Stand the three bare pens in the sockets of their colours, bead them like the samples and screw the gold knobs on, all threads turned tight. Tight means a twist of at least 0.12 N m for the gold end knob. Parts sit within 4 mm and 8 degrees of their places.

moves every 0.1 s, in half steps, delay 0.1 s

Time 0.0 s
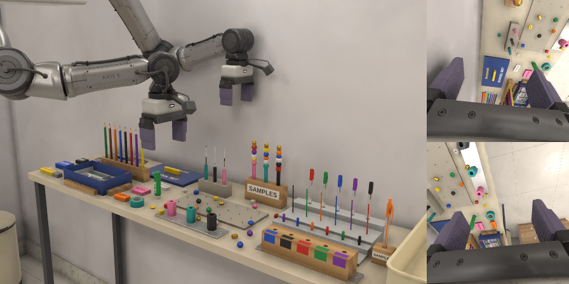C515 R471570514500600500438500422094e391526497 L518557588500600500437500422094e455528637

hold
R484496495500498500500 L488492505e498494518
R459488486500494500500 L467482511e498482548
R428488477500492500500 L440474519e493468578
R404494471500490500500 L417474529e487454599
R530504529502502500500 L507498507500500500500
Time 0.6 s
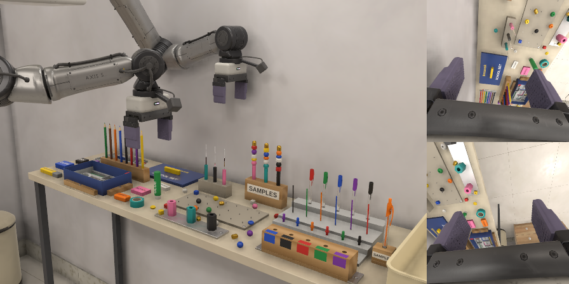C515 R458567509500600500442500419094e379531491 L514555588500600499437499422094e454526642

hold
hold
L512492505
hold
L508496503e496504496
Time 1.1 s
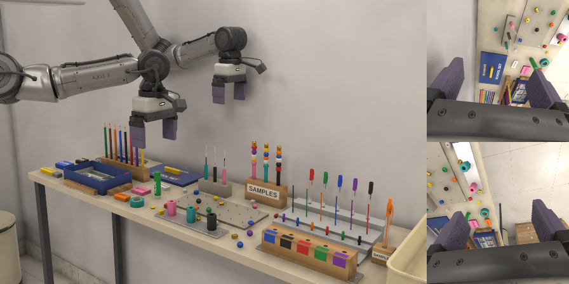C515 R465568513500600500439500420094e387528495 L513556588499600499438499422094e454526642

Le491510487
L504498502500500500500e488512483
L496502500e490510483
hold
hold
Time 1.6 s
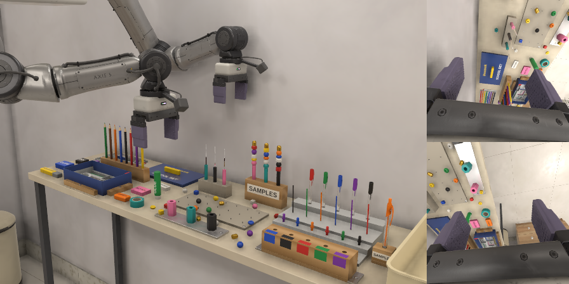C515 R467568513500600500439500421094e387528495 L514555588499600499437499422094e452528638

hold
hold
R477494492500496500500 L482504476496498496500e495498510
R449488483500494500500 L462508450493494489500e483506507
R418492472500490500500 L438514430489490485500e459520490
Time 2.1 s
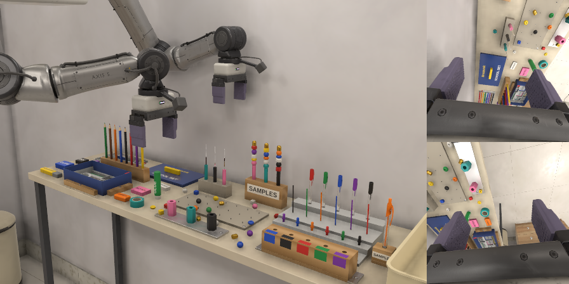C515 R462567511500600500441500419094e383530493 L511556584503600497439500421094e451528639

R402498469500488500500 L423514423488488483500
R395502466500488500500 L407508435490486483500
R395504466500488500500 L396502456491484485500
R397506466500488502500 L387496484493482489500
R397506466500488502500 L387492502493480491500
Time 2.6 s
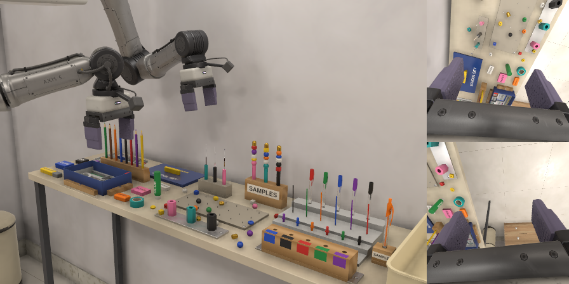C515 R436567503500600500450500413094e358534483 L486557570518598490450500413094e430535637

R397506466500486500500 L407490510495482493500
R397506466500486500500 L429492508496488496500
R399506467500488500500 L462496503498494498500
R402510469500488500500
R420514475500490502500
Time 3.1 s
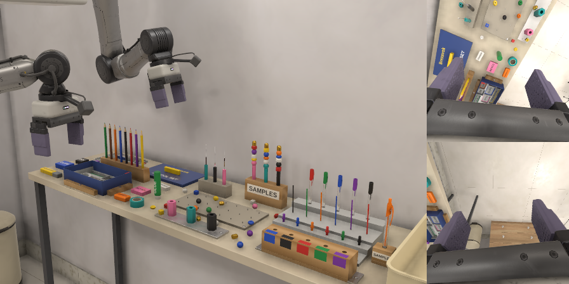C515 R409569494501600500461500408094e330530473 L471555572523597489459499409094e415535641

R444516481500494502500 L502500502502500500500
R473512489 L502500502
R490506497
R500500500500500500500
hold
hold
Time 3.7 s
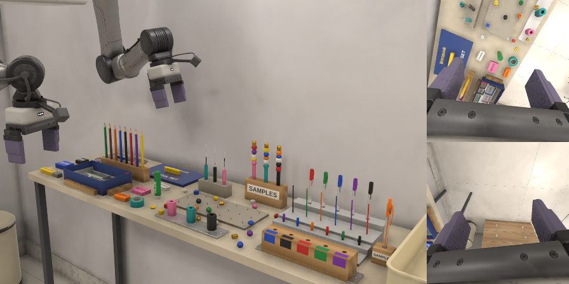C515 R402571492500600500463500407094e323527470 L471556572523597490459500409094e416535641

B501500505
B504500513
B507500523
B510500532
B512500541
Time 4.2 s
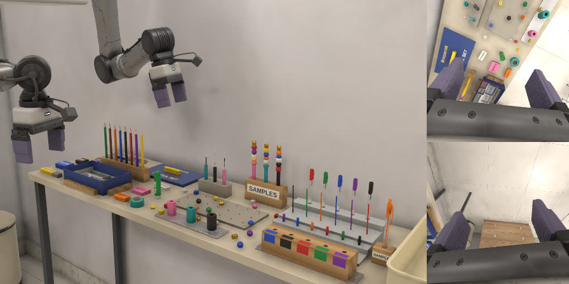C515 R408571492500600500469500405094e330527466 L472556576523597491464500407094e413535641

B515499549
B518498557
B520498564
B522497570
B524494575
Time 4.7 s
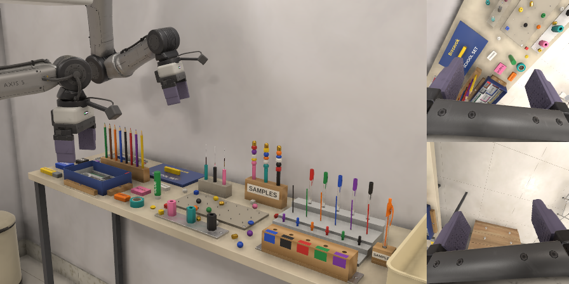C515 R430571495500600500489500401094e360527453 L475555591524597496485500401094e404535642

B525492579
B526492583
B527490585
B526487586
B525486585
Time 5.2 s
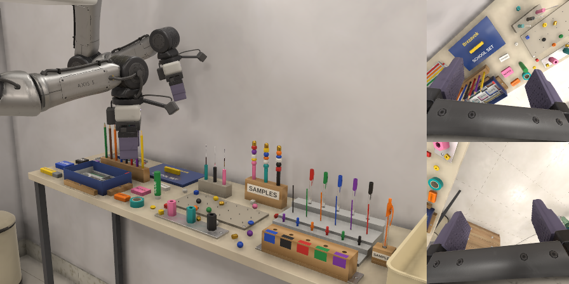C515 R458571503500600500519500402094e403527442 L473555608524597504514500401094e390535636

B524485584
B522484582
B520484579
B518484574
B515484568
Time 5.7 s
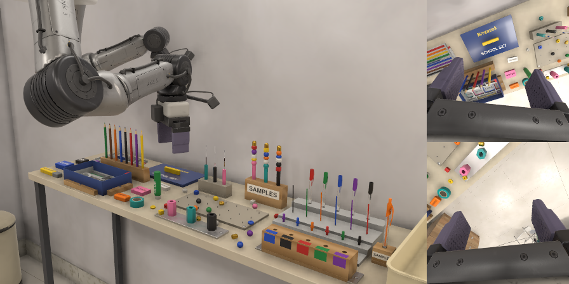C515 R480571515500600500547500411094e445527441 L464555620522597510542500409094e376535623

B513485562
B511487555
B508489547
B506491538
B504493529
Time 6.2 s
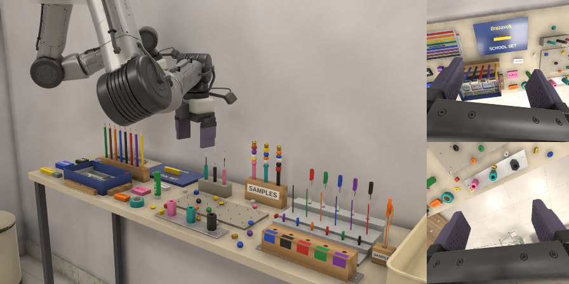C515 R490571525500600500562500422094e470527446 L455556625520597514559500419094e368535611

B503495520
B502497511
hold
hold
hold
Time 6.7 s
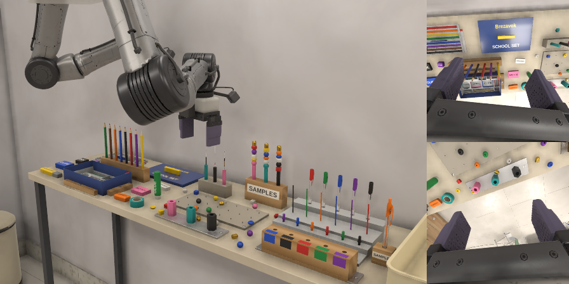C515 R492571527500600500565500424094e475527447 L453556625519597515562500421094e367535608

hold
hold
R500506500 L500506500
R500518500e500518500 L500518500e500518500
R500534500e500536500 L500534500e500536500
R500548500e500546500 L500548500e500546500
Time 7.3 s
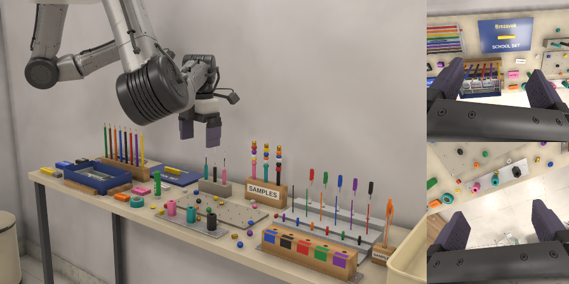C515 R492574527500600500565500424094e474531447 L453558626519597515562500421094e367538608

R500552500e498544501 L500552500e497544499
R500550500e498544501 L500550500e497542499
R498544501e498544501 L500544500e499542498
R500540500e500542500 L500540500e500542500
R500538500e502542499 L500538500e500542500
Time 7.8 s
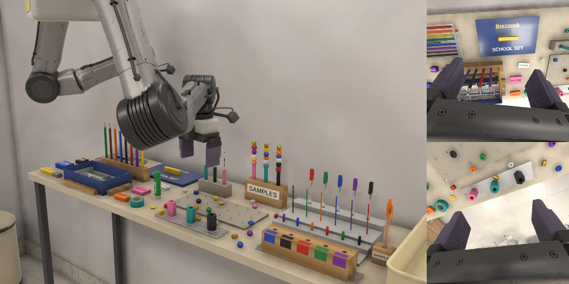C515 R492586527500600500565500424094e474542447 L453571626519597515562500421094e366549608

R500528500e504540498 L500528500e503542503
Le503526503
L500502500
hold
hold
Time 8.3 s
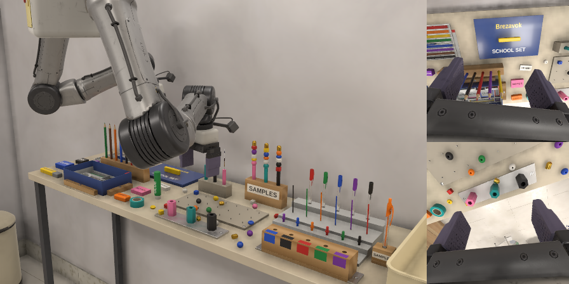C515 R492590527500600500565500424094e475547447 L453575626519597515562500421094e367555608

hold
R503514501501516497460
R505530502503532492460
R508556503505548487460
R510576503507558484500
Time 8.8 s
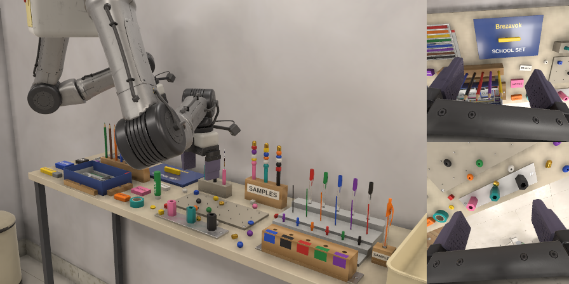C515 R493595527504600501553499415093e469549448 L453576625519597515562500421094e367555608

R510594503507562484460
R510598503507558484460
R507584501504540488460
R504562500503522492463
R504534498503510497500
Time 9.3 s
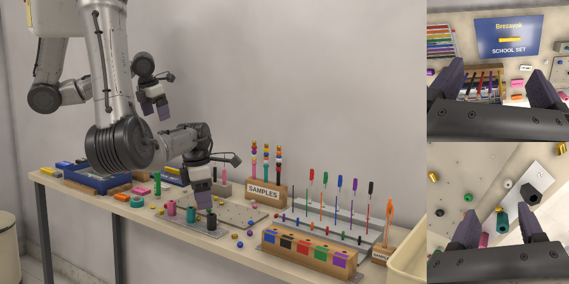C515 R495617528516599501511499401050e456555454 L453576626519597515562500421094e367555608

hold
hold
R501500502
hold
hold
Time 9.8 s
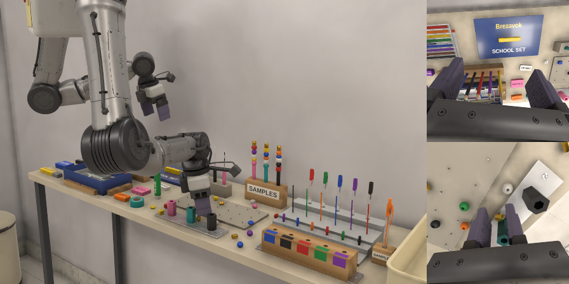C515 R495620528517599502508500400025e456555454 L453576625519597515562500421094e367555608

hold
R502512499
R502524499497500499500
R502526499
R500518500
hold
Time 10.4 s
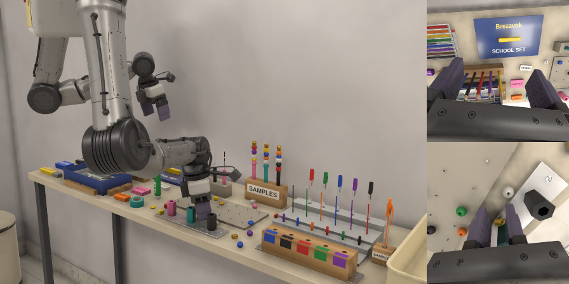C515 R496624528518598501508499400025e455555456 L453576626519597515562500421094e367555608

hold
hold
R500500500500500500486
hold
hold
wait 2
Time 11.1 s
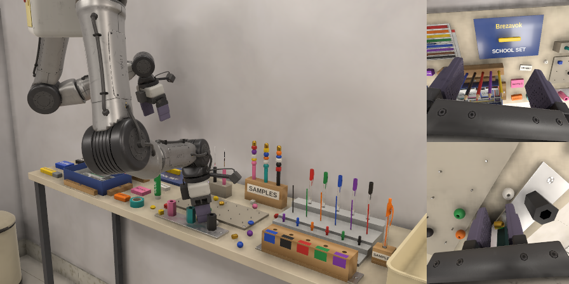C515 R496624528518598501508499400017e455555456 L453576625519597515562500421094e367555608

hold
hold
R500500500500500500495
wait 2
R506484504500494500500e514496492
R512470508500486500500
R531472518500466500500
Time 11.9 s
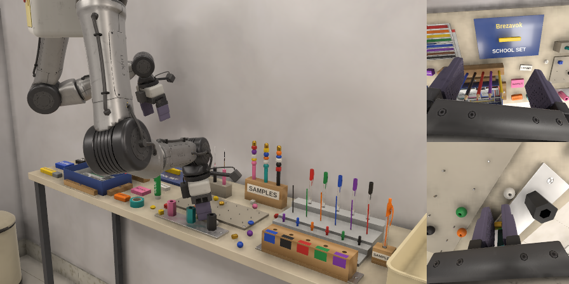C515 R497621528518598501513499401014e458555455 L453576625519597515562500421094e367555608

R545486525501448502500
R554494532501438502500
R555498529500436500500
R552502531500436500500
R548504528500440500500
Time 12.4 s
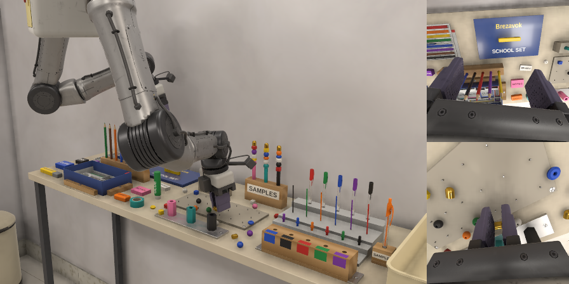C515 R509620536514599510561499421014e475551458 L453576625519597515562500421094e367555608

R537510522500454500500
R525516513500470500500
R509520507
R501518502502496499500
hold
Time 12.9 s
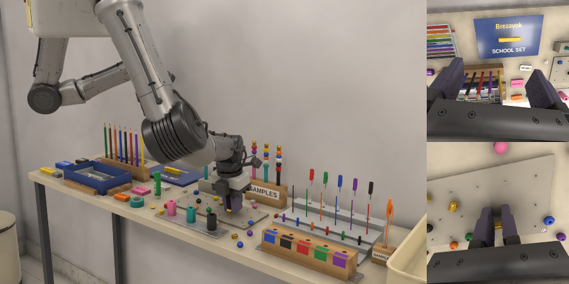C515 R515624539511598513578499437014e482550462 L453576626519597515562500421094e367555608

R500502500500500500500
hold
hold
R499500498500500500511
hold
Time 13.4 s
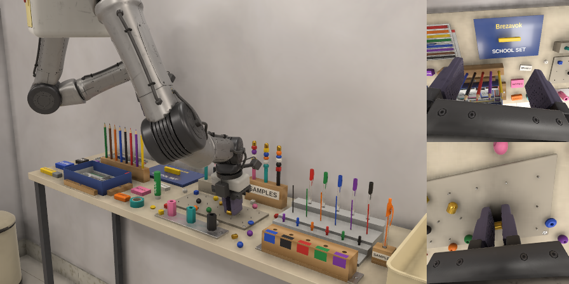C515 R515624539511598513578499438014e482550462 L453576625519597515562500421094e367555608

R500500500
hold
hold
hold
hold
R499472503
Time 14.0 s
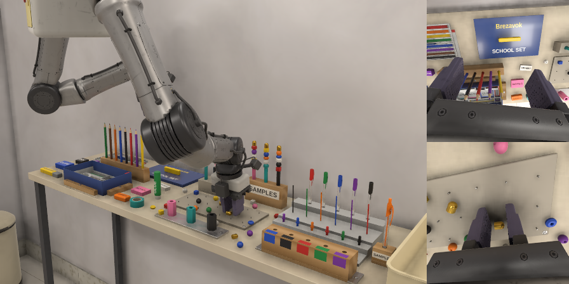C515 R515624539511598513578499438025e482550462 L453576625519597515562500421094e367555608

R497440510499500503500
R498418531497500503500e526490506
R495412556495500504500
R490410575493500505500
R487412579492500508500
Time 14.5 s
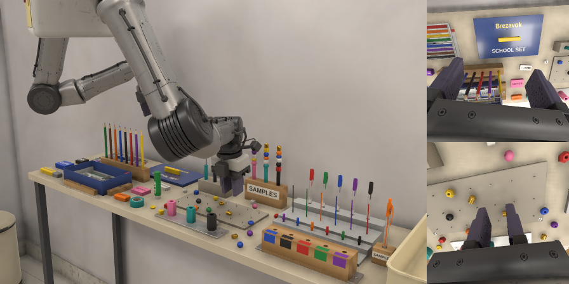C515 R514607547509599511578500437025e487549466 L453576625519597515562500421094e367555608

R488416581490500508500
R490418582490500508500
R488426587490500508500
R488440587490500508500
R490480569493500505500
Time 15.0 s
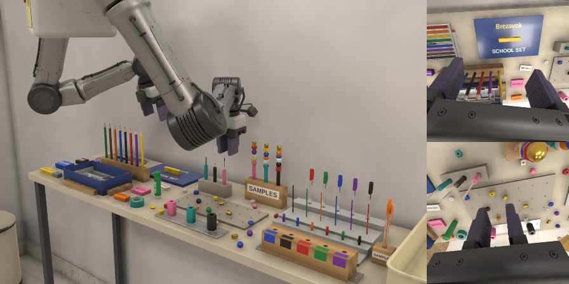C515 R511586568502600503578500437025e493547490 L453576625519597515562500421094e367555608

R494518544495500504500
R494526518
hold
hold
hold
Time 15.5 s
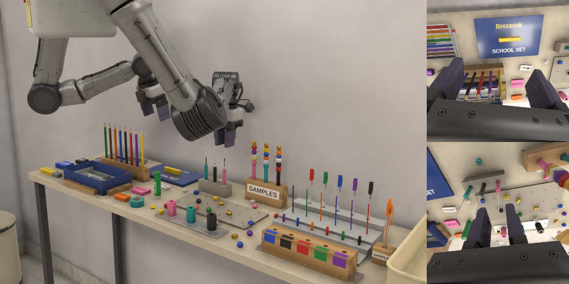C515 R510587577499600500578500438025e493547497 L453576626519597515562500421094e367555608

R501520497
R502538499501500497500
R499554498
R500554500
R500546500
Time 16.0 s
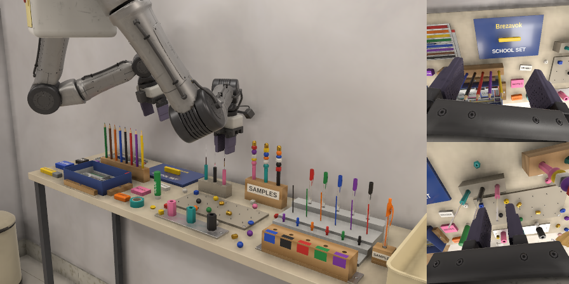C515 R510595576501600500578500438025e491548497 L453576625519597515562500421094e367555608

R500534500
R498518501
hold
hold
R500500500500498500475
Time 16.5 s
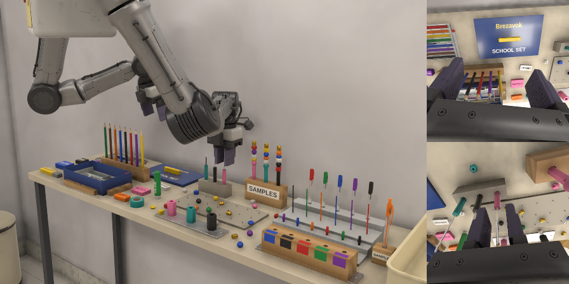C515 R510601576501600500578500437025e490549497 L453576625519597515562500421094e367555608

hold
R502500499500500500500
hold
hold
hold
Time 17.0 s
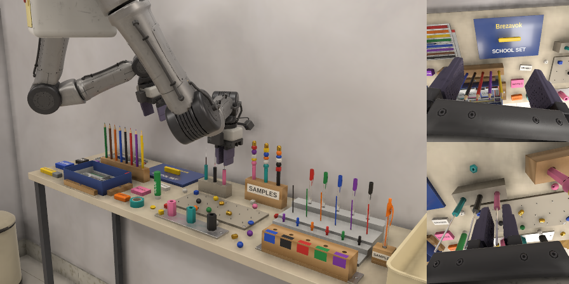C515 R510601576501600500578500438007e490549497 L453576625519597515562500421094e367555608

hold
hold
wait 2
R500474500
R500446500
R499424498
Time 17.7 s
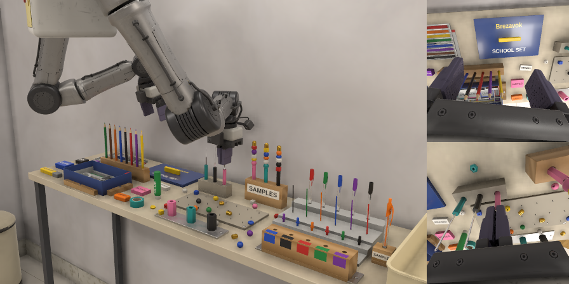C515 R510598576501600500578500438001e491548497 L453576625519597515562500421094e367555608

R491422489e518490486
R466434464
R442454437
R423482419
R419502414
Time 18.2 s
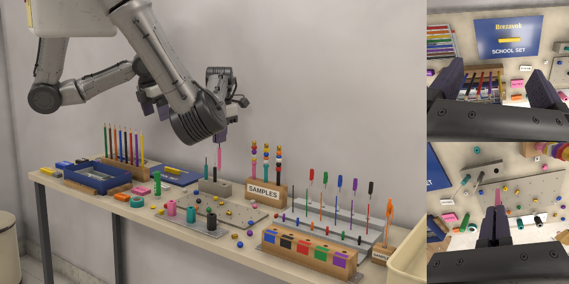C515 R502582568501600501578500438001e490550485 L453576625519597515562500421094e367555608

R419516414
R419520414
R419522414
R423522419
R437524435
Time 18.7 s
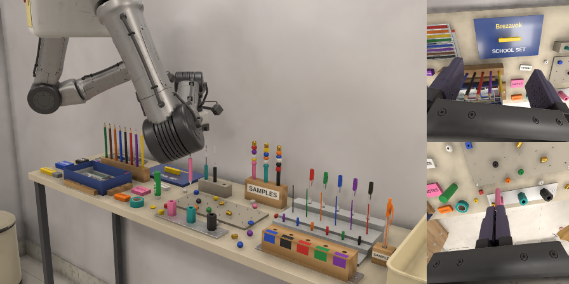C515 R481586546501600500578500438001e477552463 L453576625519597515562500421094e367555608

R454524452
R477516475
R492506492
hold
hold
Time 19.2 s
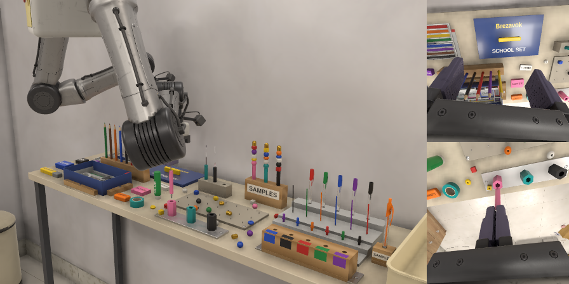C515 R473589537501600500578500438001e473551456 L453576625519597515562500421094e367555608

R500510500
R500522500
R500530500
R500530500
R500534500
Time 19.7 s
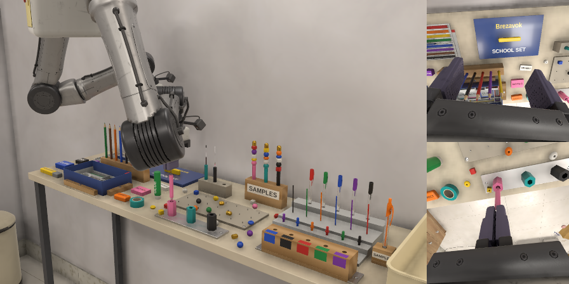C515 R473594537501600500578500438001e472551455 L453576625519597515562500421094e367555608

R500536500e502500499
R500532500
R500522500
R500512500
hold
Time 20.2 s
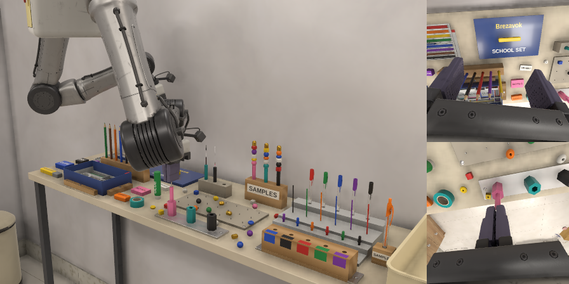C515 R473602537501600500578500438001e472552455 L453576625519597515562500421094e367555608

hold
hold
R500500500500500500524
hold
hold
hold
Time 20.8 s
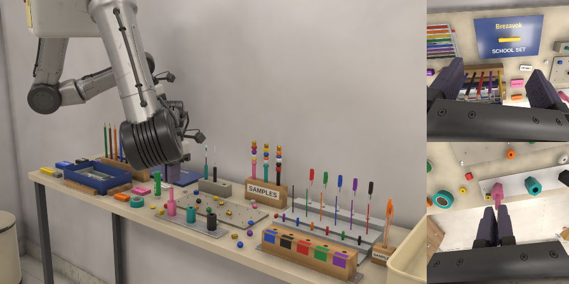C515 R473602537501600500578500438016e472552455 L453576625519597515562500421094e367555608

hold
hold
hold
hold
hold
R505480511500492500500
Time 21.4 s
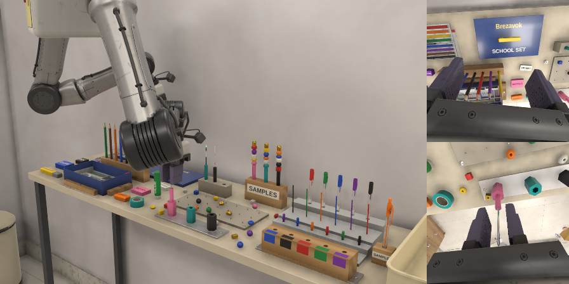C515 R473602537501600500578500438025e472552455 L453576625519597515562500421094e367555608

R514462529500482500500
R527456560500466500500
R539466585500450500500
R546472600500442500500
R547474604500440500500
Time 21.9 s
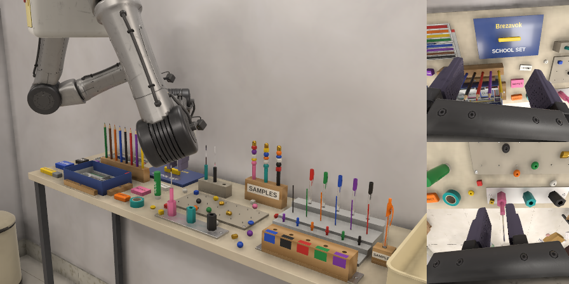C515 R479594551501600500593500462025e484551472 L453576625519597515562500421094e367555608

R546476602498440501500
R546476600498440501500
R546478600500440500500
R545480598503442501500
R538490582501452502500
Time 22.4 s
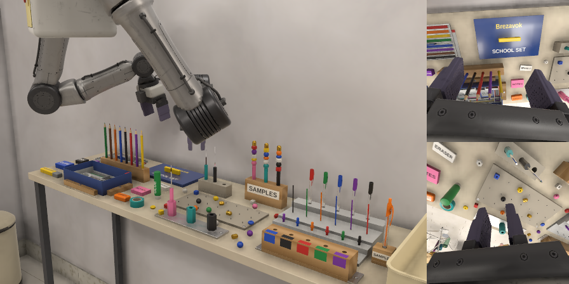C515 R491588577500600500599500516025e498544498 L453576625519597515562500421094e367555608

R527498560500464500500
R513504531500480500500
R504502509
hold
hold
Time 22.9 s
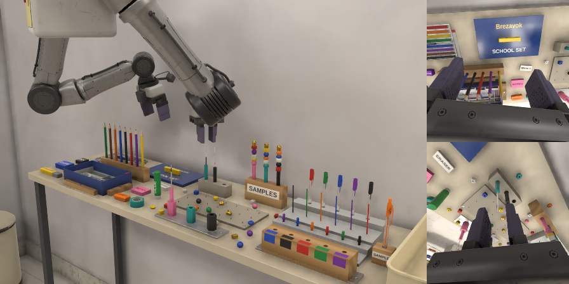C515 R496587588499600499593501537025e501540506 L453576625519597515562500421094e367555608

R497518499502502499500
R497538499
R497554497
R498554501502500499500
R501546502
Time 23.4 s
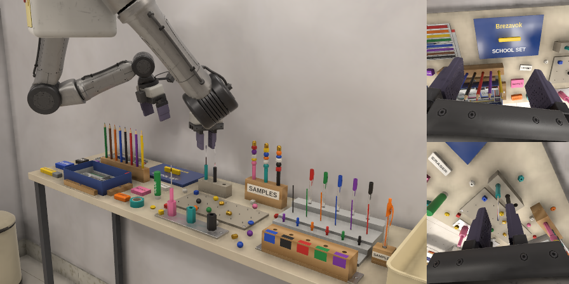C515 R495595588500600500593500536025e498542506 L453576625519597515562500421094e367555608

R500532500
R500516500
hold
hold
R499500498499500498475
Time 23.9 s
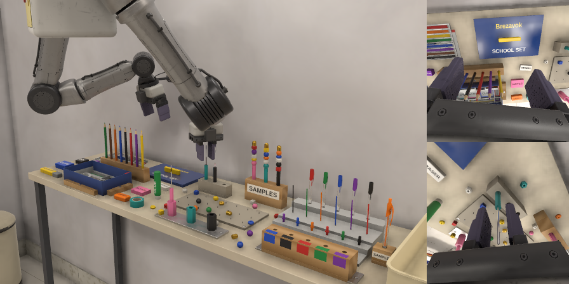C515 R495601588500600501593500536025e496543507 L453576625519597515562500421094e367555608

hold
R500500500500500500500
hold
hold
hold
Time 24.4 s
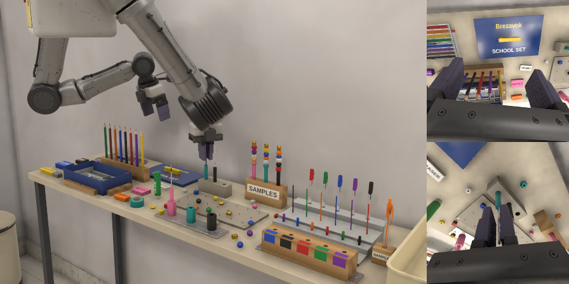C515 R495601588500600501593499536002e496543506 L453576625519597515562500421094e367555608

hold
hold
R500476500
R500452500
R501434497
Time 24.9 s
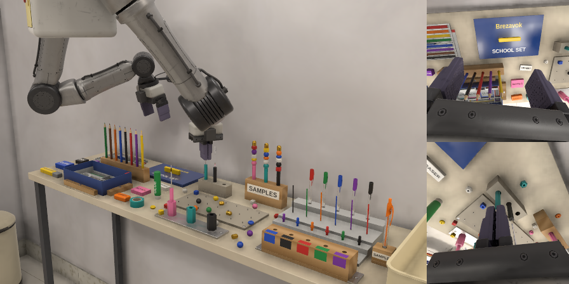C515 R495598588501600501593499536001e498542506 L453576625519597515562500421094e367555608

R499432487
R494446453
R488468418
R484488394
R483498390e507500396
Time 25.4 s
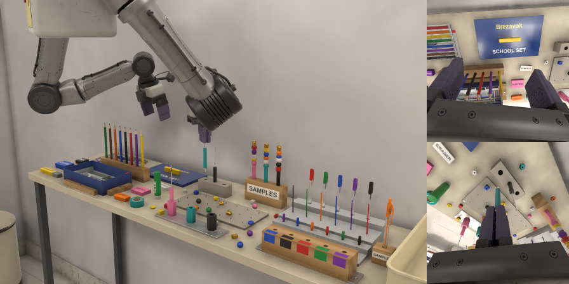C515 R494585576501600501593499536001e501542492 L453576625519597515562500421094e367555608

R484504392
R484506392
R484506392
R486508391
R486510391
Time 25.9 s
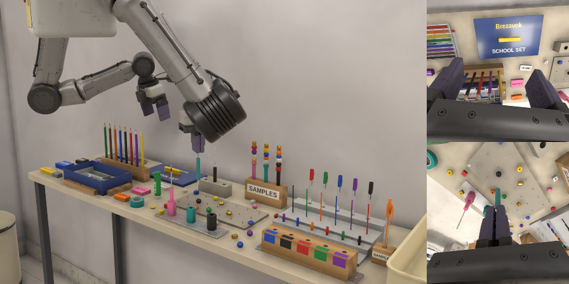C515 R489585548501600501593499536001e501539464 L453576625519597515562500421094e367555608

R486512398
R487514417
R491516441
R494512470
hold
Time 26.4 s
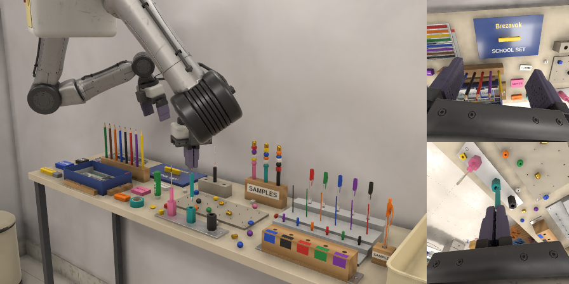C515 R487589527500600501593499536001e497534445 L453576625519597515562500421094e367555608

hold
hold
R500512500
R500522500
R500528500
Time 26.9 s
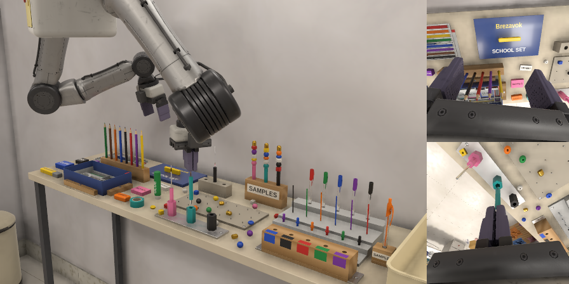C515 R486591526500600501593499536001e496534446 L453576625519597515562500421094e367555608

R500530500
R500534500
R500536500
R500532500
R500524500
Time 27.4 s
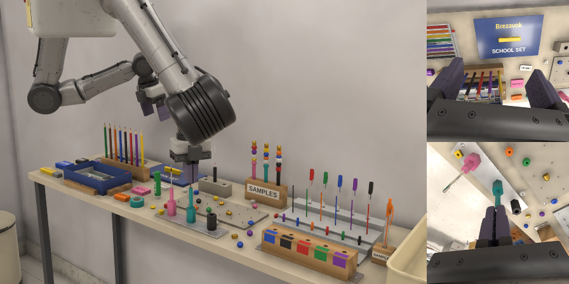C515 R486599526500600501593499536001e494536446 L453576625519597515562500421094e367555608

R500512500
hold
hold
R500500500500500500523
hold
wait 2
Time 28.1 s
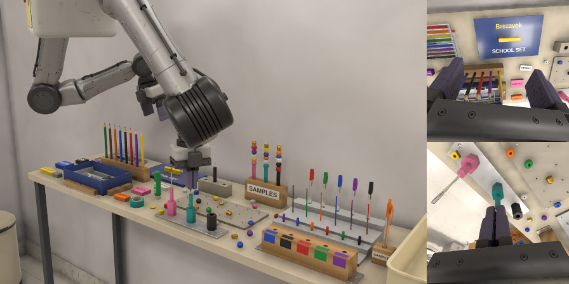C515 R486601526500600501593499536004e494537447 L453576625519597515562500421094e367555608

hold
hold
hold
hold
R500470500
R502438504
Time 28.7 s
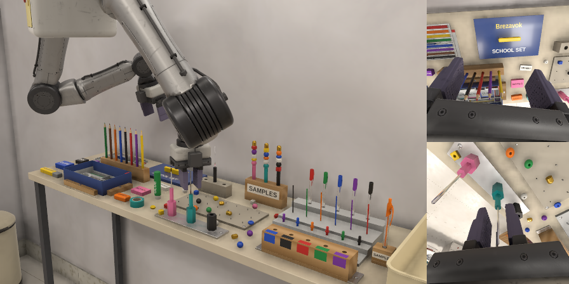C515 R486601526500600501593499536024e494536446 L453576625519597515562500421094e367555608

R506412515
R512410534
R521432567
R528462594
R530488611
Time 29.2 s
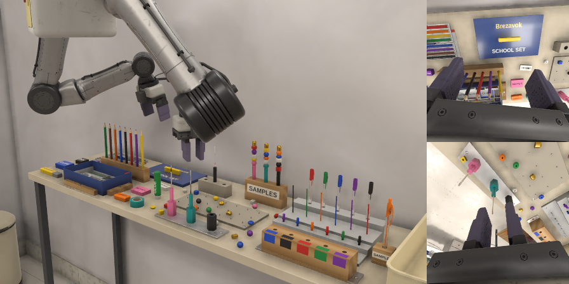C515 R489582536501600501593499536024e501536457 L453576625519597515562500421094e367555608

R532502614
R533508612
R533510612500500500500
R533514612
R532516608
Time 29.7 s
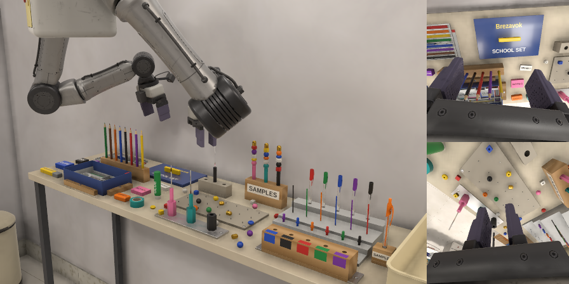C515 R498583565500600500593500536024e504540486 L453576625519597515562500421094e367555608

R526518589500500500500
R517520562
R508516531
hold
R502502499
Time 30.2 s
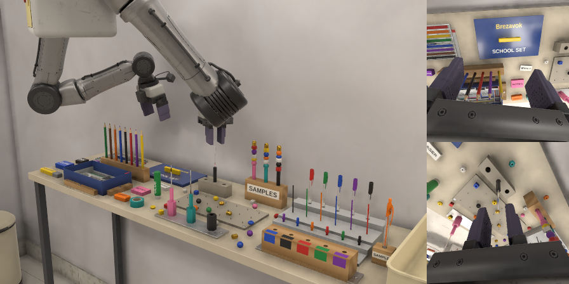C515 R502587582500600500593500536024e504539500 L453576626519597515562500421094e367555608

hold
R500502500
R500514500
R500528500
R498532501
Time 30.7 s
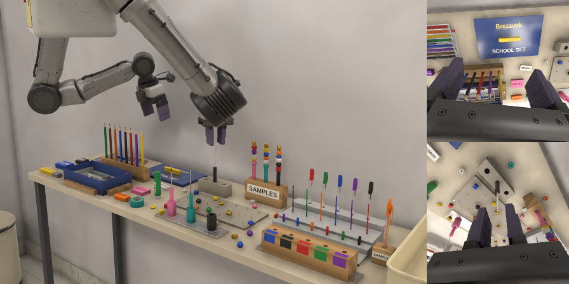C515 R503589582500600500593500536024e503540500 L453576625519597515562500421094e367555608

R497526499
R500514500
hold
hold
R500500500500498500475
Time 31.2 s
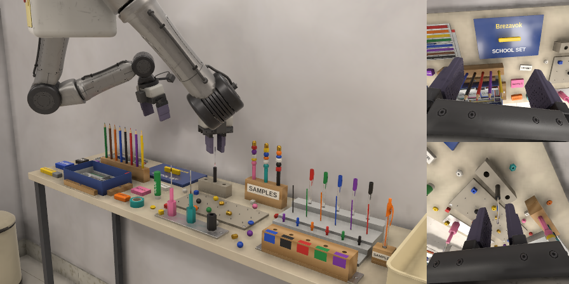C515 R503593582500600500593500536024e502540501 L453576625519597515562500421094e367555608

hold
hold
hold
hold
hold
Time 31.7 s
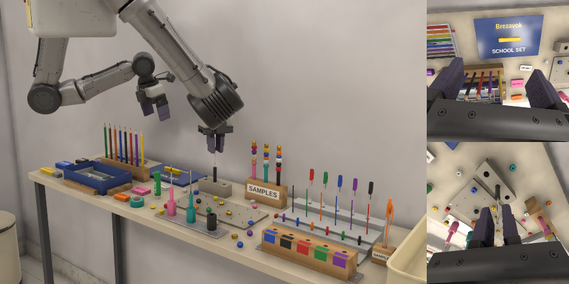C515 R502594582500600500593500537007e502540501 L453576625519597515562500421094e367555608

hold
hold
hold
hold
R500476500
R500452500
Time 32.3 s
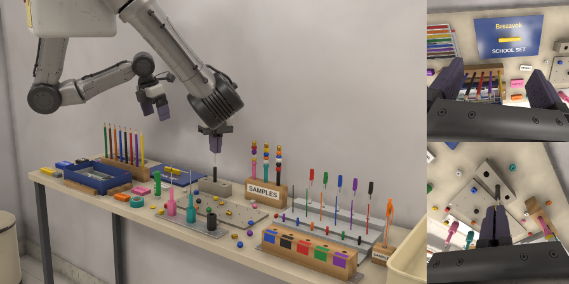C515 R502592582500600500593500537001e502540500 L453576625519597515562500421094e367555608

R502434499e523480499
R508436494500502500500
R534456473502510499500
R559484450502518499500
R574510433502522499500
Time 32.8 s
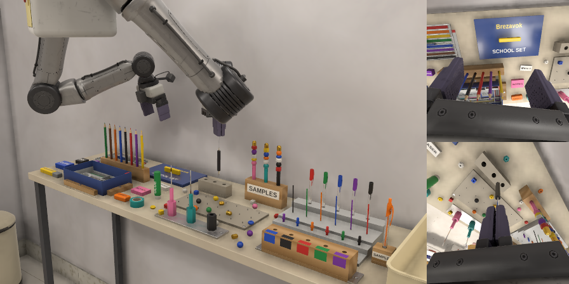C515 R509580577501600501595499531001e508536495 L453576626519597515562500421094e367555608

R578522431504522498500
R577532434504520498500
R573534440504520498500
R558534452504516498500
R538530467502510499500
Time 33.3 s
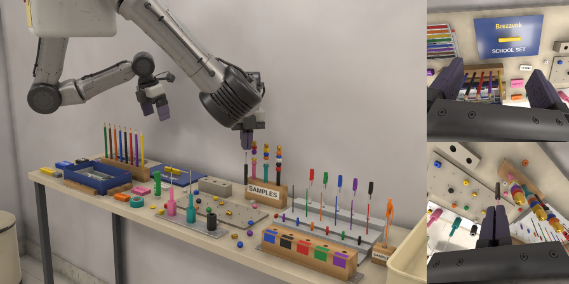C515 R528587561502600504599497513001e509535480 L453576625519597515562500421094e367555608

R518518482500506500500
R507506495
hold
hold
R498508501
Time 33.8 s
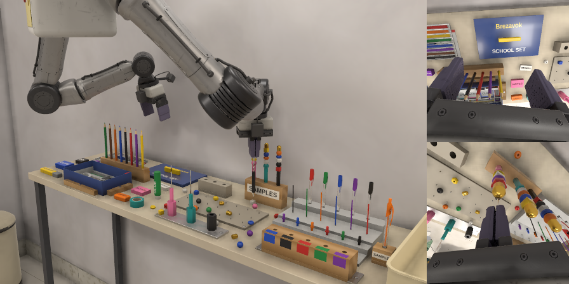C515 R530589559502600504599498511001e509535478 L453576625519597515562500421094e367555608

R496516502502498499500
R496520502
R499516503
R497510503
R491504504
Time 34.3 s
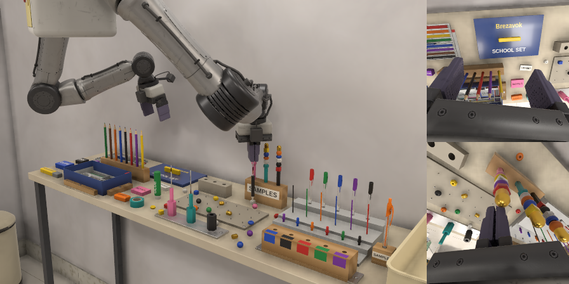C515 R529593560502600505599497512001e508536479 L453576625519597515562500421094e367555608

R481502506
R472500511
R466500516
R464500517
R465500514
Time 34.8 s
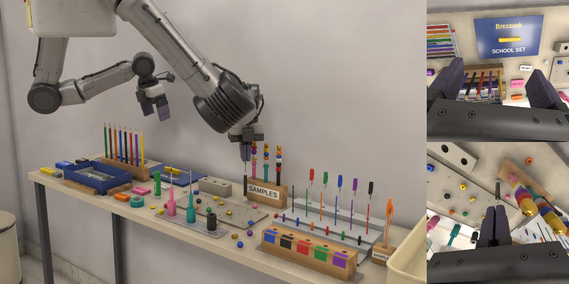C515 R522593562502600505599497512001e506538480 L453576626519597515562500421094e367555608

R467498514
R472500511
R482500508
R489496505
R495490504
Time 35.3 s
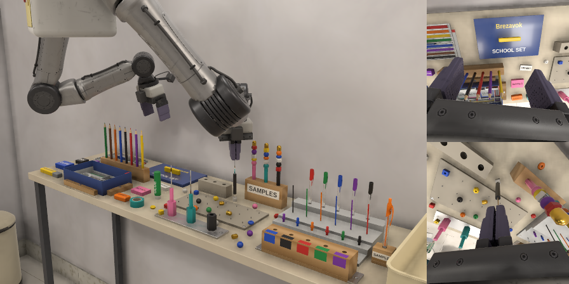C515 R516593565502600505599497512001e504540482 L453576625519597515562500421094e367555608

R499484503
R500478500
R501482497
hold
hold
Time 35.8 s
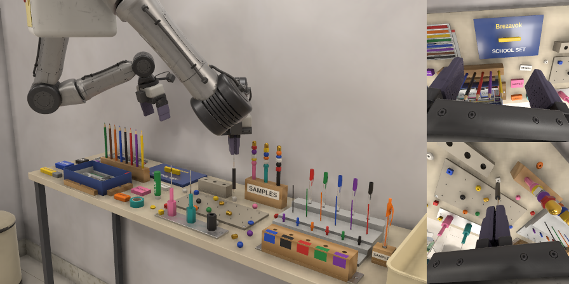C515 R516589565502600505599497512001e505539482 L453576625519597515562500421094e367555608

hold
R502492504496500502500
R505486507493500503500
R506494508493500503500
R505510507494500502500
R501514502
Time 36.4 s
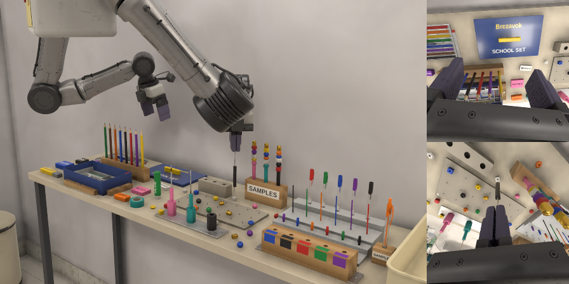C515 R517589566500600501599500512001e506538485 L453576626519597515562500421094e367555608

hold
hold
hold
R500508500500502500500
R502518499499502503500
R501520502
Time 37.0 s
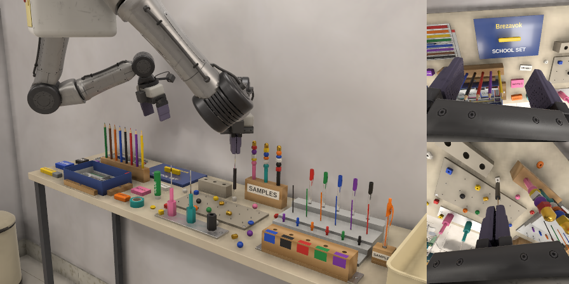C515 R517590566500600500599500511001e505539486 L453576625519597515562500421094e367555608

R501514502
R502508504
R505504507
R508502518
R511500528
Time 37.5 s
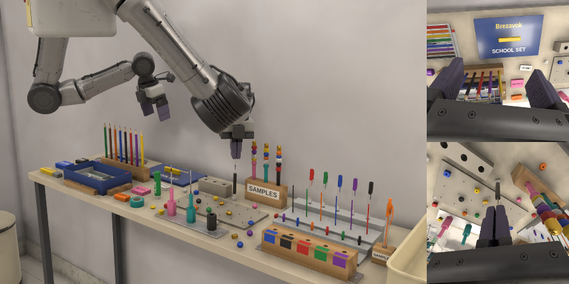C515 R518593568499600500599501511001e505539488 L453576625519597515562500421094e367555608

R514500533
R514500535
R517500536
R517500536
R514500535
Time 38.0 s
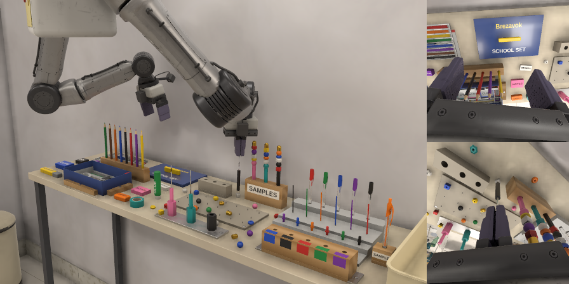C515 R522593576499600500599501511001e506538498 L453576625519597515562500421094e367555608

R514500533
R511500528
R508500518
R504496509
R502492504
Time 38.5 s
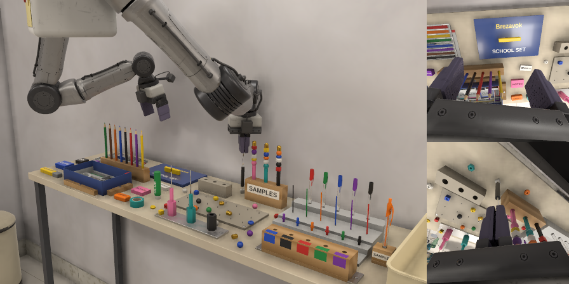C515 R524593583499600499599501511001e506536505 L453576626519597515562500421094e367555608

R501482502
R500476500
R502482499
hold
R500500500
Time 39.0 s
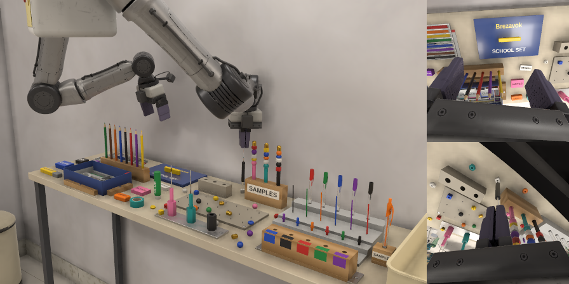C515 R525589583499600500599501511001e507535504 L453576625519597515562500421094e367555608

hold
R500496500
R500470500
R500440500
R502410499
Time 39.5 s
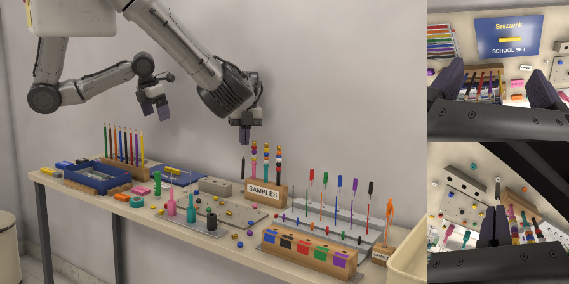C515 R524583583499600500599501511001e508534504 L453576625519597515562500421094e367555608

R500394500
R497386497e533468495
R494388490500498500500e543454489
R496390476500488500500e561432475
R502394462500474500500e571408462
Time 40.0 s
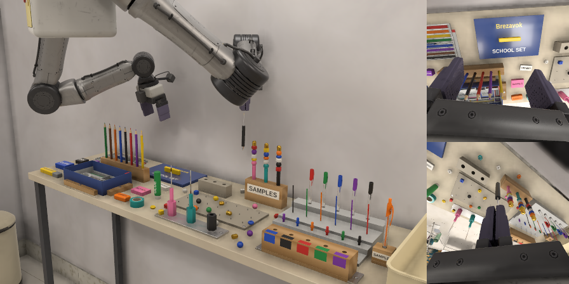C515 R524555581500600500599500514001e519523501 L453576626519597515562500421094e367555608

R520410455499454498500e567406453
R537430454499438498500e549422452
R553460461500430500500e532446457
R561484470502430499500
R564528487502438499500
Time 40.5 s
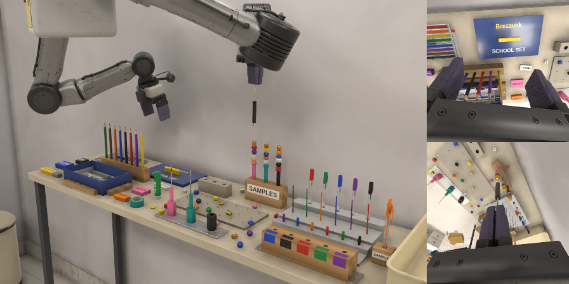C515 R534540571501600501579498562001e530506490 L453576625519597515562500421094e367555608

R559566502501452497500
R541596511499472498500
R521610513500488500500
R508616510e472552516
R502618504e469556513
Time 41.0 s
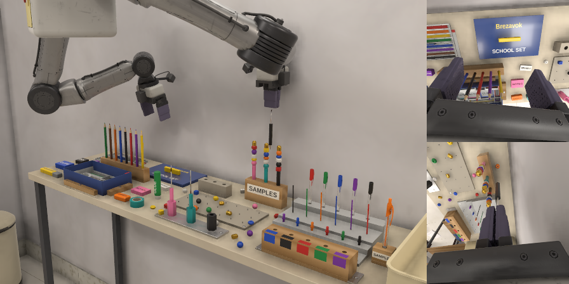C515 R543563573501600502562498579001e527512492 L453576625519597515562500421094e367555608

R498618501
R498614501
R498596501
R498572501
R500538500
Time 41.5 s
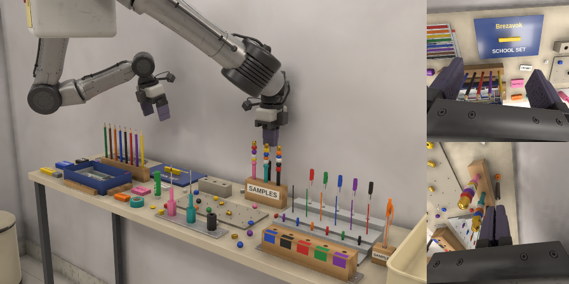C515 R543589573501600502562498578001e520523496 L453576625519597515562500421094e367555608

R500514500
hold
hold
R497508499499500498500
R497516499
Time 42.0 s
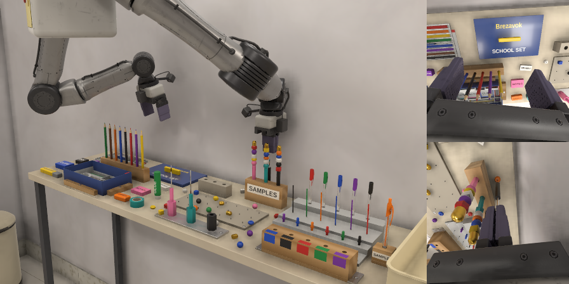C515 R543591573502600502562498578001e519524496 L453576625519597515562500421094e367555608

R497520499
R498516501
R497510503502500499500
R492504508
R486502512
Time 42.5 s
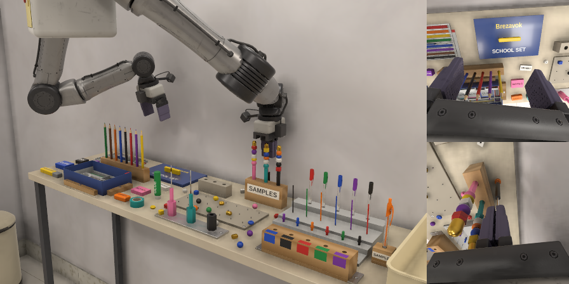C515 R542594573502600502562497578001e518525497 L453576625519597515562500421094e367555608

R477500518
R471500523502500499500
R469500524
R471500523
R471500523501500497500
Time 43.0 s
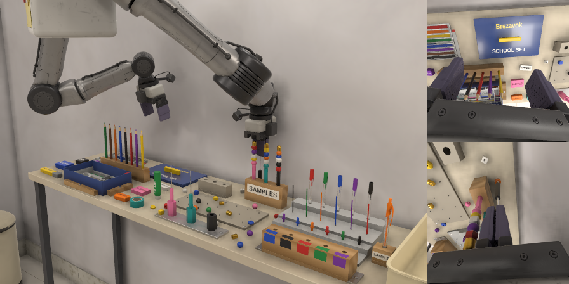C515 R535594578503600503562496578001e516527500 L453576625519597515562500421094e367555608

R471500523
R468500522502500499500
R471500523
R471500523502500499500
R469500524
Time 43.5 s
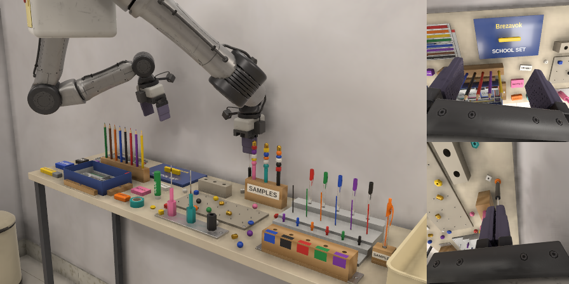C515 R527594585504600504562494578001e514529504 L453576625519597515562500421094e367555608

R471500523502500499500
R471500523
R471500523502500499500
R477500518
R485500511
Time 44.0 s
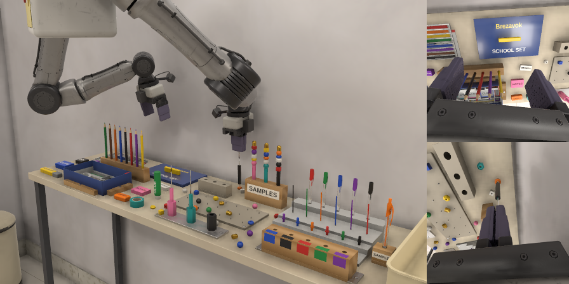C515 R520594590505600506562493578001e511530508 L453576626519597515562500421094e367555608

R492496506
R495492504
R501482502
R502476499
R502482499
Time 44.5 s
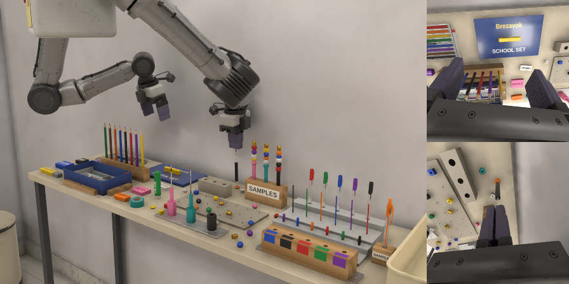C515 R519591591505600506562493578001e512530508 L453576626519597515562500421094e367555608

R500494500
hold
hold
R495482483500504500500
R491466463500508500500
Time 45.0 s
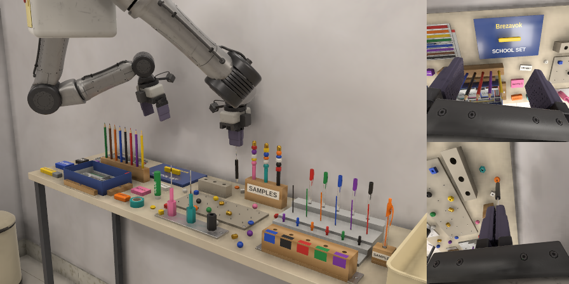C515 R518589590505600506563493577001e512529507 L453576626519597515562500421094e367555608

R484464431498512501500e519494430
R478474410498518501500e515498411
R474484396499520503500e506504398
R473490392497520503500
R473492392497520503500
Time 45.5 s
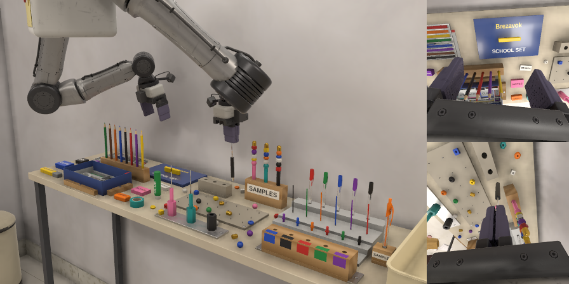C515 R513583567505600504574494567001e515529484 L453576625519597515562500421094e367555608

R474494394497522503500
R473494392497522503500
R473494392497520503500
R474494394497520503500
R474496396497522503500
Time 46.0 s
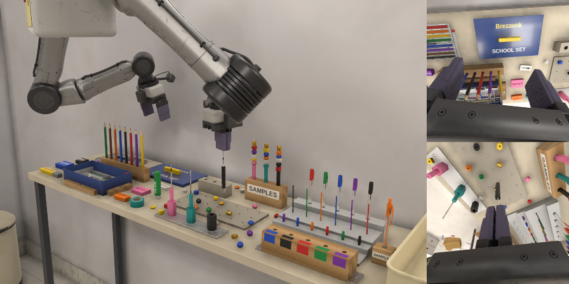C515 R506581540503600502585497552001e511527458 L453576625519597515562500421094e367555608

R474496396499522503500
R473500398499520503500
R478506416499516503500
R485510441499512503500
R492508471
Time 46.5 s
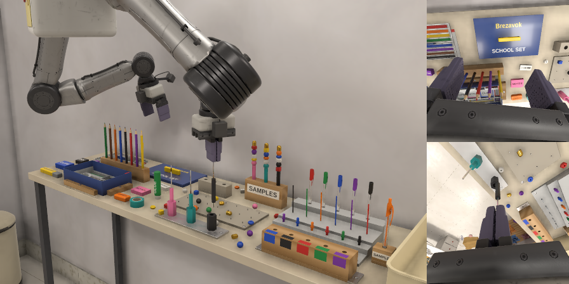C515 R500581517501600501593499538001e503521436 L453576625519597515562500421094e367555608

hold
hold
R501500502498500501500
R500500500
hold
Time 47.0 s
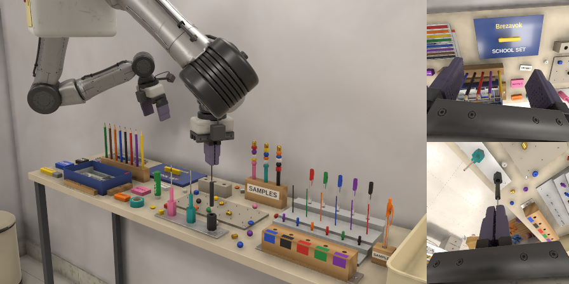C515 R500582516500600500593500537001e503520435 L453576625519597515562500421094e367555608

R502502499
R502510499
R501522497
R499528498
R500530500
R500534500
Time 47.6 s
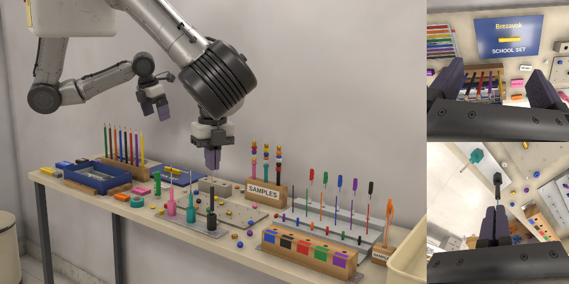C515 R500586515500600500593500537001e502522436 L453576625519597515562500421094e367555608

R498538501
R500532500
R500524500
hold
R500504500
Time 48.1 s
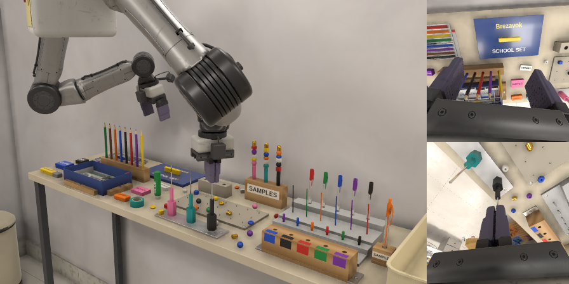C515 R500594515500600500593500537001e500524437 L453576625519597515562500421094e367555608

hold
hold
R500500500500500500524
hold
hold
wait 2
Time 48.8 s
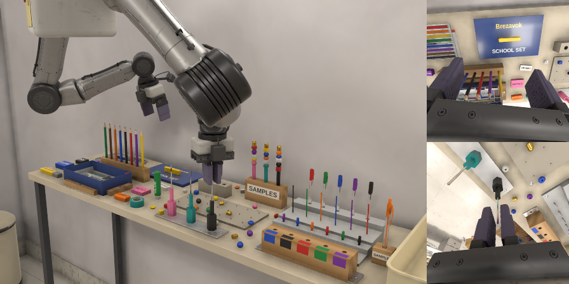C515 R500594515500600500593500537021e500524437 L453576625519597515562500421094e367555608

hold
hold
hold
R501470502
R505442507502504499500
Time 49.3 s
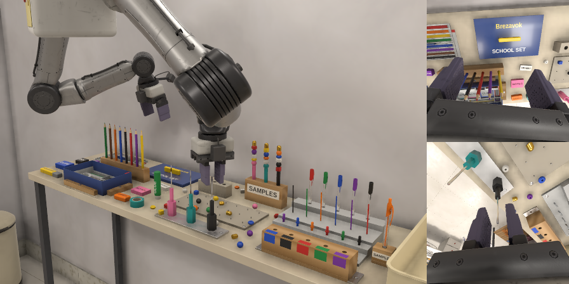C515 R500592515500600500593500537025e501524437 L453576626519597515562500421094e367555608

R526440531508518499500
R547464556515534500500
R560508577519544499500
R561546579521546498500
R560568577521546498500
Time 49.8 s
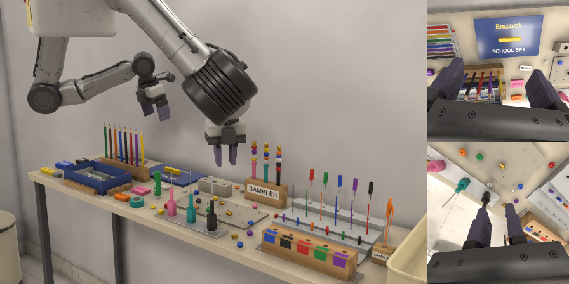C515 R512588529503599512600496509025e503527444 L453576625519597515562500421094e367555608

R559572575520546501500e491546562
R561574574519544499500
R561576574519544499500
R557580570519542499500
R552582563518540497500
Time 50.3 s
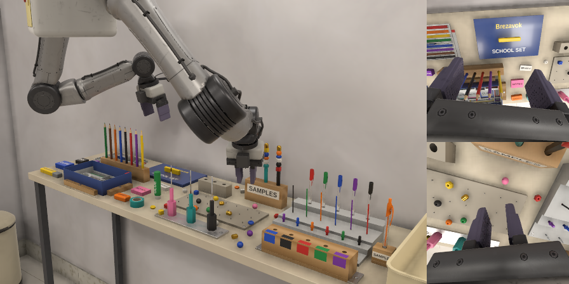C515 R527607549510596526595499469025e499540462 L453576625519597515562500421094e367555608

R539574547514530497500
R523562529508518499500
R511536511
R503514501
R499502498499500498500
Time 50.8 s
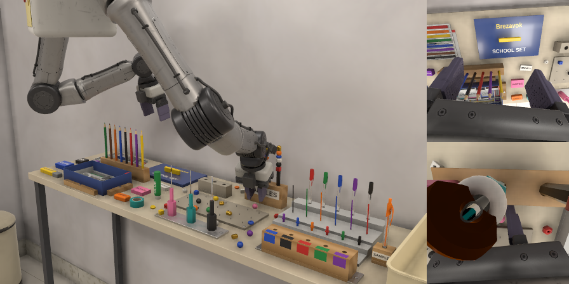C515 R533620556515594531589500455025e495545472 L453576625519597515562500421094e367555608

hold
hold
R501514502
R501528502
R499530503
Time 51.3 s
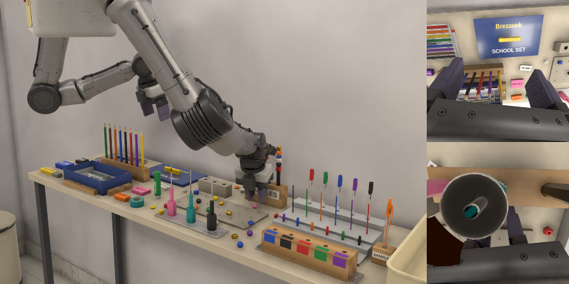C515 R533623556516594530589500455025e495545474 L453576625519597515562500421094e367555608

R500522500
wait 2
R500500500
R500500500500500500486
hold
R500500500
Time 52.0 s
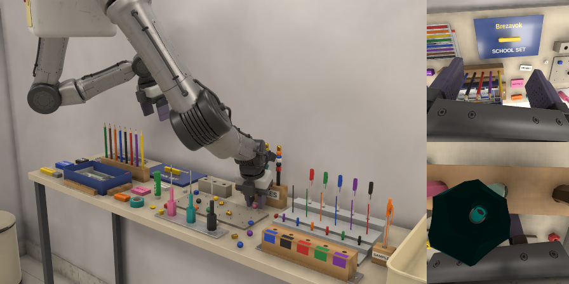C515 R533625556516594530589500455025e494546475 L453576625519597515562500421094e367555608

hold
hold
hold
R500500500500500500495
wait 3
R491480495500492500500
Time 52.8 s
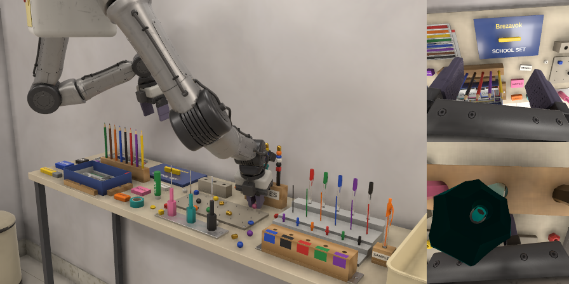C515 R533625556516594530589500455014e494546475 L453576625519597515562500421094e367555608

R478464488500480500500
R454466473500460500500
R437484463501446502500
R441502466501448502500
R456512477500460500500
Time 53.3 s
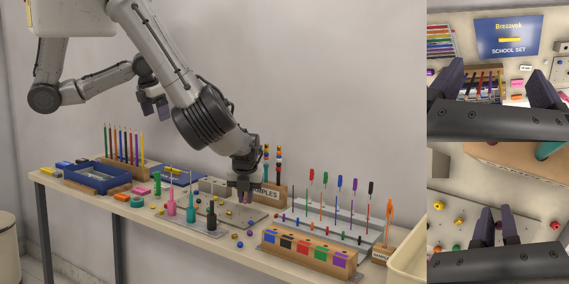C515 R522620549504594534599500487014e496542463 L453576625519597515562500421094e367555608

R477518490500478500500
R492518497
R500512500
hold
hold
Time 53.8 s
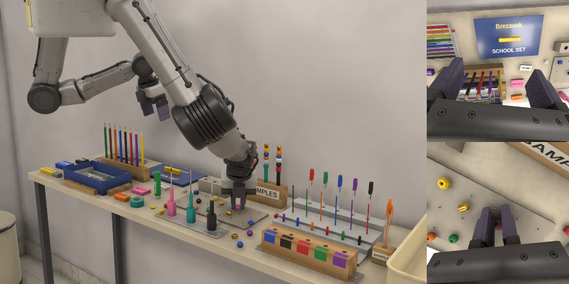C515 R519623548501594534600500497014e496542463 L453576625519597515562500421094e367555608

hold
R500500500500500500511
hold
hold
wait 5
R499476498
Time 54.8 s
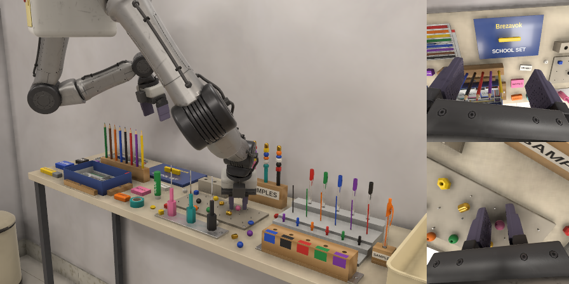C515 R519623548501594534600500497025e496542463 L453576625519597515562500421094e367555608

R501456497495496498500
R503462492477484492500
R503484492462472486500
R501496493452464483500
R500498489449462482500e534490555
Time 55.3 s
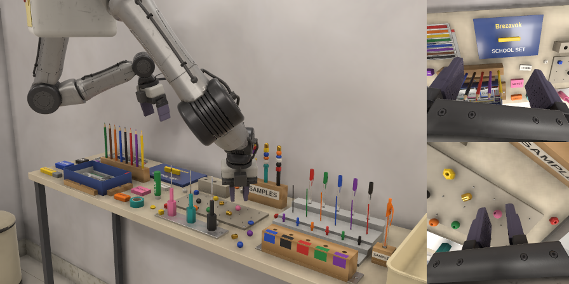C515 R519617547504598517599494511025e502539467 L453576625519597515562500421094e367555608

R503496486449464480500e530490557
R505496487450464479500
R504494490451464481500
R503494490449464482500
R504494490449466482500
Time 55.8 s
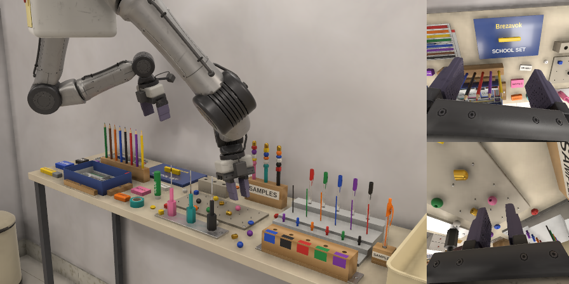C515 R520616543523595477588490547025e507537482 L453576625519597515562500421094e367555608

R505496491454466482500
R504504494464474487500
R502512495475482491500
R501510497485490495500
hold
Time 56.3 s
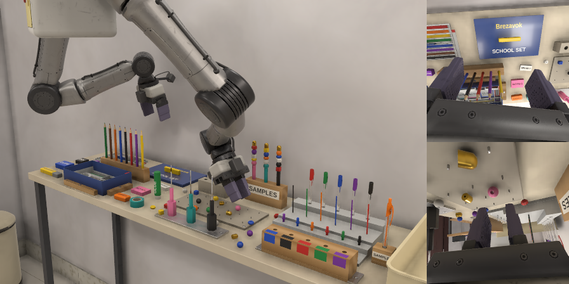C515 R521616542542579455573499568025e506538492 L453576625519597515562500421094e367555608

R500500500500500500500
hold
R499504498
R499516498
R499528498501502502500
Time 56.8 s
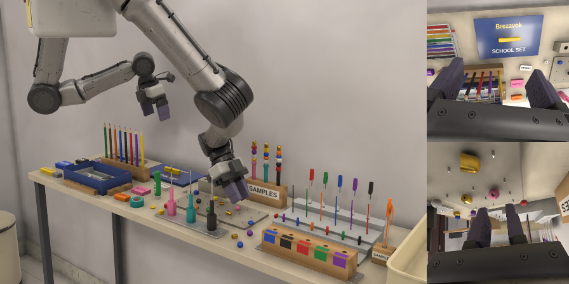C515 R521617541542579455573500568025e506538493 L453576625519597515562500421094e367555608

R498528501
R498520501
R500512500
hold
hold
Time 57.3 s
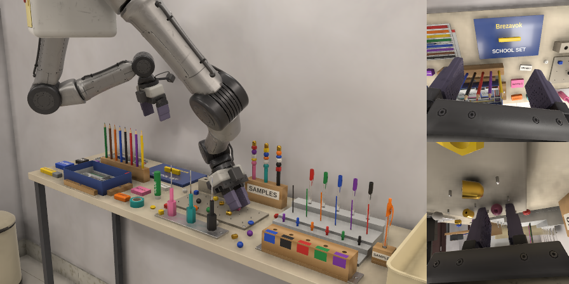C515 R521623541541579455574500568025e504540495 L453576625519597515562500421094e367555608

R500498500502500499486
hold
R502500499500500500500
hold
hold
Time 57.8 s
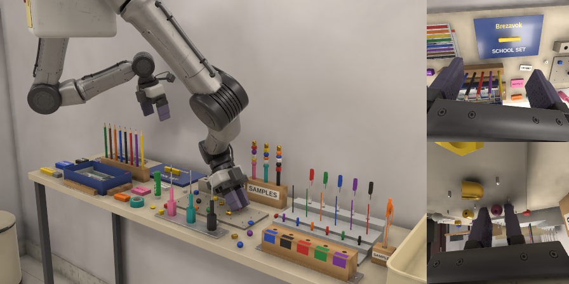C515 R521622541541579455573500568014e504540494 L453576625519597515562500421094e367555608

hold
R500500500500500500496
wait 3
R496476500501500502500
R488452498504500505500
R470434495515502511500e529476445
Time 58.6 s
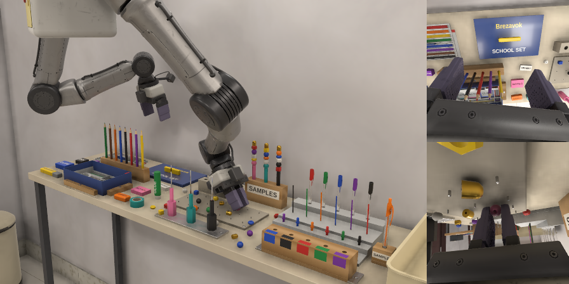C515 R520619541541580456573500568013e506538491 L453576626519597515562500421094e367555608

R446428490525504520500
R427428487531506528500
R421432487534506531500
R417434489537506532500
R415436487540506533500
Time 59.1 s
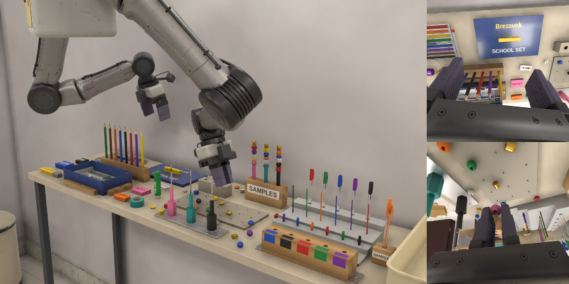C515 R505601539522595477576499565013e509534470 L453576625519597515562500421094e367555608

R413436488540506533500
R411438489540506533500
R407446489541506537500
R409462488541506537500
R431496490531504528500
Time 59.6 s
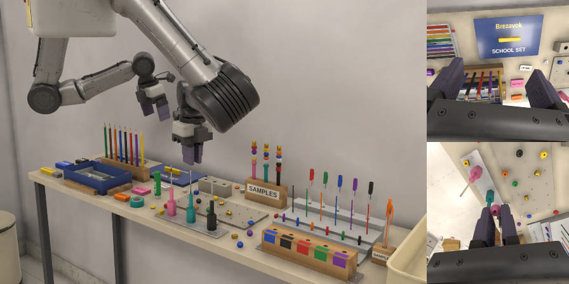C515 R482586536491599512580500560013e503531449 L453576626519597515562500421094e367555608

R459524495519502516500
R485526500
hold
hold
R500500500
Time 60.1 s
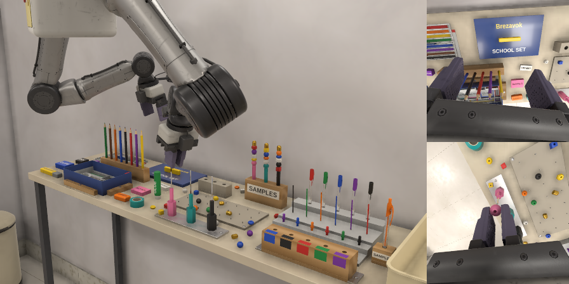C515 R475589535482595524581500559013e499531445 L453576625519597515562500421094e367555608

hold
R501510502
R503520501
R502528499
R502534499
R500546500
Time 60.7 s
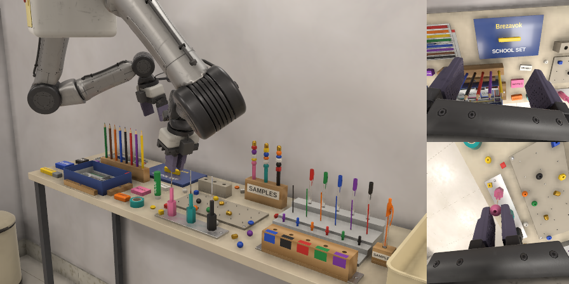C515 R475593535482595524580501559013e498532446 L453576625519597515562500421094e367555608

R498554501
R497556499
R499548498
R502530499
hold
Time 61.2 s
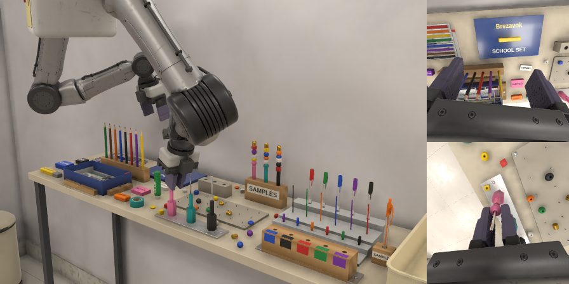C515 R475606535482595524580501559013e495536447 L453576625519597515562500421094e367555608

hold
hold
R500500500500500500512
hold
hold
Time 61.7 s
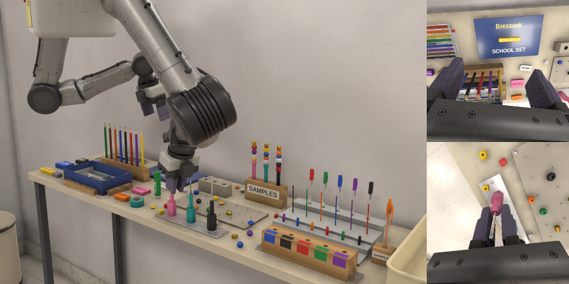C515 R475607535482596524581500559016e495536447 L453576625519597515562500421094e367555608

hold
hold
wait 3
R500472500e514488497
R498442501
R496414506497502499500
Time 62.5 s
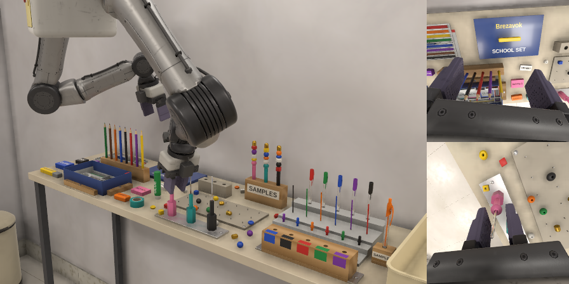C515 R475603535482595524581500559025e497534447 L453576626519597515562500421094e367555608

R486404514492506497500
R468408533486514493500
R453428548480522489500
R437462563474528485500
R433500564470528484500
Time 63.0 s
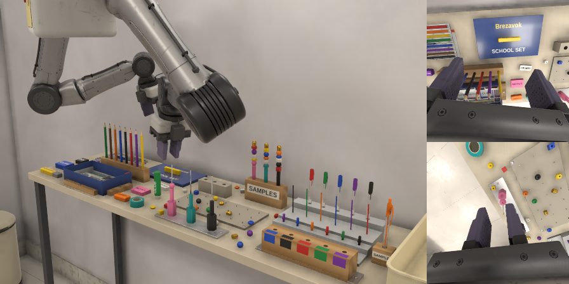C515 R468582542490598514587501549025e497541462 L453576625519597515562500421094e367555608

R447548550475522487500
R469586530485514491500
R487606510494506496500
R496610502
R500612500
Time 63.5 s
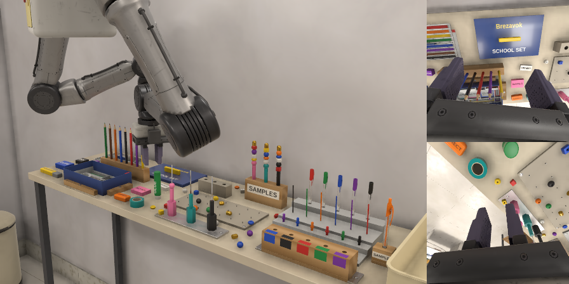C515 R458599551500600500593500536025e487550475 L453576625519597515562500421094e367555608

R500608500
R499590498
R502566499
R502534499
R500510500
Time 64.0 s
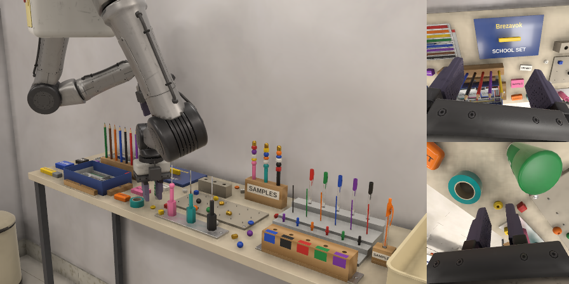C515 R458622551500600500593500536025e482553476 L453576625519597515562500421094e367555608

R500500500
hold
R500502500
R500512500e503500507
R500522500
R500522500499500498500
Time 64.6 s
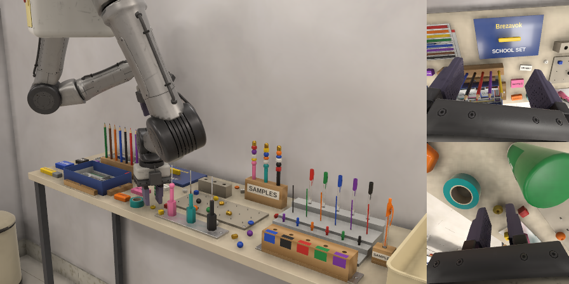C515 R458624551500600500593500536025e482553477 L453576625519597515562500421094e367555608

R499516498
R500510500
hold
hold
R500498500500500500486
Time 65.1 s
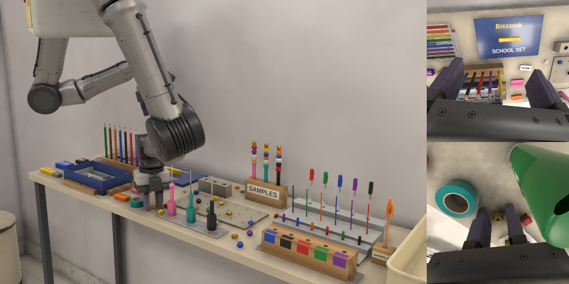C515 R458627551501600500593499536025e481553478 L453576625519597515562500421094e367555608

hold
hold
hold
hold
hold
hold
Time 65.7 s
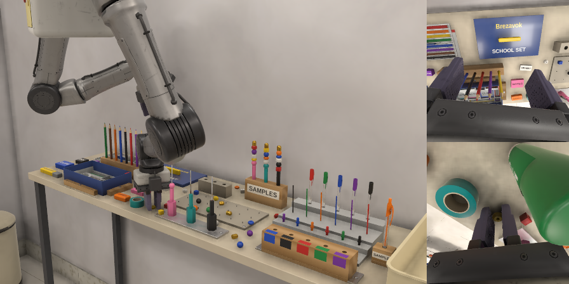C515 R458627551501600500593499536015e481553478 L453576625519597515562500421094e367555608

hold
R501474497500500500495
R505442496
R514414488
R522400480
R528394473
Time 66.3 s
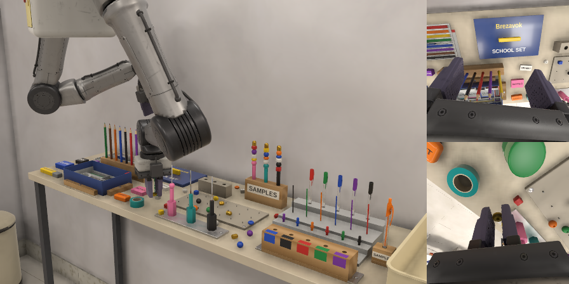C515 R460611549501600500593499537014e486550473 L453576626519597515562500421094e367555608

R532394472
R533394469e544466471
R535398468
R539414464
R540440462499500503500
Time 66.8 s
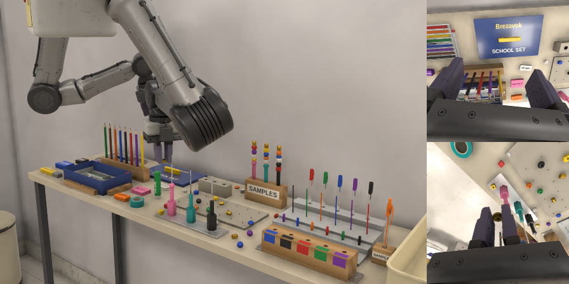C515 R469585541501600500593499536014e497542464 L453576626519597515562500421094e367555608

R530488473
R514530488
R501536497
hold
hold
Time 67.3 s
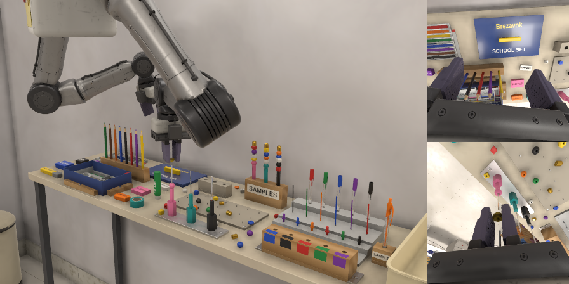C515 R473587537500600500593500536014e498540459 L453576626519597515562500421094e367555608

hold
R501508502
R501516502
R500522500
R500526500
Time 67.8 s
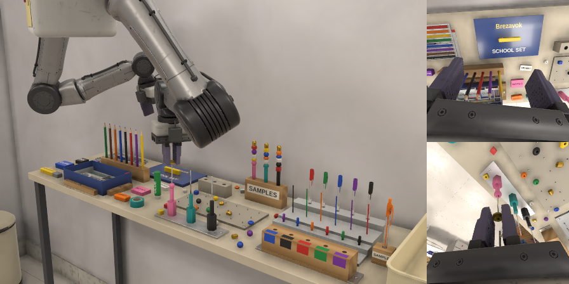C515 R473590537500600500593500536014e497540459 L453576625519597515562500421094e367555608

R498536501
R498546501
R499548498
R499542498
R500524500
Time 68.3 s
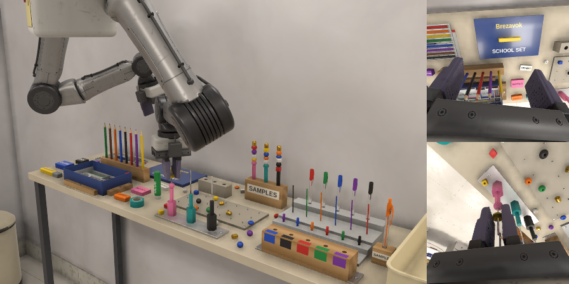C515 R473601537500600500593500536014e494542459 L453576625519597515562500421094e367555608

hold
R502500499
hold
hold
hold
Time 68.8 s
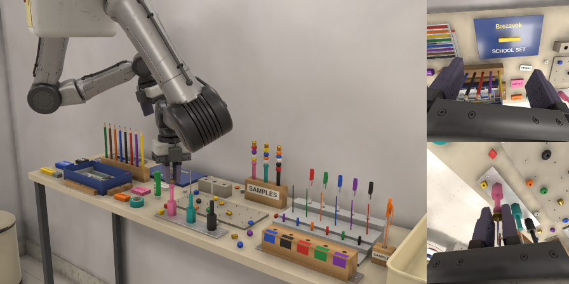C515 R473602537500600500593500537014e494542459 L453576625519597515562500421094e367555608

hold
R500500500500500500510
hold
hold
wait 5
R500476500
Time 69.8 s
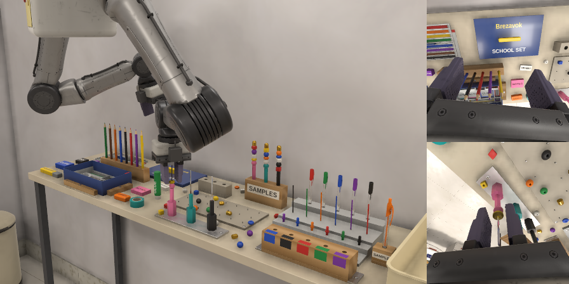C515 R473602537500600500593500537024e494542459 L453576625519597515562500421094e367555608

R500452500
R504432505
R511426511
R533432532500502500500
R557448554500506500500
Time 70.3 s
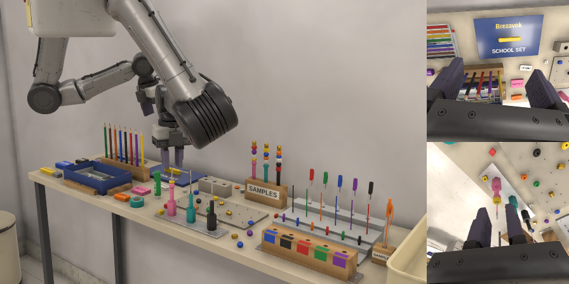C515 R475587539500600500593500536024e499540462 L453576625519597515562500421094e367555608

R575472571500506500500
R579492576500506500500
R581506575500506500500
R581510575500508500500
R583510576500508500500
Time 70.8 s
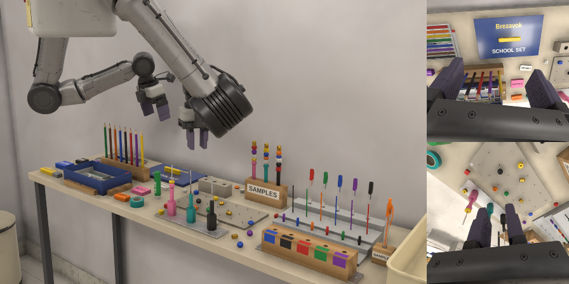C515 R494583557499600500595501531024e506538478 L453576625519597515562500421094e367555608

R581510575499506498500
R581514575501506497500
R578522574502506499500
R574538569502506499500
R566556561502506499500
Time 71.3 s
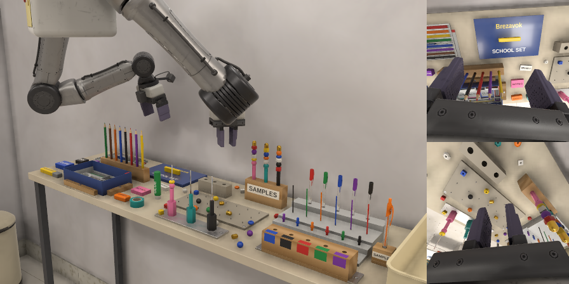C515 R515587576499600500597501525024e509535497 L453576625519597515562500421094e367555608

R546580544
R528598527
R511608511499500498500
R503608501
R499592498
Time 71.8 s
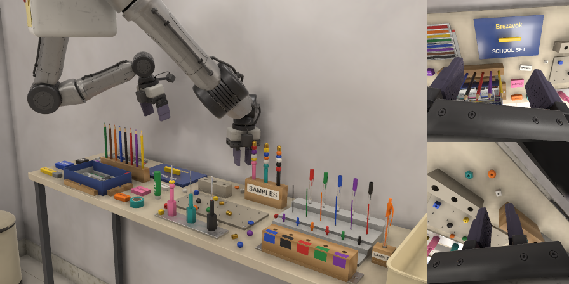C515 R524610585499600500597501523024e502537512 L453576625519597515562500421094e367555608

R498570496
R499538498
hold
hold
hold
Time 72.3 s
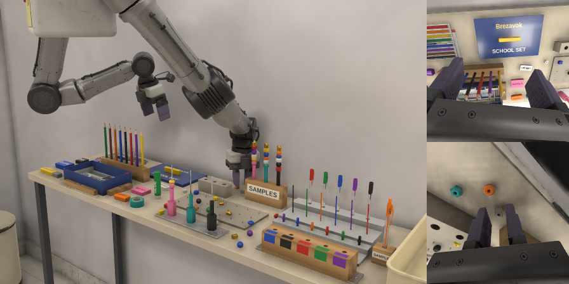C515 R524622585500600500597500523024e498538517 L453576625519597515562500421094e367555608

R499516498
R499528498
R498528501500502500500
R499518503
R500510500
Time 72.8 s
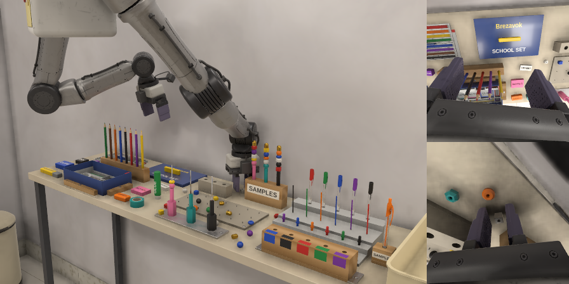C515 R524626585500600500597500522024e495538521 L453576625519597515562500421094e367555608

hold
hold
R500500500500500500484
hold
hold
hold
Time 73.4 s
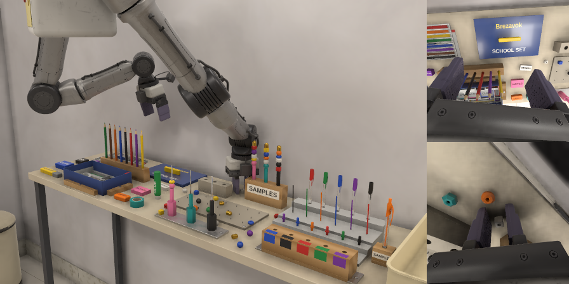C515 R524627585500600500597500522016e495538521 L453576625519597515562500421094e367555608

hold
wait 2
R500498500500500500496
hold
R502500499
hold
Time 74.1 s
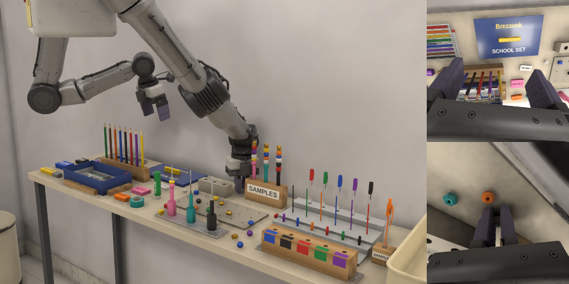C515 R524627585500600500597500522011e495538521 L453576625519597515562500421094e367555608

hold
R495474498500498500500e520500470
R487448490500494500500e534502441
R469434467500488500500
R446436449500480500500
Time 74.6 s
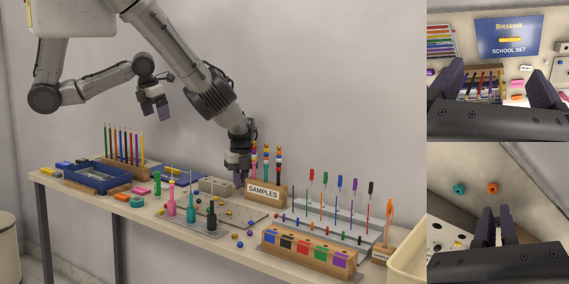C515 R521618582500600500596499526011e500539510 L453576626519597515562500421094e367555608

R428440435500474500500
R422444432498472501500
R422450431499472503500
R422452431499472503500
R421452429498470501500
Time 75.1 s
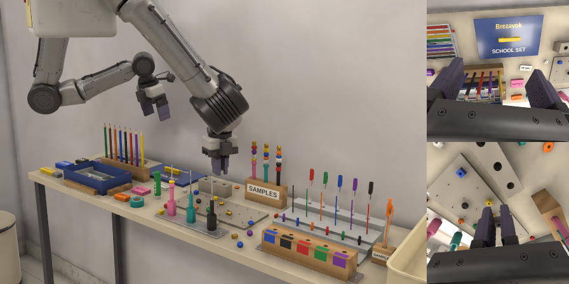C515 R502604565500600500588499548011e504540485 L453576626519597515562500421094e367555608

R422452431500470500500
R422452432500472500500e506486437
R422452431498472501500
R424452430498470501500
R424456432499472503500
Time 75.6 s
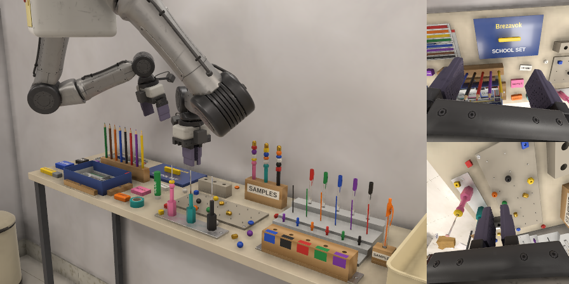C515 R482591548501600500572499569011e505537470 L453576626519597515562500421094e367555608

R435470442499476503500
R452484457498482501500
R473494476500490500500
hold
hold
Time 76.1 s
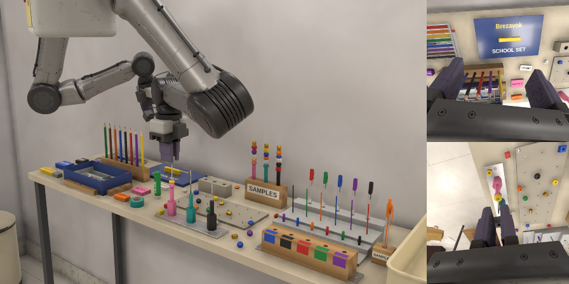C515 R472587538500600500562500578011e504536463 L453576625519597515562500421094e367555608

hold
hold
R500508500
R502516499
R500520500
R500522500
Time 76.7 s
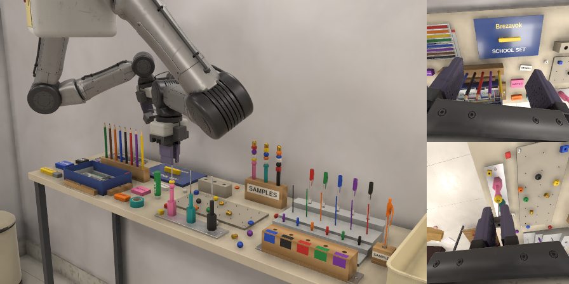C515 R472590538500600500562500578011e503537463 L453576625519597515562500421094e367555608

R498530501
R500540500
R500542500
R500538500
R500524500
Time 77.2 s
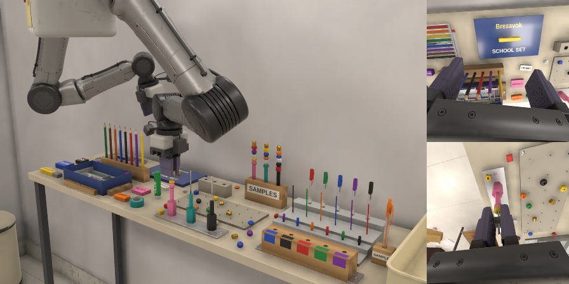C515 R472599538500600500562500578011e501539463 L453576625519597515562500421094e367555608

hold
hold
hold
R500500500500500500514
hold
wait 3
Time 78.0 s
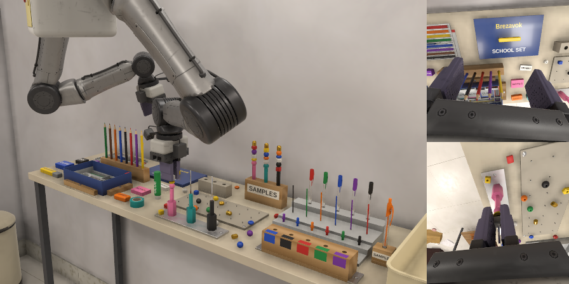C515 R472600538500600500562500578017e500539463 L453576625519597515562500421094e367555608

hold
hold
hold
R500474500
R503446497500502500500
R521424489500508500500
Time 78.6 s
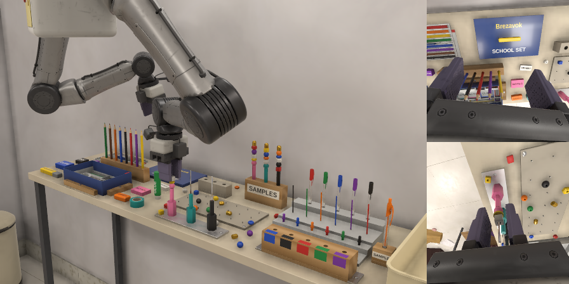C515 R472597538500600500562500578025e502538463 L453576625519597515562500421094e367555608

R540422477500516500500
R564440465500526500500
R581466454498536501500
R592490449498540501500
R593502449500540500500
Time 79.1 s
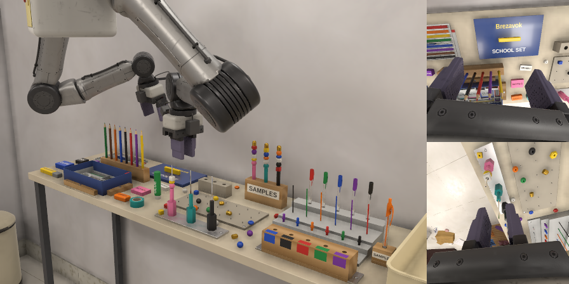C515 R486582530500600500578500563025e507527450 L453576625519597515562500421094e367555608

R593510449500540500500
R593514449500540500500
R593520449500540500500
R590528450500540500500
R581544454499536498500
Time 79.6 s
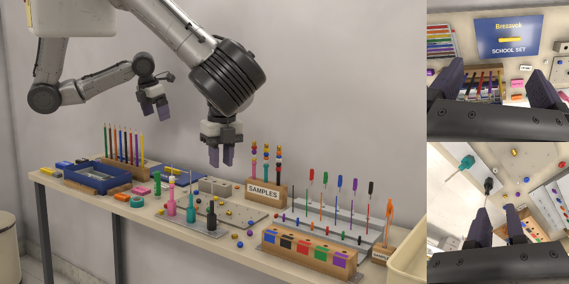C515 R511586517499600500595501531025e506519437 L453576625519597515562500421094e367555608

R570560460499530498500
R550582473500520500500
R528596484502512499500e491528521
R509604496e491538532
R502602499
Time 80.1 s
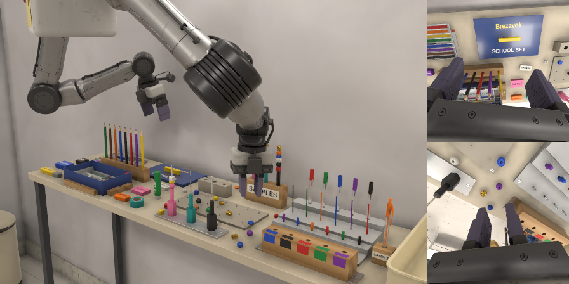C515 R524605509500600500599500511025e504523440 L453576625519597515562500421094e367555608

R498586501
R498560501
R498532501
R500512500
hold
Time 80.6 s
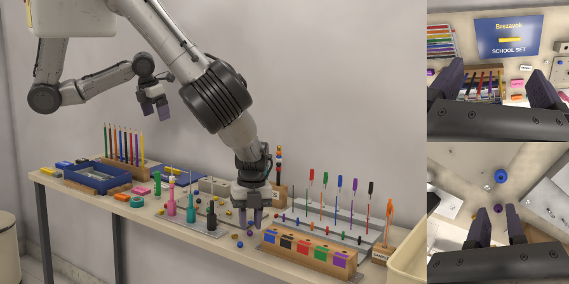C515 R524622509500600500599500511025e501530445 L453576625519597515562500421094e367555608

hold
R500512500498502501500
R500524500
R498526501
R500518500
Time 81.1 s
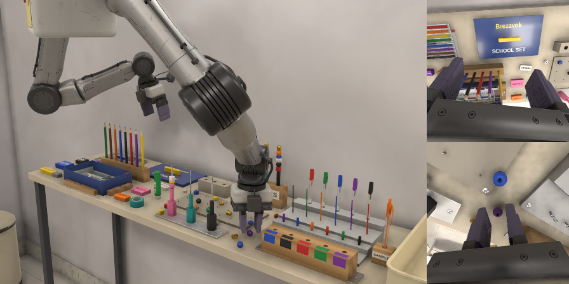C515 R524625509500600500599500511025e501532447 L453576626519597515562500421094e367555608

R500510500
R500504500
hold
R501500497500500500485
hold
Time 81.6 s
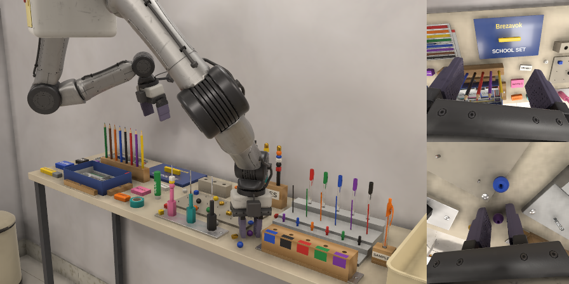C515 R524627509500600500599500511025e501532448 L453576625519597515562500421094e367555608

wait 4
R500500500500500500496
R500500500500500500505
hold
hold
R498476501
R498454501
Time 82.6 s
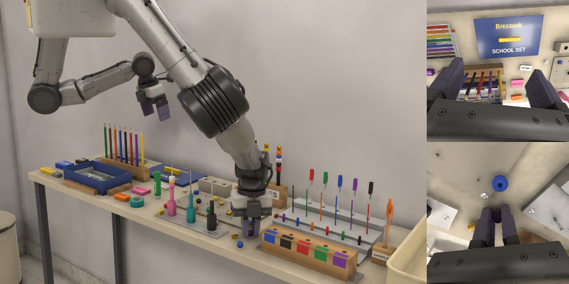C515 R524627509500600500599500511014e501532447 L453576625519597515562500421094e367555608

R502438499
R502434499
R501430502
R500432500500500500500
R500432500
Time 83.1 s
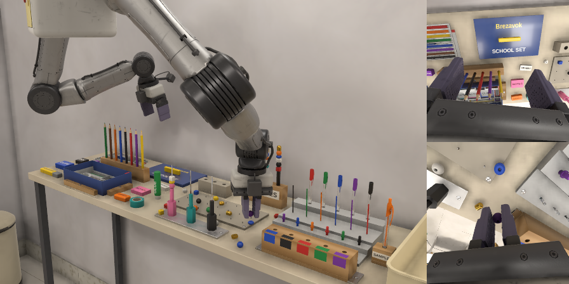C515 R524610509500600500599500511014e503524440 L453576625519597515562500421094e367555608

R500432500
R499426503
R493422505500504500500
R472420516500512500500
R449428528500522500500
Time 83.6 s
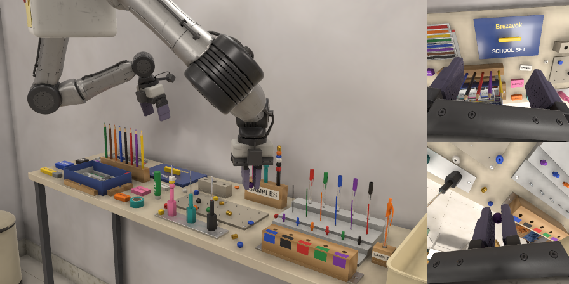C515 R523591510501600500600499509014e505517435 L453576625519597515562500421094e367555608

R424450542500532500500e499512513
R410474550501540502500
R403496553501542502500
R403506553501542502500
R403512553500542500500
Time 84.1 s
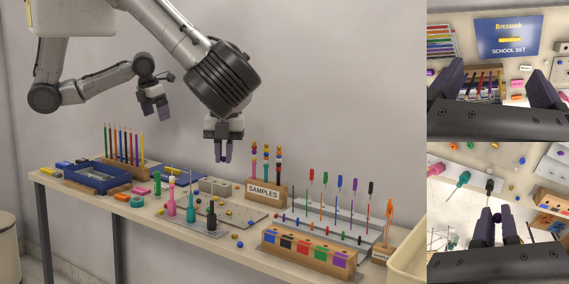C515 R502582521500600500597500477014e502526441 L453576625519597515562500421094e367555608

R405512554500542500500
R405514552500542500500
R408516551501540502500
R426520541501532502500
R447520528500522500500
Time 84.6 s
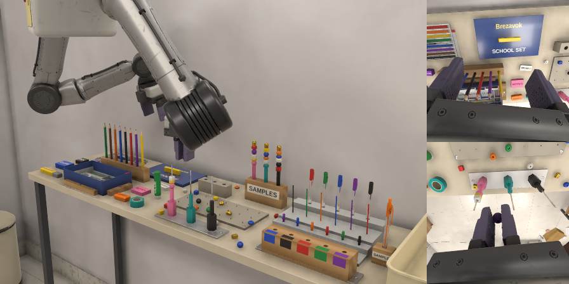C515 R478585535499600500583501444014e490543455 L453576625519597515562500421094e367555608

R473512513500512500500
hold
hold
hold
R500508500
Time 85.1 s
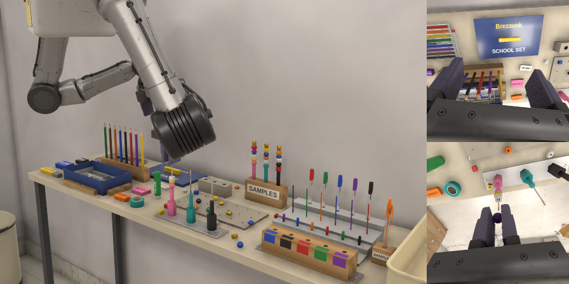C515 R473587537499600500578501438014e487545457 L453576625519597515562500421094e367555608

R499518498
R501524497
R501526497
R500532500
R498534501
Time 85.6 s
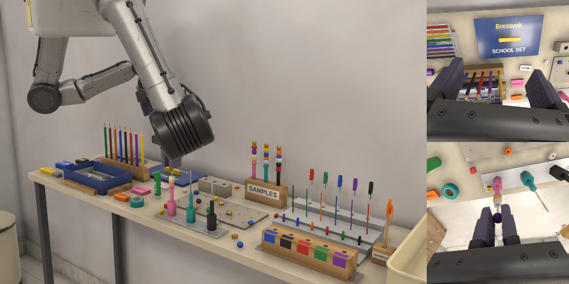C515 R473593537500600500578501438014e485546456 L453576625519597515562500421094e367555608

R498524501e502502504
hold
hold
hold
hold
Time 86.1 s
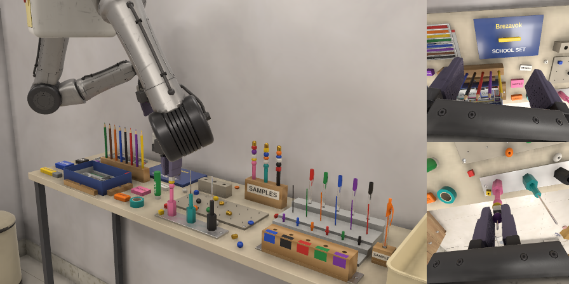C515 R473597537499600500578501438014e486546456 L453576625519597515562500421094e367555608

R500500500500500500511
hold
hold
hold
hold
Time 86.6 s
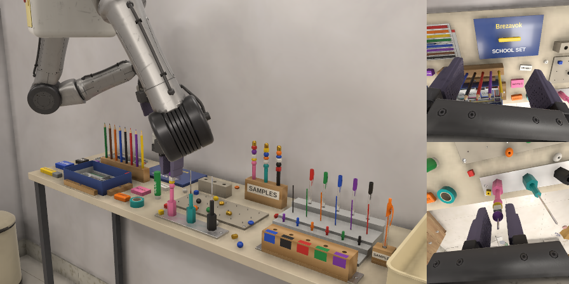C515 R473597537499600500578501438025e486546456 L453576625519597515562500421094e367555608

hold
R500472500
R506444500500496500500
R532432500500482500500
R562442498497464499500
R588476498497448499500
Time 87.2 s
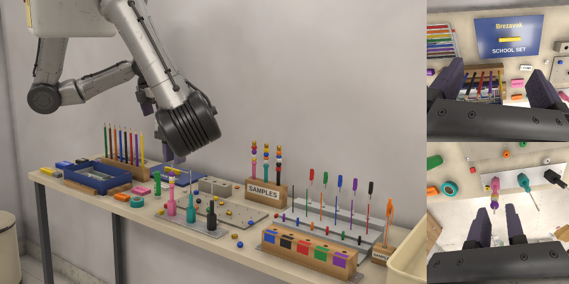C515 R479585537500600500586500448025e493542456 L453576625519597515562500421094e367555608

R600514500500440500500
R601542498500438500500
R599550498500440500500
R599554498500440500500
R599554498500440500500
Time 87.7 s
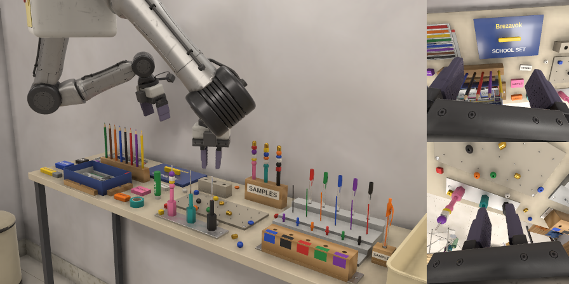C515 R505594537500600499600500500025e506532457 L453576625519597515562500421094e367555608

R597552499499440498500
R597552499499440498500
R597554499500440500500
R596556497500440500500
R592560499499442498500
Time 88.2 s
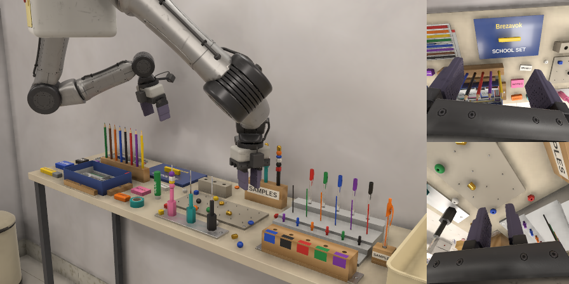C515 R530608536500600499586500551025e513528465 L453576625519597515562500421094e367555608

R584562500499448498500
R561560501500462500500
R539552499500476500500
R514532498499488498500
hold
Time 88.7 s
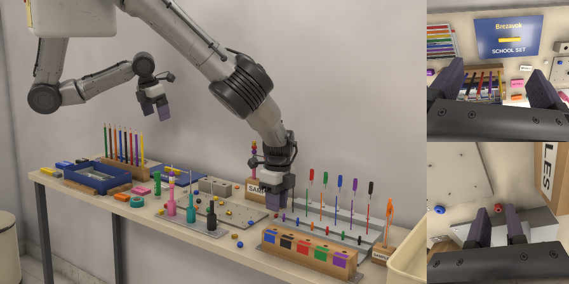C515 R545622536501600499567500574025e514530476 L453576626519597515562500421094e367555608

hold
R500500500500500500500
hold
hold
R500514500500498500500
R499526498500496500500
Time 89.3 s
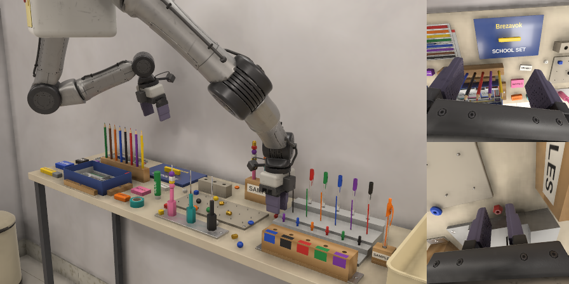C515 R545623536502600499566500575025e514530477 L453576625519597515562500421094e367555608

R497528499
R498520501
hold
hold
hold
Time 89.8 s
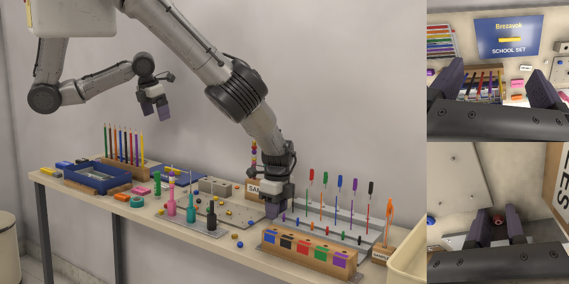C515 R544627536502600499566500576025e512532479 L453576625519597515562500421094e367555608

R500500500500500500485
R500500500
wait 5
R500500500500500500490
hold
hold
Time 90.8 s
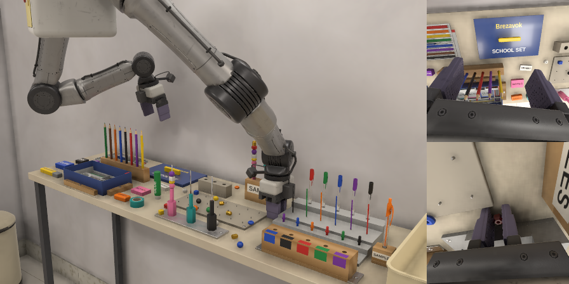C515 R544627536501600499566500576015e512532479 L453576625519597515562500421094e367555608

hold
hold
hold
R494474500500502500500
R483448501500506500500e517474463
R455432501501518502500
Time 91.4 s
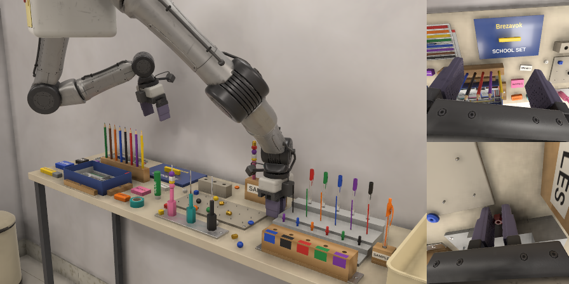C515 R543622536502600499567500574015e514530475 L453576625519597515562500421094e367555608

R425434501501532502500
R401440502500540500500
R397446501500542500500
R398450503499542503500
R396450504499542503500
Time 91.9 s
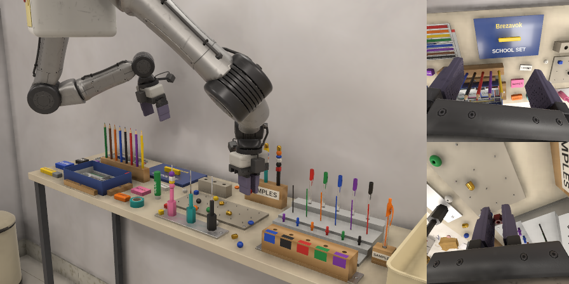C515 R520606537501600499587500549015e511529462 L453576625519597515562500421094e367555608

R394452505500542500500
R393452503500544500500
R395452502500544500500
R396452504498542501500
R396454504498542501500
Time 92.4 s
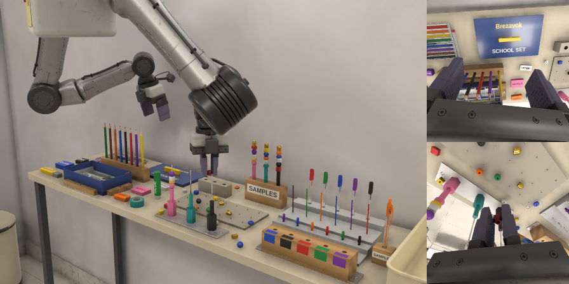C515 R493594537501600498599500513015e503535458 L453576625519597515562500421094e367555608

R398456503500542500500e464534506
R415470503500536500500
R436484502500526500500
R464494502501514502500
hold
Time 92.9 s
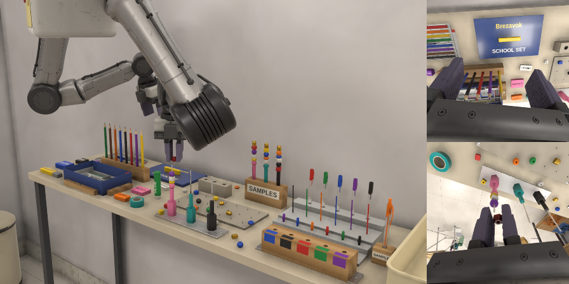C515 R473587538500600498599500486015e495542460 L453576626519597515562500421094e367555608

hold
hold
R502510499
R502516499
R502520499
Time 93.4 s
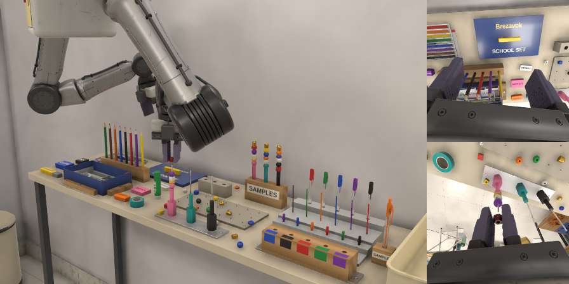C515 R474588538500600498599500485015e494542459 L453576625519597515562500421094e367555608

R500518500
R500522500
R500524500
R498516501
hold
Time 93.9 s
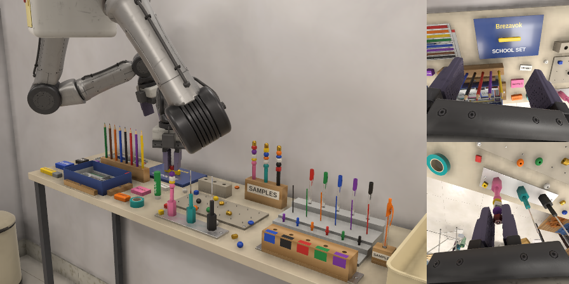C515 R474593538499600498599500485015e493543459 L453576625519597515562500421094e367555608

R500500500
hold
R500500500500500500510
R500500500
hold
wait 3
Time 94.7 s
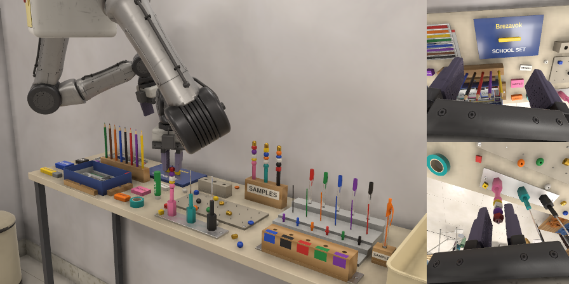C515 R474593538499600498599500485025e493543459 L453576625519597515562500421094e367555608

hold
hold
R504476505
R511458515
R529466544500498500500
R545492572500496500500
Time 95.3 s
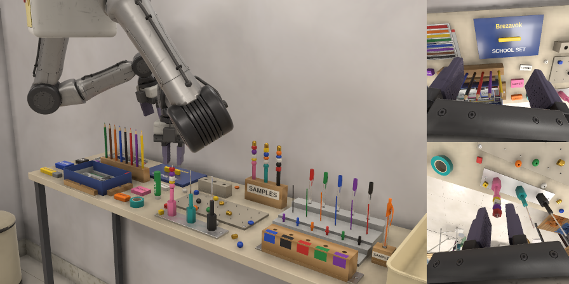C515 R476588541500600498599500486025e496543463 L453576625519597515562500421094e367555608

R554510588500496500500
R555520587500496500500
R557524585502496499500
R557526585502496499500
R557526587502496499500
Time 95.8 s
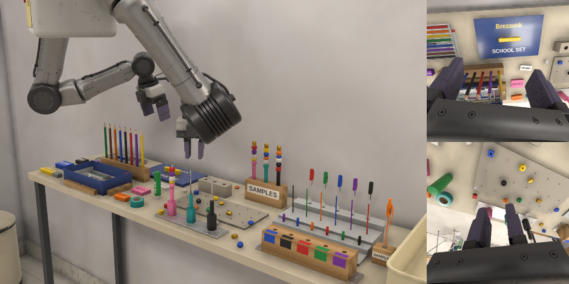C515 R490593564500600498599500490025e500543483 L453576625519597515562500421094e367555608

R555528587502496499500
R555530586502494499500
R554534584
R552544578502496499500
R544558571502496499500
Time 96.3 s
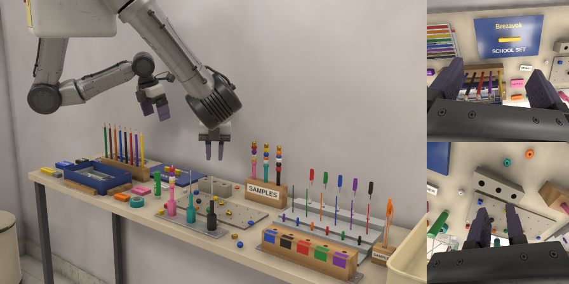C515 R505602586499600499600501494025e500540506 L453576625519597515562500421094e367555608

R532576552
R519586531
R509580511
R503562501
R499536498
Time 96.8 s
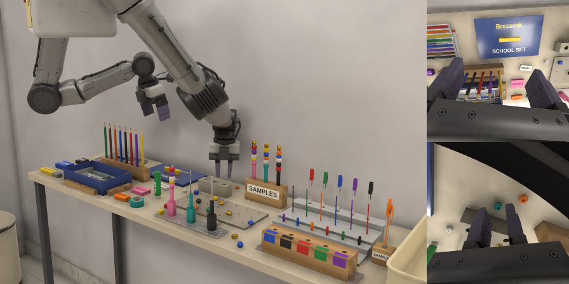C515 R510620594499600499600501495025e493540522 L453576625519597515562500421094e367555608

hold
hold
hold
R500514500
R500526500502502499500
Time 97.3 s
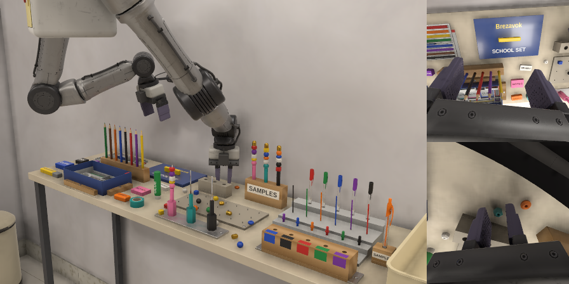C515 R510623593500600500600500495025e492540523 L453576625519597515562500421094e367555608

R498526501
R499518498
hold
R500504500
hold
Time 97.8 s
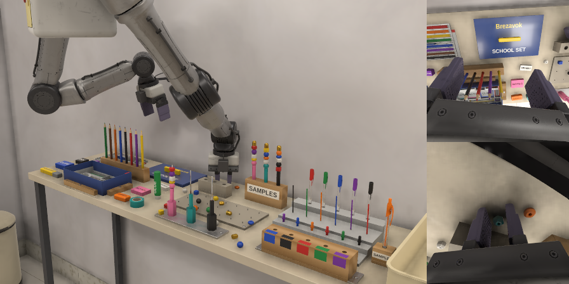C515 R509627593500600500600500494025e489540525 L453576625519597515562500421094e367555608

R500500500500500500485
hold
hold
hold
hold
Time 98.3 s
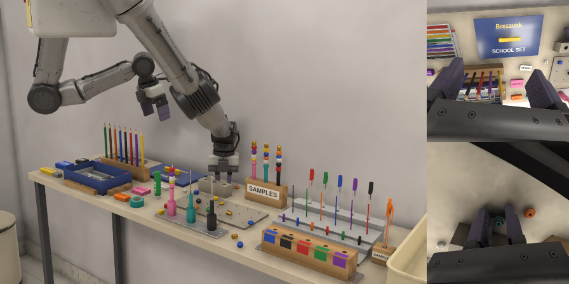C515 R509627593500600501600500494014e489540525 L453576625519597515562500421094e367555608

hold
R500500500500500500495
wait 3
R499472498e521498478
R497444493500502500500
R493424466500510500500
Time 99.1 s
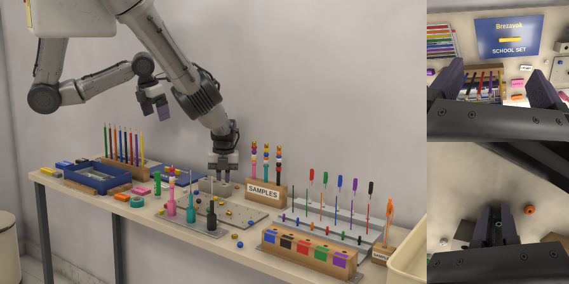C515 R509622593500600501600500493013e493540521 L453576626519597515562500421094e367555608

R482422440500516500500
R472428416500522500500
R468438407498524501500
R468450401498526501500
R467454399498528501500
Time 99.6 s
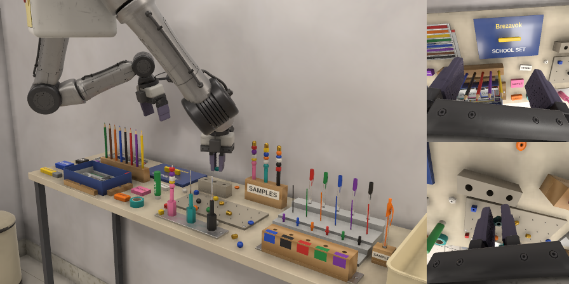C515 R503604573501600500597499475013e499544492 L453576625519597515562500421094e367555608

R466456395500528500500
R464456398501528502500e493496393
R464458398499526503500
R466458397498526501500
R466458397500528500500
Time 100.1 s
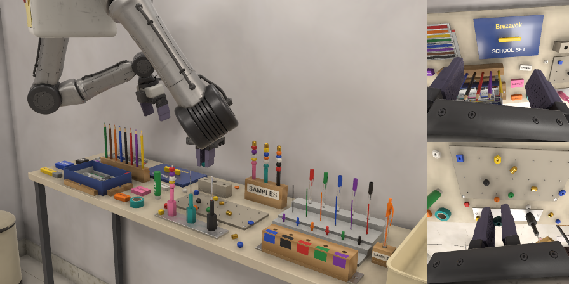C515 R494593547500600500588500453013e496543465 L453576626519597515562500421094e367555608

R465462400500528500500
R472476416500524500500
R479488437498518501500
R488496466
hold
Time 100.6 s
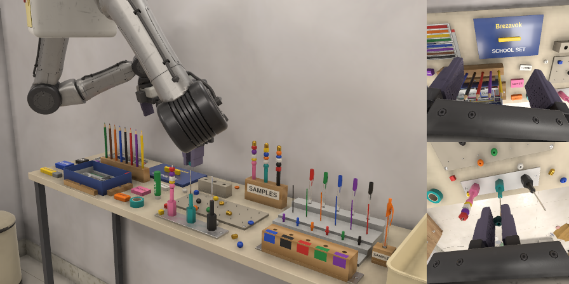C515 R487587528500600500578500438013e491538446 L453576625519597515562500421094e367555608

hold
hold
R499510498
R501520497
R499526498
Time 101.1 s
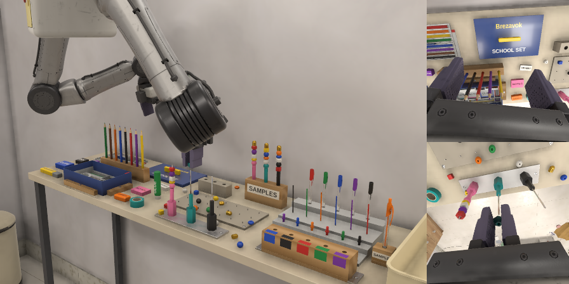C515 R488589527500600500578500438013e490539446 L453576625519597515562500421094e367555608

R500528500
R500540500
R500552500
R500556500
R500548500
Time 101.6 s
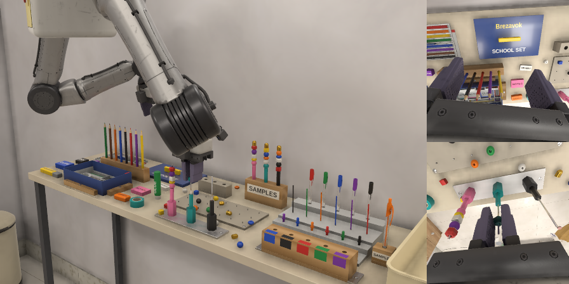C515 R488600527500600500578500438013e488541447 L453576625519597515562500421094e367555608

R500528500
R500510500
hold
hold
R500500500500500500511
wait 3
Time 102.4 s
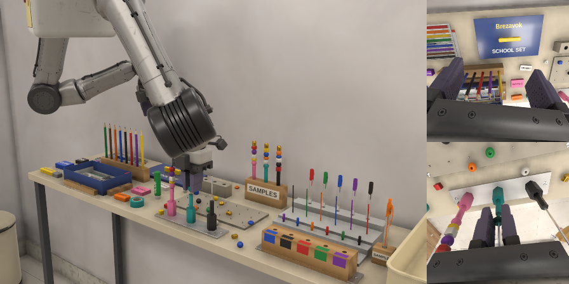C515 R487604527500600500578500438013e487542447 L453576625519597515562500421094e367555608

hold
hold
hold
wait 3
R500476500
R500448500
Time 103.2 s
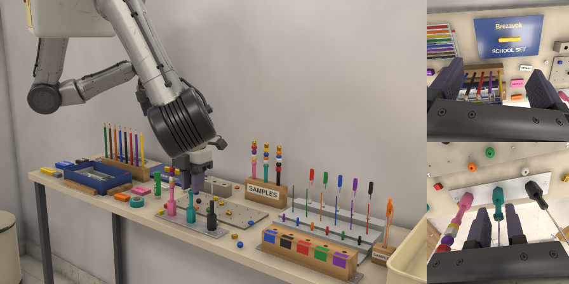C515 R487602527500600500578500438024e487541447 L453576625519597515562500421094e367555608

R502426499e522482491
R506416498498500501500
R524414495493500505500
R544428491489500509500
R561484486486500512500
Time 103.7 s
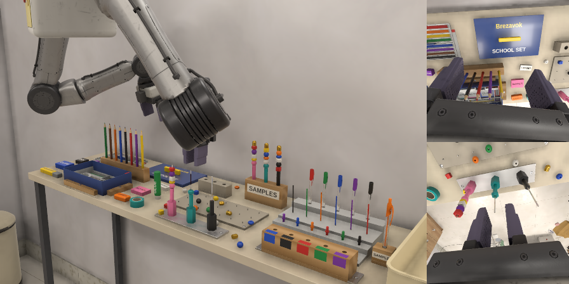C515 R492582526498600496578499438024e495536446 L453576625519597515562500421094e367555608

R565546484485502515500
R549590487487502512500
R530604494492500506500
R512598497
R504586498498500501500
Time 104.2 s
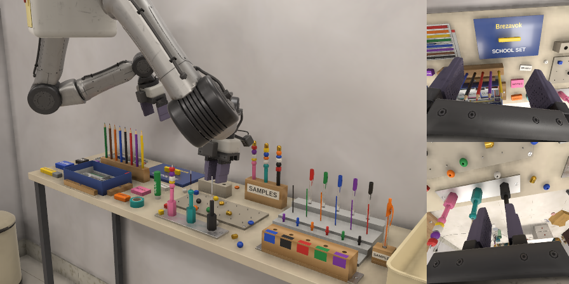C515 R503601524489599487578500437024e495538451 L453576626519597515562500421094e367555608

R499576498
R500572500
R500564500
R500554500
R500532500
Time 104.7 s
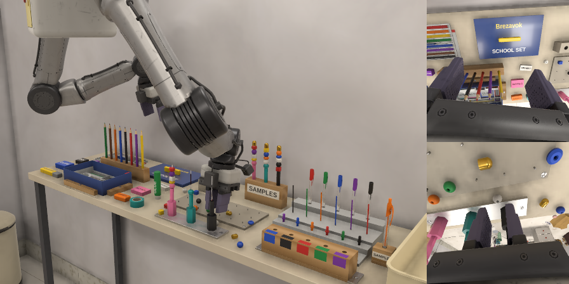C515 R503619524489598486578500437024e491543456 L453576625519597515562500421094e367555608

R500512500
hold
hold
R500514500
R500526500
R498528501500498500500
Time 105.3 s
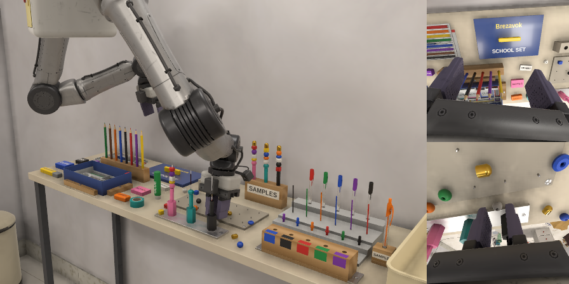C515 R503623523489598486578500437024e490544458 L453576625519597515562500421094e367555608

R500518500
R500510500
hold
hold
R500500500500500500486
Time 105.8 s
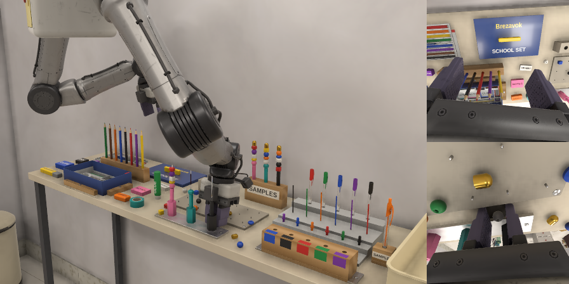C515 R503626524489598486578500438024e490545459 L453576625519597515562500421094e367555608

R502500499
hold
hold
hold
hold
R500478500500500500496e510490492
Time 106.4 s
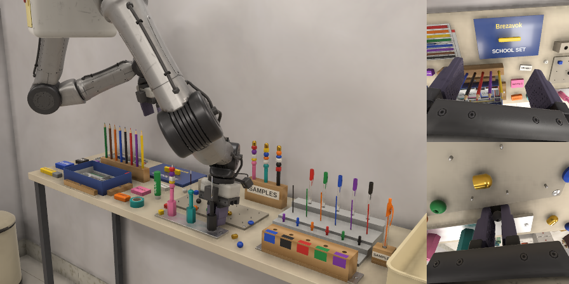C515 R503626523489598486578500438013e490545459 L453576625519597515562500421094e367555608

R500454500e514484481
R500438500e514482477
R500436500e512482478
R498434501e514482481
R500434500e514482481
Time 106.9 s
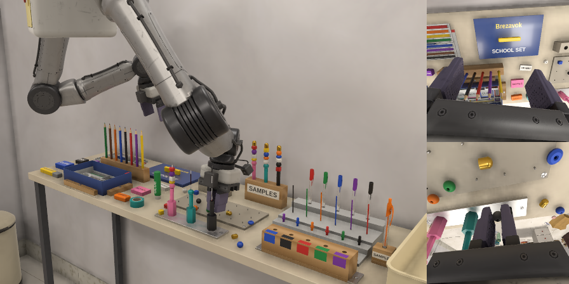C515 R503613524489598486578500438013e493540454 L453576625519597515562500421094e367555608

R498424501500502500500e516482481
R494414500500508500500e514480481
R477410503500522500500
R459414506500536500500
R441438509499550503500
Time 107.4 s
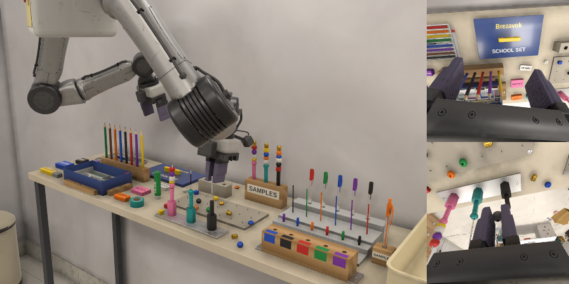C515 R500592524489599488571500430013e495537449 L453576625519597515562500421094e367555608

R434464512499558503500
R442488511501552502500
R457502507500538500500
R479506502500520500500
R492504501500508500500
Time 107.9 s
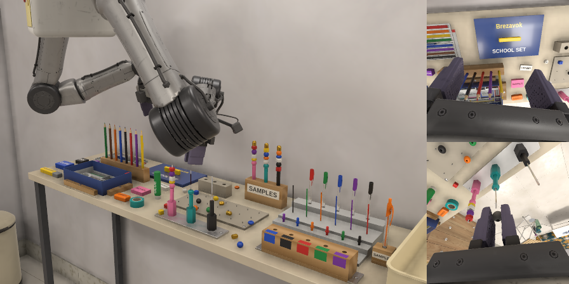C515 R487586526484598493538500407013e487542448 L453576625519597515562500421094e367555608

hold
hold
R501508502505500502500
R503518501510500503500
R502524499510500503500
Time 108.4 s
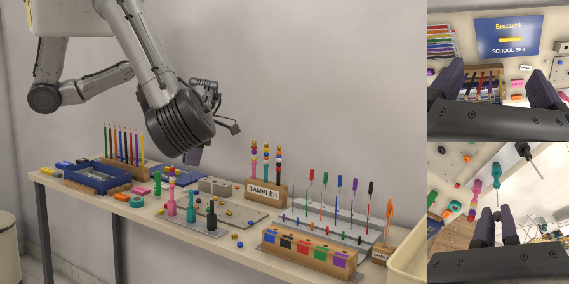C515 R486587526483598496536502407013e486542447 L453576626519597515562500421094e367555608

R499526498
R500536500
R501548502
R500552500
R497548499
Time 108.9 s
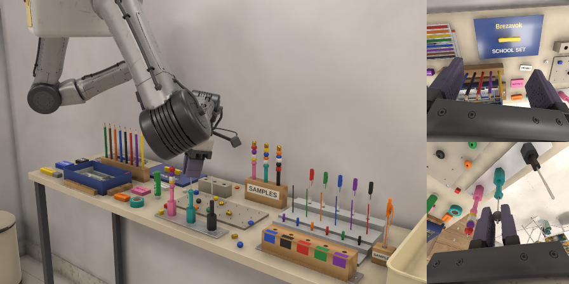C515 R487597526482598499536506407013e483543446 L453576625519597515562500421094e367555608

R497530499
hold
hold
hold
R502500499500500500512
hold
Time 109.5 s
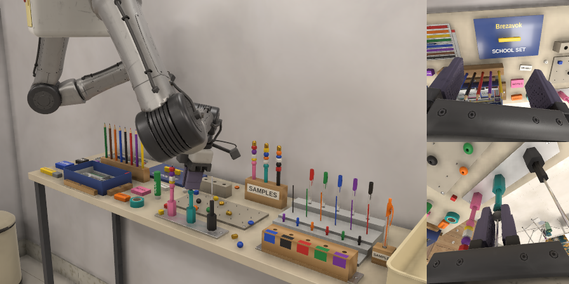C515 R486602526482598499536506407013e482544447 L453576625519597515562500421094e367555608

hold
hold
hold
hold
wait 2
R498476501
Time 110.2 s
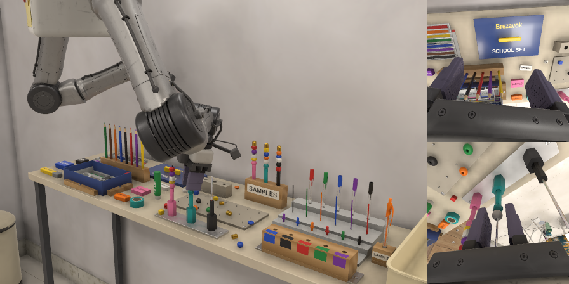C515 R486602526482598499536506407025e482544447 L453576625519597515562500421094e367555608

R500452500
R501434502
R503432507
R516442533499500498500
R530460561500500496500e535510559
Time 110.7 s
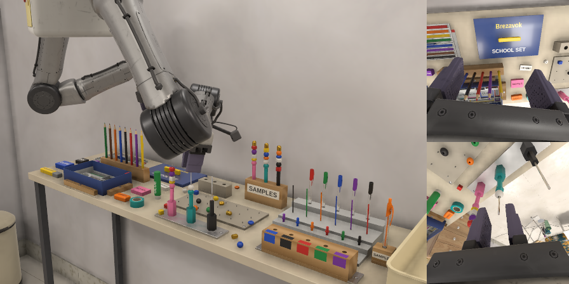C515 R488587528483599499536505407025e486542448 L453576625519597515562500421094e367555608

R539494585500500494500
R544526590500500494500
R542546591501500493500
R541550589501500493500
R544552590501500493500
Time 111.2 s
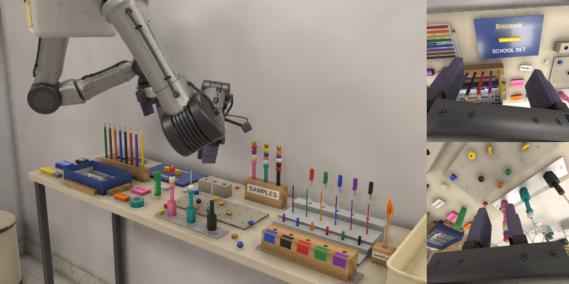C515 R498593551488599499536504407025e491547471 L453576625519597515562500421094e367555608

R544552590501500491500
R543552588501500491500
R543552588501500493500
R543554588501500493500
R543556588501500491500
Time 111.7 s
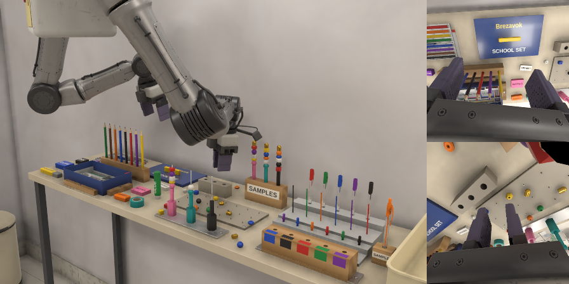C515 R509606574494600499536501407025e493547496 L453576625519597515562500421094e367555608

R541560585501500491500
R538562577501500493500
R527560556502500495500
R516552534
R507532512501500497500
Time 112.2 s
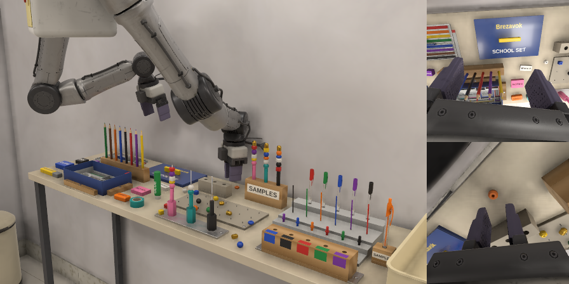C515 R517621591499600500537500407025e490541522 L453576626519597515562500421094e367555608

R503512503
hold
R500500500
R498502501
R500512500
R500522500502500499500
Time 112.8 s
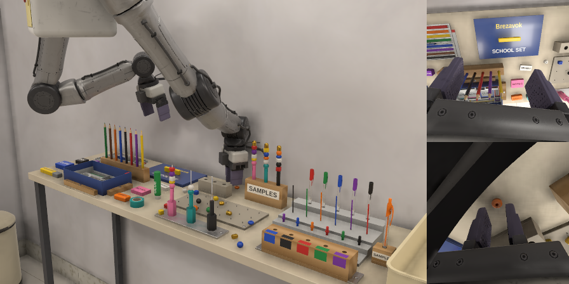C515 R518623592500600500537500407025e489541525 L453576625519597515562500421094e367555608

R500522500
R499518498
hold
hold
hold
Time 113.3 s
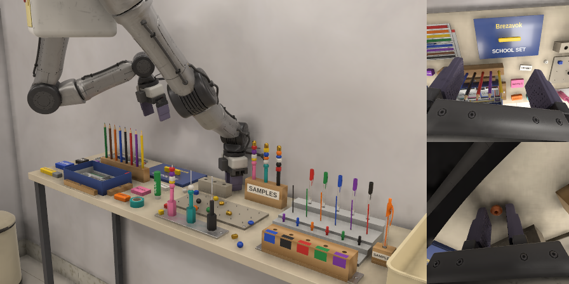C515 R518627592500600501537501407025e488540527 L453576625519597515562500421094e367555608

R500500500500500500486
R500500500
hold
hold
hold
hold
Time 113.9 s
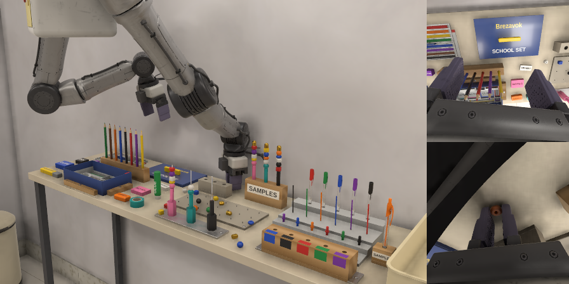C515 R518627592500600501537501407015e488540527 L453576625519597515562500421094e367555608

hold
R500500500500500500495
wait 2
R498476496
R494452490
R483440464e524526410
R471440440
R462442423
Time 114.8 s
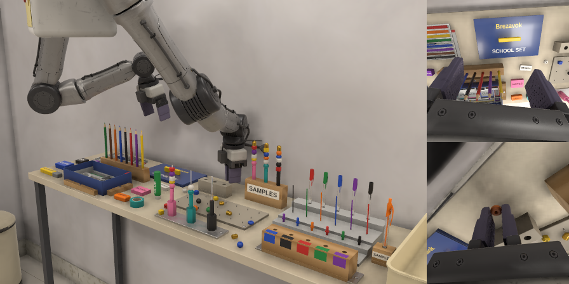C515 R515617587501600501537501407015e492545510 L453576626519597515562500421094e367555608

R455446417
R454450415498500501500
R455452412
R455452412
R455454412
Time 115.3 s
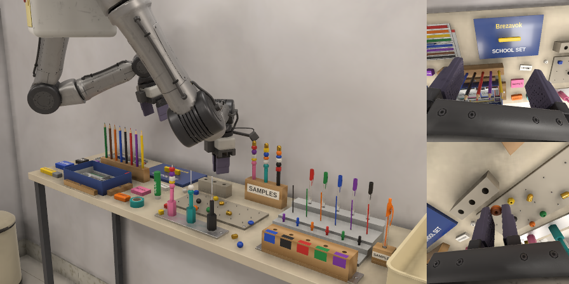C515 R505603566501600501537500407015e491549483 L453576626519597515562500421094e367555608

R455454412e494492407
R453452413e495488409
R455452412
R455454412
R455460411
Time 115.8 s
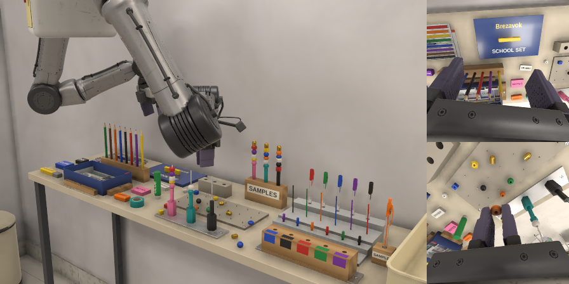C515 R493591543501600501537500407015e488546459 L453576625519597515562500421094e367555608

R453466413
R462486429
R473506450
R487512475
hold
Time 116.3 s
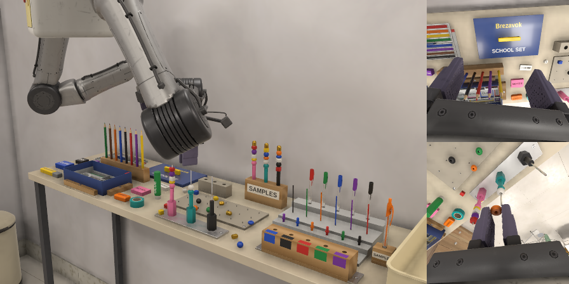C515 R484587526500600500537500407015e484541444 L453576625519597515562500421094e367555608

R500502500
hold
hold
hold
R502510499
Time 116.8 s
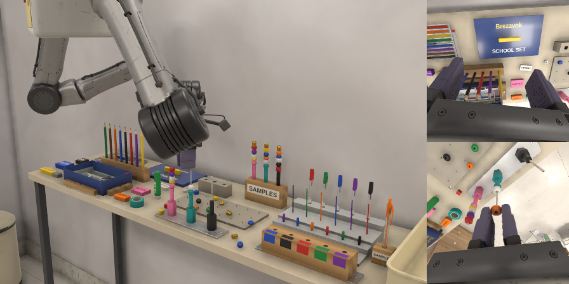C515 R484587525500600500537500407015e484541443 L453576625519597515562500421094e367555608

R502520499
R500528500
R500534500
R500542500
R500544500
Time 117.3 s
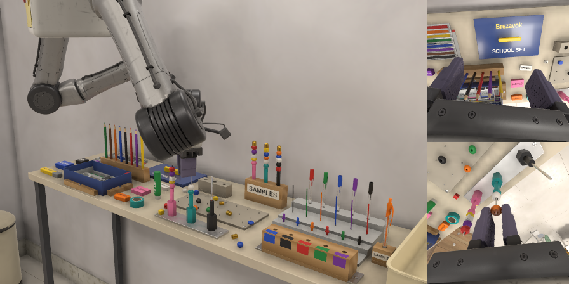C515 R484595525500600500537500407015e482542444 L453576625519597515562500421094e367555608

R498528501
hold
R500500500
hold
R502500499500500500510
hold
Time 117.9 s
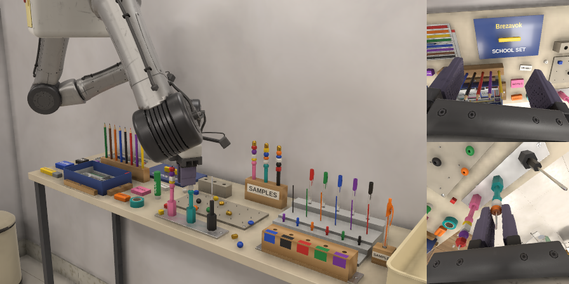C515 R484599525500600500537500407015e481543444 L453576625519597515562500421094e367555608

R500500500
hold
hold
hold
hold
hold
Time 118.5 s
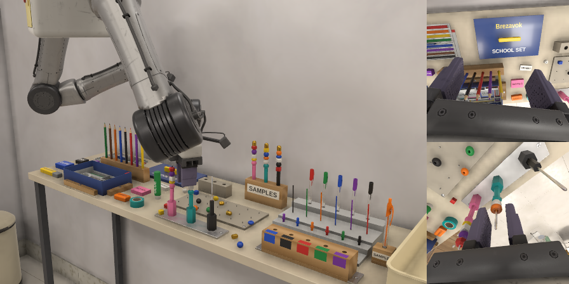C515 R484599525500600500537500407025e481543444 L453576625519597515562500421094e367555608

R500476500e510492498
R500452500e516488496
R505432496e519486494
R511428489e521482489
R535438468
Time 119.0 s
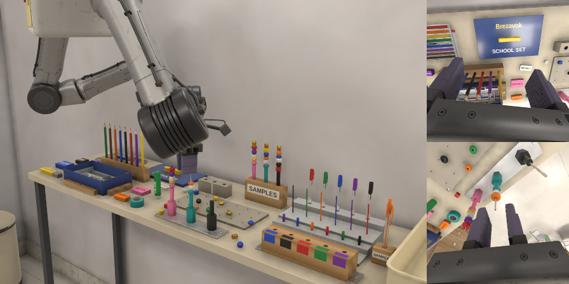C515 R485586524500600500537500407025e485540442 L453576626519597515562500421094e367555608

R561456444
R576484428
R579504424
R578522427
R577532429
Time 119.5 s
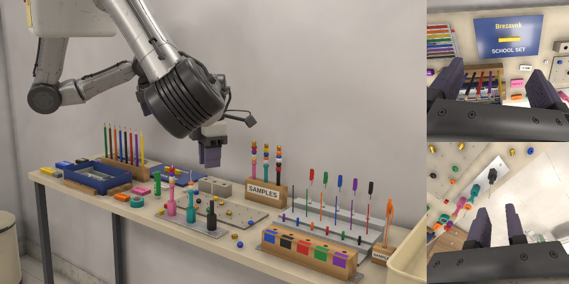C515 R503583508500600500537500407025e490525428 L453576625519597515562500421094e367555608

R572550434
R563566442
R543584458
R527598476
R511608491
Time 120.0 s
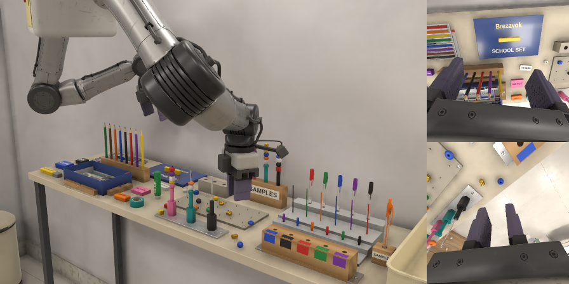C515 R517601495500600500536500407025e488523425 L453576625519597515562500421094e367555608

R503606497
R498588501
R498566501
R500536500
hold
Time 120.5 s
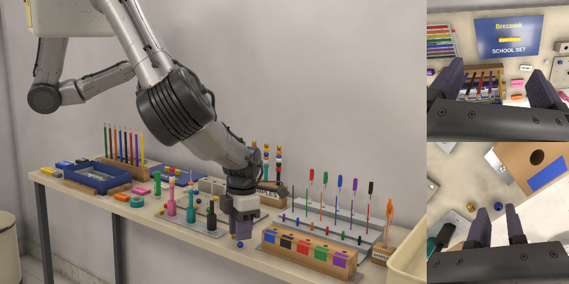C515 R517622494500600500537500407025e485532432 L453576626519597515562500421094e367555608

hold
hold
R500512500498500501500
R500526500
R499528503e503510514
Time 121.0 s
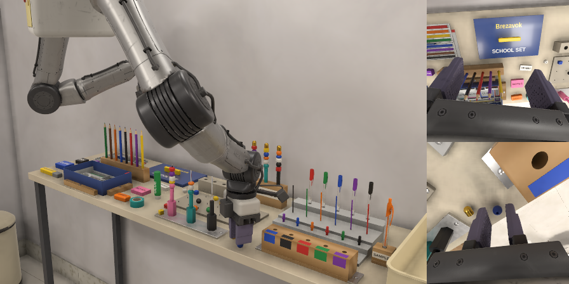C515 R517624494500600500537500407025e485534434 L453576625519597515562500421094e367555608

R500520500
R502508499
R500502500
hold
R500500500501500502486
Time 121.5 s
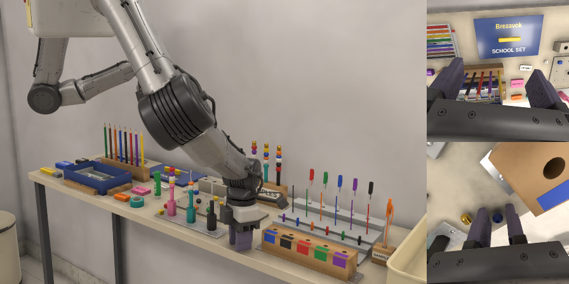C515 R517627494500600499537499407025e486534435 L453576625519597515562500421094e367555608

R500500500
hold
hold
hold
R500500500500502500496
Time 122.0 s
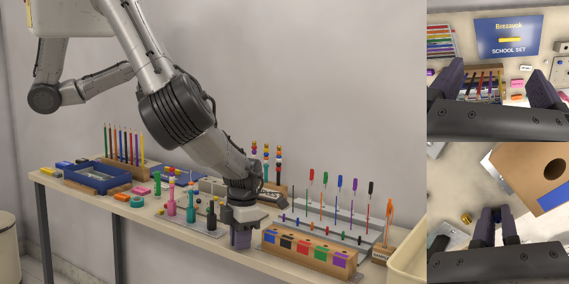C515 R517627494499600500537500407014e486534435 L453576625519597515562500421094e367555608

hold
hold
R500478500
R500452500
R502434499
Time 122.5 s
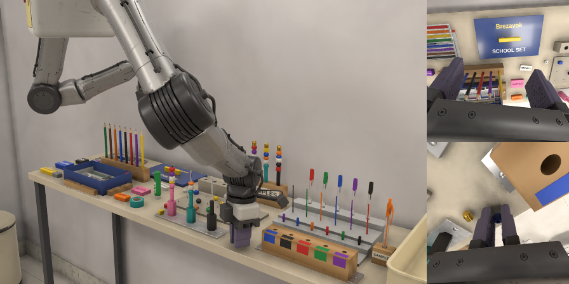C515 R517622494499600500536500407013e486532433 L453576626519597515562500421094e367555608

R498426501
R491414510
R482404520
R469404534
R456412546500498500500
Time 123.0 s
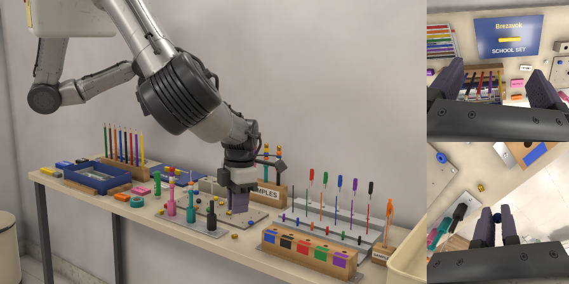C515 R514600498500600500536500407013e488525426 L453576625519597515562500421094e367555608

R444428558
R437440567
R433450573
R429456575e502544553
R428472577
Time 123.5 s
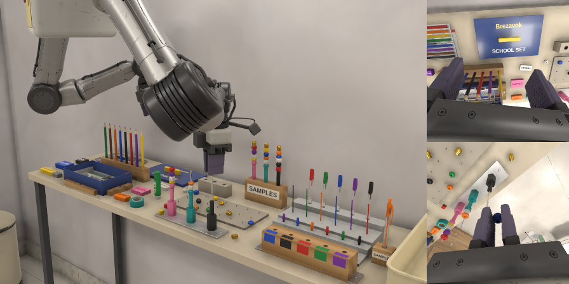C515 R498584515500600500536500407013e489531434 L453576625519597515562500421094e367555608

R431490574
R449516554
R473534528
R490530508
hold
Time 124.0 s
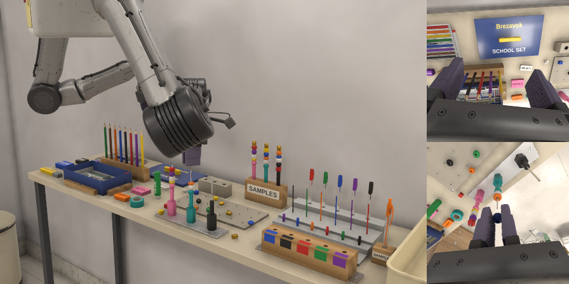C515 R487587526500600500536500407013e485541445 L453576625519597515562500421094e367555608

hold
hold
R502508499
R504516498
R502524499
R500526500
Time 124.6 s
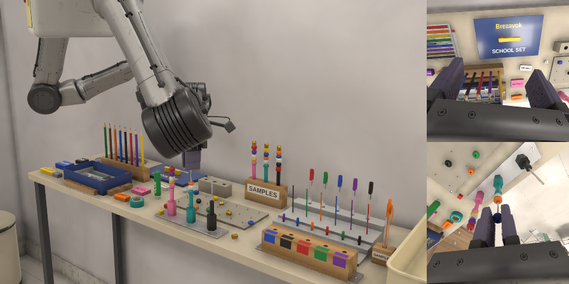C515 R487590526500600500537500407013e485541445 L453576625519597515562500421094e367555608

R498532501
R500536500
R500524500
hold
hold
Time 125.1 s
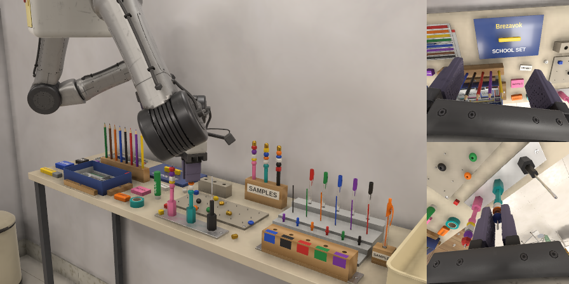C515 R487597526500600500537500407013e483542445 L453576625519597515562500421094e367555608

R502500499500500500512
hold
hold
hold
hold
hold
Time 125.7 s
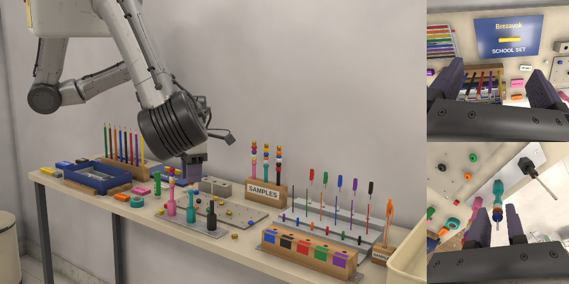C515 R487597526500600500537500407025e483542445 L453576625519597515562500421094e367555608

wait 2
R498474501500498500500
R496448502498494501500
R489434509498472501500
R478438515498450501500
R469454519498436501500e539490527
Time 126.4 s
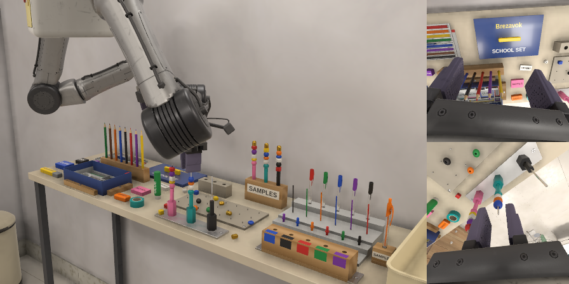C515 R485586527499600499548499413025e487541447 L453576625519597515562500421094e367555608

R467470520496434502500
R469480519496434502500
R469486519496432502500
R469488519496432502500
R469490519496434502500
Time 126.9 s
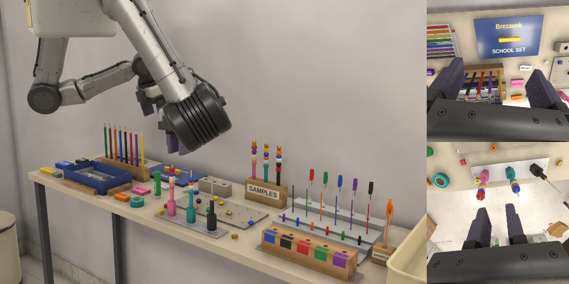C515 R477580532500600496590498456025e495540456 L453576625519597515562500421094e367555608

R470492521498434501500
R469494519499434503500
R469496519497434503500
R469502519496434502500
R470516521498432501500
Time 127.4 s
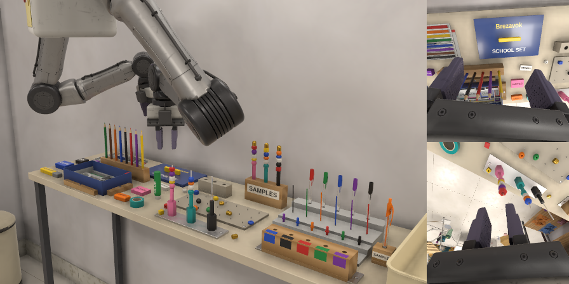C515 R469578537502600494599499514025e501540467 L453576625519597515562500421094e367555608

R472532520498436501500e518496544
R478560515498448501500
R483586511498462501500
R489602505498480501500
R494606500
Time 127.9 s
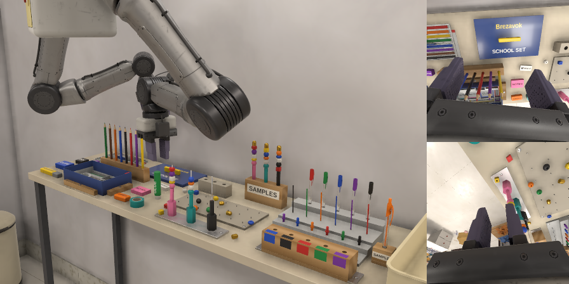C515 R463593542504600494582500557025e501541474 L453576625519597515562500421094e367555608

R500606500
R501602497
R500584500
R500562500
R500532500
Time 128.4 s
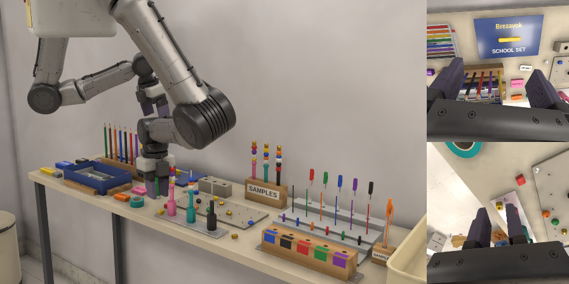C515 R463618542504600493582500558025e495546475 L453576625519597515562500421094e367555608

hold
hold
hold
R503512501502502499500
R503524501502504499500
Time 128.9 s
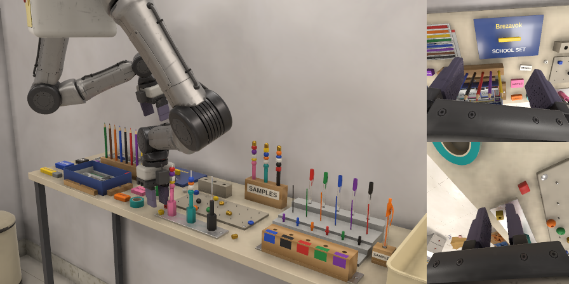C515 R463621542504600494582500557025e494546475 L453576625519597515562500421094e367555608

R500526500500504500500
R498518501
R500510500
hold
hold
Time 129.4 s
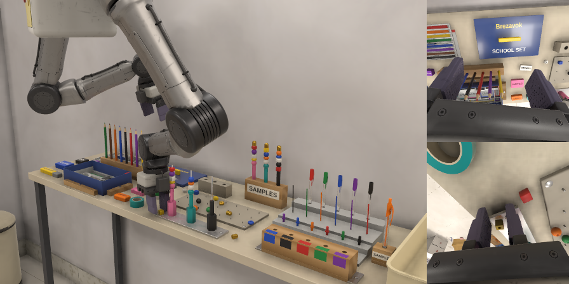C515 R463625542504600494583500556025e492547476 L453576625519597515562500421094e367555608

R500500500500500500484
hold
hold
hold
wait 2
R500500500500500500496
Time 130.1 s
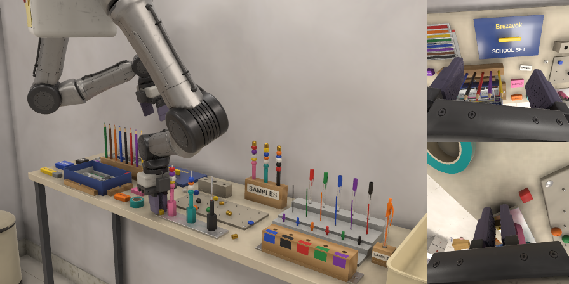C515 R463625542504600494583500556011e492547476 L453576625519597515562500421094e367555608

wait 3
R500476500e514492498
R500452500
R502436499
R500432500
R500430500
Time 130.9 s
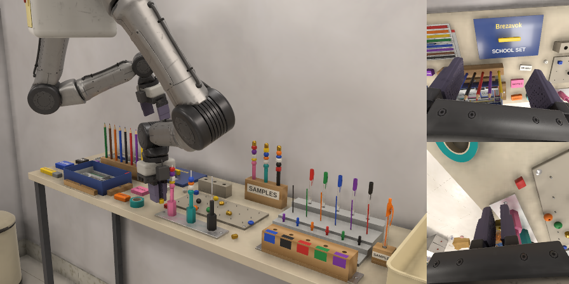C515 R463614542504600494583500556011e496545474 L453576625519597515562500421094e367555608

R500430500
R501430502
R500430500
R502424499
R508418494500498500500e529478501
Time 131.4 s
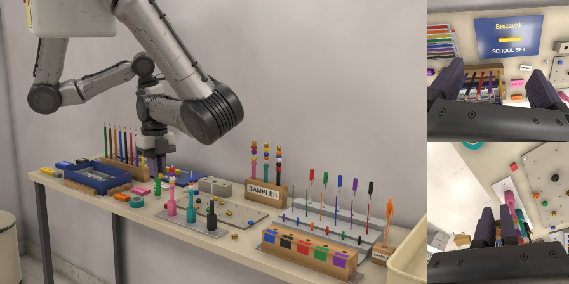C515 R463595541504600494583500556011e501541473 L453576625519597515562500421094e367555608

R526418485500490500500e541462490
R549428471500478500500e551448471
R572462455498468501500
R583500449498464501500
R571524456500470500500
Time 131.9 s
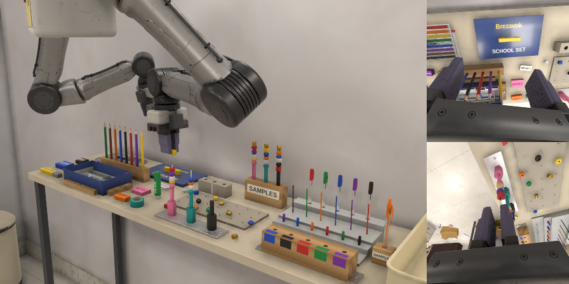C515 R477582533505600495570500572011e512528464 L453576625519597515562500421094e367555608

R550528469500478500500
R525520483
R508508494500496500500
hold
hold
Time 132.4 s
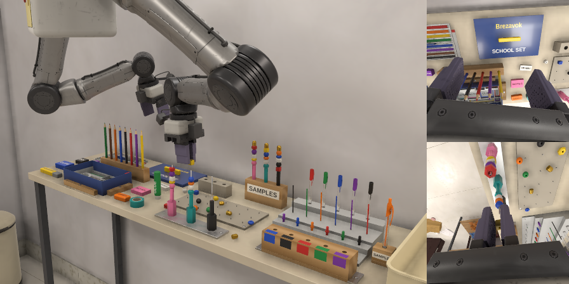C515 R483586529506600495562500578011e514524458 L453576625519597515562500421094e367555608

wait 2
R500508500
R500518500
R500522500
R499522503
R501524502
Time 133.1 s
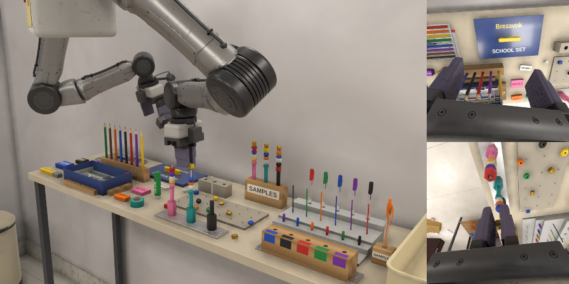C515 R483589529506600495562500578011e513525458 L453576625519597515562500421094e367555608

R500526500
R499518498
hold
hold
hold
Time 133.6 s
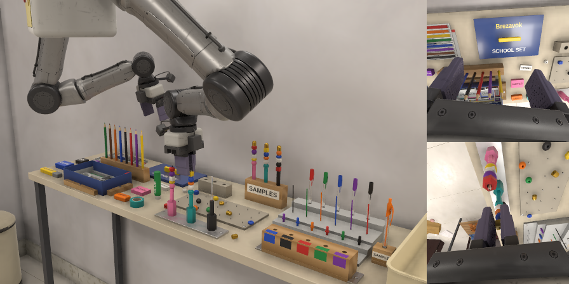C515 R483593529506600495562500578011e512526458 L453576625519597515562500421094e367555608

hold
R500500500500500500514
hold
hold
hold
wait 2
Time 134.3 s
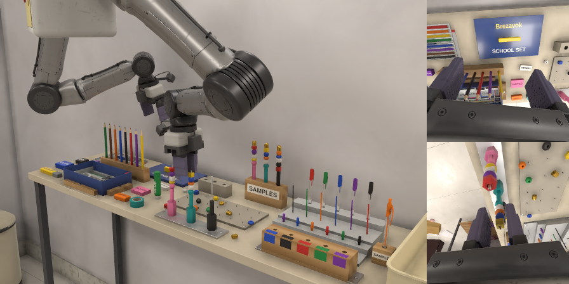C515 R483593529506600495562500578025e512526458 L453576625519597515562500421094e367555608

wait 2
R499476503497504499500
R496454506495512498500
R490454517487532499500
R481472523478552498500
R475486530472560496500
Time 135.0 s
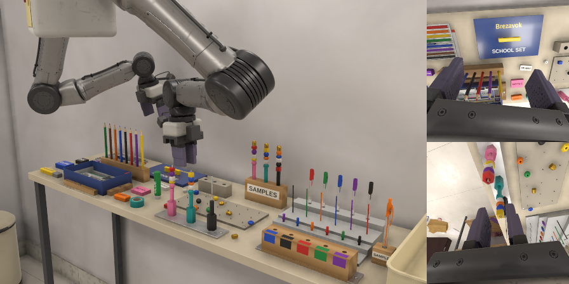C515 R482586531505599488574504567025e512529464 L453576625519597515562500421094e367555608

R474492530472562496500e489532574
R475496530472562496500e507510579
R477498529472562496500e518494581
R475500530472562496500e519486579
R472502531472562496500e518482575
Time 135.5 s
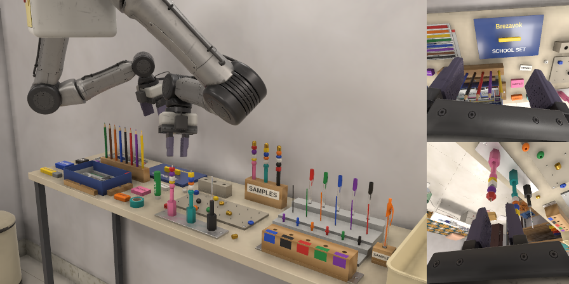C515 R475584539495593463598512516025e513532484 L453576625519597515562500421094e367555608

R472506531472562496500e516480569
R474514530472562496500e504492557
R474528530472562496500e482516540
R472546531474560495500e463534526
R478572524481546497500e456540520
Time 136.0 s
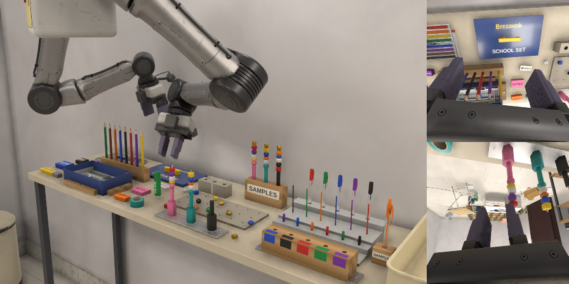C515 R468589547473582450591505459025e511533497 L453576625519597515562500421094e367555608

R487594516488528498500e456538518
R494604507496512500500e457534518
R498604501e460530519
R499586498502500499500e466522518
R500564500
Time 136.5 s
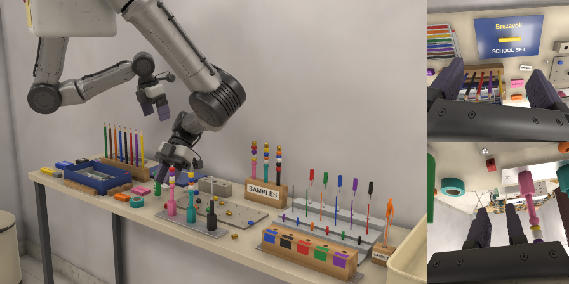C515 R466613549465578449582500443025e500541503 L453576625519597515562500421094e367555608

R503534501
hold
hold
hold
R500512500499498498500
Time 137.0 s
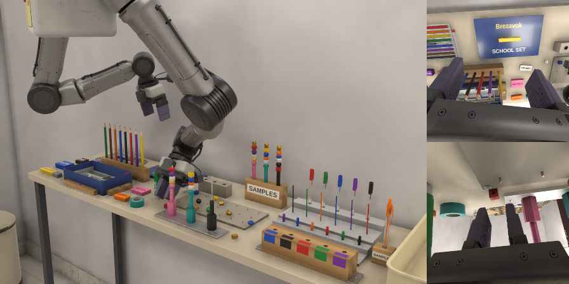C515 R466619549465579450582500443025e498542504 L453576625519597515562500421094e367555608

R499524498499496498500
R497526499
R500518500500498500500
R501510502
R500504500
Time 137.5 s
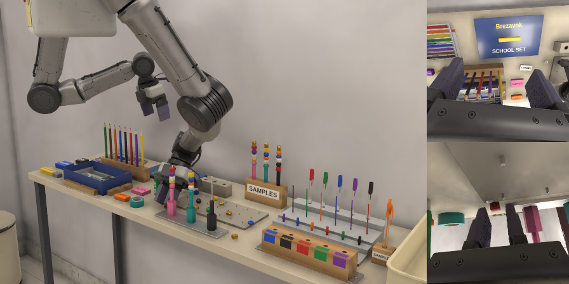C515 R466624549466579448584500445025e496543506 L453576625519597515562500421094e367555608

hold
R499500498500500500484
hold
hold
hold
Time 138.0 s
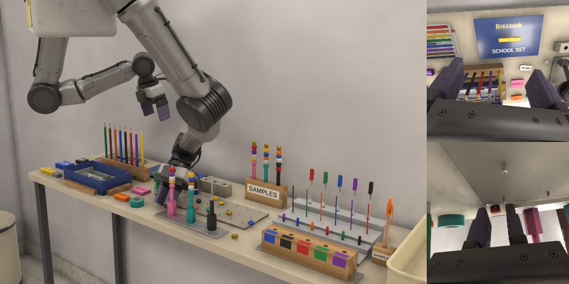C515 R466624549467579448584500445024e495544506 L453576625519597515562500421094e367555608

hold
hold
R500500500500500500496
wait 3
R501476502
R501450502
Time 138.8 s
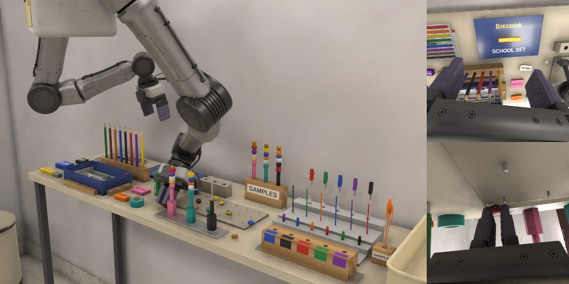C515 R465623549466579448584500445011e496543505 L453576625519597515562500421094e367555608

R502432499
R502430499
R500428500
R502424499501498502500e535476486
R509414490512492502500e546468470
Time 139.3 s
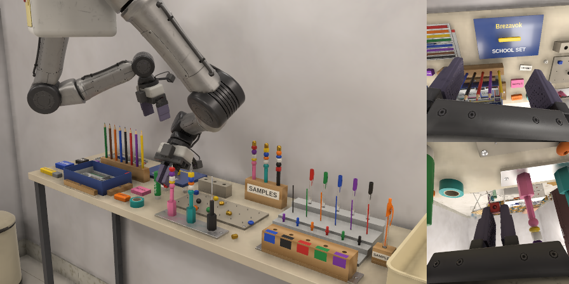C515 R466604549467579449584500445011e504538500 L453576625519597515562500421094e367555608

R522410480524484505500
R535424468540472507500
R544444460551464509500
R545464458558460511500
R547476457560458510500
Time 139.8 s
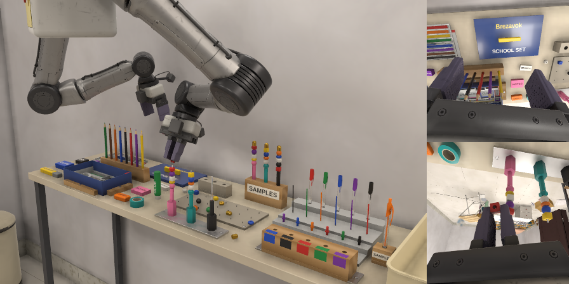C515 R475587542471592473594521472011e517527479 L453576625519597515562500421094e367555608

R545486458560458510500
R545490458558460511500
R543490458558460509500
R543490458560460508500
R543492458560460510500
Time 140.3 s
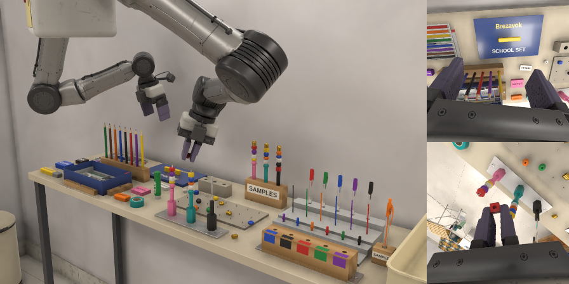C515 R486584531466593513593531522011e517514449 L453576625519597515562500421094e367555608

R543492456558460511500
R540494460556462509500
R537498463553464508500
R535506464551464507500
R533512465550466505500e468510470
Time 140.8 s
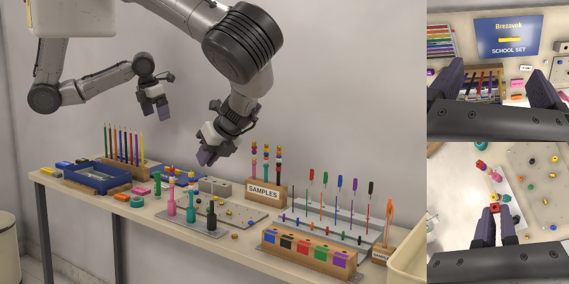C515 R496583520449576541576517563011e511506432 L453576625519597515562500421094e367555608

R531520466546468507500e464530480
R521534472536476504500e468542496
R513540484525484503500
R504528494
hold
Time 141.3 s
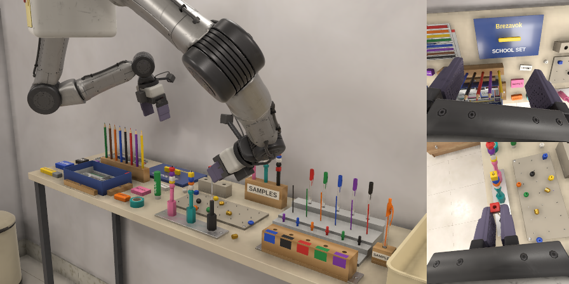C515 R501590514438561550563500578011e504514431 L453576626519597515562500421094e367555608

hold
hold
R502508499
R502518499
R502526499
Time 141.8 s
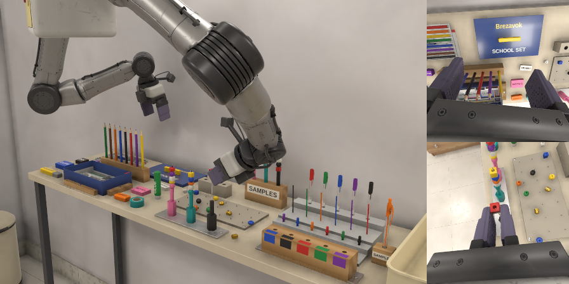C515 R502592514439561549563500578011e504515431 L453576625519597515562500421094e367555608

R500530500
R499540498
R500550500
R500552500
R498544501
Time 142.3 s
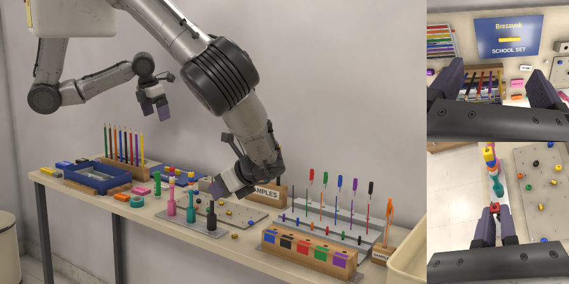C515 R502603514438561549563500578011e503521436 L453576625519597515562500421094e367555608

R500526500
R500510500
hold
hold
R500500500500500500514
hold
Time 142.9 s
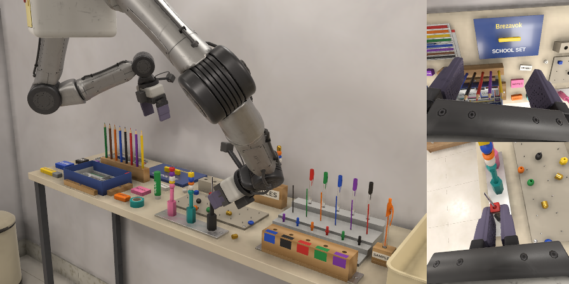C515 R502606514439562549563500578011e502523437 L453576625519597515562500421094e367555608

hold
hold
hold
hold
hold
hold
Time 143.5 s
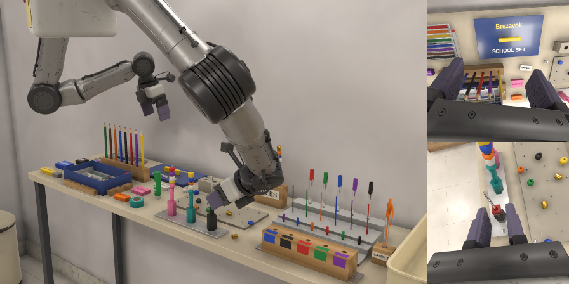C515 R502606514439562549563500578025e502523437 L453576625519597515562500421094e367555608

R500472500
R500444500
R502428499e514456471
R500426500
R499416507497500499500
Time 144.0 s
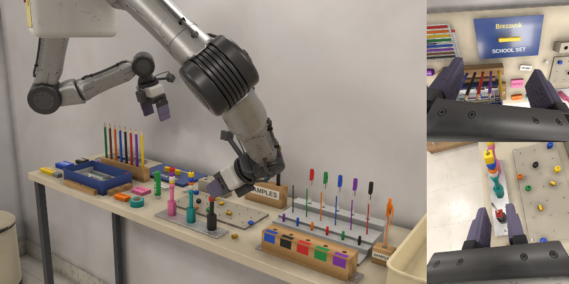C515 R502595514439562549563500578025e504515432 L453576625519597515562500421094e367555608

R495412519491502493500
R486440549479506481500
R478478578468512470500
R472518596464514465500
R472544596461514464500
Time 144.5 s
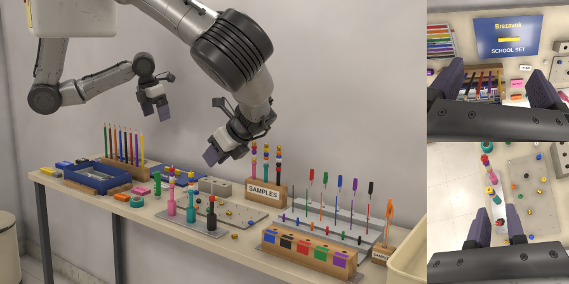C515 R498581526453578540567503574025e511512436 L453576625519597515562500421094e367555608

R475560592461516462500
R478564589462516461500
R479570585463516463500
R480578577467514466500
R484588565473512470500
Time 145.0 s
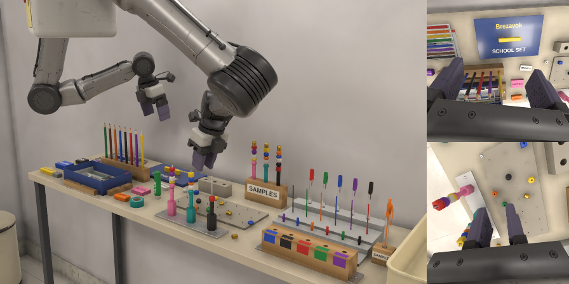C515 R492598549485598514577503564025e512530469 L453576625519597515562500421094e367555608

R486596549477508477500
R492588527486504486500e469536571
R496570512493502494500
R501542502
R500516500
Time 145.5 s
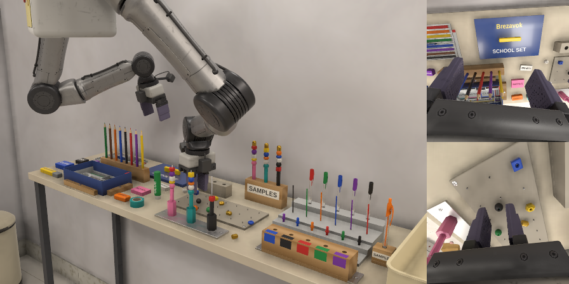C515 R490619558500600500580500559025e505539486 L453576626519597515562500421094e367555608

hold
hold
R502514499
R499526498499502498500
R497528499
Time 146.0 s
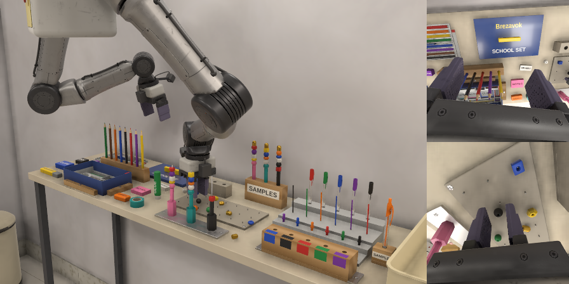C515 R490621558500600500581500559025e504540486 L453576625519597515562500421094e367555608

R498520501
hold
R502502499
hold
R500500500500500500485
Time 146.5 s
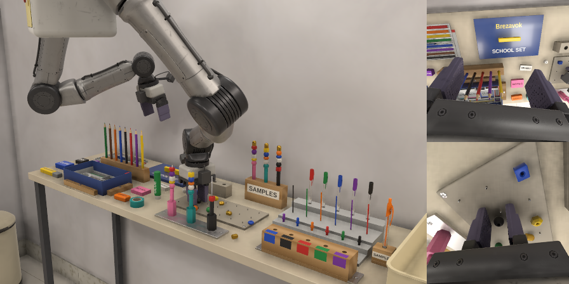C515 R490625558500600500581500559025e503541487 L453576625519597515562500421094e367555608

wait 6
R500500500500500500496
R500500500500500500505
hold
hold
R502472495500502500500
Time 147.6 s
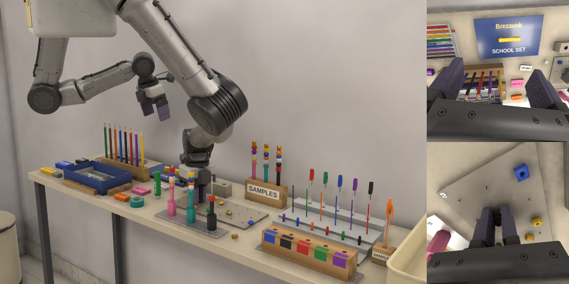C515 R490625558500600500581500559014e503541487 L453576625519597515562500421094e367555608

R505444485500510500500
R512424461500528500500
R517420437500544500500
R521418420498556501500
R523422415498560501500
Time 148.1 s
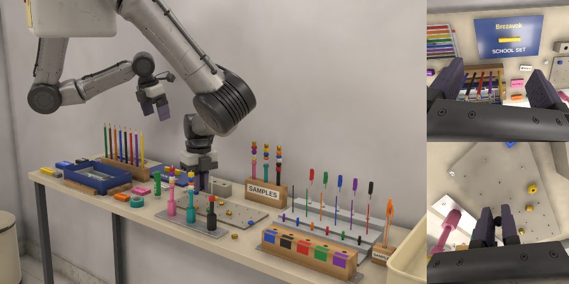C515 R492609549501600500592499539014e507535470 L453576625519597515562500421094e367555608

R525424414500564500500e504462399
R524428410500564500500
R525430408500566500500
R525438409498566501500
R521466424498556501500
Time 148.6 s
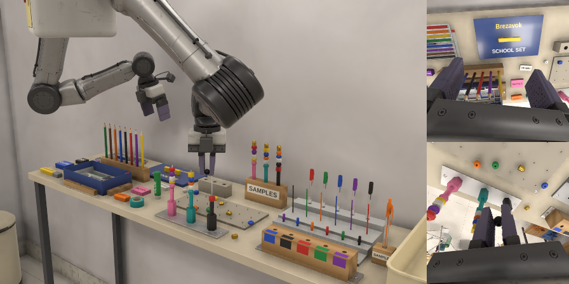C515 R498590526501600500599499484014e506525445 L453576625519597515562500421094e367555608

R515492446500540500500
R506504472500522500500
hold
hold
hold
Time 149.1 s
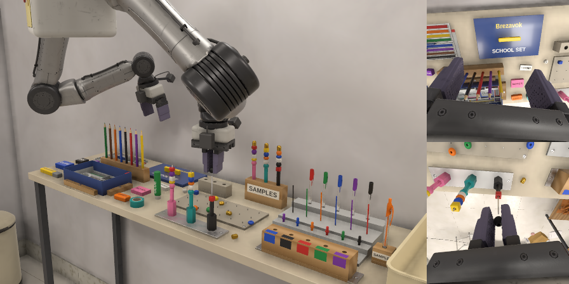C515 R501587517500600500592500460014e503522438 L453576625519597515562500421094e367555608

R500510500
R500518500
R500524500
R500526500
R500536500
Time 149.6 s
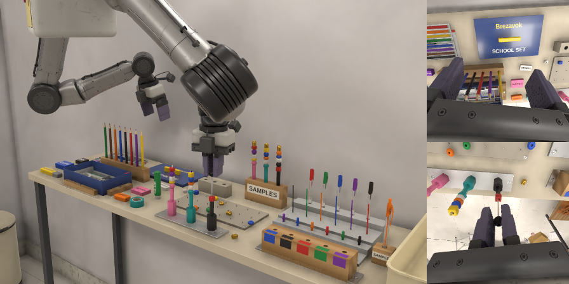C515 R501591517500600499592499460014e503523438 L453576625519597515562500421094e367555608

R500546500
R498548501
R500542500
R500524500
R500510500
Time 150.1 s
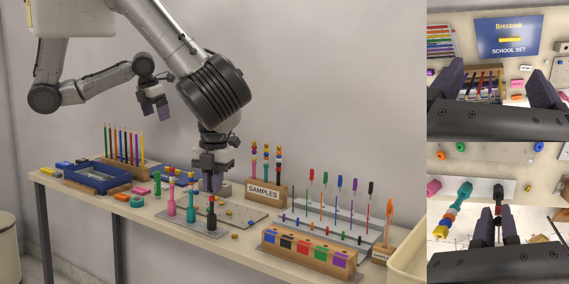C515 R501602517500600499592500460014e500527441 L453576625519597515562500421094e367555608

R500500500
hold
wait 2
R500500500500500500511
hold
hold
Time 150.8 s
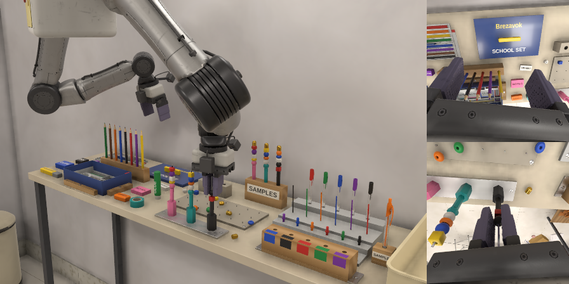C515 R501602517500600499592499460017e500527441 L453576625519597515562500421094e367555608

hold
hold
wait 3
R500478500
R500454500
R502438499e517474489
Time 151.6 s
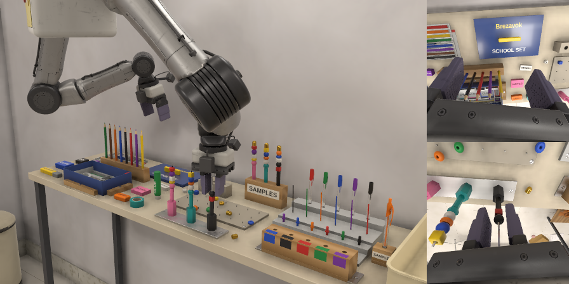C515 R501599517500600500592500460025e501526439 L453576626519597515562500421094e367555608

R500436506500504500500
R490444532500518500500
R478462561500536500500
R468496585501548502500
R468526591500552500500
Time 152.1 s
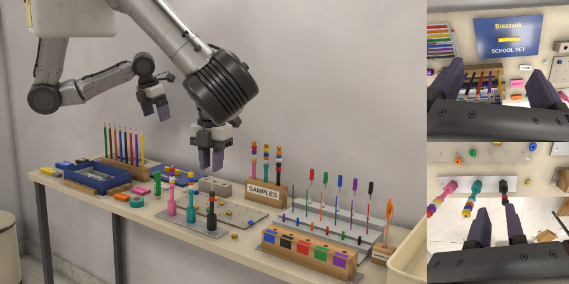C515 R498586525500600500583499445025e503529447 L453576625519597515562500421094e367555608

R467546589500552500500
R467552587500552500500
R467554587500552500500e460558586
R469552588500552500500
R469552588502552499500
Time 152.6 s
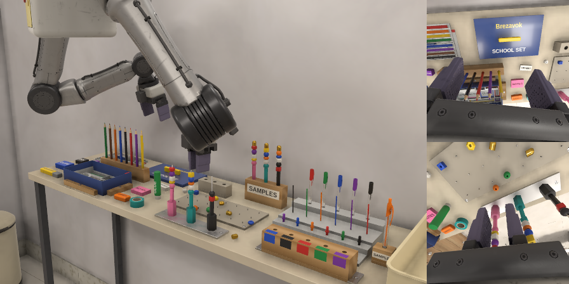C515 R490598548500600499549499413025e493546470 L453576625519597515562500421094e367555608

R469552586502552499500
R467552587502552499500
R469552586500552500500
R470554586500550500500e446520589
R471554581502546499500e450512588
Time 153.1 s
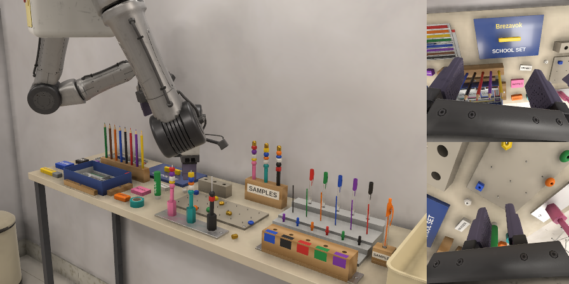C515 R482612571499600499504499400025e478555493 L453576625519597515562500421094e367555608

R478548563501538497500e458506571
R485540543502526499500
R493524520500514500500
hold
hold
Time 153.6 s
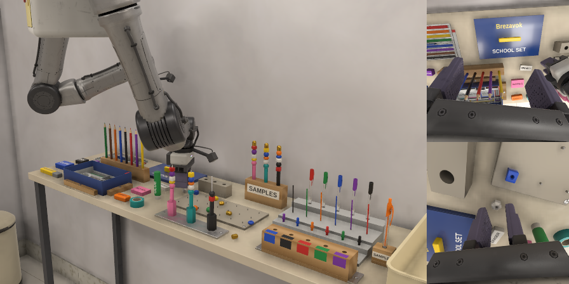C515 R477622583499600499479499402025e471556504 L453576625519597515562500421094e367555608

hold
hold
R500514500502500499500
R502526499
R500526500
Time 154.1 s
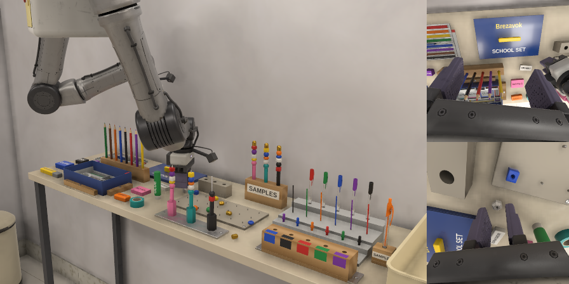C515 R477624583500600500479500402025e470556505 L453576625519597515562500421094e367555608

R501518502
hold
R500502500
hold
R500500500500500500485
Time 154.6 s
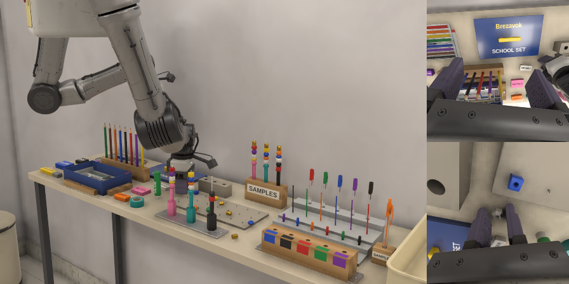C515 R477627583500600500479500402025e470556505 L453576625519597515562500421094e367555608

R500500500
hold
hold
hold
hold
hold
R500500500500500500495
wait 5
R500476496
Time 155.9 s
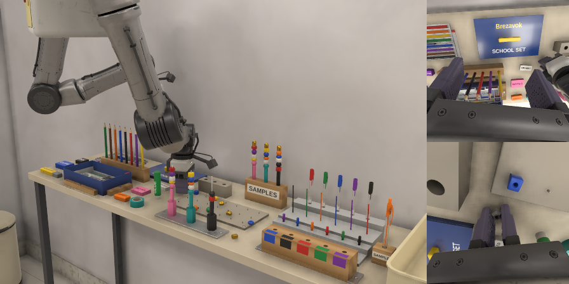C515 R477627583500600500479500402013e470556505 L453576625519597515562500421094e367555608

R504450488
R513434462
R522432437e530500425
R527434418498498501500
R529440412
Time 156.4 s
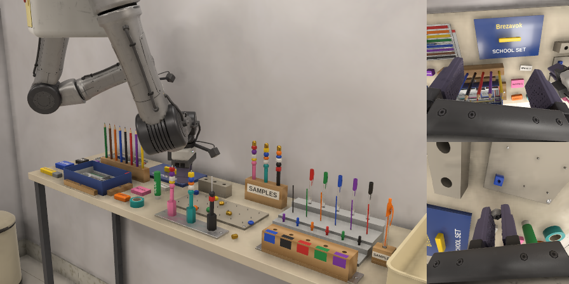C515 R480613574500600501479501402013e475556491 L453576625519597515562500421094e367555608

R528444411500496500500
R527444409
R529444408498498501500e528478411
R529446408498498501500e529472412
R530444410
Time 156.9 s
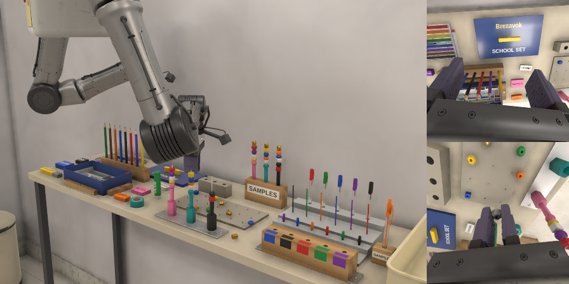C515 R487598551500600501482501402013e481552467 L453576625519597515562500421094e367555608

R527444409498498501500
R527446409498496501500
R529450408
R530462405500498500500
R529480408500498500500e511442411
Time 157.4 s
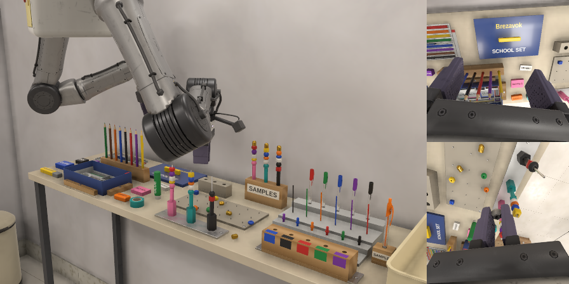C515 R495584528500600500484500401013e485541444 L453576626519597515562500421094e367555608

R522508433
R511530463498498501500
R502528488
R501512497
R501502497
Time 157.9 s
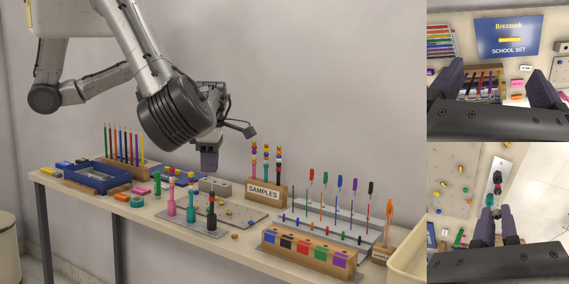C515 R499587516500600500485500401013e485535435 L453576626519597515562500421094e367555608

hold
R500502500
R500510500
R500520500
R497528499
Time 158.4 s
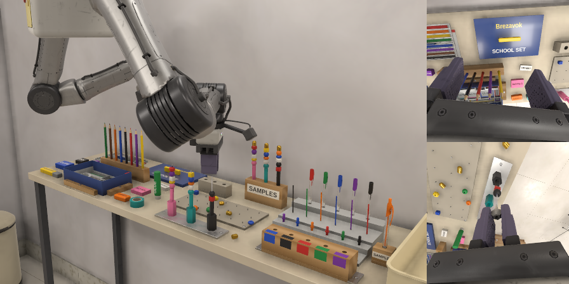C515 R499588515500600500485500401013e484535435 L453576625519597515562500421094e367555608

R500534500
R500542500
R500544500
R498530501
hold
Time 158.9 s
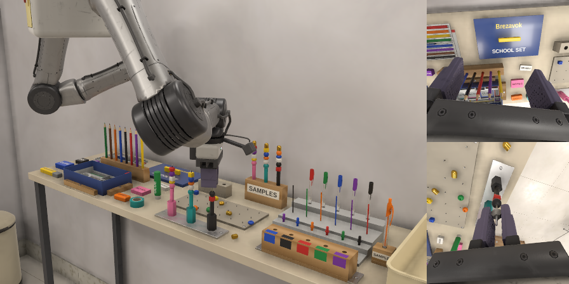C515 R499598515499600500485500401013e482538437 L453576625519597515562500421094e367555608

hold
hold
hold
R500500500500500500512
hold
hold
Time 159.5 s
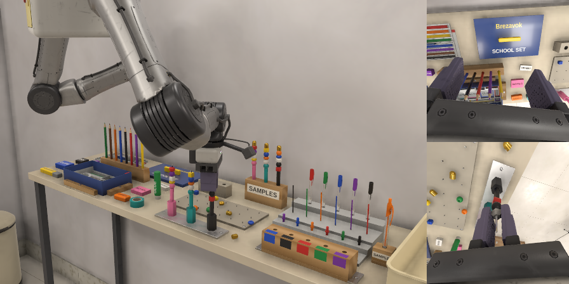C515 R499599515500600500485500401013e482538437 L453576625519597515562500421094e367555608

hold
hold
hold
hold
hold
R500476500
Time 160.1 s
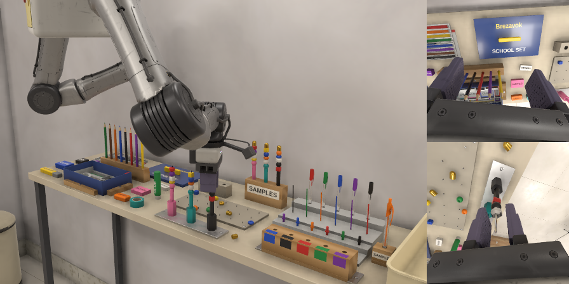C515 R499599515500600500485500401025e482538437 L453576625519597515562500421094e367555608

R500452500
R504434500
R510434503
R539458510
R567496516e535494522
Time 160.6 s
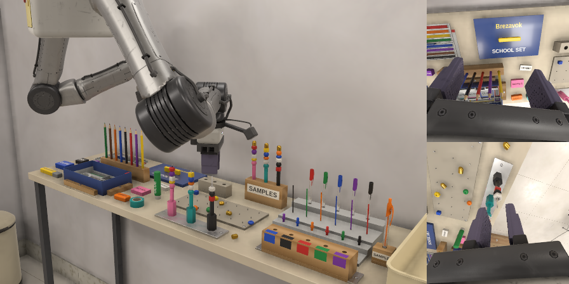C515 R502585516500600500485500401025e486535436 L453576625519597515562500421094e367555608

R582536520
R580564521
R569582519502500499500
R561590516
R548598511
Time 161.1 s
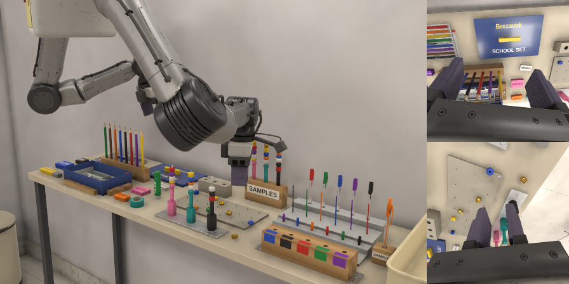C515 R521601521500600500485500401025e491538447 L453576625519597515562500421094e367555608

R535600507
R519588505
R507566501
R502538499
hold
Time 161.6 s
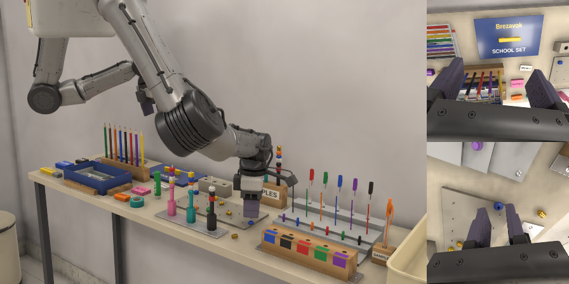C515 R526620522500600500485500401025e489544455 L453576625519597515562500421094e367555608

hold
hold
R498512501
R498522501
R498524501
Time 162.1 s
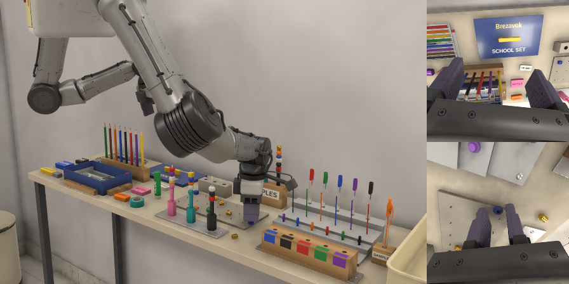C515 R526623522500600500485500401025e489544456 L453576625519597515562500421094e367555608

R500516500
R502508499
hold
R500500500
R500500500499502498486
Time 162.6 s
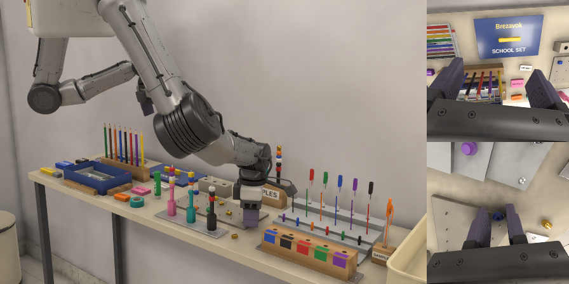C515 R526625522500600500485500401025e489545457 L453576625519597515562500421094e367555608

hold
hold
hold
hold
hold
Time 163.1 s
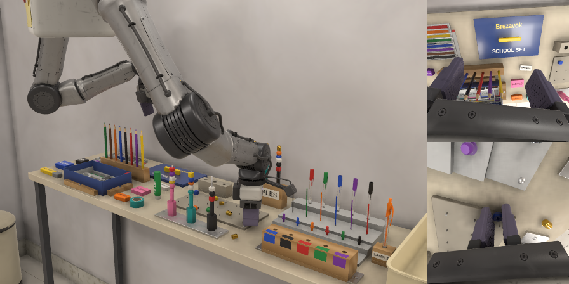C515 R526625522501600500485500401015e488545457 L453576625519597515562500421094e367555608

hold
R500500500500500500495
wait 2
R498476501e511490489
R493450499500498500500
R482424494500494500500
R465414488499488503500
R452410487499486503500
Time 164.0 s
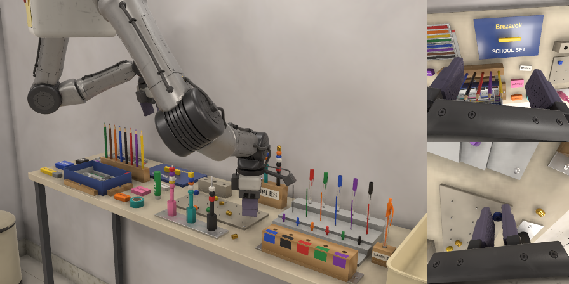C515 R523613521501600500487500401015e490541450 L453576625519597515562500421094e367555608

R447412487500484500500
R445412486500484500500
R444412484500484500500
R439418484500482500500
R437432485500480500500
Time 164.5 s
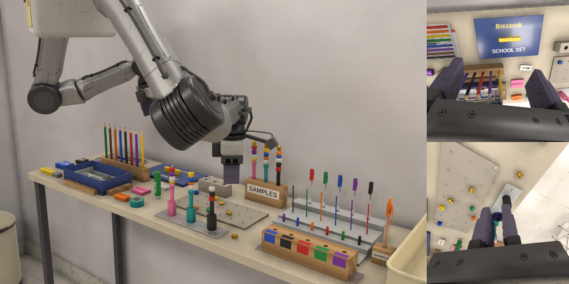C515 R510590518501600500502500400015e490534438 L453576625519597515562500421094e367555608

R449472486499484503500e498484479
R468510491499490503500
R486522497
hold
hold
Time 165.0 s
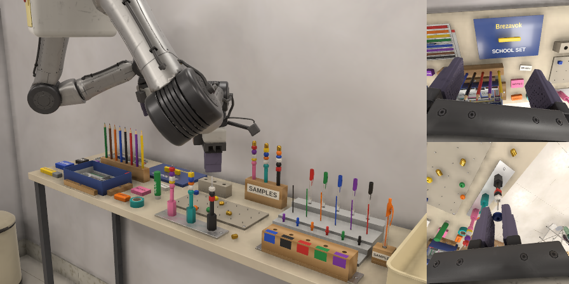C515 R500587515500600500511500401015e488532435 L453576626519597515562500421094e367555608

hold
R500508500
R500518500
R500522500
R500524500
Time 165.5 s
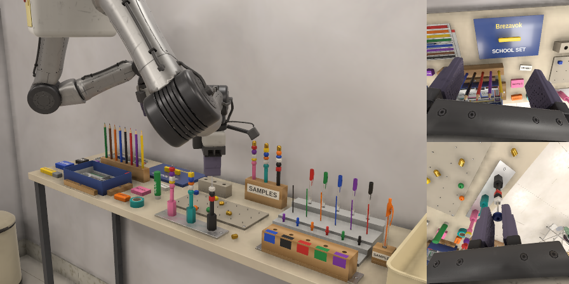C515 R500590515500600500511500401015e488533435 L453576625519597515562500421094e367555608

R500530500
R500534500
R500522500
hold
R502500499
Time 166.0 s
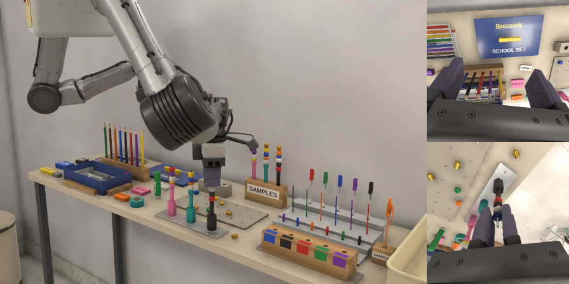C515 R500596515500600500511500401015e486535436 L453576625519597515562500421094e367555608

hold
R500500500499500498510
hold
R500500500500500500500
hold
hold
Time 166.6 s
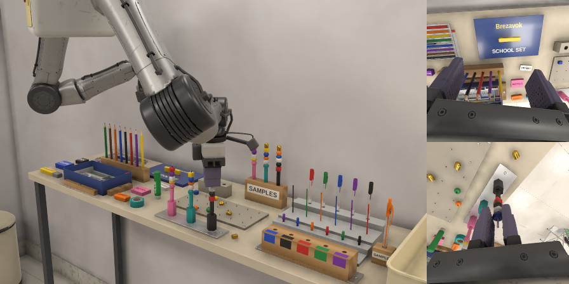C515 R500596515501600500511500401024e486535436 L453576625519597515562500421094e367555608

hold
hold
hold
R499474503500498500500
R497448508500494500500
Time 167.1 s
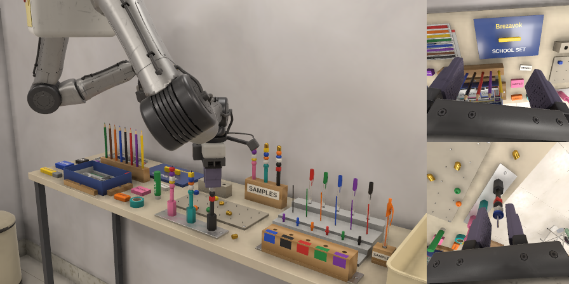C515 R500595515501600500512500401025e486534436 L453576625519597515562500421094e367555608

R491438525500474500500
R482452546500452500500
R475486560500438500500
R473520565500432500500
R473544565498430501500e525522565
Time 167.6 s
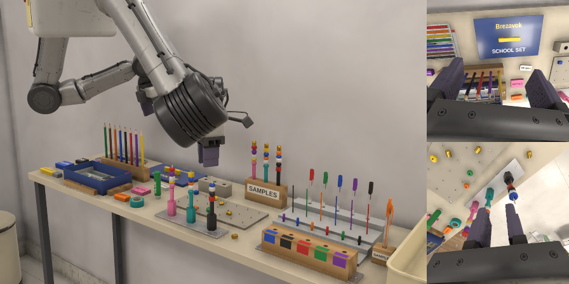C515 R496586525501600500545500411025e493536445 L453576626519597515562500421094e367555608

R473554565499430503500
R474568563501432502500
R474580558500438500500
R481594543500454500500
R490598528500470500500
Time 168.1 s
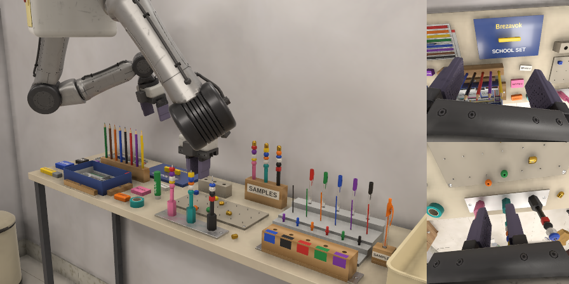C515 R490603541500600500588500452025e495543462 L453576625519597515562500421094e367555608

R496586510
R497564503502496499500
R500534500
R499512498
hold
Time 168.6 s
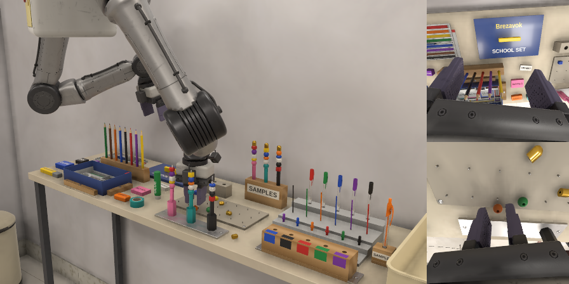C515 R489620544500600500592500460025e492546467 L453576625519597515562500421094e367555608

hold
R500514500
R500526500
R500528500499500503500
R500520500
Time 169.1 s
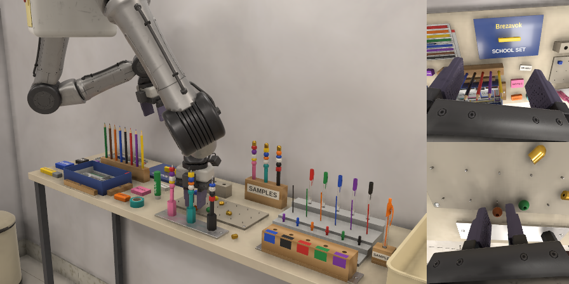C515 R489623544500600500592500460025e491547468 L453576625519597515562500421094e367555608

hold
hold
hold
R500500500500500500486
hold
hold
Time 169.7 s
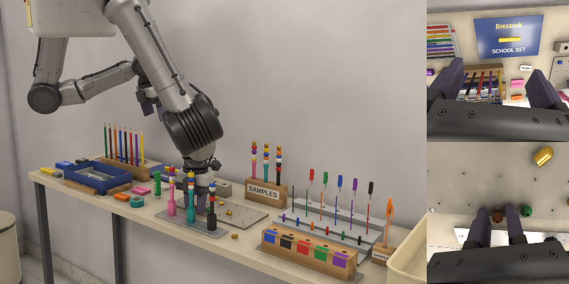C515 R489625543499600500592500460024e490547468 L453576625519597515562500421094e367555608

R500500500
hold
R500500500500500500496
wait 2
R500476500
R500450500e518486486
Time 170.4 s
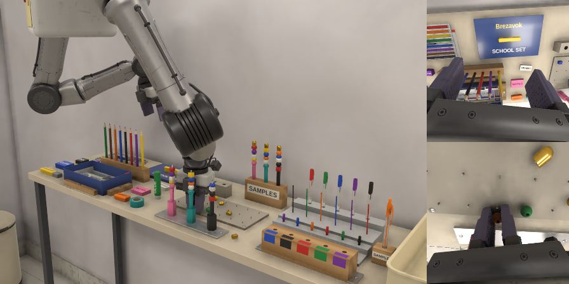C515 R488623544499600500592501460013e491547468 L453576626519597515562500421094e367555608

R502434499e524482484
R502430499
R500428500
R499426498500502500500
R504416490500504500500
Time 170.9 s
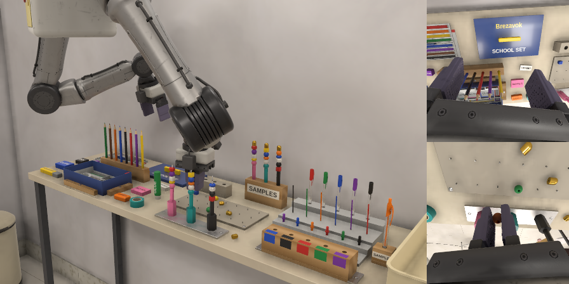C515 R489605543500600500591500460013e496543463 L453576626519597515562500421094e367555608

R510406477500506500500
R521416450500512500500
R532436424500520500500
R538462404498524501500
R542484398498526501500e500442405
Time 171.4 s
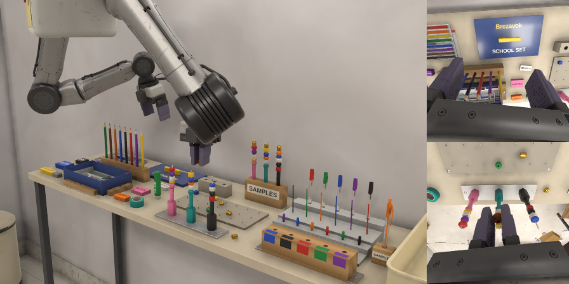C515 R495586529500600500585500448013e499533447 L453576625519597515562500421094e367555608

R537502416500522500500
R527512439500516500500
R513510469500510500500
hold
hold
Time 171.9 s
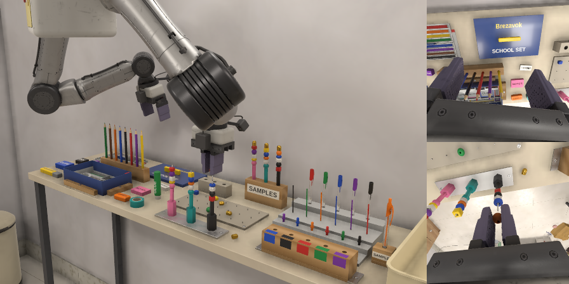C515 R500587515499600500578501437013e498525435 L453576625519597515562500421094e367555608

hold
R500512500
R500522500
R498530501
R500530500
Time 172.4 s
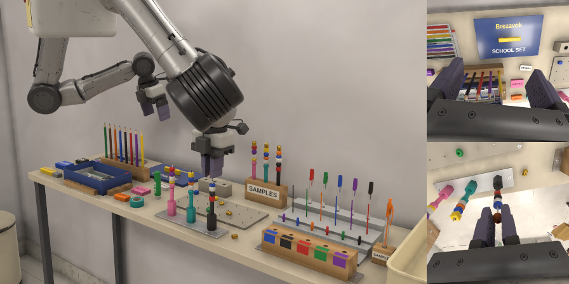C515 R500591515499600500578501438013e497527436 L453576625519597515562500421094e367555608

R500520500
R500508500
hold
hold
R500500500500500500512
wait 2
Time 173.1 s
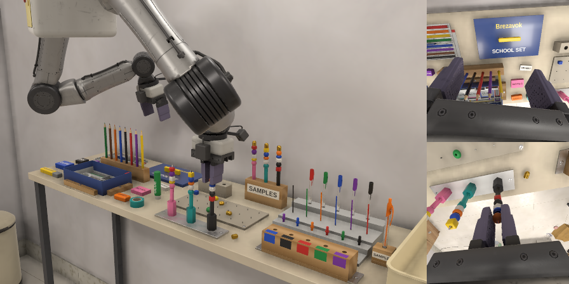C515 R500594515500600500578501438013e496528436 L453576625519597515562500421094e367555608

hold
hold
hold
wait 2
R500472500500502500500
R502448504500508500500
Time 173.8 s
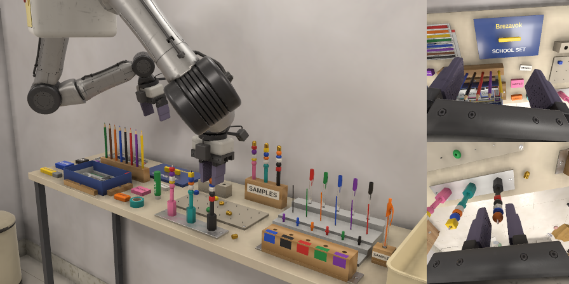C515 R500594515499600500578501437025e496527436 L453576625519597515562500421094e367555608

R512448513500528496500
R518468523500550489500
R520490528501564487500
R520508528502568488500
R521520526502568488500
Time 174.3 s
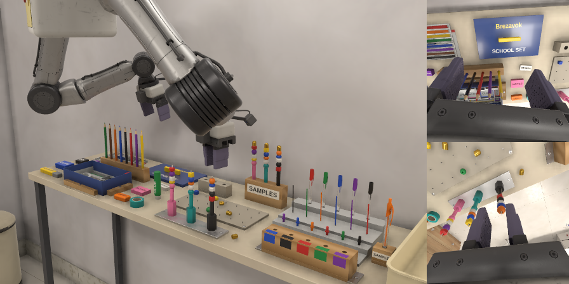C515 R504585520506600500550497413025e495531440 L453576626519597515562500421094e367555608

R524524527501568487500e483538537
R522528528501566487500
R522528528501566487500
R521532526501566487500
R521538526501568487500
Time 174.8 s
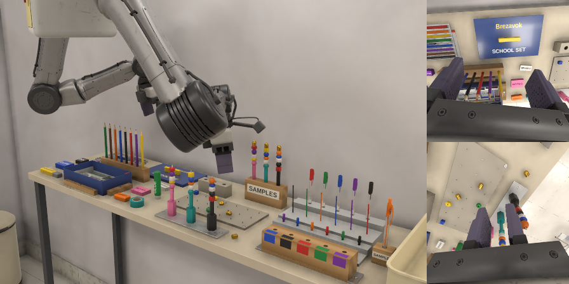C515 R510592527516599494491495401025e489542451 L453576625519597515562500421094e367555608

R521548526502568488500
R519558525502564488500e471536555
R515576520500550489500e473530550
R510590513501536491500e473524546
R505584507500518496500
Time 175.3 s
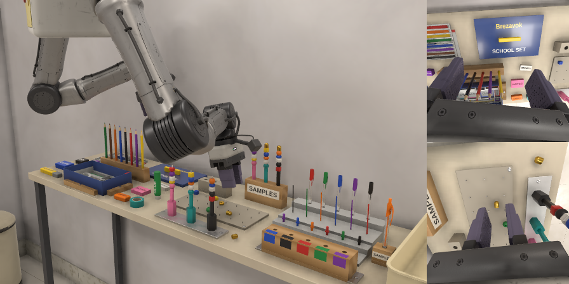C515 R515608533520597484441499419025e481551464 L453576625519597515562500421094e367555608

R501564502
R502534499
hold
R500500500
hold
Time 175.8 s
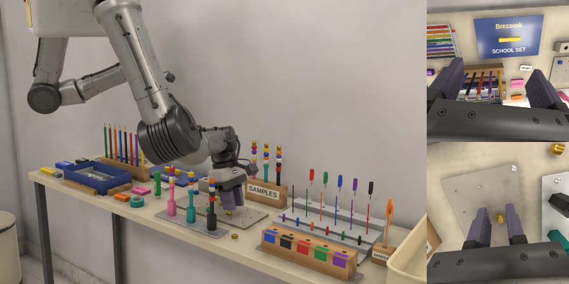C515 R515619533520597483437500422025e479552467 L453576625519597515562500421094e367555608

R498502501
R500514500
R500524500501502502500
R500526500
R500518500
R500510500
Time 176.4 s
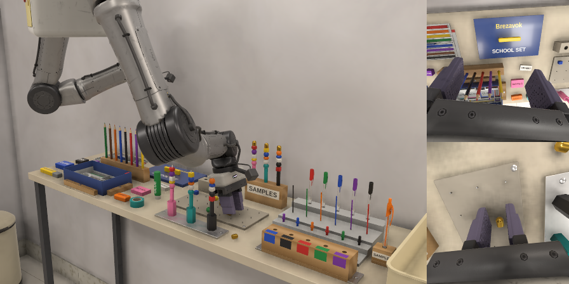C515 R515623533519597484436500423025e478553469 L453576625519597515562500421094e367555608

hold
hold
R500500500500500500484
hold
hold
hold
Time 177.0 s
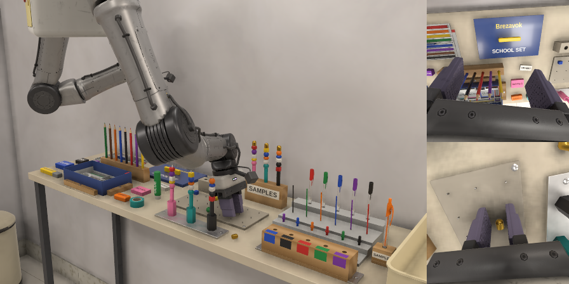C515 R515624534519597484436500423019e478553469 L453576625519597515562500421094e367555608

hold
R500500500499500498496
hold
R500500500500500500500
hold
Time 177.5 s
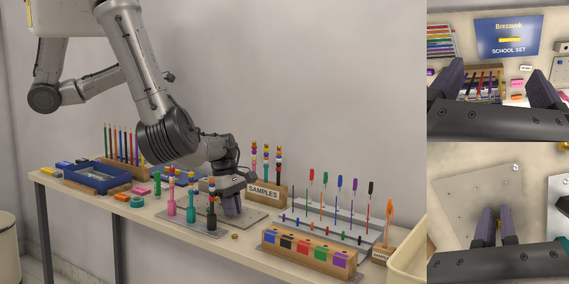C515 R515624534520597484436500423011e478553469 L453576625519597515562500421094e367555608

hold
R500476500
R500450500
R502434499e514490477
R502432499e518490480
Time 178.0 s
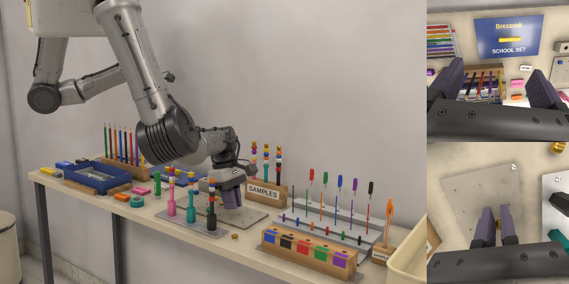C515 R515616533520597484436500423011e479552466 L453576625519597515562500421094e367555608

R500428500e515490483
R498426501499498498500e511490485
R490418502501490487500e510488477
R481414501503480471500
R468428500504470457500
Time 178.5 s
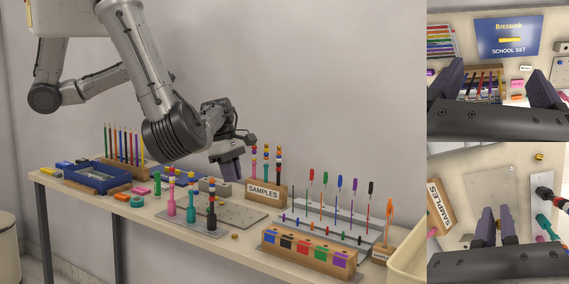C515 R513595534530594487442507419011e482549460 L453576626519597515562500421094e367555608

R461448501505462448500
R458466502506458441500
R457476505506458441500e487488458
R455482506506458441500e487488462
R457486505506458441500e486490467
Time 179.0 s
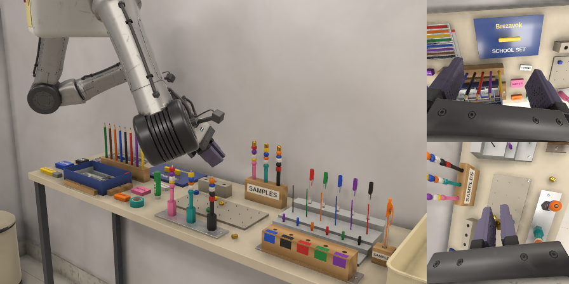C515 R503585534573568510484530406011e479546449 L453576625519597515562500421094e367555608

R454490504506458441500e485492469
R450490505506458441500e487494475
R449490508506458441500e491494482
R449490508508458440500e495494487
R448492506506458441500e501496493
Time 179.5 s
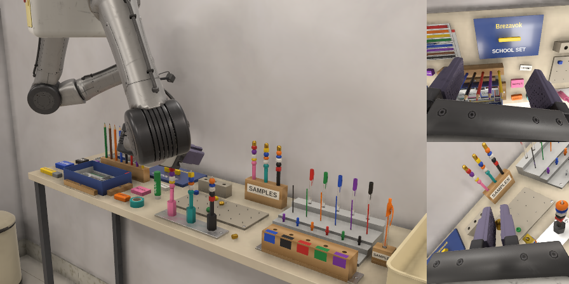C515 R490583536587523543536530412011e476545443 L453576625519597515562500421094e367555608

R446492505506458441500
R446494505506458441500
R446496505507458443500
R452502505506466452500
R465506504504474464500
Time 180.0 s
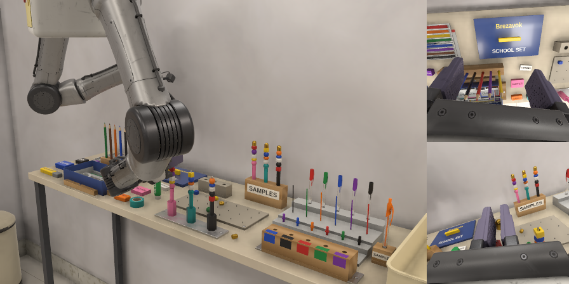C515 R476582537567480572574506433011e477545444 L453576625519597515562500421094e367555608

R481504501502486480500
R494502500
hold
hold
R501506502
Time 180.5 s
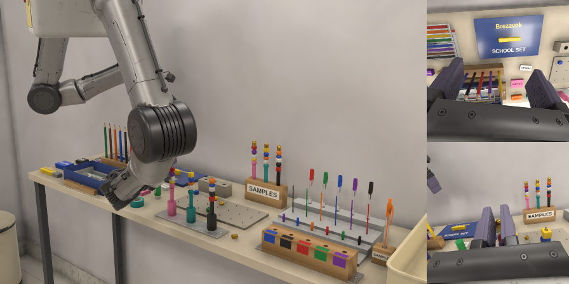C515 R473583537560474576578500438011e478545446 L453576625519597515562500421094e367555608

R500512500
R500514500
R500512500
R500508500
hold
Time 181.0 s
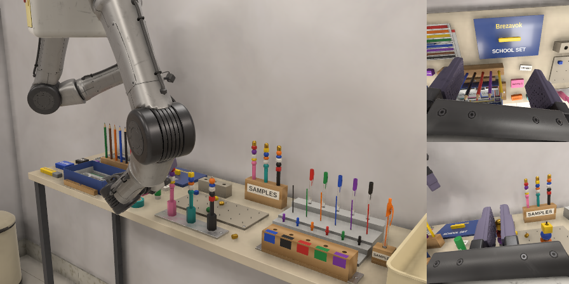C515 R474586537560474575578500438011e477546447 L453576625519597515562500421094e367555608

hold
R500500500498500501514
hold
R500500500500500500500
hold
hold
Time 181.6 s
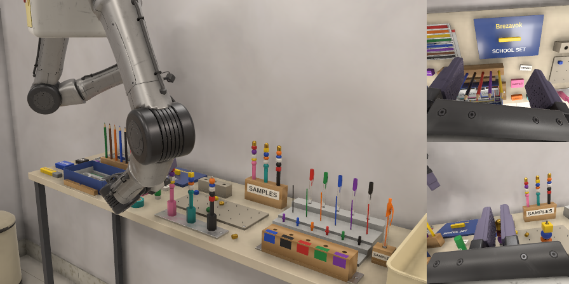C515 R473586537560474576578500438020e477546447 L453576625519597515562500421094e367555608

hold
hold
hold
R491486489
R488470481498502505500
R509464490486508523500e512474467
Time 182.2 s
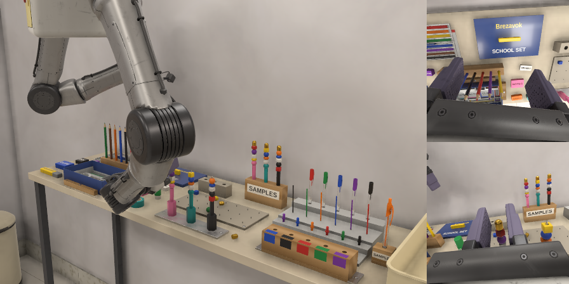C515 R472584536560474575578500438025e477545444 L453576626519597515562500421094e367555608

R538470513476514540500
R554484527469516552500
R553502528468516554500
R549514523469518556500e522492502
R550520523469518556500e530496516
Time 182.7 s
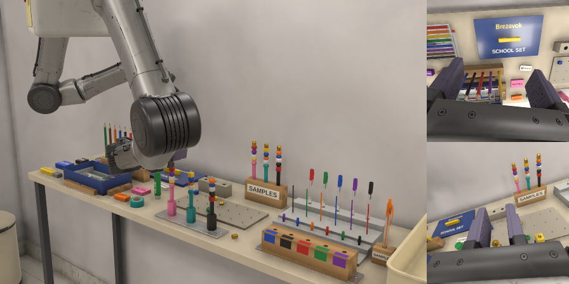C515 R482580540571518568567513427025e482540440 L453576625519597515562500421094e367555608

R551522524466518555500e537498526
R549524523466516555500e540498535
R544526523467518557500e546496544
R543526521467518557500e549496551
R543528521467518557500e551494555
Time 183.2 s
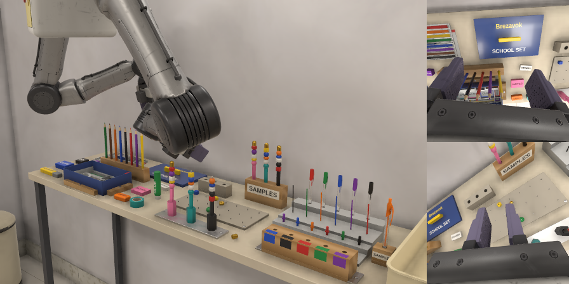C515 R495585546559567545546518413025e492539450 L453576625519597515562500421094e367555608

R541532522467518557500
R541538520465518558500
R539544521467516557500
R536560520468516554500
R532576519471516551500
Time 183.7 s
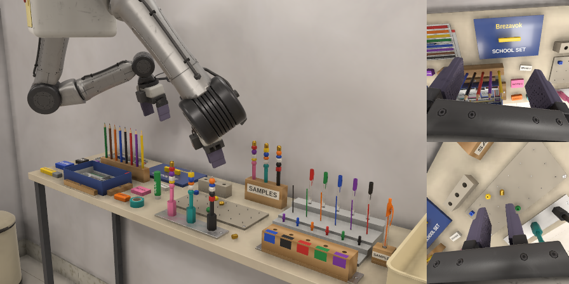C515 R506595551521597514525508403025e502539466 L453576625519597515562500421094e367555608

R521590513480512536500e502512564
R511596506491506519500e491516547
R504584498496502506500
R499564498
R500534500
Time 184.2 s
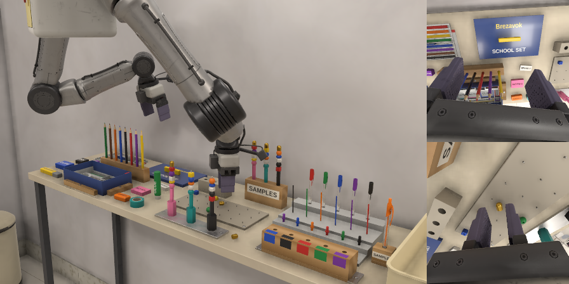C515 R510617554500600500517500401025e500543478 L453576625519597515562500421094e367555608

hold
R499500498
hold
hold
hold
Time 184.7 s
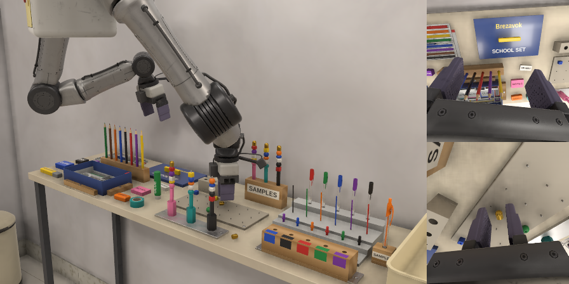C515 R510620554500600500517500401025e499543479 L453576625519597515562500421094e367555608

R500514500500498500500
R501526502
R501526502
R501518502
R500510500
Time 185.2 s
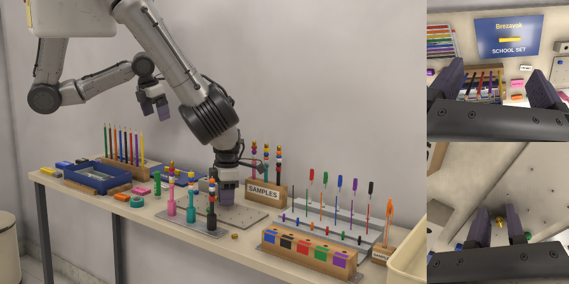C515 R510625554500600500518500402025e498544481 L453576625519597515562500421094e367555608

hold
hold
R500498500500500500484
hold
hold
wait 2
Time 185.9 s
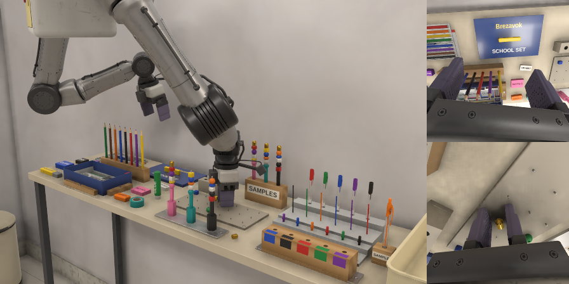C515 R510625555500600501518501402015e498544481 L453576626519597515562500421094e367555608

hold
R503500490498500501496
R503500490498500501496
hold
hold
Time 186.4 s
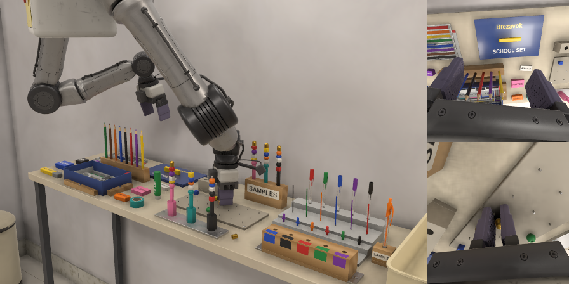C515 R510625555499600501518501402012e498544481 L453575626519597515562500421094e367555608

R503476490
R503450490
R503434492
R500430500e524480479
R497428503e525478483
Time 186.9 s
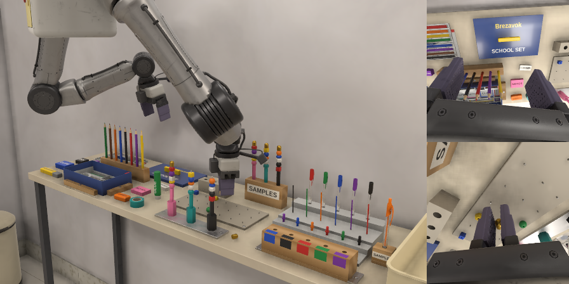C515 R510613554500600500518500402011e501541476 L453576625519597515562500421094e367555608

R500424500501500497500
R494414492505498485500
R485408480507496469500
R476420469512494450500
R471442460517494437500
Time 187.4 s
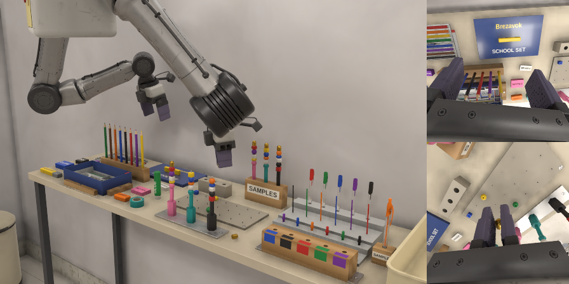C515 R508591550521598506521501402011e504537467 L453576625519597515562500421094e367555608

R467460455519494431500e473502440
R466470454519492430500
R467476455520492429500
R465482456520492429500e454514456
R462484455520492429500e458514466
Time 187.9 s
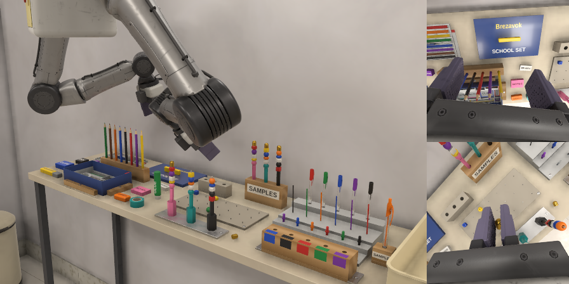C515 R499583539572565524528503404011e495539453 L453576625519597515562500421094e367555608

R462486455519492430500e458514472
R460490456519494430500e459516480
R460494456519494431500
R466506464516494444500e458518492
R474518474511494459500e458518492
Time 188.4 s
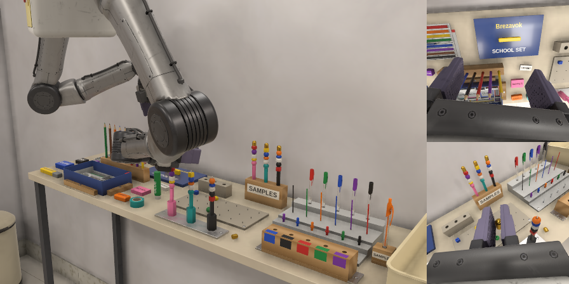C515 R489581528593510535535500406011e485543448 L453576625519597515562500421094e367555608

R488516487506498478500e470512495
R497506497
R501500502500500500500
hold
hold
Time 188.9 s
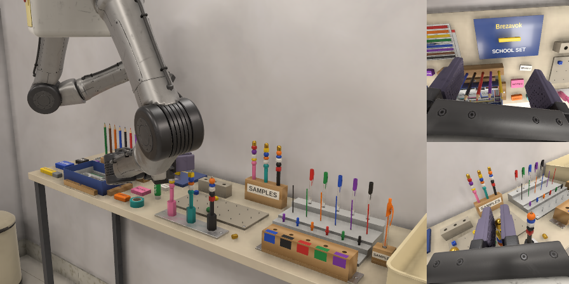C515 R488583526593500536536499407011e481544447 L453576625519597515562500421094e367555608

R501506502
R500512504
R500516504
R499514503
R500508500
hold
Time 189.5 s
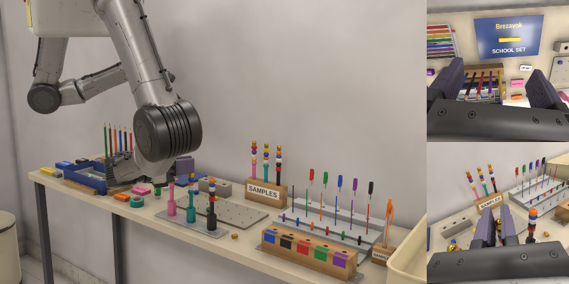C515 R488586527593500536536499407011e480545448 L453576625519597515562500421094e367555608

hold
R500502500500500500513
hold
hold
hold
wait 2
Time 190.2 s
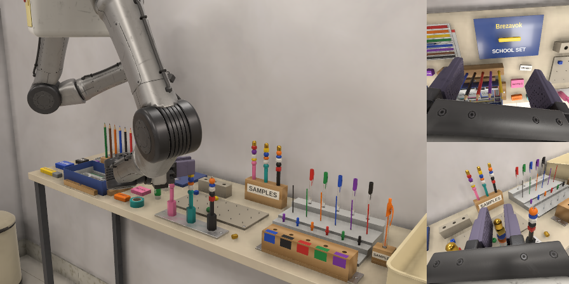C515 R488587527593500536536499407024e480545449 L453576625519597515562500421094e367555608

hold
hold
R487482495
R478462488498500505500e488492470
R497446482489498522500e499472444
R528442480481496538500
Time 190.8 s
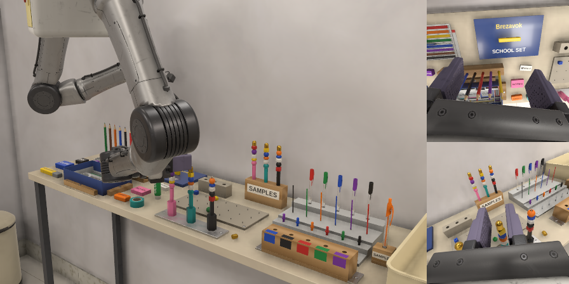C515 R485580525593507537537499407024e479543443 L453576626519597515562500421094e367555608

R553460476474496552500
R557488475471494560500
R552510474469494562500e557428459
R551520472469494562500e561428470
R552528470469496562500e560430477
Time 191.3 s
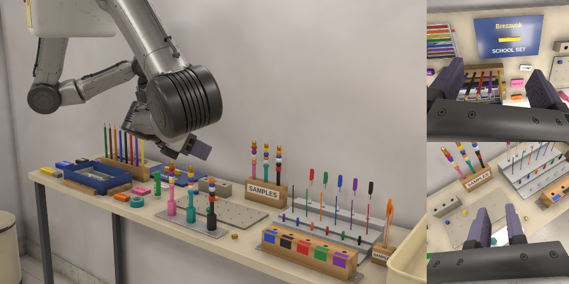C515 R499577518573560532543495410024e492525430 L453576625519597515562500421094e367555608

R550532469468496565500e557432485
R547536468468496565500
R547542468468494565500
R546554466468494565500
R544566469471496562500
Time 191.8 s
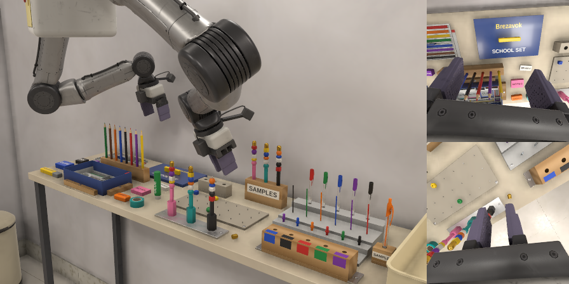C515 R512587510527596511550496413024e505511430 L453576625519597515562500421094e367555608

R534584477477498550500
R521598483484498535500e520528548
R507608491491498519500e506542547
R500608496496500506500e494548544
R497592499e488544535
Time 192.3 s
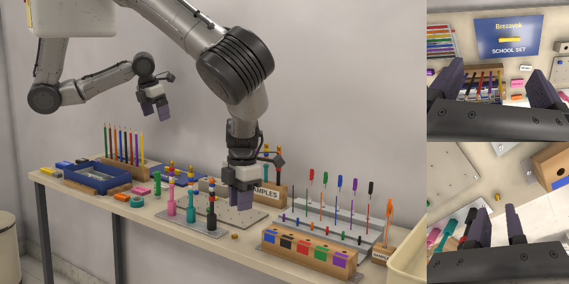C515 R518612506500600499552499414024e509518441 L453576625519597515562500421094e367555608

R497568499
R499536498
hold
hold
hold
R500512504502500499500
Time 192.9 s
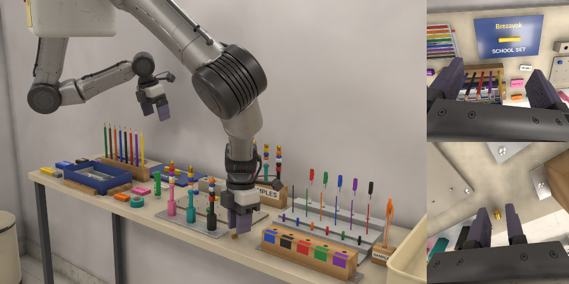C515 R517622506500600499552499414024e507523445 L453576625519597515562500421094e367555608

R500526506
R498528505
R499520503
hold
hold
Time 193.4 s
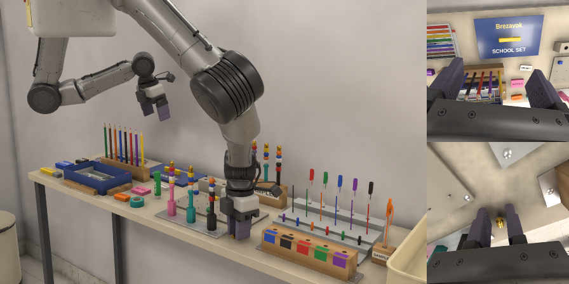C515 R517627507500600500552500414024e506526447 L453576625519597515562500421094e367555608

R500500500
R500500500501500502484
hold
hold
hold
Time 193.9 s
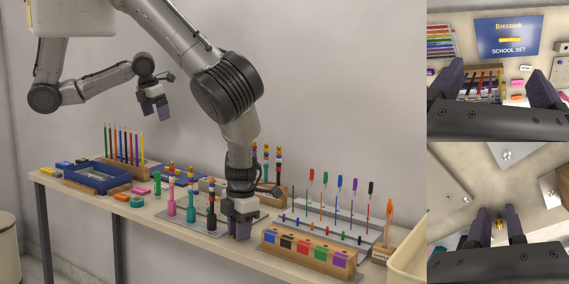C515 R517627507500600500552500414021e506526447 L453576625519597515562500421094e367555608

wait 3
R500500500500500500496
hold
hold
R500476500
R500452500
R502432499
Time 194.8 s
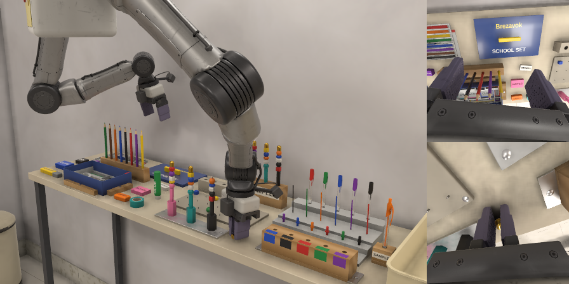C515 R517624507500600500552500414011e507523445 L453576626519597515562500421094e367555608

R500422500503498497500
R495408504511492491500e505450450
R492400506524488484500e498442438
R487406510538480476500
R484420513550476469500
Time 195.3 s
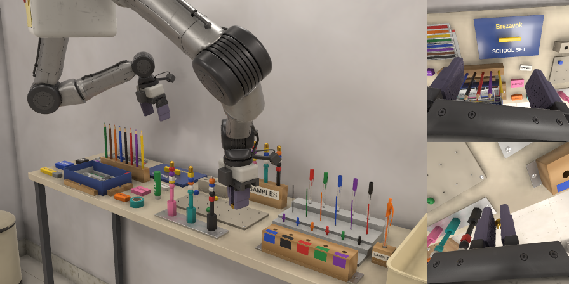C515 R516601508508599512557505418011e507511431 L453576626519597515562500421094e367555608

R479438517555472465500
R479452517555472465500
R479460517555472465500
R478466515551474466500
R479472511542478472500
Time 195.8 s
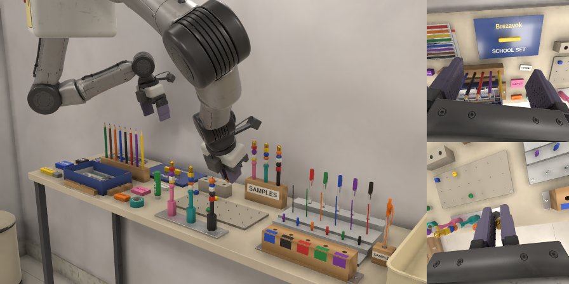C515 R512587512527576559578518440011e493506416 L453576625519597515562500421094e367555608

R483480507532484478500
R488484507525486483500
R489484509524486484500
R489484509524488484500
R490486506524488484500
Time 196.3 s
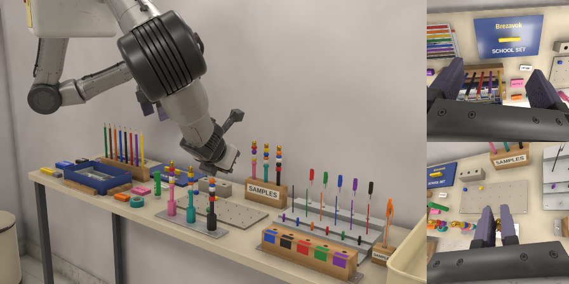C515 R508582514528552580589517458011e476513411 L453576625519597515562500421094e367555608

R490490502522490485500e370566506
R489490500522490485500e373566518
R489490500522490485500e391556525
R489488505528486480500e400562541
R483492507541480472500e398574568
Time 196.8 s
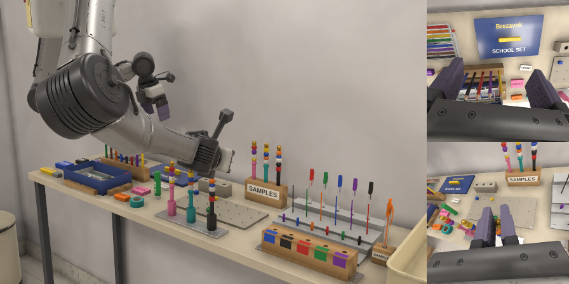C515 R504579515525531592595512470011e447529415 L453576625519597515562500421094e367555608

R477506507544478471500e416576580
R481526506534484477500e454560573
R491532504521490487500e484540550
R498518501
hold
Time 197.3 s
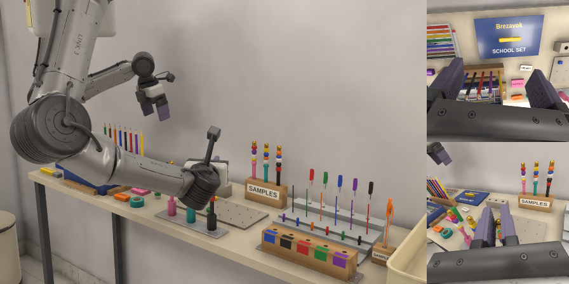C515 R501583516515500599599500485011e435542430 L453576626519597515562500421094e367555608

hold
R500508500
R499516503
R499516503
R501512502
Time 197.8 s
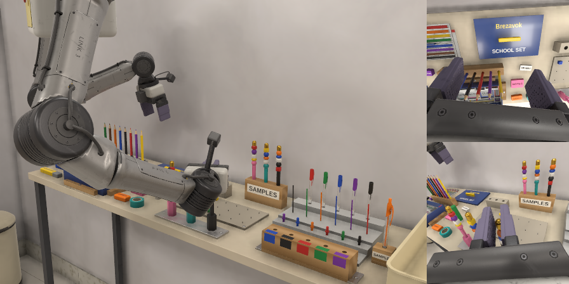C515 R500585516515500599599500485011e435543431 L453576625519597515562500421094e367555608

R500508500
R500504500
hold
hold
R500502500500500500513
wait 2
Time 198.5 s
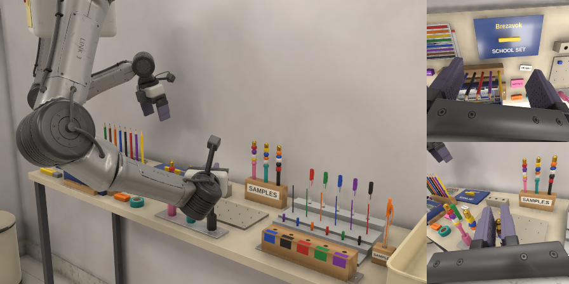C515 R501586516515500599599500485011e436543432 L453576625519597515562500421094e367555608

hold
hold
hold
hold
hold
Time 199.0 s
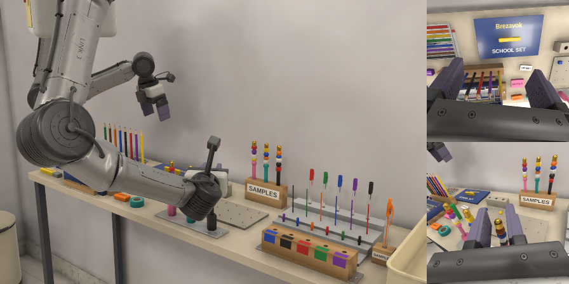C515 R500586516515500599599500485024e436543432 L453576625519597515562500421094e367555608

hold
hold
Le498494520
Le491484558
Le490474586
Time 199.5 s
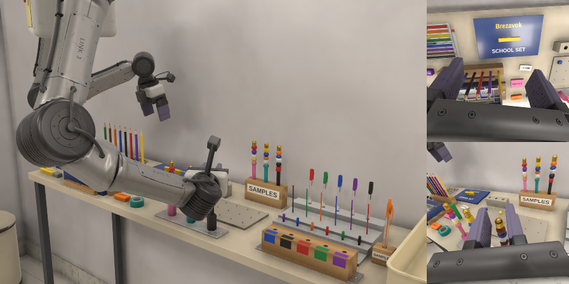C515 R501586516515500599599500485024e436543432 L453576625519597515562500421094e366553613

Le493470594
Le499466593
Le505462591
Le509458589
Le513456583
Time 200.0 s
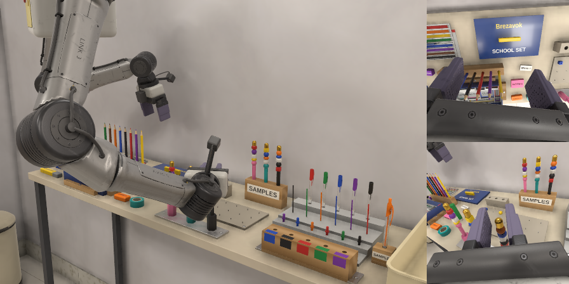C515 R500586516515500599599500485024e436543432 L453576625519597516562500421094e366544637

Le517454579
Le522454575
Le527454571
Le529454566
Le531454559
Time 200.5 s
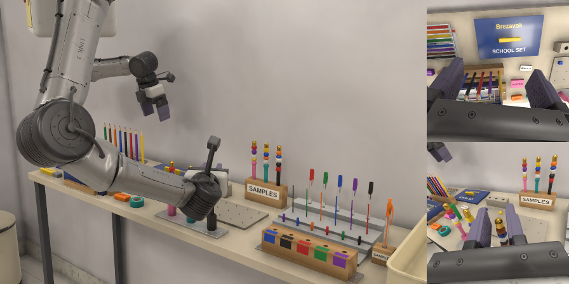C515 R500586516515500599599500485024e436543432 L453576625519597516562500421094e372533656

Le531454554
Le533456549
Le533458545
Le534460540
Le534460536
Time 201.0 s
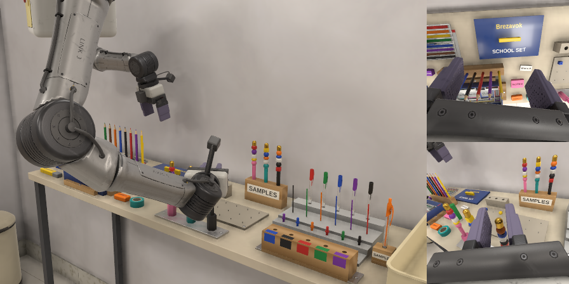C515 R500586516515500599599500485024e436543432 L453576625519597516562500421094e380522668

Le534462531
Le533464528
Le532466526
Le533466523
Le535466522
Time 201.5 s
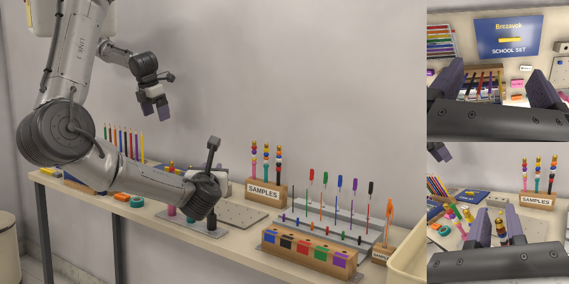C515 R500586516515500599599500485024e436543432 L453576625519597516562500421094e389512676

Le534466520
Le535468518
Le535468516
Le534468514
Le536468513
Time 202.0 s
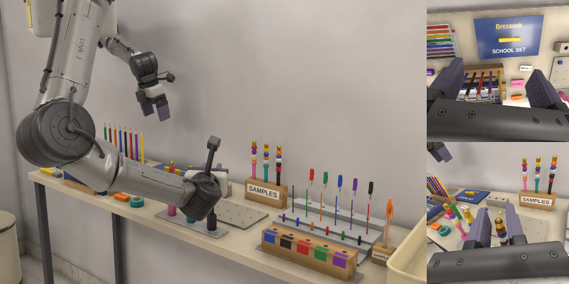C515 R500586516515500599599500485024e436543432 L453576625519597515562500421094e398504680

L502500499500500500460e539470510
R498494490498502501500 L508496482497492499460e544488501
R496484474494504502500 L519490457494480500460
R503502507502500499500 L501500502500500500500
L498500501500500500460
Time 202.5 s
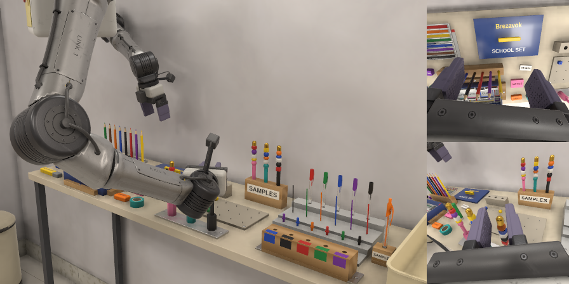C515 R500586514516502599599500484024e435542430 L453576625520597515562500421083e402500681

R504506520504498498500 L500500504500500500460
L500500500500500500460
L500500500500500500460
hold
hold
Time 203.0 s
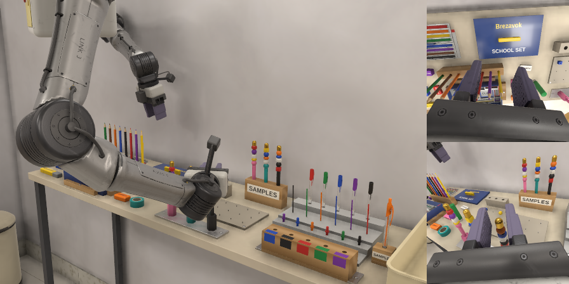C515 R500586516515500599599500485024e436543432 L453576625520597515562500421038e402500681

hold
hold
hold
Le490508497
Le477522492
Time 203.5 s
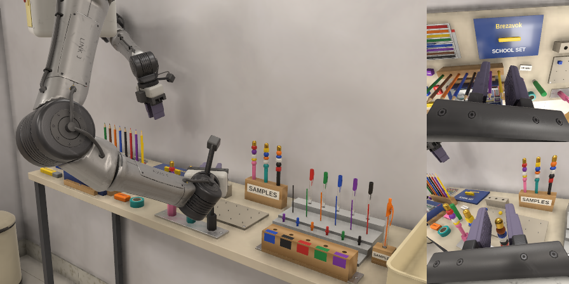C515 R500586516515500599599500485024e436543432 L453576625520597515562500421025e401501681

Le467530488
Le466530486
Le468530485
Le470530484
Le469530482
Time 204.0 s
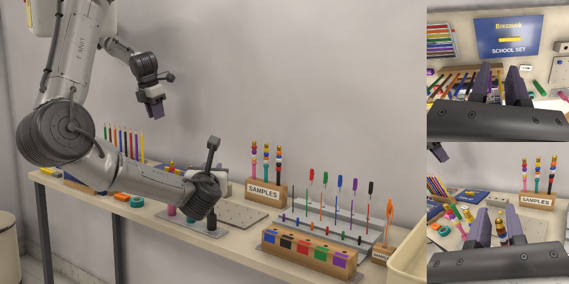C515 R500586516515500599599500485024e436543432 L453576625519597515562500421025e393509678

R500500500 Le468530481
Le470530480
Le471532477
Le470534475
Le470534474
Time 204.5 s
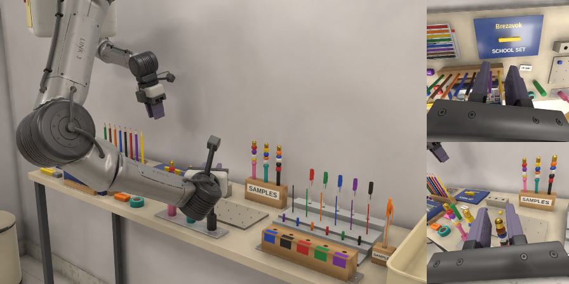C515 R501586516515500599599500485024e436543432 L453576625519597515562500421025e385516673

Le472530475
hold
hold
hold
R498486486 L507496475499500503500
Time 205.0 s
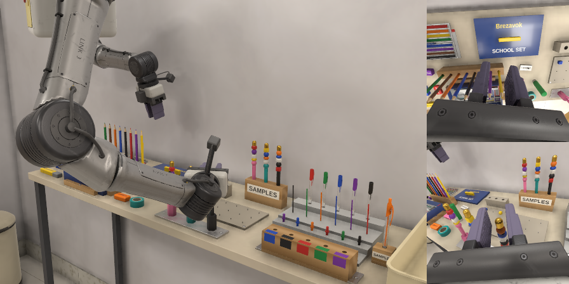C515 R501586516515500599599500485024e436543432 L453576625519597515562500421025e381520670

R494468474498500501500 L513492447
R482442483491506504500 L520496416495500504500
R469426508483514507500 L522504402496500506500
R448444532475522513500 L521508405496500506500
R437474541469528515500e475454461 L521508409496500506500
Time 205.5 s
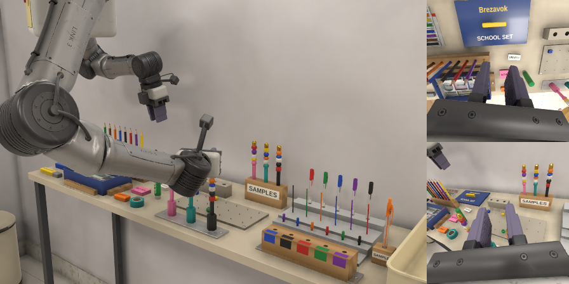C515 R494573516523512596597503476024e431532420 L458576606515598512562500421025e393536657

R434496544467532514500 L519510419496500506500
R440508542470532512500 L518508423496500506500
R445518534470530512500e583488481 L519508425495500504500
R442538533467530514500e553520513 L520510418495500504500e548536437
R433562536464530517500 L521512409496500506500e554536426
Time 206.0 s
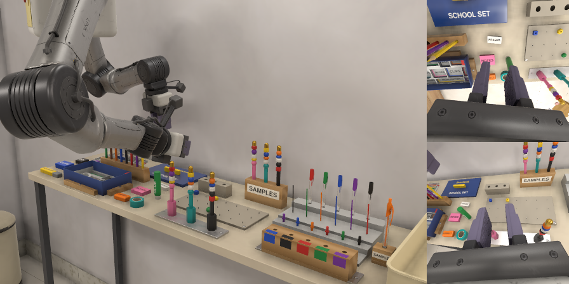C515 R478576526545541579586503450024e441528415 L463578585511599509562500422025e405548641

R438584534469524515500 L523512398494500507500e556536414
R457598522478516509500 L523510393494500507500e551532410
R480608508487510505500 L525512392494500507500e549526409
R493612503 L526512394494500507500
R498600501 L526514394494500507500
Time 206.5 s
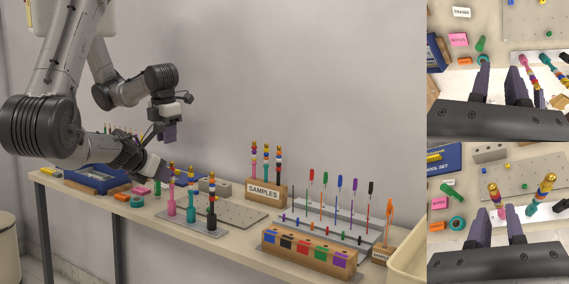C515 R469602532551557564578500438024e430541430 L469581558504600504562501422025e418556618

R499578498 L524516395494500507500
R498548496 L521518409495500504500
R501522497e497506508 L516520433495500504500
Re506502500 L510516461
L505508485
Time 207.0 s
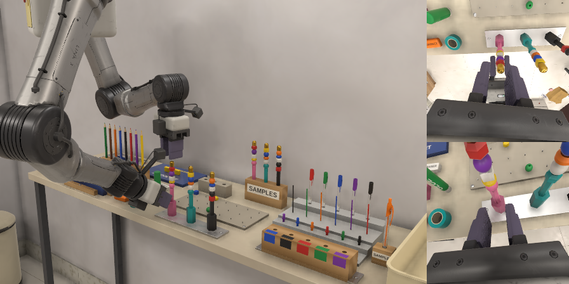C515 R469613532551557564578500438024e425544435 L474586538500600501562501422025e425557600

hold
hold
hold
hold
R506500508
R513500516
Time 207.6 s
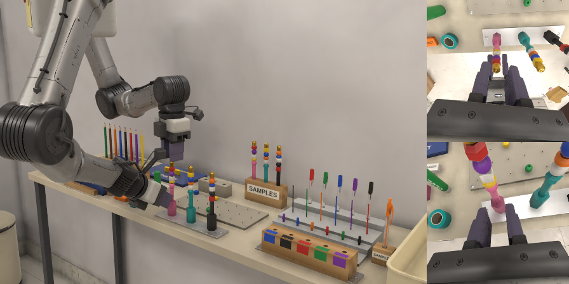C515 R469613532551558564578500438024e426544436 L474586537500600500562500422025e425557600

R517500521
R517500519
R509500511
hold
hold
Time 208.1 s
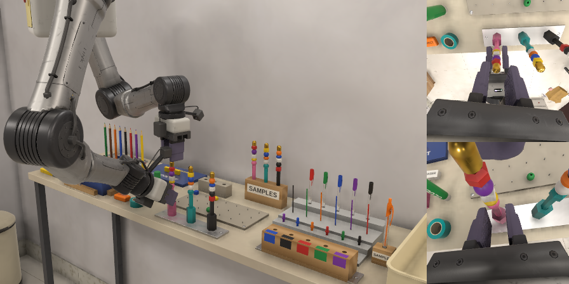C515 R472613536551557564578500438024e429546438 L474586537500600500562500422025e425557600

R499500498500500500475
R500500500
hold
hold
hold
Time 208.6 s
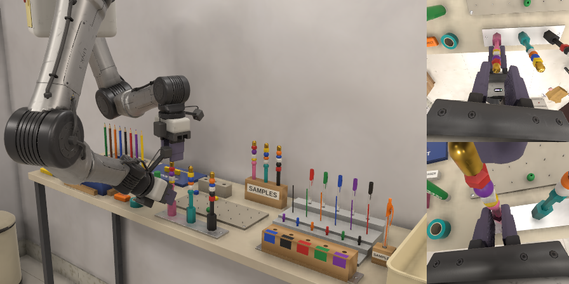C515 R472613536551557564578500438009e429546438 L474586537500600500562500422025e425557600

hold
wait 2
L498508501
L496518502
L496524502
L498522501500494500494e495500504
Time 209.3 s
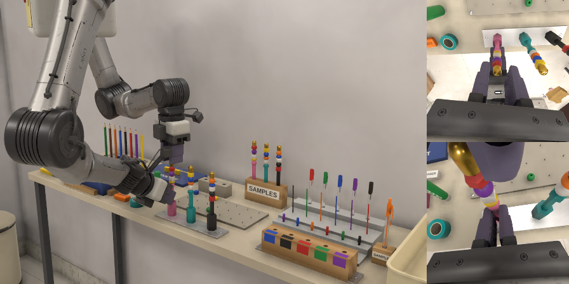C515 R472613536551557564578500438008e429546438 L473589538500600501562500422025e423557600

L499514498500460500500e479506487
L500504500500424500500
L497500497500404500500
L500500500501400497500
L500500500501400497500e450506443
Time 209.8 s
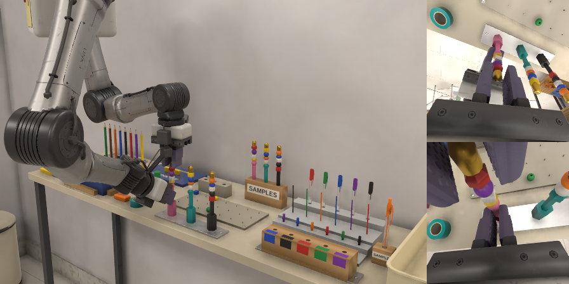C515 R472613536551557564578500438008e429546438 L473591537500600500596500473019e413560591

L500500500500400500500
L500500500500400500500
L499500498500400500500e456496434
L500500500502400499500e464492444
L501500502501408497500e478494462
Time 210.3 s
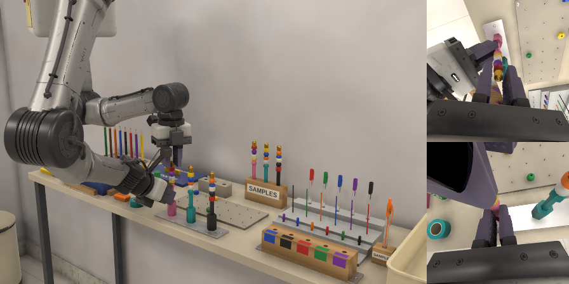C515 R472613536551557564578500438008e429546438 L473591537500600500581500559019e402559575

L500500500501440497500
Le499500498
L500498500500496500500
L501500502500500500481
hold
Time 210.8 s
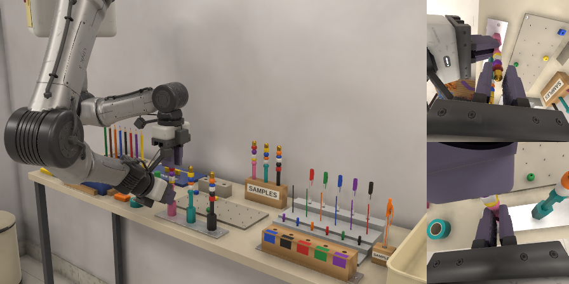C515 R472613536551557564578500438008e429546438 L473591537500600500562499579019e401559572

hold
hold
hold
hold
L500500500500508500500
L500500500501546502500e506502508
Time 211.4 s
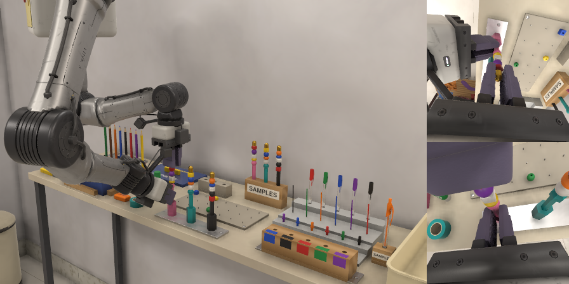C515 R472613536551557564578500438008e429546438 L473591537500600500562499578011e401559573

L500500500501586502500
L500500500500608500500
L501500502500612500500e548506575
L500500500500612500500e563500584
L501500502500612500500
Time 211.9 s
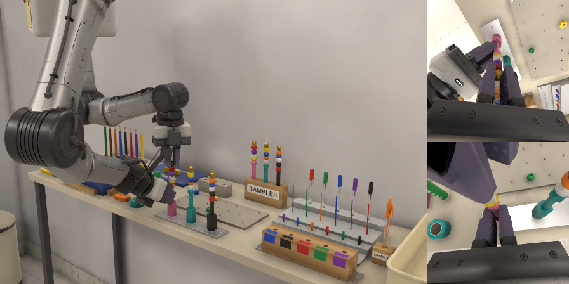C515 R472613536551558564578500438008e429546438 L473591537500600500600500509011e411560587

L501500502500612500500e565490573
L501500502501612502500
L501500502501612502500
L500500500500612500500e565476553
L500500500500612500500
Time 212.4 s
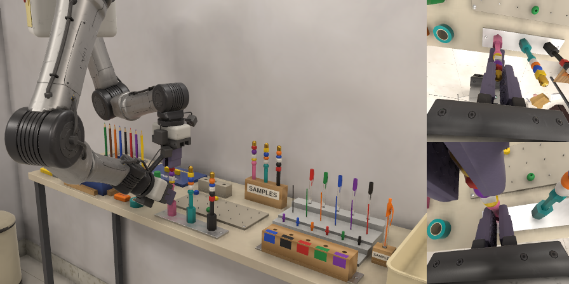C515 R472613536551558564578500438008e429546438 L473591537500600500561500421011e427556603

L501500502500612500500
L501500502501612502500
L500500500503614501500e568460535
L500500500502612499500
L501500502500612500500
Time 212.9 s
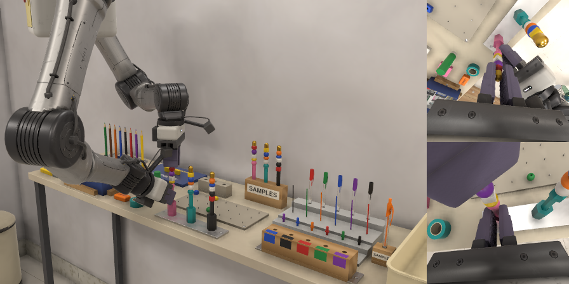C515 R472613536551558564578501438008e429546438 L473591537500600500465500406011e443547613

L501500502501612502500
L501500502502612499500
L500500500502612499500
L500500500500612500500
L502498499500612500500
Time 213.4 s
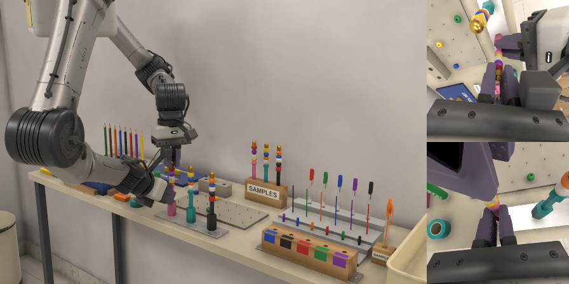C515 R472613536551558564578500438008e429546438 L473591537500600500402500479011e457535617

L502498499500614500500
L502498499500612500500
L500498500500612500500
L500498500502612499500
L500498500502612499500
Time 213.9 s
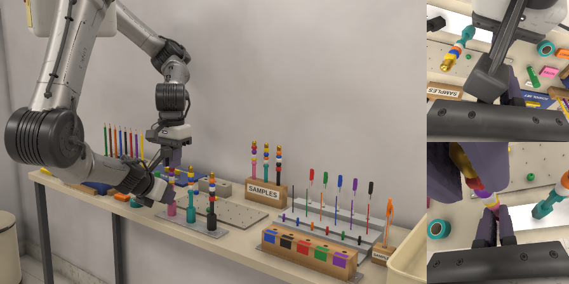C515 R472613536551558564578500438008e429546438 L473591537500600500430500571011e470522616

L500498500500612500500
L501498502500612500500
L501498502501612502500
L500498500503612501500
L500500500502612499500e519470483
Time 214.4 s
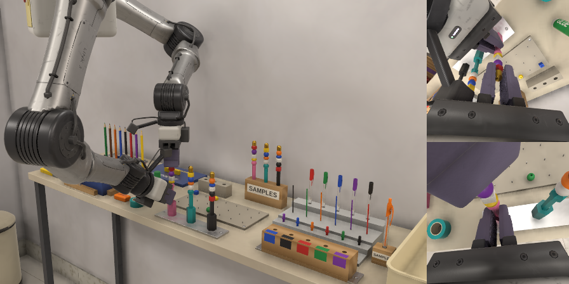C515 R472613536551558564578500438008e429546438 L473591537500600500523500597011e480509611

L501500502500612500500e505492496
L501500502500612500500e505492496
L501498502502614499500
L502498499502614499500
L503498501502604499510
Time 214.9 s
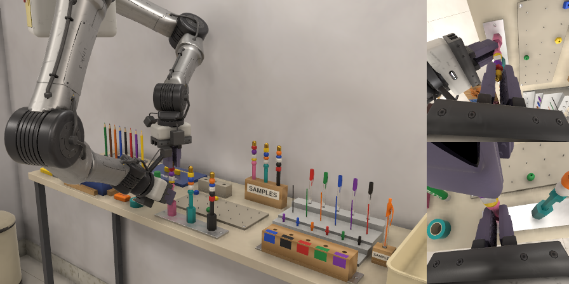C515 R472613536551558564578500438008e429546438 L473591537500600500594500533011e483502607

L501498502500568500508
hold
hold
hold
hold
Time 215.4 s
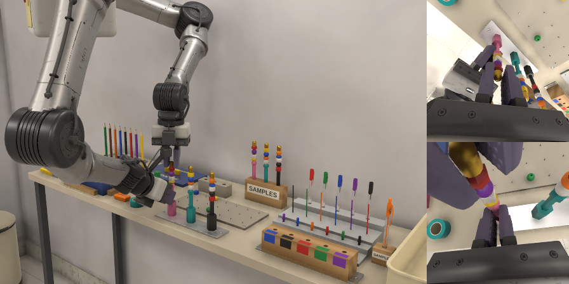C515 R472613536551558564578500438008e429546438 L473591538500600500600500493019e485498604

hold
hold
L499500498500454500500e488526518
L499500498500408500500
L500502500500386500500
L501502502500386500500
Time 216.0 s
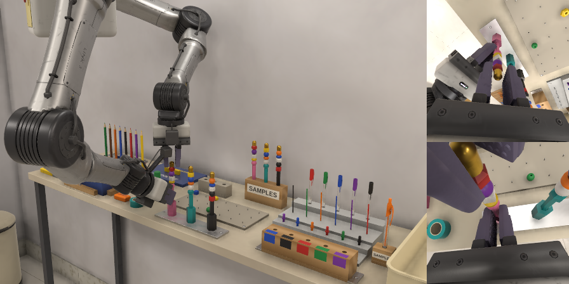C515 R472613536551557564578500438008e429546438 L473590537500600500594500534019e482506609

L500502500500386500500
L498500501500384500500
L500500500502384499500
L500500500502386499500
L500500500499386498500
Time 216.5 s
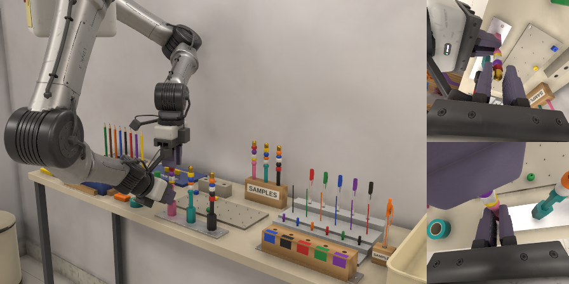C515 R472613536551558564578500438008e429546438 L473590537500600501519499598019e473519615

L500500500499386498500
L500502500500386500500
L500502500500384500500
L500500500499384498500
L500500500501386497500
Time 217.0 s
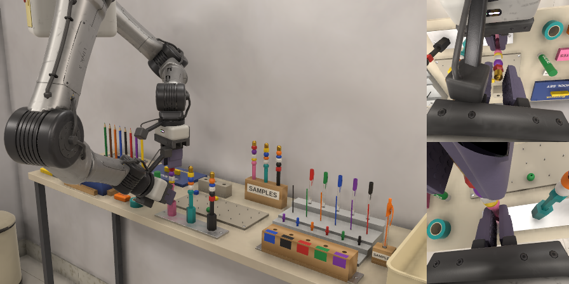C515 R472613536551558564578500438008e429546438 L473591538500600500426500567019e460533617

L499500498502386499500
L500500500500386500500
L500500500499384498500
L500502500499386498500
L499502498500386500500
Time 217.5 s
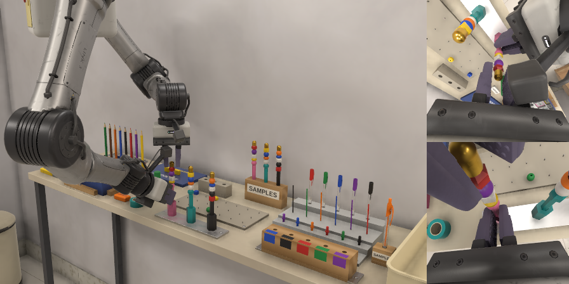C515 R472613536551558564578500438008e429546438 L473590537500600500405500470019e445546614

L500500500500386500500
L500500500500384500500
L500500500499384498500
L500500500501386497500
L499500498502394499500
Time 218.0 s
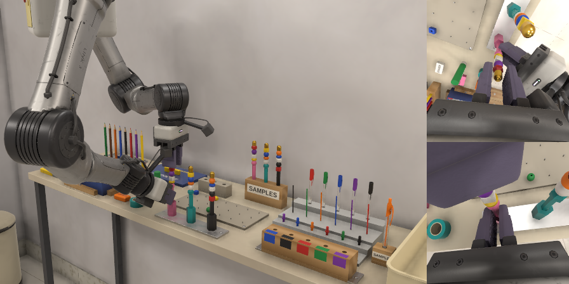C515 R472613536551558564578500438008e429546438 L473591538500600500477500403019e427556604

L499500498500432500500
L500500500500474500500
hold
L502500499500500500481
L500500500
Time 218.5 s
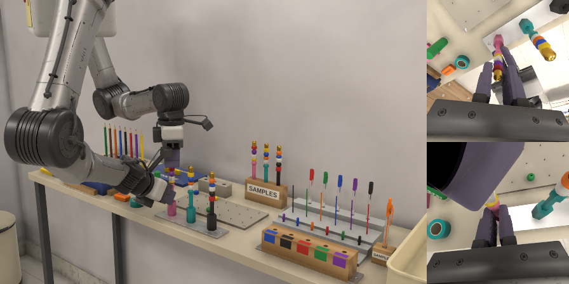C515 R472613536551558564578500438008e429546438 L473591537500600500517500401019e422558600

hold
hold
L500500500500508500500
L500500500500546500500e532488526
L500500500500588500500
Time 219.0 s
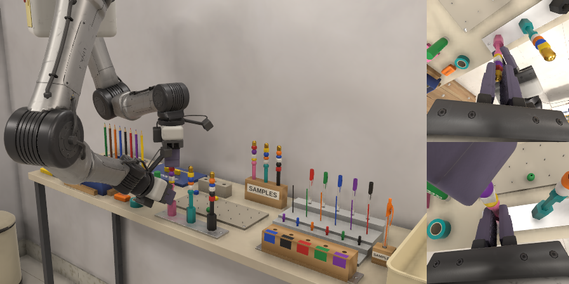C515 R472613536551557564578500438008e429546438 L473591537500600500512500401011e425557602

L501500502500612500500
L500500500500616500500
L500500500500616500500
L500500500502614499500
L501500502502614499500
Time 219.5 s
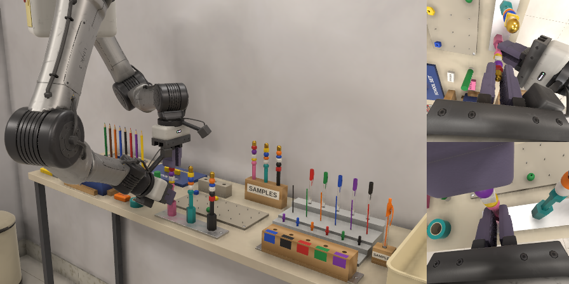C515 R472613536551558564578500438008e429546438 L473591537500600500424500435011e441548612

L501500502501616502500
L501500502501616502500e569448519
L501500502502614499500
L501500502502614499500
L501500502500616500500
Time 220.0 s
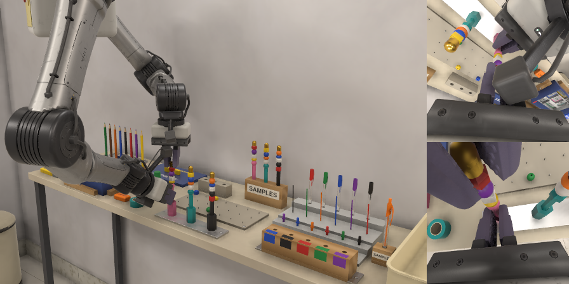C515 R472613536551558564578500438008e429546438 L473591537500600500405500531011e457536617

L501500502500616500500
L501500502500616500500
L500500500500614500500
L500500500500614500500
L500500500502616499500
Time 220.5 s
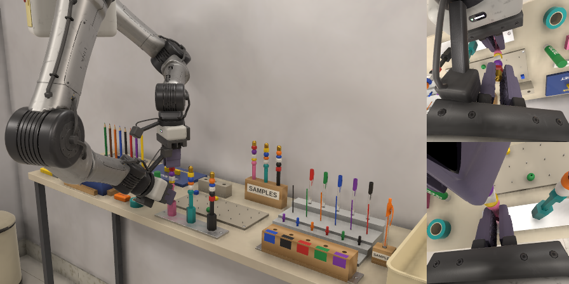C515 R472613536551558564578500438008e429546438 L473591537500600500478500598011e470522616

L500498500502616499500
L502498499501616502500
L500498500501616502500
L502498499500614500500
L500498500500614500500
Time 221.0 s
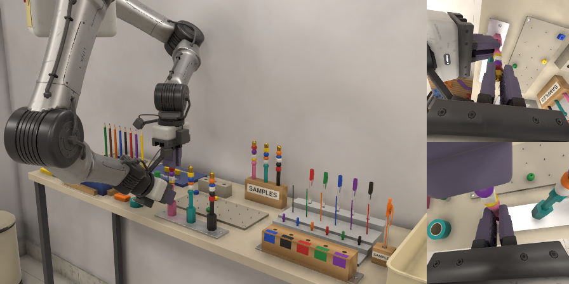C515 R472613536551557564578501438008e429546438 L473591537500600500573500569011e480508610

L500498500502616499500
L502498499502608499510
L502498499500570500508
hold
hold
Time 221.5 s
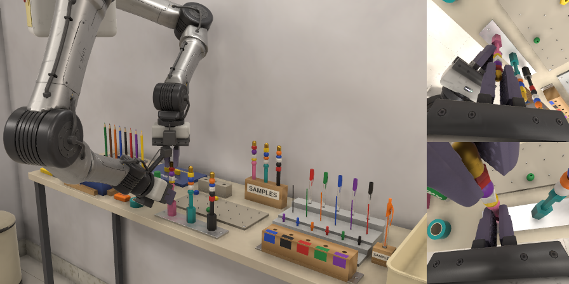C515 R472613536551558564578501438008e429546438 L473591537500600500600500493012e485498604

L500500500
hold
hold
hold
L500500500500456500500
L500500500500412500500
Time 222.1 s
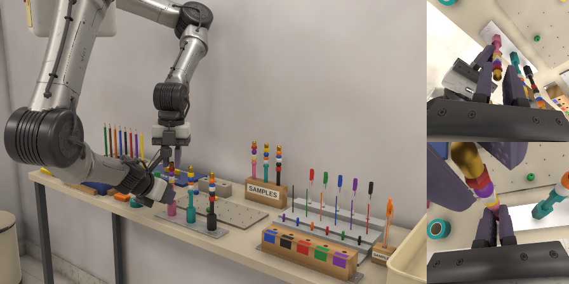C515 R472613536551558564578500438008e429546438 L473590537500600500600500504019e485500605

L498500501500390500500
L500500500499388498500
L500500500499388498500
L500502500500388500500
L500500500500388500500
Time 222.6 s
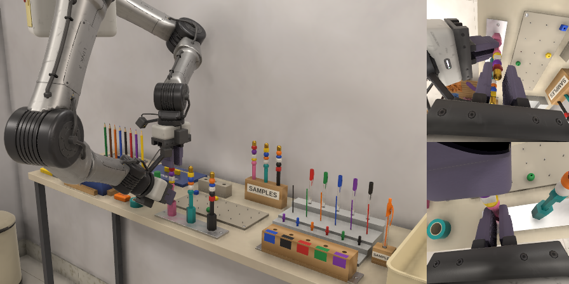C515 R472613536551558564578500438008e429546438 L473590537500600500551500586019e477513613

L500500500500388500500
L500500500500388500500
L500502500502388499500
L500502500502388499500
L500500500499388498500
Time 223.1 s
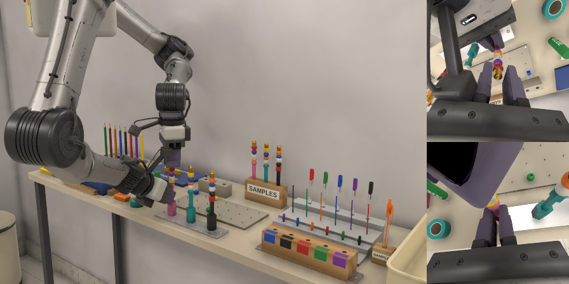C515 R472613536551558564578500438008e429546438 L473591537500600501455499589019e467526617

L500500500499388498500
L498500501500388500500
L499500498500388500500
L499500498500388500500
L500502500500388500500
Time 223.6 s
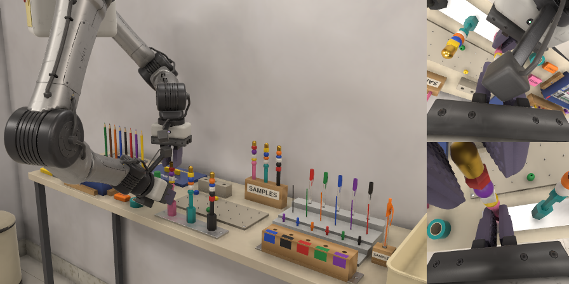C515 R472613536551558564578500438008e429546438 L473590537500600500400500509019e453539616

L500502500501388497500
L500500500501388497500
L500500500500388500500
L500500500500388500500
L500500500500388500500
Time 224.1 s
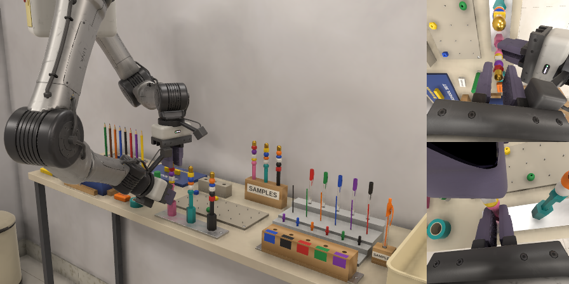C515 R472613536551558564578500438008e429546438 L473591537500600500439500421019e437551610

L499500498499388498500
L500500500501396497500
L500500500502434499500
L500500500500474500500
hold
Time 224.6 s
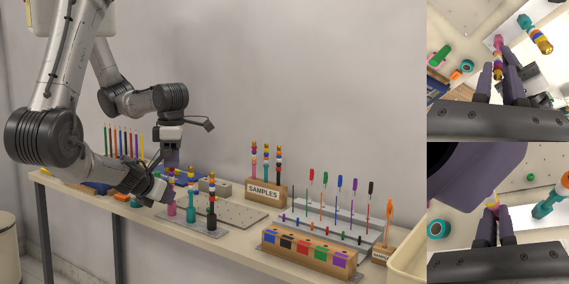C515 R472613536551557564578500438008e429546438 L473590537500600500505500400019e425556602

L500500500500500500481
hold
hold
hold
hold
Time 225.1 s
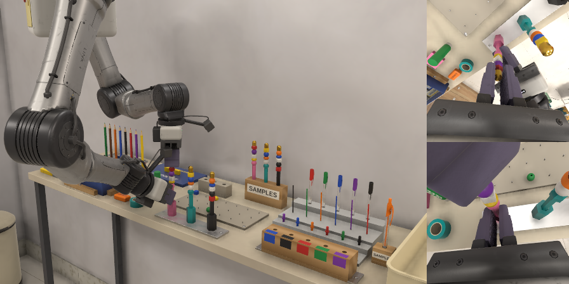C515 R472613536551557564578500438008e429546438 L473590537500600500505500400012e425556602

hold
L500500500500508500500
L500500500500546500500
L500500500500586500500
L501500502500608500500e564470545
L500500500500612500500
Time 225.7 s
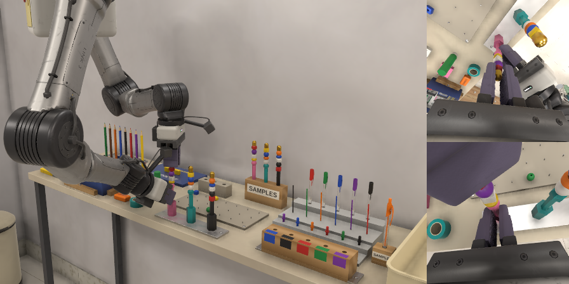C515 R472613536551558564578500438008e429546438 L473591537500600500465500406011e433553608

L500500500500612500500
L500500500501612502500
L501500502503612501500
L501500502502612499500
L501500502500612500500
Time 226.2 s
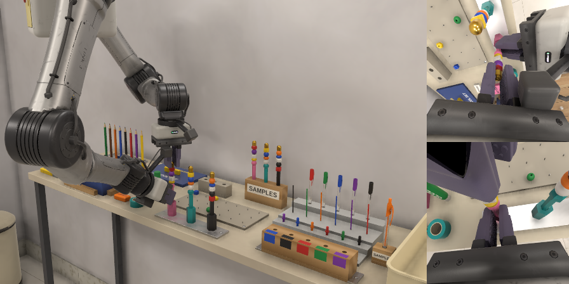C515 R472613536551558564578500438008e430546438 L473591537500600500402500480011e449543615

L501500502500612500500
L501500502500612500500
L501500502500612500500e560444503
L500500500502612499500
L500500500502612499500
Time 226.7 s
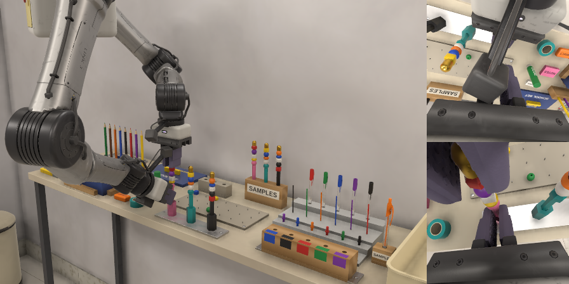C515 R472613536551558564578500438008e429546438 L473591537500600500430500572011e464529617

L500500500500612500500
L501500502501612502500
L500500500501612502500
L500500500502612499500
L500500500500612500500
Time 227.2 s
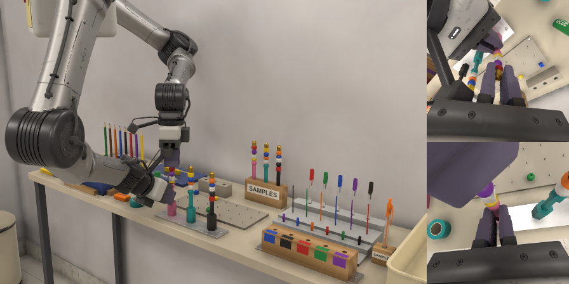C515 R472613536551558564578501438008e429546438 L473591537500600500523500597011e475516614

L500500500500612500500
L500500500500612500500
L500500500502612499500
L500498500502612499500
L502498499500604500510
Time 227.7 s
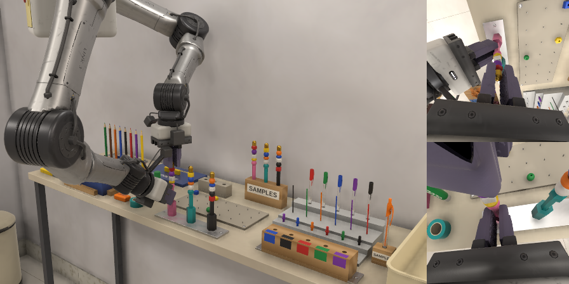C515 R472613536551557564578500438008e429546438 L473591537500600500594500533011e484502606

L500500500500568500508
hold
L500498500502504499500
hold
hold
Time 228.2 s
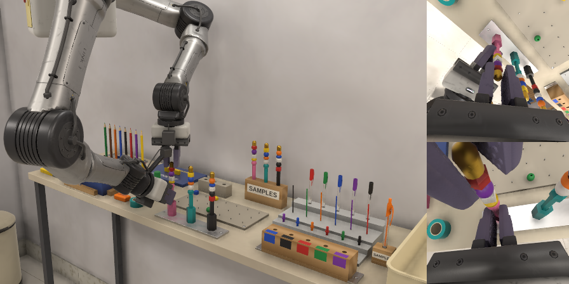C515 R472613536551557564578500438008e429546438 L473590537500600501600500493019e486498603

hold
hold
L500502500500456500500
L500500500500412500500
L500500500500390500500
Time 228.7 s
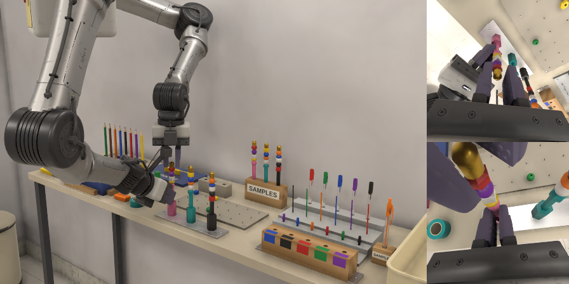C515 R472613536551558564578500438008e429546438 L473591537500600501597500523019e484502606

L500500500499390498500
L500502500499390498500
L500500500499390498500
L500500500500390500500
L500500500500390500500e458556524
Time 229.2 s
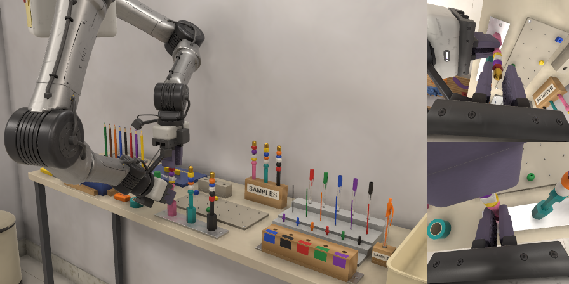C515 R472613536551558564578500438008e429546438 L473590537500600501534500594019e476515613

L500502500500392500500
L500502500499390498500
L500502500499390498500
L500500500500390500500
L500500500500390500500
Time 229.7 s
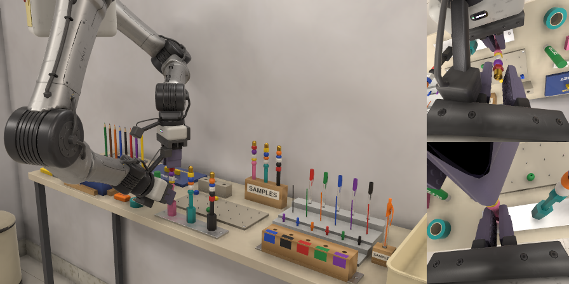C515 R472613536551558564578500438008e429546438 L473591537500600500441500581019e464529617

L500500500502390499500
L498500501502390499500
L500500500499390498500
L500500500499390498500
L500500500500392500500
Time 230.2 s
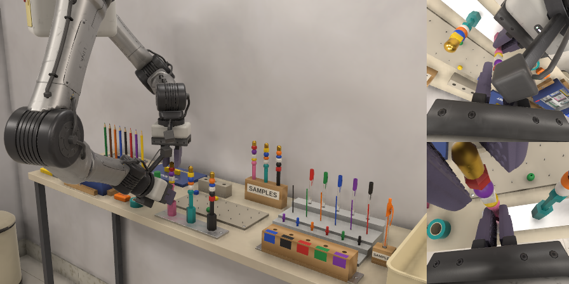C515 R472613536551558564578500438008e429546438 L473590537500600500400500495019e450541616

L499500498500390500500
L500502500500390500500
L500502500499390498500
L500500500501390497500
L499500498502392499500e444532465
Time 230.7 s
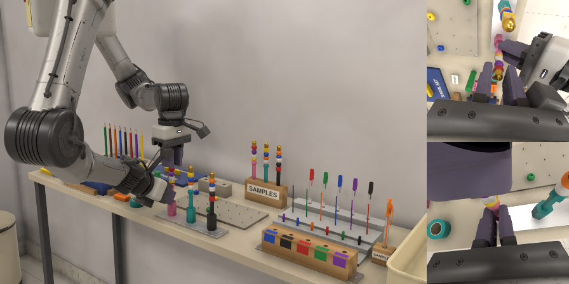C515 R472613536551558564578500438008e429546438 L473591537500600500449500414019e434552609

L499500498500392500500
L500500500499390498500
L500500500499390498500
L500500500500390500500e442518448
L500500500500398500500
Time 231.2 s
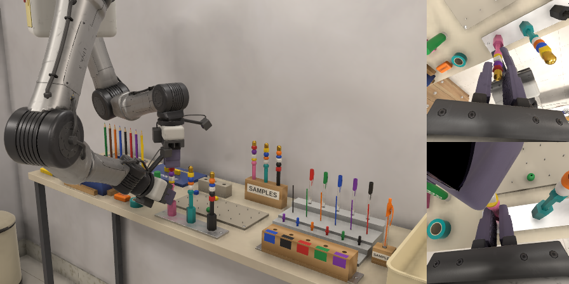C515 R472613536551558564578500438008e429546438 L473591537500600500544500410019e419559597

L500500500502434499500
hold
hold
L501500502500502500481
hold
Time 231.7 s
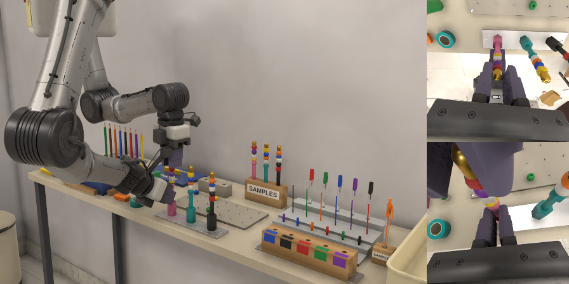C515 R472613536551558564578500438008e429546438 L473591537500600501568500426019e415559592

L500500500500500500500
hold
hold
hold
L500500500500508500500
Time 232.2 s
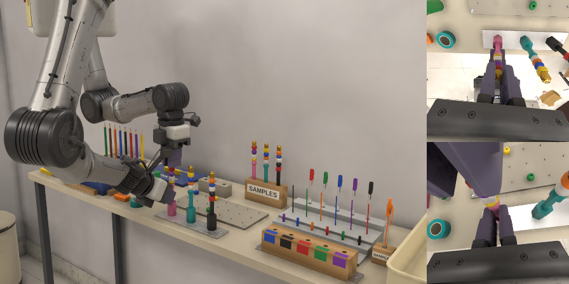C515 R472613536551557564578500438008e429546438 L473591537500600501568500427011e415559592

L500500500500546500500
L500500500500588500500
L500500500500610500500e564482560
L500500500500614500500
L501500502501614502500
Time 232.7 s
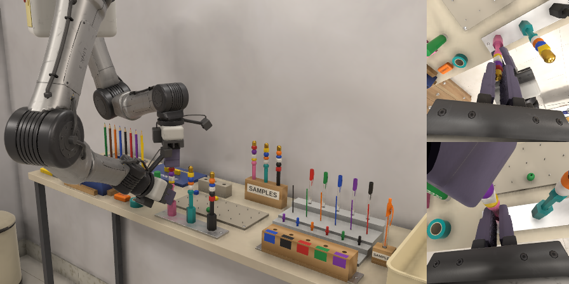C515 R472613536551558564578500438008e429546438 L473591537501600500502500400011e426556603

L501500502501616502500
L501500502501616502500
L501500502500616500500
L501500502502616499500e569456532
L501500502502614499500
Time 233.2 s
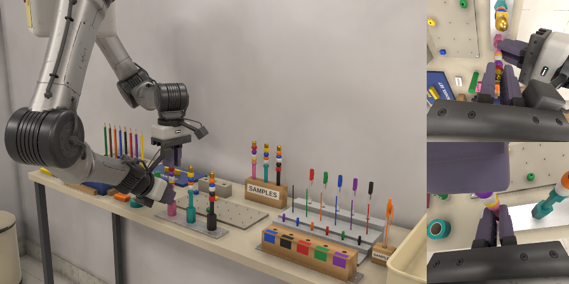C515 R472613536551558564578500438008e429546438 L473591537500600500415500447011e443547613

L501500502500614500500
L500500500500616500500
L502500499500616500500
L502500499500616500500
L502500499500616500500
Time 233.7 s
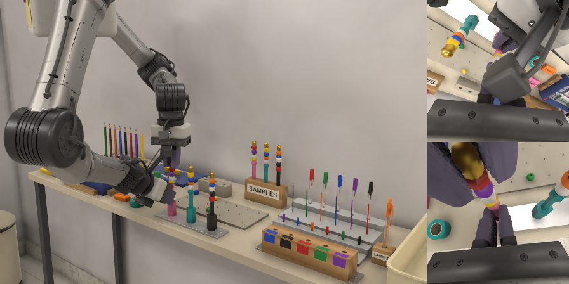C515 R472613536551558564578501437008e429546438 L473591537500600500411500545011e458535617

L500498500500616500500
L500498500500616500500
L500498500500616500500
L500498500500616500500
L500498500501610502500
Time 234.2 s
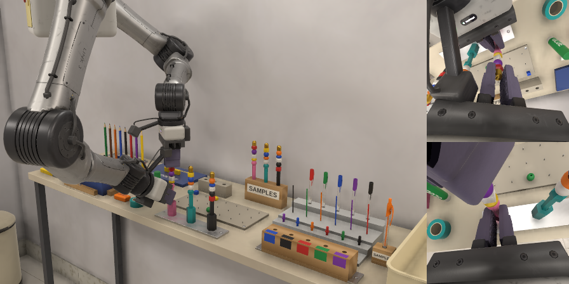C515 R472613536551557564578500437008e429546438 L473591537501600500493500600011e471521616

L500500500501584502500
L500500500500552500500
L500500500500530500500
L500498500500520500500
L500498500500514500500
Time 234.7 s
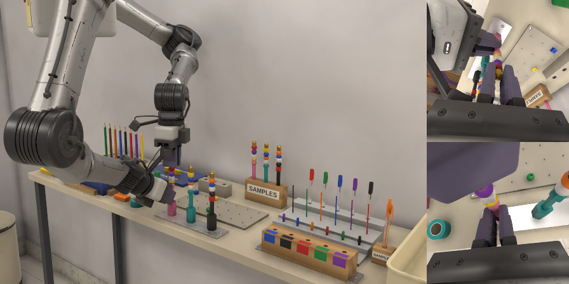C515 R472613536551557564578500438008e429546438 L473591537500600500539500592011e476515614

L500500500500508500500
L500500500502504499500
hold
hold
hold
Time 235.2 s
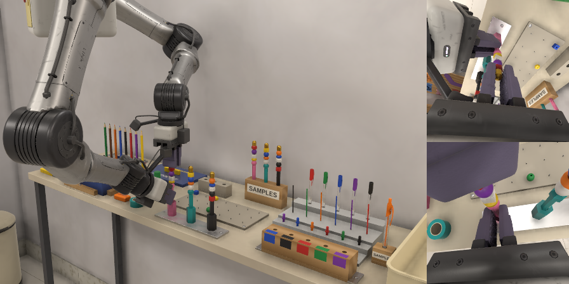C515 R472613536551557564578500438008e429546438 L473591537500600500542500591011e476514613

L500500500500500500514
hold
hold
hold
hold
hold
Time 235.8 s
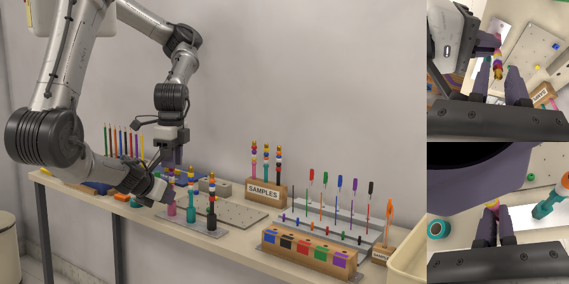C515 R472613536551558564578500438008e429546438 L473591537500600500542500591025e476514613

hold
hold
L500500500500494500494
L500500500500490500475
L500500500500492500500
L500500500500496500500
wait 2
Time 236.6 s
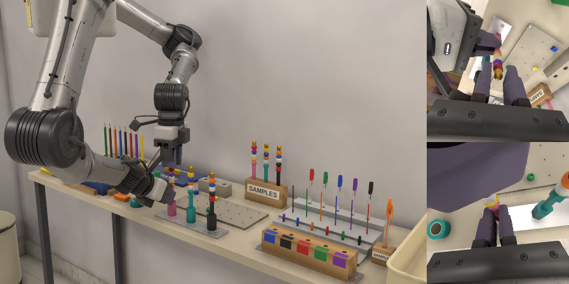C515 R472613536551558564578500438008e429546438 L473591537500600500537499593013e476515613

hold
L500500500500506500500
L500500500500536500500
L500500500500572500500
L500500500500590500500
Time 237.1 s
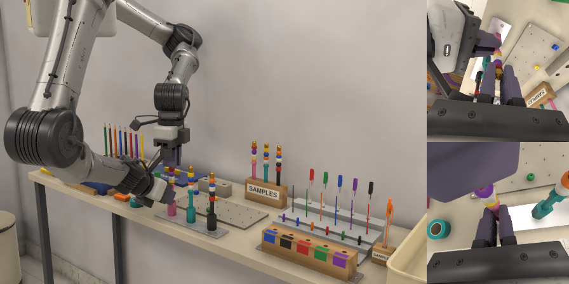C515 R472613536551557564578500438008e429546438 L473591537500600500552500585012e478512612

L500500500501592502500
L501500502501594502500
L501500502500590500500
L501498502500570500500
L501498502502548499500
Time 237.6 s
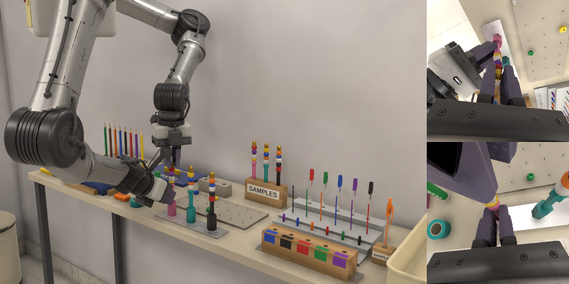C515 R472613536551558564578500438008e429546438 L473591537500600500598500521012e484501606

L502498499502528499500
L502500499500518500500
L502500499500512500500
L500500500499510498500
hold
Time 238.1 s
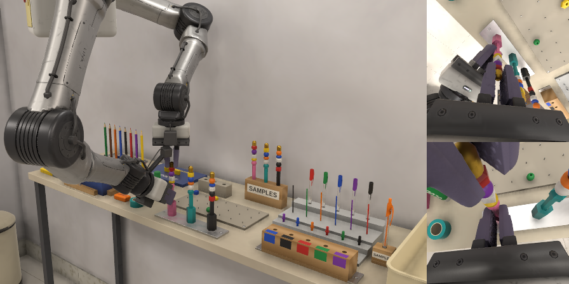C515 R472613536551558564578501437008e429546438 L473591537500600501600500501011e485499604

hold
hold
L502498499500500500514
hold
hold
hold
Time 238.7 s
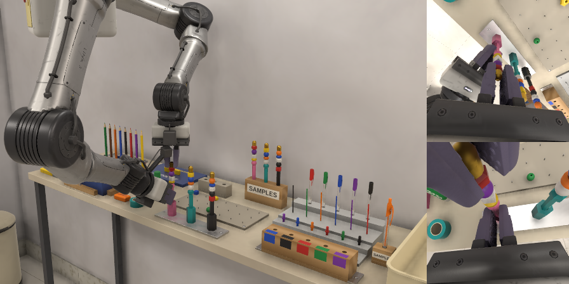C515 R472613536551558564578501438008e429546438 L473591537500600500600500499014e485499604

hold
hold
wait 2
L500500500500464500494
L500500500500428500500
L499502503500412500500
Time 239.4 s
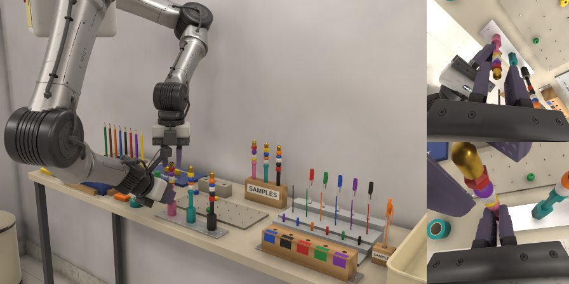C515 R472613536551558564578500438008e429546438 L473590537500600500599500515025e484502606

L501502502500410500500
L500500500500410500500
L500500500499410498500
L498500501499410498500
L500502500500414500500
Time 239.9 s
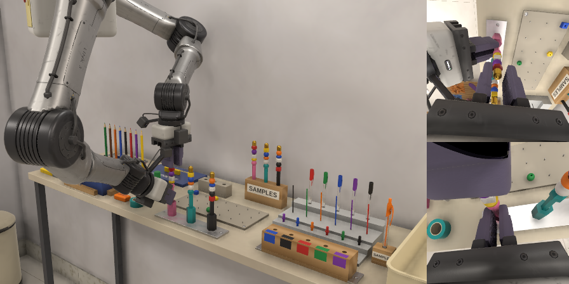C515 R472613536551558564578500438008e429546438 L473590537500600500557500582019e477512613

L500500500500446500500
L500500500502478499500
hold
L500500500500500500481
hold
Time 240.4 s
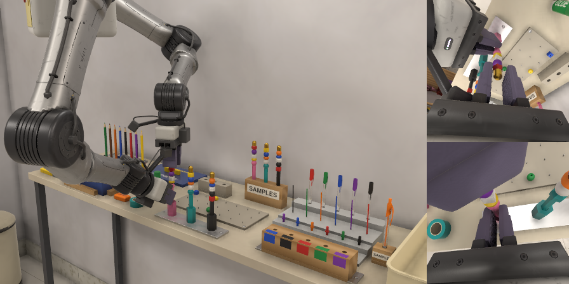C515 R472613536551558564578500438008e429546438 L473591537500600501527499596019e475516614

hold
hold
L502500499500508500500
L502500499500540500500
L500500500500570500500
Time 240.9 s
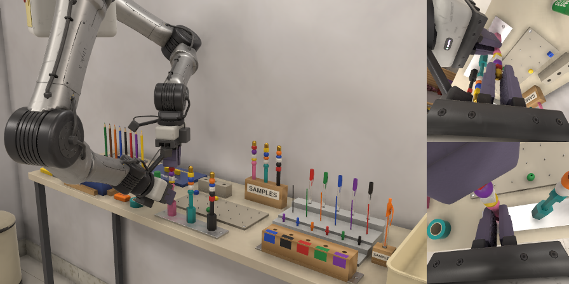C515 R472613536551558564578500437008e429546438 L473591537500600500532500595011e476514613

L500500500500568500500
L500500500500548500500
L500500500500530500500
L500500500500518500500
L500500500502512499500
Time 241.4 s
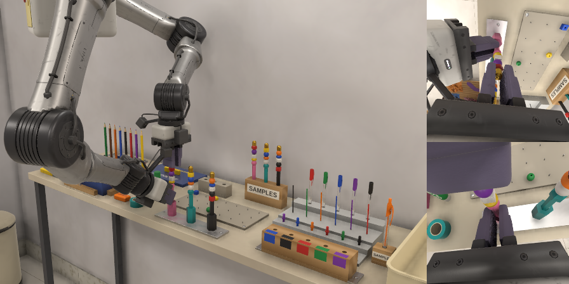C515 R472613536551558564578500438008e429546438 L473591537500600500570500571011e480509611

L500500500502510499500
hold
hold
L500500500500500500514
hold
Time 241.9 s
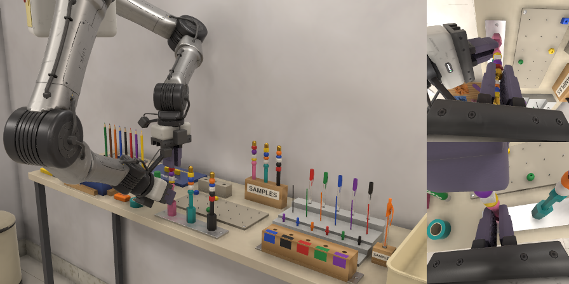C515 R472613536551557564578500437008e429546438 L473591537500600501574499567011e480508610

hold
hold
hold
hold
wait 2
R500500500500500500517 L500494500500458500500
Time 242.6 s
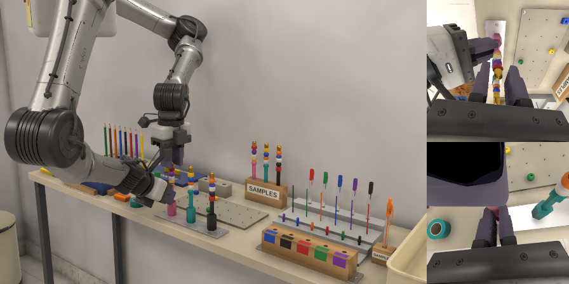C515 R472613536551558564578500438008e429546438 L473591537500600501574499567025e480508610

L502490499500416500500
L500488500500394500500
L500488500500392500500
L502488499499392498500
R497500497 L502488499499394498500
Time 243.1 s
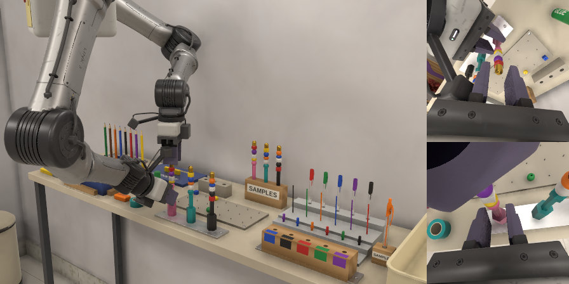C515 R472613536551558564578500438025e429546438 L474587537500600500497500600025e473518615

R487498484 L502488499500394500500
R481496469 L499488498500392500500
R507490454 L499488498500392500500
R543486448e534478458 L501488497500392500500
R567492448e550480460 L510492494500394500500
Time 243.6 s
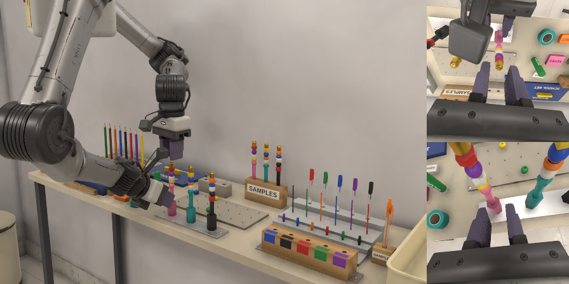C515 R473611528551558564578500438025e429542431 L474584537500600500416500554025e463530618

R567504453e543486474 L516496487500394500500
R545512477e527498493 L515500485502392499500
R526512505e520510507 L515500485501392497500
R517508521e521514513 L516498487499394498500
R517502521500500500475e522510512 L517498489500394500500
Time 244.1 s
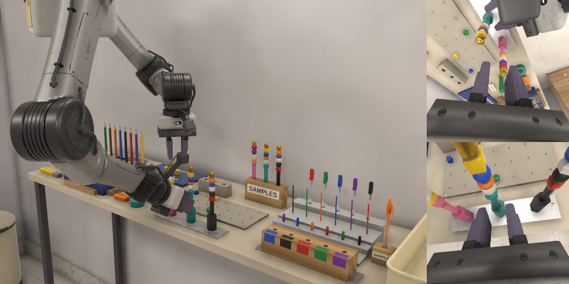C515 R484613524551557564578500438025e437542430 L478584534500600500407500462025e452541611

R511500511e516506507 L518500486500392500500
Re505502502 L517500484500392500500
L515500485500394500500
L516498487501394497500
L513500490501394497500
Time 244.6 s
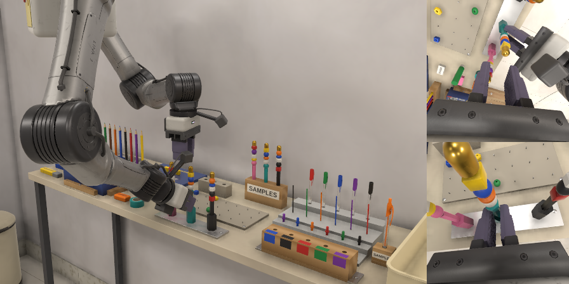C515 R486613525551558564578500438009e439542430 L482583530500600500478500402025e441550599

L510504492500394500500
L508506492500394500500
L508504492500392500500
L507504495501392497500e464512454
L507504495502394499500e486504477
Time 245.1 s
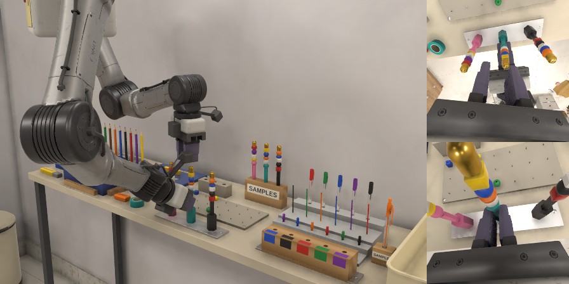C515 R486613525551557564578500438008e439542430 L484584528500600500568500426025e429555585

L508504494502394499500e512496502
L510504494499394498500e525490513
L508504494499392498500e522492512
L507504495500400500500e519492509
L505502496500436500500e514496507
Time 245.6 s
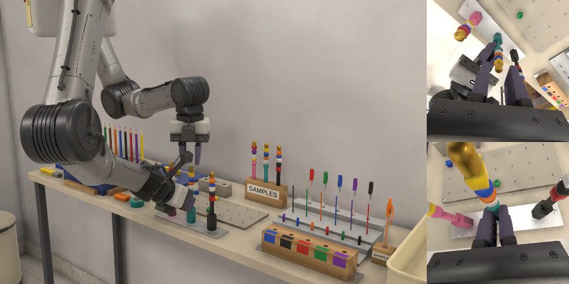C515 R486613525551558564578500438008e439542430 L486586527500600500599500511025e433554587

L502500499500474500500
hold
hold
L500510500
L500520500
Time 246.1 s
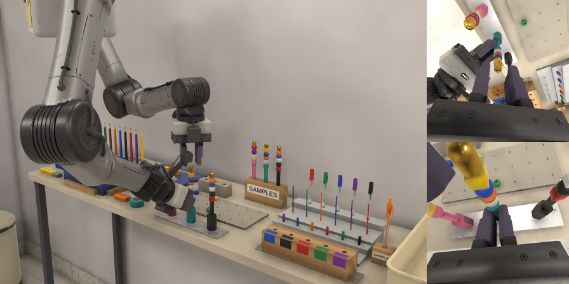C515 R486613525551558564578500438008e439542430 L487586526500600500597500522025e434554587

L500524500
L500522500
L500514500
hold
hold
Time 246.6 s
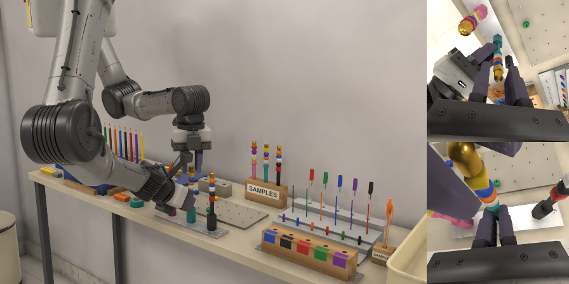C515 R486613525551558564578500438008e439542430 L487591526500600500598500522025e433554587

L500500500500500500475
hold
hold
hold
hold
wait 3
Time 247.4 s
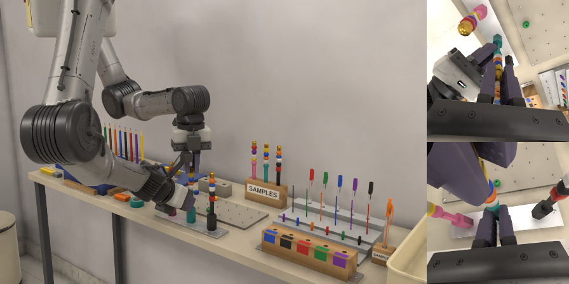C515 R486613525551557564578500438008e439542430 L487591526500600500598500522011e433554587

L500500500500508500500
L500500500500544500500e524490522
L500500500500584500500
R501500502 L501500502500606500500
L500498500498612501500e556472542
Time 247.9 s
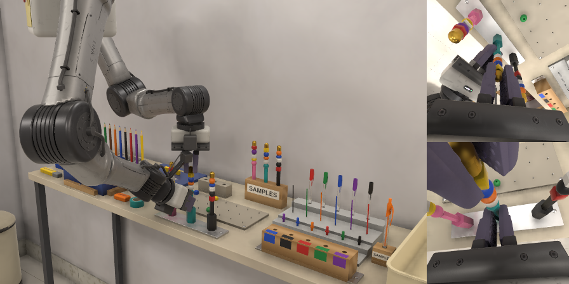C515 R486613525551558564578500438008e439542430 L487591526500600500599500483011e439551593

L500498500500612500500
L501498502500612500500
L500498500500612500500
L500500500500612500500e554460525
L500500500501610502500
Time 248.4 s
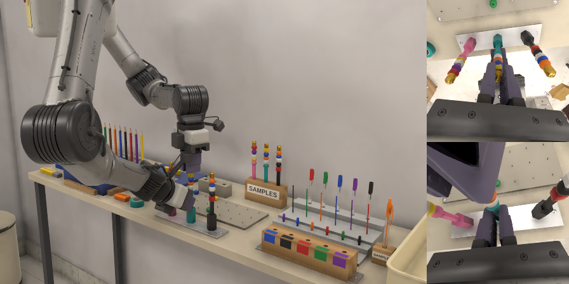C515 R485613525551558564578500438008e439542430 L487591526500600500538500408011e453542601

L501498502501610502500
L501498502500612500500
L501498502500612500500e548454511
L500498500502612499500
L502498499502610499500
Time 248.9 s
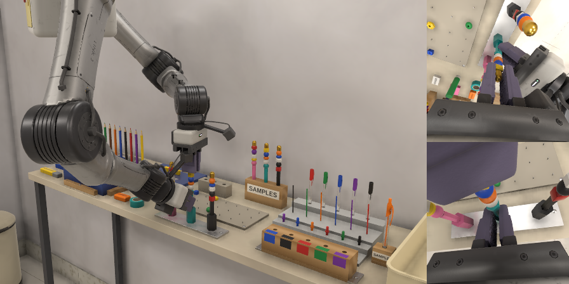C515 R485613525551558564578500438008e439542430 L487591526500600500443500418011e465531604

L500498500500612500500
L501498502500612500500
L501498502500612500500e537452496
L500498500502610499500
L500498500502612499500
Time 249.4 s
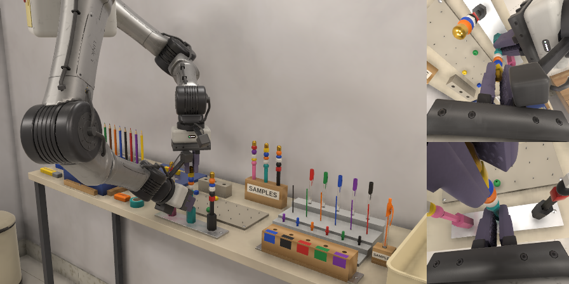C515 R486613525551558564578500438008e439542430 L487591526500600500400500504011e474520604

L500498500500612500500
L501498502500612500500
L501498502500612500500
L500498500500612500500e512480493
L500498500500610500500e502498499
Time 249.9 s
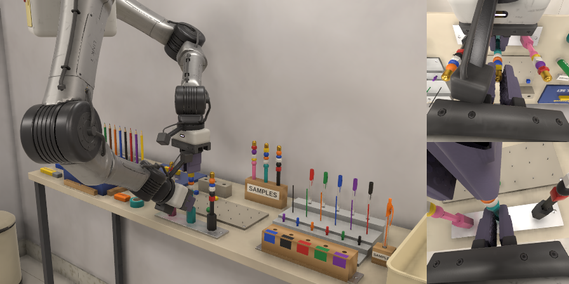C515 R486613525551558564578500438008e439542430 L487591526500600500449500586011e480512601

L500498500500610500500e502500499
L501498502500612500500e500502500
L501498502500612500500e500500500
L500500500500612500500e499502498
L500500500502612499500
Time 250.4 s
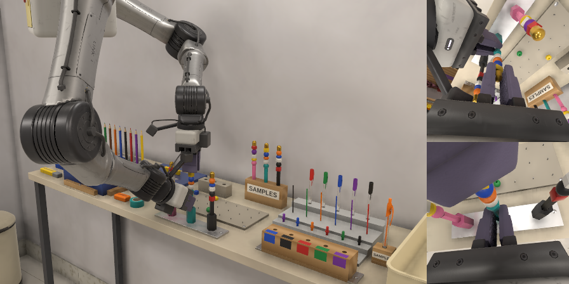C515 R486613525551557564578500438008e439542430 L487591526500600500544501590011e480512601

L500498500502612499500
L500498500500612500500
L500498500500604500510
L501498502500568500508
hold
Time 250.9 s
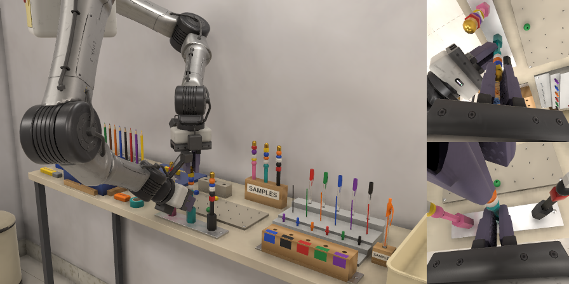C515 R486613525551557564578500438008e439542430 L487591526500600500599500516011e483505598

hold
L500500500500500500500
hold
hold
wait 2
L500500500500456500500
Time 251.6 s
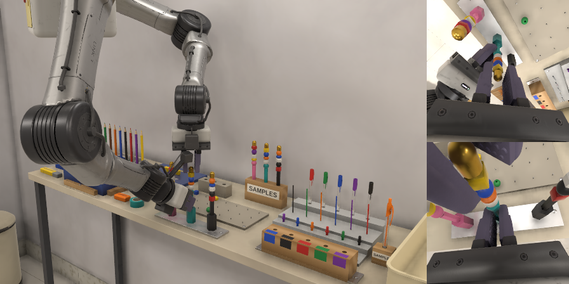C515 R486613525551558564578500438008e439542430 L487591527500600500599500511019e484504598

L500500500500410500500
L500500500500388500500
L500500500500388500500
L500502500500388500500
L500502500500388500500
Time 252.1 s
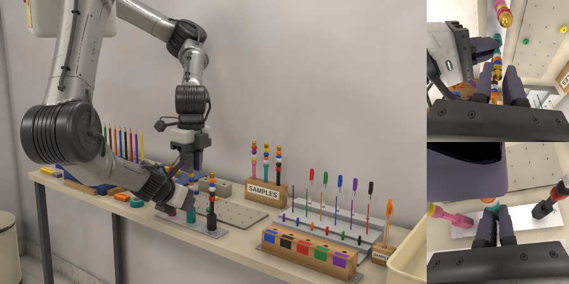C515 R486613525551558564578500438008e439542430 L487590526500600500553500585019e479513602

L500500500500388500500
L500500500500388500500
L500500500500388500500
L500500500502388499500
L500500500502388499500
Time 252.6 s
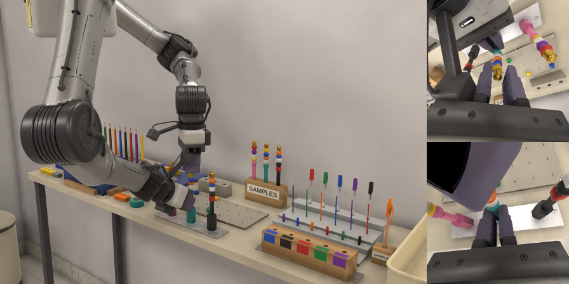C515 R486613525551558564578500438008e439542430 L487590526500600500457500590019e471524604

L500500500500388500500
L500500500500388500500
L500500500500388500500
L500502500500388500500
L500502500500386500500
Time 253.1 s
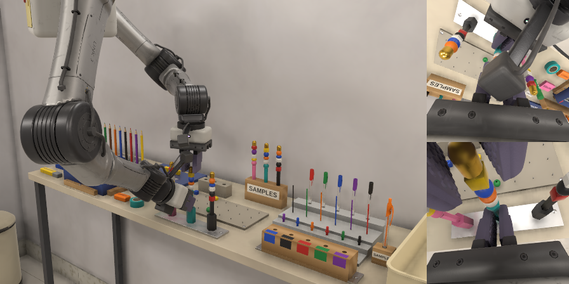C515 R486613525551558564578500438008e439542430 L487590527500600500401500512019e461536604

L500500500502386499500
L500500500502388499500
L500500500500388500500
L500500500499388498500e454532478
L500500500502388499500
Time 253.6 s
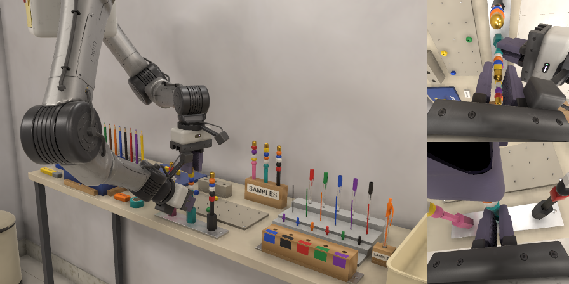C515 R486613525551558564578500438008e439542430 L487591527500600500437500422019e448546599

L500500500500390500500
L499500498500390500500
L500500500502388499500
L500500500502388499500
L498500501499396498500e454518461
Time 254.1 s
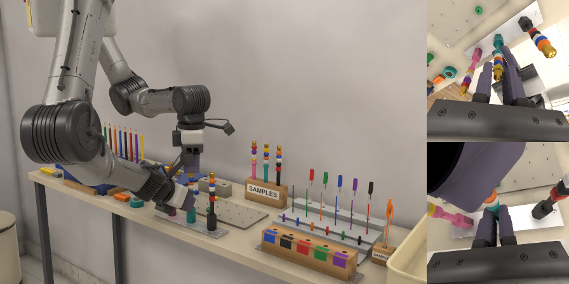C515 R486613525551558564578500438008e439542430 L487591527499600500532500405019e435553589

L498500501499432498500
hold
hold
L502500499500500500481
hold
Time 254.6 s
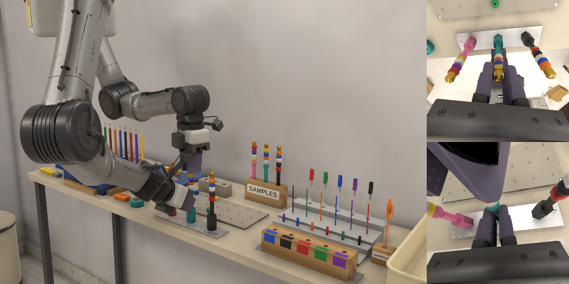C515 R486613525551558564578500438008e439542430 L487591527500600500559500419019e431554586

hold
hold
hold
hold
L500500500500508500500
L500500500500546500500
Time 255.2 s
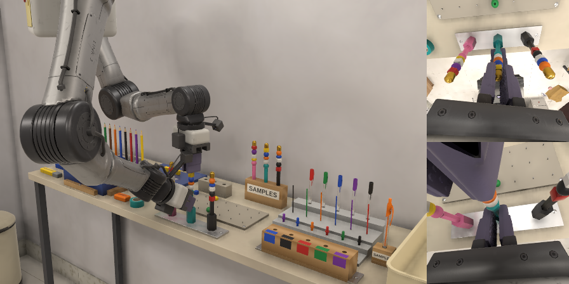C515 R486613525551558564578500438008e439542430 L487591527500600500559500419011e431554586

L500500500500586500500
L500500500500608500500
L500500500500612500500e557474544
L500500500500612500500
L501500502500612500500
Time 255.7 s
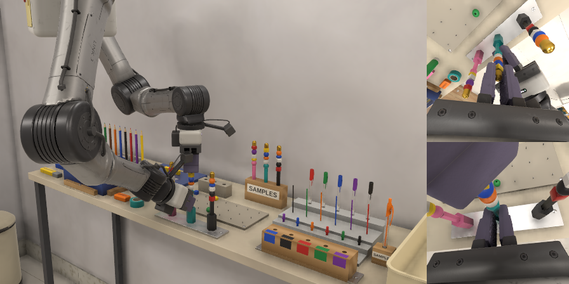C515 R486613525551558564578500438008e439542430 L487591526500600500482500402011e443549596

L501500502500612500500
L500500500500612500500
L500498500500612500500
L500498500502612499500
L501498502502612499500
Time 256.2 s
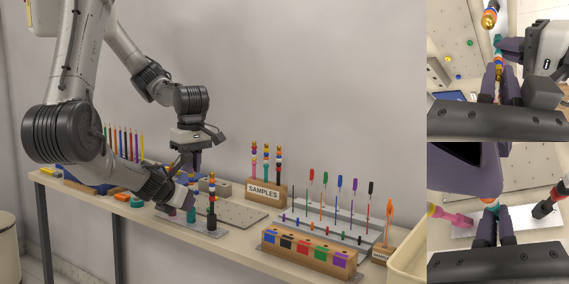C515 R486613525551558564578500438008e439542430 L487591526500600499407500463011e456540602

L501498502501612502500e551454514
L501498502500612500500
L500498500500612500500
L500498500500612500500
L500500500500612500500
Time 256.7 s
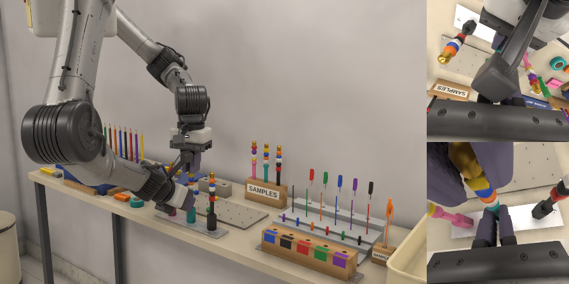C515 R485613525551558564578500438008e439542430 L487591526500600500419500558011e468529605

L500500500500612500500
L500498500500612500500
L500498500502612499500
L500498500502612499500
L500498500500612500500
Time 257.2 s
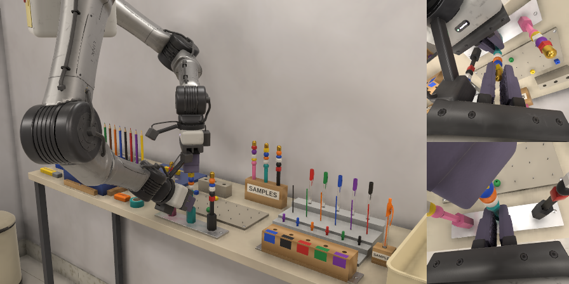C515 R485613525551558564578500438008e439542430 L487591526500600500505500600011e476518603

L501500502500612500500
L501500502500612500500
L500498500502612499500
L500498500502612499500
L500498500500606500510
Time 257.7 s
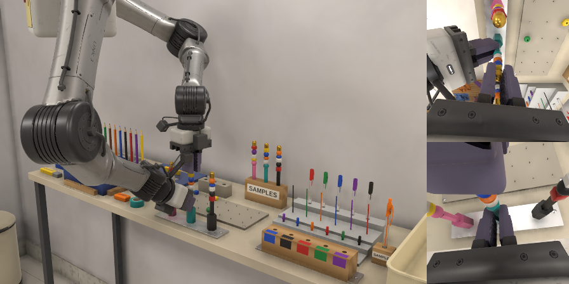C515 R486613525551558564578500438008e439542430 L487591526500600500587500549011e482508599

L501500502500568500508
L501498502500526500500
hold
hold
hold
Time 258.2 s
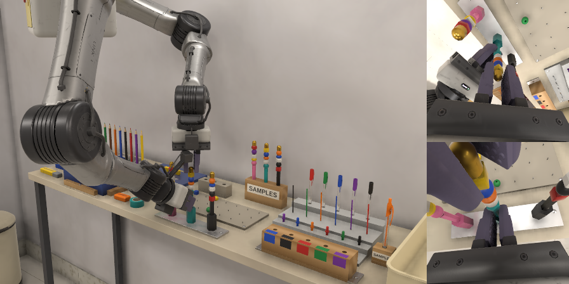C515 R486613525551558564578500438008e439542430 L487590527500600500599500511019e483505598

hold
hold
L500500500500458500500
L500500500500414500500
L500502500500392500500
L500502500500390500500e483532511
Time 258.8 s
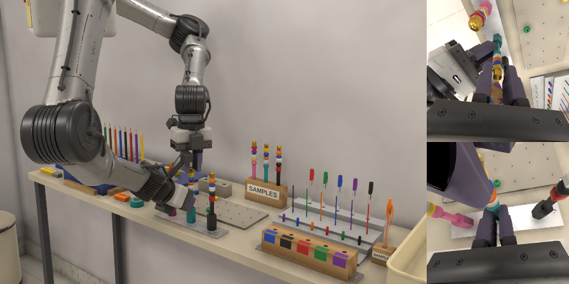C515 R486613525551558564578500438008e439542430 L487590527500600500583500556019e481510601

L500500500500390500500
L500500500500390500500
L498500501500390500500
L500500500500390500500
L500500500500390500500
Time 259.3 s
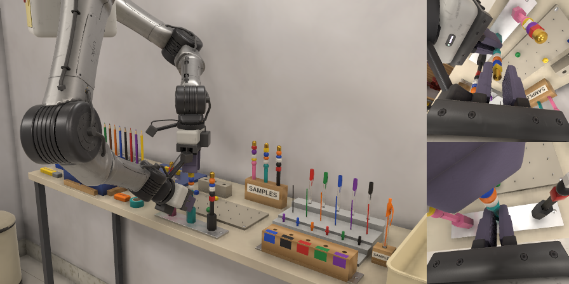C515 R486613525551558564578500438008e439542430 L487590526500600500499500600019e475519604

L500502500500390500500
L500502500500392500500
L500500500501392502500
L500500500501390502500
L500500500502390499500
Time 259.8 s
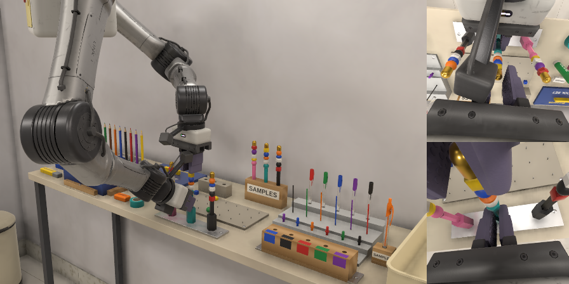C515 R486613525551558564578500438008e439542430 L487590526499600500416500555019e466530604

L500500500502390499500
L500500500500390500500
L500500500500392500500
L498500501500392500500
L500500500502390499500e456534483
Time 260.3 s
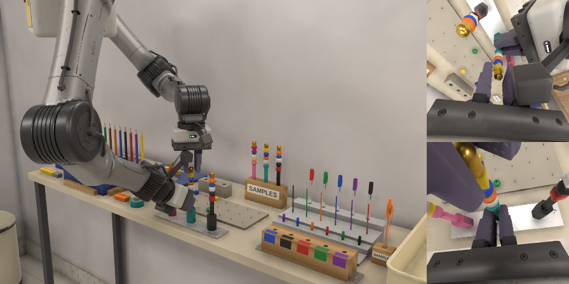C515 R486613525551558564578500438008e439542430 L487590527499600500408499461019e455541602

L500502500502390499500
L499500498499392498500
L499500498499392498500
L500500500500390500500
L500500500500390500500e453526465
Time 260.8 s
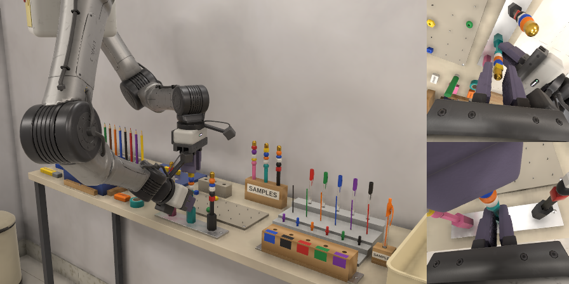C515 R486613525551558564578500438008e439542430 L487590526500600500482500402019e442550595

L500500500502390499500
L501500502502398499500
L500502500500434500500
hold
hold
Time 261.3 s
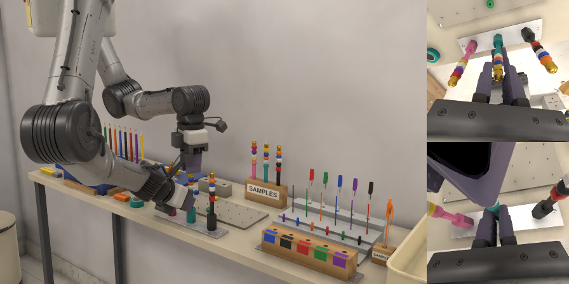C515 R485613525551558564578500438008e439542430 L487591526500600500548500413019e433554587

L500500500500500500481
hold
hold
hold
hold
hold
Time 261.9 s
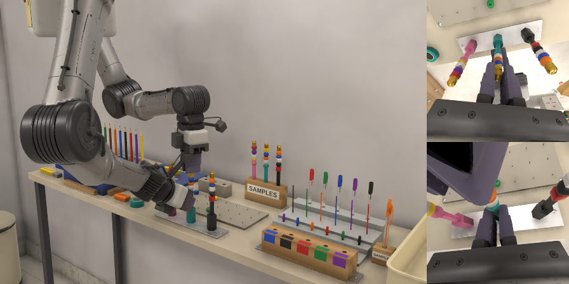C515 R486613525551558564578500438008e439542430 L487591526500600500548500413012e433554587

L501498502500508500500
L501498502500544500500
L500500500500584500500
L500500500500606500500e554476543
L500498500500610500500
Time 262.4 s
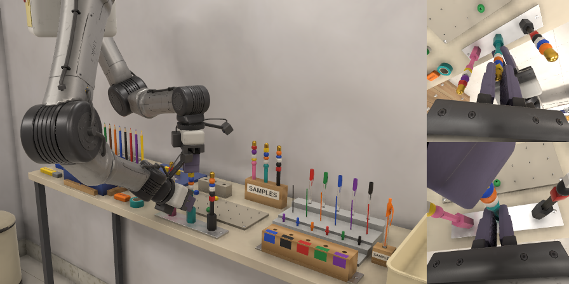C515 R486613525551558564578500438008e439542430 L487591526500600500501500400011e440551593

L501498502500610500500
L500498500500610500500
L500498500500610500500
L500498500500610500500
L500500500500608500500
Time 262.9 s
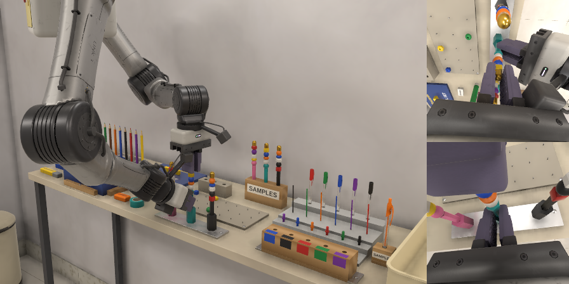C515 R485613525551558564578500438008e439542430 L487591526500600500417500444011e453543601

L501500502500608500500e553456517
L500498500502610499500
L501498502502610499500
L500498500500610500500
L500498500500608500500
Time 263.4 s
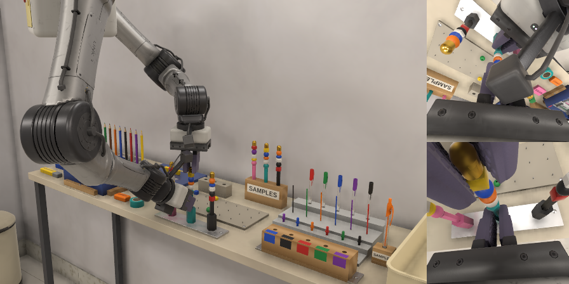C515 R485613525551558564578500438008e439542430 L487591526500600500407500538011e465532604

L500498500500608500500
L500498500500610500500
L501498502500610500500
L501498502502610499500
L501498502502610499500
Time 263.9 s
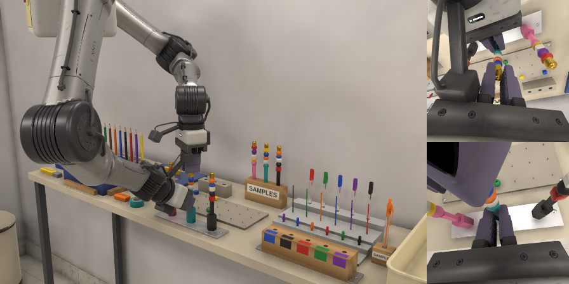C515 R485613525551558564578500438008e439542430 L487591526500600500480500598011e474521604

L500498500500610500500
L500498500500608500500
L501498502502608499500
L501498502502610499500
L501498502500610500500
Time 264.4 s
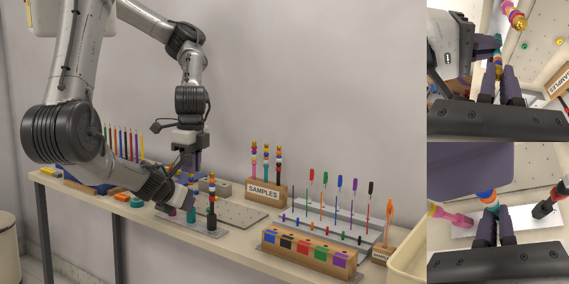C515 R485613525551558564578500438008e439542430 L487591526500600500570500571011e480511601

L501498502500610500500
L501498502502602499510
L501498502502566499508
hold
L500498500500504500500
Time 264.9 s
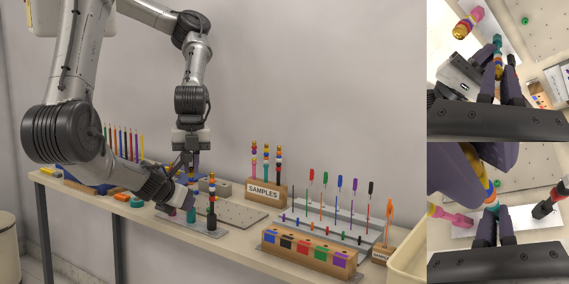C515 R486613525551558564578500438008e439542430 L487591527500600500599500511021e484504598

hold
hold
hold
hold
hold
hold
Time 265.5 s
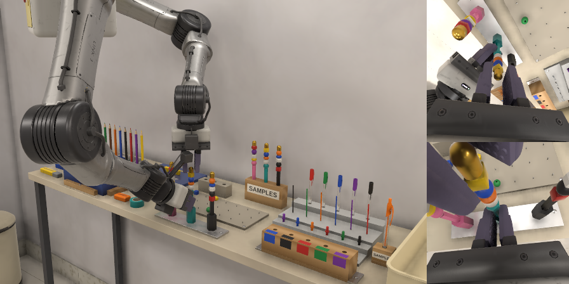C515 R486613525551558564578500438008e439542430 L487590526500600500599500511019e484504598

hold
L500500500500454500500
L500500500500408500500
L501502502500386500500e471556525
L500500500500384500500
L499502503500384500500e465556521
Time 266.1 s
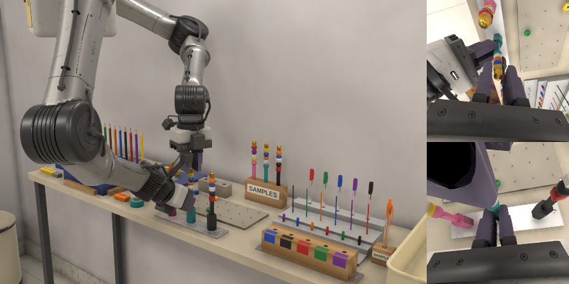C515 R486613525551558564578500438008e439542430 L487591526500600500575500566019e479514602

L500500500500384500500
L500500500500384500500
L500500500500384500500
L500500500500384500500
L500502500500384500500
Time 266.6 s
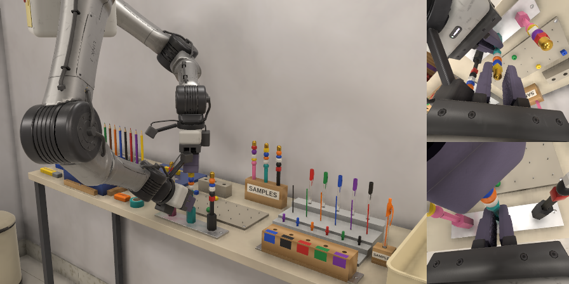C515 R486613525551558564578500438008e439542430 L487590527500600500481500598019e470526605

L500500500500384500500
L500500500500384500500
L500500500502386499500
L500502500502386499500
L499500498500384500500e465534488
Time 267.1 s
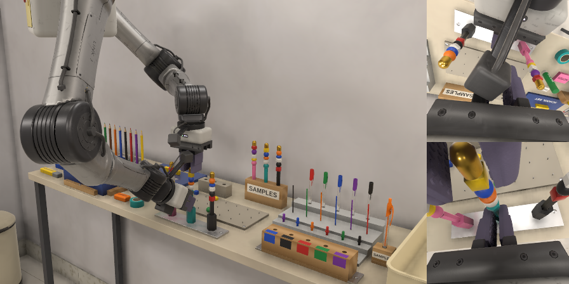C515 R486613525551558564578500438008e439542430 L487590527500600500406500533019e459537603

L500500500500384500500
L500500500500384500500
L500502500500384500500
L500500500500386500500
L500500500502386499500
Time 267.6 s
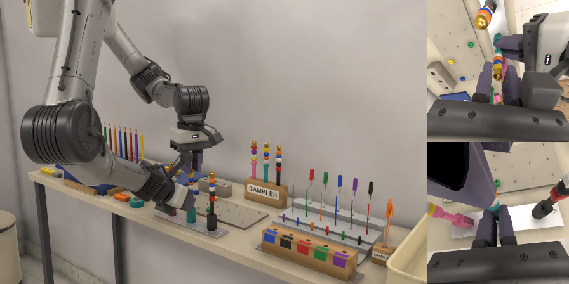C515 R486613525551558564578500438008e439542430 L487591527500600500424500435019e448547598

L499500498502384499500e450530467
L499500498500384500500
L500500500499384498500
L500500500502386499500
L500500500502386499500e462512466
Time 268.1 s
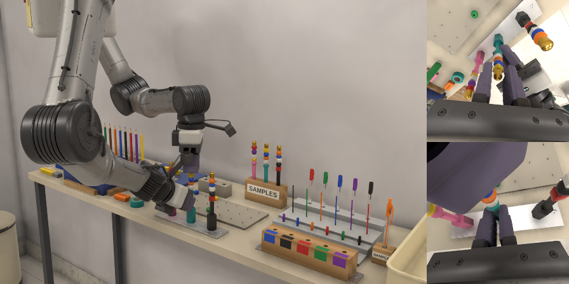C515 R486613525551558564578500438008e439542430 L487591527500600500517500401019e433554588

L500500500500384500500e490502491
L501500502499384498500e502500506
L501500502500392500500e501500502
L500500500500432500500
L500500500500472500500e500500500
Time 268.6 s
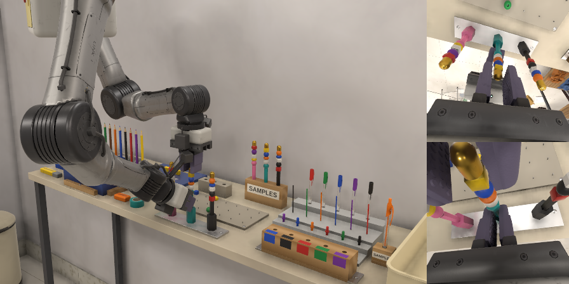C515 R486613525551558564578500438008e439542430 L487590527500600500591500459019e432554586

hold
L501500502500500500481
hold
hold
hold
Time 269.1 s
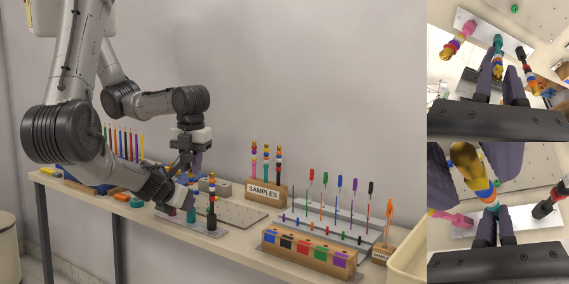C515 R486613525551558564578500438008e439542430 L487591527500600500593500464019e432554587

hold
hold
L500500500500508500500
L500500500500544500500
L500500500500586500500
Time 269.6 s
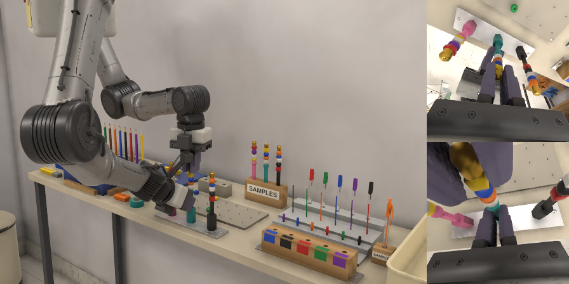C515 R485613525551558564578500438008e439542430 L487591526500600500588500453011e433554588

L500500500500608500500e554476543
L500500500500612500500
L500500500500612500500
L500500500500612500500
L500500500500610500500e556464531
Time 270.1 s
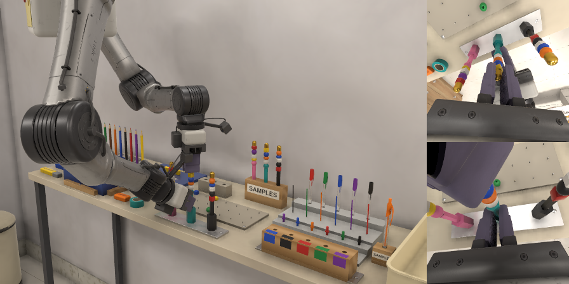C515 R485613525551558564578500438008e439542430 L487591526500600500510500400011e447547598

L501500502500610500500
L501500502500612500500
L501500502500612500500
L501500502502612499500
L500500500502612499500
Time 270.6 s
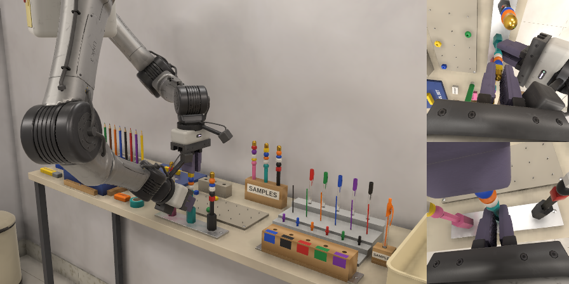C515 R486613525551558564578500438008e439542430 L487591526500600500422500438012e459537603

L500498500500612500500
L500498500500614500500e545452505
L500498500500614500500
L502498499500612500500
L502498499500612500500
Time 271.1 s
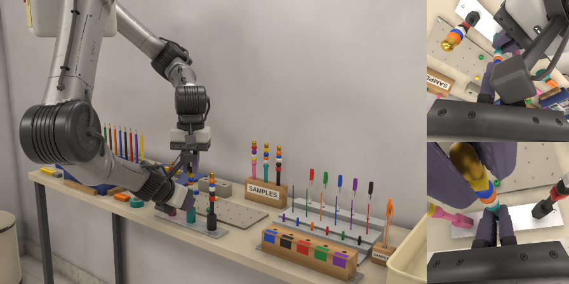C515 R486613525551558564578500437008e439542430 L487591527500600500405500532012e470526604

L500498500500614500500
L500498500500614500500
L500500500500612500500
L500500500500612500500
L500500500500608500500e527456487
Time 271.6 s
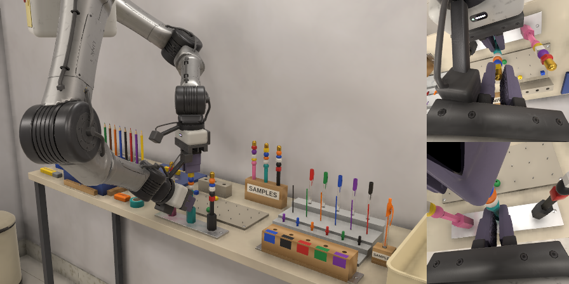C515 R485613525551558564578500438008e439542430 L487591526500600500476500597012e478515602

L500498500500582500500
L501498502501550502500e506492498
L501498502501528502500e493510505
L500500500500518500500
L500500500500514500500
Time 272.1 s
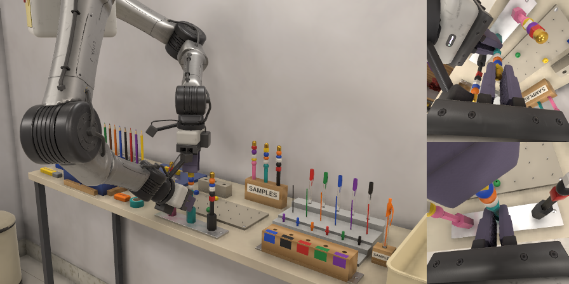C515 R486613525551558564578500438008e439542430 L487591526500600500521500598011e479513601

L500500500500510500500
L501498502500506500500
hold
hold
hold
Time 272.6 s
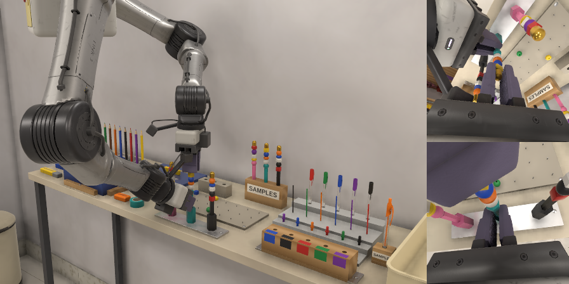C515 R486613525551558564578500438008e439542430 L487591526500600500526500597011e479512601

hold
hold
L501498502
hold
hold
L501498502500500500514
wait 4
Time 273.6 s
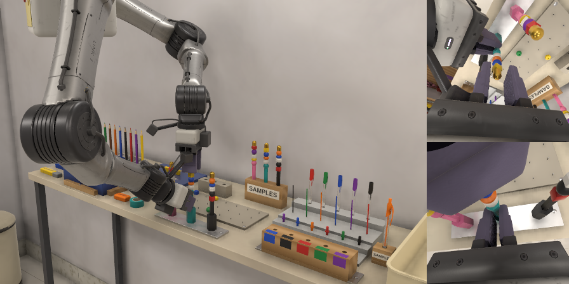C515 R486613525551558564578500438008e439542430 L487590527500600500526500597025e479512602

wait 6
L499502498
hold
L500500500
hold
L500500500502500499494
L500500500502492499500
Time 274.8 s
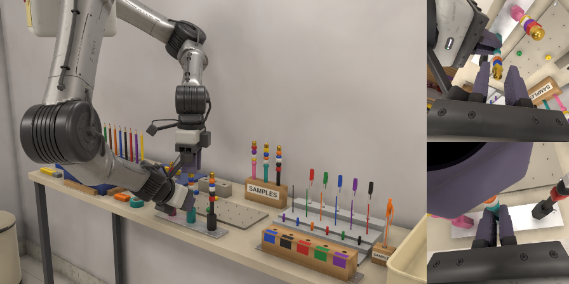C515 R486613525551558564578500438008e439542430 L487591527500600500526500597025e479512601

L500500500500486500500
L500500500498488501500
L500500500
hold
L500500500500500500481
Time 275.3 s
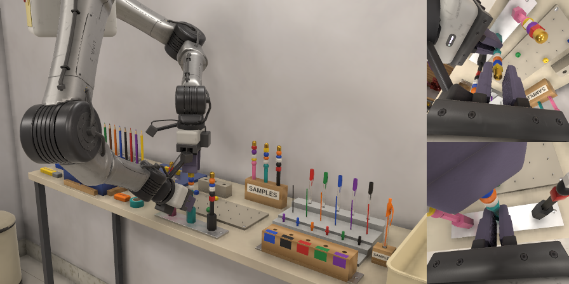C515 R486613525551558564578500438008e439542430 L487591526500600500519500598019e479513602

hold
hold
hold
L500500500500506500500
L500500500500538500500
L500500500500572500500e504496498
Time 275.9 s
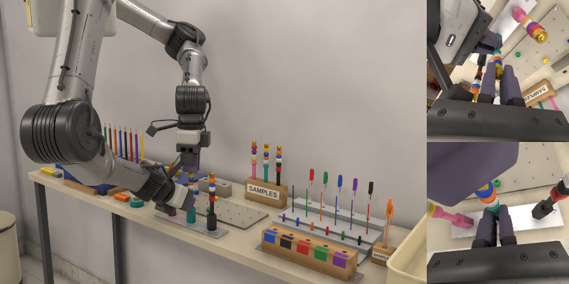C515 R486613525551558564578500438008e439542431 L487591526500600500522500597011e479512601

L500500500500590500500e502500499
L500500500500594500500
L501500502500594500500
L500500500500590500500
L500500500500570500500
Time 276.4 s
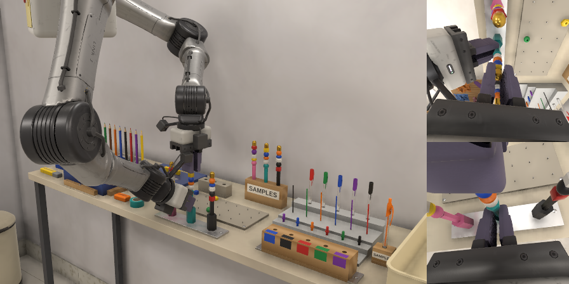C515 R486613525551558564578500438008e439543430 L487591527499600500585500552011e482508600

L500500500500546500500
L500500500500528500500
L500500500500520500500
L500500500500514500500
L500500500500510500500
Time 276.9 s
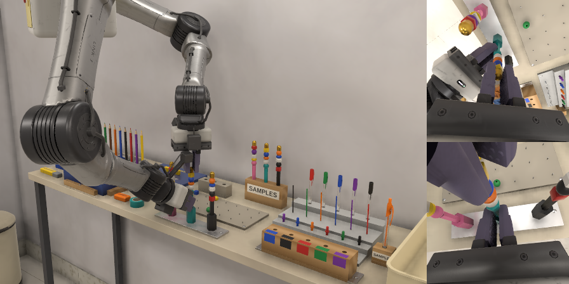C515 R486613525551558564578500438008e439543430 L487591526500600500598500521011e483505598

hold
hold
L501500502500500500514
hold
hold
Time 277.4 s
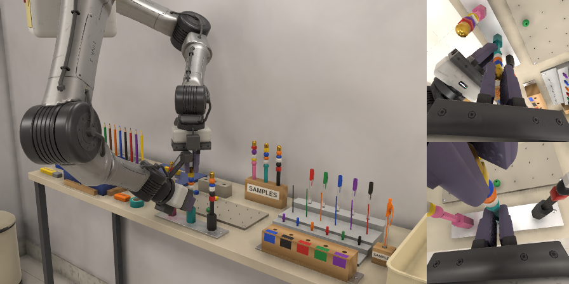C515 R486613525551558564578500438008e439543430 L487591526500600500598500518011e483505598

hold
L500500500
hold
hold
hold
L500500500500456500494
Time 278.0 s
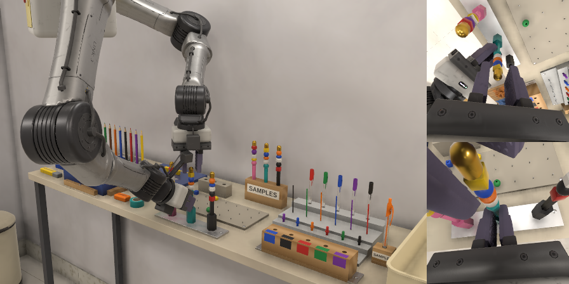C515 R486613525551558564578500438008e439543430 L487591527500600500598500518025e483505598

L500500500500412500500
L500500500500390500500
L500500500502396499500
L500500500502432499500
L500500500
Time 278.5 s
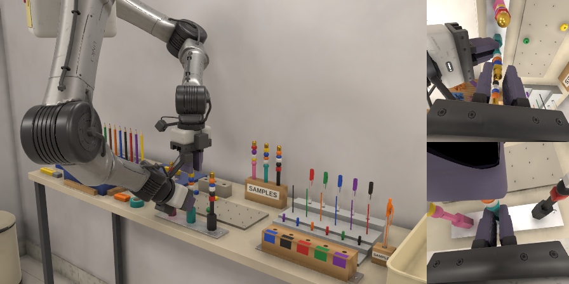C515 R486613525551558564578500438008e439543430 L487591526500600500560500580019e479513601

hold
L500500500500500500481
hold
hold
hold
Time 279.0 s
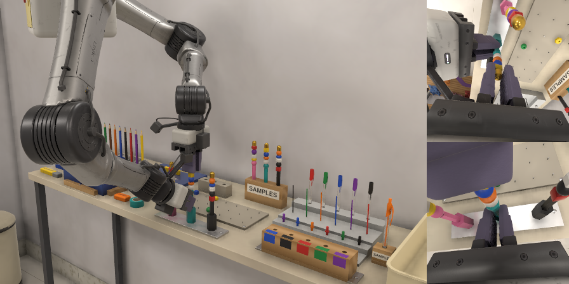C515 R486613525551558564578500438008e439543430 L487591527500600501555500583011e479513602

L500500500500506500500
L500500500500540500500
L500500500500572500500
L500500500500570500500
L500500500500546500500
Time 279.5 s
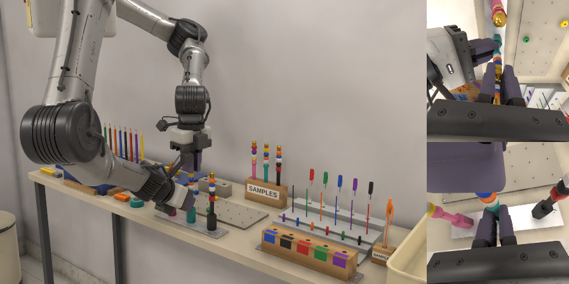C515 R486613525551558564578500438008e439543430 L487591526500600500582500557011e481510600

L498500501500528500500
L500500500500520500500
L500500500500514500500
L500500500500510500500
hold
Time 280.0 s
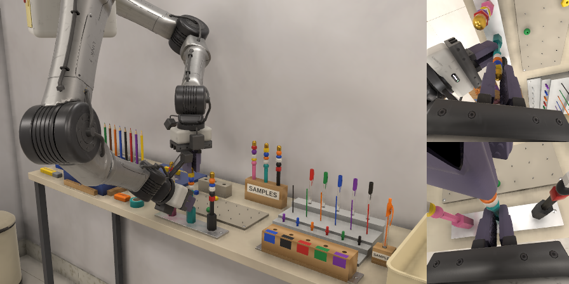C515 R486613525551557564578500438008e439543430 L487591527500600500590500543011e482508600

hold
L500500500500500500514
hold
hold
hold
hold
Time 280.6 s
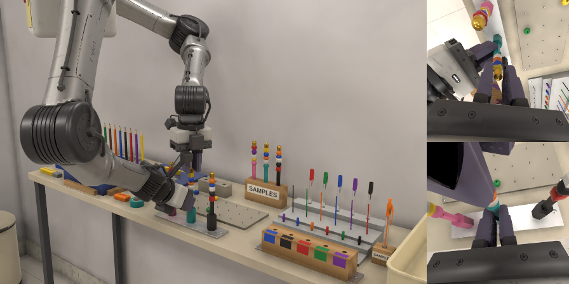C515 R486613525551558564578500438008e439543430 L487591526500600500591500542025e482508599

hold
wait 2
R500500500500500500517 L502494499500458500500
L502490499500414500500
L500488500500394500500
L500488500500392500500
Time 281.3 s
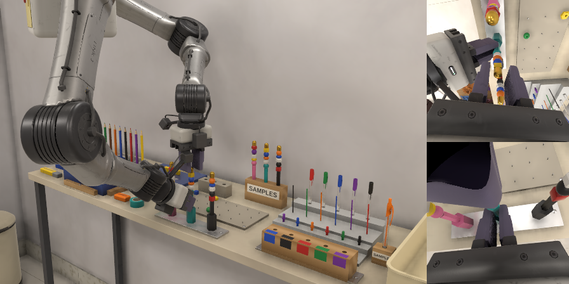C515 R486613525551558564578500438008e439542430 L487589526500600500568500573025e480512602

L501488497500392500500
R499500498 L501488497500392500500
R487498484 L501486497500392500500
R481496469 L502488499500392500500
R505490455 L499488498500392500500
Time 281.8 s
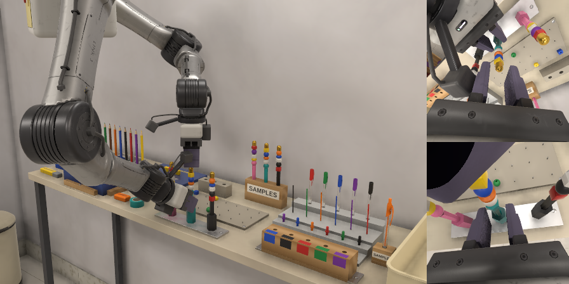C515 R484613523551558564578500438025e436541428 L487586526499600500478500598025e474521605

R543486448 L501488497502392499500
R567492447 L510492494502392499500
R565504452 L517496489500390500500
R545512477 L516500487500390500500
R528512506e522508511 L516500487502392499500e475530476
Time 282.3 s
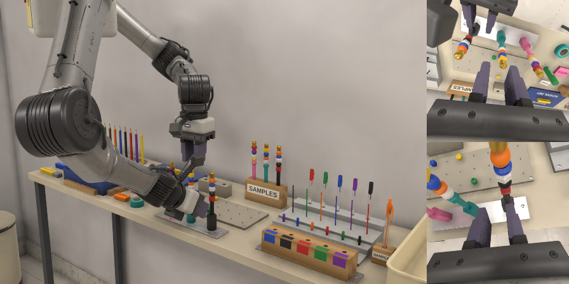C515 R495612511550558564578500438025e442537423 L489584524499600500407499537025e466531602

R519508520e525510513 L516498487502392499500
R515502520499500498475e526508511 L516498487499392498500
R509500511e518504506 L515500485499392498500
Re507502501 L515500485500394500500
R500500500 L517498484500392500500
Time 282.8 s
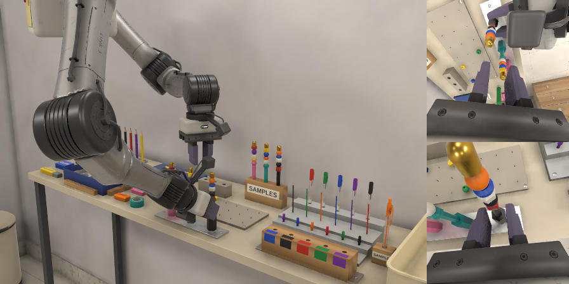C515 R499613514551557564579500438025e447538425 L493583521500600500417500444025e459538594

L516500487500392500500
L513502488500392500500
L510504492502392499500e480512473
L508504492502392499500e500498489
L511504495501392497500e512490497
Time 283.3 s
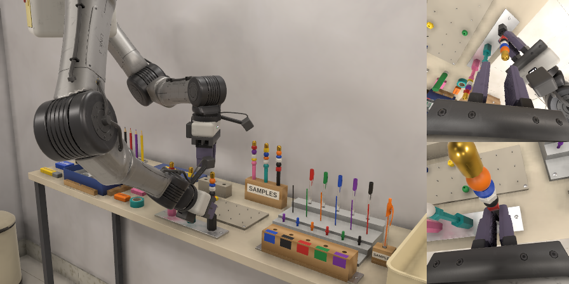C515 R499613514551557564579500438008e447538425 L497584518500600500499500400025e453543586

L508504494500392500500e513490499
L506504493500392500500e513490499
R500500500 L508504492500392500500e507494495
L508504494499392498500e507494495
L508504492499392498500e510492498
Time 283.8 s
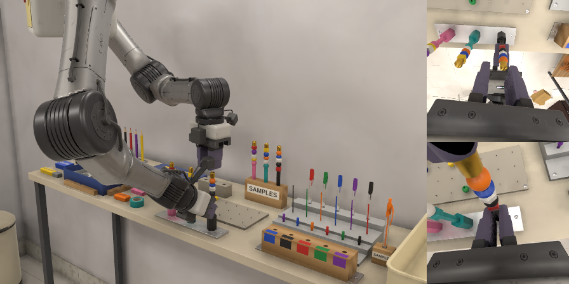C515 R499613514551557564579500438008e447538425 L499585516500600500582500443025e455541585

L507504495500398500500e513490499
L506502498500434500500e508494499
L502500499500474500500
hold
hold
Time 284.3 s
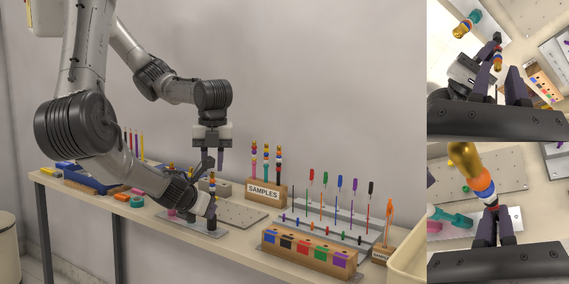C515 R499613514551557564579500438008e447538425 L500585515500600500600500498025e457539585

L500510500
L500520500
L498526501e500500500
L500524500e505496502
Le505496502
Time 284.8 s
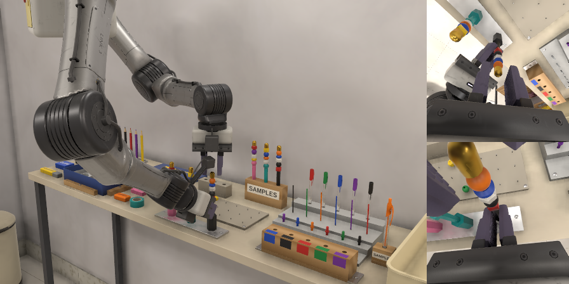C515 R499613514551557564579500438008e447538425 L500589515500600500600500497025e457539585

L500504500
hold
L500500500500500500475
hold
L500500500
hold
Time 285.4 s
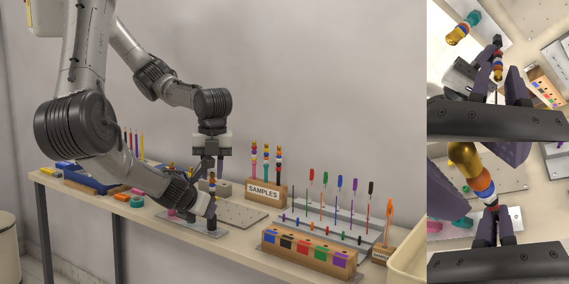C515 R499613514551557564579500438008e447538425 L500591515500600500600500497025e457539585

hold
hold
hold
hold
L500500500500508500500
L500500500500544500500
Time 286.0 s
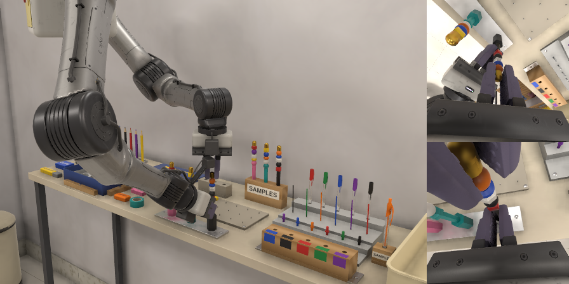C515 R499613514551557564579500438008e447538425 L500591515500600500600500497011e457539585

L500500500500582500500e528476515
L500500500500604500500
L500500500500608500500
L500500500500610500500e533468512
L500500500501610502500
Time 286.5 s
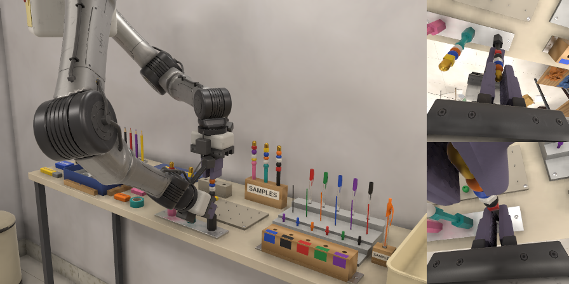C515 R499613514551557564579500438008e447538425 L500591515501600500569500428011e465532588

L500500500501610502500
L500500500500610500500
L500500500500610500500e528466504
L500500500500608500500
L500500500500608500500
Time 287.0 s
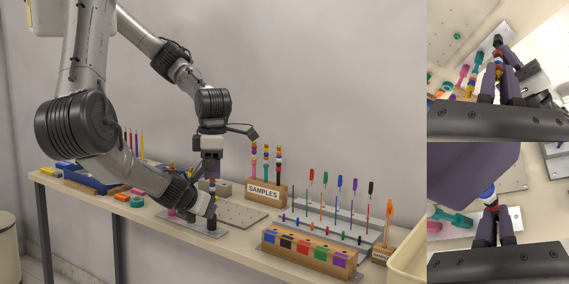C515 R499613514551558564578500438008e447538425 L500591515500600500478500403011e472524589

L498500501502610499500
L500500500502610499500e524468496
L500500500500610500500
L501500502500610500500
L500500500502608499500
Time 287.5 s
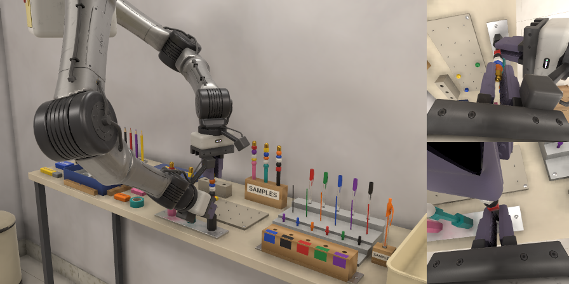C515 R499613514551558564578500438008e448538425 L500591515500600499407500464011e477517589

L500500500502608499500e505490496
L500500500500610500500
L501500502500610500500e498504501
L501500502502610499500
L500500500502610499500e497504499
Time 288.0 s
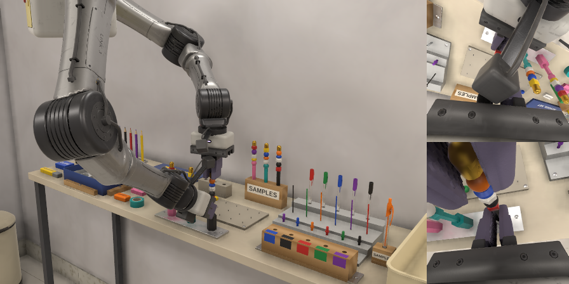C515 R499613514551557564578500438008e447538425 L500591515500600500418500557011e478515589

L500500500500610500500
L500500500500610500500e496506502
L501500502500610500500
L500500500500608500500e498502501
L500500500500610500500e500500500
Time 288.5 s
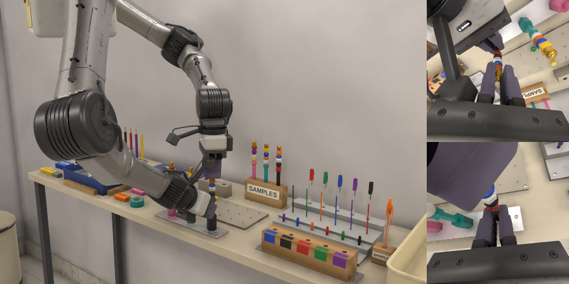C515 R499613514551557564579500438008e447538425 L500591515500600500503500600011e478515588

L500500500500610500500
L500500500500610500500
L500500500500610500500
L500498500500602500510
L500498500500566500508
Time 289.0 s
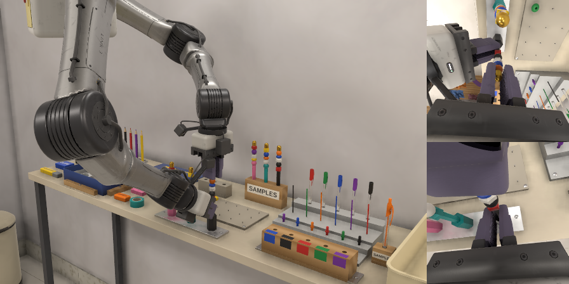C515 R499613514551557564579500438008e447538425 L500591515500600500584500554011e480512587

L500500500500526500500
L500500500
hold
hold
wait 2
L500500500500454500500
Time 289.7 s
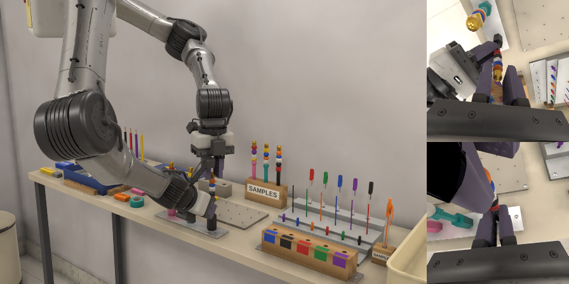C515 R499613514551557564579500438008e447538425 L500591515500600500593500536019e480511587

L500500500500408500500
L500500500500386500500
L500500500500384500500e487522505
L500500500500382500500
L500500500500384500500
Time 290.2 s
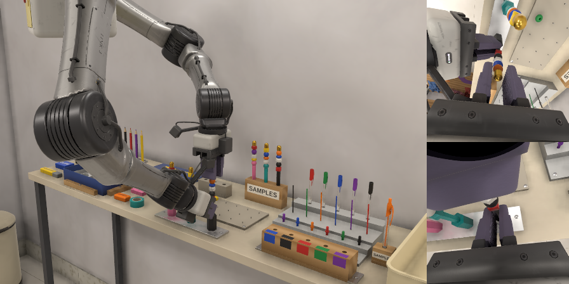C515 R499613514551557564579500438008e447538425 L500591515500600500536500593019e477517589

L500500500502384499500
L500500500502384499500
L500500500500384500500
L500502500500384500500
L498502501500384500500
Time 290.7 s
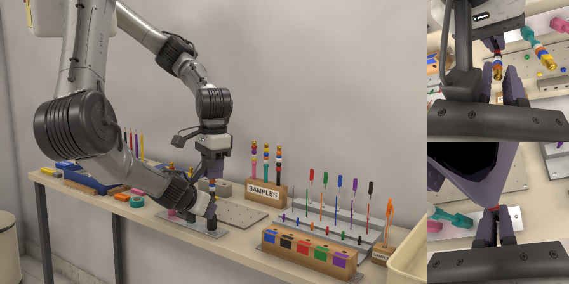C515 R499613514551557564579500438008e447538425 L500591515500600500438500578019e471525589

L500500500500384500500e477528497
L500500500502384499500
L500500500502384499500
L499500498499384498500
L500500500499384498500
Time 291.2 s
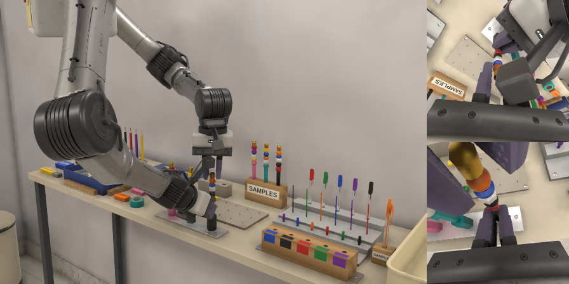C515 R499613514551557564579500438008e447538425 L500591515500600500401500486019e464533588

L500500500500384500500
L500500500500384500500e468528485
L500500500500384500500e478518489
L500500500500384500500e494504496
L500500500500384500500e499500498
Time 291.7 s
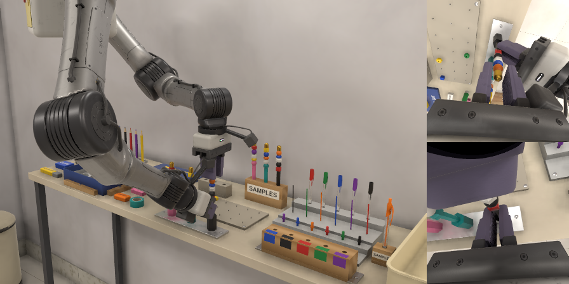C515 R499613514551557564579500438008e447538425 L500591515500600500462500408019e457539585

L500500500500384500500e499500498
L500500500500384500500e500502500
L500500500500384500500e500500500
L500500500500384500500e503498501
L500500500500392500500e499500498
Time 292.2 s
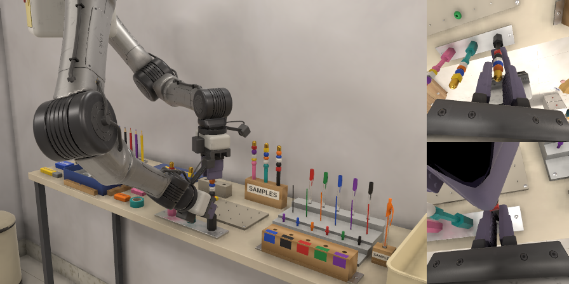C515 R499613514551557564579500438008e447538425 L500591515500600500560500420019e457539585

L500500500500430500500
L500500500500472500500
hold
L500500500500500500481
hold
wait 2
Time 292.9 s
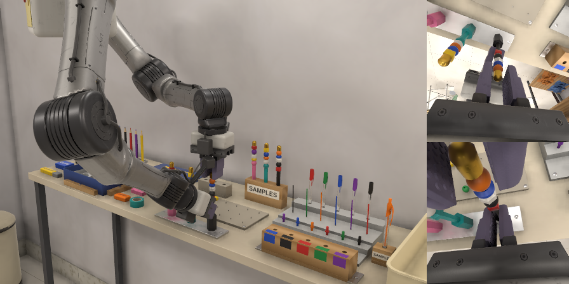C515 R499613514551557564579500438008e447538425 L500591515500600500588500452019e457539584

hold
hold
L500500500500508500500
L500500500500546500500
L500500500500588500500e530476516
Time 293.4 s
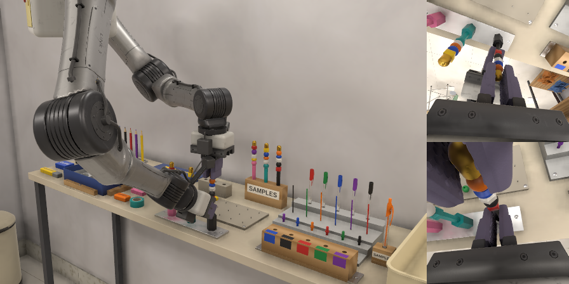C515 R499613514551557564579500438008e447538425 L500591515500600500585500447011e458539585

L500500500500612500500
L500500500500616500500
L500500500500616500500e536466513
L500500500500616500500
L501500502500616500500
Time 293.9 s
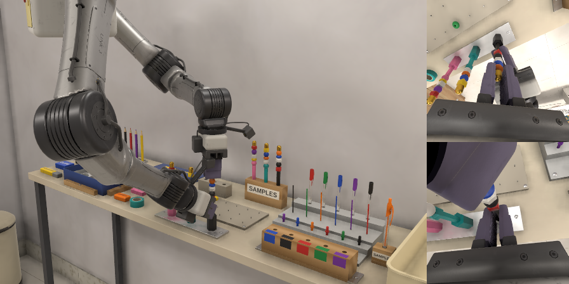C515 R499613514551557564578500438008e447538425 L500591515500600500502500400011e467530589

L500500500500616500500
L500500500500616500500e529464501
L500500500502616499500
L500500500502616499500
L500500500500616500500
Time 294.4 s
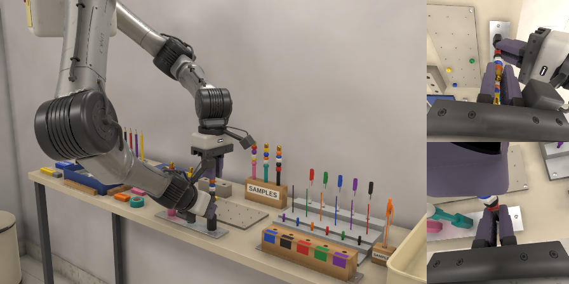C515 R499613514551558564579500438008e447538425 L500591515500600500415500447011e473522589

L501500502500616500500e524466496
L501500502500616500500
L500500500502616499500
L500500500502616499500e507488495
L500500500500616500500
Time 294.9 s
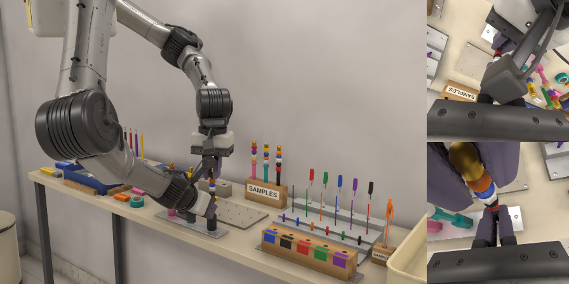C515 R499613514551557564579500438008e447538425 L500591515500600500411500547011e478515588

L501500502500616500500e499504503
L501500502500616500500
L500500500500616500500e496506502
L501500502500616500500
L500500500500616500500e496506502
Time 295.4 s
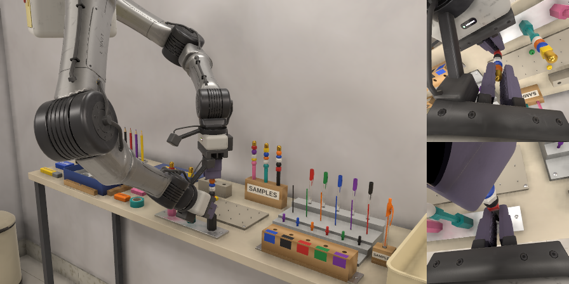C515 R499613514551557564579500438008e447538425 L500591515500600500495500600011e478515588

L501500502499618498500
L500500500500618500500
L501500502500616500500
L500500500500608500510
L500500500500570500508
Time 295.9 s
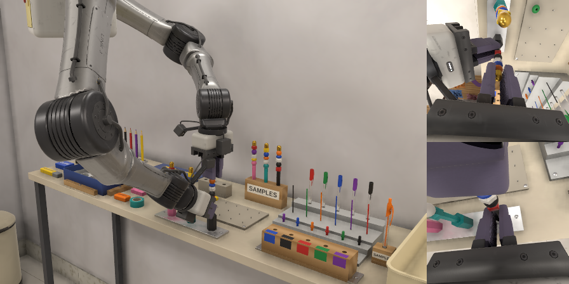C515 R499613514551558564578500438008e447538425 L500591515500600500583501555011e480512588

L500498500500528500500
hold
hold
hold
hold
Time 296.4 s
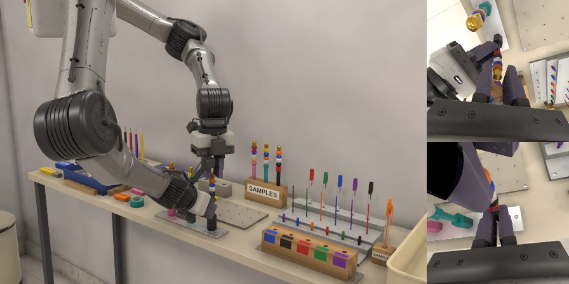C515 R499613514551557564579500438008e447538425 L500591515500600500593500536019e480511587

hold
L500502500500456500500
L500502500500410500500
L500500500500388500500
L500498500502386499500
L500500500502386499500
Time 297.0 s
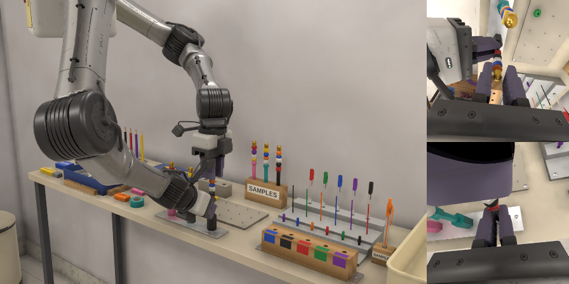C515 R499613514551557564579500438008e447538425 L500590516500600500547500588019e478516589

L500502500500386500500
L500500500499386498500
L500500500500386500500e481524501
L499500498500388500500
L500502500500388500500
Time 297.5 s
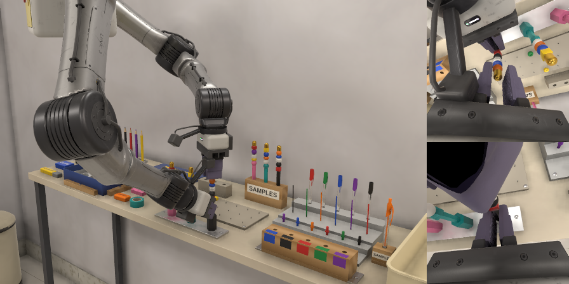C515 R499613514551557564579500438008e447538425 L500591515500600500450500587019e473523589

L500502500500386500500
L500500500500386500500
L500500500502386499500
L500500500502388499500
L500500500500388500500
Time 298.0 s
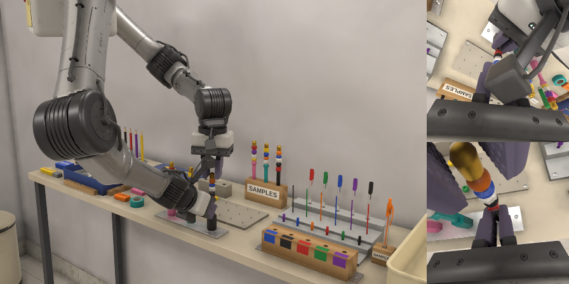C515 R499613514551557564579500438008e447538425 L500591515500600500400500503019e465532588

L500500500500388500500e473528492
L500500500500386500500
L500500500500386500500
L497500499500386500500e473520487
L497500499500388500500e492504497
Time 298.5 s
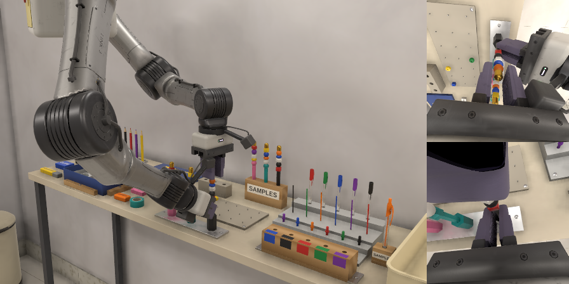C515 R499613514551557564579500438008e447538425 L500591515499600500445500417019e457539585

L502500499502386499500e502498499
L503500501502386499500e500502500
L500500500500386500500e500502500
L500500500500388500500e501498502
L501500502500388500500e498500501
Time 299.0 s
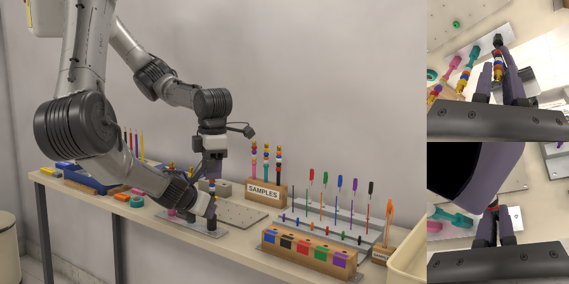C515 R499613514551557564579500438008e447538425 L500591515500600500542500409019e458539585

L500500500500394500500e498502501
L500500500500430500500
L500500500
hold
L499500498500500500481
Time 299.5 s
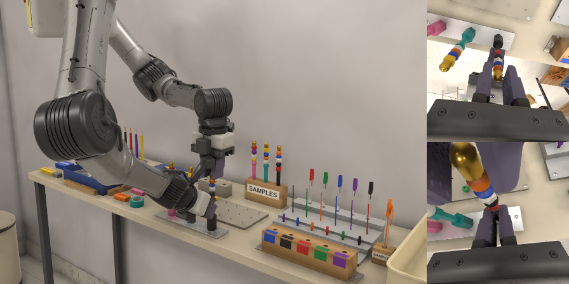C515 R499613514551557564579500438008e447538425 L500591515500600500581500441019e457539585

hold
L500500500
hold
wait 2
L500500500500508500500
L500500500499546498500
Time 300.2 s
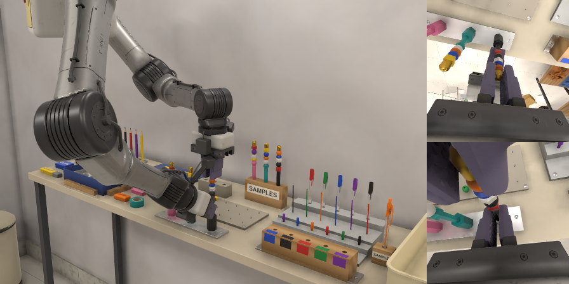C515 R499613514551557564579500438008e447538425 L500591515500600500581500441011e457539585

L500500500499586498500e530474516
L500500500500608500500
L500500500501612502500
L500500500500614500500
L500500500500614500500e535466512
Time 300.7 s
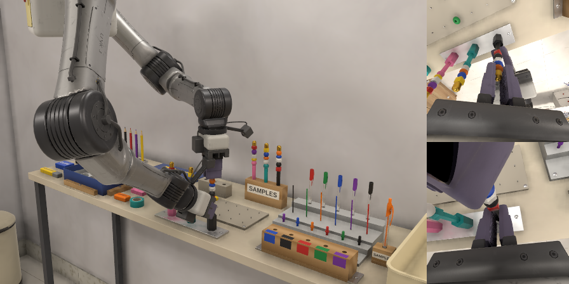C515 R499613514551557564579500438008e447538425 L500591515500600500513500401011e465532588

L500500500500612500500
L500500500500612500500
L498500501500614500500
L500500500500614500500e526464500
L500500500500614500500
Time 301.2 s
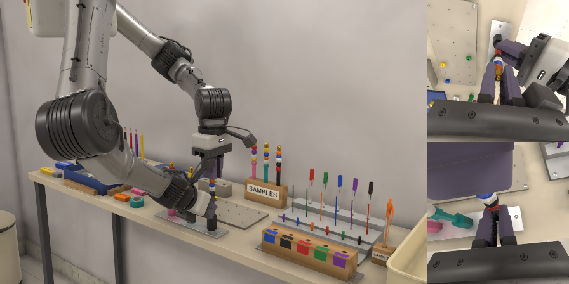C515 R499613514551558564579499438008e447538425 L500591515500600500422500437011e472524590

L500500500500612500500
L501500502502614499500
L501500502502614499500
L501500502500612500500e520468496
L501500502500612500500e510486498
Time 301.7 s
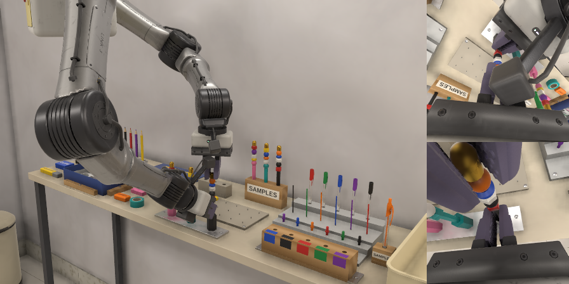C515 R499613514551558564579500438008e447538425 L500591515500600500406500533011e477516589

L501500502502614499500
L500500500502614499500e500500500
L500500500500614500500
L500500500500614500500e498504501
L501500502500614500500e498502501
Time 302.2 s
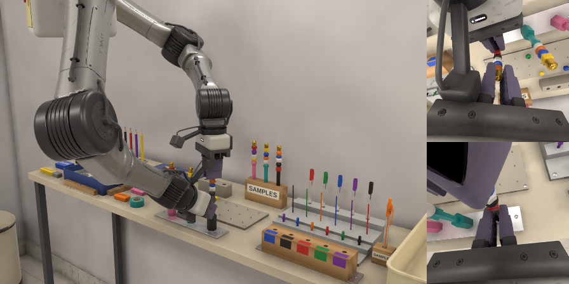C515 R499613514551557564578500438008e447538425 L500591515500600500478500598011e478515588

L500500500500614500500e496506502
L501500502500614500500e500500500
L500500500500612500500
L500500500500612500500
L500500500500606500510
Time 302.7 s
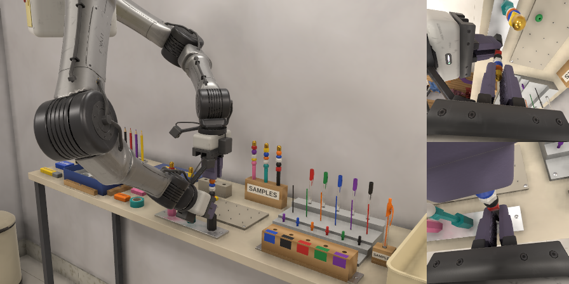C515 R499613514551557564579500438008e447538425 L500591515500600500571500570011e479514588

L500498500500570500508
hold
hold
hold
hold
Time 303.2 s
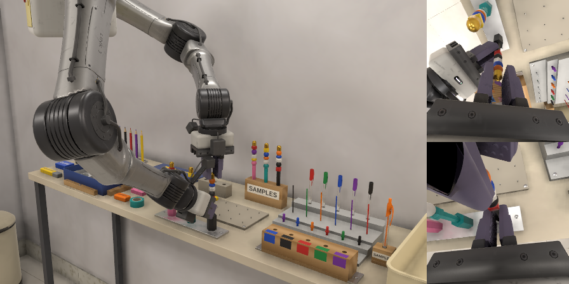C515 R499613514551557564579500438008e447538425 L500591515500600500593500536019e480512588

hold
hold
L500500500500456500500
L500500500500412500500
L500502500500390500500
L500502500500390500500
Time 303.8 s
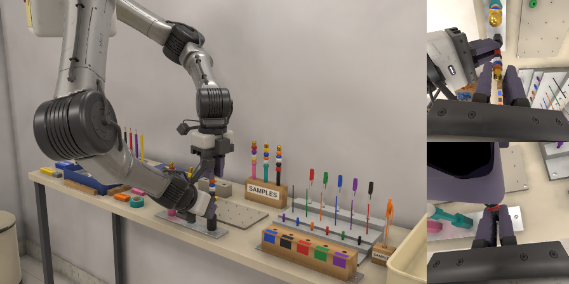C515 R499613514551557564579500438008e447538425 L500591515500600500565500576019e478515589

L500502500502388499500
L500500500502388499500e484522504
L500500500500388500500
L500500500500390500500
L498502501500390500500
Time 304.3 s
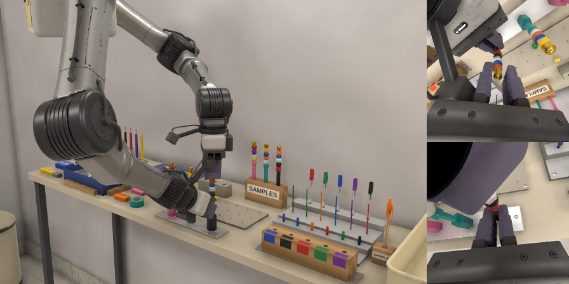C515 R499613514551557564579500438008e447538425 L500591515500600500471500596019e473522589

L500500500500388500500
L500500500500388500500
L500500500500388500500
L500500500502390499500
L500500500502390499500
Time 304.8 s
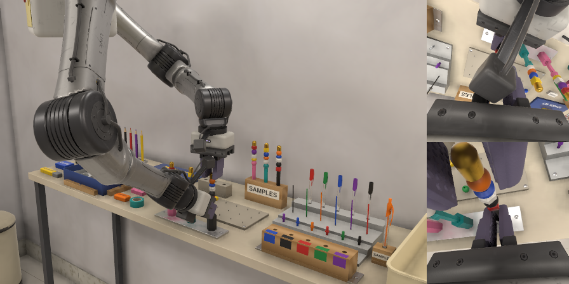C515 R499613514551557564579500438008e447538425 L500591516500600500404500528019e466531589

L500500500500388500500e473526492
L500502500500388500500
L500500500500390500500
L499500498500390500500
L500500500500388500500e481518491
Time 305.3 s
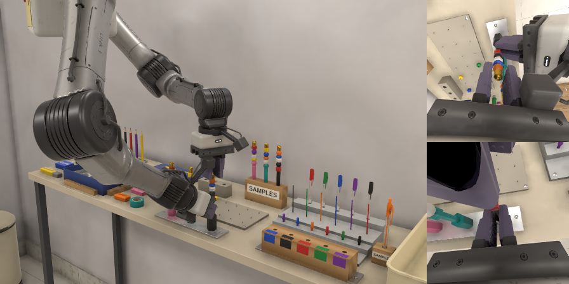C515 R499613514551557564579500438008e447538425 L500590515500600500425500434019e458538585

L500502500502388499500e495506498
L501500502502388499500e500500500
L500500500500390500500e497500499
L500500500500390500500e501500502
L500500500500390500500e501500502
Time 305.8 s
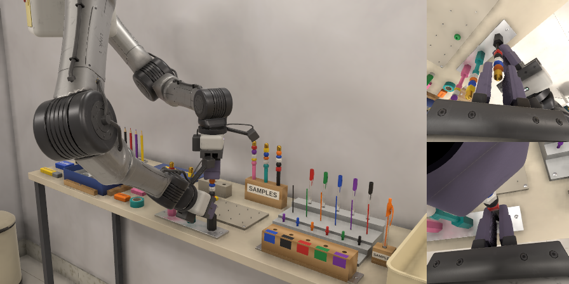C515 R499613514551557564579500438008e447538425 L500591515500600500514500401019e457539585

L500498500500388500500e498502501
L500500500500388500500e497502499
L500502500500388500500e500500500
L500500500500388500500e501498502
L500500500500388500500e501498502
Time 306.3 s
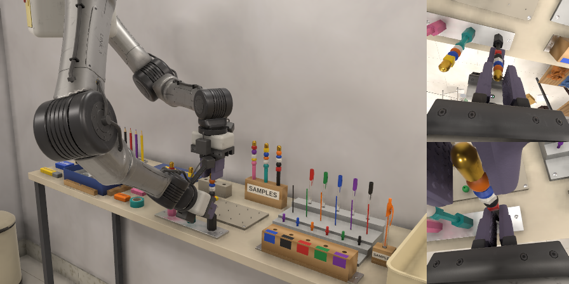C515 R499613514551557564579500438008e447538425 L500591515500600500591500458019e457539585

L500500500502396499500e500500500
L500500500502434499500
L500500500500474500500
hold
L500500500500500500481
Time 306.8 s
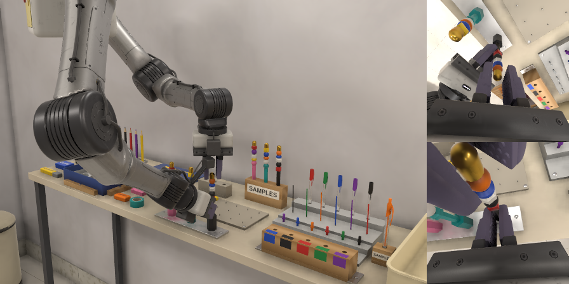C515 R499613514551557564579500438008e447538425 L500591516500600500600500507019e457539584

hold
hold
hold
hold
hold
L500500500500508500500
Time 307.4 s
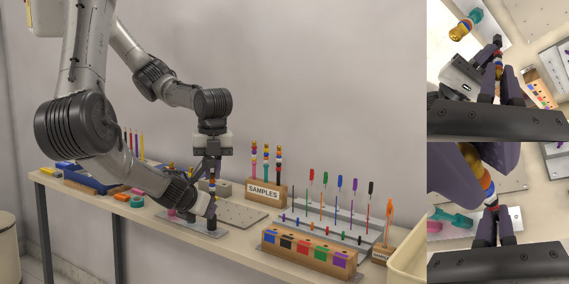C515 R499613514551557564578500438008e447538425 L500591515500600500600500507011e457539584

L500500500500542500500
L500500500500580500500e528476516
L500500500500602500500
L500500500500606500500
L500500500500606500500e531470513
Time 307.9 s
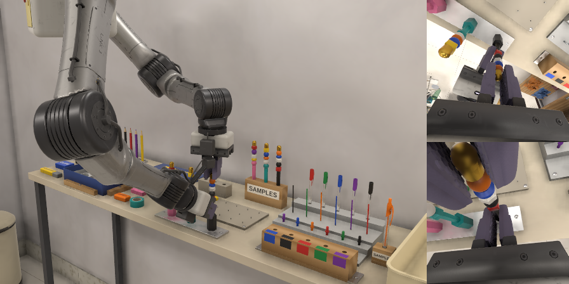C515 R499613514551557564578500438008e447538425 L500591515500600500587500452011e463534587

L500500500500606500500
L500500500500606500500
L498500501501606502500e528468506
L498500501501608502500
L500500500500608500500
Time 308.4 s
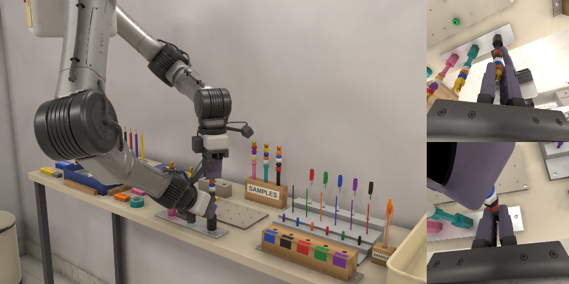C515 R499613514551557564579500438008e447538425 L500591515500600500511500401011e470526589

L500500500500606500500
L500500500500606500500e523468499
L500500500500606500500
L500500500500606500500
L500500500500608500500
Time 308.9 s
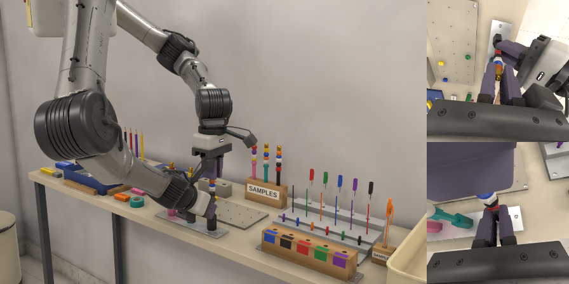C515 R499613514551558564578500438008e447538425 L500591515500600500426500433011e475519589

L500500500500608500500e519470494
L500500500500608500500e508486499
L501500502502606499500
L501500502500606500500e498500501
L501500502500608500500e500500500
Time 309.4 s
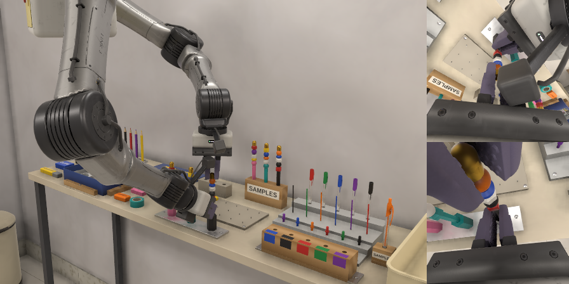C515 R499613514551557564578500438008e447538425 L500591515500600500402500522011e478515588

L500500500500608500500
L499500498500608500500e500500500
L500498500500608500500
R500500500500500500500 L500500500500602500500e495506504
L500500500500578500500
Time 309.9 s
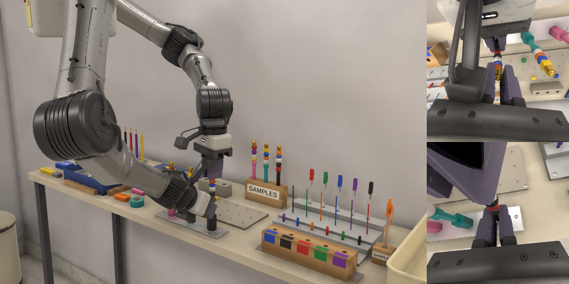C515 R499613514551557564578500438008e446538425 L500591515500600500461500592011e478515588

L498500501500552500500
L500500500500530500500
R500500500 L500500500500518500500
L500500500500512500500
L500500500500510500500
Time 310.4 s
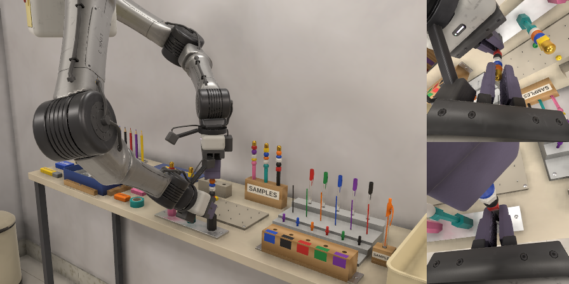C515 R499613514551557564578500438008e446538425 L500591515500600500496500600011e478515588

L500500500500506500500
hold
hold
L500500500500510500500
L500500500500518500500
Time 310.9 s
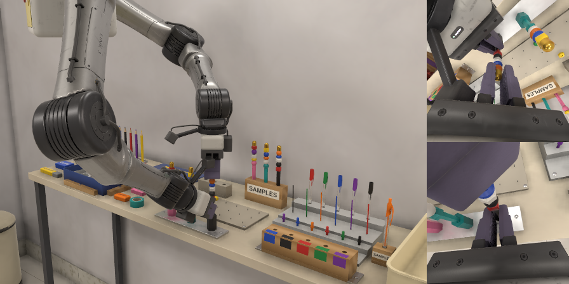C515 R499613514551557564578500438008e446538425 L500591515500600500500500600011e478514588

L500500500500518500500e498504501
L500500500500512500500
L500500500500508500500e494508502
hold
hold
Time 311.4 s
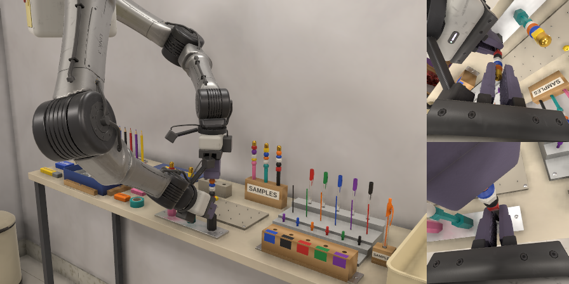C515 R499613514551557564578500438008e446538425 L500591515500600500512500599011e478516589

hold
L500500500500508500500
L500500500500516500500
L500500500500518500500
L500500500500514500500
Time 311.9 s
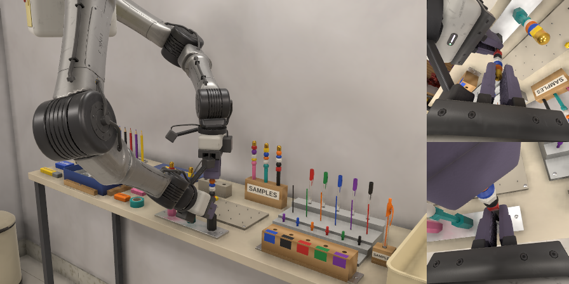C515 R499613514551557564578500438008e446538425 L500591515500600500519500598011e478515588

hold
hold
L500500500500510500500
L500500500500518500500
L500500500500518500500
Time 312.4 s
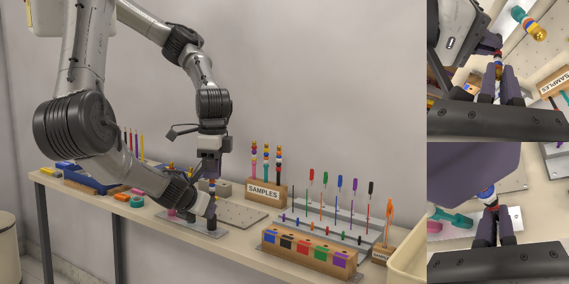C515 R499613514551557564578500438008e446538425 L500591515500600500527500596011e478515588

L500500500500514500500e496506502
hold
hold
hold
L500500500500502500514
hold
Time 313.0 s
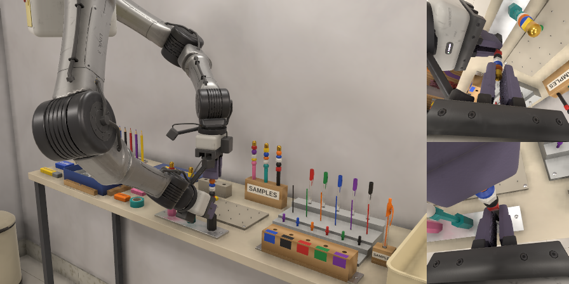C515 R499613514551557564578500438008e446538425 L500591515500600500535500594011e478515589

hold
hold
hold
hold
hold
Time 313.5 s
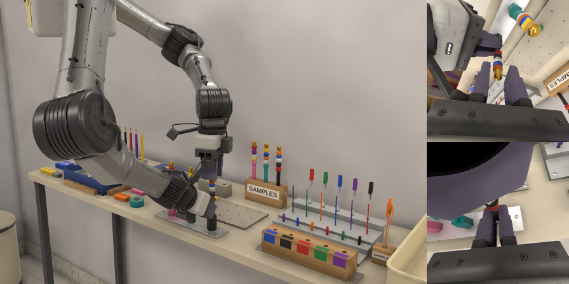C515 R499613514551557564578500438008e446538425 L500591515500600500536500593025e478515589

hold
L500500500500500500475
hold
hold
hold
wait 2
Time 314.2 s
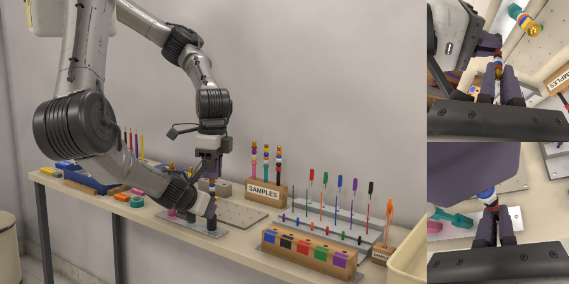C515 R499613514551557564578500438008e447538425 L500591515500600500536500593011e478515589

L500500500500520500500
L500500500500558500500
L500500500500574500500
L500500500500560500500
L500498500500536500500
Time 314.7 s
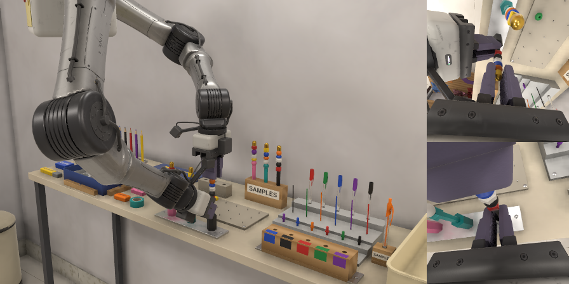C515 R499613514551557564578500437008e446538425 L500591515500600500567500575012e479513588

L500498500500522500500
L500500500500516500500
L500500500500512500500
hold
L500498500500502500500
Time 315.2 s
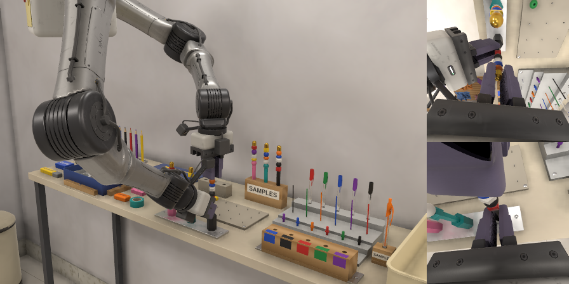C515 R499613514551557564578500438008e447538425 L500591515500600500579500562011e480512588

hold
hold
L500500500500510500500
L500500500500518500500
L502500499500518500500
L502500499500514500500
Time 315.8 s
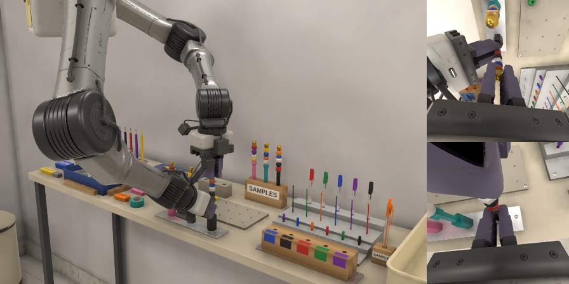C515 R499613514551557564578500438008e446538425 L500591515500600500583500555011e480512588

hold
hold
L500500500500510500500
L500500500500518500500
L500500500500518500500
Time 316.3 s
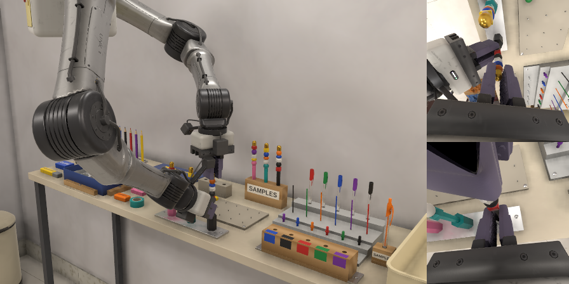C515 R499613514551557564578500438008e446538425 L500591515500600500588500548011e480511587

L501500502500512500500
L501500502500508500500
hold
hold
L500498500502500499514
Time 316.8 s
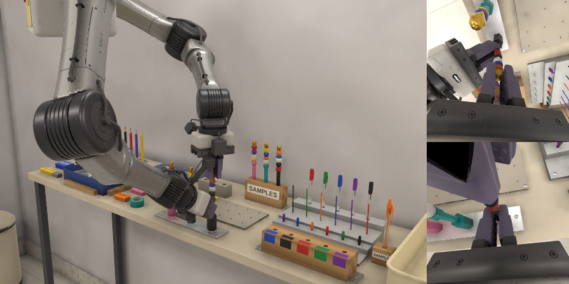C515 R499613514551558564578500437008e447538425 L500591515500600500591500541011e480511587

hold
L500500500
hold
hold
hold
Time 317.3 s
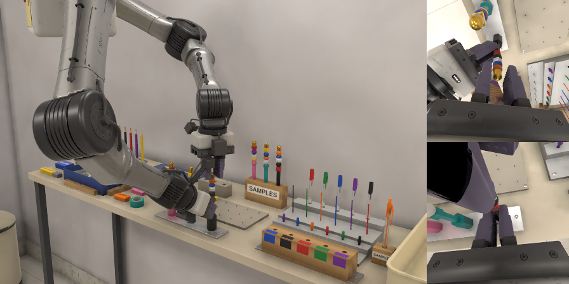C515 R499613514551557564578500438008e446538425 L500591515500600500591500541025e480511587

hold
hold
R500500500500500500517 L500478500
L500456500
L500436500
L500426500
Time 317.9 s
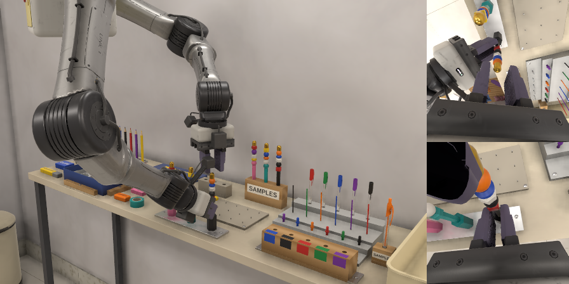C515 R499613514551557564578500438021e446538425 L500583515500600500591500541025e482507589

L500428500
R499500498 L500440500
R488500486 L500466500
R474498469 L500486500
R462492455
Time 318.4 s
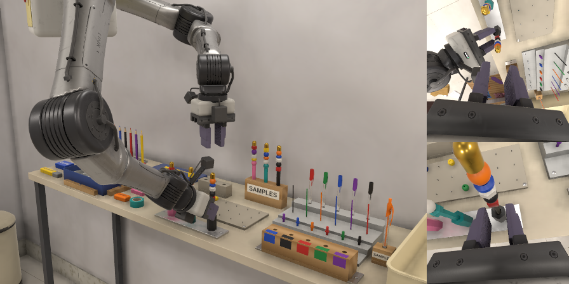C515 R497613511551557564578500438025e442537424 L500571516500600500591500541025e485500592

R460486450
R463484452
R468484459
R481490475
hold
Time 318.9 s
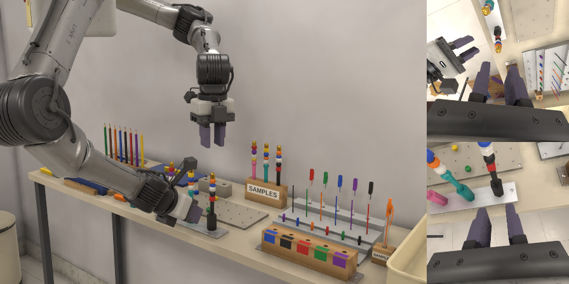C515 R488609500551558564578500438025e428531419 L500571515500600500591500541025e485500592

hold
R501500502
hold
hold
hold
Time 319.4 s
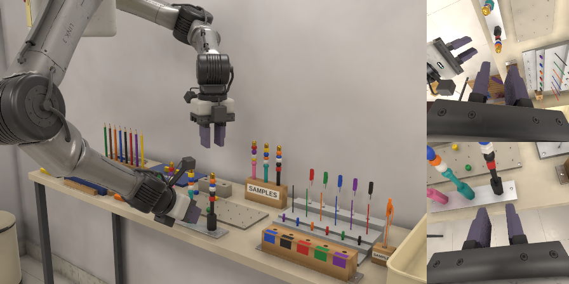C515 R488609500551557564578500438025e428531420 L500571516500600500591500541025e485500592

hold
hold
hold
hold
hold
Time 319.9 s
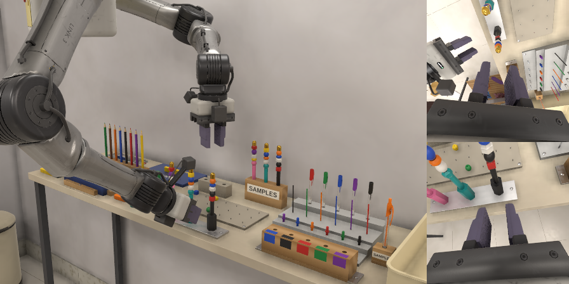C515 R488609501551557564578500438025e428531420 L500571516500600500591500541025e485500592

hold
hold
hold
hold
hold
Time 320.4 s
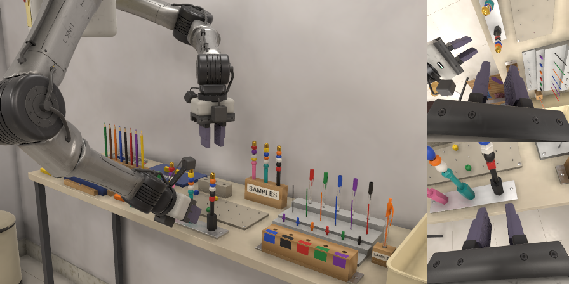C515 R488609501551557564578500438025e428531420 L500571516500600500591500541025e485500592

done
